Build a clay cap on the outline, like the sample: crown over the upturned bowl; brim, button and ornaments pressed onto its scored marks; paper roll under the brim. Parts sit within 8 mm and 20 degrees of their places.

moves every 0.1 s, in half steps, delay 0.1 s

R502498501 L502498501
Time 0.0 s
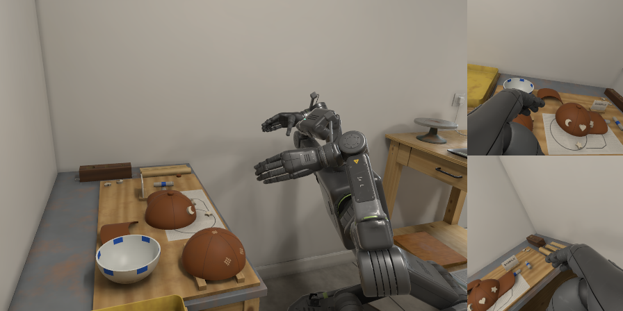C518 R544583593443546432420489559096t515488623i521606624m504606625r487607622l472604602e593613671 L529582476453561564585513550096t515512623i521394624m504394625r487393622l472396602e579609400

E491510
E470534
E446562
E432578
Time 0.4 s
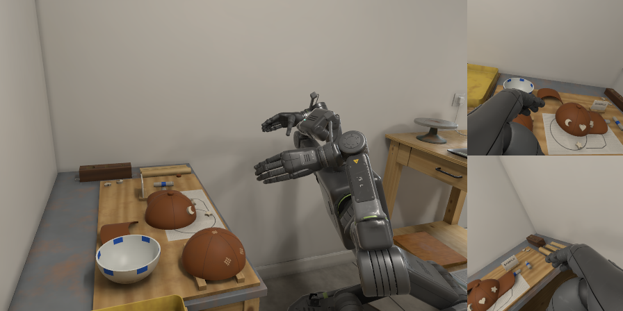C518 R544583593443547432420489559096t515488623i521606624m504606625r487607622l472604602e593613671 L529582476453561564585513550096t515512623i521394624m504394625r487393622l472396602e579609400

E439570
E460545
hold
hold
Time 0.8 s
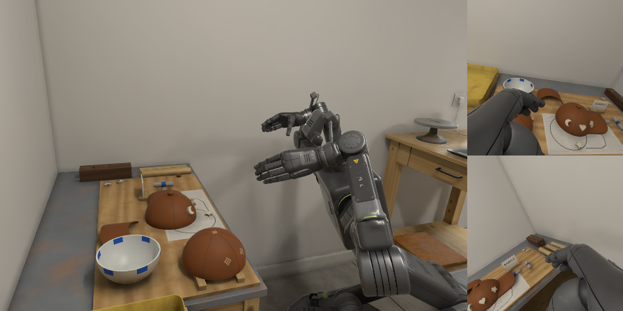C518 R544583593443547432420489559096t515488623i521606624m504606625r487607622l472604602e593613671 L529582476453561564585513550096t515512623i521394624m504394625r487393622l472396602e579609400

hold
hold
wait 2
R504496500 L504496500
R506488500e500492500 L506488500e500494500
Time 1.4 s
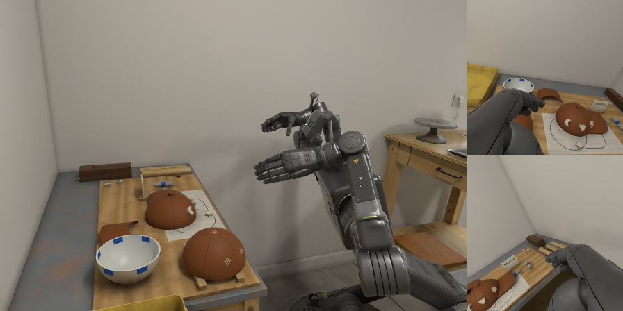C518 R544583593443547432420489559096t515488623i521606624m504606625r487607622l472604602e593613671 L529582476453561564585513550096t515512623i521394624m504394625r487393622l472396602e579609400

R506478500500500502500e508482500 L506476500500500502500e500482500
R508468500e518472502 L508466500e506474500
R508460498500500502500e514462500 L508460500500500502500e506466502
R506452500e496458496 L506452500e496460504
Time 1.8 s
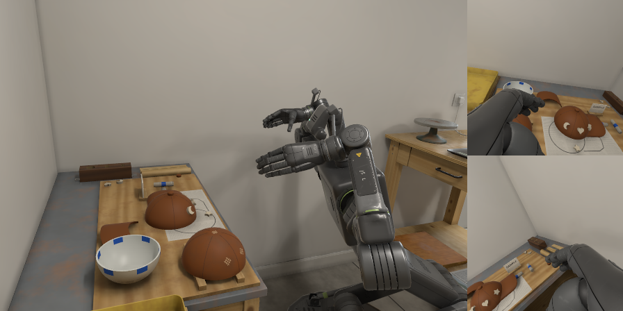C518 R545576593443546432420488559096t515488623i521606624m504606625r487607622l472604602e595607671 L530575476452560564585514550096t515512623i521394624m504394625r487393622l472396602e579603400

R502456500e502460498 L502456500e502462504
R500464500e516464500 L500466500e510466500
R502466500e514468500 L502468500e512468498
R502466500e498470498 L502466500e508468500
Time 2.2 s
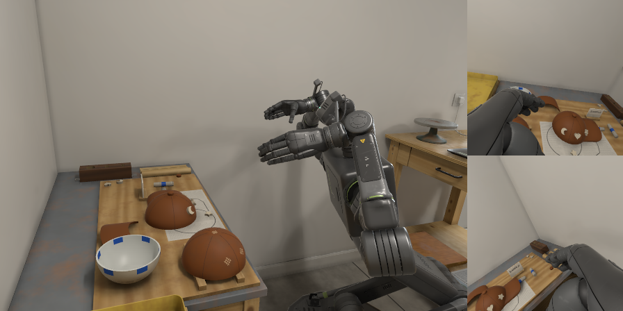C518 R546567593443546432420488559096t515488623i521606624m504606625r487607622l472604602e596599671 L530566476452560564585514550096t515512623i521394624m504394625r487393622l472396602e581596401

R502470500e502474500 L502472500e510472500
R500474500e502476500 L500474500e508474500
R500476500e500478496 L502474500e508476500
R500480500e504484498 L502480500e508480498
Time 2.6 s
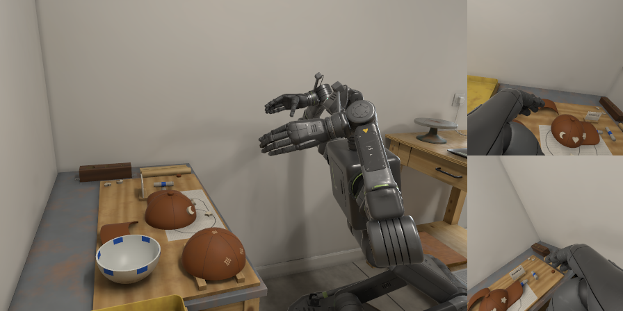C518 R546561592443546432420488559096t515488623i521606624m504606625r487607622l472604602e596594670 L531560476452560564585514550096t515512623i521394624m504394625r487393622l472396602e582590401

R500480500e504486498 L500482500e506482498
R502474500e502480498 L500476500e506478500
R502472500e512472498 L500470500e512472502
R500466500e516466500 L500464500e512464500
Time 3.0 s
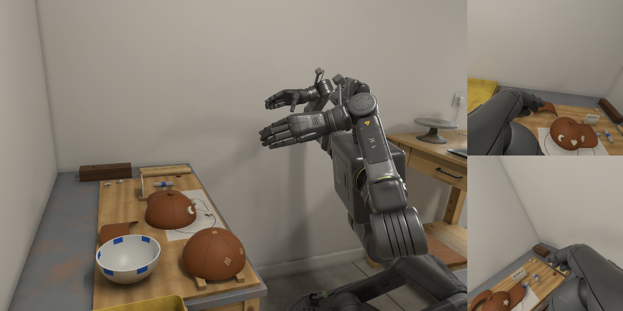C518 R546556593443546432420488559096t515488623i521606624m504606625r487607622l472604602e597589670 L530555476452560564585514550096t515512623i521394624m504394625r487393622l472396602e584585401

R500462500e518462500 L502462500e512462502
R500460500e518458500 L500460500e512460502
R500460500e514458500 L498458500e510460504
R498464500e514462500 L498464500e508464502
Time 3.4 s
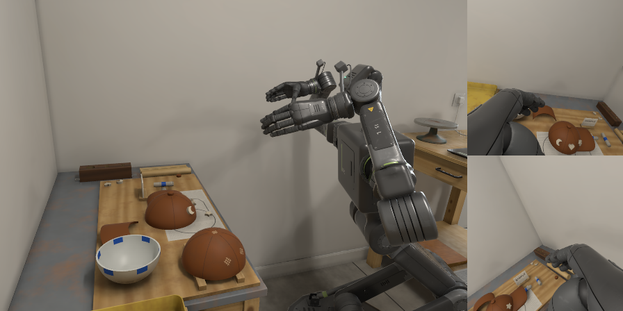C518 R546549593443546432420488559096t515488623i521606624m504606625r487607622l472604602e600583670 L531548476452560564585514550096t515512623i521394624m504394625r487393622l472396602e586578401

R498468500e508466498 L498468500e506470504
R498466500e506468498 L498468500e502470502
R498466500e506466498 L498466500e504468504
R498472500e510470498 L498470500e506472502
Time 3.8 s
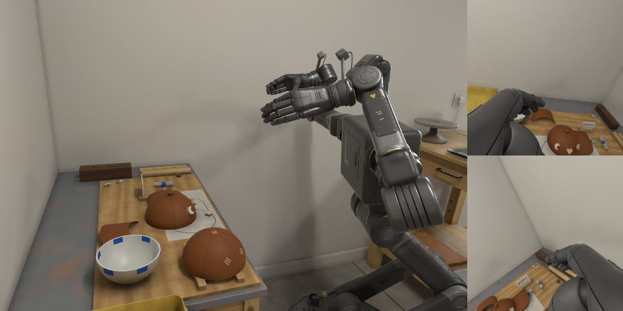C518 R545540593443546432420488559096t515488623i521606624m504606625r487607622l472604602e603573670 L530540476452560564585514550096t515512623i521394624m504394625r487393622l472396602e587569402

R498468500e510466500 L498468500e506468504
R498464500e508464498 L496466500e504466502
R498466500e502466498 L496466500500500498500e502470504
R496470500500500498500e500470498 L498470500e498472504
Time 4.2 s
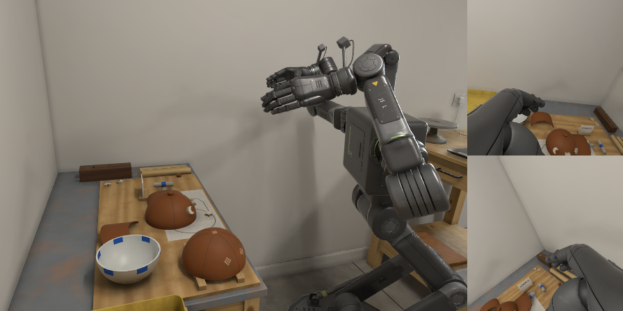C518 R545534593443546432420488559096t515488623i521606624m504606625r487607622l472604602e604566669 L530533476453560564585514550096t515512623i521394624m504394625r487393622l472396602e588562402

R496470500e502470498 L498472500e498474504
R496470500e506468500 L496470500e502474504
R498474500e520466501 L496474500e508472500
R498482500e518474504 L498482500e506482502
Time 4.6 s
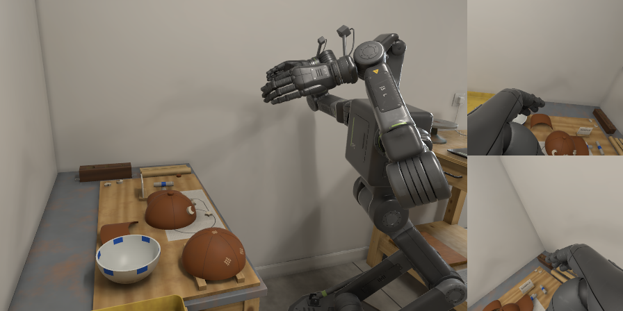C518 R545527593443546432420488559096t515488623i521606624m504606625r487607622l472604602e606559669 L529527476453561564586513550096t515512623i521394624m504394625r487393622l472396602e588556403

hold
L498498500
R496500500 L496500500
hold
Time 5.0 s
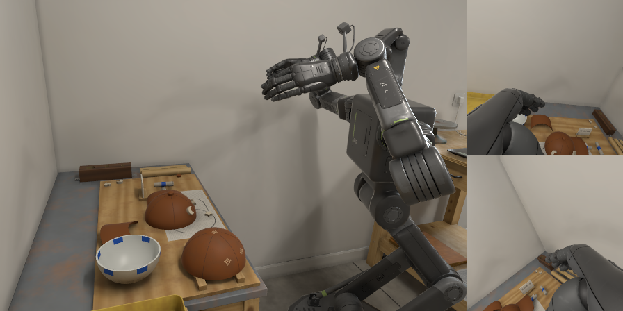C518 R544527593443546432420488559096t515488623i521606624m504606625r487607622l472604602e607558669 L529526476453561564585513550096t515512623i521394624m504394625r487393622l472396602e588555403

hold
hold
B506500505
R500498500 B517499515
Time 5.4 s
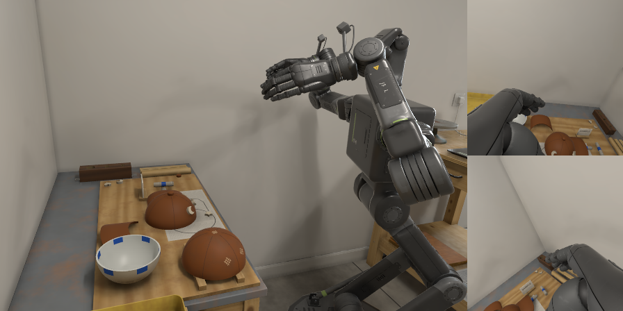C518 R544527592443546432420488559096t515488623i521606624m504606625r487607622l472604602e606558669 L530526476452561564585514551096t515512623i521394624m504394625r487393622l472396602e588555403

B530499527
B541499537
B550499545
R492500500500500498500 B557499550
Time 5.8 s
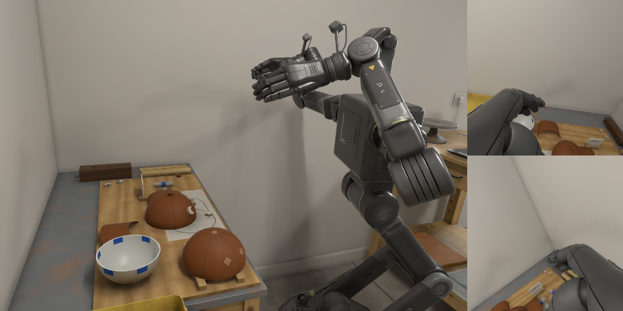C518 R525527585449546427415488552096t515488623i521606624m504606625r487607622l472604602e585558668 L521526468447561559580513558096t515512623i521394624m504394625r487393622l472396602e586556401

B560500553
B560500554
B557500551
B551499546
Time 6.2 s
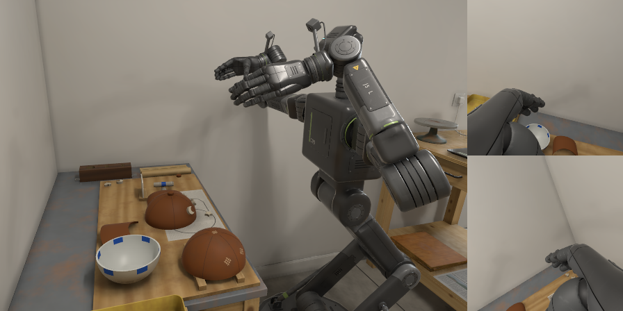C518 R487527566464546419407489536096t515488623i521606624m504606625r487607622l472604602e528558656 L504526449437561549569513571096t515512623i521394624m504394625r487393622l472396602e581555395

B544499539
R508496500 L508496500500500500500 B534499531
B522500520
B509500509
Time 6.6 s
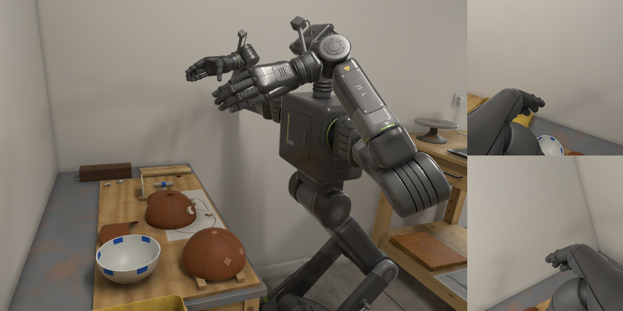C518 R469527552472547416404489526096t515488623i521606624m504606625r487607622l472604602e501558646 L497526438433561543562513578096t515512623i521394624m504394625r487393622l472396602e580555391

hold
hold
hold
hold
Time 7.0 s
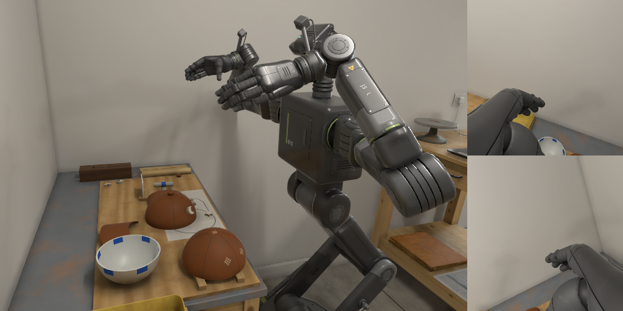C518 R471526552471546416404488526096t515488623i521606624m504606625r487607622l472604602e500558646 L499525438433561542561513578096t515512623i521394624m504394625r487393622l472396602e580555391

hold
hold
hold
hold
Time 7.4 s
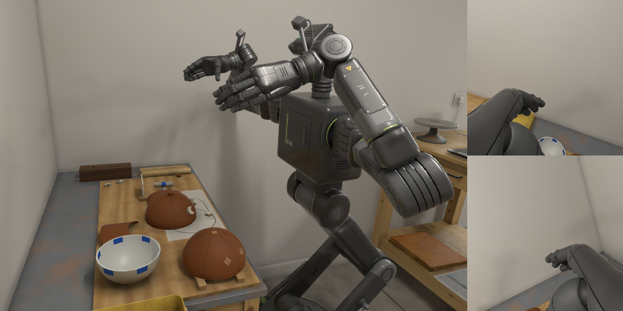C518 R469527552472546416404489526096t515488623i521606624m504606625r487607622l472604602e500558646 L498526437433561543561513578096t515512623i521394624m504394625r487393622l472396602e580555391

hold
Ri499500500m500495500r500499500
Ri497500500m500471496r500482501l500495503
Ri495500500m501447477r501452490l503467506
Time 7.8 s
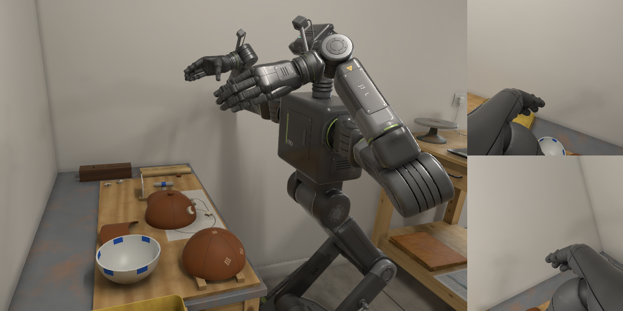C518 R470527552472546416404489526096t515488623i520606624m504596625r487602622l472603603e500558646 L498526437433561543561513578096t515512623i521394624m504394625r487393622l472396602e580555391

Rm502448460r502438461l507440489
Ri497500500m502470456r502457449l507443460
Rm501490472l502472455
Rm500499489r501498481
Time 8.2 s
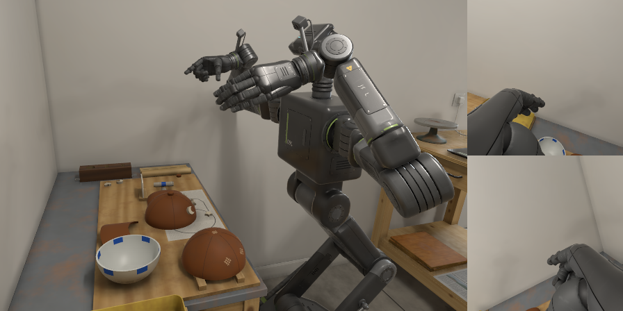C518 R470527552472546416404489526072t515488623i515605624m506544578r490540574l478537571e500558646 L498526437433561543561513578096t515512623i521394624m504394625r487393622l472396602e580555391

Rm500499497l500502489
R496500499t500502500i500496501r500500496
R489502494501498498500t500502501i500494502
R478504486499494497500t500504501i500497501
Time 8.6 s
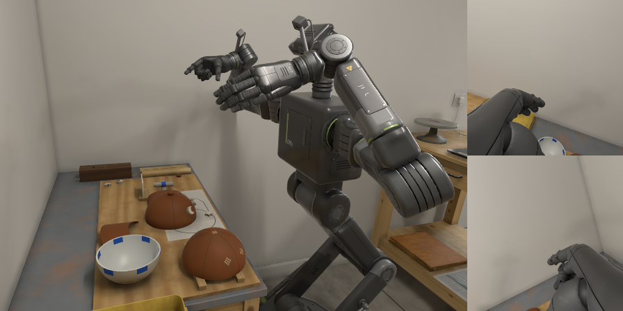C518 R469527551472547416404489525068t515489623i515602625m506543575r490540567l478539560e499558645 L498526438433561542561513578096t515512623i521394624m504394625r487393622l472396602e580555391

R455510471498490495500
R436518458498486493500
R425528450501484492500
R420536446503486492500
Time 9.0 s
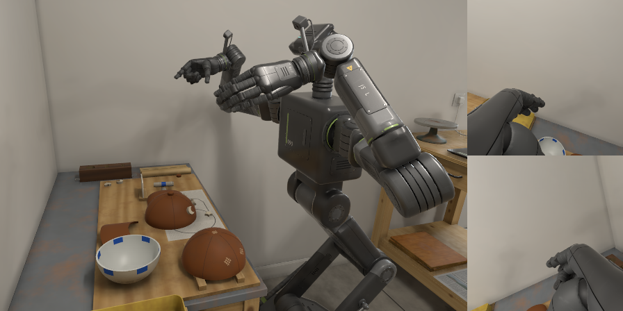C518 R457531543483547413401494516064t515492624i515599626m506543575r490540566l478539560e491563639 L498526437433561542561513578096t515512623i521394624m504394625r487393622l472396602e580555391

R422544444502488494500
R427548444504488495500
R433552444506490496500
R437556444508490496500
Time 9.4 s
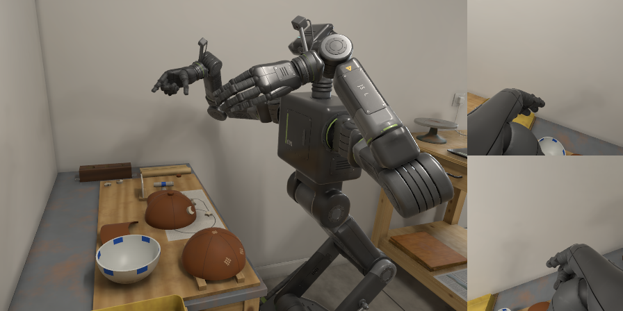C518 R441542530494551414400498506064t515492624i515599626m506543575r490540566l478539560e482571628 L498526437433561542561513578096t515512623i521394624m504394625r487393622l472396602e580555391

R440562442510490497500
R444564444510492497500
R448566443511494498500
R453568443513492498500
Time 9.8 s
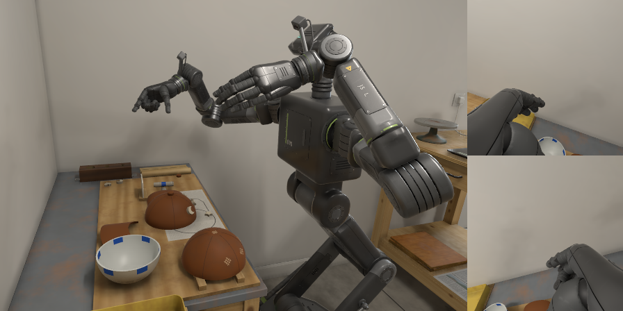C518 R429557518501558418400501499064t515492624i515599626m506543575r490540566l478539560e476577617 L498526437433561542561513578096t515512623i521394624m504394625r487393622l472396602e580555391

R459570443513492498500e479514452
R463572444515492501500
R466574445516492502500
R469576444516490502500
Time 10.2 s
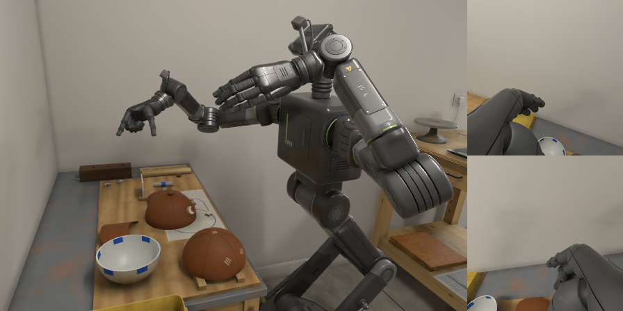C518 R420573505507567426400502492064t515492624i515599626m506543575r490540566l478539560e472580605 L498526437433561542561513578096t515512623i521394624m504394625r487393622l472396602e579555391

R473578444516490502500
R477582445518490504500
R483582447519488505500
R485582446521488506500
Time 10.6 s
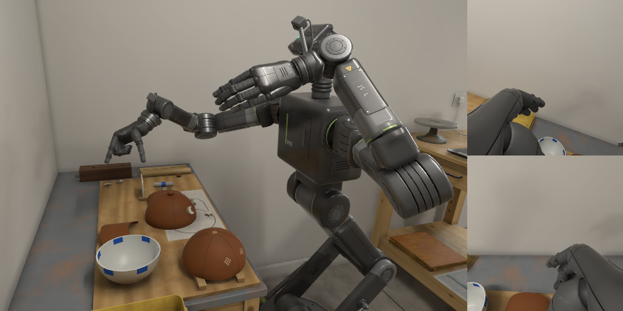C518 R415590494512575435401502484064t515492624i515599626m506543575r490540566l478539560e470583596 L498526437433561542561513578096t515512623i521394624m504394625r487393622l472396602e579555391

R489582447521488506500
R491584448521486507500e496504441
R494580453523486508500
R497570461520486509500
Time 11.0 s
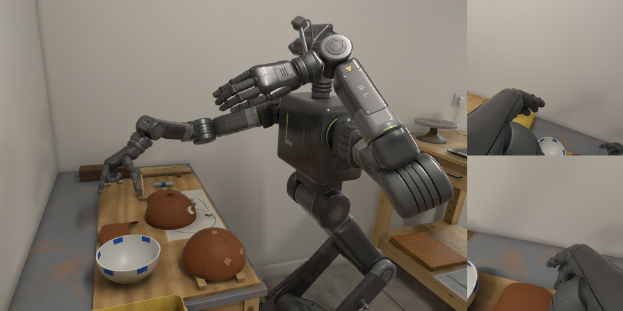C518 R413611482515586452404501473064t515492624i515599626m506543575r490540566l478539560e469585580 L498526437433561543561513578096t515512623i521394624m504394625r487393622l472396602e580555391

R500552470514490507500
R500534481509494503500
R500514494
R501502503501500503500
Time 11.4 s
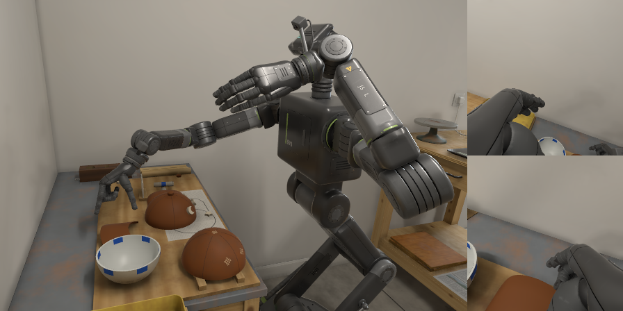C518 R413620477514590460406501467064t515492624i515599626m506543575r490540566l478539560e469587573 L498526437433561543561513578096t515512623i521394624m504394625r487393622l472396602e579555391

hold
R501496503
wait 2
R501496503 L501498503
R503494503
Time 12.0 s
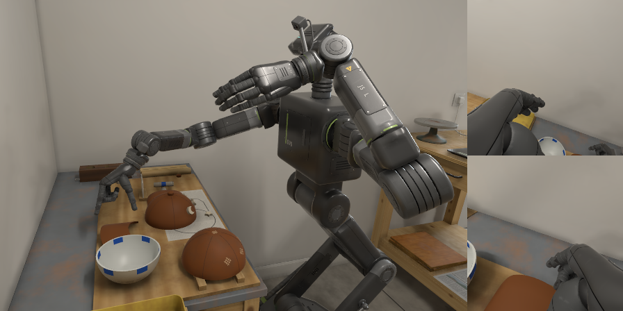C518 R413620477513591460405500467064t515492624i515599626m506543575r490540566l478539560e469587573 L498526437433561543561513578096t515512623i521394624m504394625r487393622l472396602e580555391

hold
hold
hold
R499504502
R500512500
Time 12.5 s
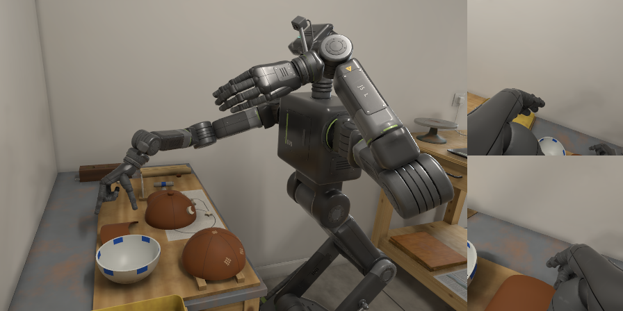C518 R413620477513591460405500467064t515492624i515599626m506543575r490540566l478539560e469587573 L498526437433561543561513578096t515512623i521394624m504394625r487393622l472396602e580555391

R501526496
R502536494500498500500
R504536495
R501532496
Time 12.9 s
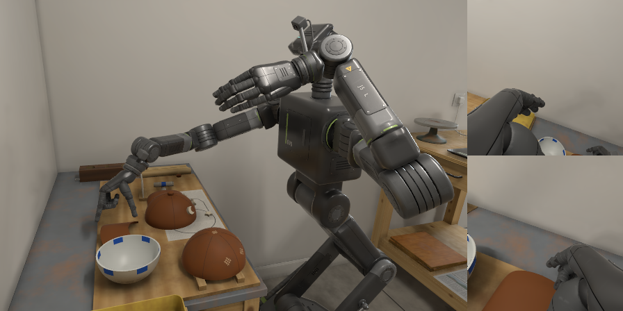C518 R413627476514591460406500467064t515492624i515599626m506543575r490540566l478539560e471590571 L498526437433561543561513578096t515512623i521394624m504394625r487393622l472396602e580555391

R503526499
R503522499
R503514499
R502508501
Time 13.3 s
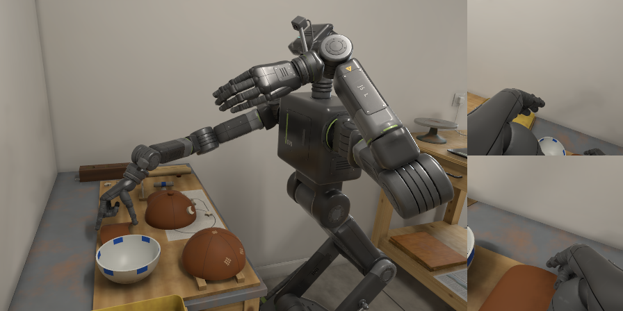C518 R413632475514591460406500467064t515492624i515599626m506543575r490540566l478539560e472592570 L498526437433561543561513578096t515512623i521394624m504394625r487393622l472396602e580555391

hold
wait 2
Rt500506500i500498499
hold
Rt500505500i500499499
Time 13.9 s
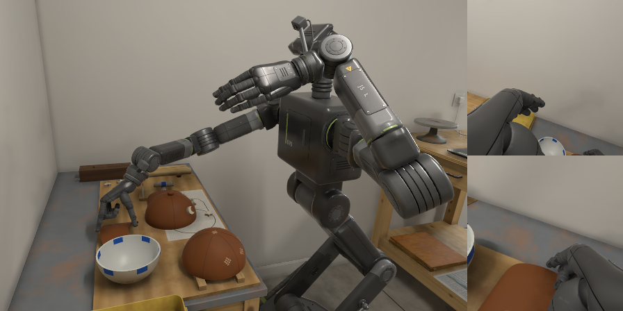C518 R413633475514591460406500467059t515496624i515596626m506543575r490540566l478539560e472592570 L498526437433561543561513578096t515512623i521394624m504394625r487393622l472396602e580555391

Rt500505500i500506498
Rt500506500
Rt500505498
Rt500505495
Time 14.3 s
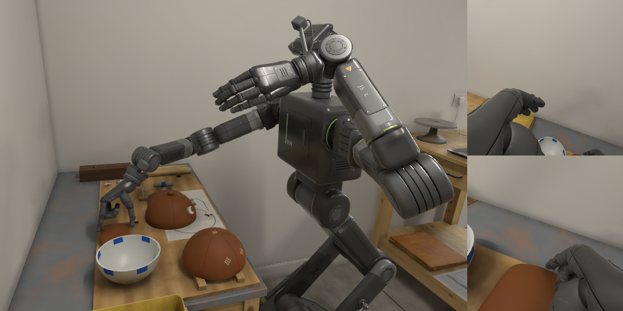C518 R413633475514591460406500467052t515502624i515597626m506543575r490540566l478539560e472592570 L498526437433561543561513578096t515512623i521394624m504394625r487393622l472396602e580555391

Rt500505493
Rt500504494
Rt500505492
Rt500506491
Rt500505492
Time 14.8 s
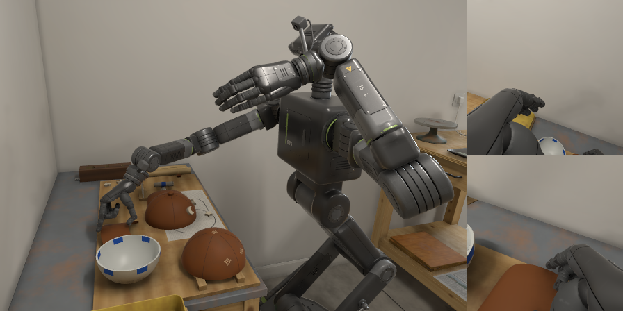C518 R413633475514591460406500467043t516512612i515597626m506543575r490540566l478539560e472592570 L498526437433561543561513578096t515512623i521394624m504394625r487393622l472396602e580555391

Rt501506494
Rt501508497
Rt500503499
Rt500505500
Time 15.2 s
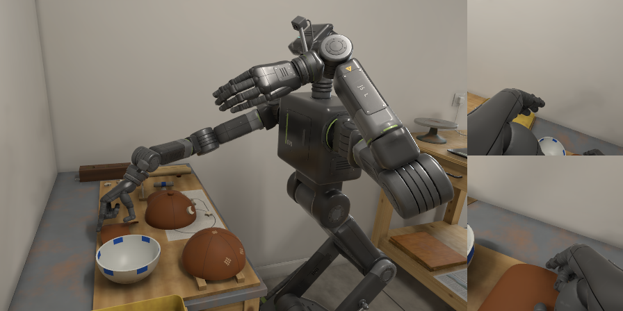C518 R413633475514591460406500467035t517520607i515597626m506543575r490540566l478539560e472592570 L498526437433561543561513578096t515512623i521394624m504394625r487393622l472396602e580555391

hold
hold
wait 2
Rt500497500
Rt500498499i500499500m500500499r500500499l501500499
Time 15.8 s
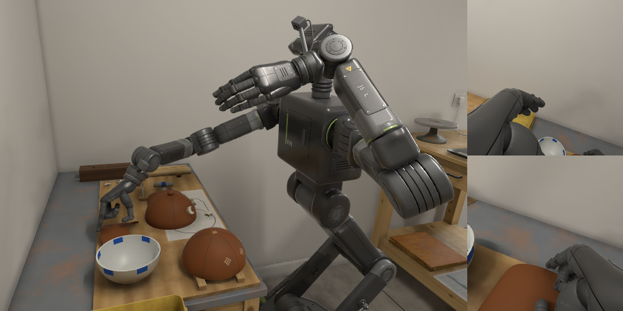C518 R413633475514591460406500467033t516522607i515597626m506543575r490540566l478539560e472592570 L498526437433561543561513578096t515512623i521394624m504394625r487393622l472396602e580555391

Rt500497499i500503499
Rt500502500i499501499
Ri499507498
Rt500502500i500507498
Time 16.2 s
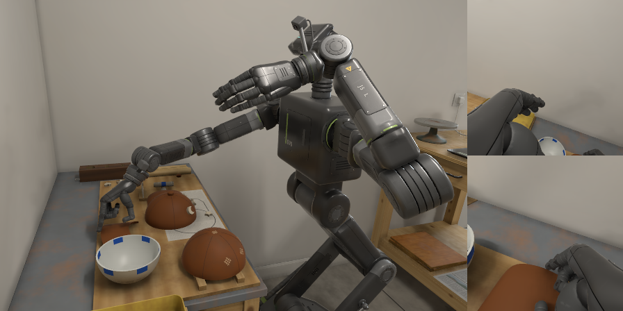C518 R413633475514591460406500467032t516522606i515595627m506543574r490540566l479539559e472592570 L498526437433561543561513578096t515512623i521394624m504394625r487393622l472396602e580555391

Rm500500501
hold
Rt500497500i500501500
Rt500501499i500493501m500500498r500500499l500500499
Rt500506498i500484502m500500497r500500497l500500497
Rt501509498i501482502m500500497
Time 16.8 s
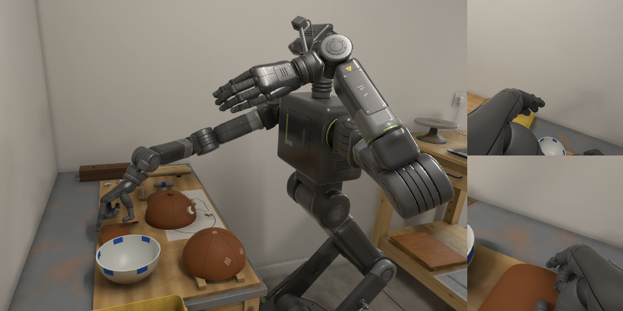C518 R413633475514591460406500467032t516522606i515594627m506543573r490540565l479539559e472592570 L498526437433561543561513578096t515512623i521394624m504394625r487393622l472396602e580555391

Rt501499501i500507498m500500502r500500502l500500501
Rt500496502
Rm500500502
hold
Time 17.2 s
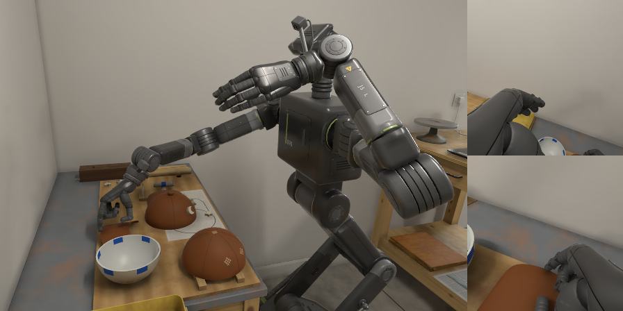C518 R413633475514591460406500467031t517524606i515597626m506543574r490540566l479539559e472592570 L498526437433561543561513578096t515512623i521394624m504394625r487393622l472396602e580555391

Rt501502500
Rt501503500
Rt500499500
hold
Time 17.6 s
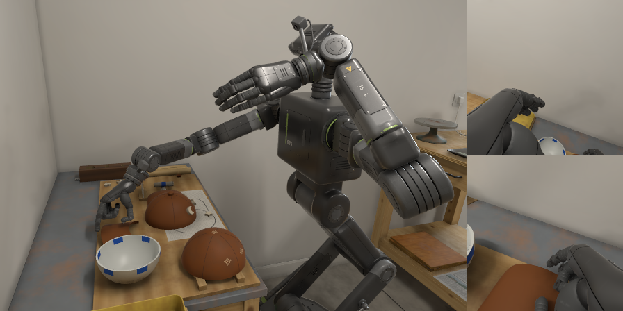C518 R413633475514591460406500467031t517525606i515599625m506543574r490540566l478539559e472592570 L498526437433561543561513578096t515512623i521394624m504394625r487393622l472396602e580555391

hold
hold
Rt499498499i500492501m500500499r500500499
Rt500503498i500484502m500500497r500500497l500500498
Rt500501500i500495500m500500501r500501500l500500501
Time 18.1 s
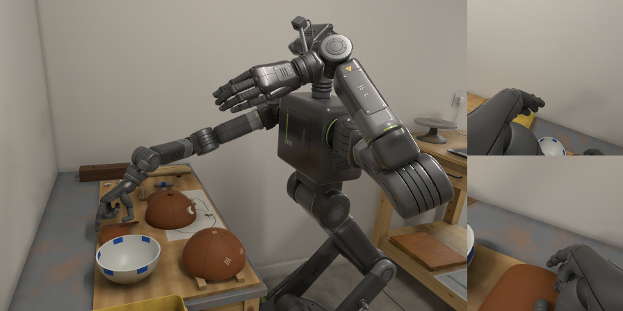C518 R413633475514591460406500467032t517522606i515595626m506543574r490540566l478539559e472592570 L498526437433561543561513578096t515512623i521394624m504394625r487393622l472396602e580555391

Rt500500501i499498499m500500501r500500501
Ri500500497l501500501
Ri500496494
Ri500495492
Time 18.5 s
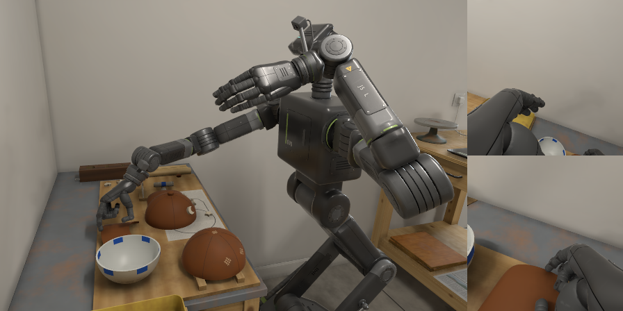C518 R413633475514591460406500467028t517523606i515589625m506543574r490540566l478539560e472592570 L498526437433561543561513578096t515512623i521394624m504394625r487393622l472396602e580555391

Ri500496492
Rt500495500i500496492
Ri500496493
Ri501496493
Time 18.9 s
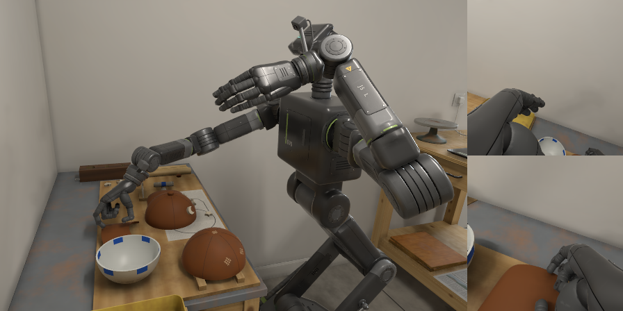C518 R413633475514591460406500467027t517520607i515582613m506543574r490540566l479539559e472592570 L498526437433561543561513578096t515512623i521394624m504394625r487393622l472396602e580555391

Ri501496495
Ri501496498
Ri500496500
Ri500495500
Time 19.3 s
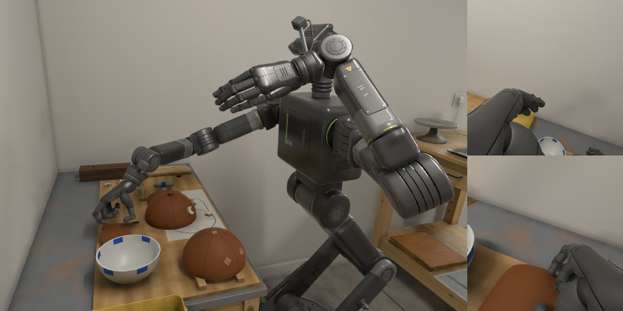C518 R413633475514591460406500467027t517518607i516576608m506543574r490540566l479539559e472592570 L498526437433561543561513578096t515512623i521394624m504394625r487393622l472396602e580555391

Ri501495500
R501496503i501495500
R501488503i501495500
R501478503i500495500
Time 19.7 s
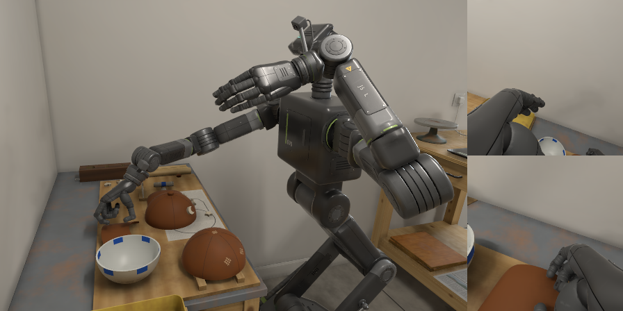C518 R413632475514591460406500467023t517518607i517569608m506543574r490540566l479539559e472592570 L498526437433561543561513578096t515512623i521394624m504394625r487393622l472396602e580555391

R501462503i500495500
R501448504i500495500e489474507
R498438510500502500500i501495500
R495434526500504500500i501495500
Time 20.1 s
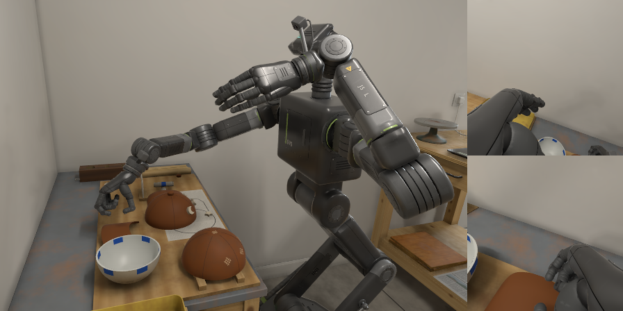C518 R413622476513591460406500467020t517518607i518563608m506543574r490540566l479539559e470587572 L498526437433561543561513578096t515512623i521394624m504394625r487393622l472396602e580555391

R486432550500506500500i501495500
R481434572498508499500i500495500
R476440585498510499500i500495500
R474442590500510500500i500495500
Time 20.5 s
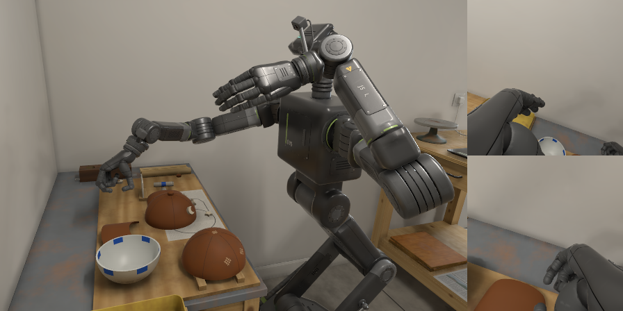C518 R409609489511590459404499473018t517518607i518557608m506543574r490540566l479539559e468583582 L498526437433561543561513578096t515512623i521394624m504394625r487393622l472396602e580555391

R476444591501512498500i501495500e497470561
R476448591501514498500t499501500i500499499
R474454595500514500500t500506499i501495497m500500499r500500499l500500499
R474458597500516500500t500504500i500497500m500500501r500501500l500499500
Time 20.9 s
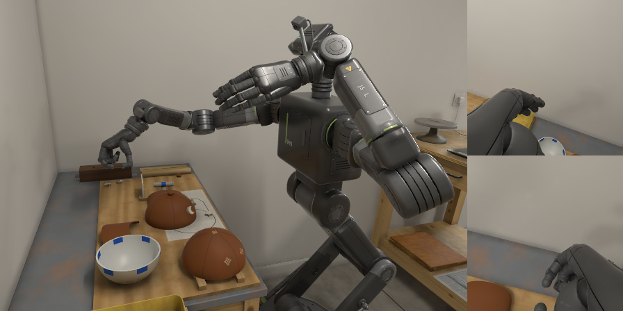C518 R403598509507591458401500483014t516520606i519553607m506543574r490540566l479539559e468577596 L498526437433561543561513578096t515512623i521394624m504394625r487393622l472396602e580555391

R475464599500518500500t501505500m500500501r500500501
R477472600500520500500t501505500i500499501r500500501l500500501
R475484604500522500500t501505500e518486557
R475494604500524500500t501505500
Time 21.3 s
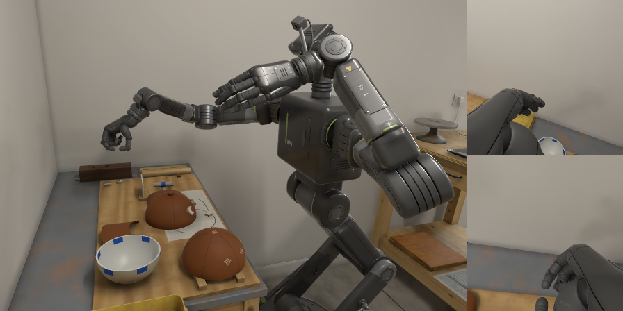C518 R397592531501590457400500498006t517527606i519551608m506543574r490540567l479539560e472575608 L498526437433561543561513578096t515512623i521394624m504394625r487393622l472396602e580555391

R475506604500528500500t500505500
R478522596500530500500t500505500
R482542587500532500500t500505500
R488564568500532500500t500505500
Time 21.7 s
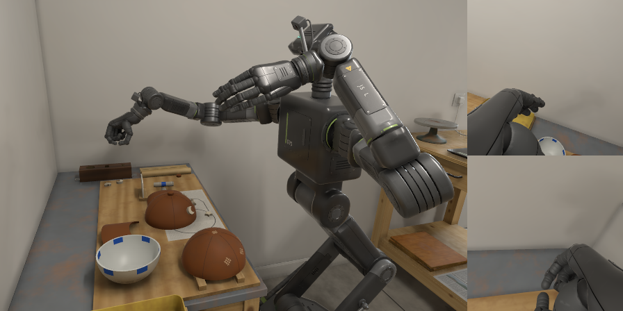C518 R391597552491590458402500521000t518533607i519551608m506543574r490540567l479539560e477576618 L498526437433561543561513578096t515512623i521394624m504394625r487393622l472396602e580555391

R495586543500530500500t500505500
R502596518502524501500t500505500e513532505
R507596498502520501500t500505500e508532496
R508580490500516500500t500505500
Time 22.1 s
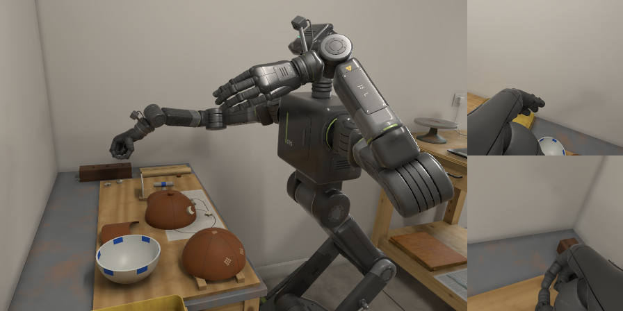C518 R390617558483591461408500539000t517538607i519551608m506543574r490540567l479539560e480583620 L498526437433561542561513578096t515512623i521394624m504394625r487393622l472396602e580555391

R508556490500510500500t500501499i500499499
R504528495t500502498i500497498m500500498r500500498l500500498
R503512499500502500500i501497498m500500497r500500497
Rm500500497r500500497l501500497
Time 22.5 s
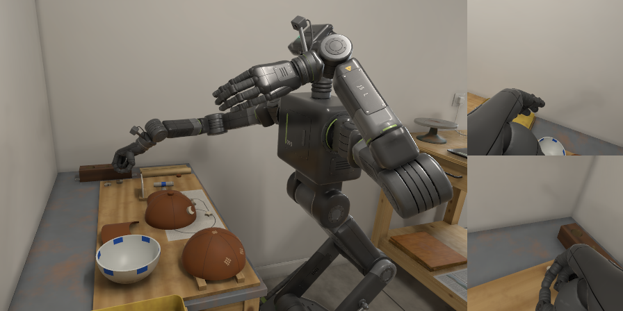C518 R391625557481590462410500543000t517539606i519551608m506543573r490540565l478539558e481587619 L498526437433561543561513578096t515512623i521394624m504394625r487393622l472396602e579555391

Rm500500497r500500497
Rm500500497l501501498
R503494497500498500500t501501501i500499501m500500498
R505490485500496500500t501488513i497513513m500500501r500500501l500500501
R510484467500490500500t499467519i495537519m500500504r500500502
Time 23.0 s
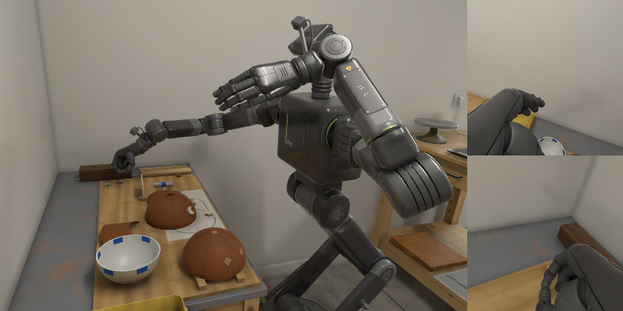C518 R392625556482591462410500543000t518539608i520551609m506543569r490540562l479540556e481586618 L498526437433561543561513578096t515512623i521394624m504394625r487393622l472396602e579555391

R515474442500484500500t498460515i496547513m500500505
R520468422500478500500t499469506r500500502l500500502
R522470408500474500500t498482499i500515498r500500502e477492462
R524474403500472500500
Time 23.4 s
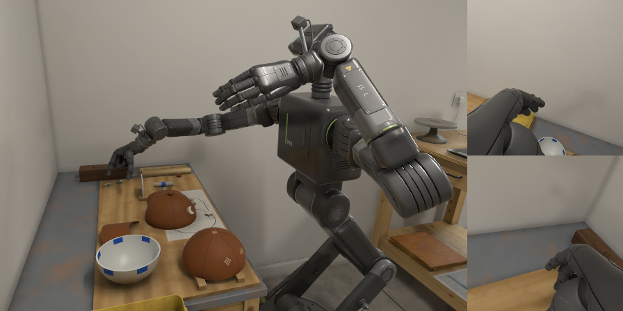C518 R395620542487591460405500530059t516497626i515599626m506543574r490540565l479539558e477586612 L498526437433561542561513578096t515512623i521394624m504394625r487393622l472396602e579555391

R525480401500470500500l500500501
R526486397500470500500
R526490399500472500500
R526494399500472500500e481498440
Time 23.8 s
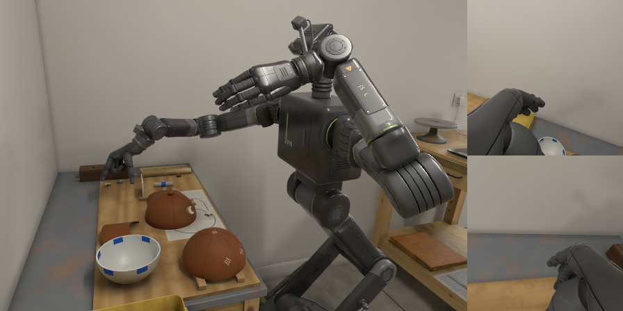C518 R400617522495591458401500511065t515492624i515601625m506543574r490540566l479539559e473586603 L498526437433561543561513578096t515512623i521394624m504394625r487393622l472396602e580555391

R526498399500470500500e484496439
R526500397497470501500e486498433
R526506399497472501500
R524512403500472500500
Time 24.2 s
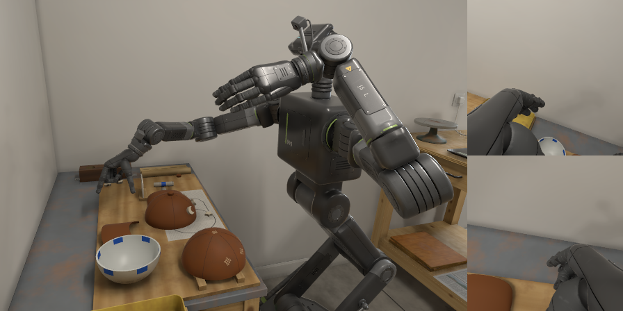C518 R406617496506591458401500486065t515492624i515601625m506543574r490540566l479539559e469586585 L498526437433561543561513578096t515512623i521394624m504394625r487393622l472396602e580555391

R524518411500474500500
R518518426499478502500
R514514450499486502500
R509506474498492499500
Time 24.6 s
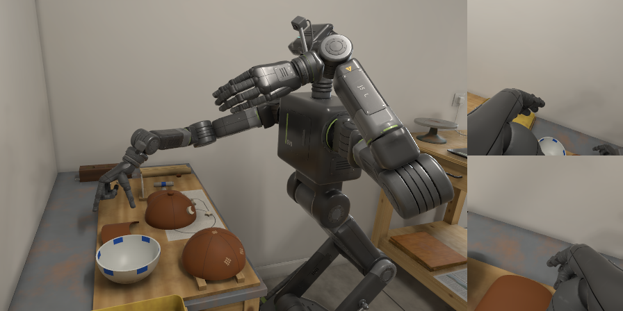C518 R411621478513591460405500468065t515492624i515601625m506543574r490540566l479539559e469586572 L498526437433561543561513578096t515512623i521394624m504394625r487393622l472396602e580555391

hold
R500498500
hold
R501498503
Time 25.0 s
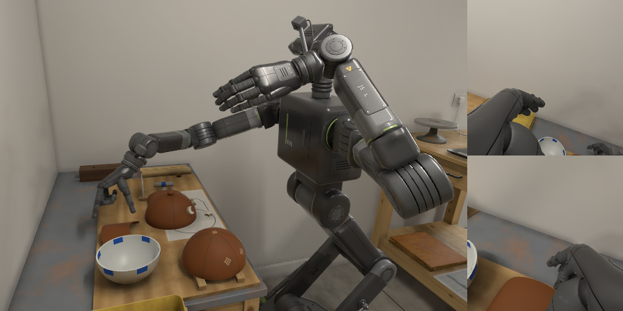C518 R412622475515591460406500466065t515492624i515601625m506543574r490540566l479539559e469586570 L498526437433561543561513578096t515512623i521394624m504394625r487393622l472396602e579555391

R501500503
R501506503
R502516501500502500500
R503530499
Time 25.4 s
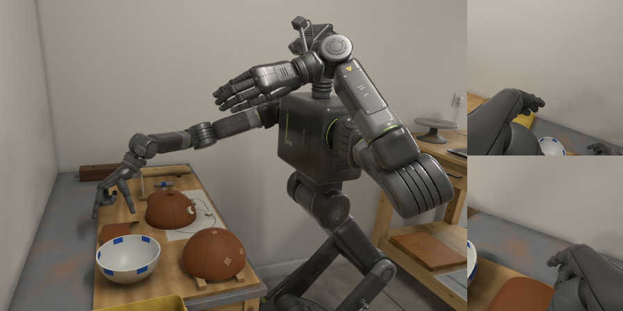C518 R412623475514591460406500466065t515492624i515601625m506543574r490540566l479539559e470587570 L498526437433561543561513578096t515512623i521394624m504394625r487393622l472396602e580555391

R503538497499502502500
R504538495
R501532496500502500500e505506491
R503528499
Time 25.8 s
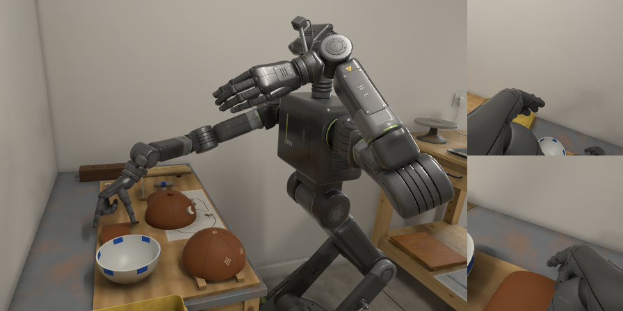C518 R412631474514591460405500468065t515492624i515601625m506543574r490540566l479539559e471591569 L498526437433561543561513578096t515512623i521394624m504394625r487393622l472396602e580555391

R503518499
R502514501
R500504500
R502500501
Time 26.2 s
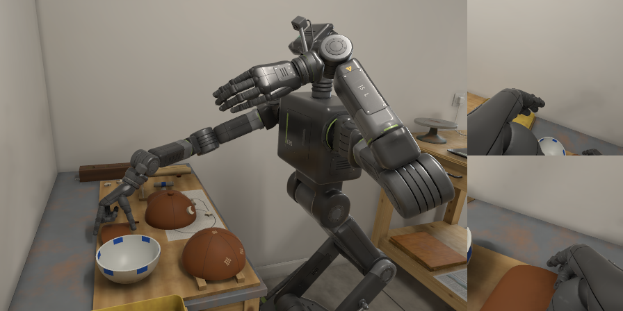C518 R412636473514591460405500468065t515492624i515601625m506543574r490540566l479539559e472592568 L498526437433561543561513578096t515512623i521394624m504394625r487393622l472396602e580555391

hold
hold
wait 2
Rt500504500i500497500
Rt500505500i500496500
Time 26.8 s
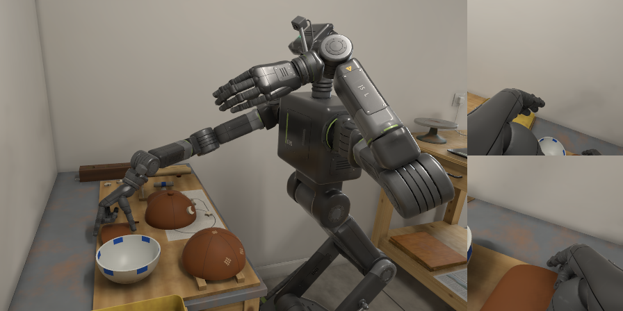C518 R412636473514591460405500468063t515493624i515600625m506543574r490540566l479539559e472592568 L498526437433561543561513578096t515512623i521394624m504394625r487393622l472396602e580555391

Rt500505500i500495500
Rt500504500i500496500
Rt500505500i500495500
Rt500505500i500495500
Rt500499500i500496498
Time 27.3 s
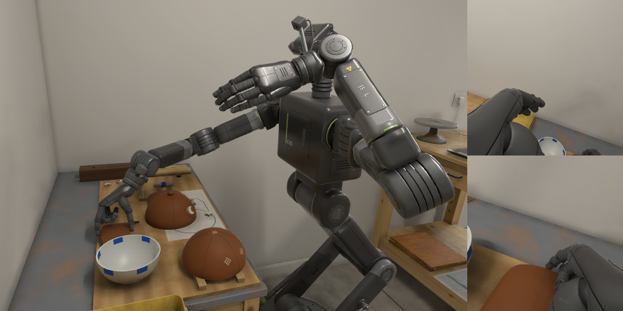C518 R412636473514591460405500468053t515500624i515592625m506543574r490540566l479539559e472592568 L498526437433561543561513578096t515512623i521394624m504394625r487393622l472396602e580555391

Rt500502500i500498500
Rt501512501i501490501m500500498r500500498l500500499
Rt501521500i501484501m500500497r500500497l501500497
Rt501522500i501480500m500500497
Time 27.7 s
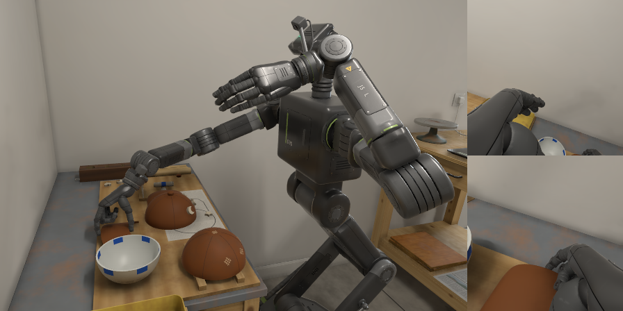C518 R412636473514591460405500468051t515501624i515591625m506543574r490540565l478539559e472592568 L498526437433561543561513578096t515512623i521394624m504394625r487393622l472396602e580555391

Rt501522499i501478499m500500497r500500497l501501497
Ri501477499m500500497r500500497
Rm500500497l500500498
Rm500500497r500500497l500500498
R501494503
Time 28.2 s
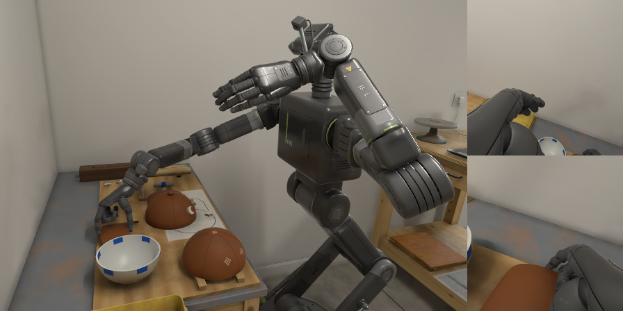C518 R412636473513591460405500468049t515503624i515591625m506543568r490540560l479540555e472592568 L498526437433561543561513578096t515512623i521394624m504394625r487393622l472396602e580555391

R501488503m500500497r500501497l500501498
R501476503
R501462503m500500497l500501498
R501446504m500501498r499501499
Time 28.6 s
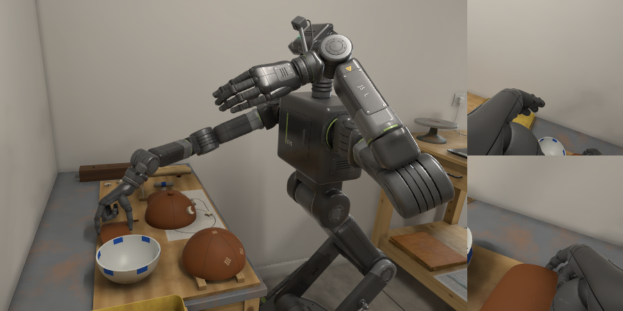C518 R412633473513591460405500468049t515503624i515591625m506543565r491541557l479541552e471590568 L498526437433561543561513578096t515512623i521394624m504394625r487393622l472396602e580555391

R498436512
R492432527500502500500
R485432552500506500500m500501499r500501499
R481434572500508500500e486472557
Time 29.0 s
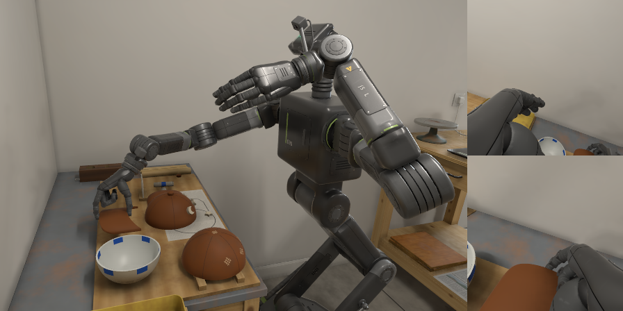C518 R411620477513591460405500469049t515503624i515591625m506544563r490542557l478541551e469585574 L498526437433561543561513578096t515512623i521394624m504394625r487393622l472396602e580555391

R476436585500510500500e490472564
R475442589500512500500e495476562
R475444589500512500500e500478559
R475448593501512498500e502476560
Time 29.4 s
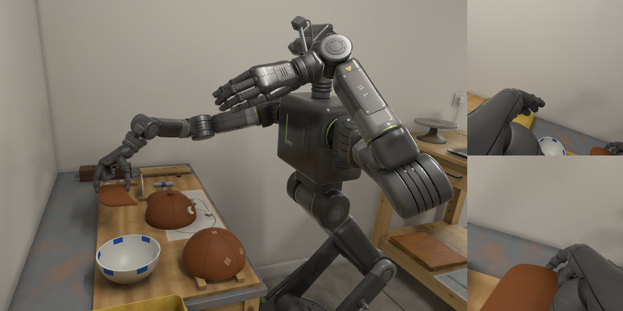C518 R405607495509591459403499478050t515503624i515591625m506545563r490542556l478541551e468580587 L498526437433561543561513578096t515512623i521394624m504394625r487393622l472396602e580555391

R474452595501514498500
R474456597500516500500
R474464597500516500500
R472472602500520500500
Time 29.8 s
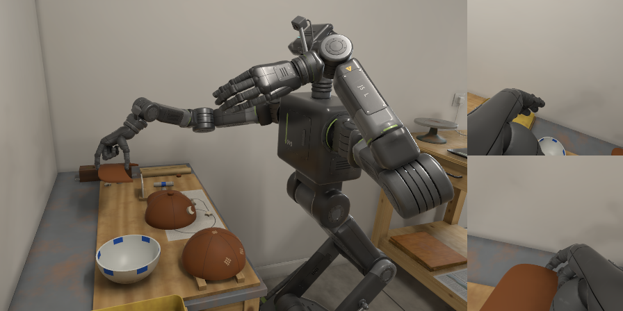C518 R399597515505591458401500489050t515503624i515591625m506545563r490542556l478541551e469576600 L498526437433561543561513578096t515512623i521394624m504394625r487393622l472396602e580555391

R472482602500522500500
R474494601500524500500
R476504602500528500500e522494552
R477520600500530500500e523498549
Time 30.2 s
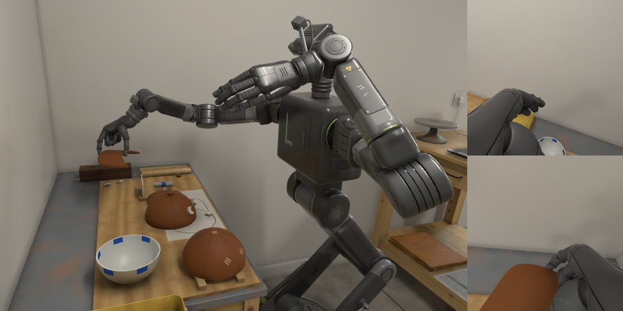C518 R393595537497591458400500506050t515503624i515591625m506545563r490542556l478541551e473575612 L498526437433561543561513578096t515512623i521394624m504394625r487393622l472396602e580555391

R481542589500530500500e524510540
R488566570500530500500e521522529
R496586541500528500500e517532517
R503596516500524500500e512538502
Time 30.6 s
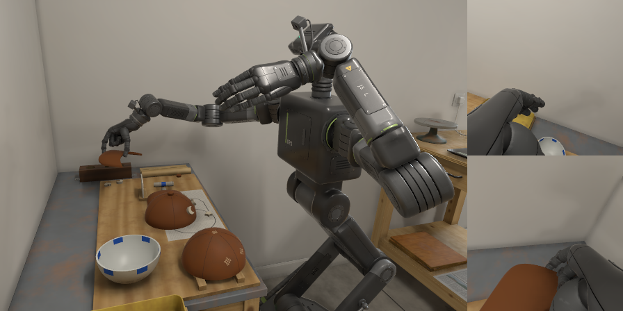C518 R388606555488591459404500529050t515503624i515591625m506545563r490542556l478541551e478579618 L498526437433561543561513578096t515512623i521394624m504394625r487393622l472396602e580555391

R507594498500520500500e509538493
R508576490502516501500
R507554492502510501500t500521499r500501500
R506528496
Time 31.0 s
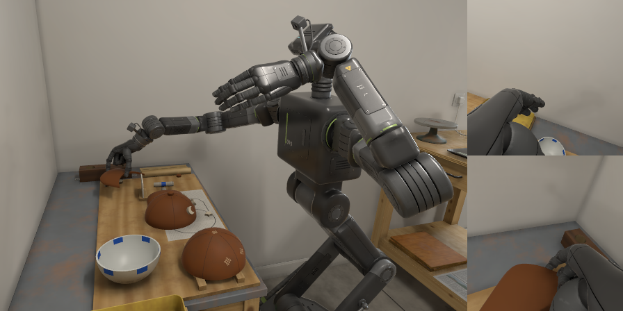C518 R389626555483591462409500541050t515503624i515591625m506545563r490542556l478541551e479586616 L498526437433561543561513578096t515512623i521394624m504394625r487393622l472396602e580555391

R503508499500502500500
R503500499
hold
hold
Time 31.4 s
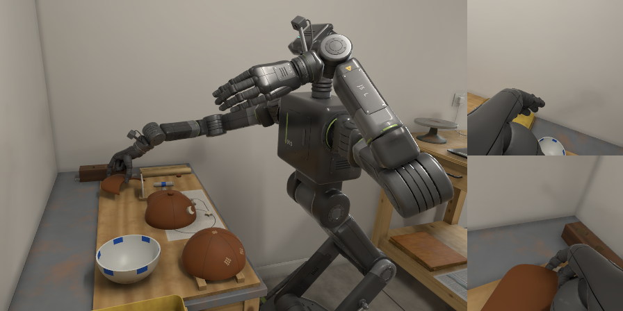C518 R389628554482591462410500543050t514503624i515591625m506545563r490543556l478541551e480587616 L498526437433561543561513578096t515512623i521394624m504394625r487393622l472396602e580555391

hold
R502500501
R502506501
R502518501
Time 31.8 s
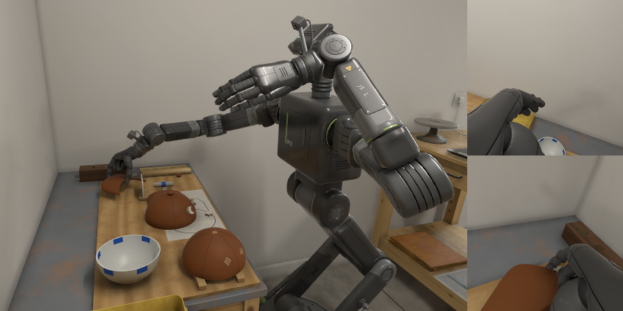C518 R390629554482591462410500543050t514503624i515591625m506545563r490543556l478541551e480587616 L498526437433561543561513578096t515512623i521394624m504394625r487393622l472396602e580555391

R502526501
R501524503
R501516503
R502508501
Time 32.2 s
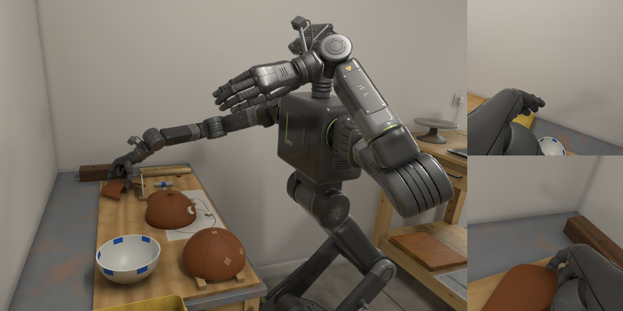C518 R389635554482591462410500543050t514503624i515591625m506545563r490543556l478541551e480590615 L498526437433561543561513578096t515512623i521394624m504394625r487393622l472396602e580555391

R502504501
hold
hold
hold
Rt501511500i501488500
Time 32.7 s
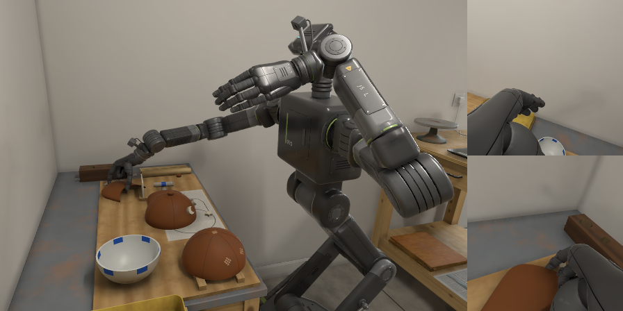C518 R389636554482591462410500543052t513501624i515592625m506545563r490543556l478541551e480590615 L498526437433561543561513578096t515512623i521394624m504394625r487393622l472396602e580555391

Rt499500500i500499500
Rt500499500i500501500
Rt500499500i500502500
Rt501499500i500502500
Rt501498500i500502500
Rt501492500i500507500m500499504r500499502l500499501
Rt501492500i500507500m500498507r500498506l500498505
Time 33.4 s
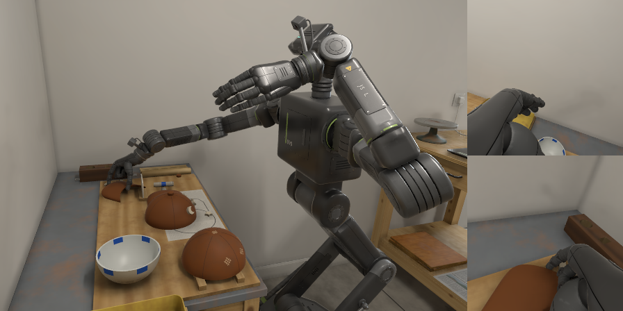C518 R389635554482591462410500543055t514500624i515594625m506545563r490543556l478541551e480590615 L498526437433561543561513578096t515512623i521394624m504394625r487393622l472396602e580555391

Rm500498507r500499505
Rm500500506r500499503l500499503
Rm500500505r500500502l501500502
Rr500500502
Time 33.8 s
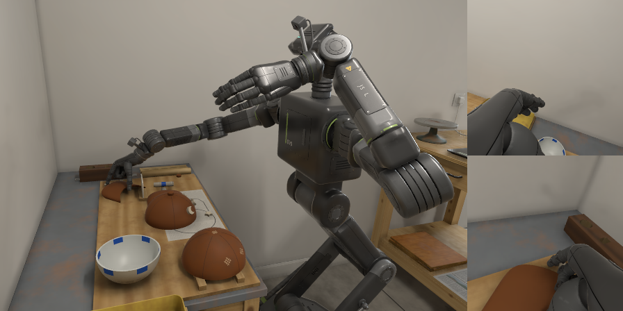C518 R389635554482591462410500543065t515492624i515601625m506543571r490541562l478539556e480590615 L498526437433561543561513578096t515512623i521394624m504394625r487393622l472396602e580555391

R502496501m500500502r500500502l501500502
R502492501r500500502l500500502
R501480503r500500502
R504466506l500500501
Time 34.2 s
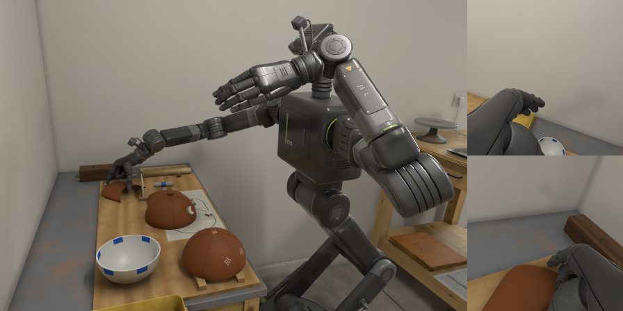C518 R390635554482591462410500543065t515492624i515601625m506543574r490541564l479539558e480590615 L498526437433561543561513578096t515512623i521394624m504394625r487393622l472396602e580555391

R505450508r500499501
R505438510r500499501e496472516
R505442508
R504456508
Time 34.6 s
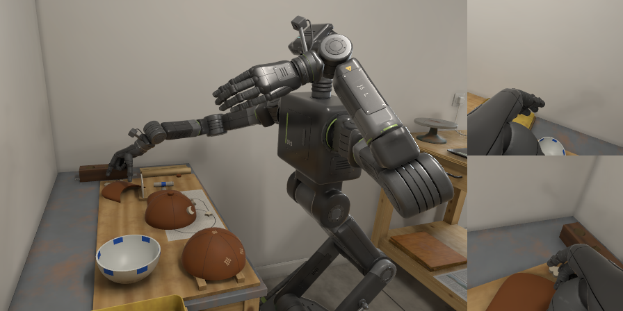C518 R390625556482591462410500543065t515492624i515601625m506543574r490540566l479539559e480586618 L498526437433561543561513578096t515512623i521394624m504394625r487393622l472396602e580555391

R503476503
R502490501
hold
hold
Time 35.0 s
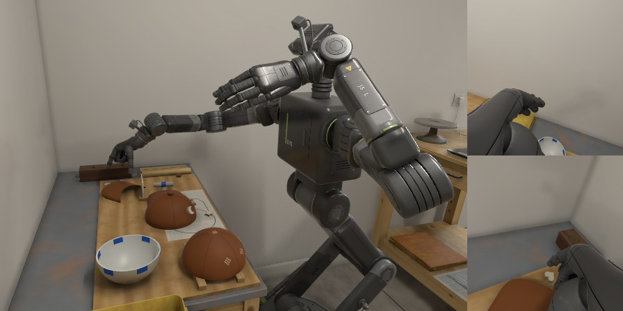C518 R391619557482591462410500543065t515492624i515601625m506543574r490540566l479539559e480583619 L498526437433561543561513578096t515512623i521394624m504394625r487393622l472396602e580555391

hold
hold
hold
R500500500
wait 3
Lm500501500
R502498501 Li498500500m500515500r500508501l500501501
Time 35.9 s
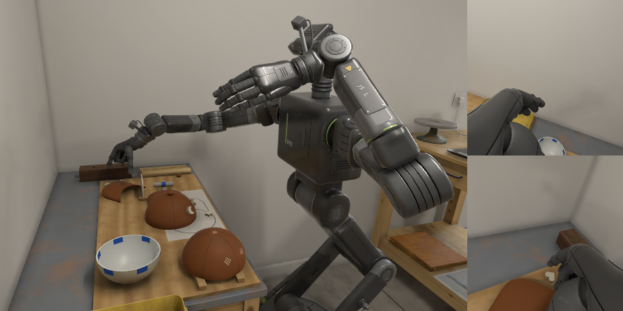C518 R391620557482591462410500543065t515492624i515601625m506543574r490540566l479539559e480584619 L498526437433561543561513578096t515512623i521394624m504394625r487393622l472396602e580555391

Li496500500m500547485r500538496l502520507
Li495500500m501555465r502563471l505552498
Lm502541453r502553450l507562471
Li498500500m502517465r502525452l505540452
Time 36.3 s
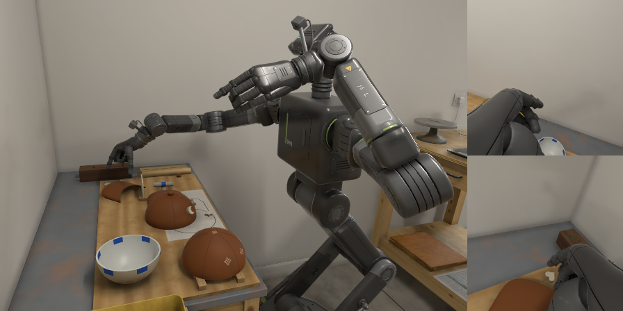C518 R391620557482591462410500543065t515492624i515601625m506543574r490540566l479539559e480584619 L498526437433561543561513578073t515512623i516396624m505452591r489456594l477449599e580555391

Lr501504474l502513464
Ll500500483
Lr500500498
R504492501500498500500t500507500i500493500 L502500501497502501500t500495501i500505501m500500499r500500498l500499497
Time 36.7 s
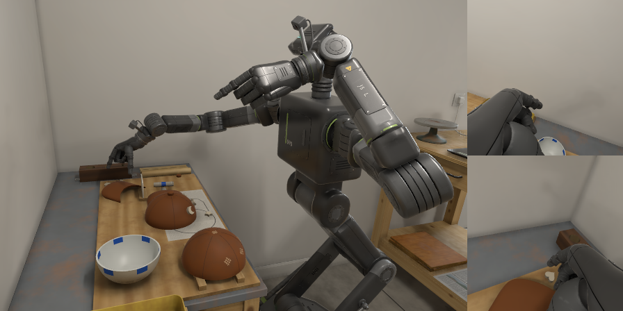C518 R391620557482591462410500543065t515492624i515601625m506543574r490540566l479539559e480584619 L498526437433561543561513578071t515512623i515395624m506457575r490460567l478462561e580555391

R509482499504496501500t500512500i500487498 L502504501493506502500t500489501i500511501
R520462499509492499500t500512497i500488494 L501512503484516503500t500488501i500508501
R531440496515486499500t500511492i500488487 L501520504473526505500t500494500i500506500
R541426493520480499500t501512484i502489485 L499530508464532506500t500498500
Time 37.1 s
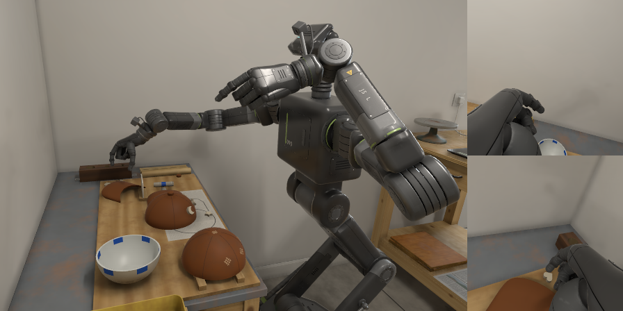C518 R394612556484593467407497537042t515507621i515584619m506543574r490540566l479539559e480580620 L497529438437565542569523568054t515500624i516405625m506457574r490460566l478461560e585557391

R548430492522478497500t501509486i502490489 L496538516460536505500t500492501i500510501m500500499r500500499l501500499
R549444494524476498500t501510490i501497495 L491546526459538507500t500497500i500502500m500499500r500499500l501500500
R549462494524476498500t500504496i500498499 L487554536459540509500t500492500i500507500m500500499r500500499l501500499
R550478492527476497500t500503499i500498500e499476508 L483558541457540508500t500502500i500497500m500500501r500500501l500500501
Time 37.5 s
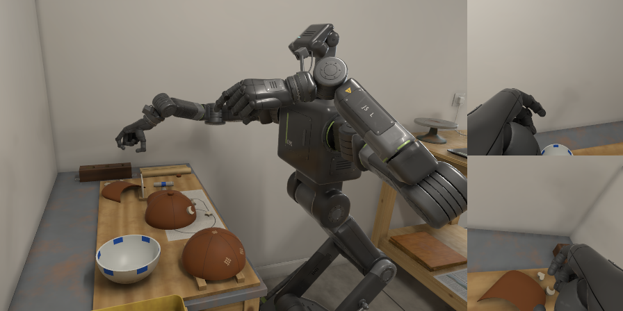C518 R405600555490598482402493519026t516519607i516576608m506543574r490540566l479539559e479575622 L496540443445574537583544536046t515495625i516411625m506456574r490460566l479461559e593560391

R551490493525476496500t500501499i500498499 L478560543457538506500
R551502493524476498500t500506499i501494498m500500498r500500498l500500499 L472564547457538506500
R550514492524476498500t500500499i500499500m500501500r499500500l500500501 L467566550457540506500
R550526492525476496500t500504499i500495499m500500499r500500499l500500499 L466568554457540506500l500500499
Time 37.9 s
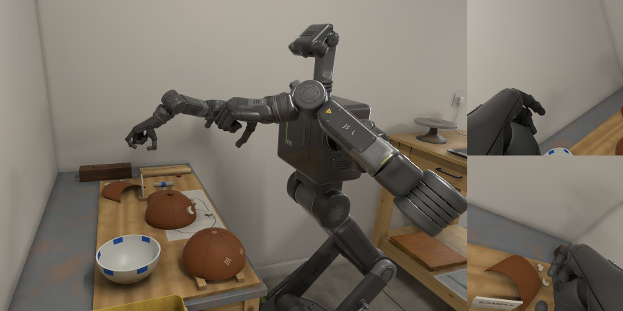C518 R416601554493600499400493500020t516522606i517571606m506544573r490540565l478539559e480572624 L490554452451583527585552494050t515498625i515409626m506456575r490460566l479461560e586566391

R550538492525476496500t500498500i499502501m500500501r500500501l500500501 L466572558459538507500
R550554492524476498500t500499501i500502501 L471574564461536507500
R549572494524478498500 L475574563463534508500e440532513
R547580494522478497500 L481576565464534506500
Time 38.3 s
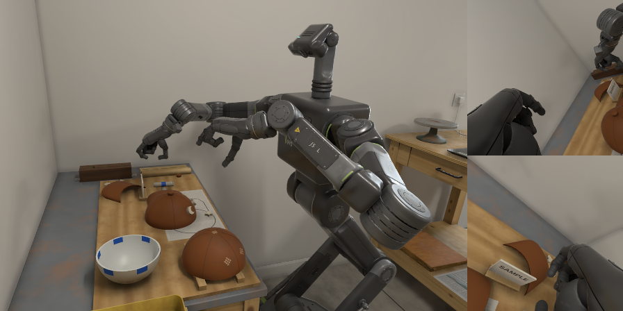C518 R427613553493598517402496481022t516521606i517573608m506544574r490540566l478539560e481575625 L483571465452587515575549456050t515498625i515409626m506456575r490460566l478461559e571574393

R541578493518480498500 L485572567466532507500
R531564496513486498500 L488572568466530505500
R520544497509492499500 L494572570468528506500
R513524498506496500500e499502497 L495572573470528506500
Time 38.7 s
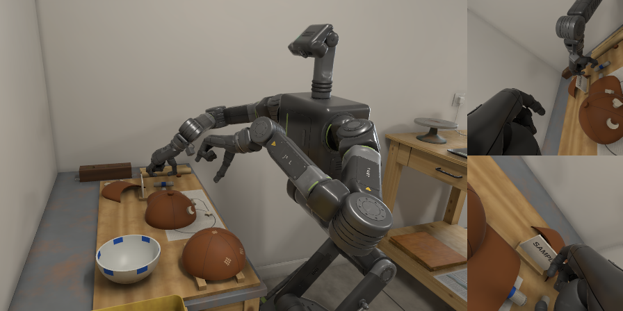C518 R434627553492596527405500470023t516521607i517573608m506544574r490540566l478539560e482580624 L480588480451587504560537429050t515498625i515409626m506456575r490460566l478461559e557581399

R506506500502498501500 L496572571471526504500
L493572572471526504500
L489572571473526505500
L484570569475524504500
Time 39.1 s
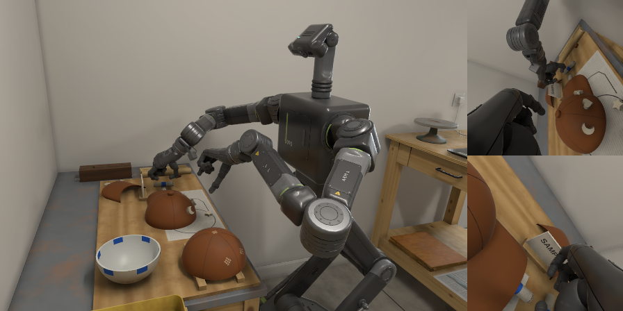C518 R434628553491596528405500469023t516521607i517573608m506544574r490540566l478539560e482579624 L478604495448585495543521412050t515498625i515409626m506456575r490460566l478461559e544589408

R501498498 L481570570475524504500
L481564565477522505500
L482562562478520503500
L486548550484516503500
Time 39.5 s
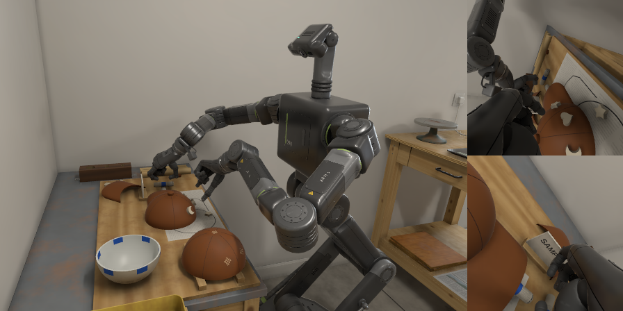C518 R434628553492596528405500469023t516521607i517573608m506544574r490540566l478539560e482580624 L473619510445583488527505404050t515498625i515409626m506456575r490460566l478461559e532594420

L492532533490510503500
L498516516495506502500
L501504504497502501500
hold
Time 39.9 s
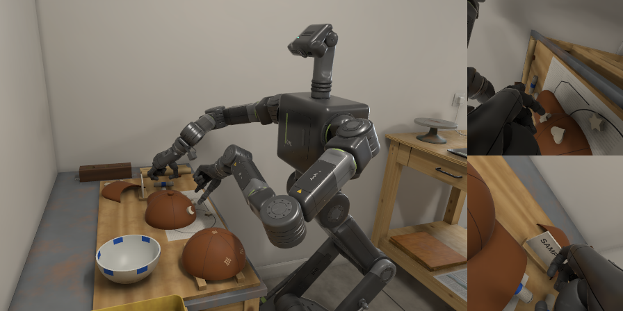C518 R434628553492596528405500469023t516521607i517573608m506544574r490540566l478539560e482580624 L471624515443581487522500402050t515498625i515409626m506456575r490460566l478461559e529596425

hold
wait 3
L505494498
hold
hold
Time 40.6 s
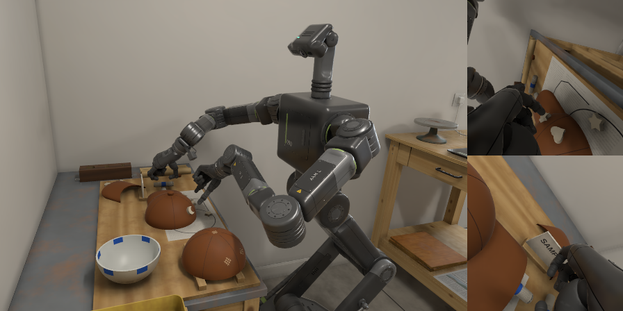C518 R434628553492596528405500469023t516521607i517573608m506544574r490540566l478539560e482580624 L472623514443581487522500403050t515498625i515409626m506456575r490460566l478461559e529595425

hold
R503502499 L503504499
R502508501 L503512499
R501520503 L501526498
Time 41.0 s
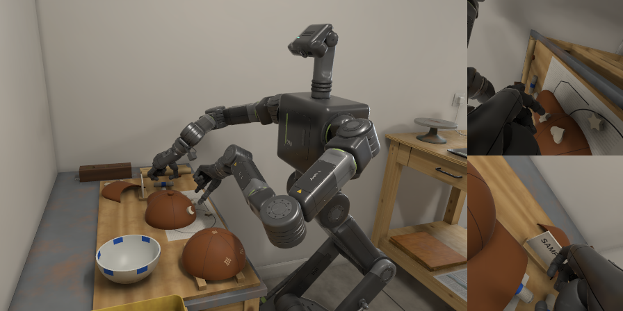C518 R434629553492596528405501469023t516521607i517573608m506544574r490540566l478539560e482580624 L472625514443581487522500403050t515498625i515409626m506456575r490460566l478461559e529596425

R501528503 L498536499
R501536503 L498542499
R501538504 L498540499
R501532503500498500500 L498534499
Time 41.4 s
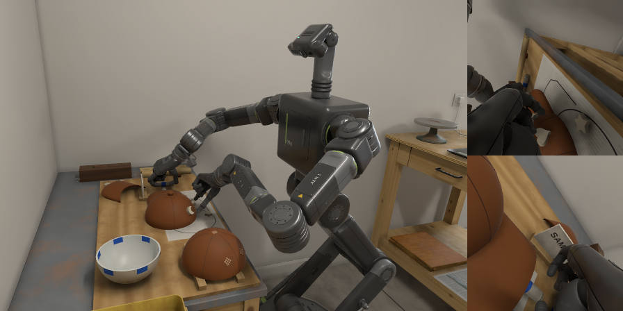C518 R434636554492596528405501469023t516521607i517573608m506544574r490540566l478539560e483582624 L471632514443581487522500403050t515498625i515409626m506456575r490460566l478461559e531599426

R501524503 L499524497e506506502
R502518501 L497514497e502500501
R502514501 L495508496
R503508499 L495504496
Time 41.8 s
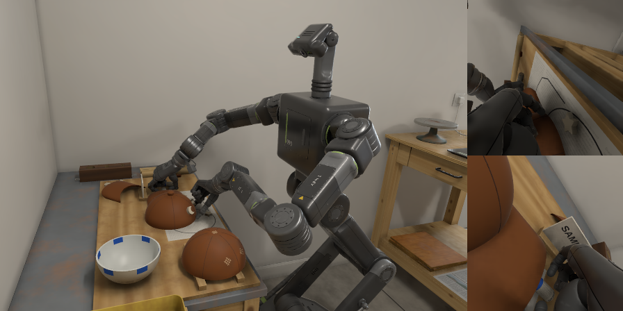C518 R434642554492596528405501469023t516521607i517573608m506544574r490540566l478539560e484584624 L469638514443581487523500403050t515498625i515409626m506456575r490460566l478461559e533601426

R500502500 L496500499
hold
hold
Lt499499499
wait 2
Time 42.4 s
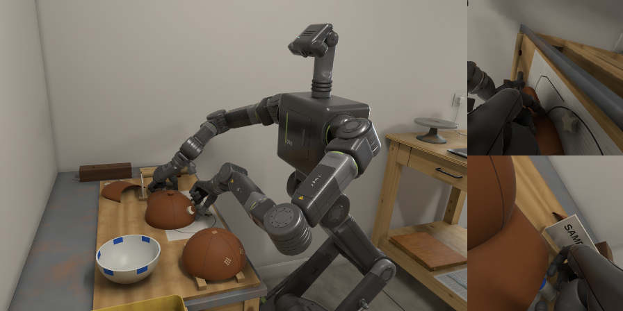C518 R433643555492596527405501469023t516521607i517573608m506544574r490540566l478539560e484585624 L469638514443581487523500403050t516498624i515409626m506456575r490460566l478461559e533601426

hold
R503496497 Lt498499500
hold
hold
hold
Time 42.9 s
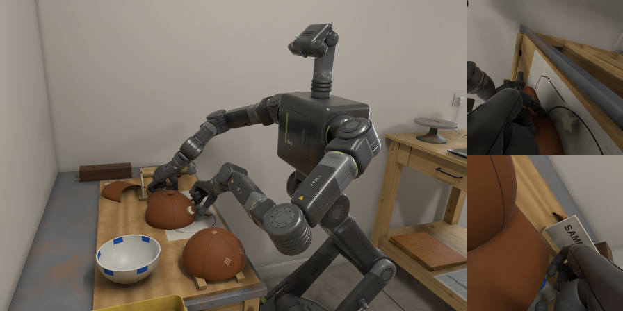C518 R433642554492596527405501469023t516521607i517573608m506544574r490540566l478539560e484585624 L469638514443581487523500403050t515498624i515409626m506456575r490460566l478461559e533601426

Rt501505500i500495500 Lt499499501
hold
Ri501495500
Rt500502500i501495500
Ri501495500
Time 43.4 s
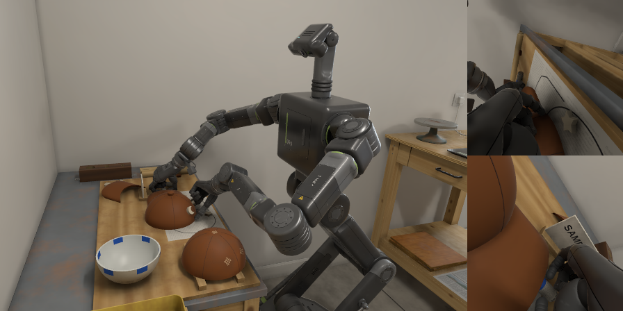C518 R433642554492596527405501469015t517525607i517568608m506544574r490540566l478539560e484585624 L469638514443581487523500403050t515498625i515409626m506456575r490460566l478461559e533601426

Rt500502500i500495500
Rt500503500i500495500
Rt500504500i500495500
Rt501504500i501495500
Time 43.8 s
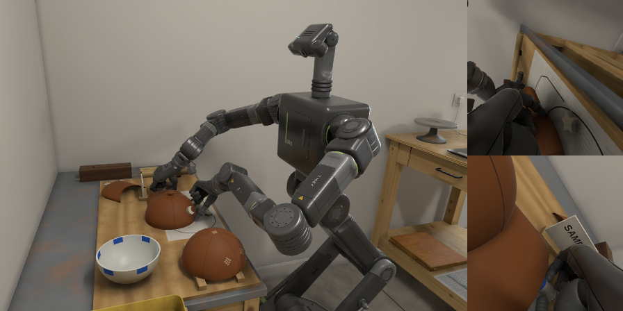C518 R433642554492596527405501469009t517529607i518561608m506544574r490540566l478539560e484585624 L469638514443581487523500403050t515498625i515409626m506456575r490460566l478461559e533601426

Ri500500499 Lt498499499
Rt501504498i501494497m500500499r500500499l501500499
Rt501510495i502489494m500500497r500500497l501500497
Rt501514492i503485491
Rm500500497r500500497l501500497
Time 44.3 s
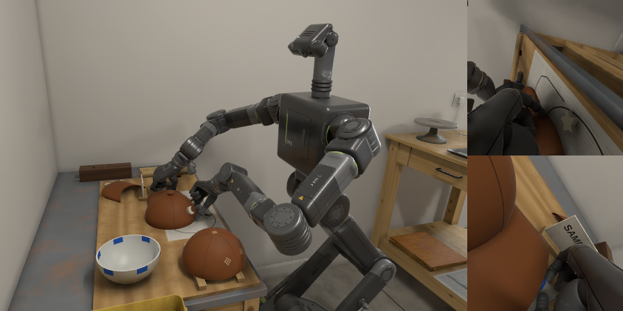C518 R433642555492596528405501469006t518531606i519560608m506544572r490540563l479539557e484585624 L469638514443581487523500403050t515498624i515409626m506456575r490460566l478461559e533601426

Rt501515492i502484491m500500497r500500497l501500498
Rm500500497l501500498
Ri500484491m500500497r500500497l500500498
Lt499499501
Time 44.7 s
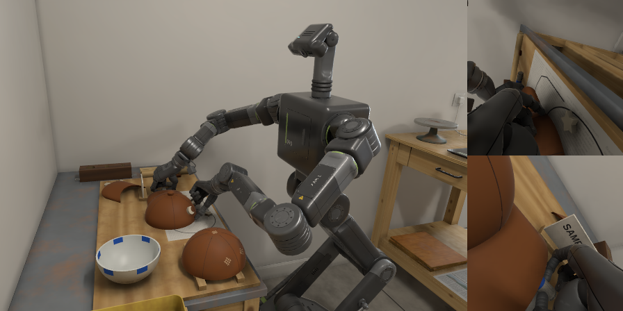C518 R433642555492596528405501469005t519531607i521560608m506544567r490540560l479539554e484585624 L469638514443581487523500403050t515498624i515409626m506456575r490460566l478461559e533601426

Rm500500497r500501497l500500498
R504498495 L503498497
R505498491m500500497l500501498 L503498492
R507498481m500501498r499501498 L505498485t499499500
R513498471 L509498476
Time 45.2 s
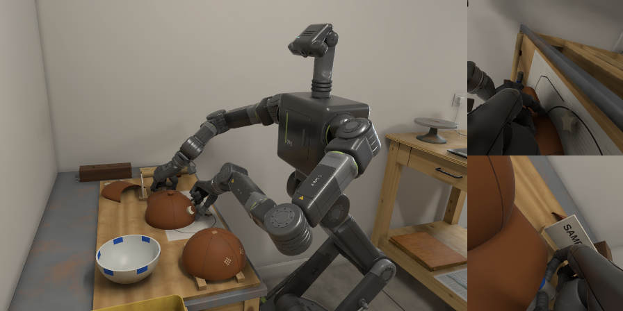C518 R434642555492596528405501469005t518532607i521560608m506544565r490541558l479540552e484585624 L469638514443581487523500403049t515497625i515409626m506456575r490460566l478461559e533601426

R515498463 L511498468t500496500i499504500m500500499r500500499
R517498459m500501499r500502499l500501499 L513500464t501494500i500507500m500500497r500500497l501500498
R514498456 L511500464t501492500i500509500
R512498455 L507500462t500494500m500500497r500500497l501500497
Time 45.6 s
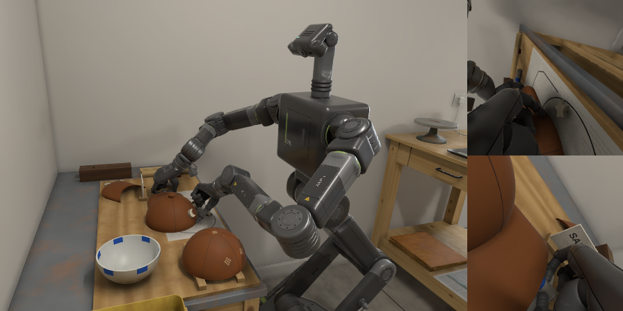C518 R436642548492596528405501469006t518532607i521560608m506545563r490542556l478541551e481588618 L471638507443581487522500403044t515493625i515412626m506456573r490460565l479461558e538599419

R508498454499500502500 L503498461t500496500i500506500m500500497r500500497
R504498455 L498498459t500498500m500500497r500500497l500500498
R499498455e483504464 L493500461t500500499i500502500m500500497r500500497l500499498
R495498454 L491500461t499502500i499501500m500500497r500499498
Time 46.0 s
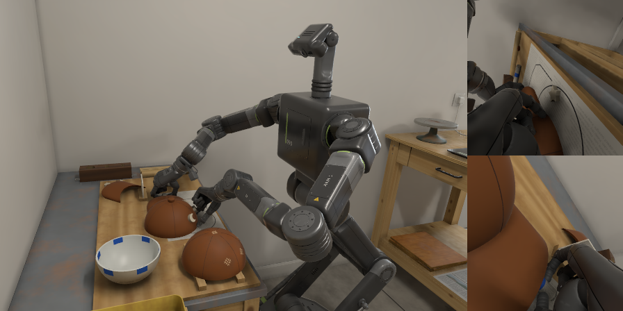C518 R436642541491596528404500470006t518532607i521560608m506545563r490543556l478541551e478590611 L472638499443581487522500402039t516490625i516414626m506456569r490460561l479461555e542596414

R493498455 L487500459t499503500i499500500m500500499
R493498455t503515492 L485500459t499504500i499498500m500500501r500499501l500500501
R492498457 L484500460t499504500m500500502r500500502
R493498459 L485500465m500500503r500500502l500500502
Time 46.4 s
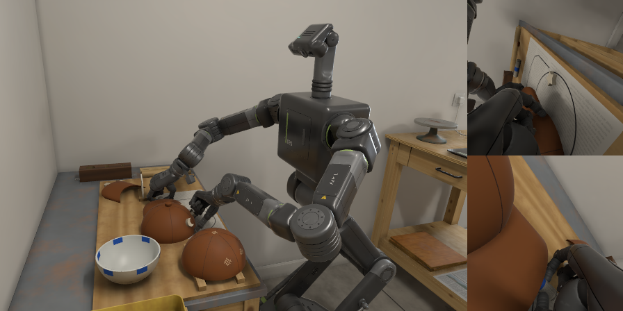C518 R434642533491596528405500470006t518532607i521560608m506545563r490543556l478541551e476591604 L470638492443581487522500402044t516493625i516412626m506456568r490459560l479460555e545593409

R495498466 L487500470t499503500i499499500r500500502
R498498471 L489500477t499500500i499501500m500500502r500500502l501501502
R500498481 L492500487t499500500m500500502
hold
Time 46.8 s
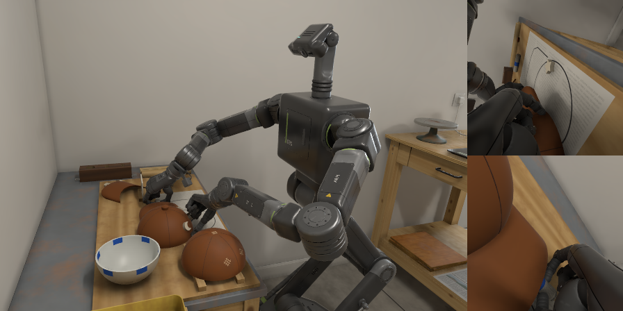C518 R433642528491596528405500470006t518532607i521560608m506545563r490543556l478541551e475591600 L469638487443581487522500402047t516495625i516409625m506456571r490459563l479461557e547591408

Lr500500501l500500501
L497500497m500500501
hold
hold
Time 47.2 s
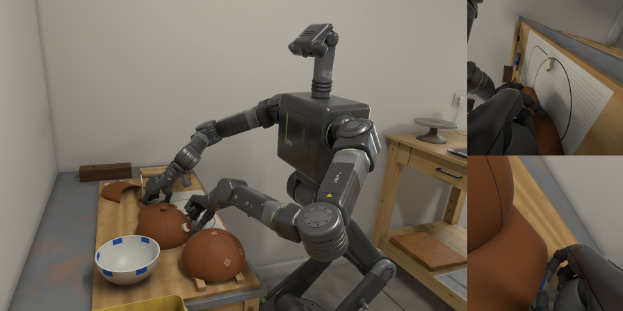C518 R432642527491596527405500470006t518532607i521560608m506545563r490543556l478541551e474592600 L468638486443581487522500402048t515497625i516411625m506456572r490459564l479461558e547591408

hold
R499500496 L496498499t500499500i500498500
R492498493 L491498495t499500500
R483498488 L483498489t499500500
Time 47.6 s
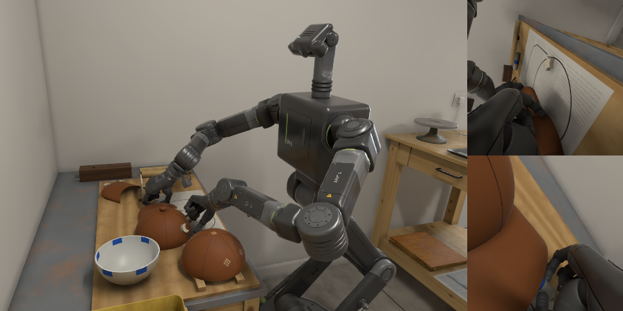C518 R432642526491596527405500470006t518532607i521560608m506545563r490543556l478541551e474592599 L468638486443581487522500403048t516497625i516411626m506456573r490459564l479461558e546590408

R474498482 L472498484t499499500i499501500r500500501
R465498479 L463500480
R461500479 L456500480
R460500481e490490475 L456500482
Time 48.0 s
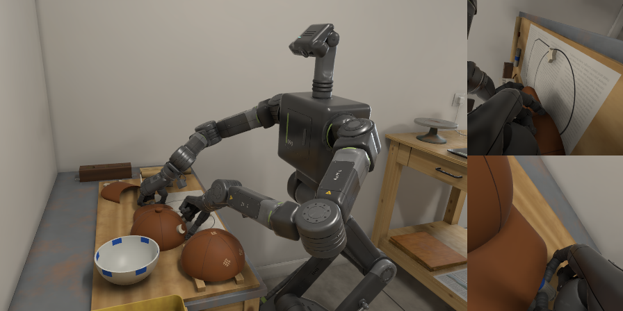C518 R427642523491596528405500470006t518531607i521560608m506545563r490543556l478541551e473591594 L463638483443581487522500402049t517497624i516410626m506456573r490459565l479461558e544588408

R459498483 L455500484e476482506
R458498487500498500500 L455500488
R455500490 L452500491499498502500
R453498494499496502500t503515491 L453500496499496502500
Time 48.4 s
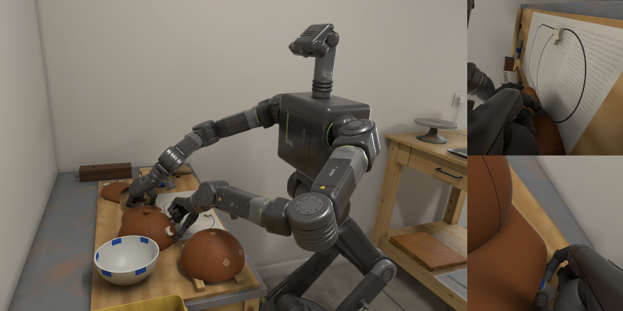C518 R418642520492596527405501469006t519531607i521560608m506545563r490543556l478541551e471589589 L454638480443581487523500403050t518498624i516410626m506456573r490459565l479461558e539585410

R451498499501494503500 L451500501500494500500
R453500500 L454500505500494500500
R457500502500496500500 L460500505
R470498502 L469500504499496502500
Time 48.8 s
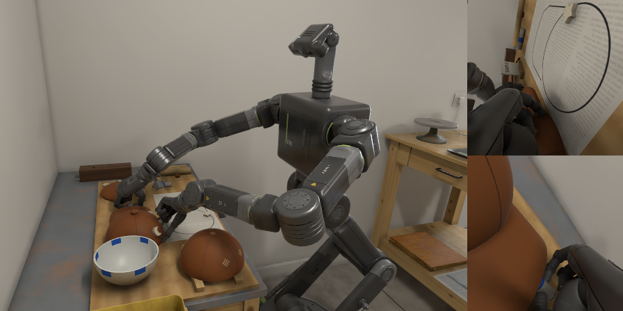C518 R409642519490596528406500466006t520531607i521560608m506545563r490543556l478541551e470588586 L446638480444581485526500403051t518499624i516410626m506456573r490459565l479461558e535585413

R480498503500498500500 L478500503
hold
R497498503
hold
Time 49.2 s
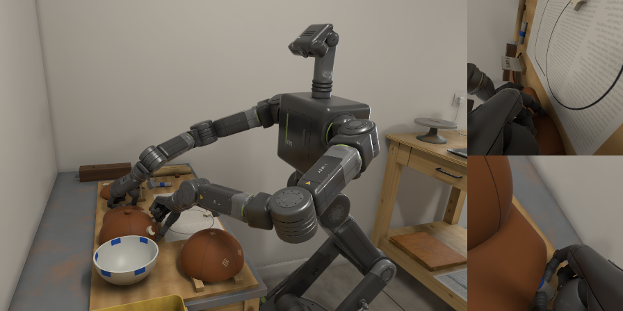C518 R404642519490596527407500464006t520531607i521560608m506545563r490543556l478541551e470588585 L442638481444581484527500404051t517500624i515410626m506456573r490459565l479461558e532586416

hold
hold
hold
R504500501
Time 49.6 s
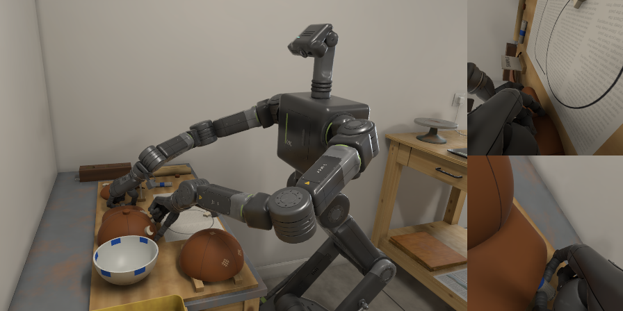C518 R404642520490596527407500464006t520531607i521560608m506545563r490543556l478541551e470588585 L441638481444581484527500404051t516499624i515410625m506456573r490459565l479461558e532586416

hold
Lt499498500i500499500
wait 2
Rt501508496i500491495 Lt500499500i500499500
Rt499500500i500499500 Lt500502500i500496500m500500501l500500501
Rt500499500i500501500 Lt500505500i500493500r500500501
Rt500498500i500501500 Lt500506500i500493500m500500501l500500501
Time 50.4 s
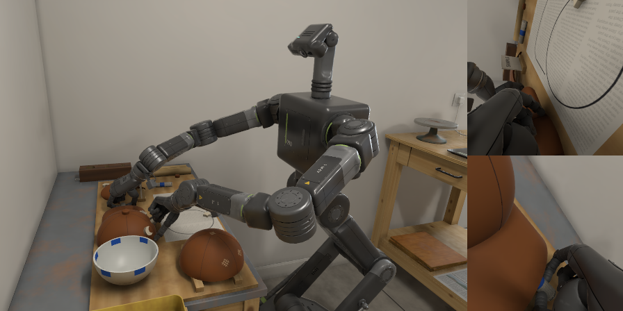C518 R404642520490596527407500464007t520531607i521560608m506545563r490543556l478541551e470588585 L441638481444581484528500404051t515499624i515408626m506456573r490459565l479461558e532586416

Rt500497500i500502499 Lm500500501
Rt500497501i500502500
Rt498491500i499510500m500499504r500499504l500500502
Rt497490499i497512499m500498507l500499503
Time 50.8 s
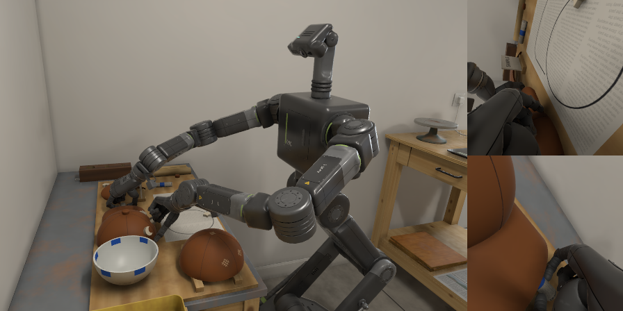C518 R404643520490596527407500464012t520527607i521564608m506545563r490543556l478541551e470588585 L441638481444581484527500404060t515505624i515401626m506456574r490459566l478461559e532586416

Rt497494499i497508499m500498507r500498507l501498506
Ri497503500m500499507l500499504
R502496501m500500505r500501503l500500503
R502492501t500501500i499500500r500500502l500500502 L504498501
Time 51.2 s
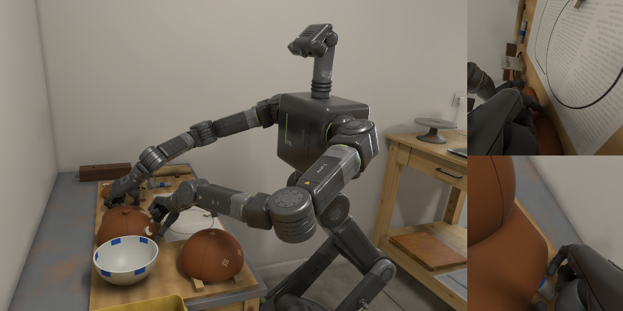C518 R404643520490596527407500464024t516520607i517574608m506543572r490541563l478540556e470588585 L441638481443581484527500404060t515505624i515401626m506456574r490459566l478461559e532586416

R503484499r500500502 L510494501
R503474497 L514486503
R504462495r500499501l501500501 L516470504
R504450495r500499501 L516452504
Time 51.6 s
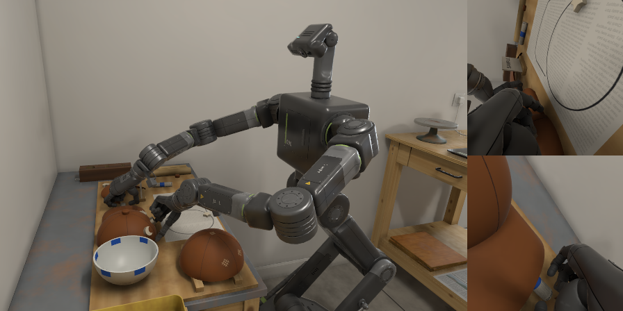C518 R404639519490596527407500464023t516520607i517573608m506543574r490541565l478540558e469586585 L443636481444581484527500404060t515505624i515401626m506456574r490459566l478461559e533585414

R504446495e492472499 L513440505
R504446495l500500501e490472498 L511438504
R503456497e492480497 L509448503
R503472499 L508466503
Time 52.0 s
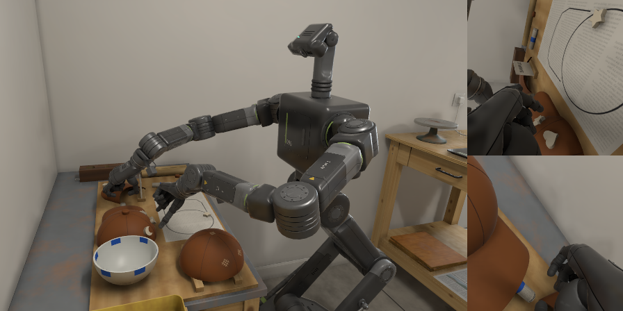C518 R405628518490596527407500464023t516521607i517573608m506543574r490540566l479540559e468581585 L446624482443581484527500404060t515505624i515401626m506456574r490459566l478461559e533579412

R503482499 L504478501
hold
hold
hold
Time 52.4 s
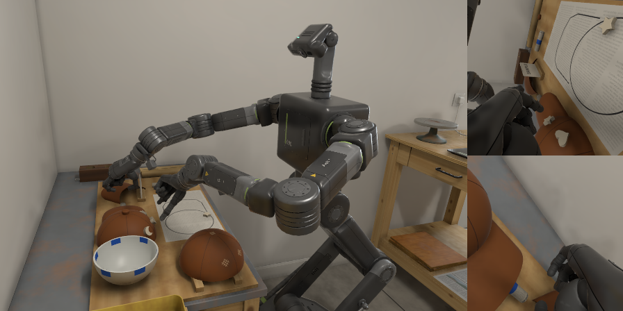C518 R405625518490596527407500464023t516521607i517573608m506543574r490540566l479540560e467580585 L446621482444581484527500404060t515505624i515401626m506456574r490459566l478461559e533578412

hold
hold
L501498503
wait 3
R511498500500492500500t500498500i500501500 L506496494502496501500
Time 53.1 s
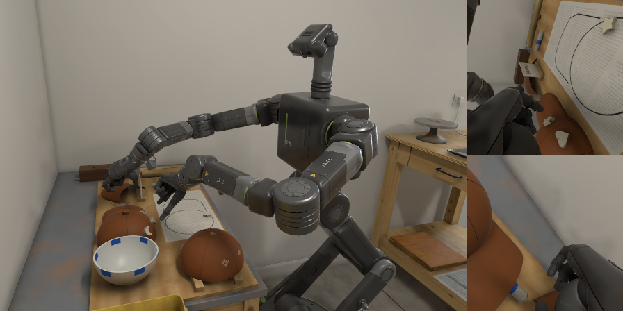C518 R405625518490596527407500464023t516521607i517573608m506543574r490540566l479540560e467580585 L446621482444581484527500404060t515505624i515401626m506456574r490459566l478461559e533578412

R526498499500482500500 L512492483506490500500
R547500500500468500500 L520486467510482502500
R566500498499454497500 L527482454512476502500
R578500496499446497500 L532480446515472501500
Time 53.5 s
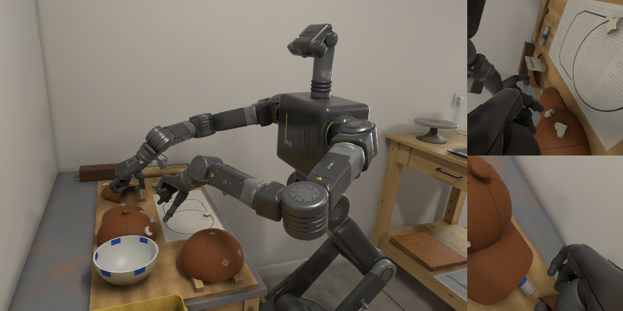C518 R414626517484596524417501444025t516519607i517574608m506543574r490540566l479540560e469581594 L450619476445582482539506408060t515505624i515401626m506456574r490459566l478461559e540580407

R584502496499440497500 L534478440516468502500
R584504496499438496500e517492559 L535478438516466502500
R586504497499436496500 L535478438519466500500
R584502498499436496500 L534476440517468500500
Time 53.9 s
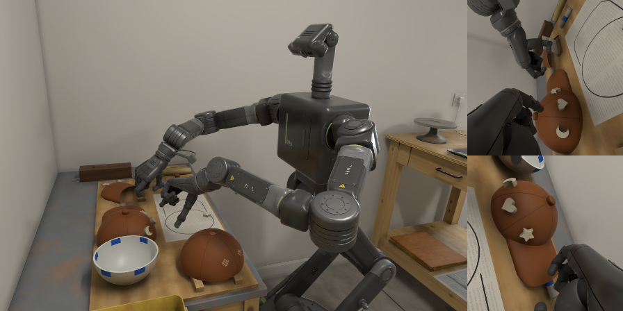C518 R432626516477596515451502413025t516519607i517574608m506543574r490540566l479540560e473580607 L457614462449584480560518422060t515505624i515401626m506456574r490459566l478461559e553581400

R585504499499436496500 L535478438516468502500
R584502498499438497500 L535476438516466502500
R584502496499438496500 L535478438516466502500e558486480
R584504496499436496500 L533476438516466502500
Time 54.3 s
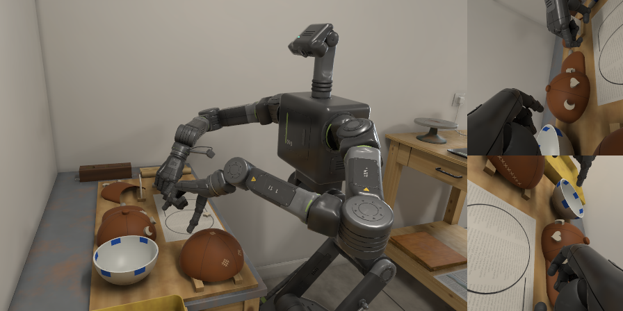C518 R450627515475597503497502400025t516519607i517574608m506543574r490540566l479540560e476579614 L465609449453586479577528443060t515505624i515401626m506456574r490459566l478461559e567580396

R582502497499436496500 L532476439516468502500
R581502499499438496500 L534478440516468502500
R582502497499438496500 L534478440516466502500
R577504498499442496500 L534478440517466500500
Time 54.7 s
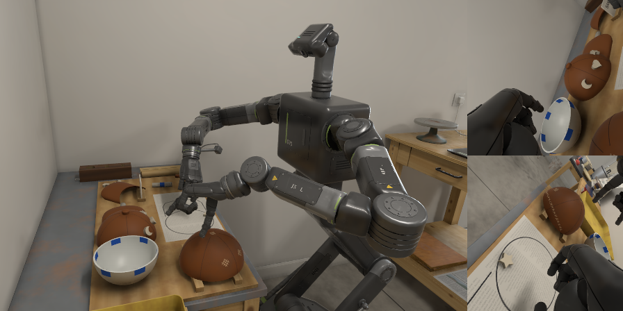C518 R468628514478597491543501410025t516519607i517574608m506543574r490540566l479540560e476579615 L472605435457588479588535468060t515505624i515401626m506456574r490459566l478461559e579576393

R568504499499448497500e494502487 L534476440517468500500
R549502499499462497500 L531478443515470501500
R530500498499476497500 L529480449512472502500
R513500500 L522486463510480502500
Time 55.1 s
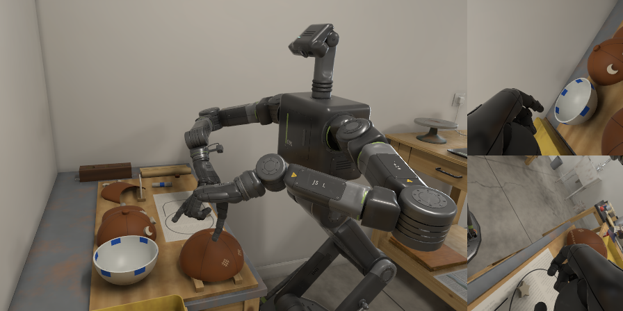C518 R479629513483597484568500427025t516519607i517574608m506543574r490540566l479540560e475580613 L479600422461590480592538493060t515505624i515401626m506456574r490459566l478461559e590571392

L511490481506488500500
R499498502500500500500 L505494493
L501496498
L500498500500500500500
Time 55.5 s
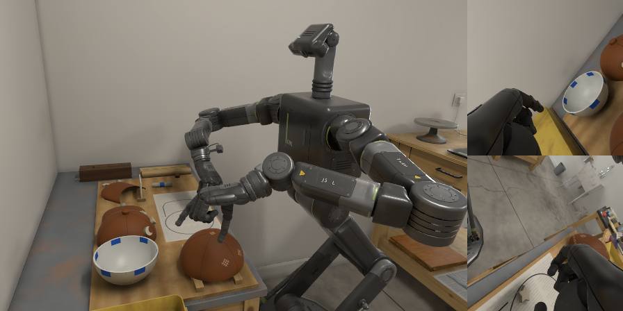C518 R480629513484597484569500427025t516519607i517574608m506543574r490540566l479540560e475580613 L481599419462591481592538499060t515505624i515401626m506456574r490459566l478461559e592569392

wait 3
R499500502 L499498504
R497500503
hold
hold
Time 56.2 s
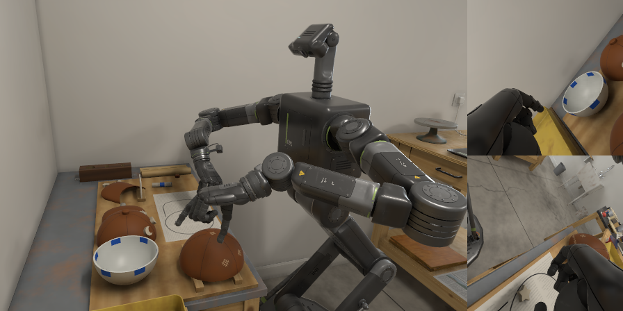C518 R479629513484597484569500427025t516519607i517574608m506543574r490540566l479540560e475580613 L481599419462591481592538499060t515505624i515401626m506456574r490459566l478461559e592569392

hold
R500506500
R500514500
R501526498
R499536497500498500500
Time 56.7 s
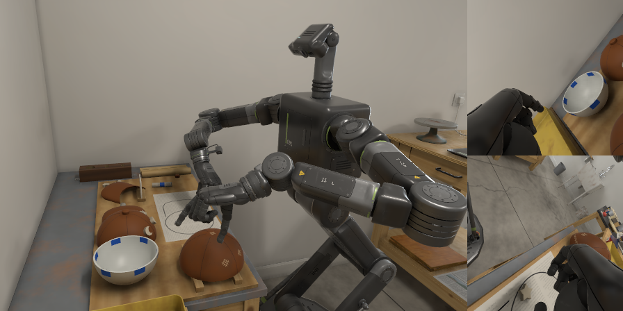C518 R479631513484597484569500427025t516519607i517574608m506543574r490540566l479540560e476582613 L481599419462591481592538499060t515505624i515401626m506456574r490459566l478461559e592569392

R499538497
R499534497
R498528499
R498524499
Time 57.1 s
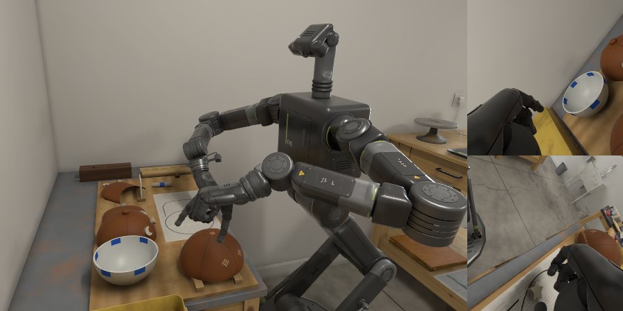C518 R479640512484597484569500428025t516519607i517574608m506543574r490540566l479540560e476586611 L481599419462591481592538499060t515505624i515401626m506456574r490459566l478461559e592569392

R500516500
R500508500
hold
hold
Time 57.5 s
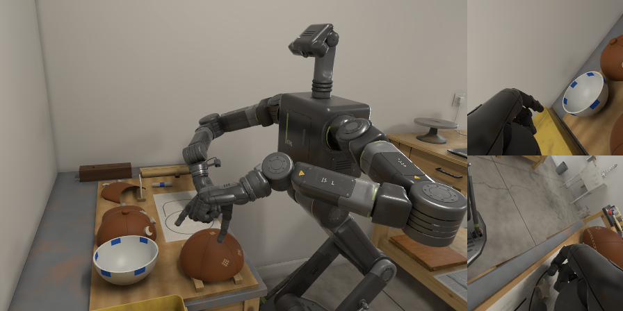C518 R479643512484597484569500428025t516519607i517574608m506543574r490540566l479540560e477587611 L481599419462591481592538499060t515505624i515401626m506456574r490459566l478461559e592569392

hold
Rt500505500i500495500
hold
Ri500495500
Ri501495500
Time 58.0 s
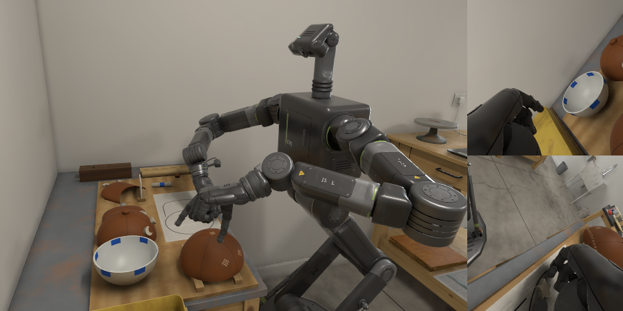C518 R479643512484597484569500428018t516523607i517570608m506543574r490540566l479540560e477587611 L481599419462591481592538499060t515505624i515401626m506456574r490459566l478461559e592569392

Rt501502500i501495500
Rt501502500i501495500
Rt501503500i501495500
Rt500500499i500499500
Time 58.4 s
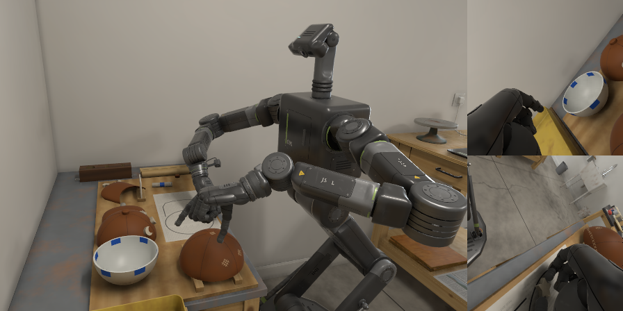C518 R479643512484597484569500428014t517525606i518564608m506543574r490540566l479540560e477587611 L481599419462591481592538499060t515505624i515401626m506456574r490459566l478461559e592569392

Rt500501499i500498499r500500499l500500499
Rt500504498i500496497m500500497r500500497l500500498
Rt500506498i501494497l501500497
Rm500500497r500500497
Rt500505498i501493497m500500497r500500497l501501498
Rm500500497r500500497l500500498
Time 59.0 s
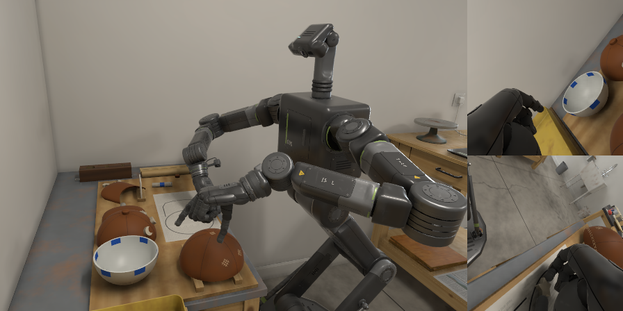C518 R478643512484597484569500428012t517527606i518565608m506543570r490540562l479540557e477587611 L481599419462591481592538499060t515505624i515401626m506456574r490459566l478461559e592569392

Rm500500497r500500497l500500498
Rm500500497r500500497l500500498
hold
R502496501m500500497r500501498l500501498
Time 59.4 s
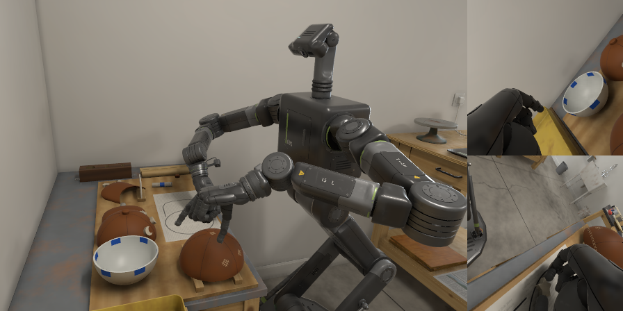C518 R478643512484597484569500428012t517527606i517565608m506544566r490540559l479540554e477587611 L481599419462591481592538499060t515505624i515401626m506456574r490459566l478461559e592569392

R502490501
R502476501
R499460502m500501498r499501499l500501498
R493454519
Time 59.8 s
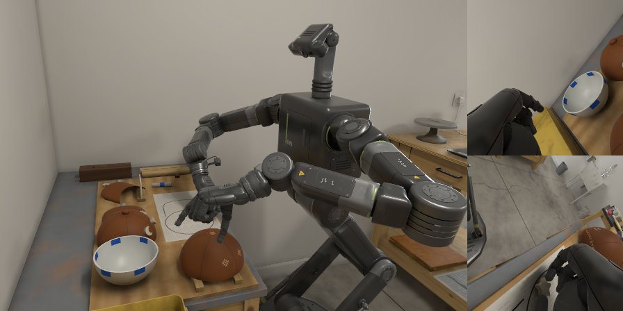C518 R479639512484597484569500428012t518527607i517565608m506544564r490541557l478541552e476585611 L481599419462591481592538499060t515505624i515401626m506456574r490459566l478461559e592569392

R484458545
R477474570m500501500r500502499e521468559
R470490589
R467502599
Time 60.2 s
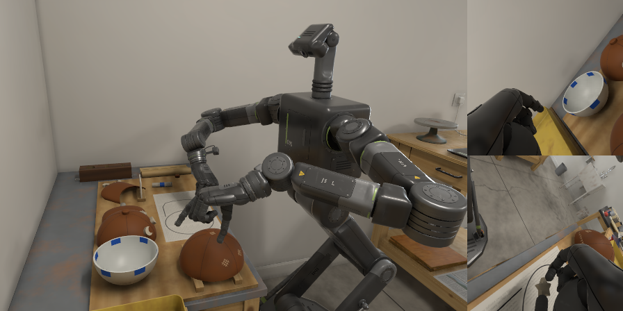C518 R475632523484597484569500428012t518527607i517565608m506545563r490542556l478542551e481579623 L481600419462591481592538499060t515505624i515401626m506456574r490459566l478461559e592569392

R467506599
R466506600
R466506600
R467506599
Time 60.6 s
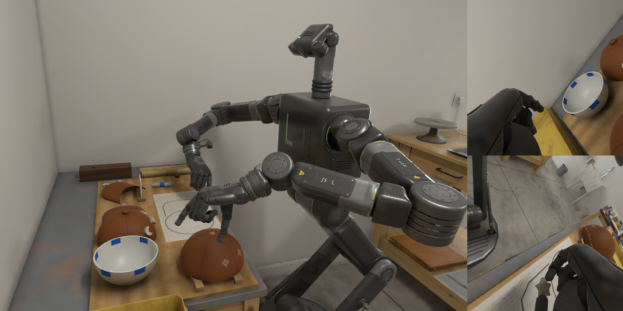C518 R467634545484597484569499428013t518527607i517565608m506545563r490543556l478542551e491574637 L481599419462591481592538499060t515505624i515401626m506456574r490459566l478461559e592569392

R465504596
R465504596
R468504588502502501500
R476504572
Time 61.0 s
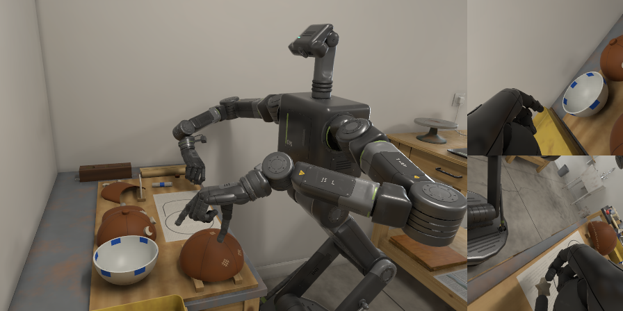C518 R460635566484597484569499428013t518527607i517565608m506545563r490543556l478542551e499570644 L481599420462591481592538499060t515505624i515401626m506456574r490459566l478461559e592569392

R483502547e511482510
R491500526e503490503
hold
hold
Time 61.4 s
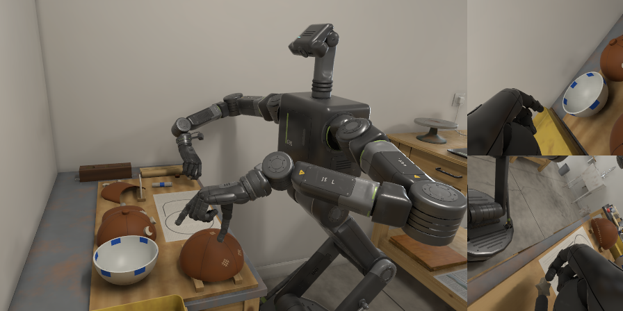C518 R457635575484597484569500427013t518527607i517565608m506545563r490543556l478542551e501568646 L481599420462591481592538499060t515505624i515401626m506456574r490459566l478461559e592569392

hold
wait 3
R501500498
hold
R501498498t498504498i501492496
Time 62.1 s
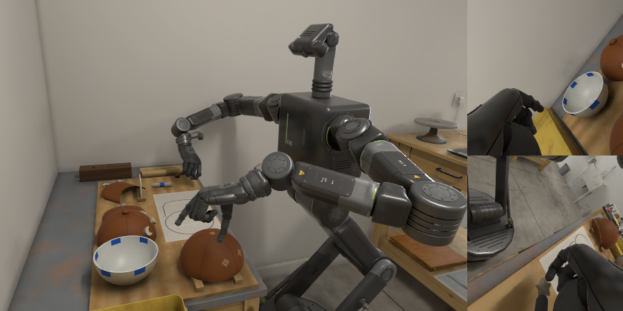C518 R457635575483597485569500427013t518527607i517565608m506545563r490543556l478542551e501568646 L481599420462591481592538499060t515505624i515401626m506456574r490459566l478461559e592569392

hold
hold
R500504500
R500510500
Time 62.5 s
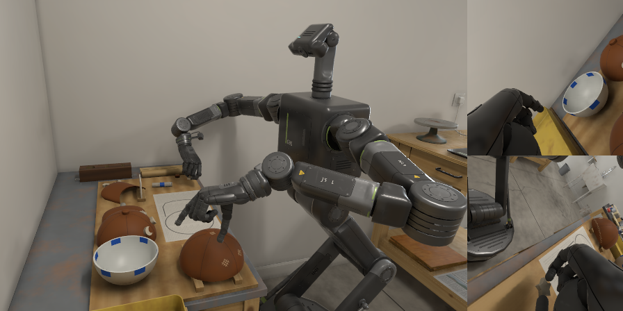C518 R457636575483597485569500427013t517527607i517565608m506545563r490543556l478542551e501568646 L481599420462591481592538499060t515505624i515401626m506456574r490459566l478461559e592569392

R500520500
R500526500
R500524500
R500518500
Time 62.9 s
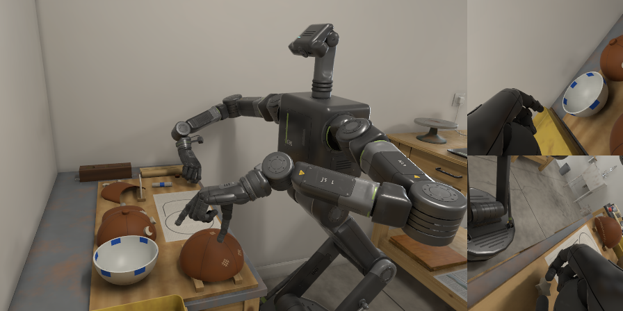C518 R457641575484597484569500427013t517527607i517565608m506545563r490543556l478542551e500570645 L481599420462591481592538499060t515505624i515401626m506456574r490459566l478461559e592569392

R500510500
R500504500
hold
R500500500
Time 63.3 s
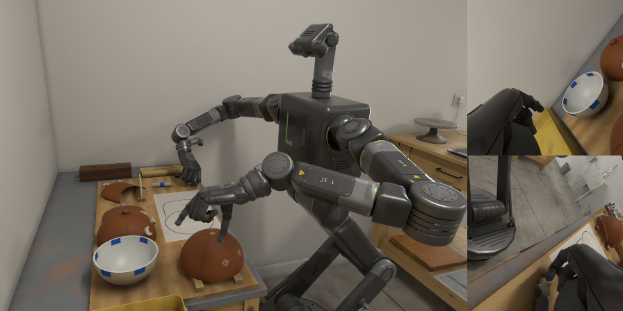C518 R457642575483597485568500427013t517527607i517565608m506545563r490543556l478542551e500571645 L481599420462591481592538499060t515505624i515401626m506456574r490459566l478461559e592569392

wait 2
Rt499503498i501494497
Rt500501499i501498499
Rt500499500i500501500
Rt500498500i500501500
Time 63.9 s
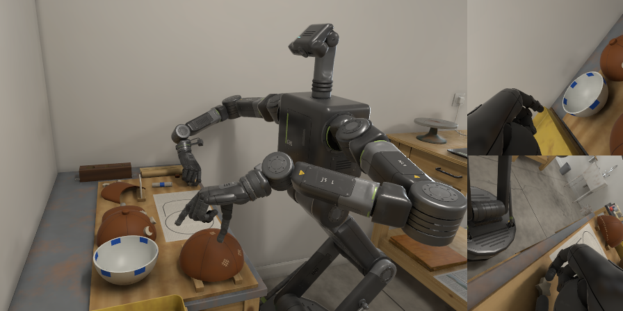C518 R456643575483597485569500427013t517527606i518566608m506545563r490543556l478542551e500571644 L481599420462591481592538499060t515505624i515401626m506456574r490459566l478461559e592569392

Rt500497500i500502500
Rt500497500i500502500
Rt499495500i499506500m500499502r500499501l500499501
Rt500494500i499507499m500499505r500499502l501497503
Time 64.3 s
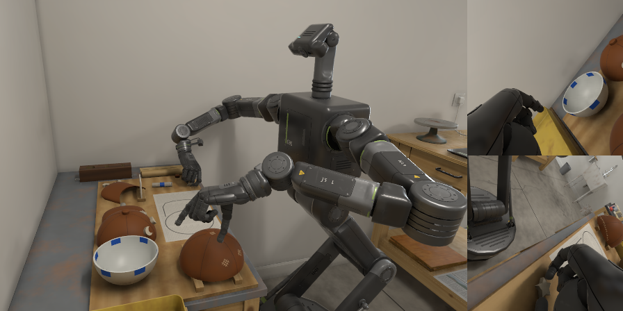C518 R456642575483597485569500427019t516523606i517569608m506545563r490543556l478542551e500571644 L481599420462591481592538499060t515505624i515401626m506456574r490459566l478461559e592569392

Rt500496500m500500506r500498506l500499504
Rm500500506r500499504l500499503
Rm500500505l501500505
R503494499m500499505r500498503l501499504
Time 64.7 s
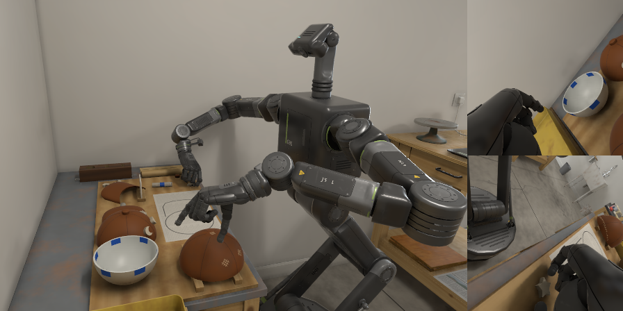C518 R456642575483597485568500427025t517519606i517574607m506544571r490541561l478539555e500571644 L481599420462591481592538499060t515505624i515401626m506456574r490459566l478461559e592569392

R502486501r500498503l501500504
R502472501r500499503l500500502
R504460501
R503444503r500501501
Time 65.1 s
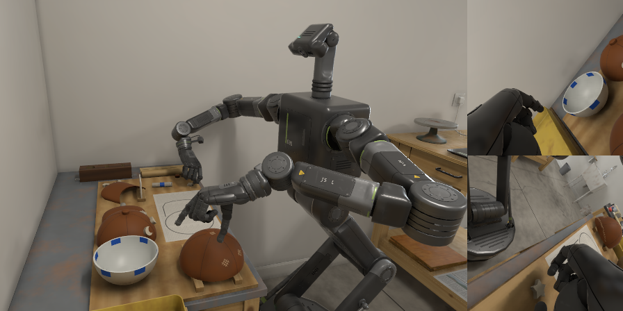C518 R457637575483597485568500427025t517519606i517574607m506544574r490539565l479539559e501569646 L481599420462591481592538499060t515505624i515401626m506456574r490459566l478461559e592569392

R503436503r500501501
R503448503r500501501
R504468501
R502486501
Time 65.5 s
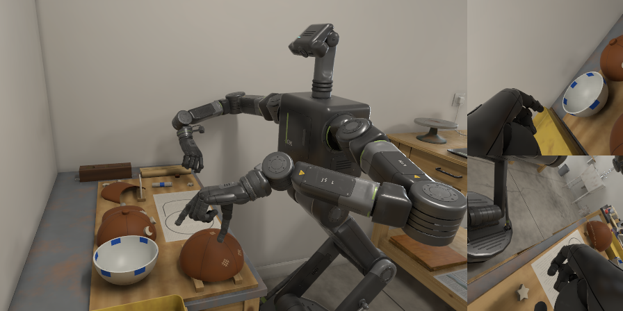C518 R458627576483597485569500427025t517519606i517574607m506544574r490540566l479539559e503566647 L481599420462591481592538499060t515505624i515401626m506456574r490459566l478461559e592569392

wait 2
Ri500500501
Rt500498504i500504506m500500504
Rt501491513i501513515m499505523
Rt502480517i502524516m498528544
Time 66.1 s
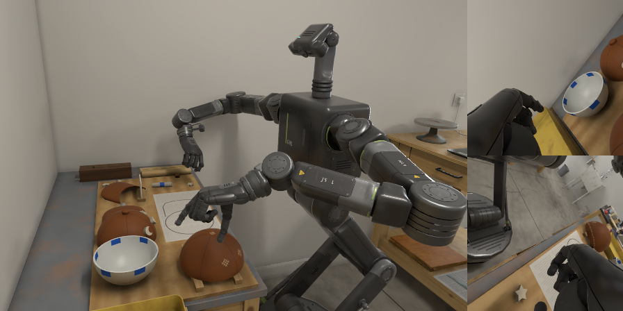C518 R458626576483597485569500427027t517518609i516577612m507543577r490540566l479539559e503566647 L481599420462591481592538499060t515505624i515401626m506456574r490459566l478461559e592569392

Rt499473512i506522510m497552544
Rt499478503i506515501m500554525
Rt498489499i505507499m503533506
Rt498496499m503516500
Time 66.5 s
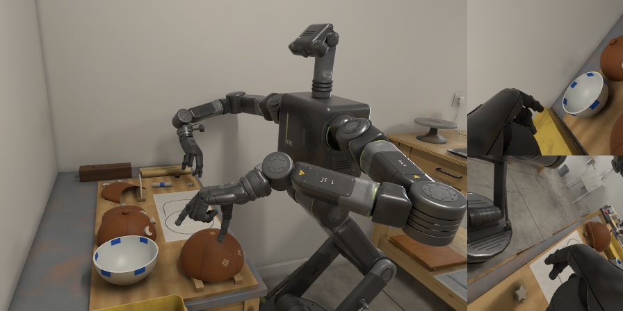C518 R458626576483597485569500427095t517490624i522603625m504596626r490540566l479539559e503566647 L481599420462591481592538499060t515505624i515401626m506456574r490459566l478461559e592569392

Ri501503499
hold
R499498497t500503501i500497501m500497500
R498496487498504499500t500508502i500491501m500491500
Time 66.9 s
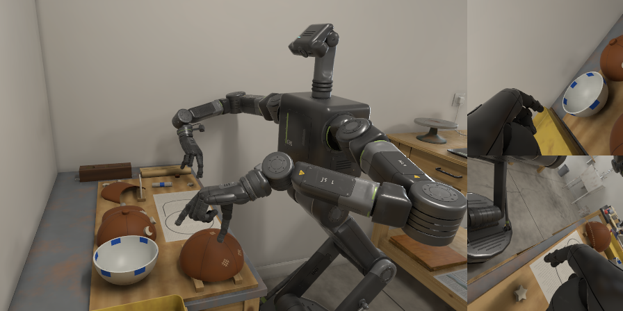C518 R458626576483597485569500427096t515488623i524605625m507606626r490540566l479539559e503566647 L481599420462591481592538499060t515505624i515401626m506456574r490459566l478461559e592569392

R498496471499508497500t500511501i500488500m500489499
R496494446497516497500t500512500i500490499m500489499
R492492421495524496500t500510499i500491499m500488500
R491490406494530494500t500510500i500489500m500487501e463510472
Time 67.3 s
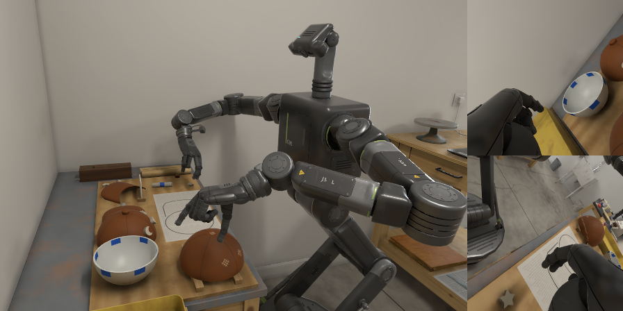C518 R457625565484597484559497420072t515503624i523590625m507591625r490540566l479539559e499568644 L481599420462591481592538499060t515505624i515401626m506456574r490459566l478461559e592569392

R492490397494532494500t500513500i500487500m500488500e459512466
R492488397493532495500t500513500i500487500m500488500
R490488397491532495500t500511500i500489500m500488500
R491488395491532495500t500509500i500495500m500495500
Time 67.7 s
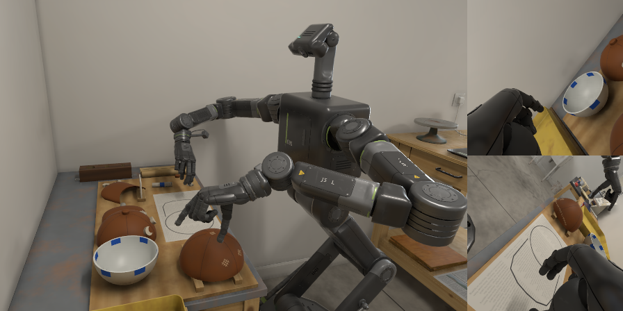C518 R455624545485598484541491409045t515516624i523575625m507577625r490540566l479539559e492571639 L481599419462591481592538499060t515505624i515401626m506456574r490459566l478461559e592569392

R492490397493532495500t500502500i500497500m500496500
R492490397493534495500t500503500
R490490397491534495500e455508437
R491490395491534495500t501511498i500494499m500494498r500500498l500500499
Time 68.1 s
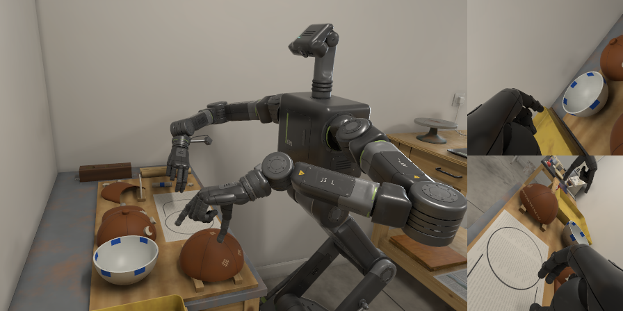C518 R453621519485597482514484402034t515522624i523571625m506571625r490540566l479539559e480575624 L481599419462591481592538499060t515505624i515401626m506456574r490459566l478461559e592569392

R493488395493532495500t500501500i500499500m500499500r500500501l500500501
R492490397494532494500t500499500m500501500r500500501l500500501
R490490399493534495500i500503501
R490490399493534495500
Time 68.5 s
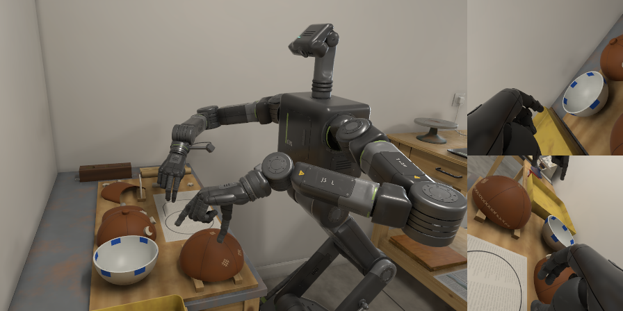C518 R451619496485597481489479403031t515524624i523570625m507570625r490540566l478539560e472578606 L481599419462591481592538499060t515505624i515401626m506456574r490459566l478461559e592569392

R490490397493534495500
R490490397493534495500
R490490399493534495500
R489490400493534495500e498516393
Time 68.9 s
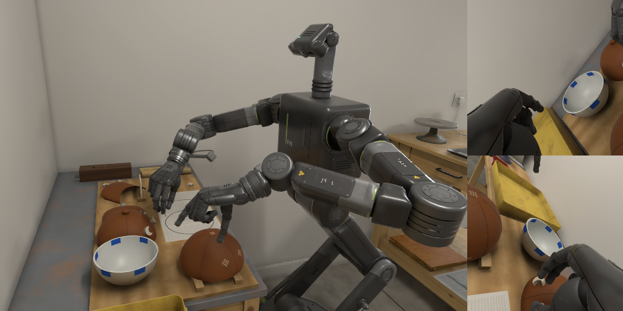C518 R449617473485597480464476410032t515523624i524571626m507570625r490540566l478539560e468584583 L481600419462591481592538499060t515505624i515401626m506456574r490459566l478461559e592569392

R491490401493534495500e506510389
R491490406493532495500e513508392
R491492418495528496500e518504402
R493494442496522499500e516502427
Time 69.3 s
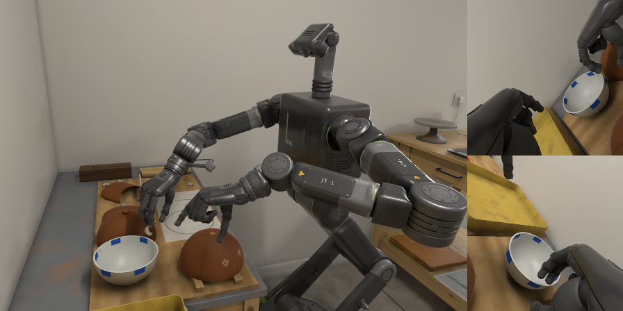C518 R447616452485597479444474421032t515523624i524571626m507570625r490540566l478539560e471585561 L481600419462591481592538500060t515505624i515401626m506456574r490459566l478461559e591569392

R496494464498514499500
R498498487498506499500
hold
hold
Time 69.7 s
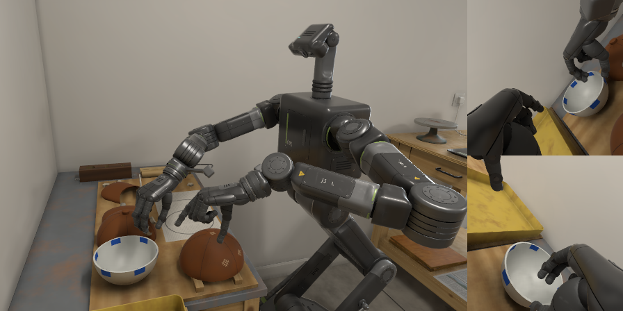C518 R447615447484596478439473425032t515523624i524571626m507570625r490540566l478539560e472585555 L481599419462591481592538499060t515505624i515401626m506456574r490459566l478461559e591569392

hold
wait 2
R501498504
hold
hold
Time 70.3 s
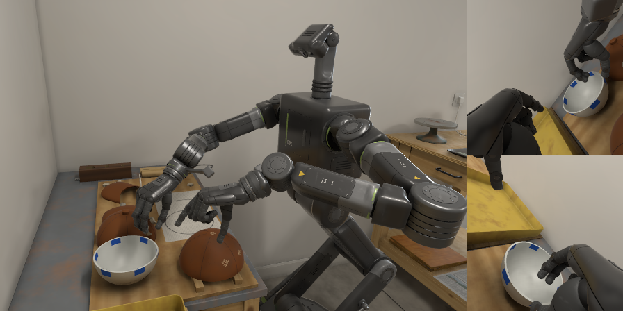C518 R446615447484596478439473425032t515523624i524571626m507570625r490540566l478539560e472585555 L481600419462591481592538499060t515505624i515401626m506456574r490459566l478461559e591569392

R501496504
hold
hold
R501504503
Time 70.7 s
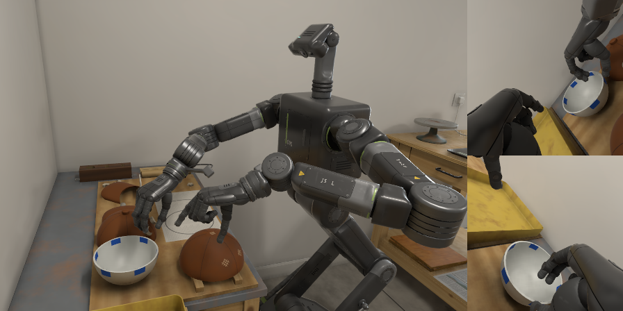C518 R446615447484596478439473425032t515523624i524571626m507570625r490540566l478539560e472585555 L481599419462591481592538499060t515505624i515401626m506456574r490459566l478461559e591569392

R500514500
R500526500
R498534499
R498536499
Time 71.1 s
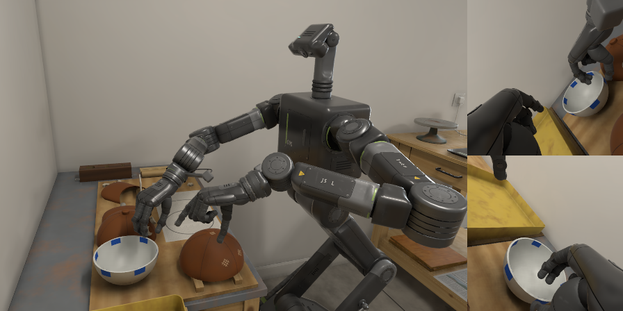C518 R446621447484596479439474425032t515523624i524571626m507570625r490540566l478539560e473588555 L481599419462591481592538499060t515505624i515401626m506456574r490459566l478461559e591569392

R500534500
R500528500
R500520500
R500512500
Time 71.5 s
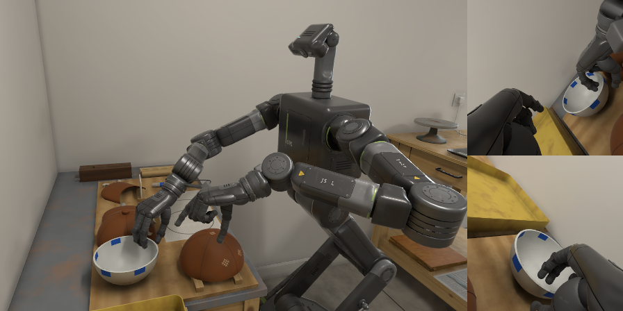C518 R446628446484596478439473425032t515523624i524571626m507570625r490540566l478539560e475591555 L481599419462591481592538499060t515505624i515401626m506456574r490459566l478461559e591569392

R502508501
hold
hold
hold
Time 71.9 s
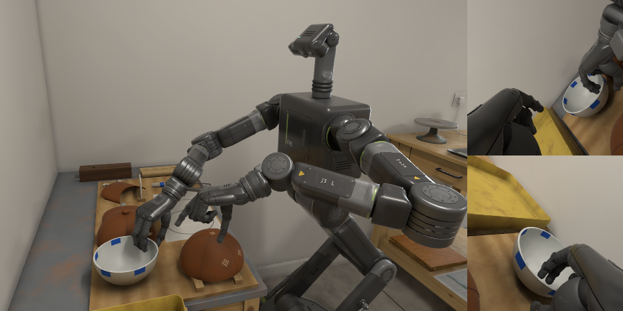C518 R446629446484596478439473425032t515523624i524571626m507570625r490540566l478539560e475592554 L481599419462591481592538499060t515505624i515401626m506456574r490459566l478461559e591569392

Rt500505500i500494499m500496500
hold
Ri500495500m500496500
Rt500503500i500496500m500495500
Rt500503500i500496500
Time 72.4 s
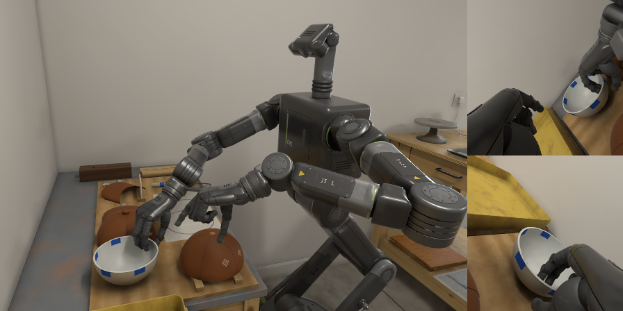C518 R446629446484596478439473425022t515528624i524565625m506566625r490540566l478539560e475592554 L481599419462591481592538499060t515505624i515401626m506456574r490459566l478461559e591569392

Rt500503500i500495500m500495500
Rt500504500i500496500m500495500
Ri500496500m500495500
Rt500504500i500495500m500495500
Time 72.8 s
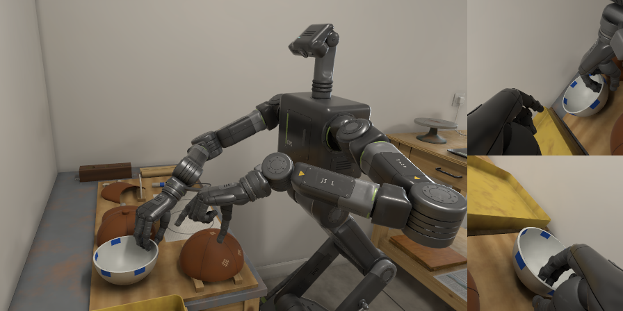C518 R446629446484596478439473425012t515532624i524559625m507559625r490540566l478539560e475592554 L481599419462591481592538499060t515505624i515401626m506456574r490459566l478461559e591569392

Rt500504500m500495500
Rt500504500i500495500m500495500
Rt500504500i500495500m500495500
Rt500504500m500495500
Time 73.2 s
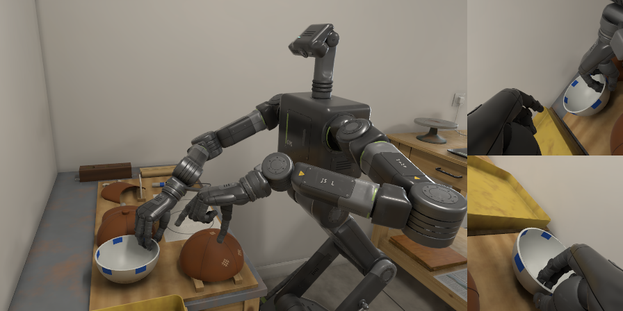C518 R446629446484596478439473425002t515536624i524553626m507554626r490540566l478539560e475592554 L481599419462591481592538499060t515505624i515401626m506456574r490459566l478461559e591569392

Rt500507498i499497499m499496498l501500499
Rt502522490i497491495m499490493r500500497l501500498
Rt505535481i496484491m498484489l501500497
Rt505537478i496482490m498482488r500500497
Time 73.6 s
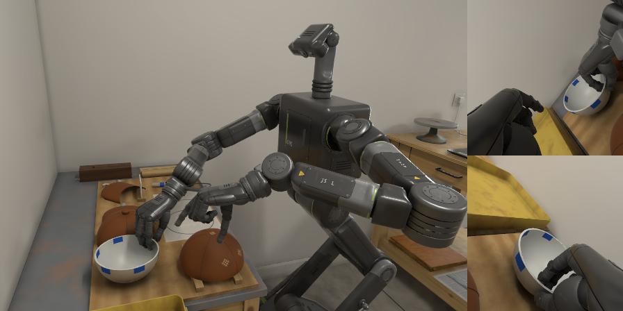C518 R446629446484596478439473425000t515539623i522552625m507553625r490540564l479539558e475592554 L481600419462591481592538499060t515505624i515401626m506456574r490459566l478461559e591569392

Rt505536480i497481491m497481489r500500497l501500497
Ri498480490r500500497
Rr500500497l500500498
Rr500500497l500500498
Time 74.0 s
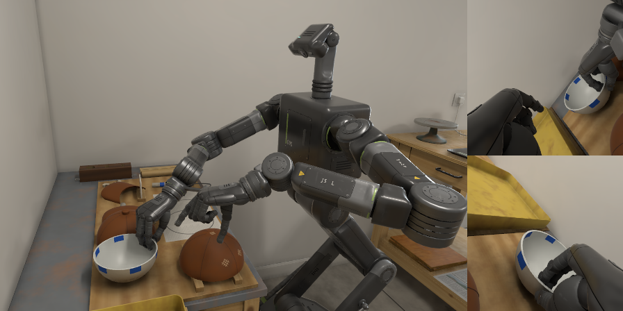C518 R446629446484596478439473425000t516539623i523552625m507552625r490540561l479539555e475592554 L481599419462591481592538499060t515505624i515401626m506456574r490459566l478461559e591569392

R501494503
R501488503i495482491r500501497l500501498
R501476503
R501460503e490476498
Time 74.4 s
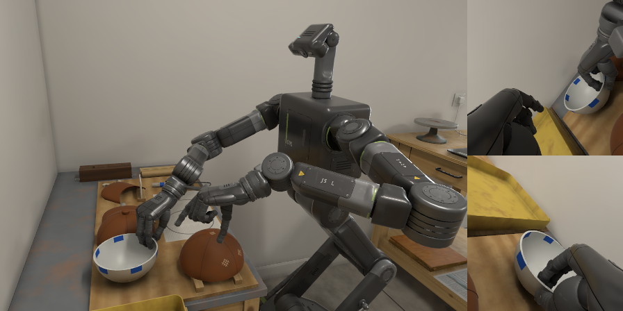C518 R446627446484596479439473425000t516540623i524552625m507552625r491541557l479540553e475591554 L481600419462591481592538499060t515505624i515401626m506456574r490459566l478461559e591569392

R501446503r499501499l500501499e488468498
R501436504501500498500e488468498
R502428511500504489500e487466500
R503420522500510477500i494481490m497480487r500501499l500501499e485460507
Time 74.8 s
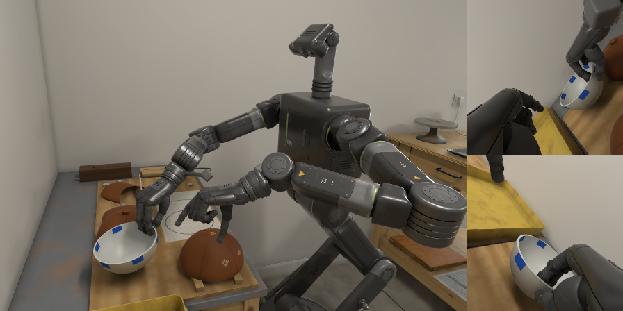C518 R446614447487597479437476426000t516540623i524552625m507553626r490542557l478541552e472584555 L481600419462591481592538499060t515505624i515401626m506456574r490459566l478461559e591569392

R503414533498514463500
R505418544498518453500
R506424549497520448500
R506434549498520446500
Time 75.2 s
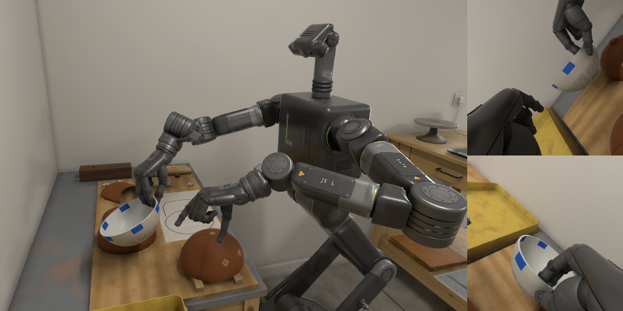C518 R448599454512597478425494434000t516540623i524552625m507553625r490542556l478542551e469578557 L481599419462591481592538499060t515505624i515401626m506456574r490459566l478461559e591569392

R505446551499520444500
R507458551499520442500
R507468551499520444500
R507476551500520447500
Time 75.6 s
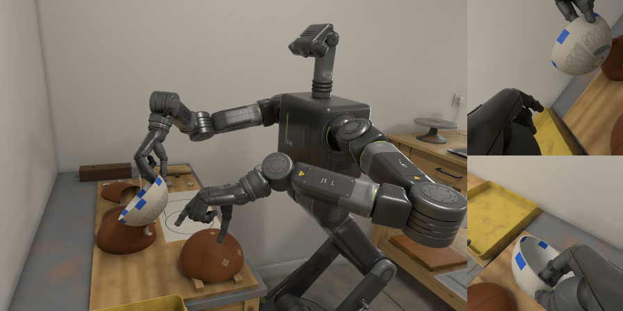C518 R451587466551581471421531447000t516540623i524552625m507553625r490542556l478542551e468575561 L481599419462591481592538499060t515505624i515401626m506456574r490459566l478461559e591569392

R507482551501520445500e497508526
R510488550499520444500e497514531
R509494552499522444500
R511496553499522444500
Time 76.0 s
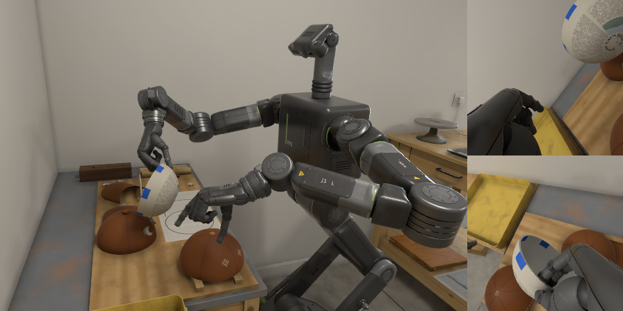C518 R453584475572558462431559458000t516540623i524552625m507552625r490542556l478542551e467577566 L481600419462591481592538499060t515505624i515401626m506456574r490459566l478461559e591570392

R513500552498520446500
R513506553499520444500
R513512553499520444500
R513516552498518446500
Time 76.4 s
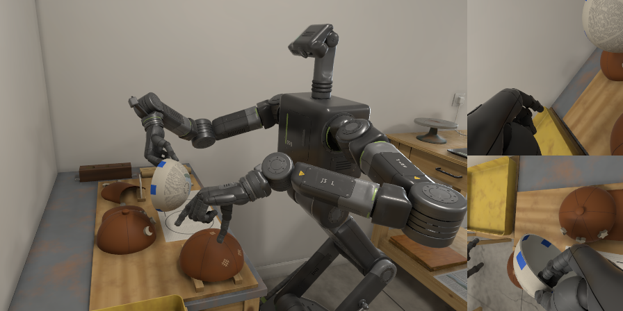C518 R456584487582520447458585468000t516540623i524552625m507552625r490542556l478542551e470588577 L481599419462591481592538499060t515505624i515401626m506456574r490459566l478461559e592569392

R515524552499520444500
R516532550499520444500
R518542551499520444500
R517550553498520446500
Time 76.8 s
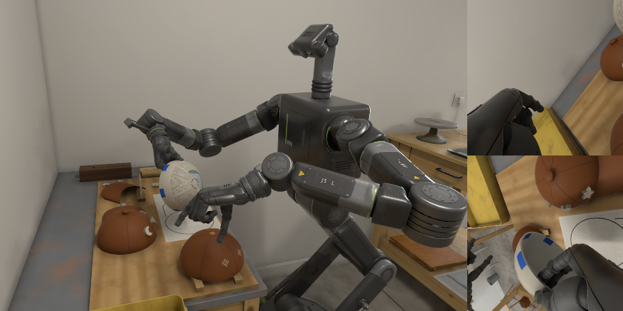C518 R458588496576490436488595471000t516540623i524552625m507552625r490542556l478542551e475598585 L481599419462591481592538499060t515505624i515401626m506456574r490459566l478461559e592569392

R518558551497520448500
R517562547499518451500
R514554537498514459500
R510538525497510473500
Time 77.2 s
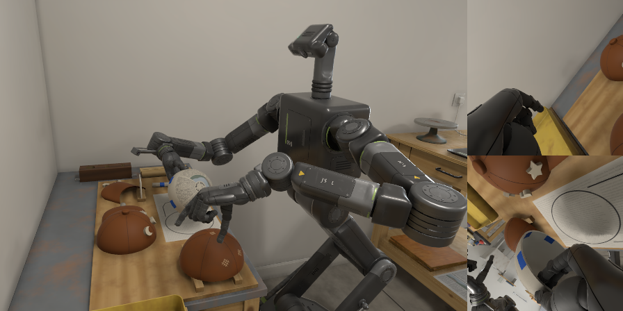C518 R461601506555461426523592469000t516540623i524552625m507552625r490542556l478542551e489613599 L481599419462591481592538499060t515505624i515401626m506456574r490459566l478461559e592569392

R508520513498504487500
R504506506500500494500
R501500503501500498500
hold
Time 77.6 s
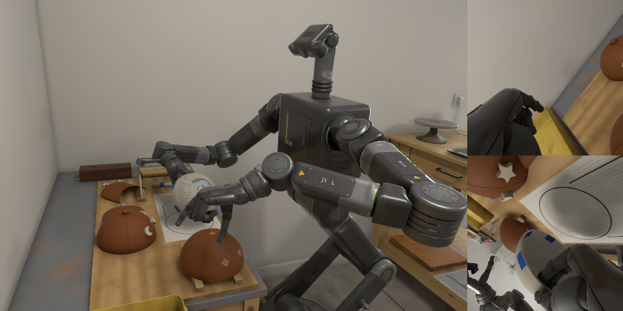C518 R462604508550458425528590468000t516540623i524552625m507552625r490542556l478542551e492615601 L481599419462591481592538499060t515505624i515401626m506456574r490459566l478461559e592569392

hold
R500502500499502502500
R500506500499504504500
R501514503495506507500
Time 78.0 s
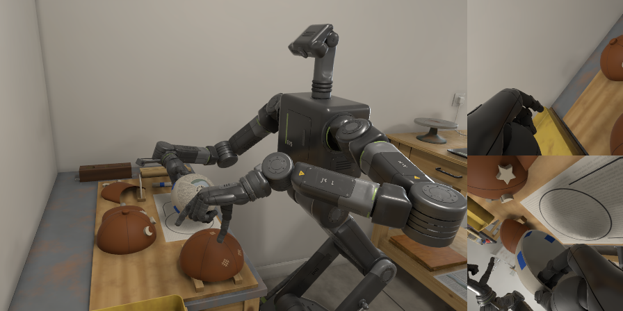C518 R462605508550458424526591467000t516540623i524552625m507552625r490542556l478542551e493616601 L481599419462591481592538499060t515505624i515401626m506456574r490459566l478461559e592569392

R501522503494508511500
R502524501495506509500
R502520501498504506500
R502516501t504535480r500501500
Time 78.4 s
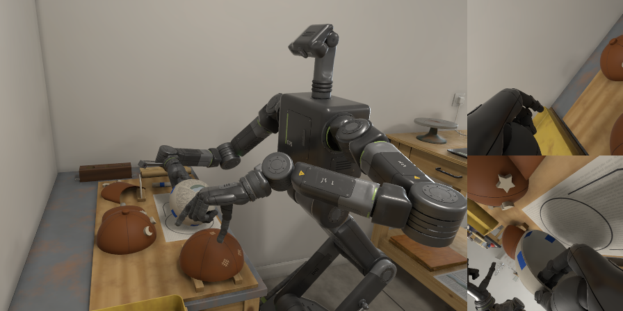C518 R462610508549459423519591464000t516540623i524552625m507552625r490542556l478542551e496618603 L481599419462591481592538499060t515505624i515401626m506456574r490459566l478461559e592569392

R501512503
R501510503
R500506500
hold
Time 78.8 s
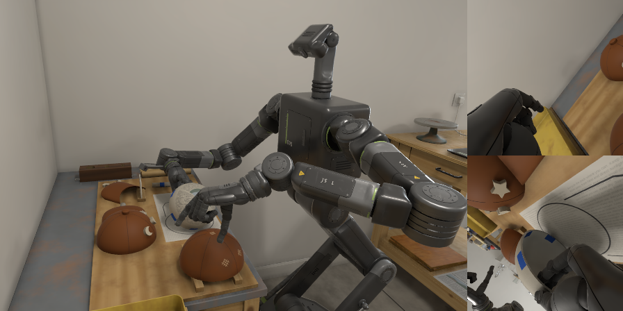C518 R462613508549459423519591464000t516540623i524552625m507552625r490543556l478542551e496618603 L481599419462591481592538499060t515505624i515401626m506456574r490459566l478461559e592569392

hold
R501498503
hold
Rt502527487i496486493m498485491
R498496506505500504500t500510496i499495498m499495497
R494496511512500507500t500499500i500501500m500501500
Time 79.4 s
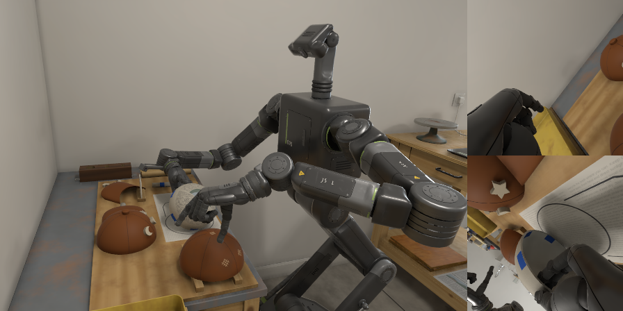C518 R462613508549460423519591464000t516539623i523552625m507552625r490543556l478542551e496618603 L481599419462591481592538499060t515505624i515401626m506456574r490459566l478461559e592569392

R493496512514500509500t500499500i501501500m500501500
R494498511514500509500t500499500i500502500m500502500
R494500511514500509500t500498500i500502500m500502500
R494502511514500509500t500495500i500506500m500507500r500499501l500499501
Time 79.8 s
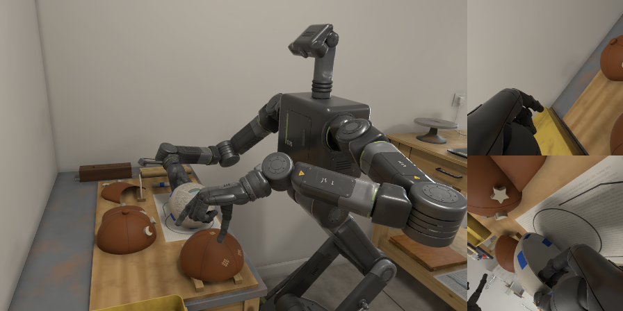C518 R461613510551471419513596474003t516537624i524555625m507555625r490543556l478542551e493614606 L481599419462591481592538499060t515505624i515401626m506456574r490459566l478461559e592569392

R495500509514500509500t500489501i500514500m500512500r500500503l500500503
R495500507514500507500t499485501i500517500m500516500r500499504l500499504
R495500507514500507500t499482500i500517500m500517500r500498507l501498506
R495502507516500510500t500482500i500516500m500517500
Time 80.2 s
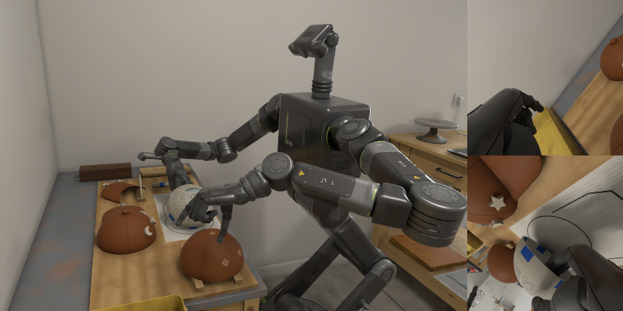C518 R459614511553483417506599485030t515524625i524570625m507569625r490542560l478541554e491611607 L481599419462591481592538499060t515505624i515401626m506456574r490459566l478461559e592569392

R497502508516500510500t500482500i500516500m500517500r500500503l500500502
R497502508514500509500t500482500i500517500m500517500r500500502l500500502
R498502506514500509500t500482500i500515500m500517500r500500502
R496500505514498509500t500483498i499513500m500517500
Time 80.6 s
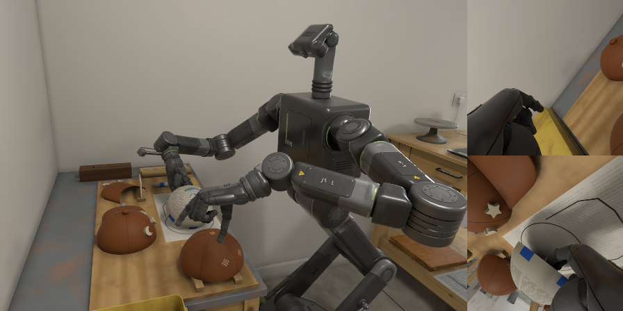C518 R459615513553497415499600496075t515501625i524592626m507591626r490541565l478540558e489608608 L481599419462591481592538499060t515505624i515401626m506456574r490459566l478461559e592569392

R496502505514498507500i499510499m500512499l501499501
R499504504514500507500i499507499
R499502502514500509500i500507498
R499502504516500510500
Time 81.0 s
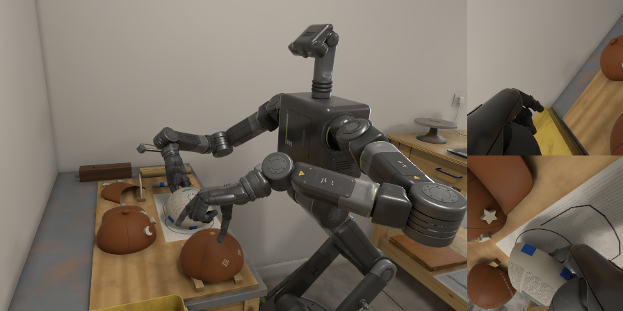C518 R458617513554509416493600507096t515488623i523606624m507606625r490541566l479539560e486605608 L481599419462591481592538499060t515505624i515401626m506456574r490459566l478461559e592569392

R501502504516500510500i501501499
R501504503514500509500i501499500
R499504502514500509500i500498501
R499504502514500509500
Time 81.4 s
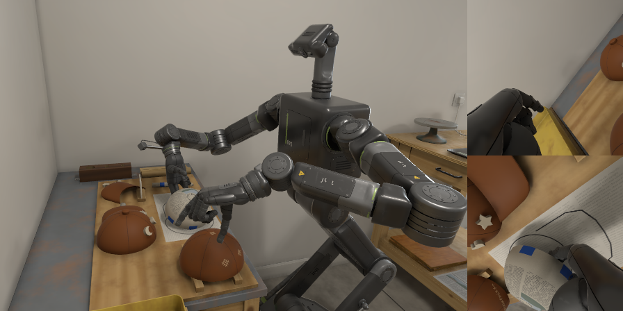C518 R458618514553522418486597518096t515488623i524607623m507606625r490541566l479539560e484603608 L481599419462591481592538499060t515505624i515401626m506456574r490459566l478461559e592569392

R500506500514500507500
R502506501514498507500
R503504499514498509500
R503504499514500509500
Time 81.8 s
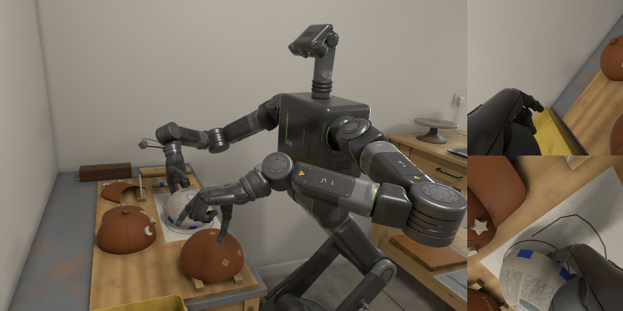C518 R458620514551534421480594528096t515488623i524607624m507606625r490541566l479539560e482601606 L481599419462591481592538499060t515505624i515401626m506456574r490459566l478461559e592569392

R503506499514500509500
R503508499516500510500
R501506498516500510500
R503508499514500507500
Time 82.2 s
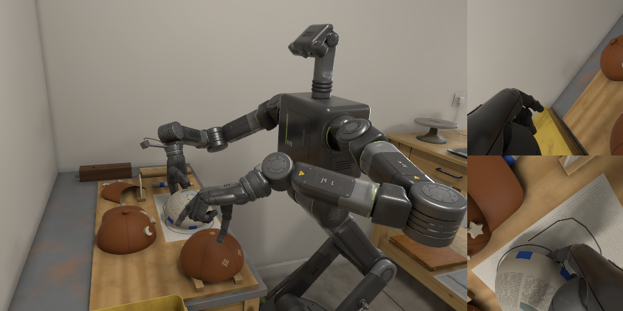C518 R458622513548547426473588538096t515488623i524607624m507606625r490541566l479539560e480599604 L481599419462591481592538499060t515505624i515401626m506456574r490459566l478461559e592569392

R503508497514500509500
R503508497514500509500
R503510497514500509500i500499500
R505510498514500509500
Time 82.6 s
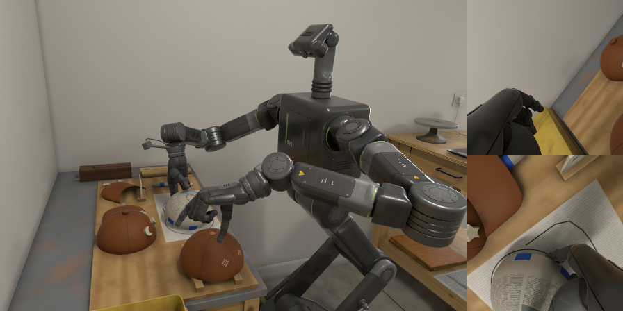C518 R458625513545557431468582547096t515488623i524606624m507606625r490541566l479539560e478598601 L481599419462591481592538499060t515505624i515401626m506456574r490459566l478461559e592569392

R506510496516498508500
R504510495514500507500
R503506499509500505500
hold
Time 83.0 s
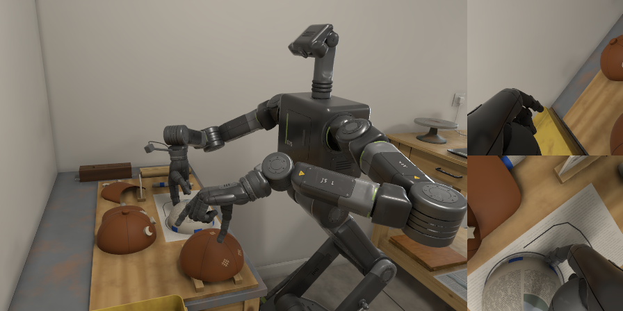C518 R459628512542567438463575555096t515488623i524605624m507606625r490541566l479539560e477598597 L481599419462591481592538499060t515505624i515401626m506456574r490459566l478461559e592569392

hold
R501498504
R497498508
R494500511501500503500
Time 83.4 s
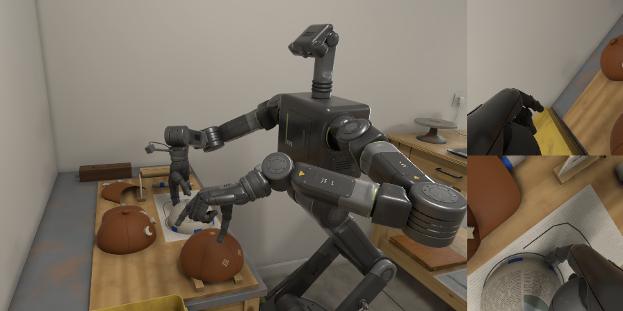C518 R458628512542567439463574556096t515488623i524605624m507606625r490541566l479539560e477598598 L481599419462591481592538499060t515505624i515401626m506456574r490459566l478461559e592569392

R492500516503500503500
R489494519505500504500
R487486523e493480512
R488466521e486460521
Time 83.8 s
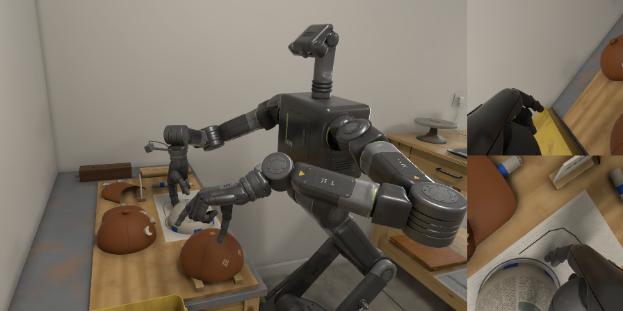C518 R456628515540570440461572558096t515488623i524605624m507606625r490541566l479539560e476595600 L481599419462591481592538499060t515505624i515401626m506456574r490459566l478461559e592569392

R489444519498500499500e484450520
R489438517497500497500e484448520
R493444514495500496500e488456517
R494458511
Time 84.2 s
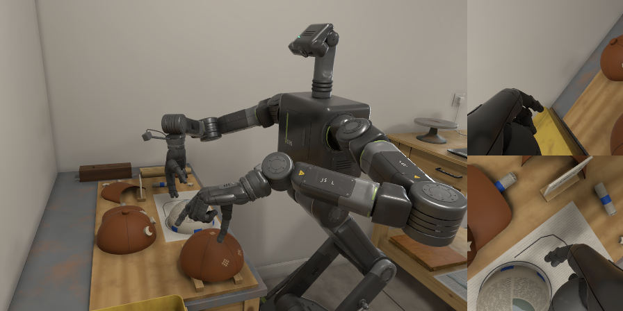C518 R454617519541568439462573557096t515488623i524605624m507606625r490541566l479539560e473585604 L481600419462591481592538499060t515505624i515401626m506456574r490459566l478461559e592569392

R497472508496500499500
R499486504
hold
hold
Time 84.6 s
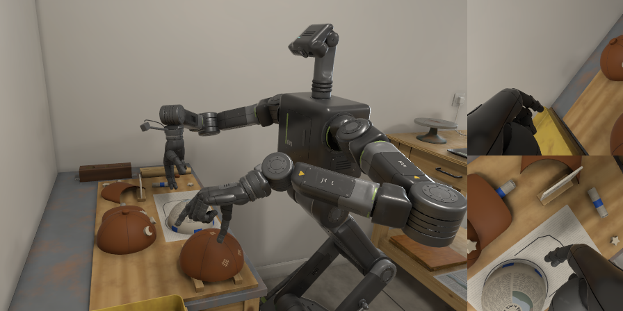C518 R453612520541567438463574555096t515488623i524605624m507606625r490541566l479539560e473583605 L481599419462591481592538499060t515505624i515401626m506456574r490459566l478461559e592569392

R501498503
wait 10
Ri499500500m499495501
Ri496500500m498473497
Ri494500500m498447477
Ri493500500m500448460
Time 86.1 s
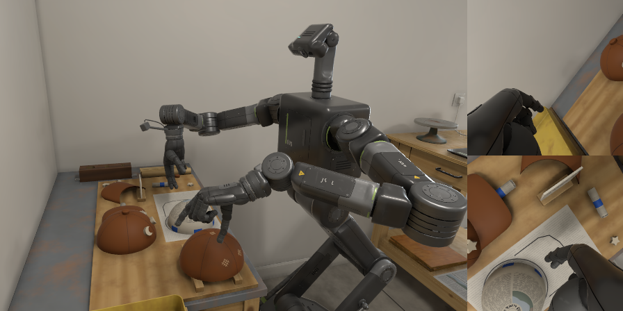C518 R453612520541567438463574555094t515488623i521606624m505587624r490541566l479539560e473583605 L481599419462591481592538499060t515505624i515401626m506456574r490459566l478461559e592569392

Rm502469456
Rm502490472
hold
hold
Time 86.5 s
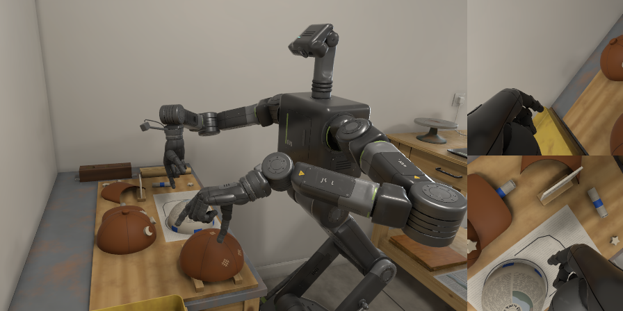C518 R453612520541567438463574555072t515487623i515604624m506544576r490541566l479539560e473583605 L481599419462591481592538499060t515505624i515401626m506456574r490459566l478461559e592569392

hold
hold
R506496496501498503500t500509502i500497501 L502502501503500497500t500496500i500503500
R511492487502494507500t500511501i500491501 L504506501508502495500t500495501i500504501
R518486473501488515500t500509501i500495501 L508516503514502490500t500483501i501516502m500500498r500500498l500500498
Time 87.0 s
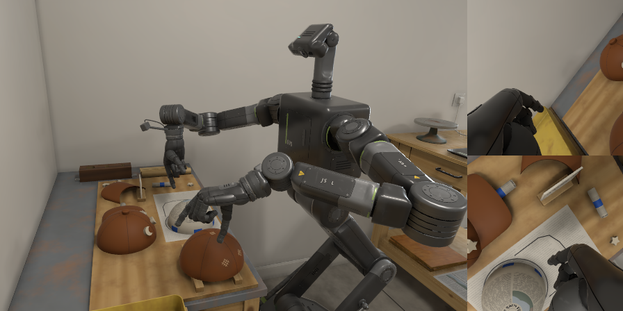C518 R454611519541568439461574555066t515492624i515602625m507544575r490541566l479539560e472583604 L481600419464592483593537500057t515502624i515403626m506456574r490459566l478461559e592569392

R526482463501484520500t500505500i500495500 L509524503520504486500t500499500i500502500m500500501r499500500l501500500
R531480454500480523500t500504501i500497501m500500499e483472471 L510528502525504484500t500491500i500507500m500500499r500500499l501500500
R535484451501478526500t500510501i500490501m500500497r500500498l500501498e481466470 L510530502528504482500t500507499i500493498m500500501r500500501l500500501
R535488451501478526500t500502500i500499500m500499500r500499500l500501500 L511532504530504481500
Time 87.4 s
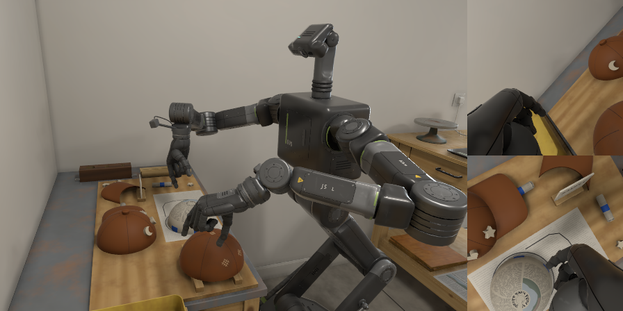C518 R459608510538574445443566550054t515500625i515595626m507544574r490541566l479539560e469578597 L483606420474596499596526503044t515494625i515412627m506456574r490459565l479461559e592569392

R535492451501478526500t500506500i500495500m500499499r500500499l500500499 L511532504530504481500
R535496451501480526500t500494499i500504499m500500501r500500501l500500501 L509532503528504480500
R537498452501480526500 L509532503528504482500
R537502452501478526500l500500501 L509532503528504482500
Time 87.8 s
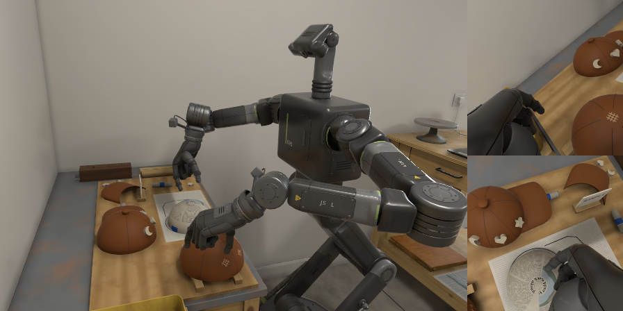C518 R466608499530582452424552540050t515503625i515592626m507543574r490540565l479539559e467577587 L485614421488597521599512504054t515500624i515406625m506456574r490459566l478461559e591570392

R537504452501478526500t500498500 L509528505525504484500
R535506451501478526500 L506518506517504489500
R537508452501478526500e498492446 L505510504509502493500
R537512452501478526500e501492445
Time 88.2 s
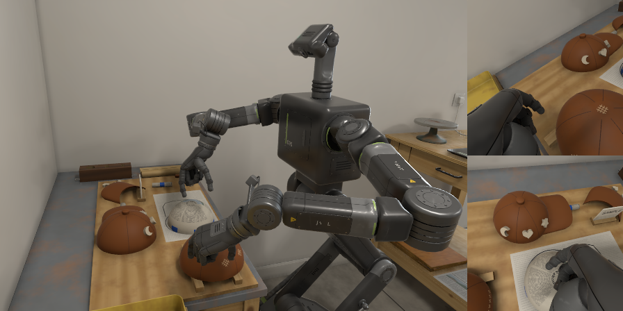C518 R474609488521588457410534526055t515499624i515594625m507544574r490540566l479539560e466576574 L487619422498593537600501502054t515500624i515406625m506456574r490459566l478461559e589572392

R536514453501480526500e505496444
R536518453501478526500e508500443
R536524453501478526500e510502444
R533528456500480523500e510502448
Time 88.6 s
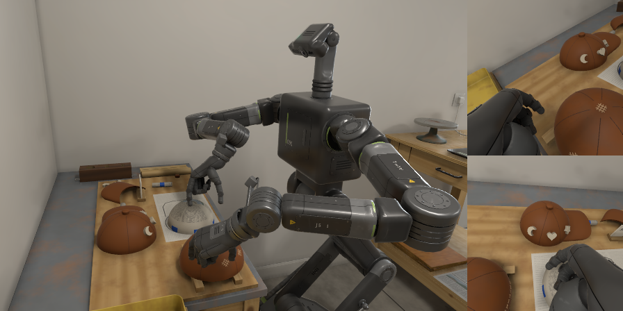C518 R481614477510592461402515510055t515499624i515594625m507544574r490540566l479539560e468576562 L488620422500593537600500502054t515500624i515406625m506456574r490459566l478461559e589572392

R531526460501482522500
R523520472501488515500
R514510484498492510500
R508504495
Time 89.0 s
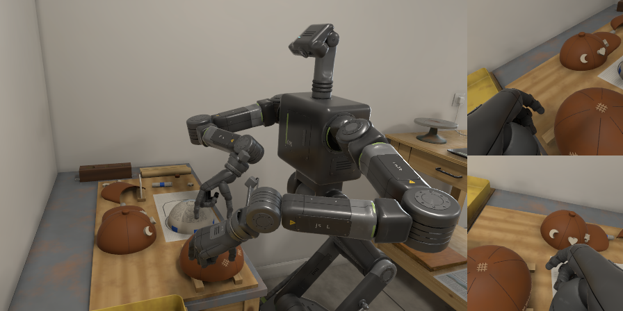C518 R486619469501593463400501499055t515499624i515594625m507544574r490540566l479539560e470577555 L488620422499593537600500502054t515500624i515406625m506456574r490459566l478461559e589572392

hold
hold
hold
R499504502 L501506503
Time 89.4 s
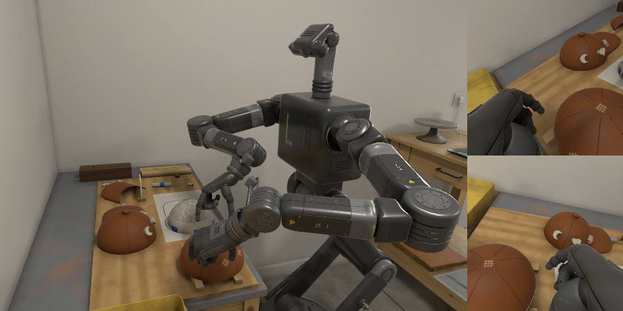C518 R487619469501593462400500498055t515499624i515594625m507544574r490540566l479539560e470577554 L488619422499593537600500502054t515500624i515406625m506456574r490459566l478461559e589572392

R499514502 L501516504
R500530500 L501530504
R501542498 L500540506
R501548496 L500546506
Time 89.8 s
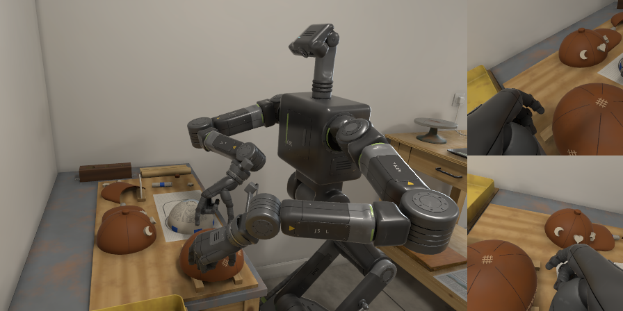C518 R487626468501593462400500498055t515499624i515594625m507544574r490540566l479539560e471581554 L488626423500593537600500502054t515500624i515406625m506456574r490459566l478461559e589574393

R499542496e507516492 L500542506e497508503
R502532494 L501532509e496504501
R501520492 L500520513
R502512490500500500500 L500510517
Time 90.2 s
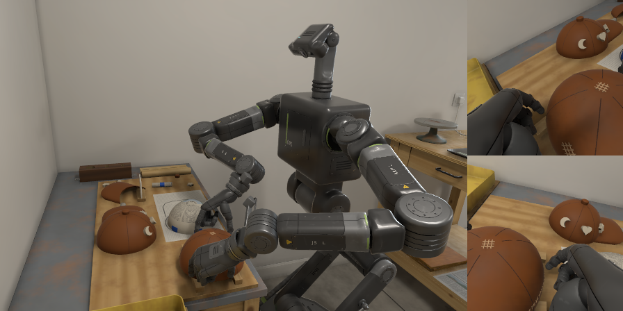C518 R487633467501593462400500498055t515499624i515594625m507544574r490540566l479539560e472583554 L487633424499593537600500502054t515500624i515406625m506456574r490459566l478461559e588576393

R500504487 L501504520
R501498485 L501500520
R502498482 L502500524
R503498480 L501500528t503501500i503502501
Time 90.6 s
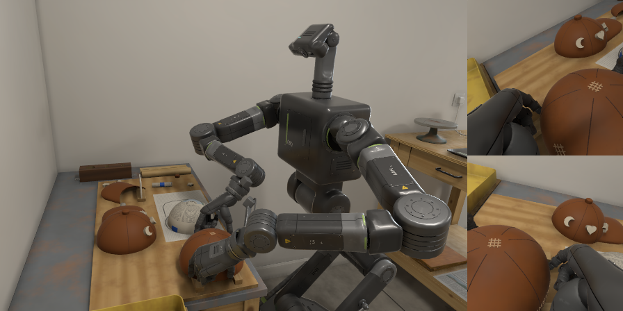C518 R487634464500593463400500499056t510498624i512595625m507544574r490540566l479539560e473584551 L487634426499593536600500503055t511500624i512404624m506456574r490459566l478461559e587576393

R503500480t506501501i504499501 L500500530
R503500480t508502501i505497501 L503502529t508500501i506505502
Rt511502501i506496501 L502502530t510500501
Rt513503502i507495502 L502502530504506499500t511500501i507507502
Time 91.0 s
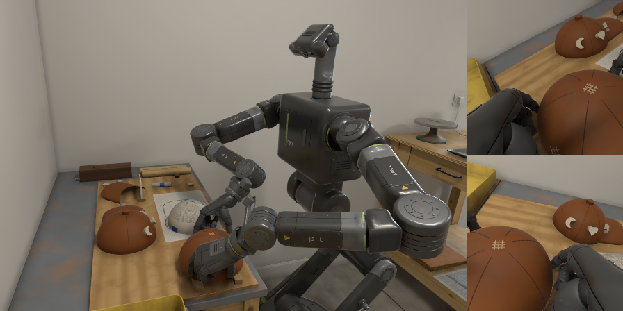C518 R486634463500593464400500500058t507498623i511597624m507544574r490540566l479539560e474584549 L487634427498593536600500505057t508501624i511401624m506456574r490459566l478461559e587576393

R505500485t514503501 Lt513500501i508508502
Rt516503501i508494502 Lt514500501i508509502
Rt517504501i509493502 Lt515500501i509510503
R505498485t519504501 Lt517499501i510510503
R505494485t520505502i510492503 L501498532t517498501i510511503
R506486483t520505502 L503490533t518498501i511511503
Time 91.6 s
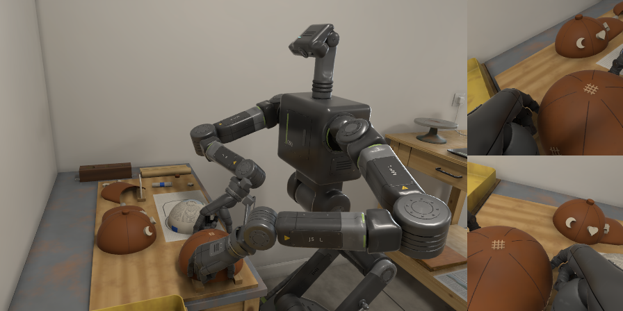C518 R486634463500593464400500500058t509498623i512597624m507544574r490540566l479539560e474584550 L487634426498593535600500504057t509502624i511403624m506456574r490459566l478461559e587576393

R506474483t521506501i510492502 L503478533t519497501i511512503
R506460483t515505502i507495502 L501464532t520497501i512512503
R506448483t509510502i504491502m500500499r500500499l500500499e497472484 L502458535t514496501i509507502
R504444482t507510502i503492502m500500497r500500498l500500498 L502454537t506491502i504508502m500500499r500500499
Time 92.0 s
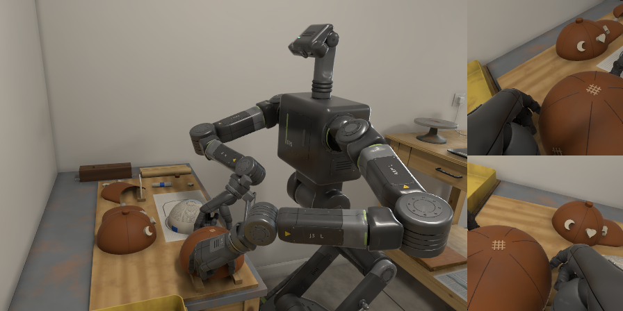C518 R486630463500594465400500500058t508497624i512596625m507544574r490540566l479539560e473581549 L487629426499594535600500504058t512504624i513405625m506456574r490459566l478461559e588574393

R502442490494494500500t508509502r500500497l501500497 L500450542506502500500t504490501i503508501m500500497r500500497l501500498
R495442502496490501500m500500497 L499450551504498499500t505491501i504509501
R482454526496482501500 L493460572504494499500m500500497r500500497l501500497
R474470544494476500500e472474577 L489476590504490501500t507493501i504510502m500500498l500499498
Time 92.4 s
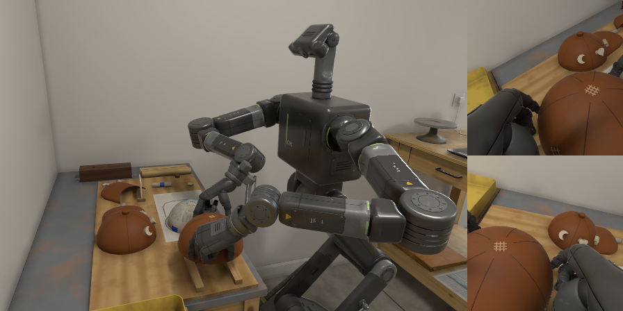C518 R485620465501594465400500497056t505499624i511597625m507544570r490540563l479539557e469576555 L487619430497593535600500509056t508500624i511402624m506456572r490460563l479461557e587573392

R470482553494474500500 L488488600504486501500m500500498
R470488553496472501500i504490502 L489494602504486499500m500500498r500499498l500499499
R470490553496470499500 L489496600504486501500t508494502m500500497l500500498
R473490552494470498500 L488494600506486502500t508495502i504509503r500499498l500500498
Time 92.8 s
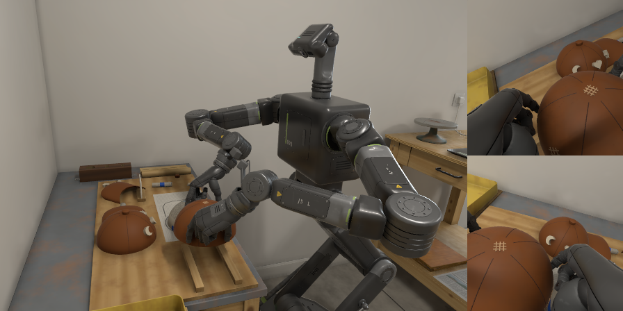C518 R476618480506594465402500482056t505499624i511598625m507544570r490540563l479539557e465573577 L484618445492594534597499524056t507500623i511401624m506456569r490459561l479460555e578579394

R473490552494470500500e503482599 L487494602506486502500t508497501i504508502e426538522
R475492551496470501500e509478593 L486494599504486501500t508495501i504509502
R475492551496470499500e516482593 L485492601503486503500t508494501i504511502
R475492551496470499500e521482588 L485492601503486503500m500500501r500500501l500500501
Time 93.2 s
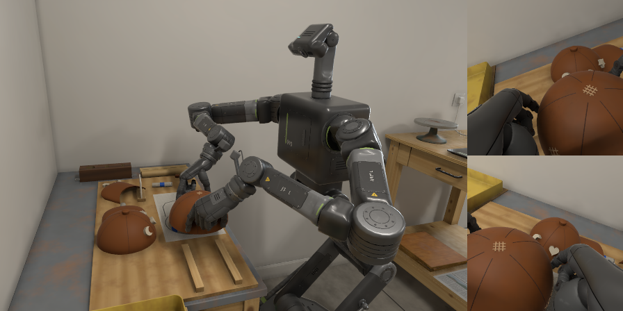C518 R468618494512593467406500467056t506500624i511598625m507544570r490540563l479539557e467569599 L481618461486593533592499540056t506500623i511402624m506456567r490458560l478460554e562587399

R478490549494470498500e525480583 L485492601503486503500t509494502
R481492548494470498500e527480571 L484492598503486503500
R482492544496472499500 L483492594503486503500m500500499r499500499l501500500
R487490536496474501500 L485492584503488503500
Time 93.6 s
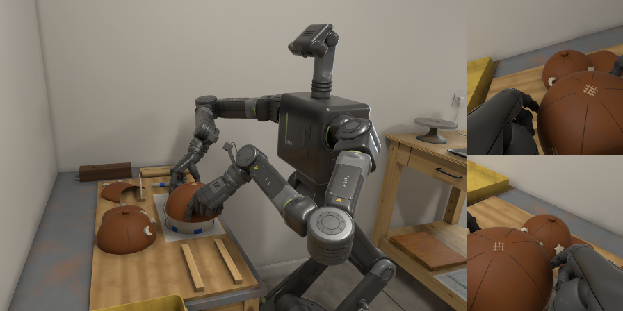C518 R460618508518593469412501452056t505500624i511598625m507544570r490540563l479539557e474565616 L478618478481593530584500554056t506500624i511402624m506456568r490458560l478460555e544595412

R497492520496478499500 L489492566503494503500
R506492506496484499500 L491492548503500503500
R513492492496488499500 Lm500500501
Lr500500501
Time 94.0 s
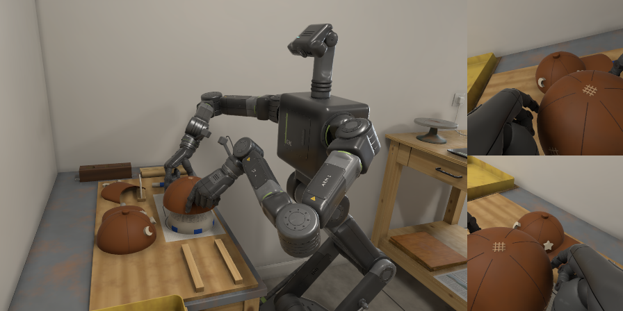C518 R456618516520593470417500445056t505500624i511598625m507544570r490540563l479539557e477564622 L476618487479594528580500561055t506500624i511402624m506456567r490459560l479460554e537598419

L496494516503506503500
hold
hold
R521498482 L496498516
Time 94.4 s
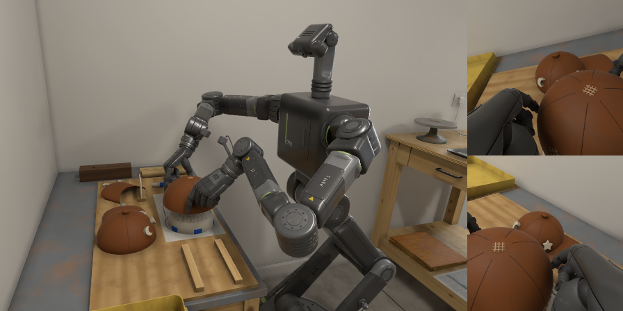C518 R455618516520593471417500444056t505500624i511598625m507544570r490540563l479539557e477564622 L476618487479593528579500561056t507500624i511402624m506456568r490459561l479460555e536598420

R523504483 L496504516
R526516482 L499514515
R526524480 L499522515503508503500
R526532482 L499530515
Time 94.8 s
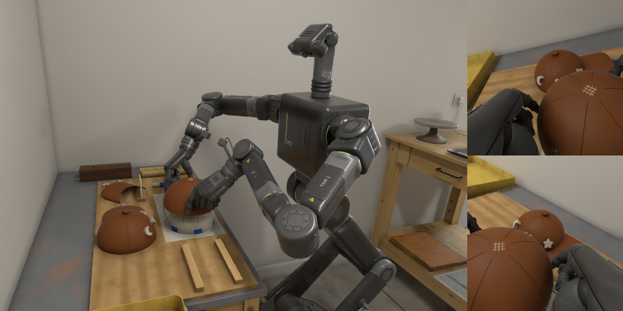C518 R456621516520593471417500444056t505500624i511598625m507544570r490540563l479539557e477566622 L477621487479594528579500561056t506500624i511402624m506456568r490459561l479460555e538600419

R524534481496494499500 L499532515
R524536481 L497534514e513510498
R521534482 L495532515e509508499
R521530482 L496530516
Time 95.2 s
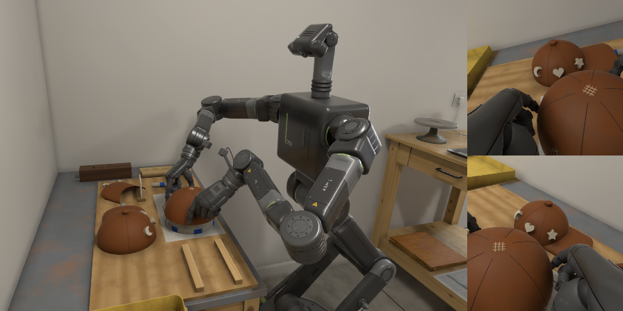C518 R457630516520594470417500445056t505500624i511598625m507544570r490540563l479539557e477570621 L477630487479594528580500560056t506500624i511402624m506456568r490459561l479460555e542603419

R521524482 L496524516
R516516485 L491516518
R514512486e495502492 L488510521
R511508487 L488506521
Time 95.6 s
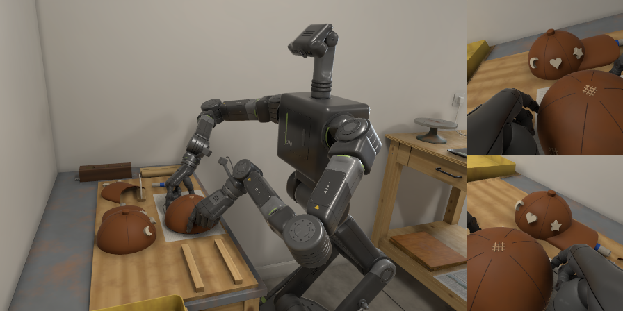C518 R456636516520594471417500445056t505500624i511598625m507544570r490540563l479539557e478573621 L477636487479594528580500560056t507500624i511402624m506456568r490459561l479460555e543605420

R514506486 L489502519
R516502485 L491500518
R517500483 L493502519
hold
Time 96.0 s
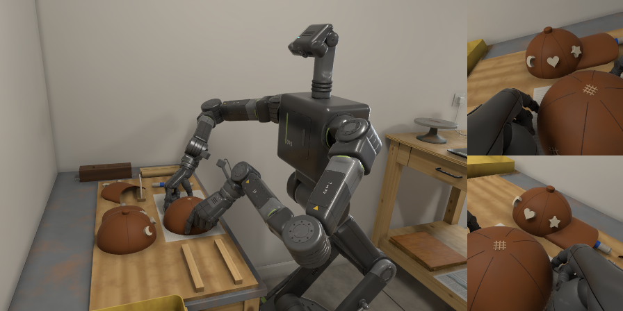C518 R455638517520594470417500445056t506500624i511598625m507544570r490540563l479539557e478573621 L476638488479593529580500560056t507500624i511402624m506456568r490459561l479460555e543606420

R519500481
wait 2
R519500483t504503501i502495501 L497502514t508495501i504510502m500500501l500500501
R518500485t500499500i500499500 L498500512t508500501i504505502m500500503r500500502l500500502
R514500490i500501500 L502500507503506503500t508506501i504499502m500500505r500502504
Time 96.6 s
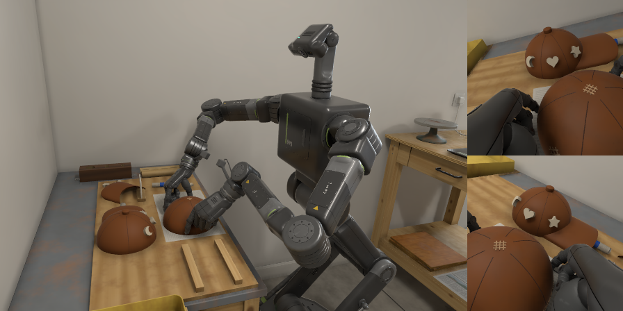C518 R455638517520593470417500445057t505500624i511599624m507544570r490540563l479539557e478573621 L476638488479593529580500560056t508500624i511402624m506456568r490459561l479460555e543606420

R508498496t501498500i500501500 L506500502t507507500i504497501m500500505l500500502
R503496503t501497501i500500501 L508500496t507507500i505497501r500501503l500500502
R497496508t501497500i500501500 L510498489i505500501m500500502
R493492512 L512494483i504501501l500500501
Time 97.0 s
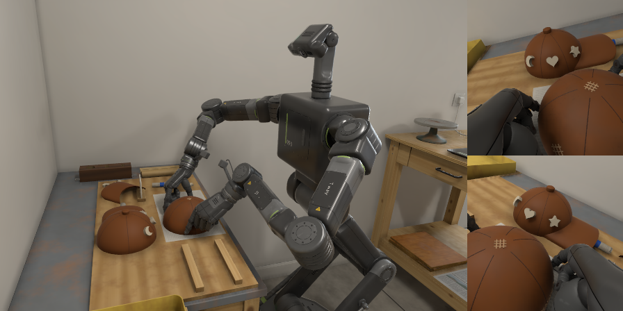C518 R455638518521593469418500443062t505497624i510602624m507544570r490540563l479539557e478572622 L477638487478593530581500559066t515508624i514398625m506457574r490460565l478460558e545605418

R489486517t502498500i501499500m500500501r500500501 L516486480t499499500
R489466517t505498500i502502500m500500502r500500502l500500502 L514466479i499500500l501500501e506476479
R493448514t507498501i503503500m500500503 L512446485e494470481
R494436511t506498500m500500503r500500502 L510436489l501501501e488470487
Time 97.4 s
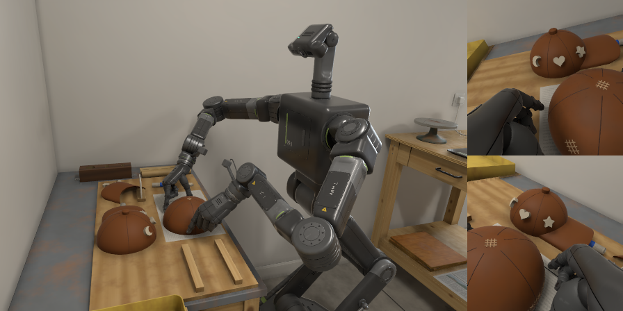C518 R453633521521593469418500442062t509494624i512599625m507544571r490540564l479539558e480567626 L479633484478593531581500558065t515508624i516399625m506457574r490460566l478460559e547601414

R497438508t504499500i502501500l500500501 L508438490
R498450506t502499500 L505452493
R499470502 L503472497
R500484500 L503486499
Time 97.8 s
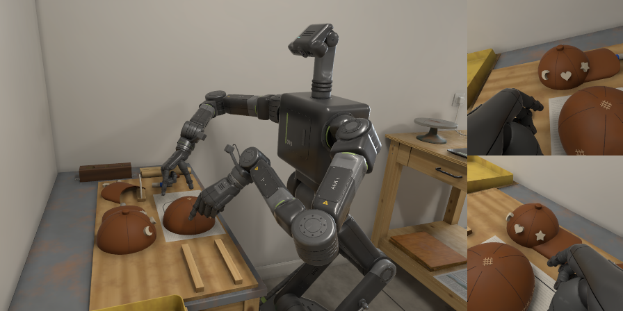C518 R452622523521593470418500442065t514492624i515601625m507544574r491540565l479539559e481563628 L481621482478593531581500558065t515508624i515399625m506457574r490460566l479461559e544597413

Rt501500500
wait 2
L503498499
hold
R501498496 L503498497
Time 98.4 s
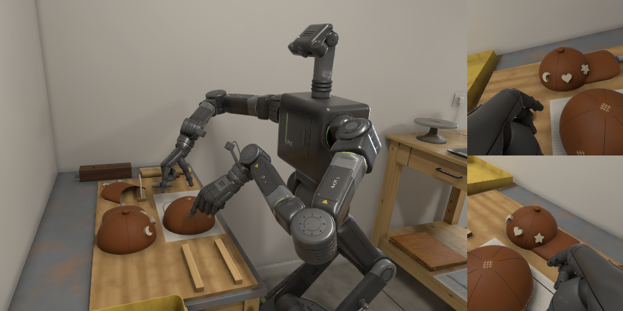C518 R452621523521593470418500442065t515492624i515601625m507544574r491540566l479539559e481563628 L481620482478593530581500558065t515508624i515399625m506457574r490460566l479461559e544597413

hold
hold
hold
R494494504502504501500
R485488507504508499500
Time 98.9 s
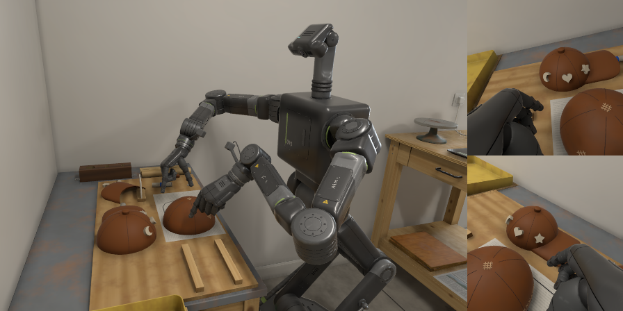C518 R451621523521593470418500442065t515492624i515601625m507544574r491540566l479539559e481563627 L481620482478593531581500558065t515508624i515399625m506457574r490460566l479461559e545597412

R467480514511516500500
R453476519516524502500
R440474525518528502500e486478480
R436476526520530503500e484474479
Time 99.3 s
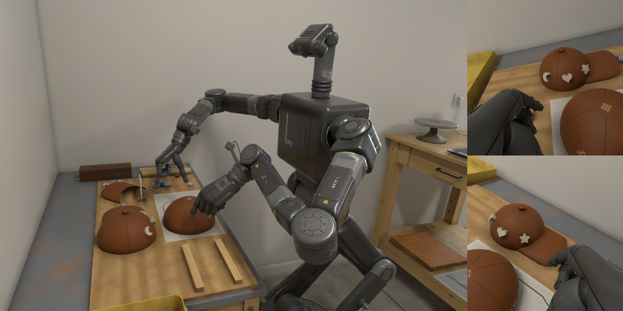C518 R443617527517595475411504455065t515492624i515601625m507544574r491540566l479539559e479559625 L481620482478593530581500558065t515508624i515399625m506457574r490460566l479461559e545597412

R435482528520532503500e482478472
R435488528520532503500
R433492527520532503500
R433498527522532504500
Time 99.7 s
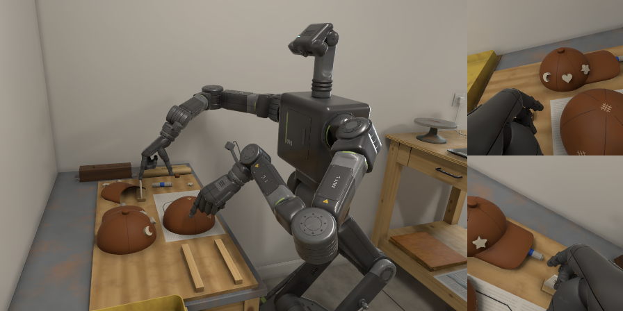C518 R427614533511598486403508478065t515492624i515601625m507544574r491540566l479539559e475556618 L481620482478593531581500558065t515508624i515399625m506457574r490460566l479461559e545597412

R433498527522530504500
R433498527520530503500
R435504528520532503500
R435508528522532504500e477492441 L503498499
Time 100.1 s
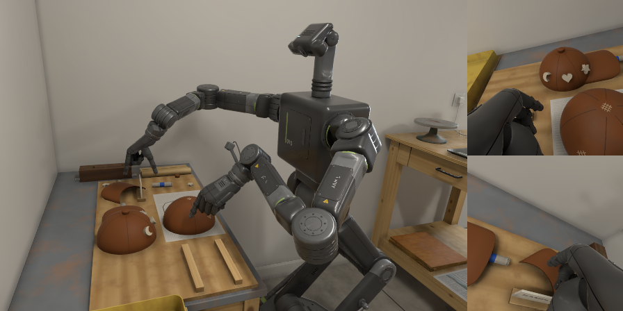C518 R412614540508600499400508503065t515492624i515601625m507544574r491540566l479539559e470555608 L481621482478593530581500558065t515508624i515399625m506457574r490460566l479461559e545597412

R433514527522532504500
R433516527520532503500
R437520526520530503500
R445522523518526504500
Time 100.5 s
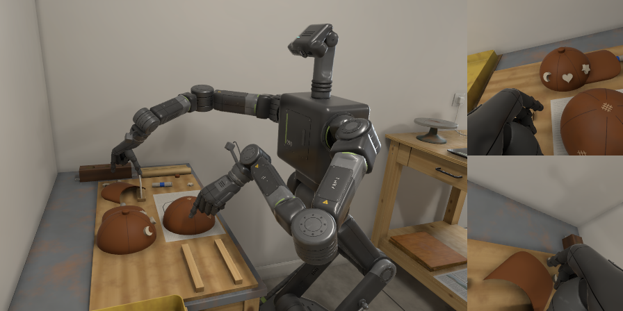C518 R397618547508599513404504528065t515492624i515601625m507544574r491540566l479539559e465556593 L481621481478593530581500558065t515508624i515399625m506457574r490460566l479461559e545597412

R460518516512518502500
R475512510508510503500
R492504505504504501500
R499500502502502501500
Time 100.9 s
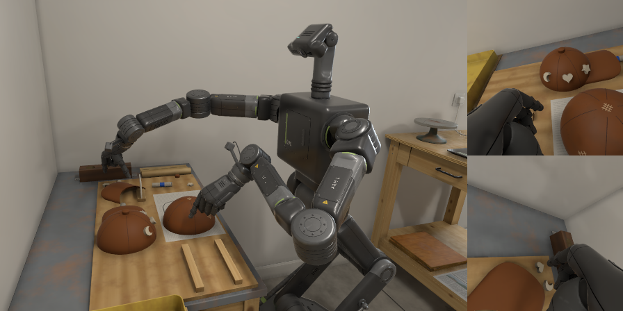C518 R389622550509597520408501539065t515492624i515601625m507544574r491540566l479539559e464558585 L481621481478593531581500558065t515508624i515399625m506457574r490460566l479461559e545597412

hold
R503498499
R503498499
R502504501
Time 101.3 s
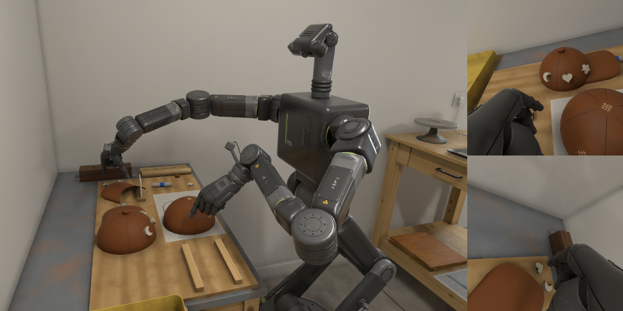C518 R389622550509597521408500540065t515492624i515601625m507544574r491540566l479539559e464559585 L481621482478593531581500558065t515508624i515399625m506457574r490460566l479461559e545597412

R503512503
R505524504
R505536504500502500500
R505538504
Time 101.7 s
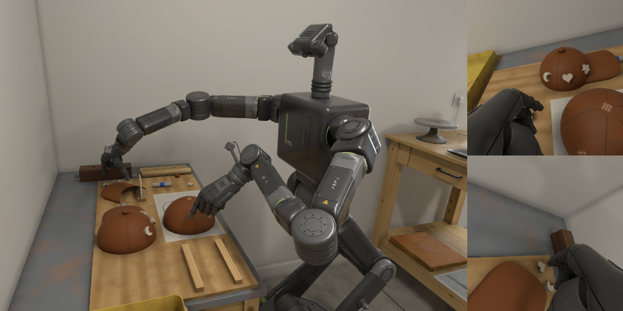C518 R389626551509597521408500540065t515492624i515601625m507544574r491540566l479539559e464562584 L481621482478593531581500558065t515508624i515399625m506457574r490460566l479461559e545597412

R503534503499502502500e500512494
R503528503
R503520503
R504514501
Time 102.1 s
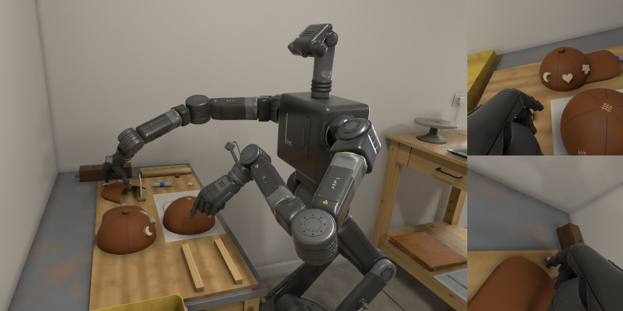C518 R390634551509597520409500541065t515492624i515601625m507544574r491540566l479539559e464564584 L481621481478593531581500558065t515508624i515399625m506457574r490460566l479461559e545597412

R502508501
hold
hold
hold
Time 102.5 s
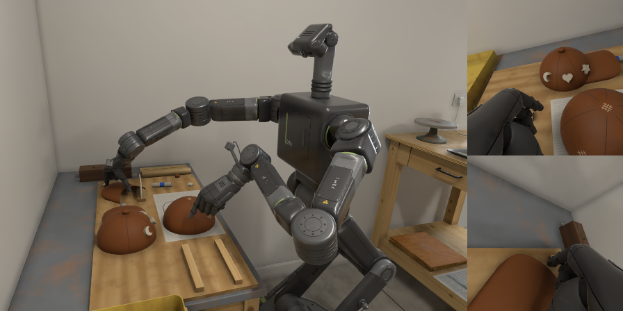C518 R390636551509598520409500541065t515492624i515601625m507544574r491540566l479539559e464565584 L481621481478593531581500558065t515508624i515399625m506457574r490460566l479461559e545597412

hold
hold
R504496501
hold
R502496501
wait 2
Rt500503500i500498500
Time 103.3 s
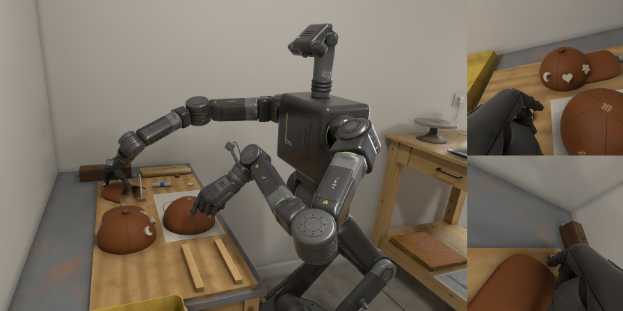C518 R390635552509598520409500541065t515492624i515601625m507544574r491540566l479539559e464565584 L481621481478593531581500558065t515508624i515399625m506457574r490460566l479461559e545597412

Rt500506500i500496500
Ri500496500
Rt500505500i500495500
Rt500505500i500495500
Rt500505499i500495500
Rt500505497i500495498
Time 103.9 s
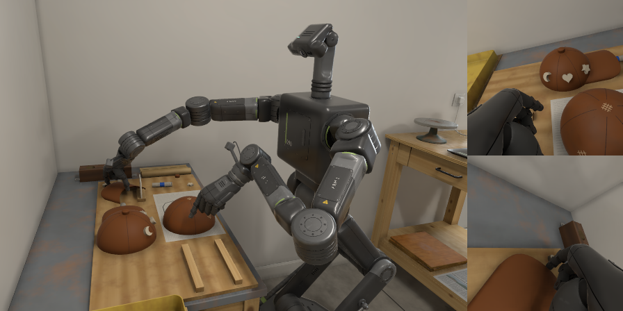C518 R390635552509598520409500541052t515501624i515593625m507544574r491540566l479539559e464565584 L481621482478593531581500558065t515508624i515399625m506457574r490460566l479461559e545597412

Rt500506500i500496501
Rt500512502i501488502m500500498r500500498l500500498
Rt500519502i501480501m500500497r500500497
Rt500520501i501478500m500500497l501500497
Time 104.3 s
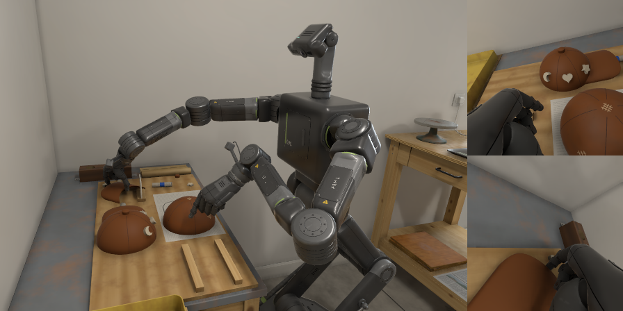C518 R390635552509598520409500541050t515503624i515592626m507544573r491540564l479539558e464565584 L481621482478593531581500558065t515508624i515399625m506457574r490460566l479461559e545597412

Rt500522499i501478499m500500497r500500497
Rt501522499m500500497r500500497l501501498
Rm500500497l500500498
Rm500500497r499500497l500500498
R502496501
R502490501m500500497r500501497l500501498
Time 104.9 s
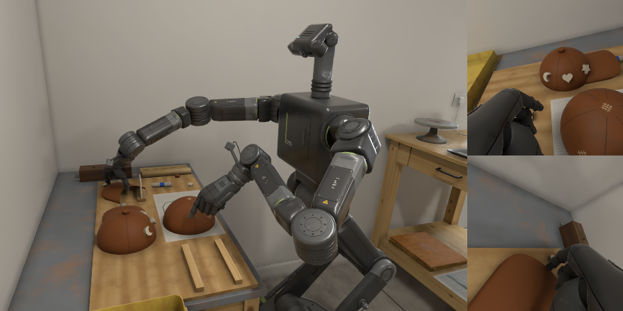C518 R390635552509598520409500541049t515503625i515591625m507544566r490540559l479540554e464565584 L481621482478593531581500558065t515508624i515399625m506457574r490460566l479461559e545597412

R502482501
R502468501
R503454499m500501498r499501499l500501499
R505442498
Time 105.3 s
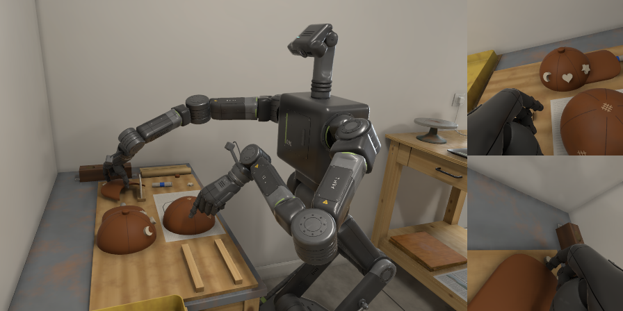C518 R390631552509597520409500541049t515503625i515591625m507544564r490541557l479541552e464563585 L481621482478593531581500558065t515508624i515399625m506457574r490460566l479461559e545597412

R513434498498502499500
R532430494492508497500r500502499l500501499
R552430491489516496500e506460532
R571440487487522495500e507462532
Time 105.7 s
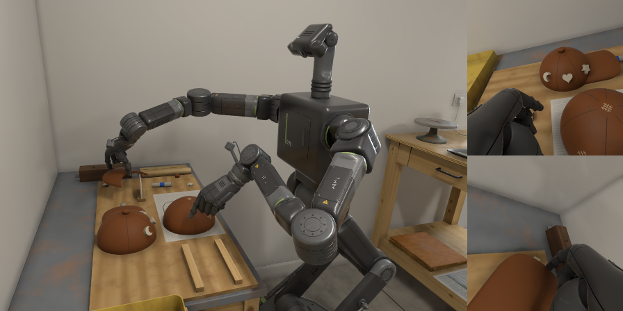C518 R396616550511598515412503547050t515503625i515591625m507545563r490543556l478542551e465554591 L481621482478593531581500558065t515508624i515399625m506457574r490460566l479461559e545597412

R583452483487526495500
R590468481488530493500
R592486480490532492500
R592498480496534492500
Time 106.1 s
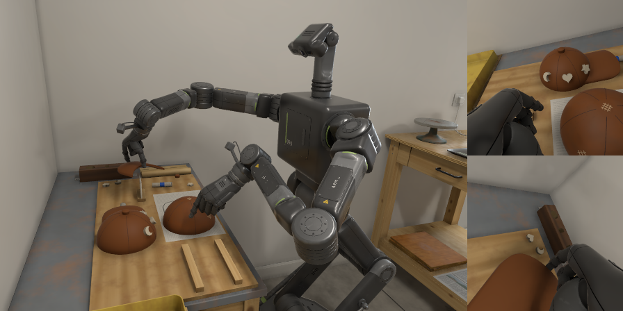C518 R415609546516599503424511564050t515503625i515591625m507545563r490543556l478542551e466551597 L481621482478593531581500558065t515508624i515399625m506457574r490460566l479461559e545597412

R590506479501534492500e498492489
R589516477505534493500e497474478
R587524478508534495500e496464463
R584538479511534498500e496464452
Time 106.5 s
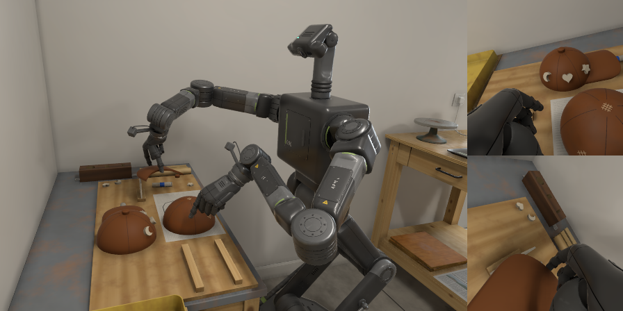C518 R434612542521598501443512581050t515503625i515591625m507545563r490543556l478542551e466547593 L481621482478593531581500558065t515508624i515399625m506457574r490460566l479461559e545597412

R579546482513532498500e494482445
R572556483513528498500e493506449
R559552485513524500500e494508445
R544540490511518500500e497508456
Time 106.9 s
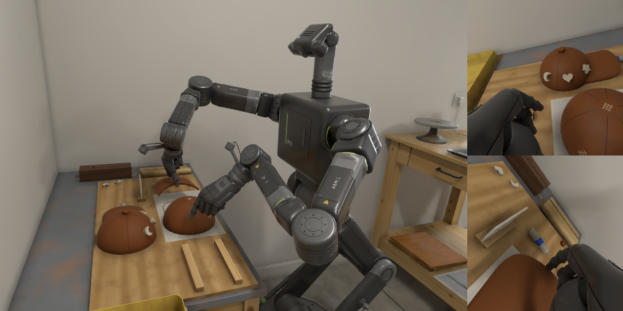C518 R449624538521598506461503592050t515503625i515591625m507545563r490543556l478542551e465546582 L481621481478593531581500558065t515508624i515399625m506457574r490460566l479461559e545597412

R528524493506510500500e498510476
Re499508491
hold
hold
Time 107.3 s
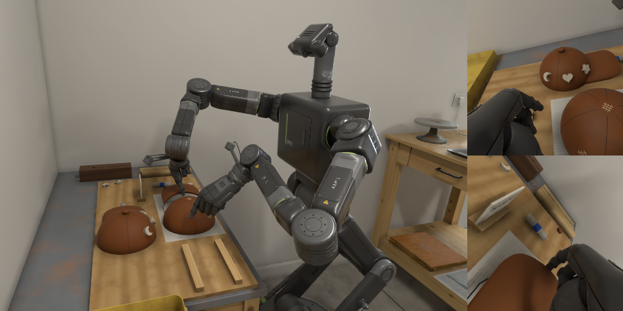C518 R452627537521597508465500594050t515503625i515591625m507545563r490543556l478542551e465547578 L481620481478593531581500558065t515508624i515399625m506457574r490460566l479461559e545597412

R502498501
hold
R502502501502500501500
R502508501
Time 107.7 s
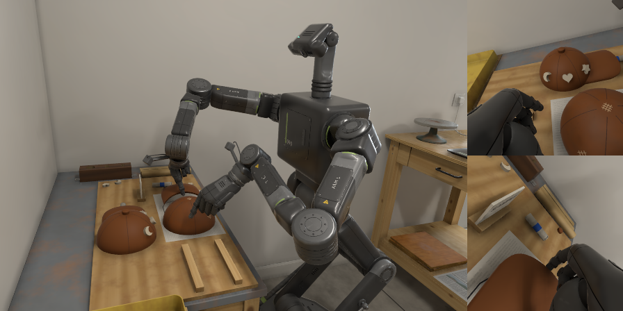C518 R452628537521597508465499594050t515503625i515591625m507545563r490543556l478542551e465547578 L481621481478593531581500558065t515508624i515399625m506457574r490460566l479461559e545597412

R503518499504500501500
R503526499505500504500
R503524499
R503516499
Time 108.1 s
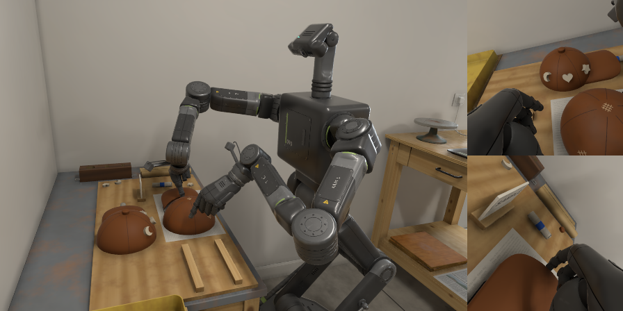C518 R452633537520597511465496594050t515503625i515591625m507545563r490543556l478542551e464550576 L481621481478593531581500558065t515508624i515399625m506457574r490460566l479461559e545597412

R502508501
R501502503
hold
R502498501
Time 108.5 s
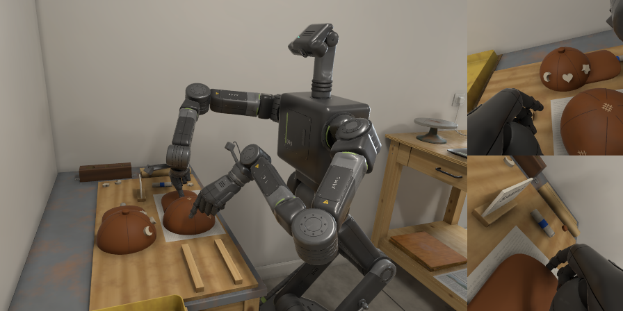C518 R452635537520597511465496594050t515503625i515591625m507545563r490543556l478542551e464552575 L481621481478593531581500558065t515508624i515399625m506457574r490460566l479461559e545597412

R502498501
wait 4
Rt500521499
R501498503
hold
hold
hold
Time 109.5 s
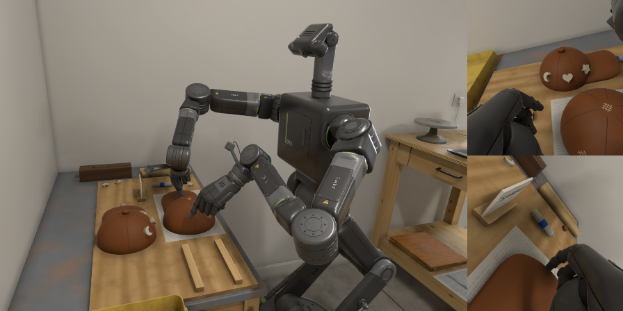C518 R452635537520597511465496594051t515502624i515592625m507545563r490543556l478542551e464552575 L481621481478593531581500558065t515508624i515399625m506457574r490460566l479461559e545597412

Rt500511500i501489500
Rt501500500i500499500
Rt500499500i500501500
Rt500499500i500501500
Rt500498500i500502500
Rt500498500i500502500
Rt500494500i500505500m500499504r500498504l501498502
Rt500495500m500499506r500499503l500499502
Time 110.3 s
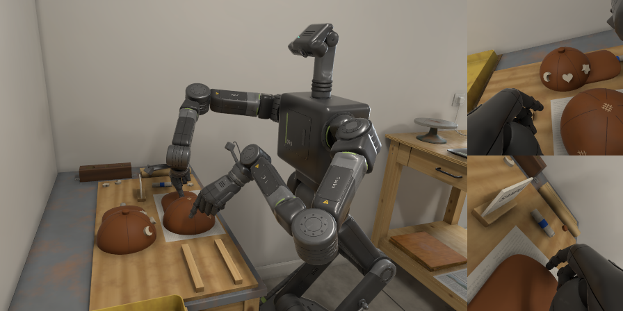C518 R452635537520597511465496594056t515499624i515595625m507545563r490543556l478542551e464552575 L481621481478593531581500558065t515508624i515399625m506457574r490460566l479461559e545597412

Rt500497500i500502500m500500506r500498507l500499504
Rm500500506l500499503
R502496501m500500505r500500504l501498504
R502492501m500499504r500500502l501498503
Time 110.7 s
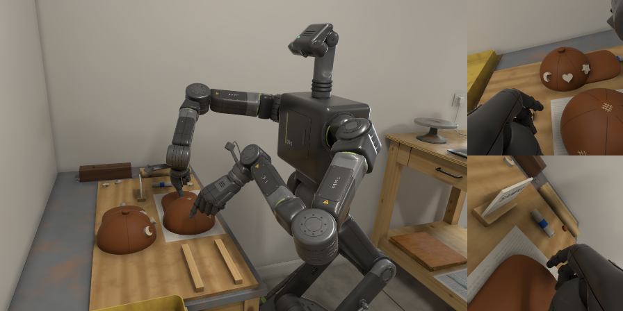C518 R452635537520597511465496594061t515495624i515598625m507544570r490541563l478540555e464552575 L481621481478593531581500558065t515508624i515399625m506457574r490460566l479461559e545597412

R502482501r500500502l501499503
R500470500
R500458500r500500501
R499448497l500500501e504468501
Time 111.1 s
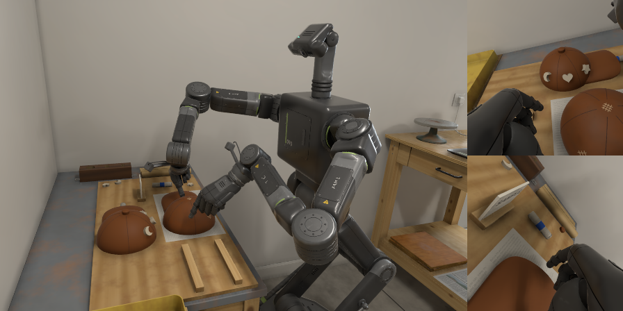C518 R452630537519597511465496594061t515495624i515598625m507543574r490541565l479539559e464548577 L481621481478593531581500558065t515508624i515399625m506457574r490460566l479461559e545597412

R497450497e504466499
R498464499e504472495
R500480500e504480495
hold
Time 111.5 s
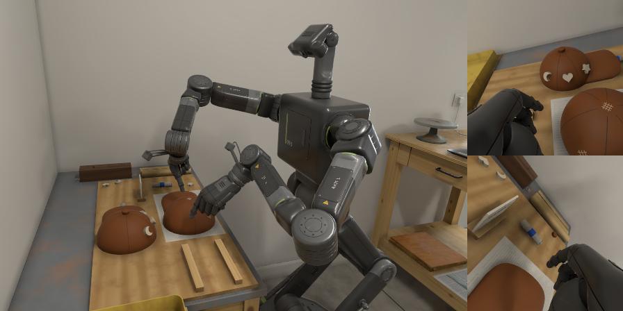C518 R451621537519597511465496594061t515495624i515598625m507543574r490541566l479539559e465542576 L481621481478593531581500558065t515508624i515399625m506457574r490460566l479461559e545597412

hold
hold
hold
R501498504497494501500t500506500i500494500 L498500499500504500500t500494500i500505500
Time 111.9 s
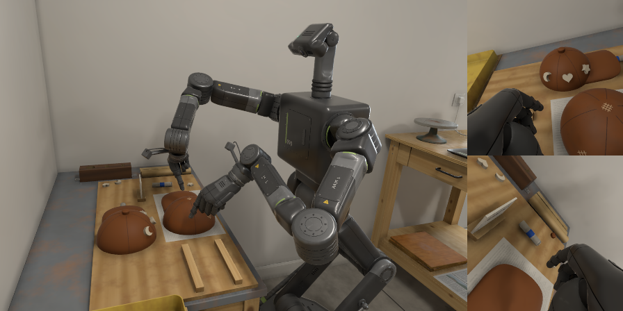C518 R451621536520597511465496594061t515495624i515598625m507543574r490541566l479539559e466542576 L481621481478593531581500558065t515508624i515399625m506457574r490460566l479461559e545597412

R502498507495484502500 L492502499500510500500i500510500
R500498511490472505500t500505500i500495500 L484508496500516500500t500495500i500504500
R500500517483460507500t500504500i500496500 L478512496500522500500t500495500i500504500
R499502521480450508500t500510501i501489501m500500498r500500498l500501498 L474514495500526500500t500495501i500504501m500500499
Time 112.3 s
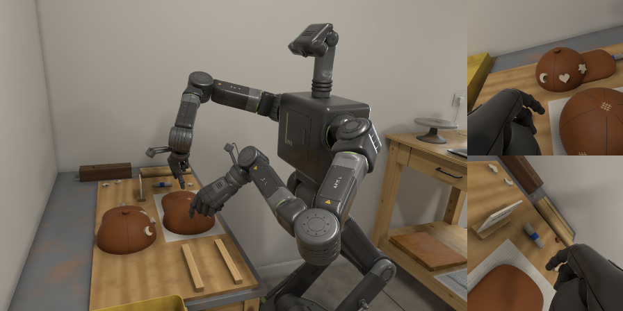C518 R451621537517598509455499589052t515501624i515592625m507543574r490541566l479539559e466540580 L479622481481593532585500552055t515502624i515407625m506457574r490460566l479461559e546596411

R499502521480446508500t500501500i500501500m500500501r500500501l500501500 L476514496499526502500t500486501i500515501m500500497r500499498l500500498
R499502521478444507500i500503500l500500501e519490583 L482510498499518502500t500498500i499500500m500499500r500499500l500500501
R499500521478444509500 L488506498500512500500t500491500i500507500m500500499r500499499l500500499
R499502521478444509500 Lt500506499i500493499m500500502r500500501l500500501
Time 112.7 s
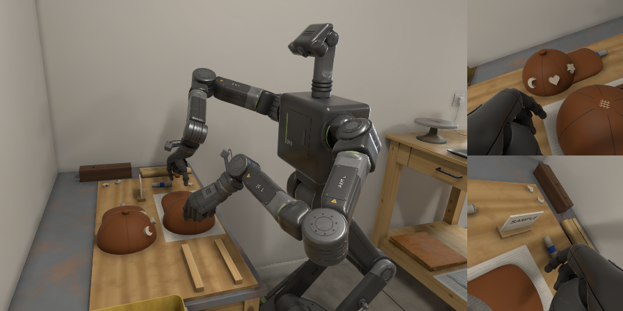C518 R450622542509600497420509559048t515504625i515590626m507543574r490541566l478539559e470538602 L474625480487593535593500536043t515493625i515413626m506456573r490459565l479461559e549594408

R499502521478444509500e539534612
R496502522478446509500e549544613 Lm500500501e501496496
R496502522478446509500e558548610
R496502522478444509500e567548603
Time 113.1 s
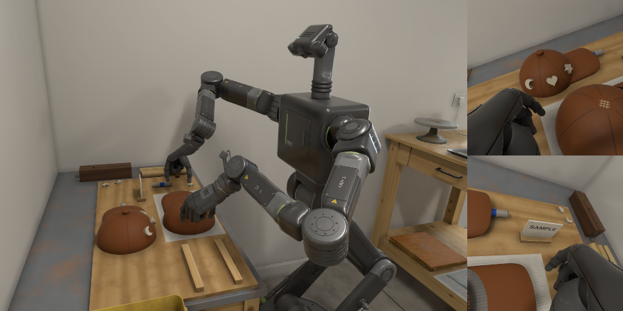C518 R449623546507598484402510519049t515503624i515591626m507543575r490541567l478539560e480546625 L473625480487593535594500534049t515497624i515409626m506456574r490460566l478461559e549593408

R496504522478444509500
R498504518478448507500
R496500516481454506500e558528553
R496500511487466506500
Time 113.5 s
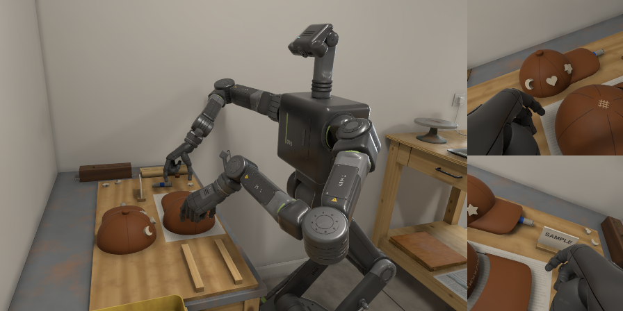C518 R448624550510595472403504478049t515503624i515591626m507543575r490541567l478539560e494554641 L473625480487593535594500534050t515498624i515409626m506456574r490460566l478461559e549593408

R497500508492480504500
R499498502495490502500
hold
hold
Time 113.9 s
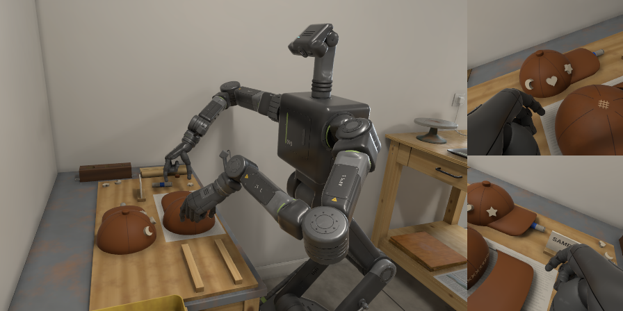C518 R448624551512594468407500464049t515503624i515591626m507543575r490541567l478539560e497555644 L473625480487593535594500534050t515498624i515409626m506456574r490460566l478461559e549593408

hold
hold
R501500498
R501500496
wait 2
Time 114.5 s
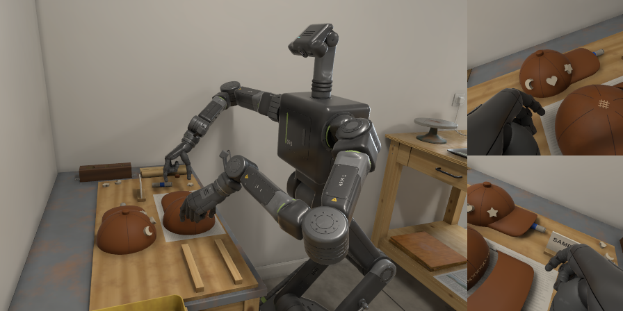C518 R448624551512594468406500465049t515503624i515591626m507543575r490541567l478539560e497555643 L473625480487593535594500534050t515498624i515409626m506456574r490460566l478461559e549593408

hold
R503520497 L501522503
R504544495500502500500 L501544504
R504548495 L501548504
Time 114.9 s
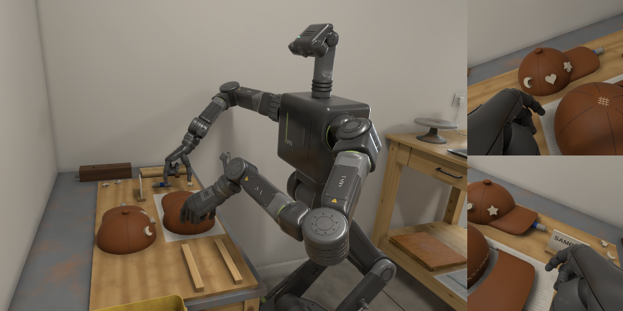C518 R448629550512594468406500465049t515503624i515591626m507543575r490541567l478539560e495556642 L473630481487593535594500534050t515498624i515409626m506456574r490460566l478461559e550596409

R502538494 L499540504
R503528492 L501530504
R506520489 L499522504
R508510484 L499510504
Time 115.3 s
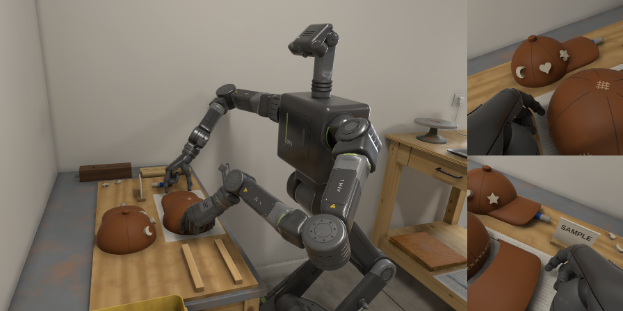C518 R448636549512594467406500465049t515503624i515591626m507543575r490541567l478539560e493559640 L473638482487593535594500534050t515498624i515409626m506456574r490460566l478461559e551600411

R507502479 L501502504
R509498476 L501498504
R509498474
R509498476i500501500 L500498500
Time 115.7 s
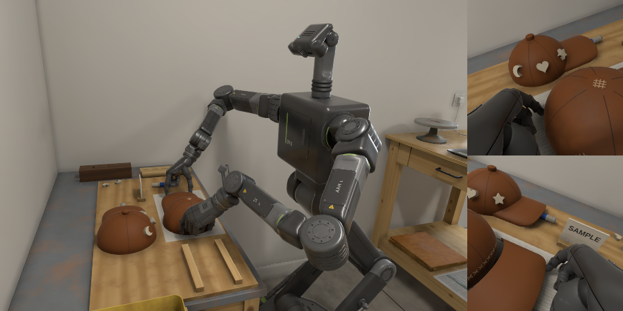C518 R450637544512594467406500465050t515502624i515591626m507543575r490541567l478539560e490560637 L472638483487593535594500535050t515498624i515409626m506456574r490460566l478461559e550600411

R507496479 L499498502
R508496484 L501498504
R507496488e491496490 L500498506
R508494490 L501498509
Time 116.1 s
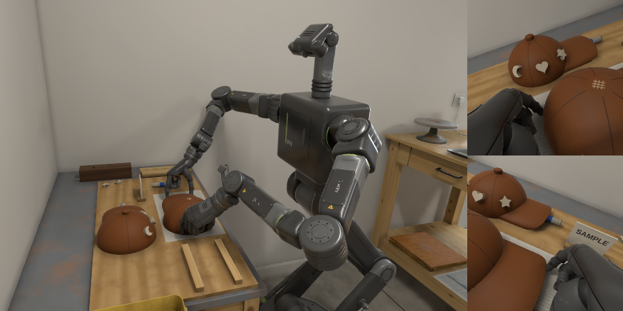C518 R451637541512594468406500466050t513502624i514592625m507543575r490541567l478539560e487560635 L472638483487593535594500535050t514498624i514408625m506456574r490460566l478461559e550601412

R509492488500500500500 L501498509
R514494490500502500500i502499500 L502498507502504501500
R517494493498502499500t505499500 L502500505502506501500i503501500
R513494494498502499500t506499500 Lt503500500
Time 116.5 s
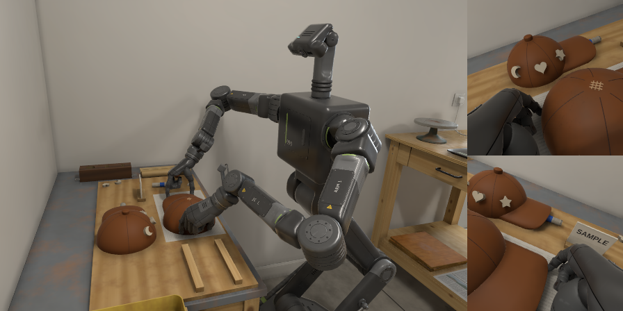C518 R452636541511594468405500468050t511503624i513593625m507543575r490541567l478539560e487560635 L472638484488593535594500534050t513498624i513408625m506456574r490460566l478461559e549601412

R509494493t507499500i504498500 Lt504500500i504502500
Rt507499501 Lt505500501
Rt508500501i504498501 Li504502501
Rt509500501i505498501 Lt505499501
hold
Rt510497500i505502501 Lt506502500i504499501
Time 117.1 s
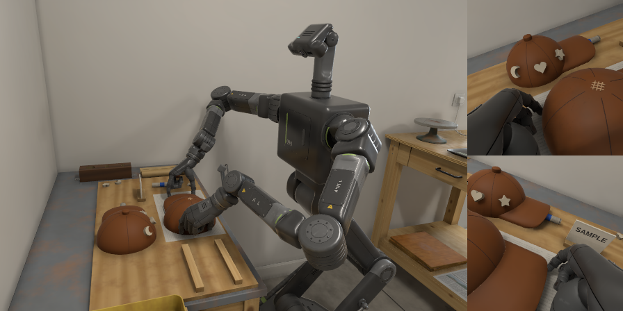C518 R453636541511594468405500469051t513501624i514591625m507543575r490541567l478539560e488560635 L472638484488593535594500533051t513498625i515408625m506456574r490460566l478461559e550600412

R505494491t510494500i505506501 L502498505t506506500i504495501
R505496493t510493500i505507501 L503498503t506507500i504494501
R503496497t509492500 L504498501t506507500i504494500e499494496
R502498501i504506499 L504498495t503504500
R498498506t502498500i501504499 L505496487t498499500i502498500
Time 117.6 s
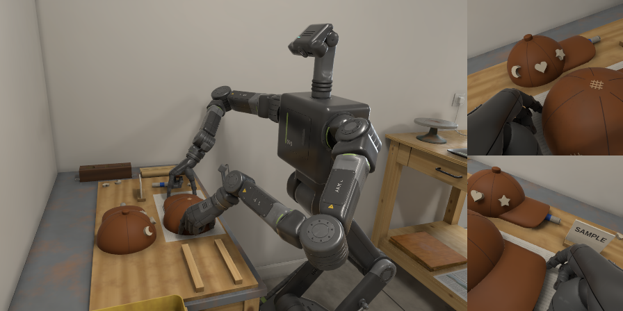C518 R453636542511594468405500469060t519495625i517596626m507543575r490541567l478539560e488560636 L472638483488593535594500533061t519506625i516402626m506456574r490460566l478461559e550599411

R495494513t497510501i499494501m500500498r500500498l501500499 L506486483t496491501i499506501m500500499r500500499l500500499
R494474517t495512501i497491501m500500497r500500497l501500498 L507468481t497484502i498515502m500500497r500500497l501500497
R495454519t496510501i498491502m500500497r500500497l501500497 L506448483t499479501i499521502
R497438514t498495499i499505499m500500501r500500501l500500501 L505440487t499506499i499495499m500500501r500500502l500500501
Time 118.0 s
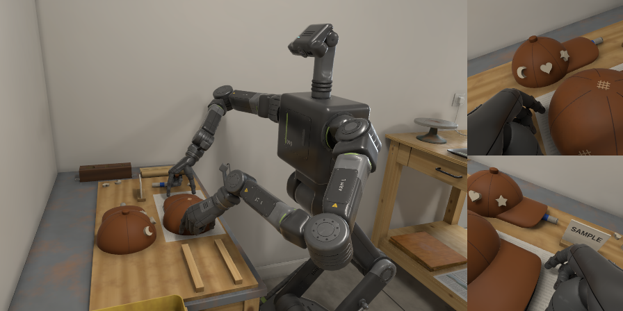C518 R451633545511594467405500468049t517503626i516591627m507543572r490541564l479539558e492558639 L473633480488593536595500533046t516495626i516412627m506456572r490460564l479461558e552596408

R498436510 L505442491i499487498r500500502l500500502
R498450506 L505456493t499514498r500500502
R499468502e508488507 L502472494m500500501r500500501
R500484500e503492503 L501486496l500500501
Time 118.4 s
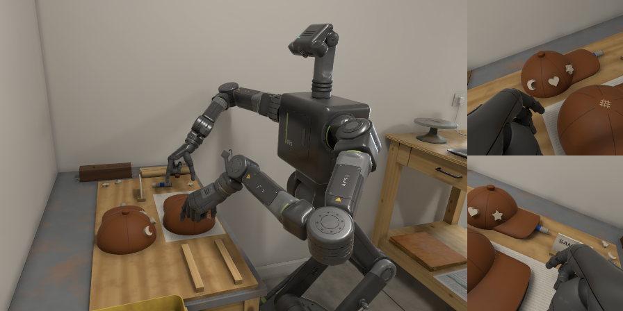C518 R451621547511594467405500468058t516497625i515597626m507543574r490541566l479539560e495555642 L474623478488593535595500533058t515503625i515403626m506456574r490460565l479461559e551592406

Re500496500
R502500501
hold
Rt500501500i500499500
R500498506504502501500t500507500i500493500
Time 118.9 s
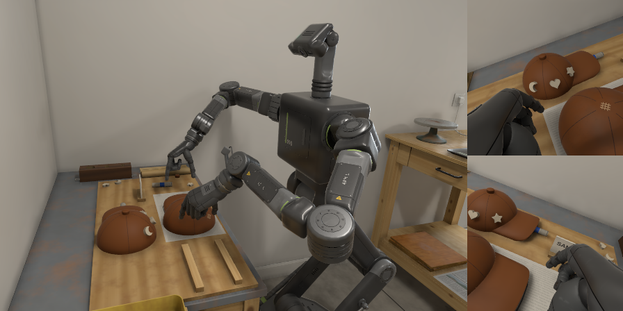C518 R451621547511594467405500468059t515497625i515597626m507543574r490541566l479539560e496555643 L474622478488593535595500533059t515504624i515403626m506456574r490460566l478461560e550591406

R497500514508504501500t500509496i500490495
R494502528515508501500t500510491i500491492
R491506542521514501500t500511485i500491486
R491508550527516501500t501510486i501490486
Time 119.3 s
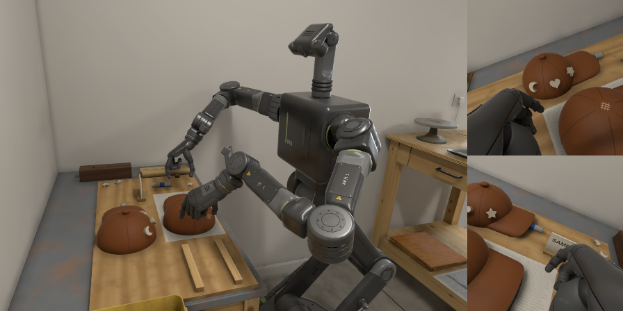C518 R449621552509596475404502473041t516508619i515585620m507543574r490541566l479539560e497555643 L474622478488593535595500533059t515504624i515403626m506456574r490460566l478461560e551591406

R491508554529518502500t501511490i501489490
R491508554529518502500t500504497i500499501
R489508555529518502500t500514496i501490496m500500498r500500498l500501498e493492495
R489508555531518503500t500502499i501496498m499500500r500499500l500501500e491492495
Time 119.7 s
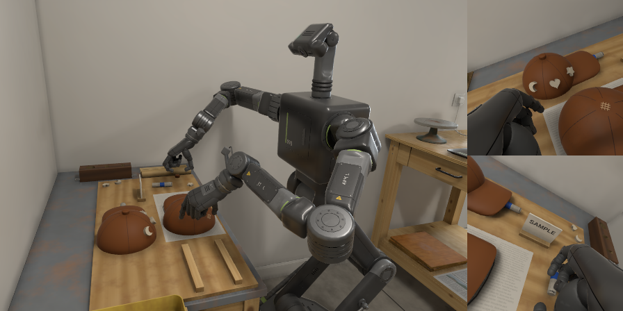C518 R447624565506600494401505487025t516519607i516576610m507543574r490541566l479539560e496554643 L474622478488593535595500533059t515504624i515403626m506456574r490460566l478461560e551591406

R489508555529516502500t501509497i502488494m500500499r500500499l500500499e490494492
R489510555529518502500t500496501i499503501m500500501r500500501l500499501
R487510555529518502500
R489512555531518503500i499506502
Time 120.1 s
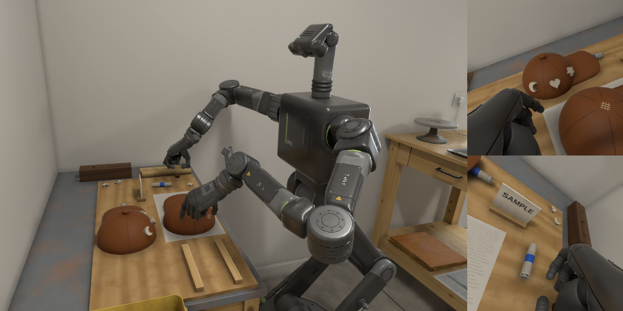C518 R444626577505599512400505499013t517526605i518567606m506543573r490540565l478539559e495553642 L474622478488593535595500533059t515504624i515403626m506456574r490460566l478461560e550591406

R489510555529518502500
R490508552527516501500e489510490
R490508545525514502500
R492506533518510502500
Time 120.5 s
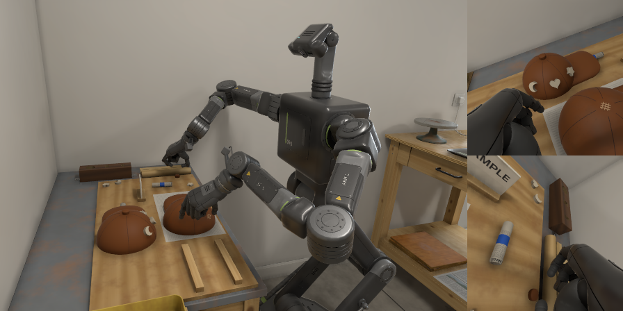C518 R441628591507594535401502515021t516522607i517572608m506543574r490540566l478539560e492555639 L474622478488593535595500533059t515504624i515403626m506456574r490460566l478461560e550591406

R497502520513506500500
R501500509
R502498501502502501500
hold
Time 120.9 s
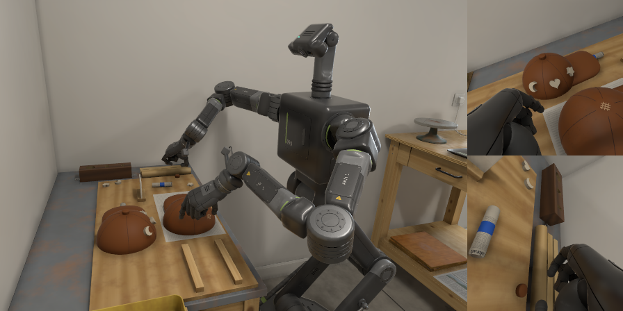C518 R440629596508591541402500519021t516522607i517572608m506543574r490540566l478539560e491555638 L474622478488593535595500533059t515504624i515403626m506456574r490460566l478461560e550591406

hold
R500504500
R502514501
R503526503
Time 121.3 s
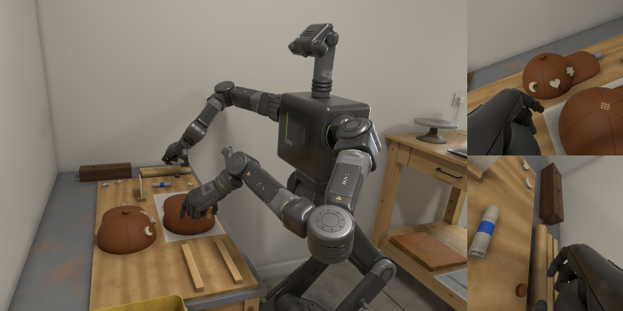C518 R440630596508591541402500519021t516522607i517572608m506543574r490540566l478539560e490555638 L474622478488593535595500533059t515504624i515403626m506456574r490460566l478461560e550591406

R504534506
R504536508
R502534505e498516499
R503528503e500518500 Le499494497
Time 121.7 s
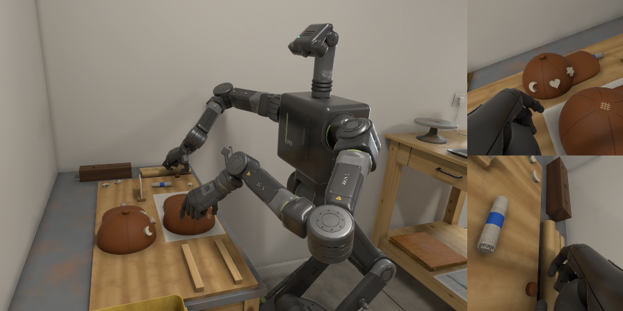C518 R441638597508591541402500519021t516522607i517572608m506543574r490540566l478539560e490558637 L474622478488593535595500533059t515504624i515403626m506456574r490460566l478461560e550591406

R501520503
R501512503 L501498498
R502508501
hold
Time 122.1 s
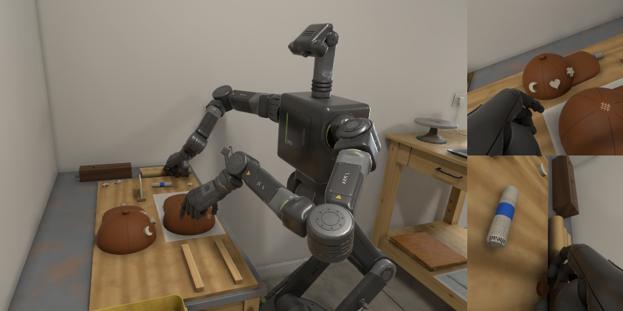C518 R441642598508591541402500519021t516522607i517572608m506543574r490540566l478539560e489560637 L474622478488593535595500533059t515504624i515403626m506456574r490460566l478461560e550591406

hold
hold
Rt501505500i501495500
hold
Ri501495500
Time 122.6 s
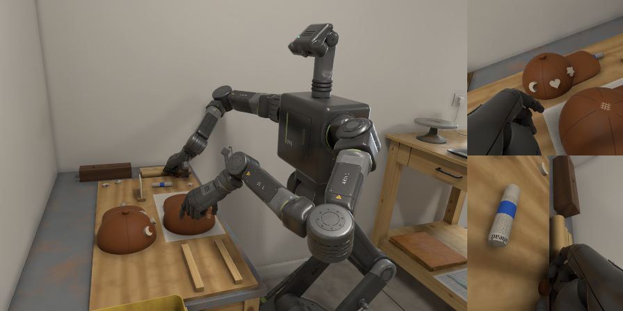C518 R441643598508591541402500519016t517525607i517569608m506543574r490540566l478539560e489560637 L474622478488593535595500533059t515504624i515403626m506456574r490460566l478461560e550591406

Ri500495500
Rt500501500i500495500
Rt500502500i500495500
Rt500503500i501495500
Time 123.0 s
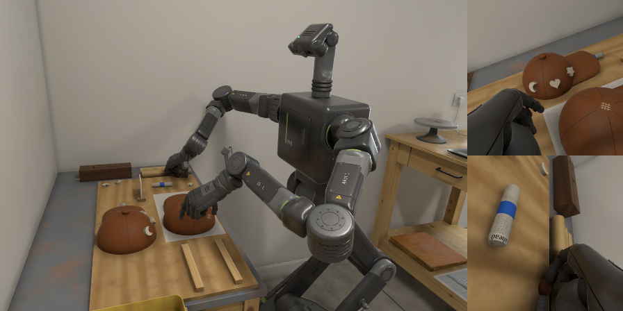C518 R441643598508591541402500519011t517527607i518563608m506543574r490540566l478539560e489560637 L474622478488593535595500533059t515504624i515403626m506456574r490460566l478461560e550591406

Rt500504500i501495500
Rt500504500i500495500
Rt500501499i500498499
Rt501504497i501495497m500500498r500500498l501501498
Rt501508496i502492495m500500497r500500497
Rt501508496m500500497l501501497
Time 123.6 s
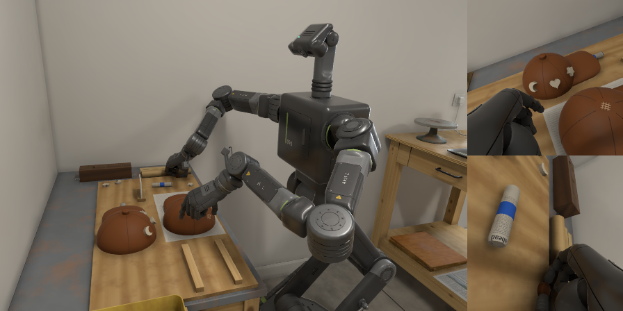C518 R441643598508591541402500519008t517530607i518561608m506543573r490540565l479539558e489560637 L474622478488593535595500533059t515504624i515403626m506456574r490460566l478461560e550591406

Rm500500497r500500497
Ri501491495m500500497r500500497l500500498
Rt500506496m500500497r500500497l500500498
Rt500505497i501492496m500500497r500500497l500500498
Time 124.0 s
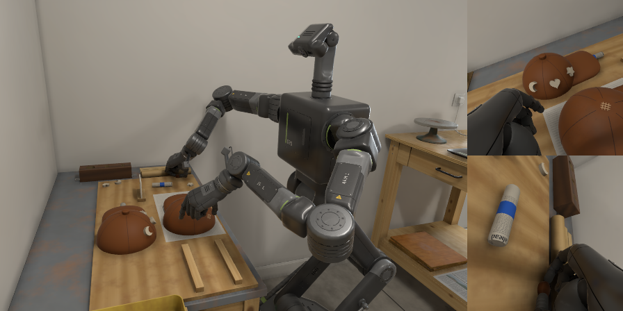C518 R441643598508591541402500519007t517530607i518561608m506543568r490540561l479540555e489560637 L474622478488593535595500533059t515504624i515403626m506456574r490460566l478461560e550591406

R502496501t500502498i501495497m500500497l500501498 L502496494497502501500
R502488501m500500497r500501498l500501498 L504492484495502502500
R501474498m500501498l500501498 L506484466490504505500
R501460498 L509476446485506507500
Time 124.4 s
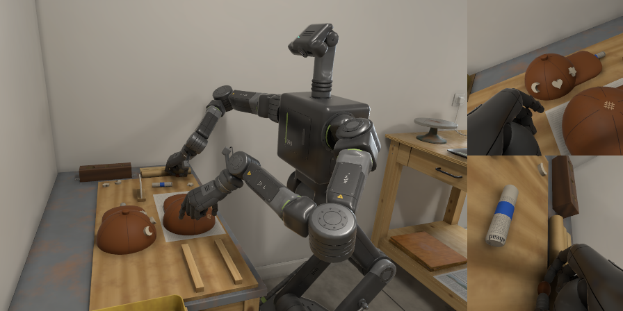C518 R441640598508591541402500519007t517530607i518562608m506544565r490541558l479541553e490560638 L474620474487594532595503531059t515504624i515403626m506456574r490460566l478461560e552589404

R506452483500494500500r499501499 L512470430480508510500
R512448460500488500500 L512466419474508512500
R519454435500480500500 L513466417474508512500
R523468413500474500500e464486464 L513466416474508512500
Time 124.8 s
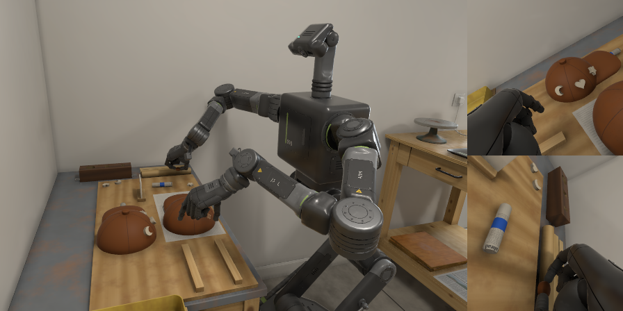C518 R443630590504591542401500511008t517530607i518562608m506544564r490542557l478541552e490557638 L476614457480597516596516524059t515504624i515403626m506456574r490460566l478461560e563581397

R527478401500470500500e454488450 L513466417474510512500
R528480399500470500500e453490443 L511466417474510512500
R528482399500470500500e453492441 L511466417474508512500
R527480401500468500500e457492438 L513468417474508512500
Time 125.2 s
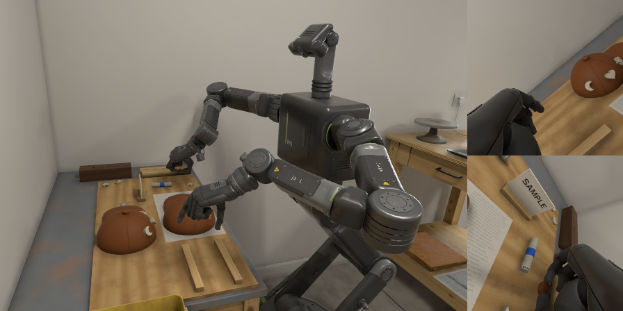C518 R448626568495591542401500488008t517530607i518562608m506544564r490542557l478541552e480555626 L479607438472596498595528513059t515504624i515403626m506456574r490460566l478461560e577573393

R527482401501468498500e458490434 L512468419474508512500
R527480401500470500500e460490428 L511470428474508512500
R527480401498470499500e465490426 L510476442480506510500
R526482403498470499500e469488425 L506484460487504506500
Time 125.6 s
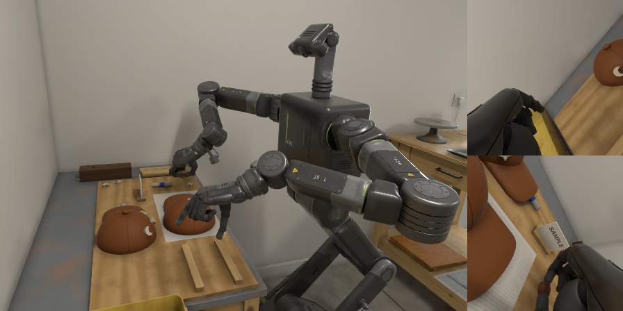C518 R454622546485591540406500465008t517530607i518562608m506544564r490542557l478541552e471553610 L481600422464592483593537501059t515504624i515403626m506456574r490460566l478461560e590567392

R526482405500470500500 L503490480
R526482403500468500500 L502496494497500501500
R526480405498468499500 L500496500
R526480405498470499500e488486428
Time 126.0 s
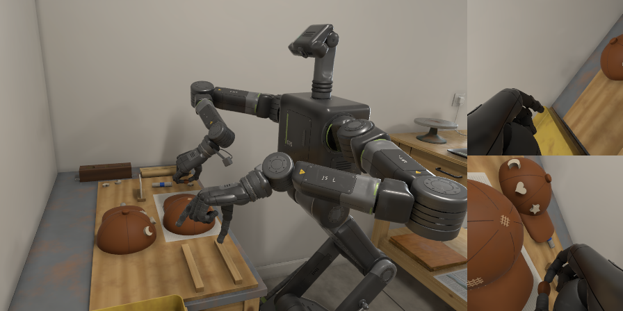C518 R459618524476591535417500444008t517530607i518562608m506544564r490542557l478541552e466551594 L481599419462591481592538499059t515504624i515403626m506456574r490460566l478461560e592566392

R525482407498470499500e492484429
R524482415500472500500e496490435
R520486433500478500500i501494497r500501499e497494448
R512490455498486499500m500501499
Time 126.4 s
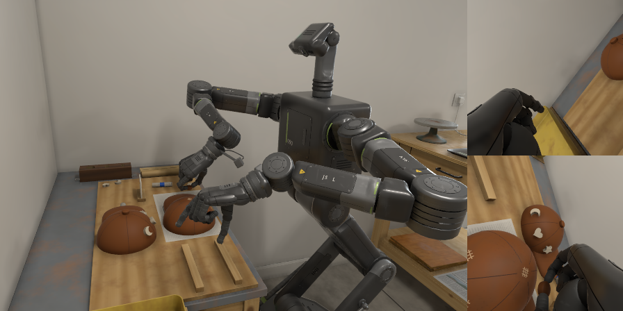C518 R464615505470590530430501428008t517530607i518561608m506544564r490542557l478541552e465548579 L481599419462591481592538500059t515504624i515403626m506456574r490460566l478461560e592565392

R506494479498492499500l500501499
R502494494r500501499
hold
hold
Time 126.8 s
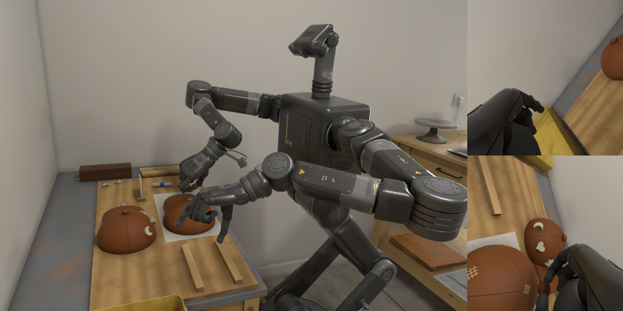C518 R464614502469591529433500426008t517530607i518561608m506545563r490543556l478542551e464548577 L481599419462591481592538499059t515504624i515403626m506456574r490460566l478461560e592566392

R501498503
hold
L501498503
R501498504 L500498506
hold
R501498504
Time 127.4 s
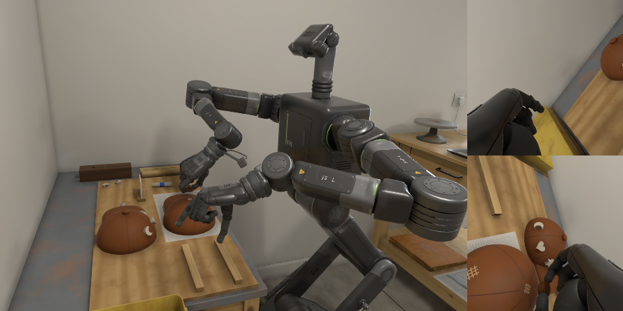C518 R465614502469591529433500426008t517530607i518561608m506545563r490543556l478542551e464548577 L481599419462591481592538499059t515504624i515403626m506456574r490460566l478461560e591566392

hold
hold
R499510502
R499520502
R499524502
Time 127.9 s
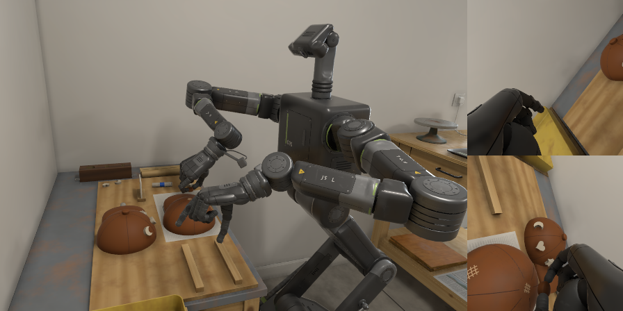C518 R464616503469591529433501426008t517530607i518561608m506545563r490543556l478542551e464550577 L481599419462591481592538500059t515504624i515403626m506456574r490460566l478461560e591566392

R499520502
R501516503
R501514503
R501512503
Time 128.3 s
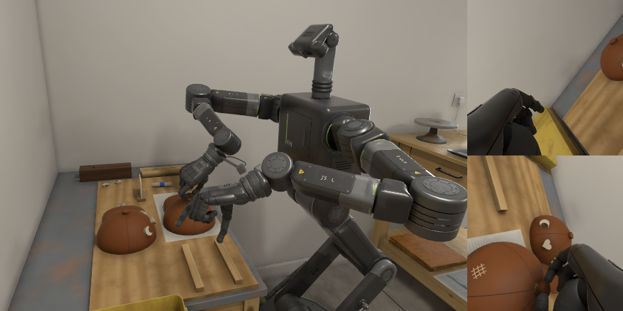C518 R464620502469591529433500426008t517530607i518561608m506545563r490543556l478542551e464553576 L481599419462591481592538500059t515504624i515403626m506456574r490460566l478461560e591566392

R501510503
R501508503
R501506503
R501508503t500503498i502493496m500500499
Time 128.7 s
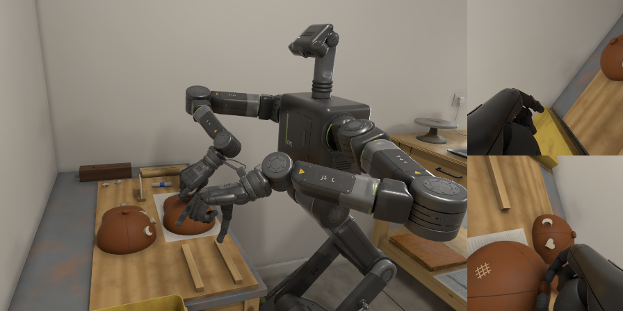C518 R464622503469591528433500426008t517530606i518562608m506545563r490543556l478542551e464554576 L481599419462591481592538499059t515504624i515403626m506456574r490460566l478461560e591566392

Rt500504498i502492496
Rt500505498i502491496
hold
Rt500506497i501490495
hold
Rt500505498i501492497
Rt501502499i501497499
Rt500499500i500501500
Rt500498500
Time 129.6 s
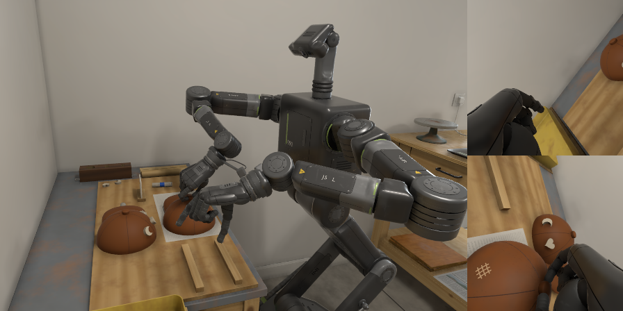C518 R464622503469591528432500426008t517530606i518562608m506545562r490543556l478542551e464554576 L481599419462591481592538500059t515504624i515403626m506456574r490460566l478461560e591566392

R500506500t500497500i500502500
Rt500497501i500503501
Rt500494501i499509501m500499502r500499501l500499501 L499498502
Rt500490501i499513501m500499506r500500503l500500503
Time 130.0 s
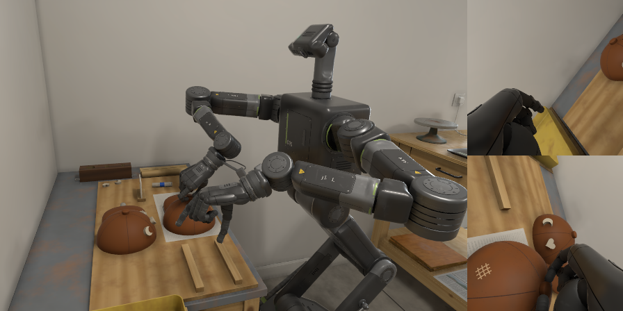C518 R464623502469591528432500426011t517528606i518562606m506545562r490543556l478542551e464554576 L481599419462591481592538500059t515504624i515403626m506456574r490460566l478461560e591566392

Rt500489501i498514502r500498506l500499504
Rt500491501i498511502m500500506r500499503l501498506
R501502504m500500506r500497504
R500498506t501498500i500500499m500500506r500499505l501499504
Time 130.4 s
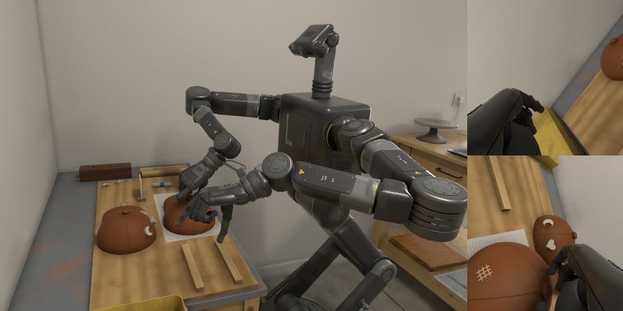C518 R464623502469591528433500426027t516519606i516578608m506544571r490541562l478540557e464554576 L481600419462591481592538500059t515504624i515403626m506456574r490460566l478461560e591566392

R502494507t501503499i501493498m500500502r500500503l501500501e500488500
R501482503t500509498i501490497m500500497r500501498l500500498
R502472501t500509498i501491498m500500497r500500497l501500497
R501458503t500499501i500501502m500500502r500500502l500499502
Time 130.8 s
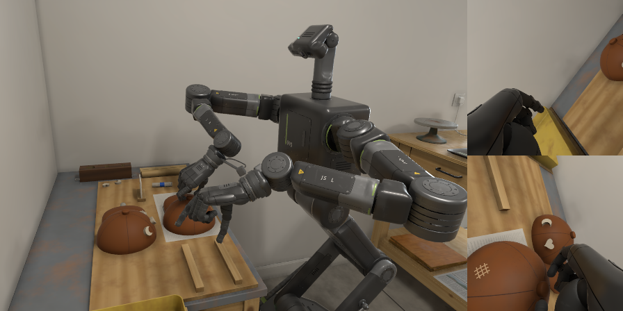C518 R464620502469591529433500426017t516525605i517569605m506544571r490541562l479540557e464551576 L481599419462591481592538500059t515504624i515403626m506456574r490460566l478461560e591566392

R501448503t500497501i500502502l500500503
R499456502i499504501r500500502l500500502
R499472502r500500501
R501486503
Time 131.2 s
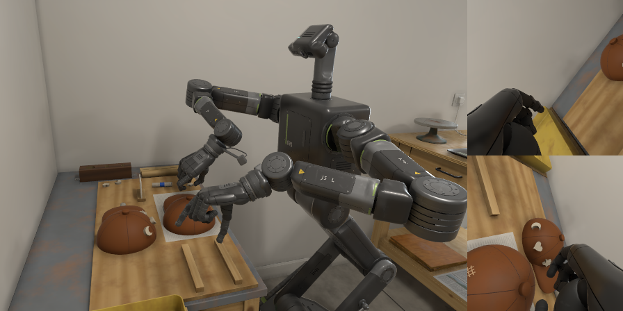C518 R464612502469591529433500426021t516522606i517572607m506544574r490540565l479539559e465547578 L481599419462591481592538500059t515504624i515403626m506456574r490460566l478461560e591566392

R501494503
hold
hold
R490498511498504499500
R477494522498508499500
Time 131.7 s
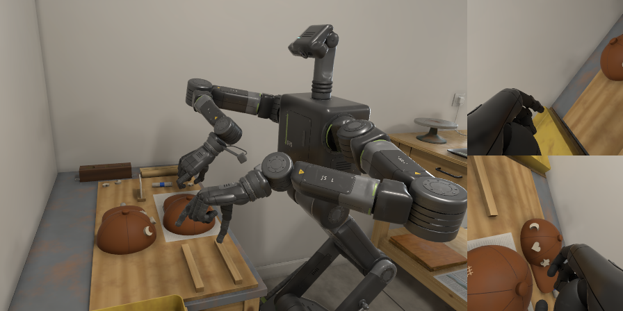C518 R464611502469591529433500426022t516522606i517573607m506544574r490540566l479539559e465546578 L481599419462591481592538500059t515504624i515403626m506456574r490460566l478461560e591566392

R458492540496516499500e504496537
R437490556496524501500e506492555 Le500490500
R425492567494528500500e508500567
R419494571494530498500e510504567
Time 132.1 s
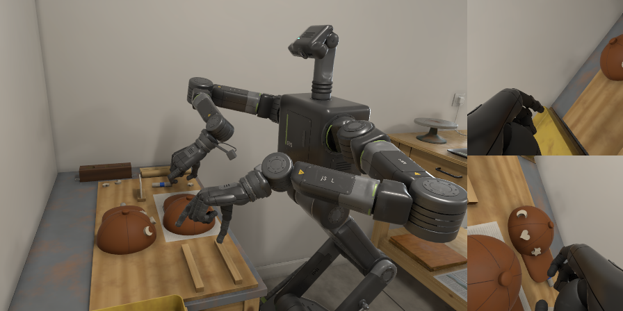C518 R455610510473592530424499435022t516522606i517573607m506544574r490540566l479539559e465546587 L481600419462591481592538499059t515504624i515403626m506456574r490460566l478461560e591566392

R416504574494532498500e511512559
R417506570494532500500e511508551
R419508573494532500500
R419510573494532498500
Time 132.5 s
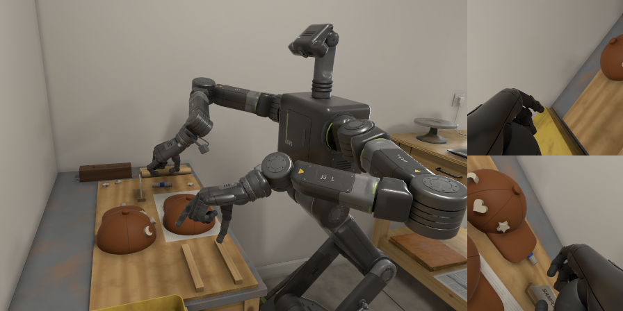C518 R437610525482593531411498454022t516522606i517573607m506544574r490540566l479539559e468547600 L481599419462591481592538500059t515504624i515403626m506456574r490460566l478461560e591565392

R419516573494532498500
R419516571494530500500
R419518571494530500500e506512519
R421520572494532500500e503508510
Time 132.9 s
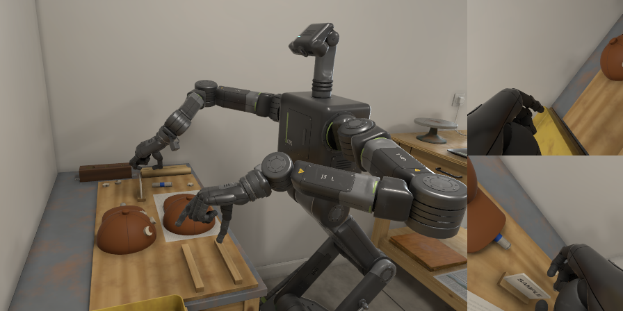C518 R417614543492595530402498480022t516522606i517573607m506544574r490540566l479539559e470552608 L481599419462591481592538500059t515504624i515403626m506456574r490460566l478461560e591565392

R421522572494532500500
R419524571494530500500
R422530570494530500500
R425534567496528501500
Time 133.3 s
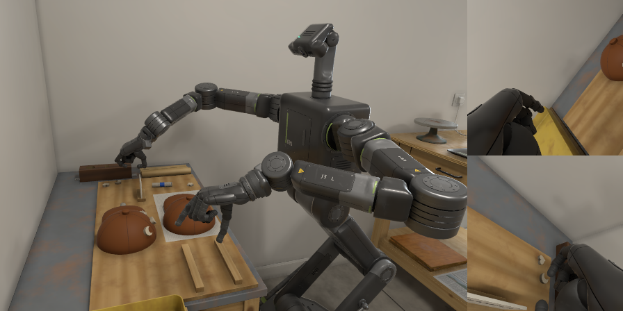C518 R400620558500597526400499504022t516522606i517573607m506544574r490540566l479539559e470556608 L481599419462591481592538499059t515504624i515403626m506456574r490460566l478461560e591565392

R429534562496526501500
R437532556496524501500e490518469
R456524539497518501500
R475514523497510501500
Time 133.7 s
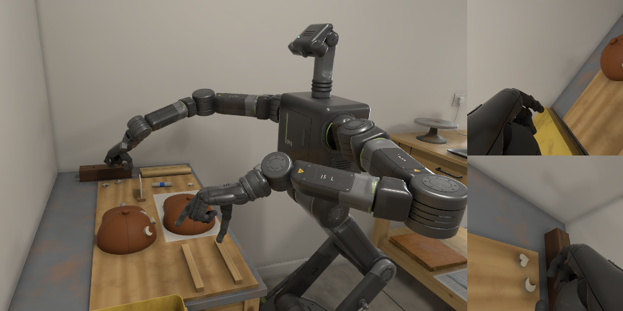C518 R386627570505597523402500521022t516522606i517573607m506544574r490540566l479539559e468560603 L480599419462591481592538500059t515504624i515403626m506456574r490460566l478461560e591565392

R490506509
R499500502500502500500
hold
hold
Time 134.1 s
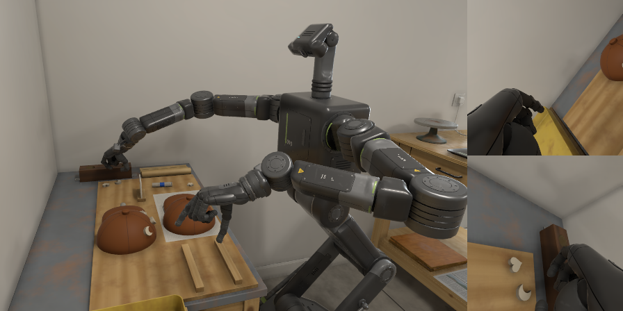C518 R383629573506597521404500526022t516522606i517573607m506544574r490540566l479539559e467561601 L481599419462591481592538499059t515504624i515403626m506456574r490460566l478461560e591565392

hold
hold
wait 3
R502504501
R502512501500498500500
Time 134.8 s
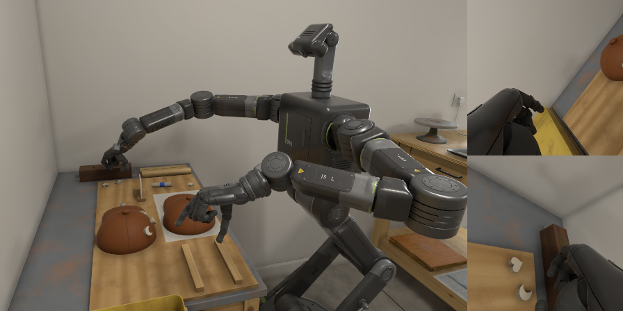C518 R383630573506597522404500526022t516522606i517573607m506544574r490540566l479539559e467562600 L481599419462591481592538500059t515504624i515403626m506456574r490460566l478461560e591565392

R504526501
R503536503499498502500
R502538505499498502500
R502534505
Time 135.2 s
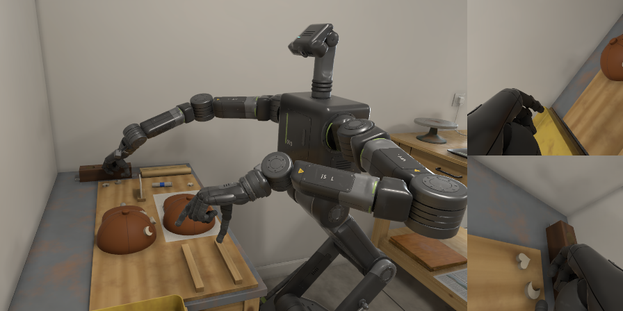C518 R383637573505597522403500525022t516522606i517573607m506544574r490540566l479539559e467565600 L481599419462591481592538500059t515504624i515403626m506456574r490460566l478461560e591565392

R502526505
R503522503
R501514503
R502508501
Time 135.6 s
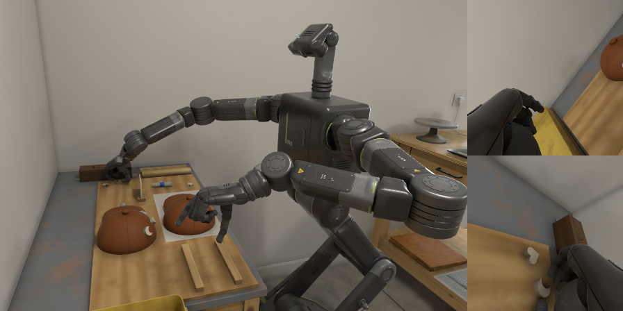C518 R383642574505598521403500525022t516522606i517573607m506544574r490540566l479539559e467568599 L481599419462591481592538499059t515504624i515403626m506456574r490460566l478461560e591565392

hold
R502498501
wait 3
Rt500502500i500498500
Rt501504501i501496501
Ri501496501
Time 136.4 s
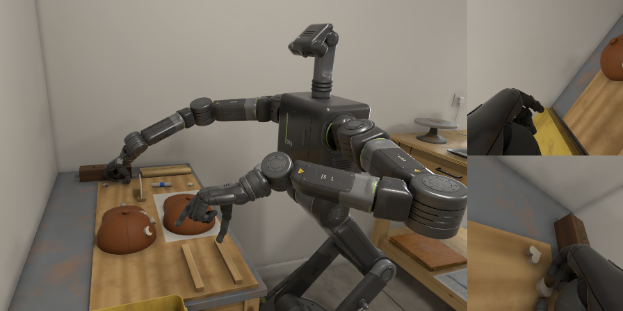C518 R383643574505598522403500525019t517523606i517571607m506544574r490540566l479539559e467568599 L481599419462591481592538500059t515504624i515403626m506456574r490460566l478461560e591565392

Rt501503500i501495500
Rt500502500i500495500
Rt500502500i500495500
Rt500502500i500495500
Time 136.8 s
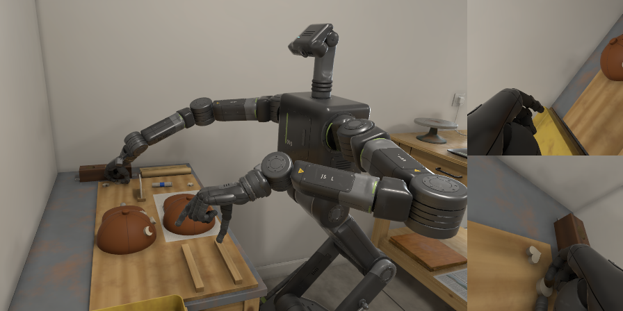C518 R383643574505598522403500525012t517527607i518565608m506544574r490540566l479539559e467568599 L481599419462591481592538500059t515504624i515403626m506456574r490460566l478461560e591565392

Rt500503500i500495500
Rt500503500i500495500
Rt500500499i500499499
Rt501502498i501497497m500500498r500500499l500500499
Rt501505497i501495496m500500497r500500497l500500497
Ri501494497m500500497l501500497
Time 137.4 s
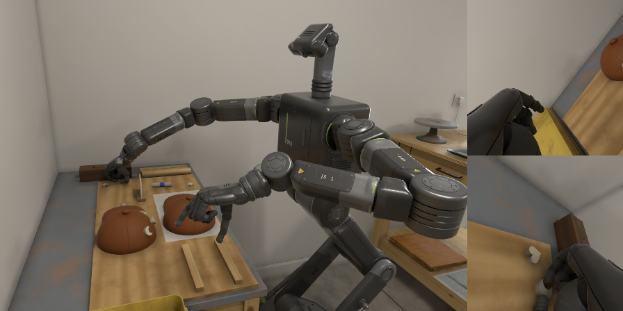C518 R383643574505597522403500525009t518529606i518562608m507544573r490540565l479539559e468568599 L481599419462591481592538500059t515504624i515403626m506456574r490460566l478461560e591565392

Rm500500497r500500497
Rm500500497r500500497l501501498
Rm500500497l501501498
Rm500500497r500500497l500500498
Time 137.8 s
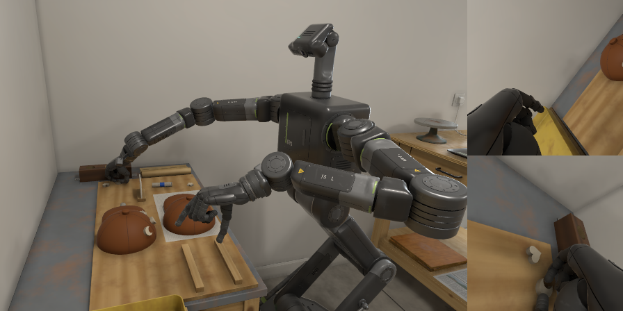C518 R384643574505598522403500525009t518530606i518562608m507544569r490540561l479540555e468568599 L481599419462591481592538500059t515504624i515403626m506456574r490460566l478461560e591565392

Rm500500497l500500498
R499492502m500500497r500501497l500500498
R499482502
R502468501t499503498m500500497l500501498
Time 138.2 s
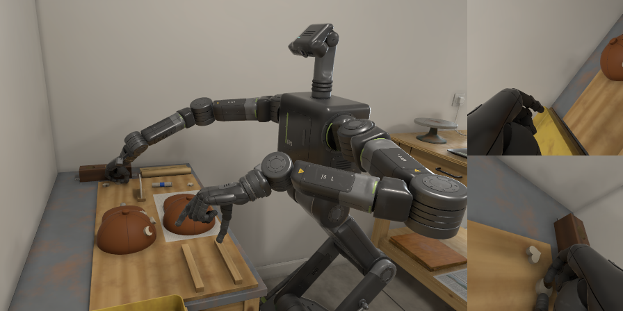C518 R383642574505598521403500525008t518530606i518563608m507544566r490541558l479540553e467568600 L481599419462591481592538500059t515504624i515403626m506456574r490460566l478461560e591565392

R505454498m500501498r499501498
R511440487500496500500e500464513
R519432471500492500500
R530432451500488500500m500500499r500502499l500501500
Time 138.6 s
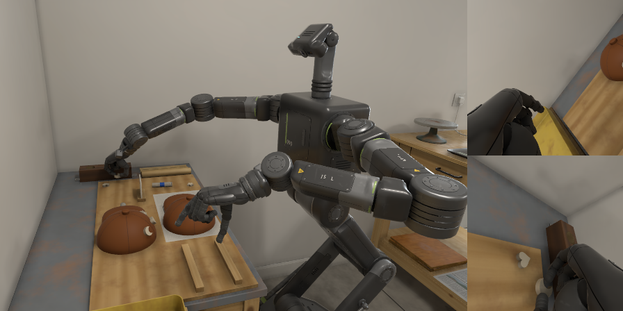C518 R385631572505598522403500523009t518530607i518563608m507545563r490542556l478541551e468561603 L481599419462591481592538499059t515504624i515403626m506456574r490460566l478461560e591565392

R538438435501484498500
R544444424501482498500
R546448421500482500500e496470488
R548454420500480500500e497472486
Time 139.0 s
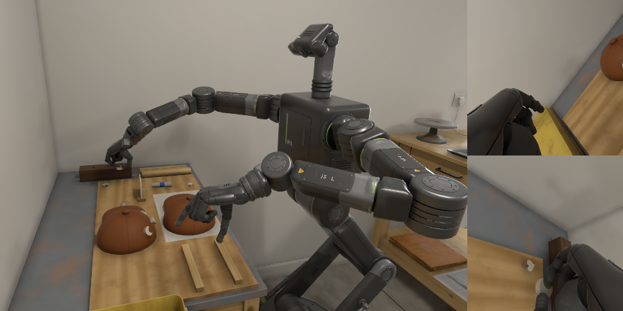C518 R393618557502597522401500511009t518530607i518563608m507545562r490543556l478542551e468554602 L481599419462591481592538500059t515504624i515403626m506456574r490460566l478461560e591565392

R549460418501480498500e498476482
R549468418498480499500
R550474414498478499500
R552482415500480500500
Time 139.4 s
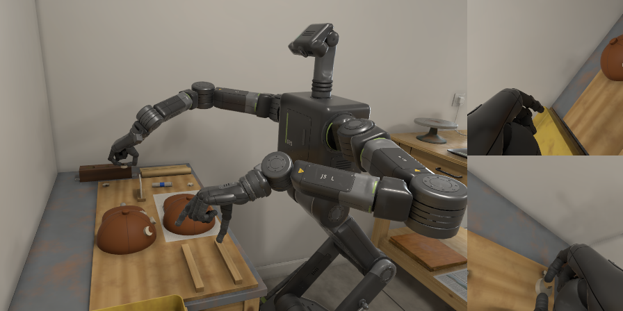C518 R403611539499597522400500495009t518530607i518563608m507545562r490543556l478542551e467551598 L481599419462591481592538500059t515504624i515403626m506456574r490460566l478461560e591565392

R553486413500480500500e491488454
R553492413501478498500e493490455
R553494413500478500500e494494453
R553500411498478499500e494500447
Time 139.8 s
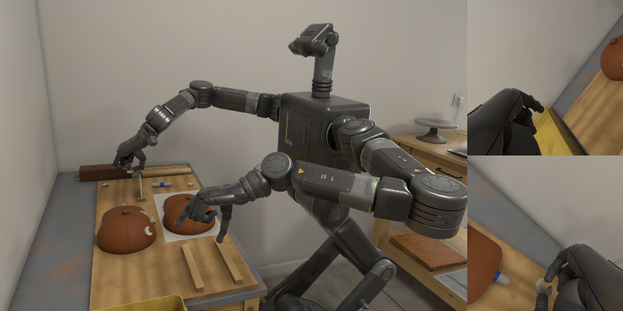C518 R413608522496597522402500481009t518530607i518563608m507545562r490543556l478542551e465549590 L481600419462591481592538500059t515504624i515403626m506456574r490460566l478461560e591565392

R551502412498478499500e496498446
R553504413500478500500
R552508415500478500500
R549514416498478499500
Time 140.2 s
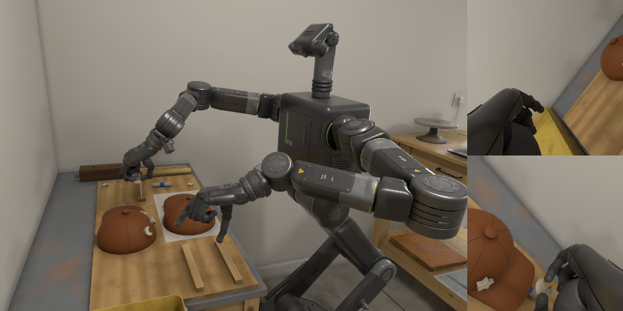C518 R425609499492597521407500463009t518530607i518563608m507545562r490543556l478542551e464550575 L481599419462591481592538500059t515504624i515403626m506456574r490460566l478461560e591565392

R549518416498480499500
R551522416500480500500e508512431
R551530418500480500500e511514434
R547536421498480499500e513522435
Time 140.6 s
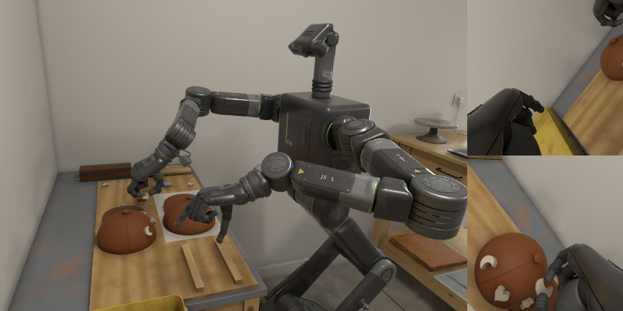C518 R436614480489597520414501449009t518530607i518563608m507545562r490543556l478542551e466553560 L481600419462591481592538500059t515504624i515403626m506456574r490460566l478461560e591565392

R545542423498480499500e517528436
R543548426499480502500
R542552430499482502500
R540554436500484500500
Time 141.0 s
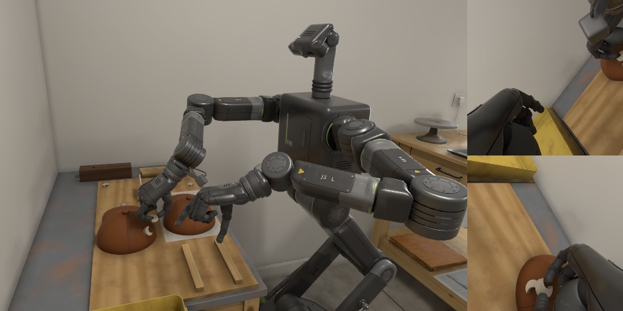C518 R446625463486597518423501437009t518530607i518563608m507545562r490543556l478542551e470560546 L481599419462591481592538500059t515504624i515403626m506456574r490460566l478461560e591565392

R535550445497486501500e526566456
R525538460497490501500e522570474
R514522479498494499500e516550485
R507508492e509524493
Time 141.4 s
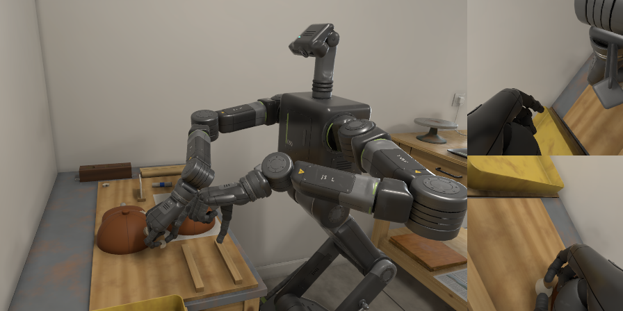C518 R452635451485597516429500430009t518530607i518563608m507545562r490543556l478542551e475573539 L481600419462591481592538500059t515504624i515403626m506456574r490460566l478461560e591565391

hold
R501498503499500502500
hold
hold
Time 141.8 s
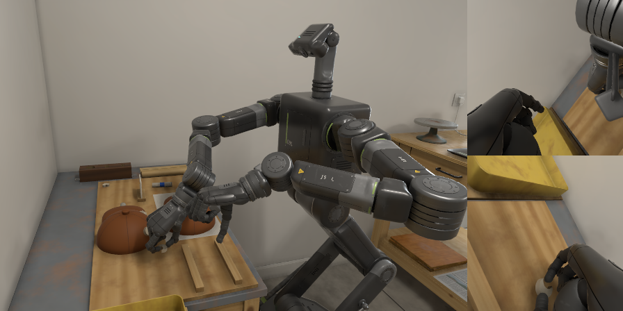C518 R452635451484597516429500429009t518530607i518563608m507545562r490543556l478542551e475574539 L481599419462591481592538499059t515504624i515403626m506456574r490460566l478461560e591565392

Rt498503498
hold
R501496504
hold
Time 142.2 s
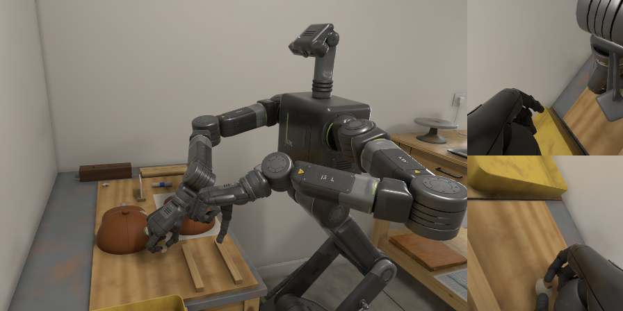C518 R452635451484597516429500429009t517530607i518563608m507545562r490543556l478542551e475573539 L481600419462591481592538500059t515504624i515403626m506456574r490460566l478461560e591565392

R501498504
hold
hold
hold
R501502503
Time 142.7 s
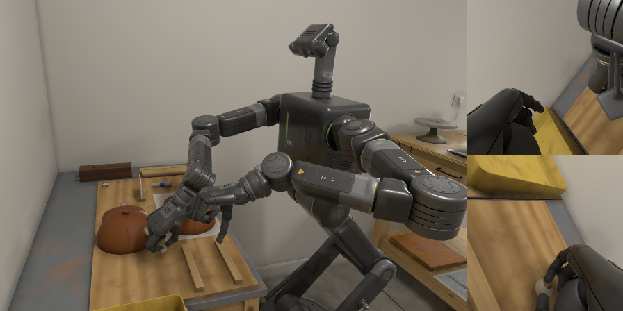C518 R452635451484597516429500429009t517530607i518563608m507545562r490543556l478542551e475574540 L481599419462591481592538500059t515504624i515403626m506456574r490460566l478461560e591565392

R501508503e505518498
R501520503e509532499
R501526503e510532497
R501524503e510526497
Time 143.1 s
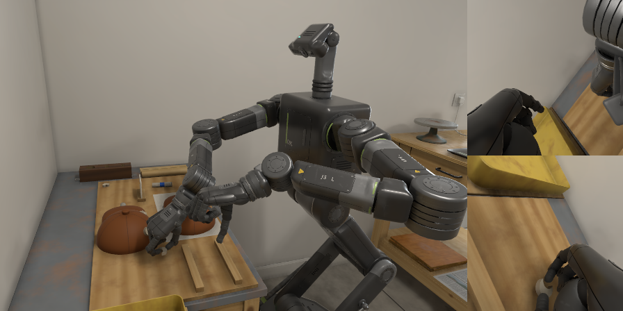C518 R452640451484597516429500430009t517530607i518563608m507545562r490543556l478542551e476579540 L481600419462591481592538500059t515504624i515403626m506456574r490460566l478461560e591565392

R502516501e508522496
R501510503e507518498
R501506503e507516498
hold
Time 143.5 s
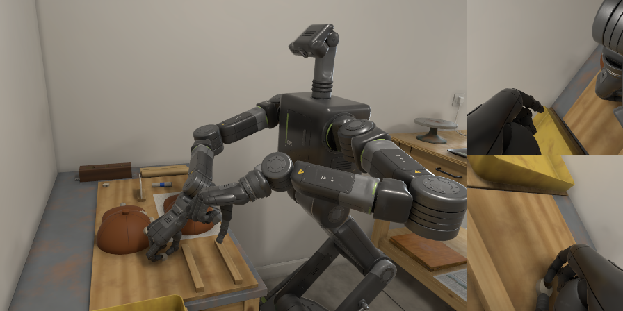C518 R453643451484597516429500429009t517530607i518563608m507545562r490543556l478542551e477582540 L481599419462591481592538500059t515504624i515403626m506456574r490460566l478461560e591565392

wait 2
Rt500502499i501496498
Rt501500500i500499500
Rt500499500i500501500
Rt500498500i500502500
Rt500497500i500503500
Rt499497500i499503500
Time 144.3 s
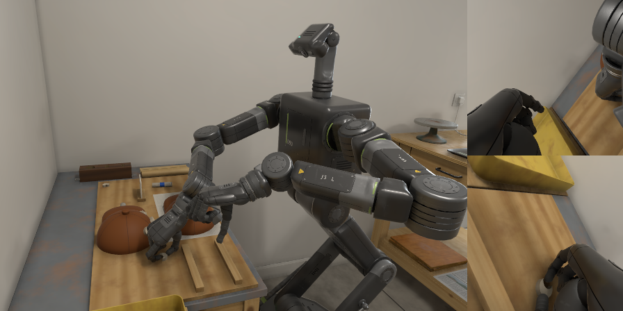C518 R452643451484597516429500429011t517528607i518564608m507545562r490543556l478542551e478583540 L481600419462591481592538500059t515504624i515403626m506456574r490460566l478461560e591565392

Rt499492500i499508499m500499504r500498504l501498502
Rt499494500m500499506l500499503
Rm500500507r500498507l501498505
Rm500500506l500499504
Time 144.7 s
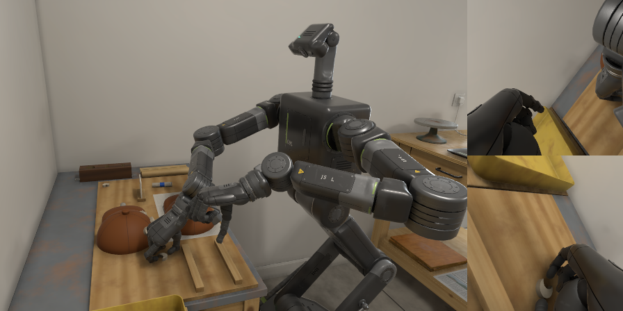C518 R452643451484597516429500430022t516521607i517572607m507544567r490541559l478541554e478583540 L481599419462591481592538500059t515504624i515403626m506456574r490460566l478461560e591565392

R501494503m500500505r500500504
R501490503m500499504r500500502l500500502
R502478501r500500502
R504464501l501500502
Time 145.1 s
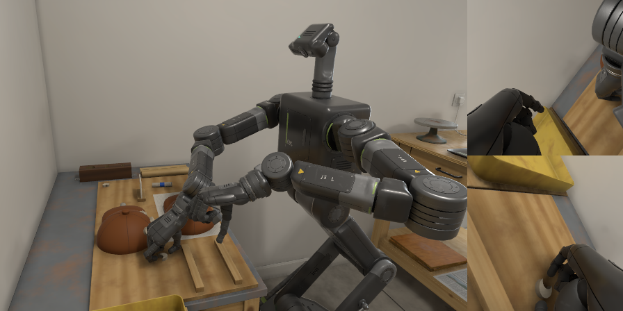C518 R452642451484597516429500429022t516521607i517572607m507543573r490541564l478539558e477582540 L481599419462591481592538500059t515504624i515403626m506456574r490460566l478461560e591565392

R504450499r500500502
R504438499
R504442499
R503458499
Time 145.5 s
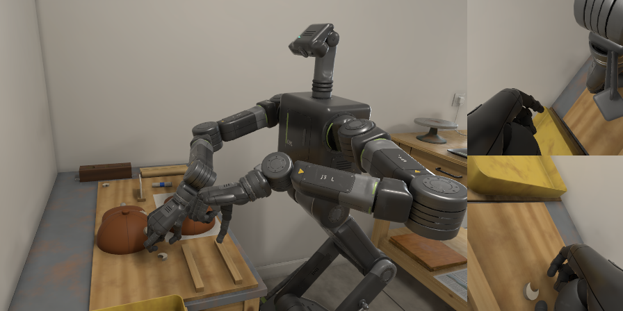C518 R453631450484597516429500429022t516521607i517572607m507543574r490541566l479539559e476577540 L481599419462591481592538500059t515504624i515403626m506456574r490460566l478461560e591565392

R502476501
R502488501
hold
hold
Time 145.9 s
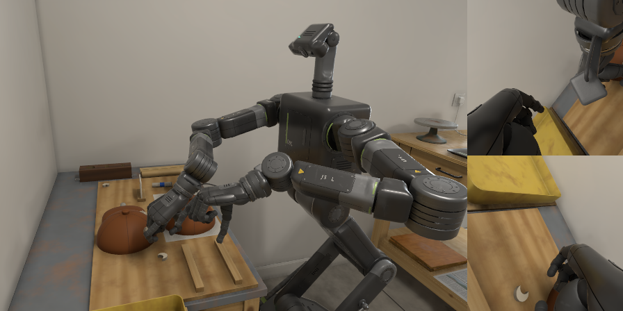C518 R453627450484597516429500429022t516521607i517572607m507543574r490541566l479539559e476576540 L481600419462591481592538500059t515504624i515403626m506456574r490460566l478461560e591565392

R503496514502498501500 Lt500497500i500501499
R507492528501494503500 Lt500493500i500507500
R511486551502488505500e474490550 L497502508503498499500t500489495i500511494
R517484572504484506500e467486567 L491508514505494498500t500488487i500512489
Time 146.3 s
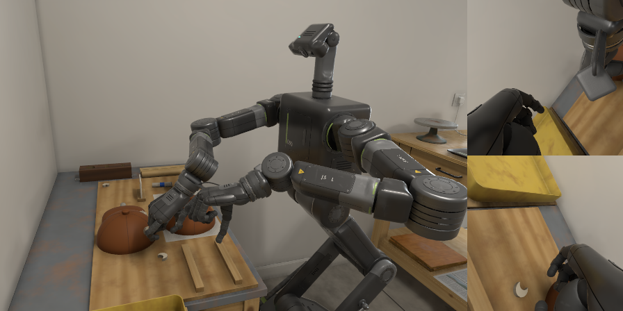C518 R454626454482597516431499427022t516521607i517572607m507543574r490541566l479539559e472575546 L481600419462591481592538500051t515499624i515407625m506456574r490460566l478461560e591565391

R518482585506482506500 L481516523510486497500t501488484i501511483
R521480590505480508500 L474524531515480495500t501491487i501510487
R521478595505478508500 L470530536517476493500i501508493
R521478595505478508500 L468534537517476493500i500503499
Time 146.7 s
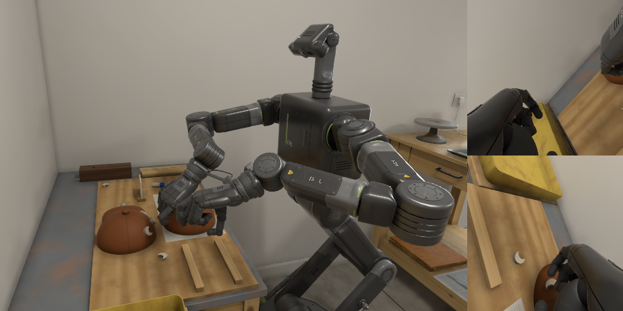C518 R458622472474595516443498418022t516521607i517572607m507543574r490541566l479539559e466573565 L476604424467593486593535514028t516484608i516424608m506456574r490460566l478461560e579571392

R521478595507480509500e488478587 L467534539520474492500t500497499
R522478593508480507500e494476587 L467534539520474492500t500495499i500503499m500500499r500500499l501500499
R519480588506480506500e500476583 L467534539519474494500t500498500i500502500m499500500r499500500l501500500
R517482578506482506500 L467534539517474493500t500498500i500503499m500500499r500500499
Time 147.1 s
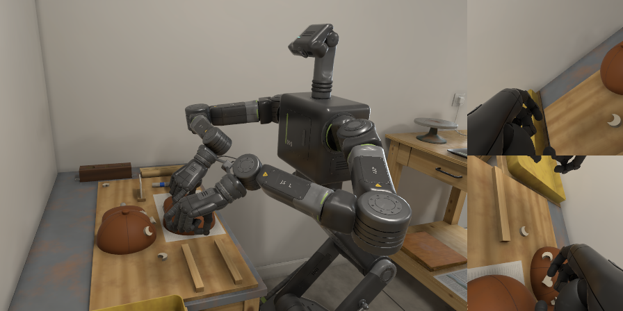C518 R462617492465592516456499410022t516521607i517572607m507543574r490541566l479539559e465568584 L469613433475597494590526536022t516479606i517427607m506456574r490460566l479461559e564579396

R513486558504488506500 L467536539518474492500t501494499i501507498m500500497r500500498l500500498
R509492535503492503500 L468534537520476492500t500501500i500501500m501500500r501500500l500500499
R505496517 L468534537519476494500t500501500i499497501r500500501l500500501
L468534537519474494500m500500502l500500501
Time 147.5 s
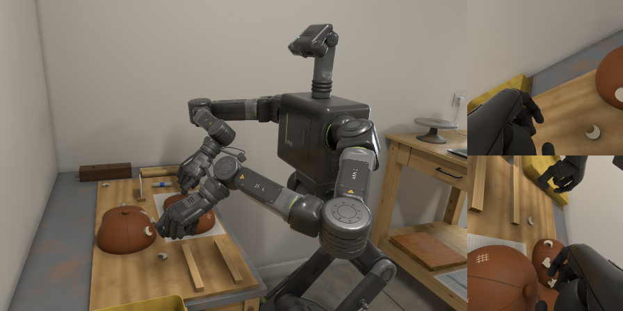C518 R464615502460591515464500407022t516521607i517572607m507543574r490541566l479539559e466566593 L461621441480598504582514555018t516477606i517431607m506456573r490460565l479461558e551586403

L470534536517476493500
L474528531515480495500
L481520523512484496500
L490512516507490498500
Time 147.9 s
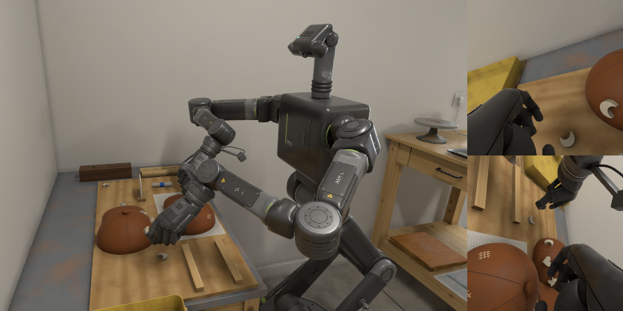C518 R464615503461591515464500407022t516521607i517572607m507543574r490541566l479539559e466566593 L455628449484598514572502570021t516478606i517427608m506456574r490460566l478461559e542592411

L495504507503496499500
hold
hold
hold
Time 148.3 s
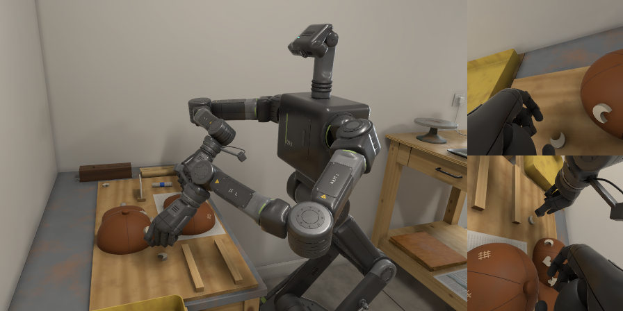C518 R464615503461591515464500407022t516521607i517572607m507543574r490541566l479539559e466566593 L454629450484597516570500572021t516478606i517427608m506456574r490460566l478461559e541592412

hold
hold
L503496499
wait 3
L501504503
L501514503500498500500
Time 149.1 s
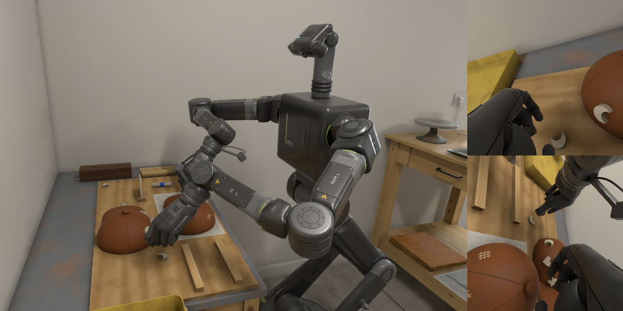C518 R464615503461591515464500407022t516521607i517572607m507543574r490541566l479539559e466566593 L454629450484597516570500572021t516478606i517427608m506456574r490460566l478461559e541593412

L501526504500496500500
L499534504500496500500
L499538504500496500500
L499534504e502510507
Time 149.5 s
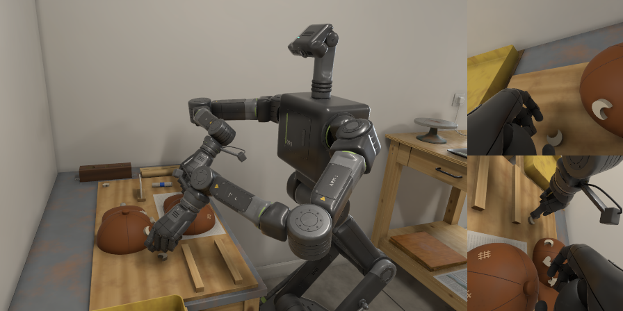C518 R464615503461591515464500407022t516521607i517572607m507543574r490541566l479539559e466566593 L453636450484598515568500574021t516478606i517427608m506456574r490460566l478461559e542596414

L499528502e501506503
L501522503e503506503
L501516503
L499506502
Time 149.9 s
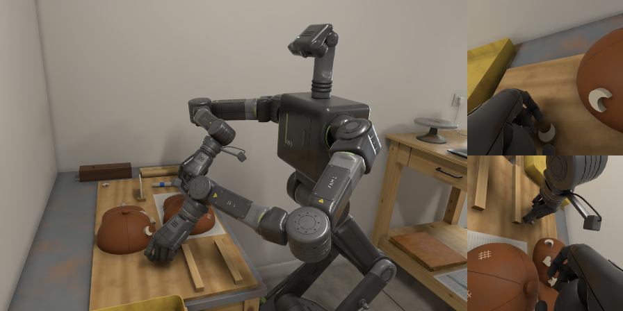C518 R464615503461591515464500407022t516521607i517572607m507543574r490541566l479539559e466566593 L453642451484598515567500574021t516478606i517427608m506456574r490460566l478461559e542597415

R502500501
L502498501
hold
hold
Lt501496500i501505500
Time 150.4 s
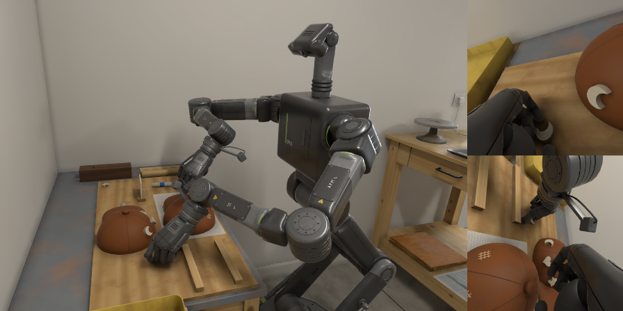C518 R464615502461591515464500407022t516521607i517572607m507543574r490541566l479539559e466566593 L453643451484598515567500574021t516478606i517427608m506456574r490460566l478461559e542597415

hold
Lt501496500i501505500
Li500505500
Lt500498500i500505500
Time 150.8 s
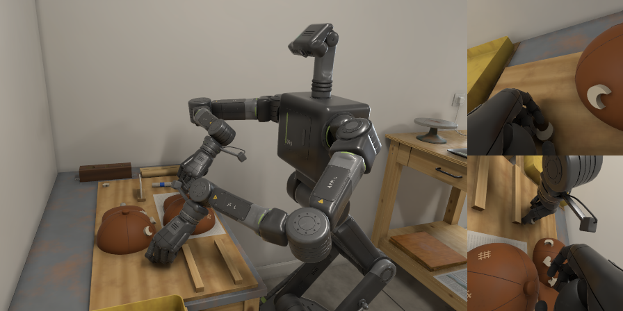C518 R464615502461591515464500407022t516521607i517572607m507543574r490541566l479539559e466566593 L453643451484598515567500574014t517474606i517433608m506456574r490460566l478461559e542597415

Lt500498500i500505500
Lt500497500i501505500
Lt500497500i500499500
Lt500497500i500499499
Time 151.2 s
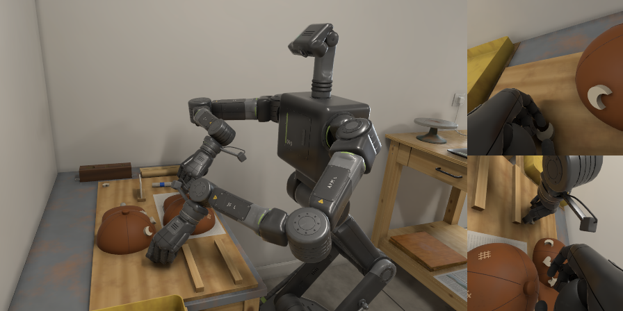C518 R464615502461591515464500407022t516521607i517572607m507543574r490541566l479539559e466566593 L453643450484598515567500574009t517471606i518436608m506456574r490460566l478461559e542597415

Lt500500499i500503499
Lt500497498i501508497m500500498r500500498l501500498
Lt501493497i502512495m500500497r500500497
Lt501491497i502512495m500500497r500500497l501500497
R502498501 Lt501490497m500500497r500500497
Lt501490496i502512494m500500497r500500497l501500497
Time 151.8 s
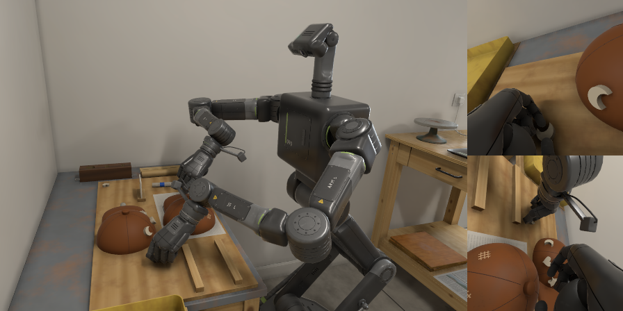C518 R464615502461591515464500407022t516521607i517572607m507543574r490541566l479539559e466566593 L453643450484598515567500574008t517470606i518437608m506456571r490460563l479461557e542597415

Lm500500497r500500497
Lm500500497r500500497l500500498
L501496503m500500497r500499497l500500498
L501490503
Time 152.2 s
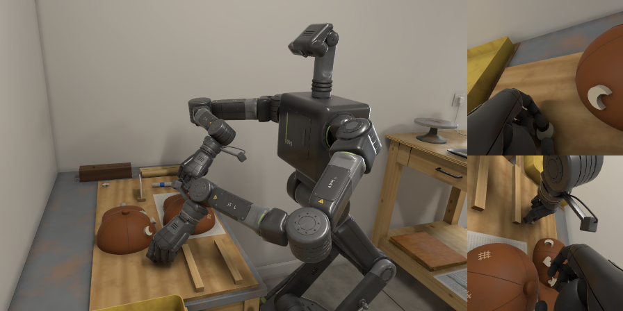C518 R464615502461591515464500407022t516521607i517572607m507543574r490541566l479539559e466566593 L453643450484598515567500574008t517470606i518437608m506456567r490460559l479461554e542597415

L501474503m500500497r500499498l500499498
L502458501499500502500
L510446495495506507500
L523438489491518514500m500499499r499499499l500499499
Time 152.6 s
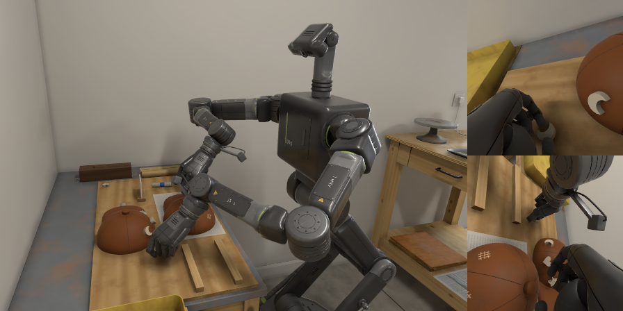C518 R464615502461591515464500407022t516521607i517572607m507543574r490541566l479539559e466566593 L453637451483597515568501573008t518470606i518437608m506456564r490459557l479460552e542595413

L533440486484530522500
L541450485477540528500e568472448
L545464488475544529500r500498499l500499500e578472449
L543470494473546528500
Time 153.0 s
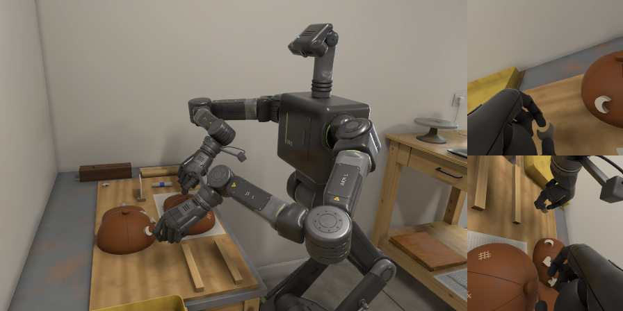C518 R464615502461591515464500407022t516521607i517572607m507543574r490541566l479539559e466566593 L460625447469595507581523553008t518470606i518437608m506455563r490458556l478459551e556589402

L539474503472546526500
L537480509472546524500
L534484512472548524500
L533488514470548523500
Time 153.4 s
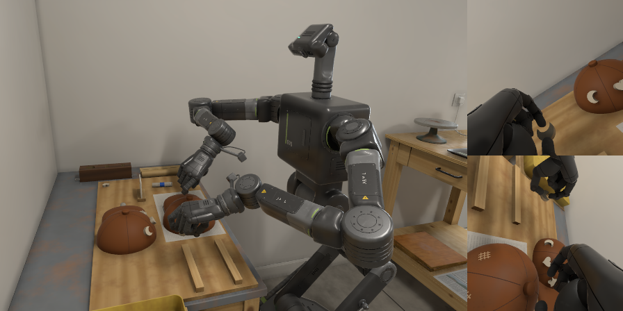C518 R464615502461591515464500407022t516521607i517572607m507543574r490541566l479539559e466566593 L467620448452588501587547515008t518470606i518437608m506455563r490457556l478458551e572585396

L532490518470548523500
L530492523469548521500
L528494527470546519500
L527496527470546519500
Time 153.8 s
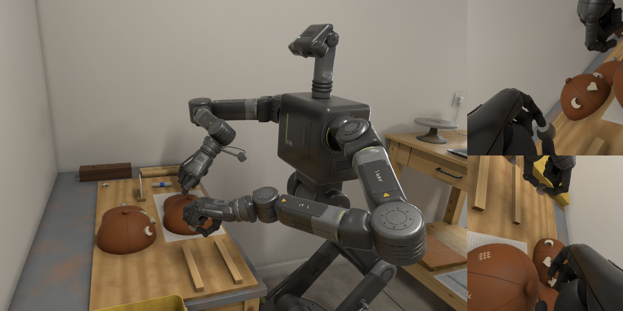C518 R464615502461591515464500407022t516521607i517572607m507543574r490541566l479539559e466566593 L474618451438579501576559472008t518470606i518437608m506455563r490457556l478458551e582581394

L526498528468548518500
L525498530467548516500
L525500532467548516500
L522500533467550516500
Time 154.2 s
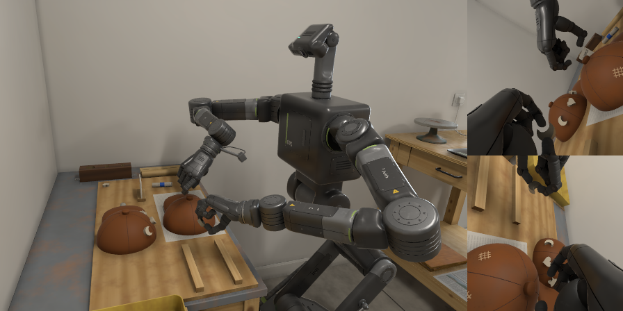C518 R464615502461591515464500407022t516521607i517572607m507543574r490541566l479539559e466566593 L479617458430571506551556435008t518470606i518437608m506455563r490457556l478458551e585577393

L521502537467550514500
L519506541468548512500
L519510547469550510500e456470497
L518512551467550509500
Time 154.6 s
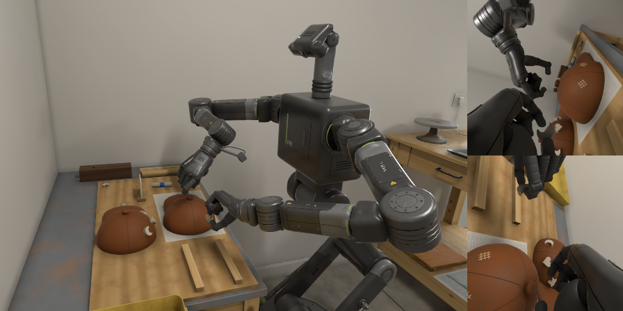C518 R464615502461591515464500407022t516521607i517572607m507543574r490541566l479539559e466566593 L483618465426566514521542412008t518470606i518437608m506455563r490457556l478458551e581572392

L514518556467550509500
L512522562468550507500
L510524567468550506500
L506524566473544505500
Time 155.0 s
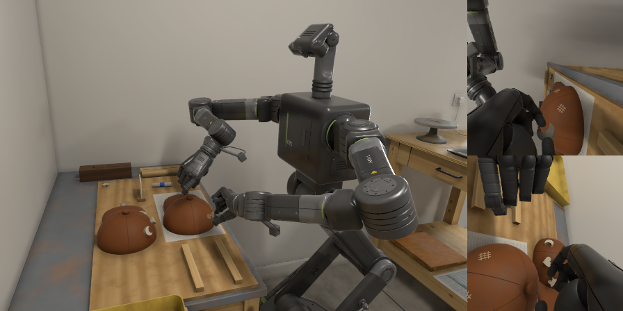C518 R464615502461591515464500407022t516521607i517572607m507543574r490541566l479539559e466566593 L487623479430566527478516404008t518470606i518437608m506455563r490457556l478458551e562564394

L504522559477536505500
L504514542484526503500
L505506523491514501500
L503502510
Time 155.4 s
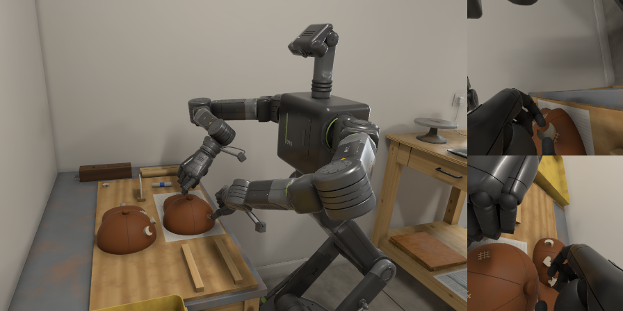C518 R464615502461591515464500407022t516521607i517572607m507543574r490541566l479539559e466566593 L487628490436569533455501411008t518470606i518437608m506455563r490457556l478458551e549560399

hold
L502498501
hold
R501504503 L499500504
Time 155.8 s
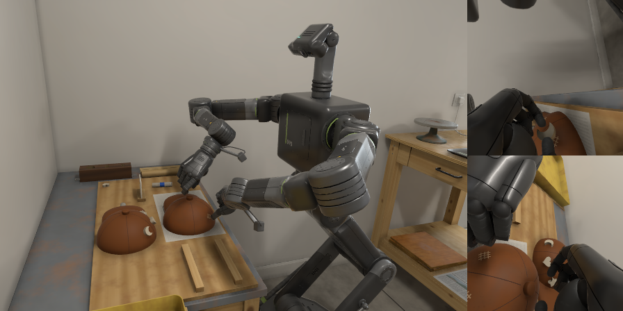C518 R464615502461591515464500407022t516521607i517572607m507543574r490541566l479539559e466566593 L487628490436569533454500411008t518470606i518437608m506455563r490457556l478458551e548560399

R501516503 L491502507497502501500t499491495
R502524501 L486504510497502503500
R502526501 L485506512497502503500
R502524501 L488506510
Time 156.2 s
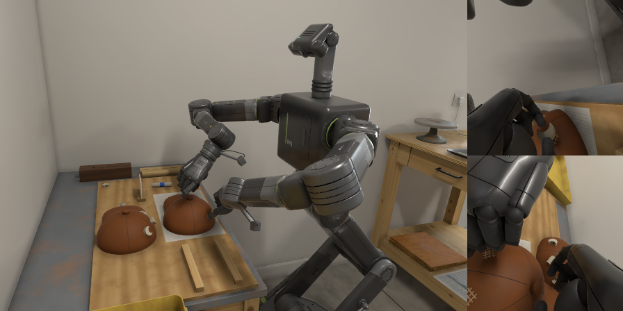C518 R464620502461591515464500407022t516521607i517572607m507543574r490541566l479539559e466569593 L485630492435569533453498412008t518470606i518437608m506455563r490457556l478458551e545561401

R502520501 L488506509
R502514501 L489506507
R502508501 L491504507
R501508503t501501500i500500501 L492504505
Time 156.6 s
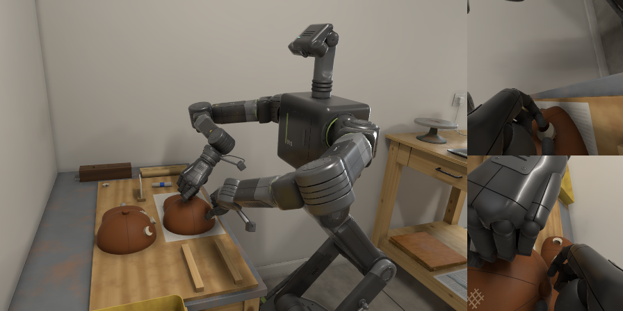C518 R464623502460591515464500407022t516521606i517573607m507543574r490541566l479539559e466571593 L482631494435569533453498412008t518470606i518437608m506455563r490457556l478458551e542562403

L492504504
L494502504
hold
hold
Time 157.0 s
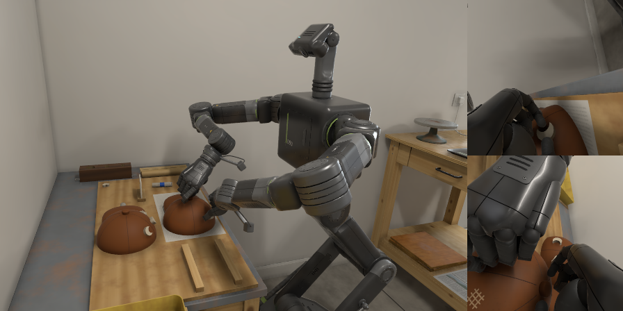C518 R464623502460591514464499407022t516521606i517572607m507543574r490541566l479539559e467571593 L481632494435569533453498412008t518470606i518437608m506455563r490457556l478458551e541563403

Ri500500502
hold
Rt502501501
hold
Rt499495502i499507502 Lt499495498i501507497
Rt499494502i499508502 Lt500499500i500501500
Rt499493501i499509501 Lt500501500i500499500
Rt500492502i500503500 Lt500502500i500498500
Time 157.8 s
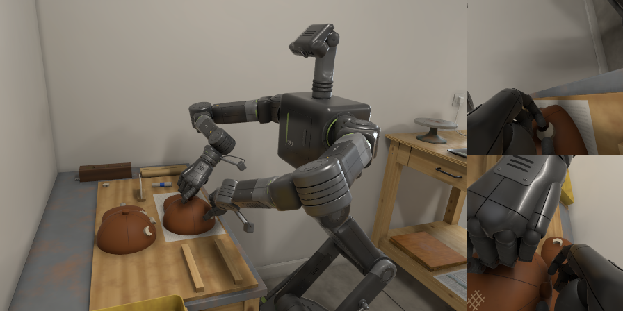C518 R464623502460591515464500407026t514520606i516579609m507543574r490541566l479539559e466571593 L481632494435569533453498412008t518470606i518436609m506455563r490457556l478458551e541563403

Ri500499499 L497500503t500503501i500498500
Rt503492501 Lt500504501i500497500
Rt503492501i500498499 Lt499508501i499491499m500501504r500502504l501502502
Rt503491500 Li499492499m500502507r500501503l500501503
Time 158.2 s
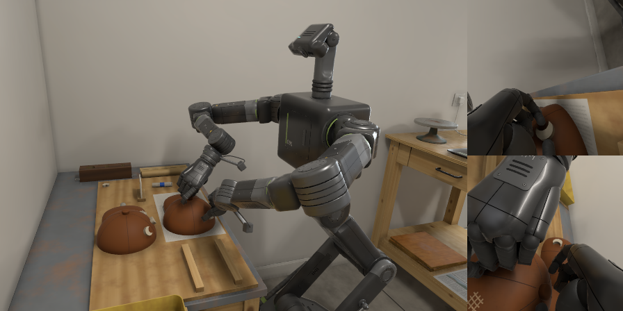C518 R464623501460591515464500407027t515519607i516579608m507543574r490541566l479539559e466571592 L481632494435569533453498412014t518473607i517433609m506455563r490457556l478458551e541563403

Rt503491500 Lt499504499i499496499m500502507r500502507l501502506
Rt503491500 Lm500500506r500500504
Rt503491500 L502498501m500499504r500500504l500500503
R503506510t503490500 L504496499m500499503r500500502l500500502
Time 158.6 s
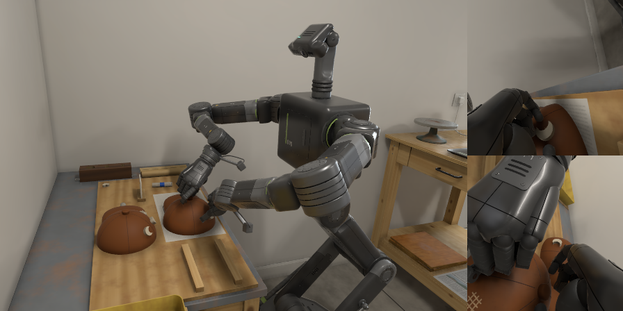C518 R464622501460591515464500407028t516518607i516578608m507543574r490541566l479539559e466571592 L481632494435569533453498412021t517479606i517427607m506457572r490459563l479461557e541563403

R503500510 L511490498r500500502
R500484506t502495499 L518486496m500500501
R501464503t499502499 L527480489r500501501l501500501
R502452501t498506499 L536476481r500501501
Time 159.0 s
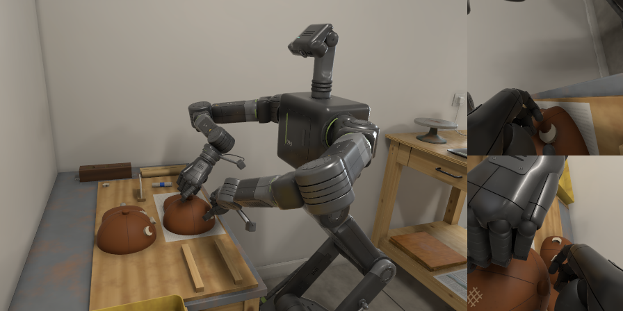C518 R464620503461591515464500407036t518510608i516578608m507543574r490541566l479539559e466570593 L484629493435569533453498412022t517479606i517428607m506457574r490459565l479461559e544560401

R503456499e496470499 L536476481
R502468501t499504499 L527482489r500500501
R502484501 L515490495
hold
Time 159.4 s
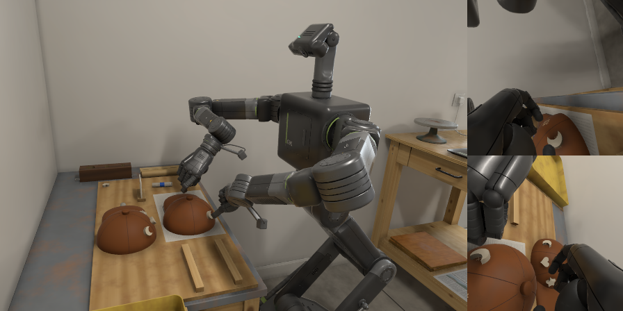C518 R464613502461591515464500407030t516516607i516578608m507543574r490541566l479539559e466565593 L490626489435569533453498412022t517479606i517428607m506457574r490460566l479461559e550557398

hold
hold
R502496501
R498496506498502499500t500504499i500496500 L499494504499498497500
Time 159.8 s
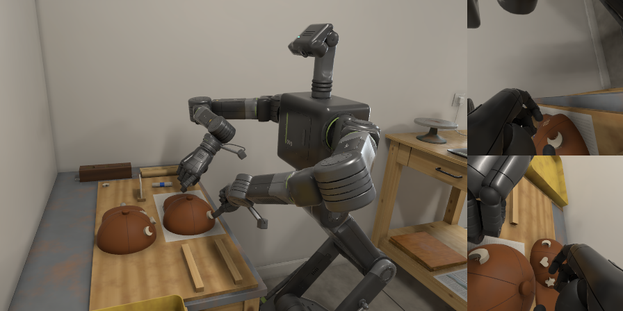C518 R464613502461591515464500407030t516516607i516578608m507543574r490541566l479539559e466565593 L490626489435569533453498412022t517479606i517428607m506457574r490459566l479461559e550557398

R490496511498506499500t500506499i501495499m500500499r500500499 L496486505499496491500
R475494521494512498500t500502500i500498500m500501500r500499500 L486474510497492480500
R456490533491520497500t500503499i500496499 L476460515495486466500
R442490543488528493500t501509498i502490497m500500498r500500497l500500498 L469454521492480457500
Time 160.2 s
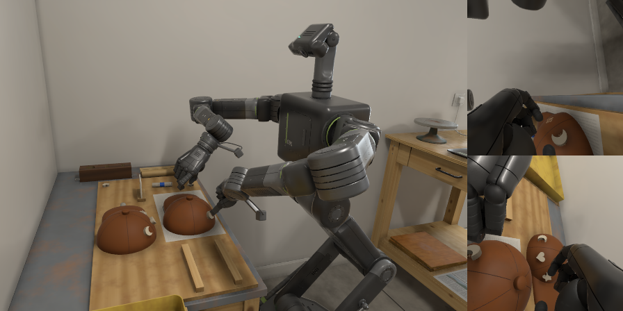C518 R458612506463592515456497410024t516520606i516574607m507544574r490540566l479539559e467565598 L487621491444578528459503409022t517479606i517428607m506457574r490459566l479461559e544549402

R436490549486530493500t500499500i500498500m500500501r500501500l500500501 L464456523490476450500
R435492551485530495500t500497501i499503501r500500501 L462464523491476448500
R433496550487532495500i499506502l500500501e516498544 L460470522491476448500
R434498548487532495500 L460476522491476448500
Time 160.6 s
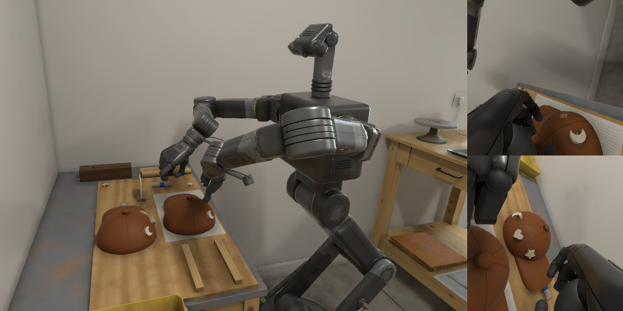C518 R446611516471595513438491422022t516521606i517572607m507544574r490540566l479539560e470566607 L481615494471594516475508403022t517479606i517428607m506457574r490459566l479461559e534538411

R434500548486532493500 L461484520493474449500
R434504548486532493500 L462492518493474449500
R434504548487532495500 L460498517492476446500
R436506549487532495500 L462506518492478450500e447532564
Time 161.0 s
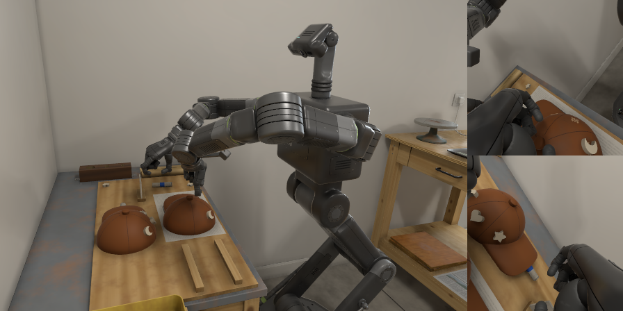C518 R429612527479598508419488443024t516520607i517574608m507544575r490540566l478539559e474567616 L472612499513599507500507400022t517479606i517428607m506457574r490459566l479461559e518536429

R434506548485532495500e510502519 L464514517493478455500e453554555
R436510547485530495500 L473516511494482464500e464556542
R436508547487530495500 L483510505496488475500e477544528
R437512550488532493500 L493508502498494487500
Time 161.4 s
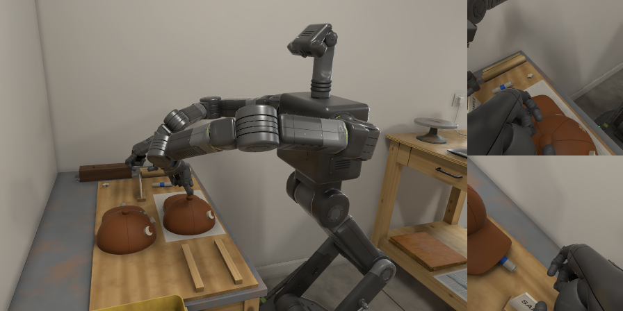C518 R414615538486599502407487465024t516520607i517574608m507544575r490540566l478539559e476568619 L466615502540591506514501401022t517479606i517428607m506457574r490459566l479461559e510546438

R436510547487532495500 L498500499499498496500
R436512547487532495500 L503498499
R436516547485532495500
R434516548485532495500
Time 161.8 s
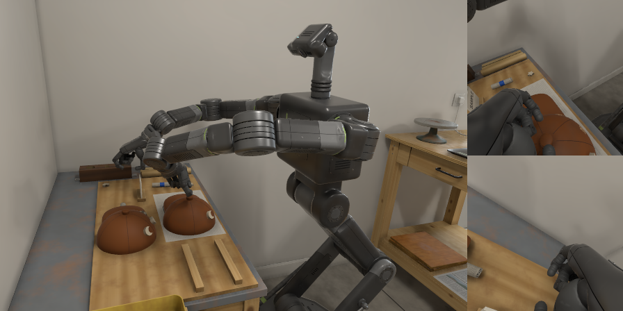C518 R400618549490599494401489490024t516520607i517574608m507544575r490540566l478539559e476570619 L466615502542590507515500401022t517479606i517428607m506457574r490459566l479461559e510547439

R434520548487532495500
R436522547487532495500e490506480
R436524547487532495500
R438524548487530495500
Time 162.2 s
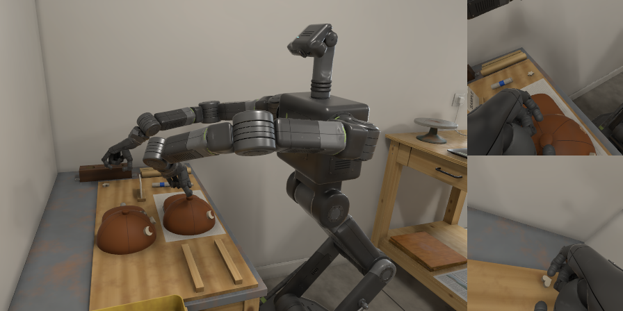C518 R387623558492599487401494512024t516520607i517574608m507544575r490540566l478539559e475572616 L466615502542590507515500401022t517479606i517428607m506457574r490459566l479461559e510547439

R444528544487528495500
R456524535491524497500
R471514521494516498500
R485504512498508499500
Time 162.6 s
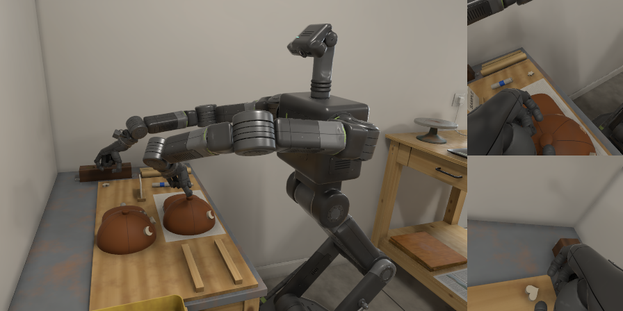C518 R374629567493597479405500532024t516520607i517574608m507544575r490540566l478539559e471575607 L466615502542591507515500401022t517479606i517428607m506457574r490459566l479461559e510547439

R496500505
hold
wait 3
R503496497
R504494495 L503500497
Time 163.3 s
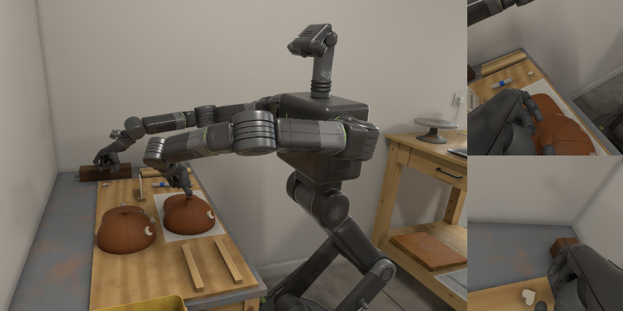C518 R374630568493598479406500533024t516520607i517574608m507544575r490540566l478539559e471575607 L466615502542591507515500401022t517479606i517428607m506457574r490459566l479461559e510547439

hold
hold
hold
R505504498
R505512498
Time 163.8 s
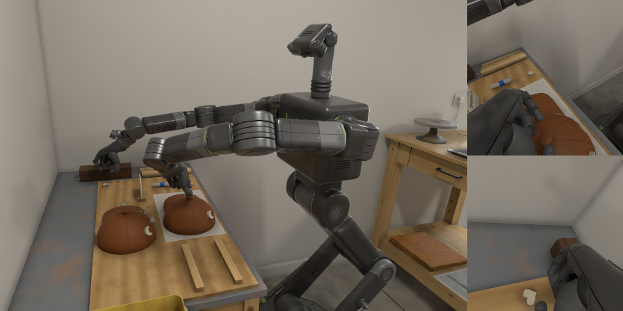C518 R374629567493598479406500533024t516520607i517574608m507544575r490540566l478539559e471575607 L466616502542591507515500401022t517479606i517428607m506457574r490459566l479461559e510547439

R503524497500502500500
R501534496
R504536495500502500500
R503532497
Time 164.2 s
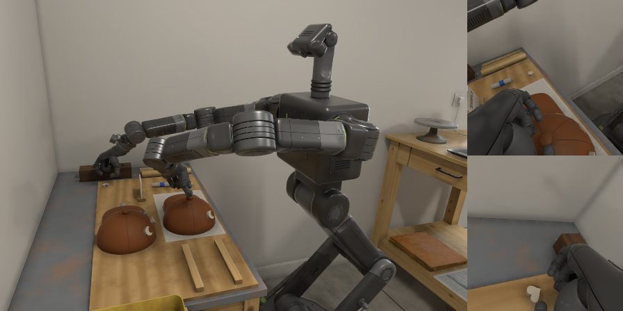C518 R374636567493598479406500534024t516520607i517574608m507544575r490540566l478539559e471578605 L466616502542591507515500401022t517479606i517428607m506457574r490459566l479461559e510547439

R501526496
R501522496
R503514499
R503504499
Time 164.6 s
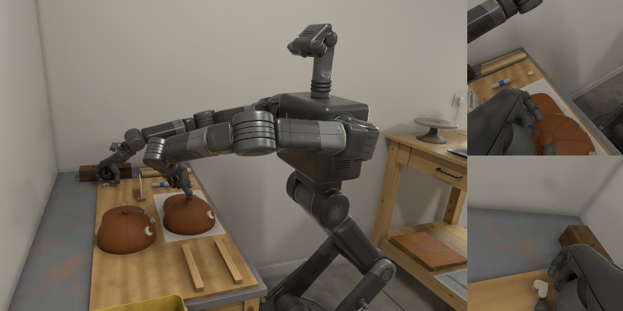C518 R374642566493598479406500534024t516520607i517574608m507544575r490540566l478539559e471581602 L466616502542591507515500401022t517479606i517428607m506457574r490459566l479461559e510547439

R503500499
hold
hold
hold
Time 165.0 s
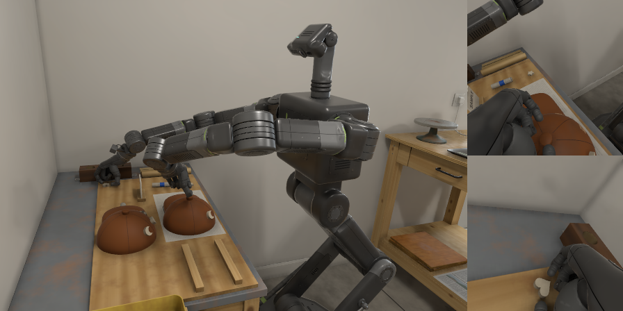C518 R374643566493598479406500534024t516520607i517574608m507544575r490540566l478539559e471581602 L466616502542591507515500401022t517479606i517428607m506457574r490459566l479461559e510547439

Rt501505500i501495500
hold
Ri500495500
Rt500502500i500495500
Rt500502500i500495500
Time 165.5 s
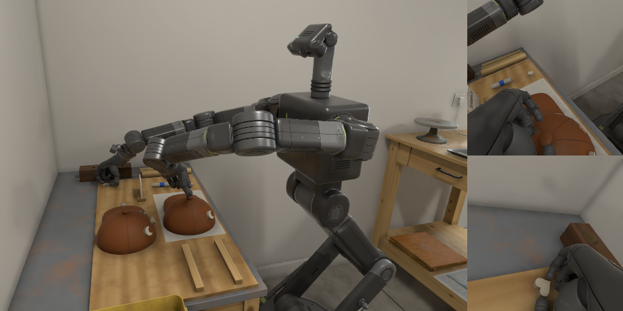C518 R374643566493598479406500534016t517525607i517567608m507544575r490540566l478539559e471581602 L466616502542591507515500401022t517479606i517428607m506457574r490459566l479461559e510547439

Rt500502500i501495500
Rt500503500i500495500
Rt500503500i500495500
Rt500499500i500499500
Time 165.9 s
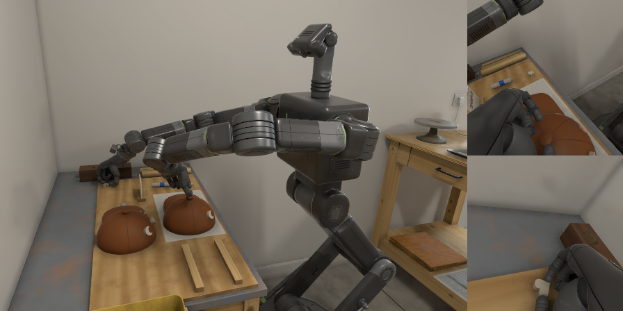C518 R374643566493597479406500534011t517527607i518563608m507544575r490540566l478539559e471581602 L466616502542591507515500401022t517479606i517428607m506457574r490459566l479461559e510547439

Rt500503498i501496497m500500498r500500498l501500499
Rt501508496i502492495m500500497r500500497l501500497
Rt501511495i502490494m500500497r500500497
Rt501510496m500500497r500500497l500500497
Rt501511496i502487494m500500497r500500497
Rm500500497r500500497l500500498
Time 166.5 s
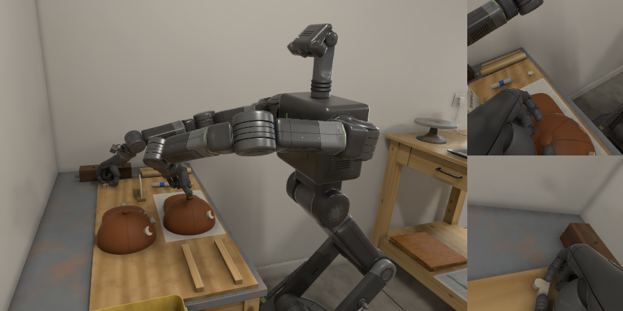C518 R374643566493598479406500534010t519529607i518563608m507544571r490540562l479540556e471581602 L466616502542591507515500401022t517479606i517428607m506457574r490459566l479461559e510547439

Rm500500497r500500497l501501498
hold
R503494499t499511495m500500497r500501497l500501498
R503488499
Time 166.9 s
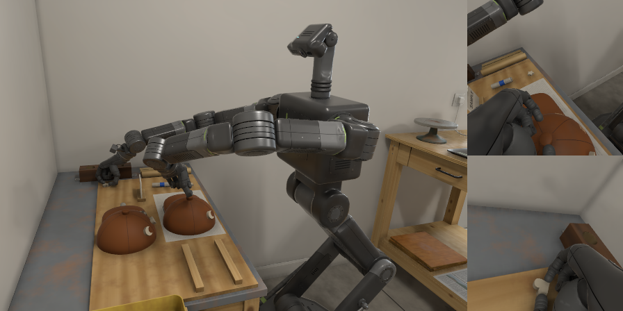C518 R374643566493597479406500534010t519528607i518563608m507544567r490540560l479540554e471581602 L466616502542591507515500401022t517479606i517428607m506457574r490459566l479461559e510547439

R503474499m500500497l500500498e500484506
R504456499r499501499l500501498
R508440496502496501500
R515428493505490498500m500501498r500501499
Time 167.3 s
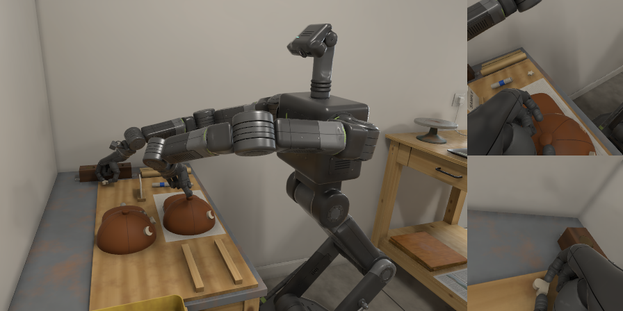C518 R374637566493598479406500534010t518529607i518563609m507544564r490541557l478541551e471577605 L466616502542590507515500401022t517479606i517428607m506457574r490459566l479461559e510547439

R524416485510480495500
R535408479513470492500
R544404473518462492500r499502499e500452517
R549406471520456490500
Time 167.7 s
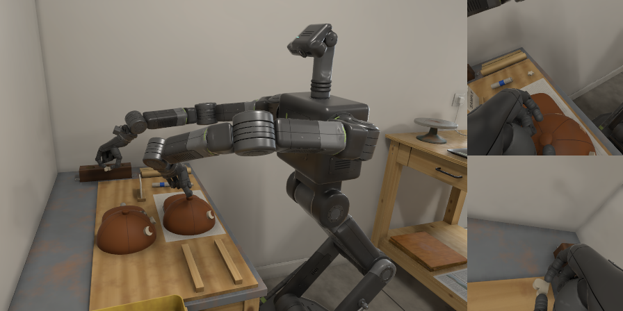C518 R380619563499599487401502517010t518529607i518563609m507545562r490542556l478542551e471568610 L466616502542590507515500401022t517479606i517428607m506457574r490459566l479461559e510547439

R553408470522454491500
R556412467522450491500
R557418465524448492500
R560424464526448492500
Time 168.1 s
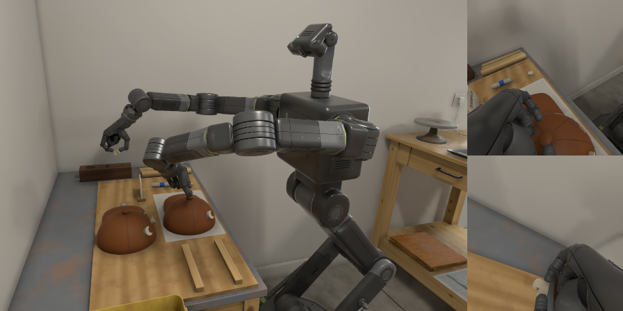C518 R390602558506600502401507487010t518529607i518563609m507545562r489543556l478542551e471561611 L466616502542590507515500401022t517479606i517428607m506457574r490459566l479461559e510547439

R562434465526446492500
R562442465526446492500e495464485
R562454465526446492500e497466486
R562460465528446493500
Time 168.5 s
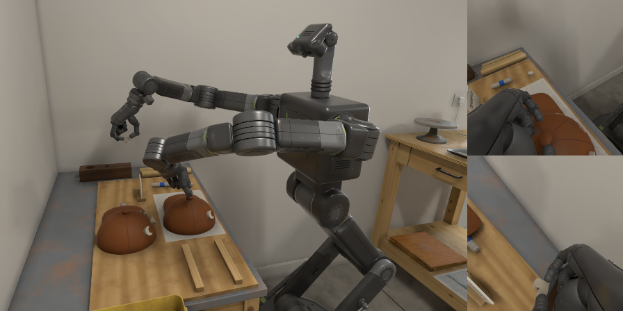C518 R404586551505596527417519447010t518529607i518563609m507545562r489543556l478542551e470552609 L466616502542590507515500401022t517479606i517428607m506457574r490459566l479461559e510547439

R562466465527446495500
R563472465525446494500
R562480469525448494500
R563486467527448497500
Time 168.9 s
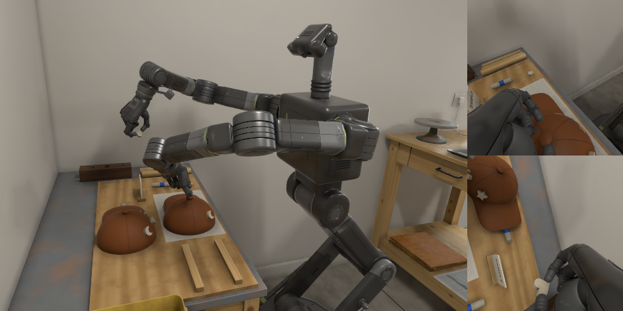C518 R417579544493588546446536424010t518529607i518563609m507545562r489543556l478542551e469548605 L466616502542590507515500401022t517479606i517428607m506457574r490459566l479461559e510547439

R560490469527448497500
R562492469527448497500
R562496469529448498500e494482475
R564498470529446498500
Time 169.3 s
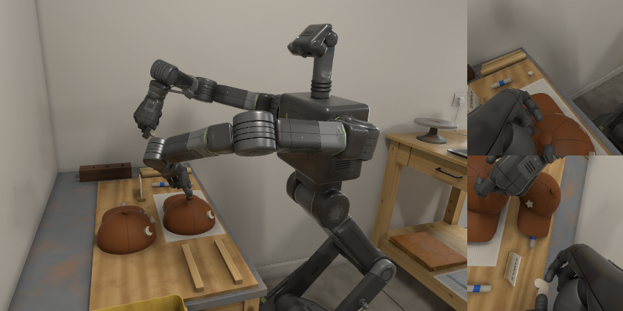C518 R429577538474578557479553418010t518529607i518563609m507545562r489543556l478542551e468545600 L466616502542590507515500401022t517479606i517428607m506457574r490459566l479461559e510547439

R561500471529448498500
R561504471529450498500t498510495i503487493
R561506471529448498500e498476465
R563508474529448498500e503462469
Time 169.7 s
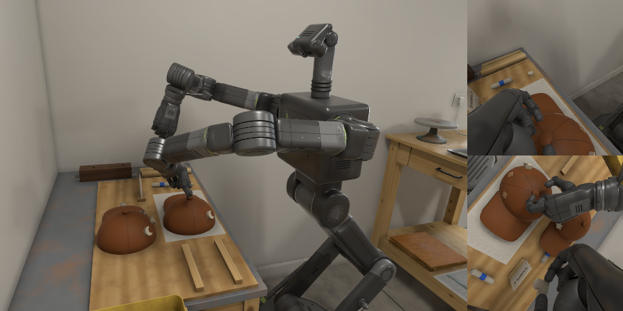C518 R441578532451565558511570430010t518529607i519563609m507545562r489543556l478542551e467541593 L466616502542591507515500401022t517479606i517428607m506457574r490459566l479461559e510547439

R563514474530450498500e504458465
R560520475530450498500e502470458
R560522475530450498500e504470455
R559530477532450499500e504474448
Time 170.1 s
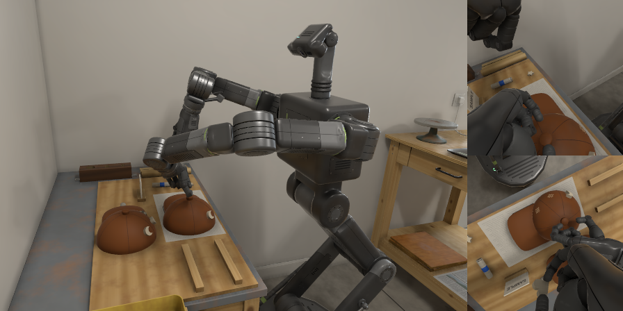C518 R453581526430553548535584457010t517529607i519563609m507545562r489543556l478542551e468534585 L466616502542591507515500401022t517479606i517428607m506457574r490459566l479461559e510548439

R557536476532450499500e502486441
R559544477533452497500e494516439
R559552477535452498500
R557558476534452500500
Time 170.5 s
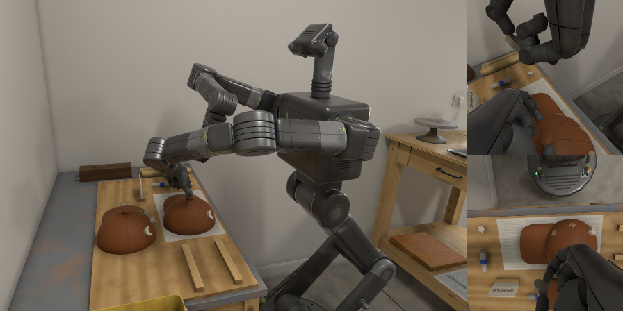C518 R466590520416544531545589495010t517529607i519563609m507545562r489543556l478542551e468535571 L466616502542590507515500401022t517479606i517428607m506457574r490459566l479461559e510548439

R557564478536454500500
R557572478537454498500
R557580478537454498500
R554586479537458498500
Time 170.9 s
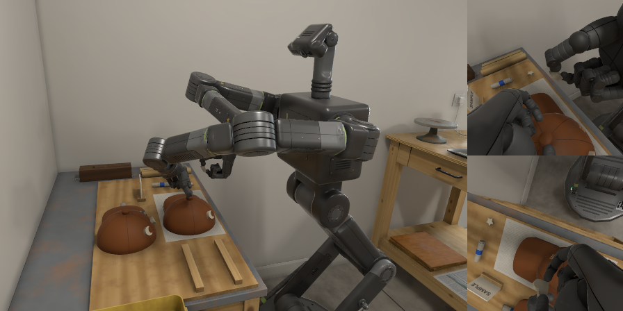C518 R476603515409539513541586530010t517529607i519563609m507545562r489543556l478542551e469540557 L466616502542591507515500401022t517479606i517428607m506457574r490459566l479461559e510547439

R547584481534462500500e521586425
R542580483530466500500t501510495i501487492e516614450
R534566489523474500500e515606471
R524542494515482499500e512572485
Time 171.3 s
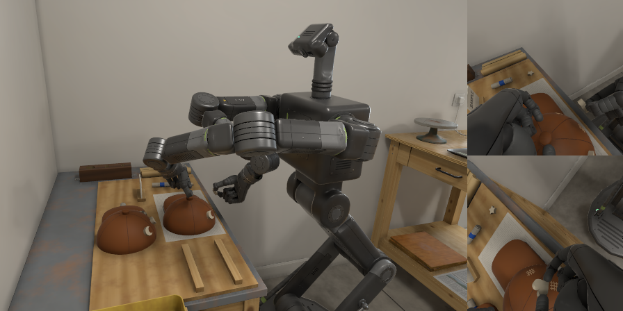C518 R487624509408538494526572564010t517529607i519563609m507545562r489543556l478542551e474563539 L466616502542591507515500401022t517479606i517428607m506457574r490459566l479461559e510547439

R513522498508490501500e506536494
hold
R502500501500500500500
hold
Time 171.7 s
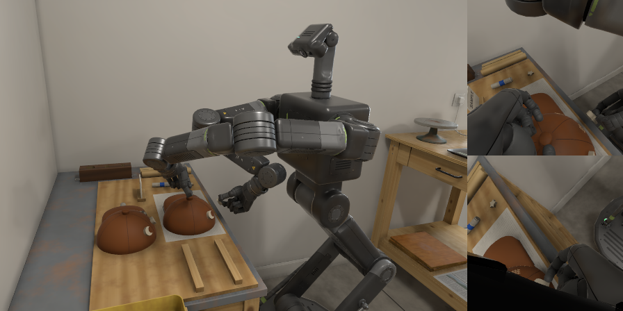C518 R489628508408538490521569570010t518529607i518563609m507545562r489543556l478542551e475568538 L466615502542591507515500401022t517479606i517428607m506457574r490459566l479461559e510547439

hold
hold
hold
R501498504 L502498505
hold
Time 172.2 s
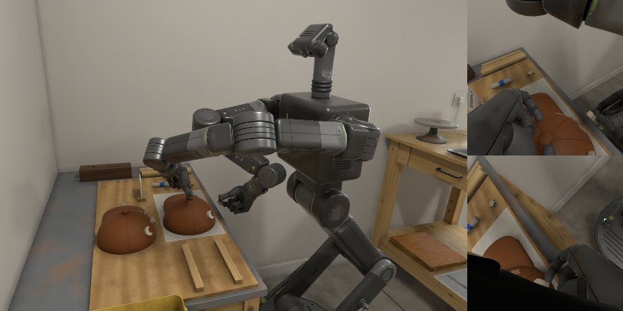C518 R489628508408538491521569570010t518529607i518563609m507545562r489543556l478542551e475568538 L466616502542591507515500401022t517479606i517428607m506457574r490459566l479461559e510548439

hold
hold
R494504500 L502508501
R486508497500498500500e496510511 L502520501
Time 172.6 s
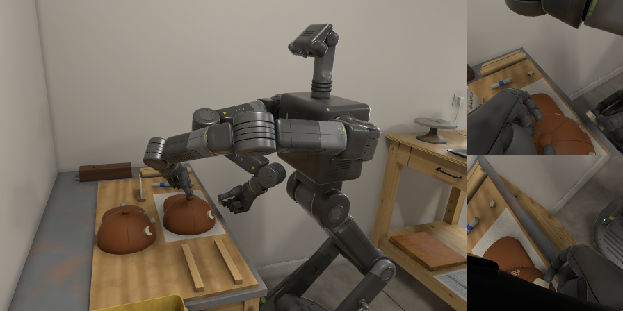C518 R489628508408538491521569570010t518529607i518563609m507545562r489543556l478542551e475568538 L466616502542591507515500401022t517479606i517428607m506457574r490459566l479461559e510548439

R482510496e495516515 L499528502
R484508496e495514513 L499526502
R486508497e496512511 L502522501
R488508498e496512511 L502516501
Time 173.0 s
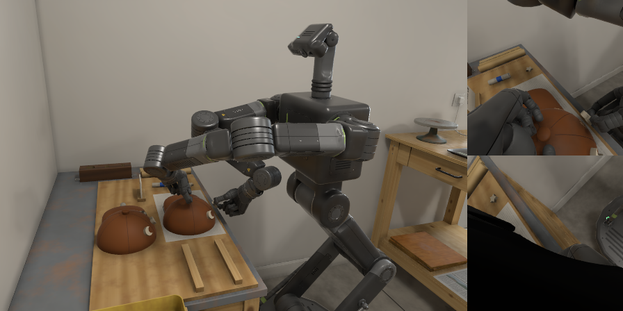C518 R485631507408538490521569570010t518529607i518563609m507545562r489543556l478542551e474571541 L466622502542590507515500401022t517479606i517428607m506457574r490459566l479461559e509552440

R490506498e497512509 L502510501
R491504497e497510509 L502508501t500500501
R492504497e497508508
R490504498e497504508 Li500500501
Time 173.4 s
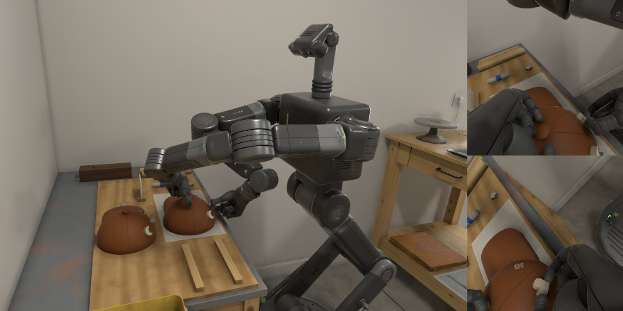C518 R483632507408538490521568570010t518529607i518563608m507545562r489543556l478542551e474574543 L466623502542591507515500401021t517479606i517428607m506457574r490459566l479461559e509552440

Re498504506
Li500499502
R492504499
Lt499500502
Li499499502
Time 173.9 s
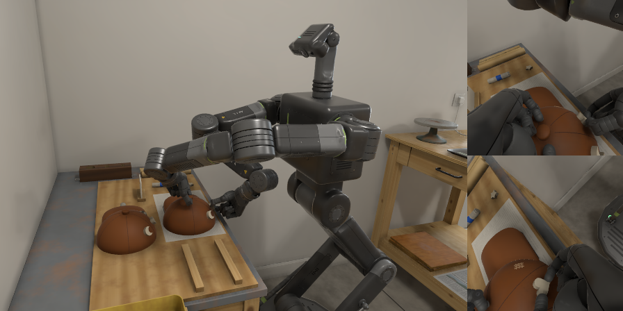C518 R483632507408538490520568570010t519529606i518563608m507545562r489543556l478542551e473574543 L466623502541591507515500401021t517479606i517428608m506457574r490459566l479461559e509553440

Rt498509496
Rt499507497i502490495 Lt499503501i499496501
Rt499502499i500496498 Lt497506502i499492501
Rt500499500i500501500 Lt496507502i498491501
Lt496508502i498490501
Rt500497500i500502500 Lt496508502i500498500
Rt499497500i499503500 Lt496508501i500502499
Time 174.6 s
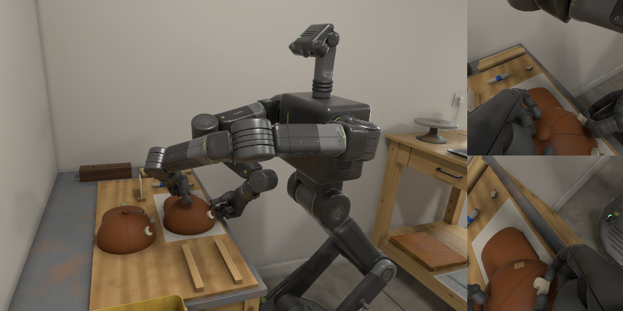C518 R482632507408538490521569570012t519528606i518564608m507545562r489543556l478542551e473574543 L466623503542591507515500401028t516481607i515419608m506457574r490459566l479461559e509552441

Rt499493502i499507500m500499502r500499501l500499501 Lt496508500
Rt498491502i499509501m500499506r500499502 Lt496509500i500502499
Rt497490502i498509501m500500507r500498506l500499504
Rt498492500i499505500m500500506r500499504l501497505 Lt497509500i500501500
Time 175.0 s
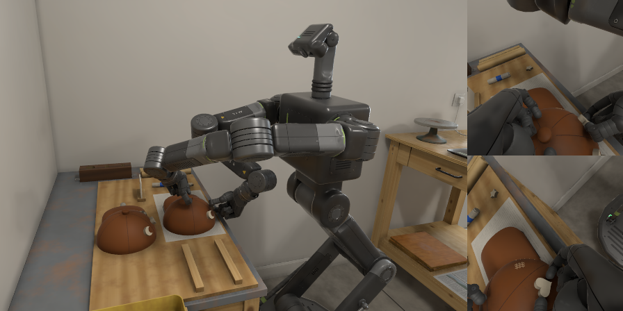C518 R482633507408538490521569570023t517520607i517572608m507544566r490542557l478541552e473574543 L466622503542591506515500401028t516482608i516421607m506457574r490459566l479461559e508552441

Rt499500499m500500506r501497504l501499506
R503498499t500504499r500499505 L505510493t497509499
R508494501l500501503 L505506493
R516490504i500499500m499500501r500501503l500500502e501486492 L505496493t497510499
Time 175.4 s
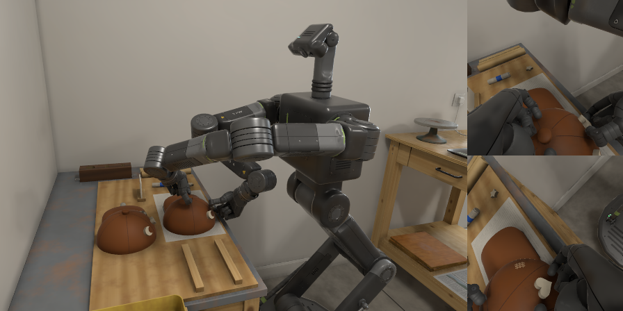C518 R482633507408538490521569570026t516519607i516575608m507544573r490540564l479540558e473574543 L466622503542591506515500401028t516483608i516422607m506457574r490459566l479461559e508552441

R523484506e504476484 L505482493
R535478510i500498500m500500501e506470479 L503460499t501498499
R544474514e507468475 L504452501t503494499
R536478513e507476479 L503460503t503494499
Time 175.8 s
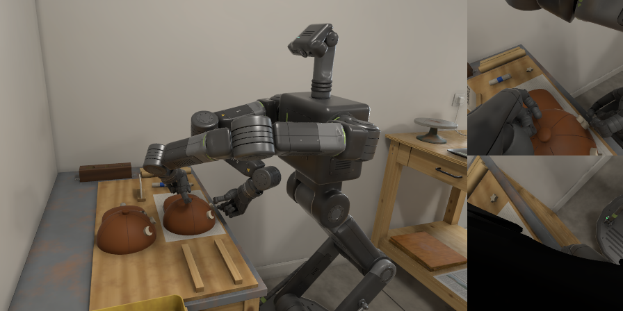C518 R488629508408538489521569570024t516520606i516574607m506544574r490540566l478539560e475568538 L466618502542591507515500401034t514489608i516422607m506457574r490459566l479461559e510548439

R523484508500500500500e504486489 L501474503
Re501494496 L500488500
hold
hold
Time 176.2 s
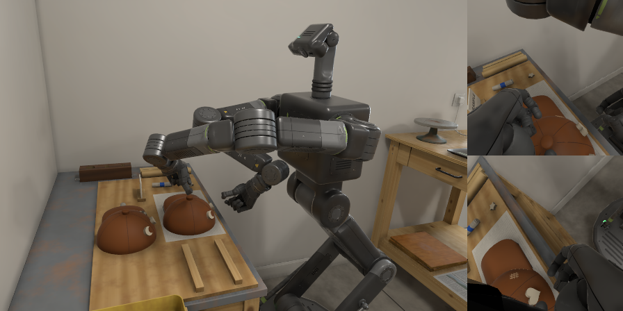C518 R492626510408538489521569570023t516520606i516573607m506544574r490540566l478539560e475566537 L466613502542591507515500401030t516484607i516422607m506457574r490459566l479461559e510546439

hold
R499498510501502496500t501499500i500501500 L503500503500496500500t500498499i500503500
R493498521501504492500 L501500503500490500500t500496499i500505500
R480498537503508486500t500499500 L502502501500480500500t501495499i501505500
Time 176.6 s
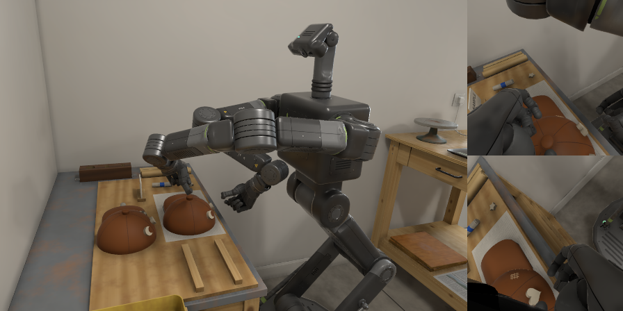C518 R491627511409540491523568570024t516520606i516574607m506544574r490540566l478539560e474566540 L466613502542591508517500402028t516483607i516424608m506457574r490459566l479461559e510546438

R472498554506512479500e467464562 L502504501500472500500t501494499i501505499m500500499r500500499
R467498562507516475500e467440569 L502504501500468500500t500499500i500501500m500500501r500501500
R464496566508518473500e474438573 L502504501500468500500t499499500i500503499m499500500
R462498569506518470500e476456589 L503504499499468502500t500494499i501508498m500500497r500500498l500500498
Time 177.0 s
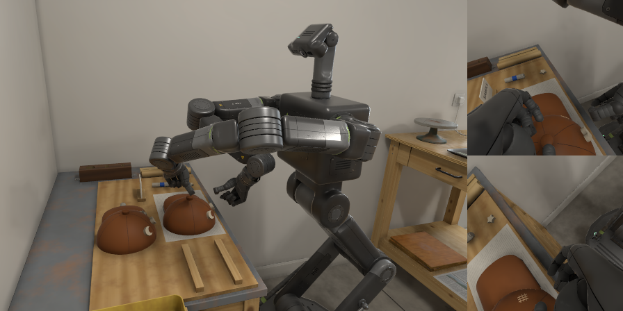C518 R485627523416555501540560570025t516519607i516574607m506544574r490540566l478539560e467556554 L466614502540590516537500407021t517479606i517428607m506457574r490460566l479461559e514543432

R462498569506518470500 L504504501500470500500t500501500i500501500m500499500r500499500l500501500
R462500569506518470500 L502502501500478500500t500502500i499496501m500500501r500500501l500500501
R460500569506516470500 L502502501500486500500t500503501m500500502
R460498569508516473500
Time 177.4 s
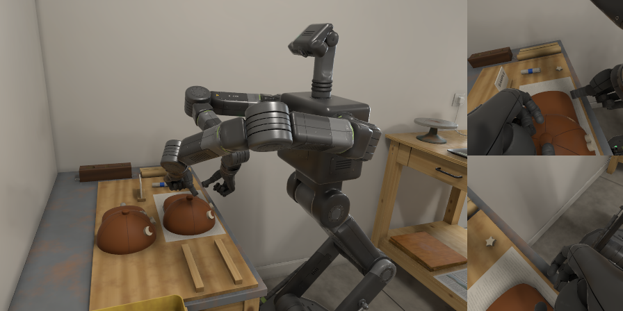C518 R478628536429570513558547566025t516519607i516574607m506544574r490540566l478539560e464553571 L466615503536590523554500416019t516478606i517430607m506456574r490460566l479461559e517540429

R462498569508518473500 L502498501
R462500569508518471500
R460500569508516471500
R461500567508516473500e512498562
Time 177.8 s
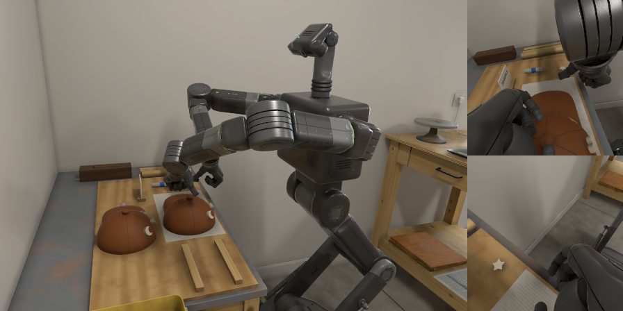C518 R469628554452584526577526558025t516519607i516574607m506544574r490540566l478539560e466553595 L466615503535590524556500417021t516478607i517427607m506456574r490460566l479461560e517540429

R461500567508516473500e512500549
R463500561507516475500e511504540
R469500557506514477500e509506529
R479500541505510485500
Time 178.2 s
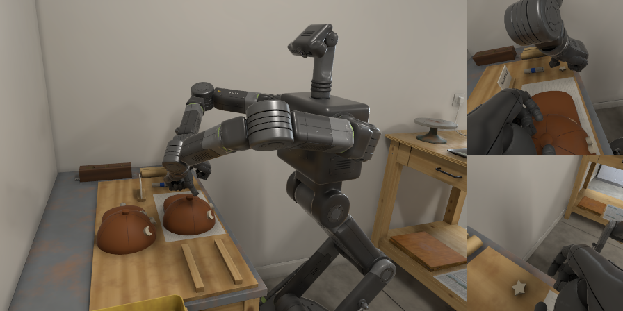C518 R461629569473590535587507549025t516519607i516574607m506544574r490540566l478539560e468554604 L466615503535590524556500417021t516478607i517427607m506456574r490460566l479461560e517540429

R487498525503506491500
hold
hold
R503498499
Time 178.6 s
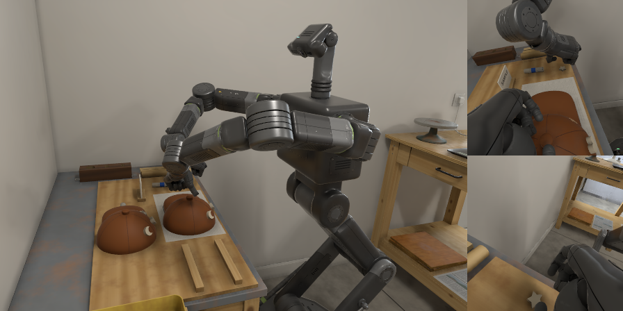C518 R458629574481591537589500546025t516519607i516574607m506544574r490540566l478539560e469554605 L466615503535590524556500417021t516478607i517427607m506456574r490460566l479461560e517540429

hold
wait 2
R501496496
L503498497
hold
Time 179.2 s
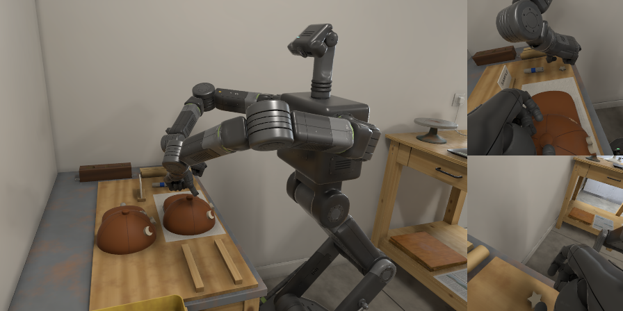C518 R458629574481591537589500546025t516519607i516574607m506544574r490540566l478539560e469554605 L466615503535590524556500417021t516478607i517427607m506456574r490460566l479461560e517540429

R503498499
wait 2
R503504499
R502512501
R501526504
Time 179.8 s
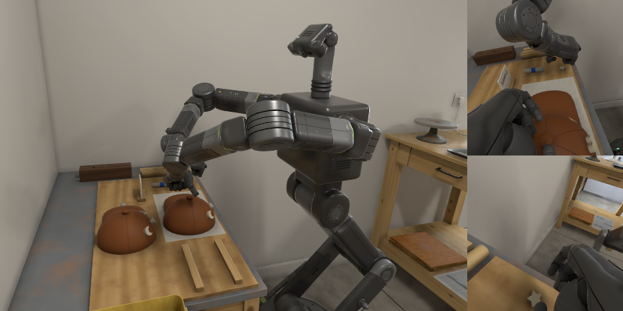C518 R458630573480591537589500546025t516519607i516574607m506544574r490540566l478539560e469555605 L466615503535590524556500417021t516478607i517427607m506456574r490460566l479461560e517540429

R499536504
R499536504
R501532504
R501526504
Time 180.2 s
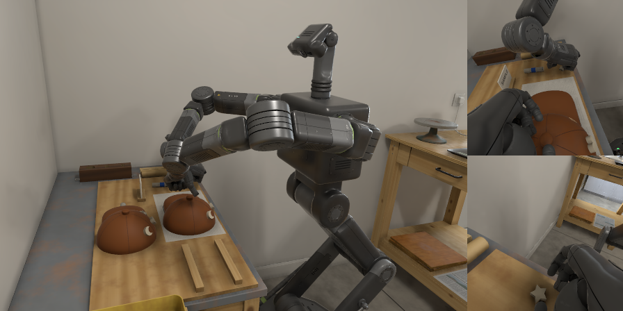C518 R457638575481591538589500546025t516519607i516574607m506544574r490540566l478539560e468559604 L466615503535590524556500417021t516478607i517427607m506456574r490460566l479461560e517540429

R501522503500500500500 L503498499
R502514501
R502506501
hold
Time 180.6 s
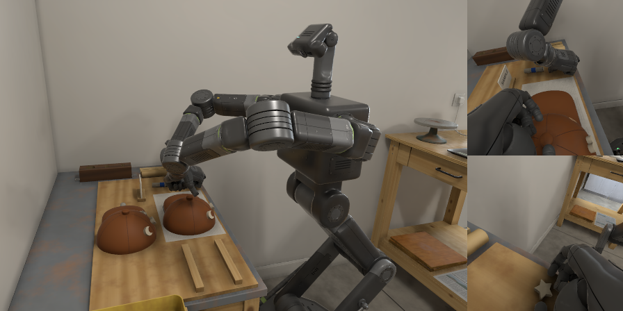C518 R457643575481591538589500546025t516519607i516574607m506544574r490540566l478539560e468561603 L466615503535590524556500417021t516478607i517427607m506456574r490460566l479461560e517540429

R503498499
R503498499
hold
Rt500502500i500497500
Rt501505500i501495500
hold
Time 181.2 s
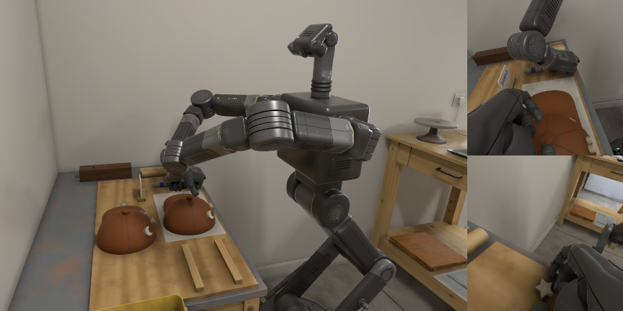C518 R457643575481591538589500546023t516520607i517573607m506544574r490540566l478539560e468562603 L466615503535590524556500417021t516478607i517427607m506456574r490460566l479461560e517540429

Ri500495500
Rt500502500i500495500
Rt500502500i500495500
Rt500503500i501495500
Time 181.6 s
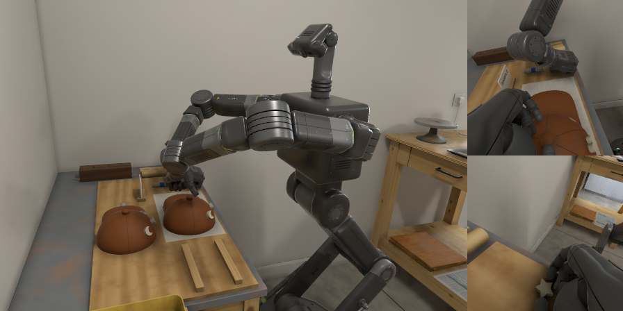C518 R457643575481591538589500546015t517525607i517566608m506544574r490540566l478539560e468562603 L466615503535590524556500417021t516478607i517427607m506456574r490460566l479461560e517540429

Rt500503500i500495500
Rt500500499i500498499
Rt500505498i501495497m500500498r500500498l501500498
Rt501509496i502491495m500500497r500500497
Rt501510496i502490495m500500497l501500497
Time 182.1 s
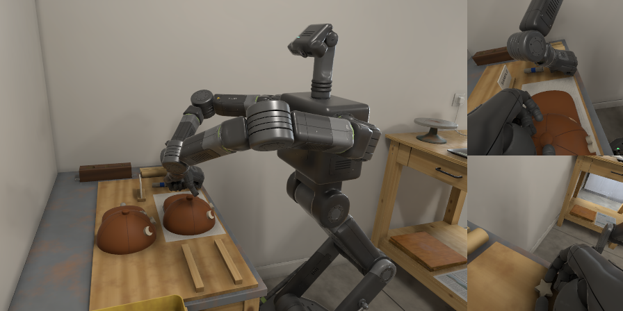C518 R457643575481591538589500546013t517526606i518564608m507544574r490540565l479539559e468561603 L466615503535590524556500417021t516478607i517427607m506456574r490460566l479461560e517540429

Rt501511496i502488495m500500497r500500497
Rm500500497r500500497l500500498
Rm500500497r500500497l500500498
Ri502488494m500500497r500500497l500500498
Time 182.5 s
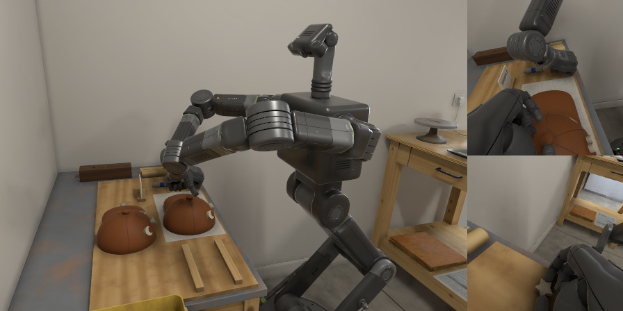C518 R457643575481591538589500546012t517527607i518564608m507544569r490540561l479539556e468561603 L466615502535590524556500417021t516478607i517427607m506456574r490460566l479461560e517540429

hold
Rm500500497r500501497l500501498
R502492501
R502484501m500500497l500501498
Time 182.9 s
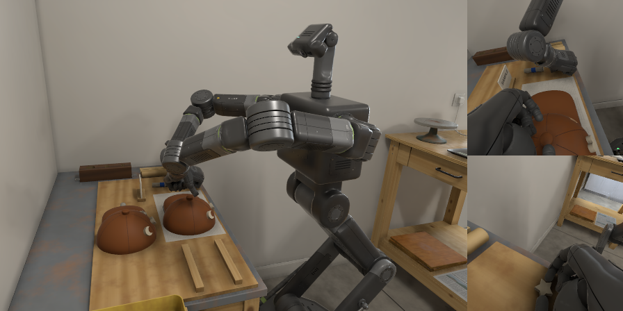C518 R457642575481591538589500546012t518527607i517564608m507544565r490541558l479540553e468561604 L466616502536590524556500417021t516478607i517427607m506456574r490460566l479461560e517540429

R503468499e501480504
R504456495497502501500m500501498r499501499l500501499e502472507
R509452482490506503500
R514456467482512502500
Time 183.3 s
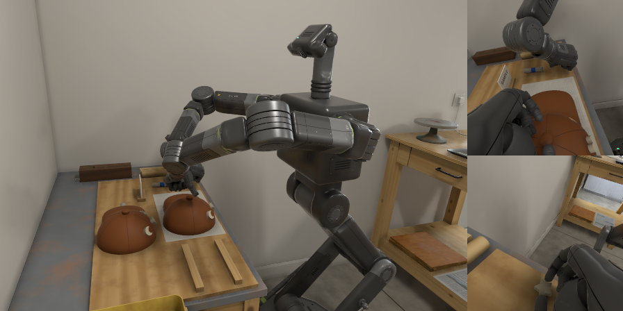C518 R457636575481591536589501545012t518527607i517564608m507545563r490541557l478541552e468558605 L466615503536590524556500417021t516478607i517427607m506456574r490460566l479461560e517540429

R519472458473514503500r500502499
R521486454471516504500
R522492451471518504500
R523494449469518504500
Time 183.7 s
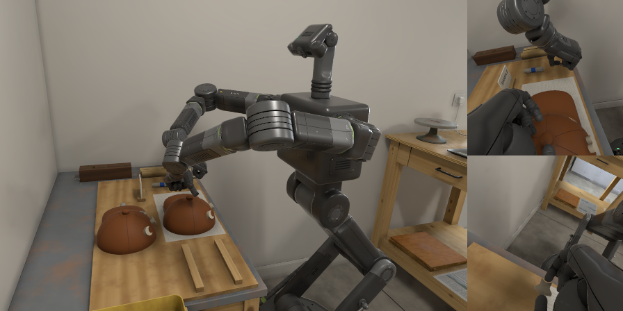C518 R462631563481597518594513531012t518527607i517564608m507545563r490543556l478542551e471555611 L466615503535590524556500417021t516478607i517427607m506456574r490460566l479461560e517540429

R522494451468516506500
R521494452468516506500e512500526
R521496452469518504500e510500519
R522494451469518504500
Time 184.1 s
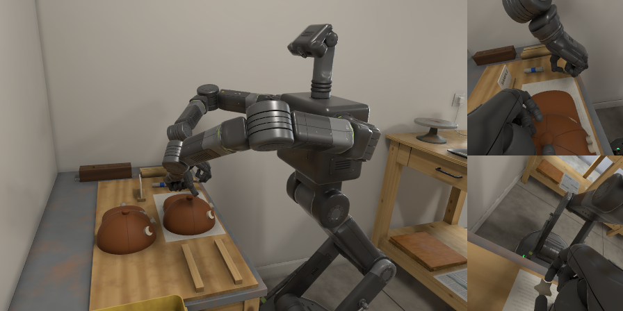C518 R466630553479598500596521517012t518527607i517564608m507545563r490543556l478542551e473556614 L466615503536590524556500417021t516478607i517427607m506456574r490460566l479461560e517540429

R525494449468516506500
R524496451470516506500
R522496451471516504500
R522496451469518504500
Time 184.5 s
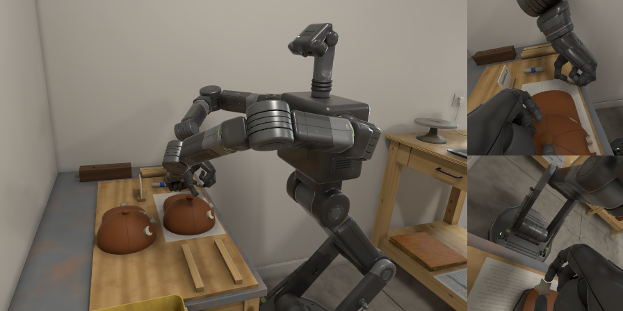C518 R470629540473594478596527497012t518527607i517564608m507545563r490543556l478542551e476558620 L466616503535590524556500417021t516478607i517427607m506456574r490460566l479461560e517540429

R524496451468518506500
R524496451468516506500
R523496455471514504500e509510516
R521496459473514503500e506510506
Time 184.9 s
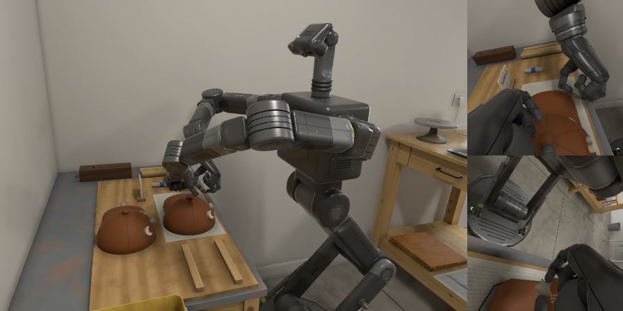C518 R475629529466586462594527478012t518527607i517564608m507545563r490543556l478542551e478561623 L466615503535590524556500417021t516478607i517427607m506456574r490460566l479461560e517540429

R515496469480510501500e504508506
R509498482489506502500
R505498491
R505498498497500501500
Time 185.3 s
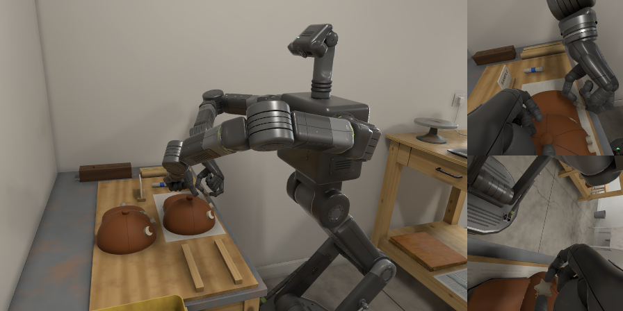C518 R476628524463581455592526471012t518527607i517564608m507545563r490543556l478542551e478562624 L466615503536590524556500417021t516478607i517427607m506456574r490460566l479461560e517540429

hold
R503498499
R501498498 L503500499
R498502493501498503500t498510495i502488494l500500499 L503510499
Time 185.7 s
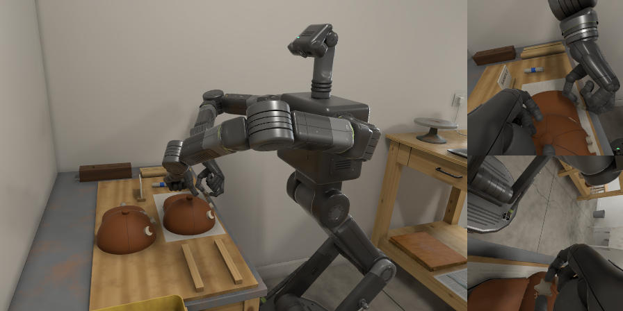C518 R477628524463581455592526470012t518527607i517564608m507545563r490543556l478542551e478563624 L466616503535590524556500417021t516478607i517427607m506456574r490460566l479461560e517540429

R497506486502498505500 L503522499
R495508483504498506500 L503528499
R493508483504500506500 L503526499
R495508483502500505500 L503520499
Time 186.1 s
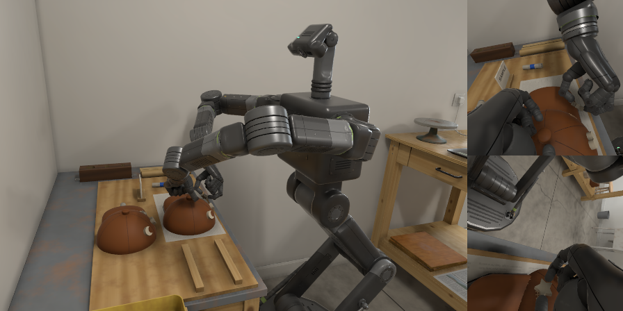C518 R475630522461581456591529472012t517527607i517564608m507545563r490543556l478542551e477563621 L466621503536590524556500417021t516478607i517427607m506456574r490460566l479461560e516543429

R497506486 L503516499
R498504489 L503510499
R497504490 L503508499
R497504490 Li500500501
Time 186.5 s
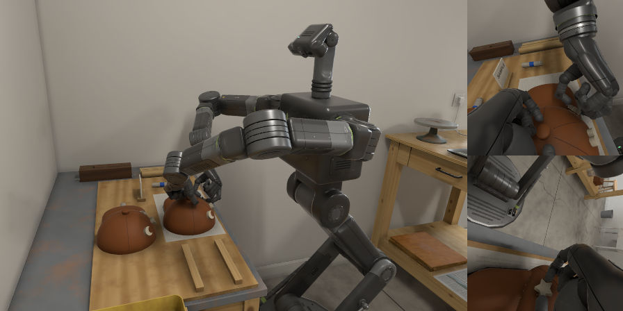C518 R474632519459580456591531472012t517527607i517564608m507545563r490543556l478542551e474564617 L466623502535590524556500417021t517478606i517427607m506456574r490460566l479461560e516545429

R496504492 L503508499
hold
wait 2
Rt499505498i501493497 Lt497506502i499493502
Rt500501500i500499500 Lt496507502i498492502
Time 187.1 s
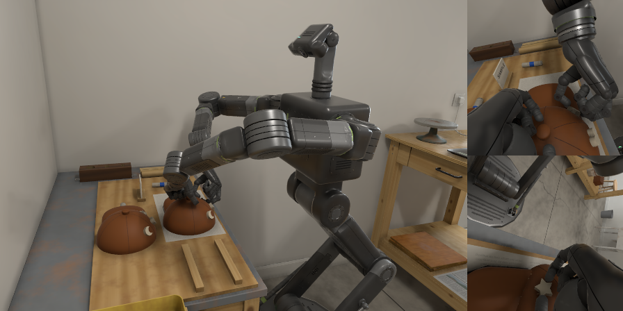C518 R474632518459580456591531473012t517527607i517564608m507545563r490543556l478542551e474564617 L466623503535591524556500417021t517479606i517428607m506456574r490460566l479461560e516545429

Rt500499500i500501500 Lt496508502i498491502
Rt500498500i500502500 Lt496508501i499496500
Rt500497500i500502500 L506510496500500500500t496508501i500501499
R499500496t499496500i499503500 Lt497509501
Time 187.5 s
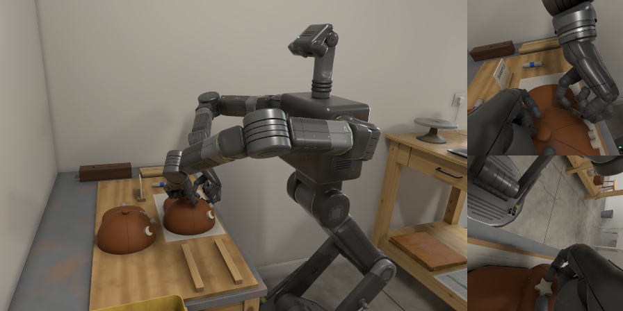C518 R473633518459580456591531472015t517526607i517566608m507545563r490543556l478542551e474564616 L465623503535591524556500417028t516481607i515420608m506456574r490460566l479461560e515545429

Rt499492501i499509500m500499504r500498504l501499503 Lt497509500
Rt499495500i499511500m500499506l500499503 Lt497510500
Ri499507499m500500506r500498507l501498506 Li500501500
Ri500501499m500500506r500500504l500499503
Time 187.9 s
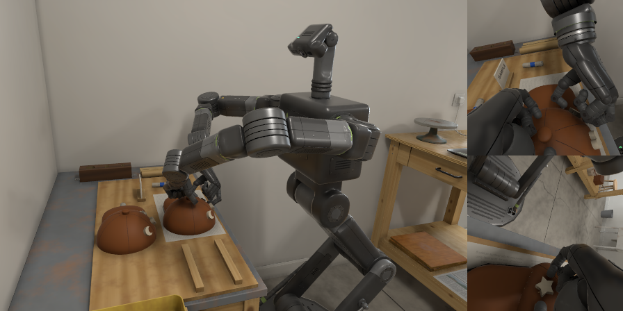C518 R473633518459580456591531472026t516519607i516576608m507544567r490541559l478540553e474564616 L465622503535591523556500417028t516482608i516421608m506456574r490460566l479461560e515544430

R504496499i500498500m500500505r500500504 Lt497510499
R506494502m500499504l500500502 L509510493t497511499
R506492508r500500502 L509502493
R510488514r500500502 L508490494
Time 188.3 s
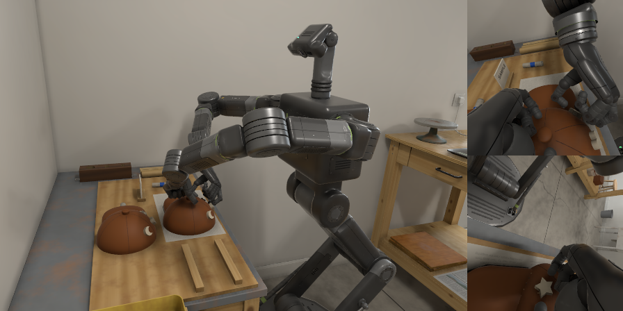C518 R474632518459580456591531472025t516519607i516575608m507543573r490541564l478539557e474564617 L466623503535591523556499417033t515488608i516422608m506456574r490460566l479461560e516544429

R515480524l501500502 L503468499t501498499
R521474535r500499501 L502452501t502494499
R521474535 L504454501t502494499
R516482525 L502468501t501496499
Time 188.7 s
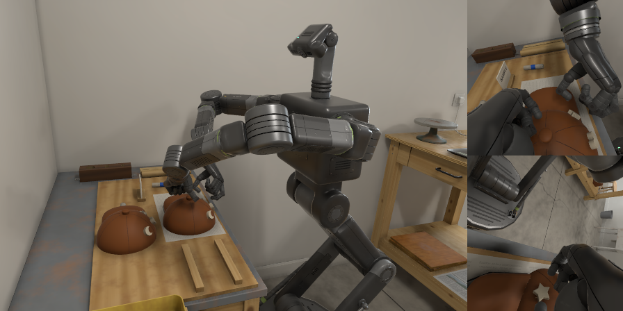C518 R476629523459580456591531472025t516519607i516575608m507543574r490541566l479539559e477562622 L466617502535591524556500417034t514488608i516422608m506456574r490460566l479461560e517541429

R509490512 L501482498
R503496503
hold
hold
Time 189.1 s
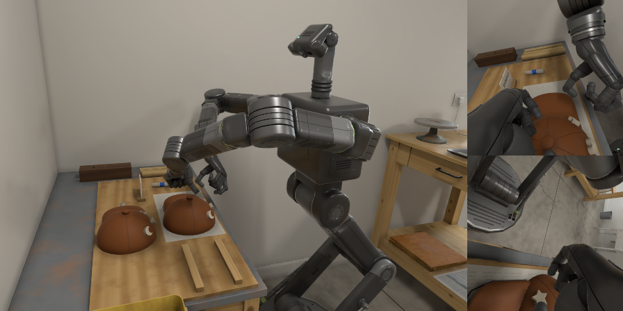C518 R478626527459580456591531472025t516519607i516575608m507543574r490540566l479539559e480561626 L466613503535591524556500417030t515484607i516422608m506456574r490460566l479461560e518538429

hold
R496498505498504499500t500501500 L506496489504498506500
R485498512499508497500t500505499i501495499m500500499r500500499l500500499 L509494474509494512500
R472498520498516495500t500501500i500498500m500500501r500500501l500500501 L515492452516486521500
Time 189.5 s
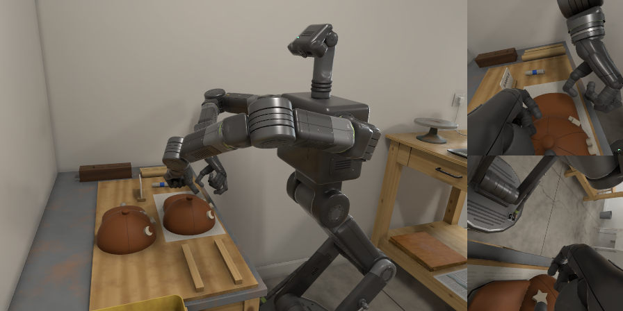C518 R477626528459580456591530470024t516520607i516575608m507543574r490540566l479539559e481562628 L466613501532591526557503418030t515484607i516422608m506456574r490460566l479461560e520539424

R459500530496526492500t500503499i500496499m500501500r500500499l500499500 L520488433523480530500
R452502538497530490500t501509497i501491497m500500498r500500498l500500498e528496534 L523486417524474534500
R445500542497532490500t501500500i500499500m499500500r499500500l501500500e527492531 L525486411523470538500
R443500541495534490500t500498501m500500501r500500501l500500501 L525486411516466538500
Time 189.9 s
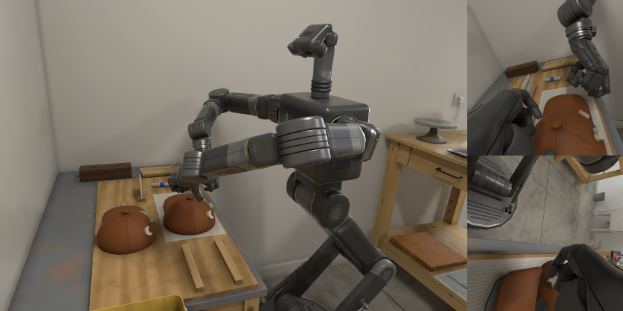C518 R467627535456582463585524453013t517527605i518567606m507544573r490540564l479539558e487561635 L469610487506590543566529431030t515484607i516422608m506456574r490460566l479461560e542548403

R444502544495534490500i499505502 L525486407511460536500
R444502544495532492500m500500501 L524484409506456532500
R441500545495534490500 L525486407500452530500
R442500543497534490500 L524484409492452523500
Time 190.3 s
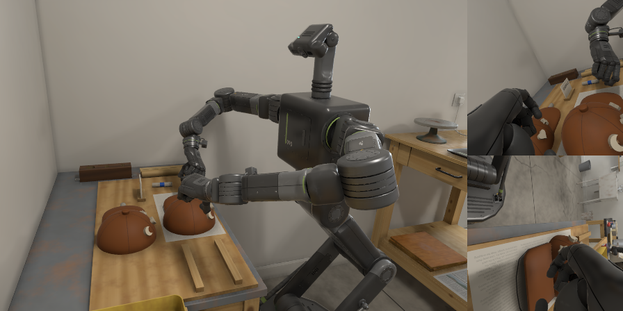C518 R454628545455584471572515432019t516523606i517571608m506543574r490540566l478539560e492562639 L473607466468583545573552455030t515484607i516422608m506456574r490460566l479461560e569556392

R444502544497534490500 L522484410488452515500
R442502543495532490500 L518482413484452509500
R440500544495532490500 L517484412480452501500e553466500
R441500545495534492500e502498501 L515482410477454494500e544476503
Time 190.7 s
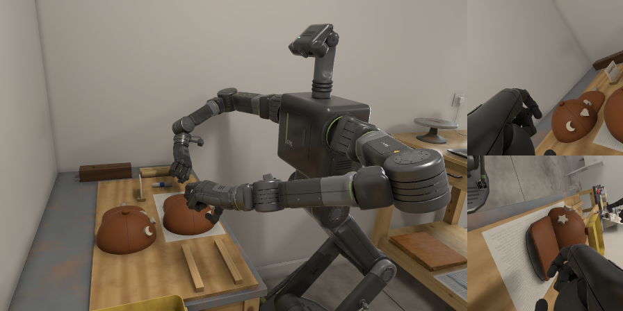C518 R443628554455587479556508417020t516523606i517571608m506543574r490540566l478539560e494562641 L476604448448582525578557475030t515484607i516422608m506456574r490460566l479461560e581551391

R443502541496534492500e501498503 L515486412476458485500e532482501
R445502540497532490500e498500499 L513486416475464480500e520484503
R451500536496528492500 L510486425478470477500e508486503
R465500526498520495500 L506488447483478481500e499490502
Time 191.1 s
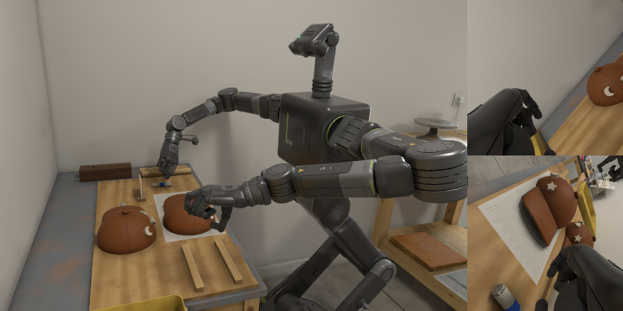C518 R429629565458590488531502405020t516523606i517571608m506543574r490540566l478539560e494562641 L480601426454588491589546494030t515484607i516422608m506456574r490460566l479461560e590547392

R478500515499512497500 L503492467490486488500
R491498507 L502496484
R497494503500502500500 L500494494
L503498499498500499500
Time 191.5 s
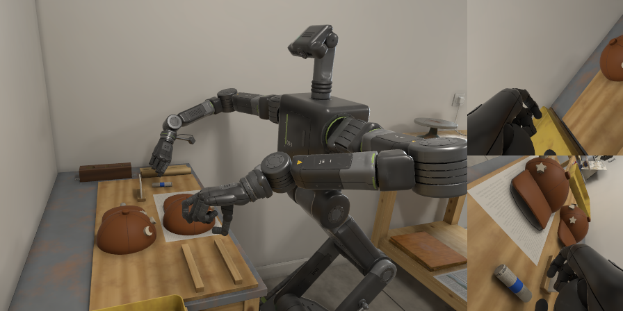C518 R425629568459591490524500403020t516523606i517571608m506543574r490540566l478539560e494562641 L481600419462591481592538500030t515484607i516422608m506456574r490460566l479461560e590546392

hold
hold
R501500498
hold
L498498499
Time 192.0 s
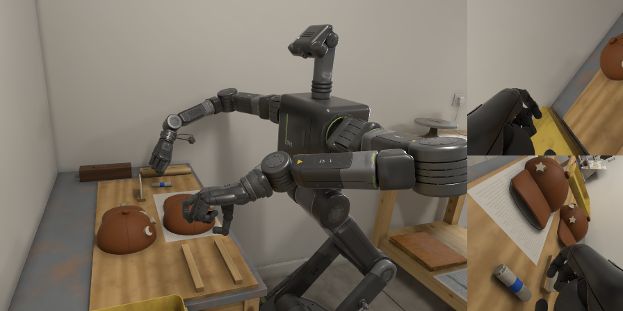C518 R425629568459591490524500403020t516523606i517571608m506543574r490540566l478539560e494562641 L481599419463591481592538499030t515484607i516422608m506456574r490460566l479461560e589546392

R500500500
hold
hold
hold
R501504498
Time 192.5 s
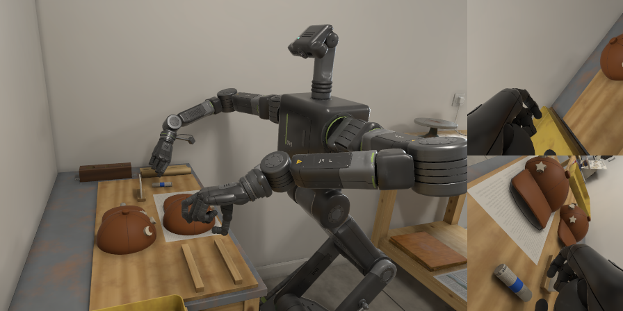C518 R425629568459591490524500403020t516523606i517571608m506543574r490540566l478539560e494562641 L481599419463591481592538499030t515484607i516422608m506456574r490460566l479461560e589546392

R498514499
R496526499
R494536498
R494538500
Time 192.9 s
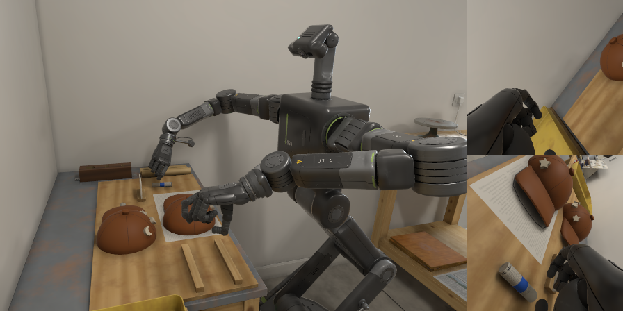C518 R424635567459591490524500403020t516523606i517571608m506543574r490540566l478539560e492564639 L481599419463591481592538499030t515484607i516422608m506456574r490460566l479461560e589546392

R496534499
R496528499e493506491
R496522499e493502491
R498514499
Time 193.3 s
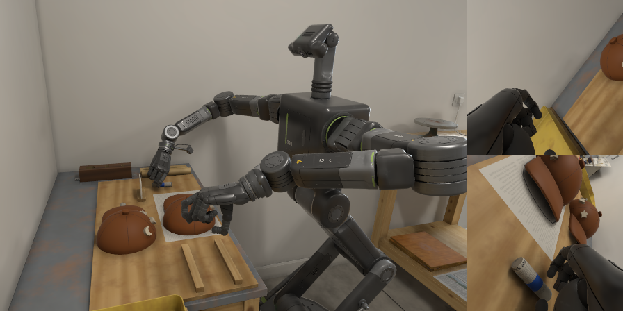C518 R423641567459591490524500403020t516523606i517571608m506543574r490540566l478539560e490566637 L481599419462591481592538499030t515484607i516422608m506456574r490460566l479461560e589545392

R500508500
R500502500
hold
hold
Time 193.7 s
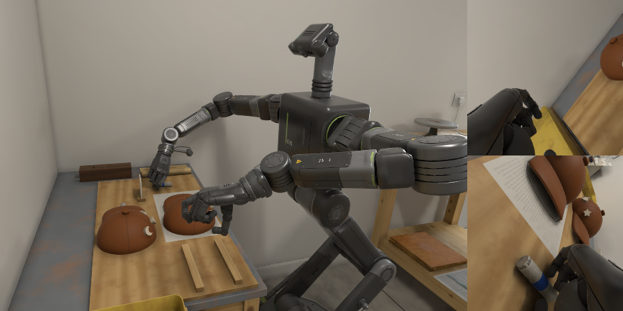C518 R423643567459591490524500403020t516523606i517571608m506543574r490540566l478539560e490567637 L481599419463591481592538499030t515484607i516422608m506456574r490460566l479461560e589545392

hold
hold
R499496502
R501496503
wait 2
R500498500
hold
Rt501505500i501495500
hold
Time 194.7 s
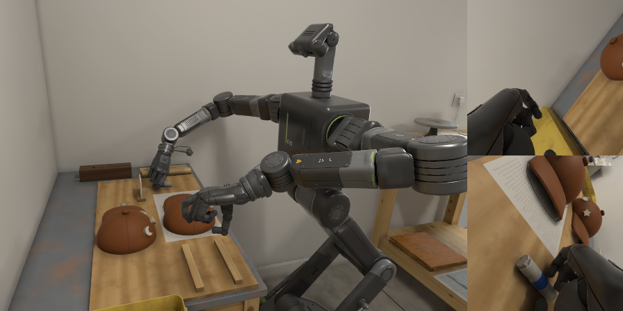C518 R423643567459591490524500403020t516523606i517571608m506543574r490540566l478539560e490567637 L481599419463591481592538499030t515484607i516422608m506456574r490460566l479461560e589545392

Ri501495500
Ri500495500
Rt500501500i500495500
Rt500502500i500495500
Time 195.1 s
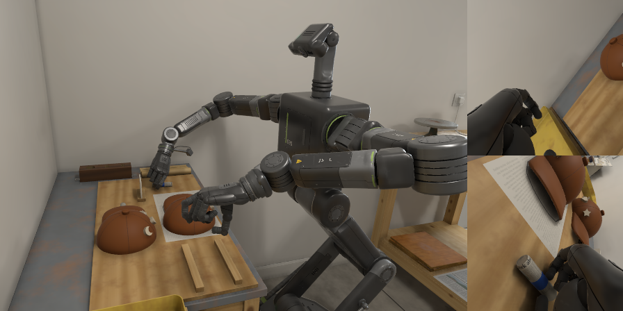C518 R423643567459591490524500403011t517528606i518564608m506543574r490540566l478539560e490567637 L481599419463591481592538499030t515484607i516422608m506456574r490460566l479461560e589545392

Rt500503500i501495500
Rt500504500i501495500
Rt500501499i500498499
Rt500503498i500497497m500500497r500500498l501501498
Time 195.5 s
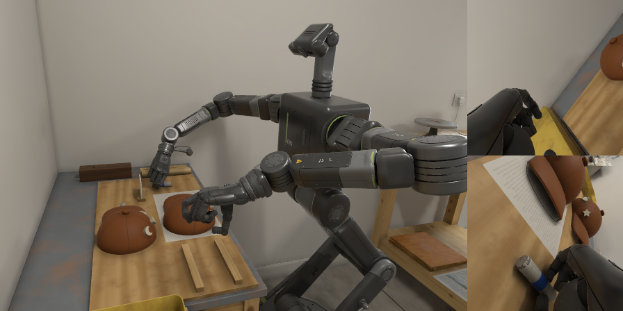C518 R423642567459591490524500403008t517529607i518561609m506543574r490540566l478539560e490567637 L481599419463591481592538499030t515484607i516422608m506456574r490460566l479461560e589545392

Rt501505497i501495496r500500497
Rm500500497l501500497
Rt500505498i501493498m500500497r500500497l501500497
Rm500500497r500500497
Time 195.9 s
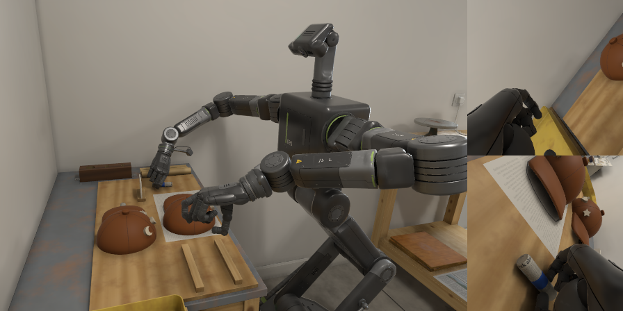C518 R423643567459591490524500403006t518531606i518561607m506543571r490540563l479539556e490567637 L481599419463591481592538499030t515484607i516422608m506456574r490460566l479461560e589545392

Rm500500497r500500497l500500498
Rm500500497r500500497l500500498
hold
R500496500m500500497r500501497l500501498
R500488500
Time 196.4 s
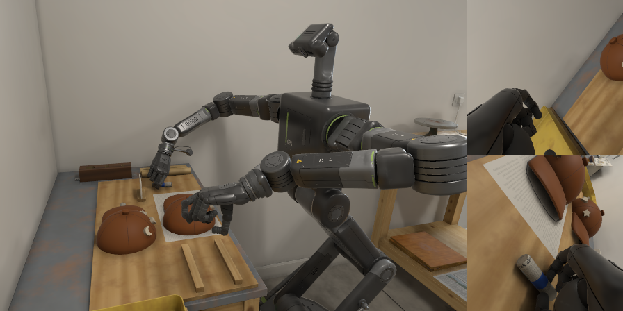C518 R423643567459591490524500403006t518531607i518561608m506543567r490540559l479540554e490567637 L481599419463591481592538499030t515484607i516422608m506456574r490460566l479461560e589545392

R500476500
R502462501m500501498r499501499l500501499
R507456498500510500500
R517458493500526500500
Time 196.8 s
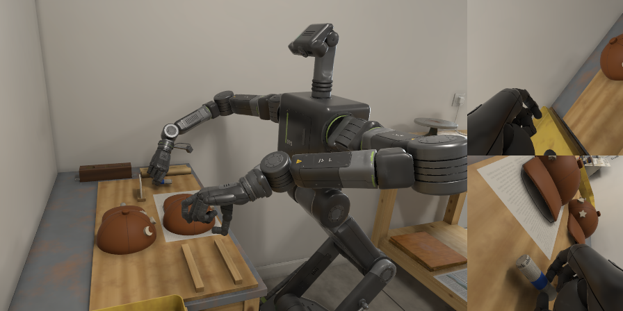C518 R423637567459591491523500403006t518531607i518561608m506544564r490541557l478541552e492564639 L481599419463591481592538499030t515484607i516422608m506456574r490460566l479461560e589545392

R522470491500536500500m500501499r500501499l500501499
R525486490500538500500
R524498487500540500500
R523502489501540498500 L500500500
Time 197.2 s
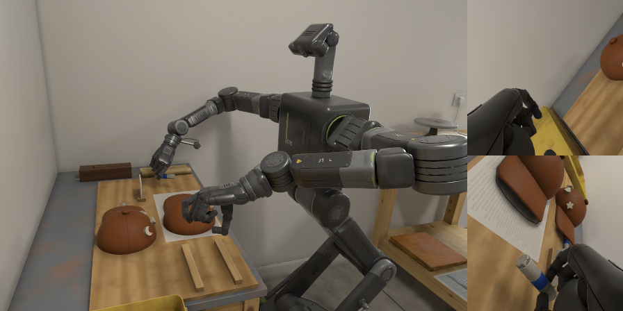C518 R427632566458591502497501400007t518531607i518561608m506545563r490542556l478542551e496560642 L481599419462591481592538499030t515484607i516422608m506456574r490460566l479461560e589545392

R523504489501538498500
R522502491500540500500e504516501
R525502490500546500500e502524501
R527504489500552500500
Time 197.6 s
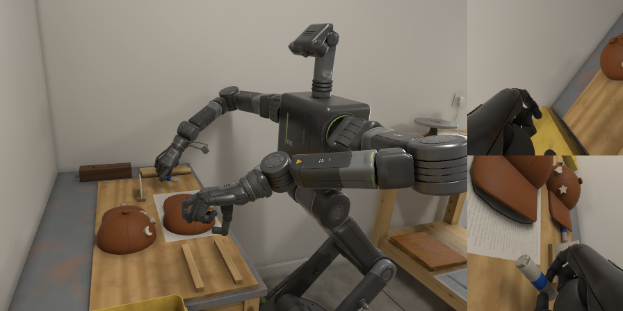C518 R432633564461591515467501406007t518531607i518561608m506545563r490542556l478542551e496563643 L481600419463591481592538499030t515484607i516422608m506456574r490460566l479461560e589545392

R529502485499558502500
R527500484499558502500
R529502485499558502500
R530504487500560500500
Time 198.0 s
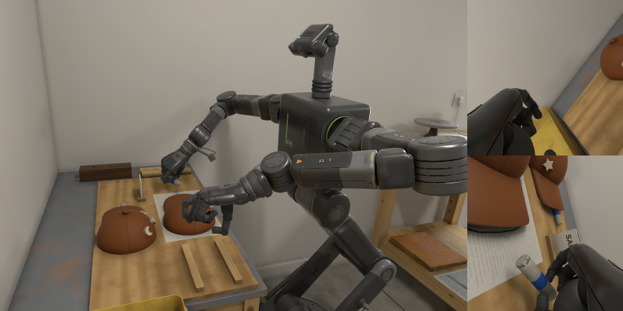C518 R438634562468591527435500424007t518531607i518561608m506545562r490542556l478542551e493567639 L481599419462591481592538499030t515484607i516422608m506456574r490460566l479461560e589545392

R527504489500556500500
R525504490501552498500
R522502493503542499500e465514456
R514500497502528501500
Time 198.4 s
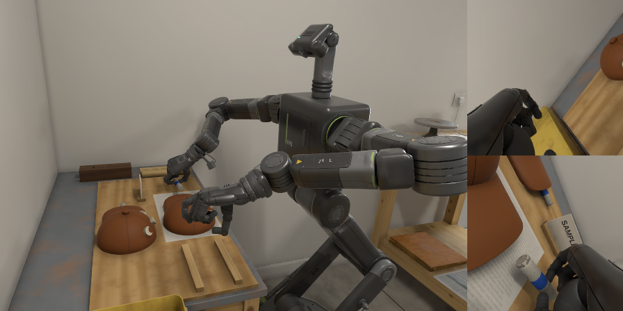C518 R446635559484591538408500460007t518531607i518561608m506545562r490542556l478542551e482573627 L481600419463591481592538499030t515484607i516422608m506456574r490460566l479461560e589545392

R507500498502514501500
hold
hold
hold
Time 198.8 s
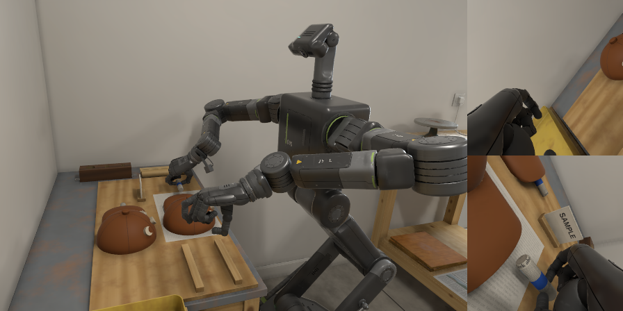C518 R447635559487591540405500469007t518531607i518561608m506545562r490542556l478542551e481574625 L481600419463591481592538499030t515484607i516422608m506456574r490460566l479461560e589545392

hold
R500502500
R500508500
R502518501498496499500
R502524501498494499500
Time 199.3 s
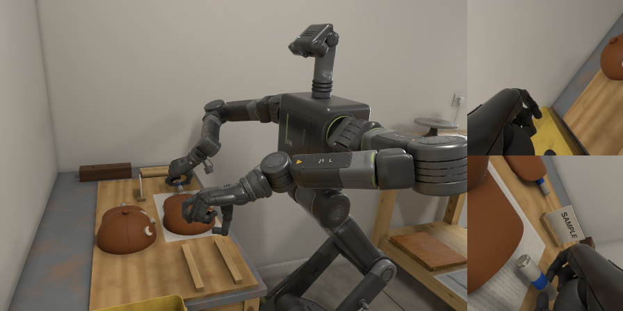C518 R447636559487591540405500469007t518531607i518561608m506545562r490542556l478542551e481574625 L481600419463591481592538499030t515484607i516422608m506456574r490460566l479461560e589545392

R500528500500494500500
R501526496500494500500
R504516489500496500500
R507506479
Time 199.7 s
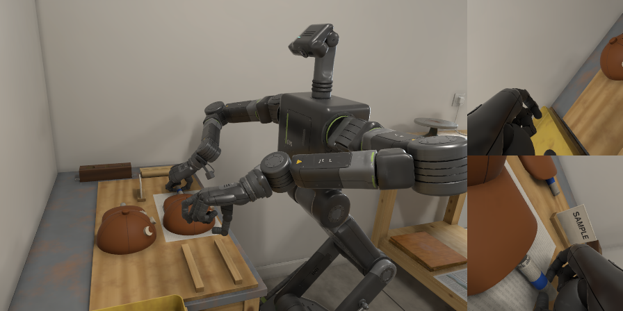C518 R447642558486591539407501464007t518531607i518561608m506545562r490542556l478542551e481577625 L481600419463591481592538499030t515484607i516422608m506456574r490460566l479461560e589545392

R509498476
R509498476
R508498477
R508498477
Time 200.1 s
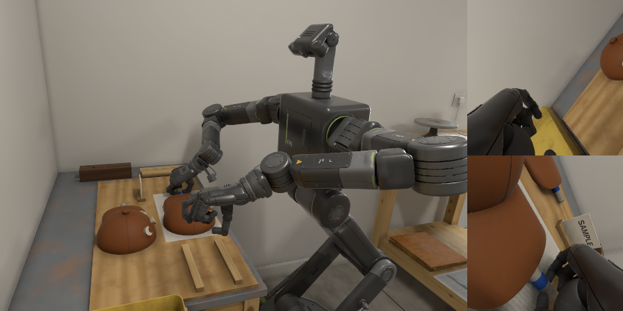C518 R449642552485591539407501464007t518531607i518561608m506545562r490542556l478542551e479579620 L481600419463591481592538499030t515484607i516422608m506456574r490460566l479461560e589545392

R507500479
R507500481
R505498487e490498486
R503498492
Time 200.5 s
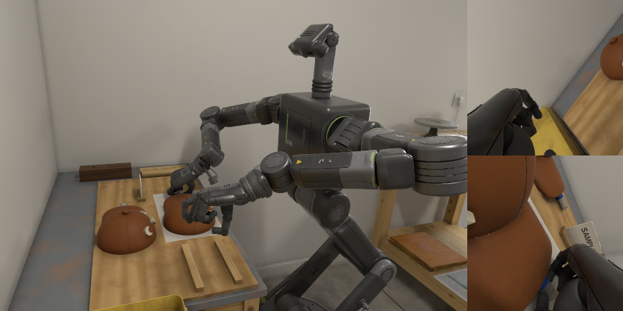C518 R451642548485591539407501464007t518531607i518561608m506545562r490542556l478542551e477580616 L481600419463591481592538499030t515484607i516422608m506456574r490460566l479461560e589545392

R501498498
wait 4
R501500503
hold
hold
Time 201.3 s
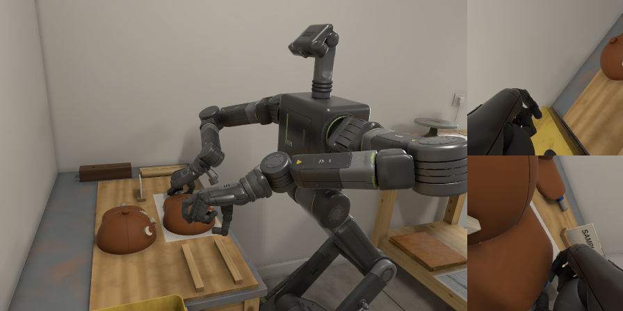C518 R451642548485591539407501464007t518531607i518561608m506545562r490542556l478542551e476580615 L481600419462591481592538499030t515484607i516422608m506456574r490460566l479461560e589545392

Rt500503498i501494497r500501500
Rt500501499i500498499r500501500
Rt500499500i500501500r500499500
Rt500498500i500501500r500499500
Rt500498500i500501500
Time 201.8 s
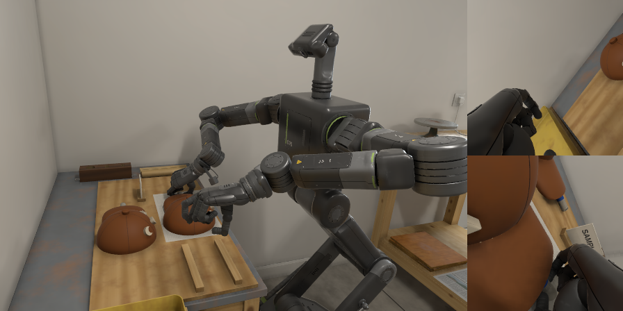C518 R451642548485591539407501464009t518530607i518563608m506545562r490542556l478542551e476580615 L481600419462591481592538499030t515484607i516422608m506456574r490460566l479461560e589545392

Rt500497500i500502500
Rt499494501i499507499m500499502r500500501l500499501
Rt499492501i499509499m500499505r500498503
Rt499495500i499506500m500500506r500499506l500499504
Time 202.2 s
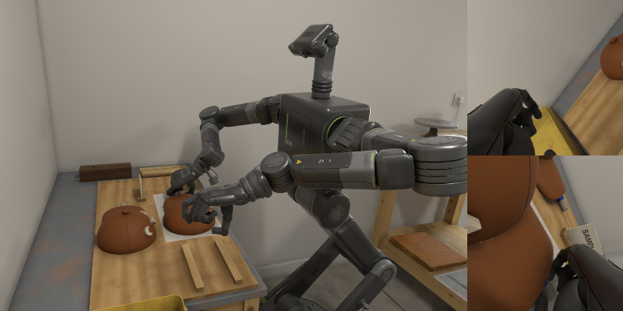C518 R451643548485591539407501464016t517525607i517567608m506545564r490542557l478542551e476580615 L481600419463591481592538499030t515484607i516422608m506456574r490460566l479461560e589545392

Rm500500506r500499504l501498506
Rm500500506r500500503
R500494500m500499505r500500502l500500503
R500486500r500500502l500500502
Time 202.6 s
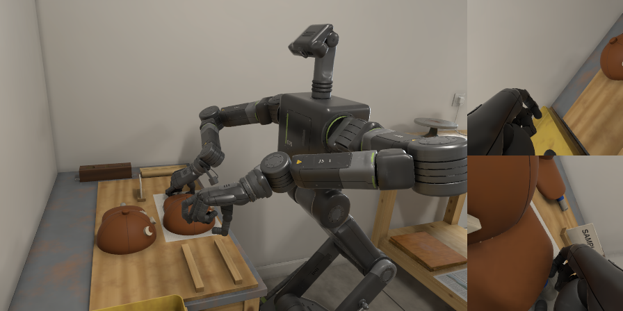C518 R451642548485591539407501464021t516522607i517571608m506544572r490540562l478540557e476580615 L481600419462591481592538499030t515484607i516422608m506456574r490460566l479461560e589545392

R501470503r500500502
R504456508m500500501r500500502
R506440524r500500502l501500501
R507428541r500500502
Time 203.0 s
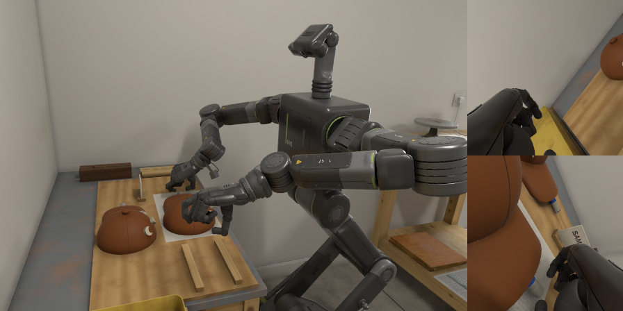C518 R451635549485591539407501464021t516522607i517571608m506543574r490540565l478540559e476578617 L481600419463591481592538499030t515484607i516422608m506456574r490460566l479461560e589545392

R506424549
R506424549e527452550
R507428545l500499500
R507436541
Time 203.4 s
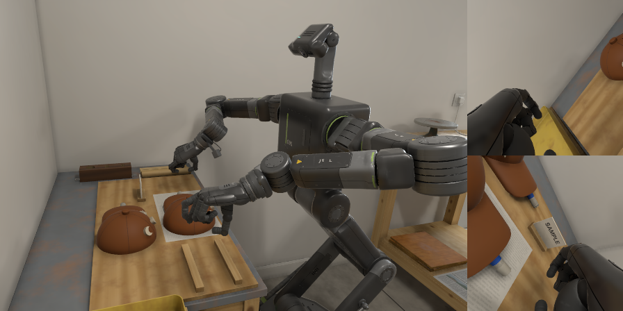C518 R452617560485591539407500464021t516522607i517571608m506544574r490540566l479539560e483566630 L481599419462591481592538499030t515484607i516422608m506456574r490460566l479461560e589545392

R504456529
R502470518
R501486509 L499498502
hold
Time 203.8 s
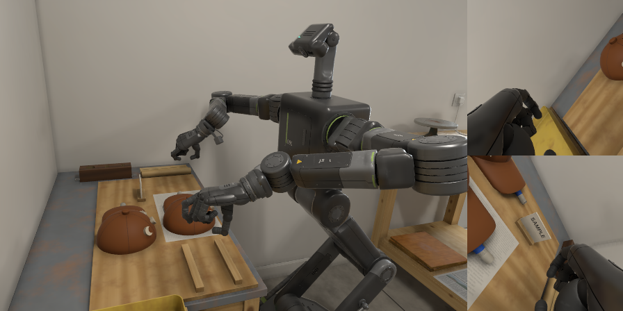C518 R453610565485591539407500464021t516522607i517571608m506544574r490540566l479539560e486564634 L481600419462591481592538499030t515484607i516422608m506456574r490460566l479461560e589545392

hold
hold
hold
hold
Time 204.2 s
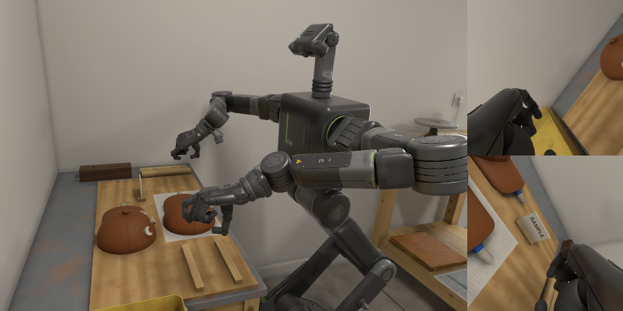C518 R453610565485591539407501464021t516522607i517571608m506544574r490540566l479539560e487563634 L481600419462591481592538499030t515484607i516422608m506456574r490460566l479461560e589545392

hold
hold
hold
hold
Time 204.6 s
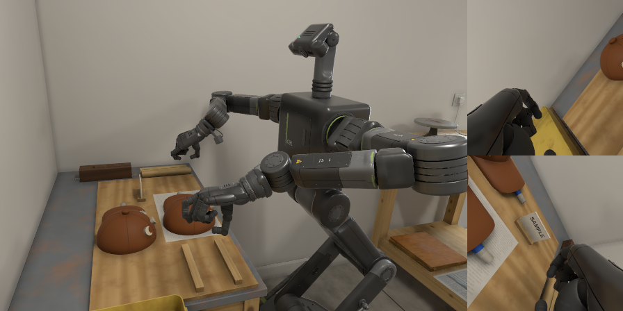C518 R453610565485591539407501464021t516522607i517571608m506544574r490540566l479539560e486563634 L481600419462591481592538499030t515484607i516422608m506456574r490460566l479461560e589545392

done
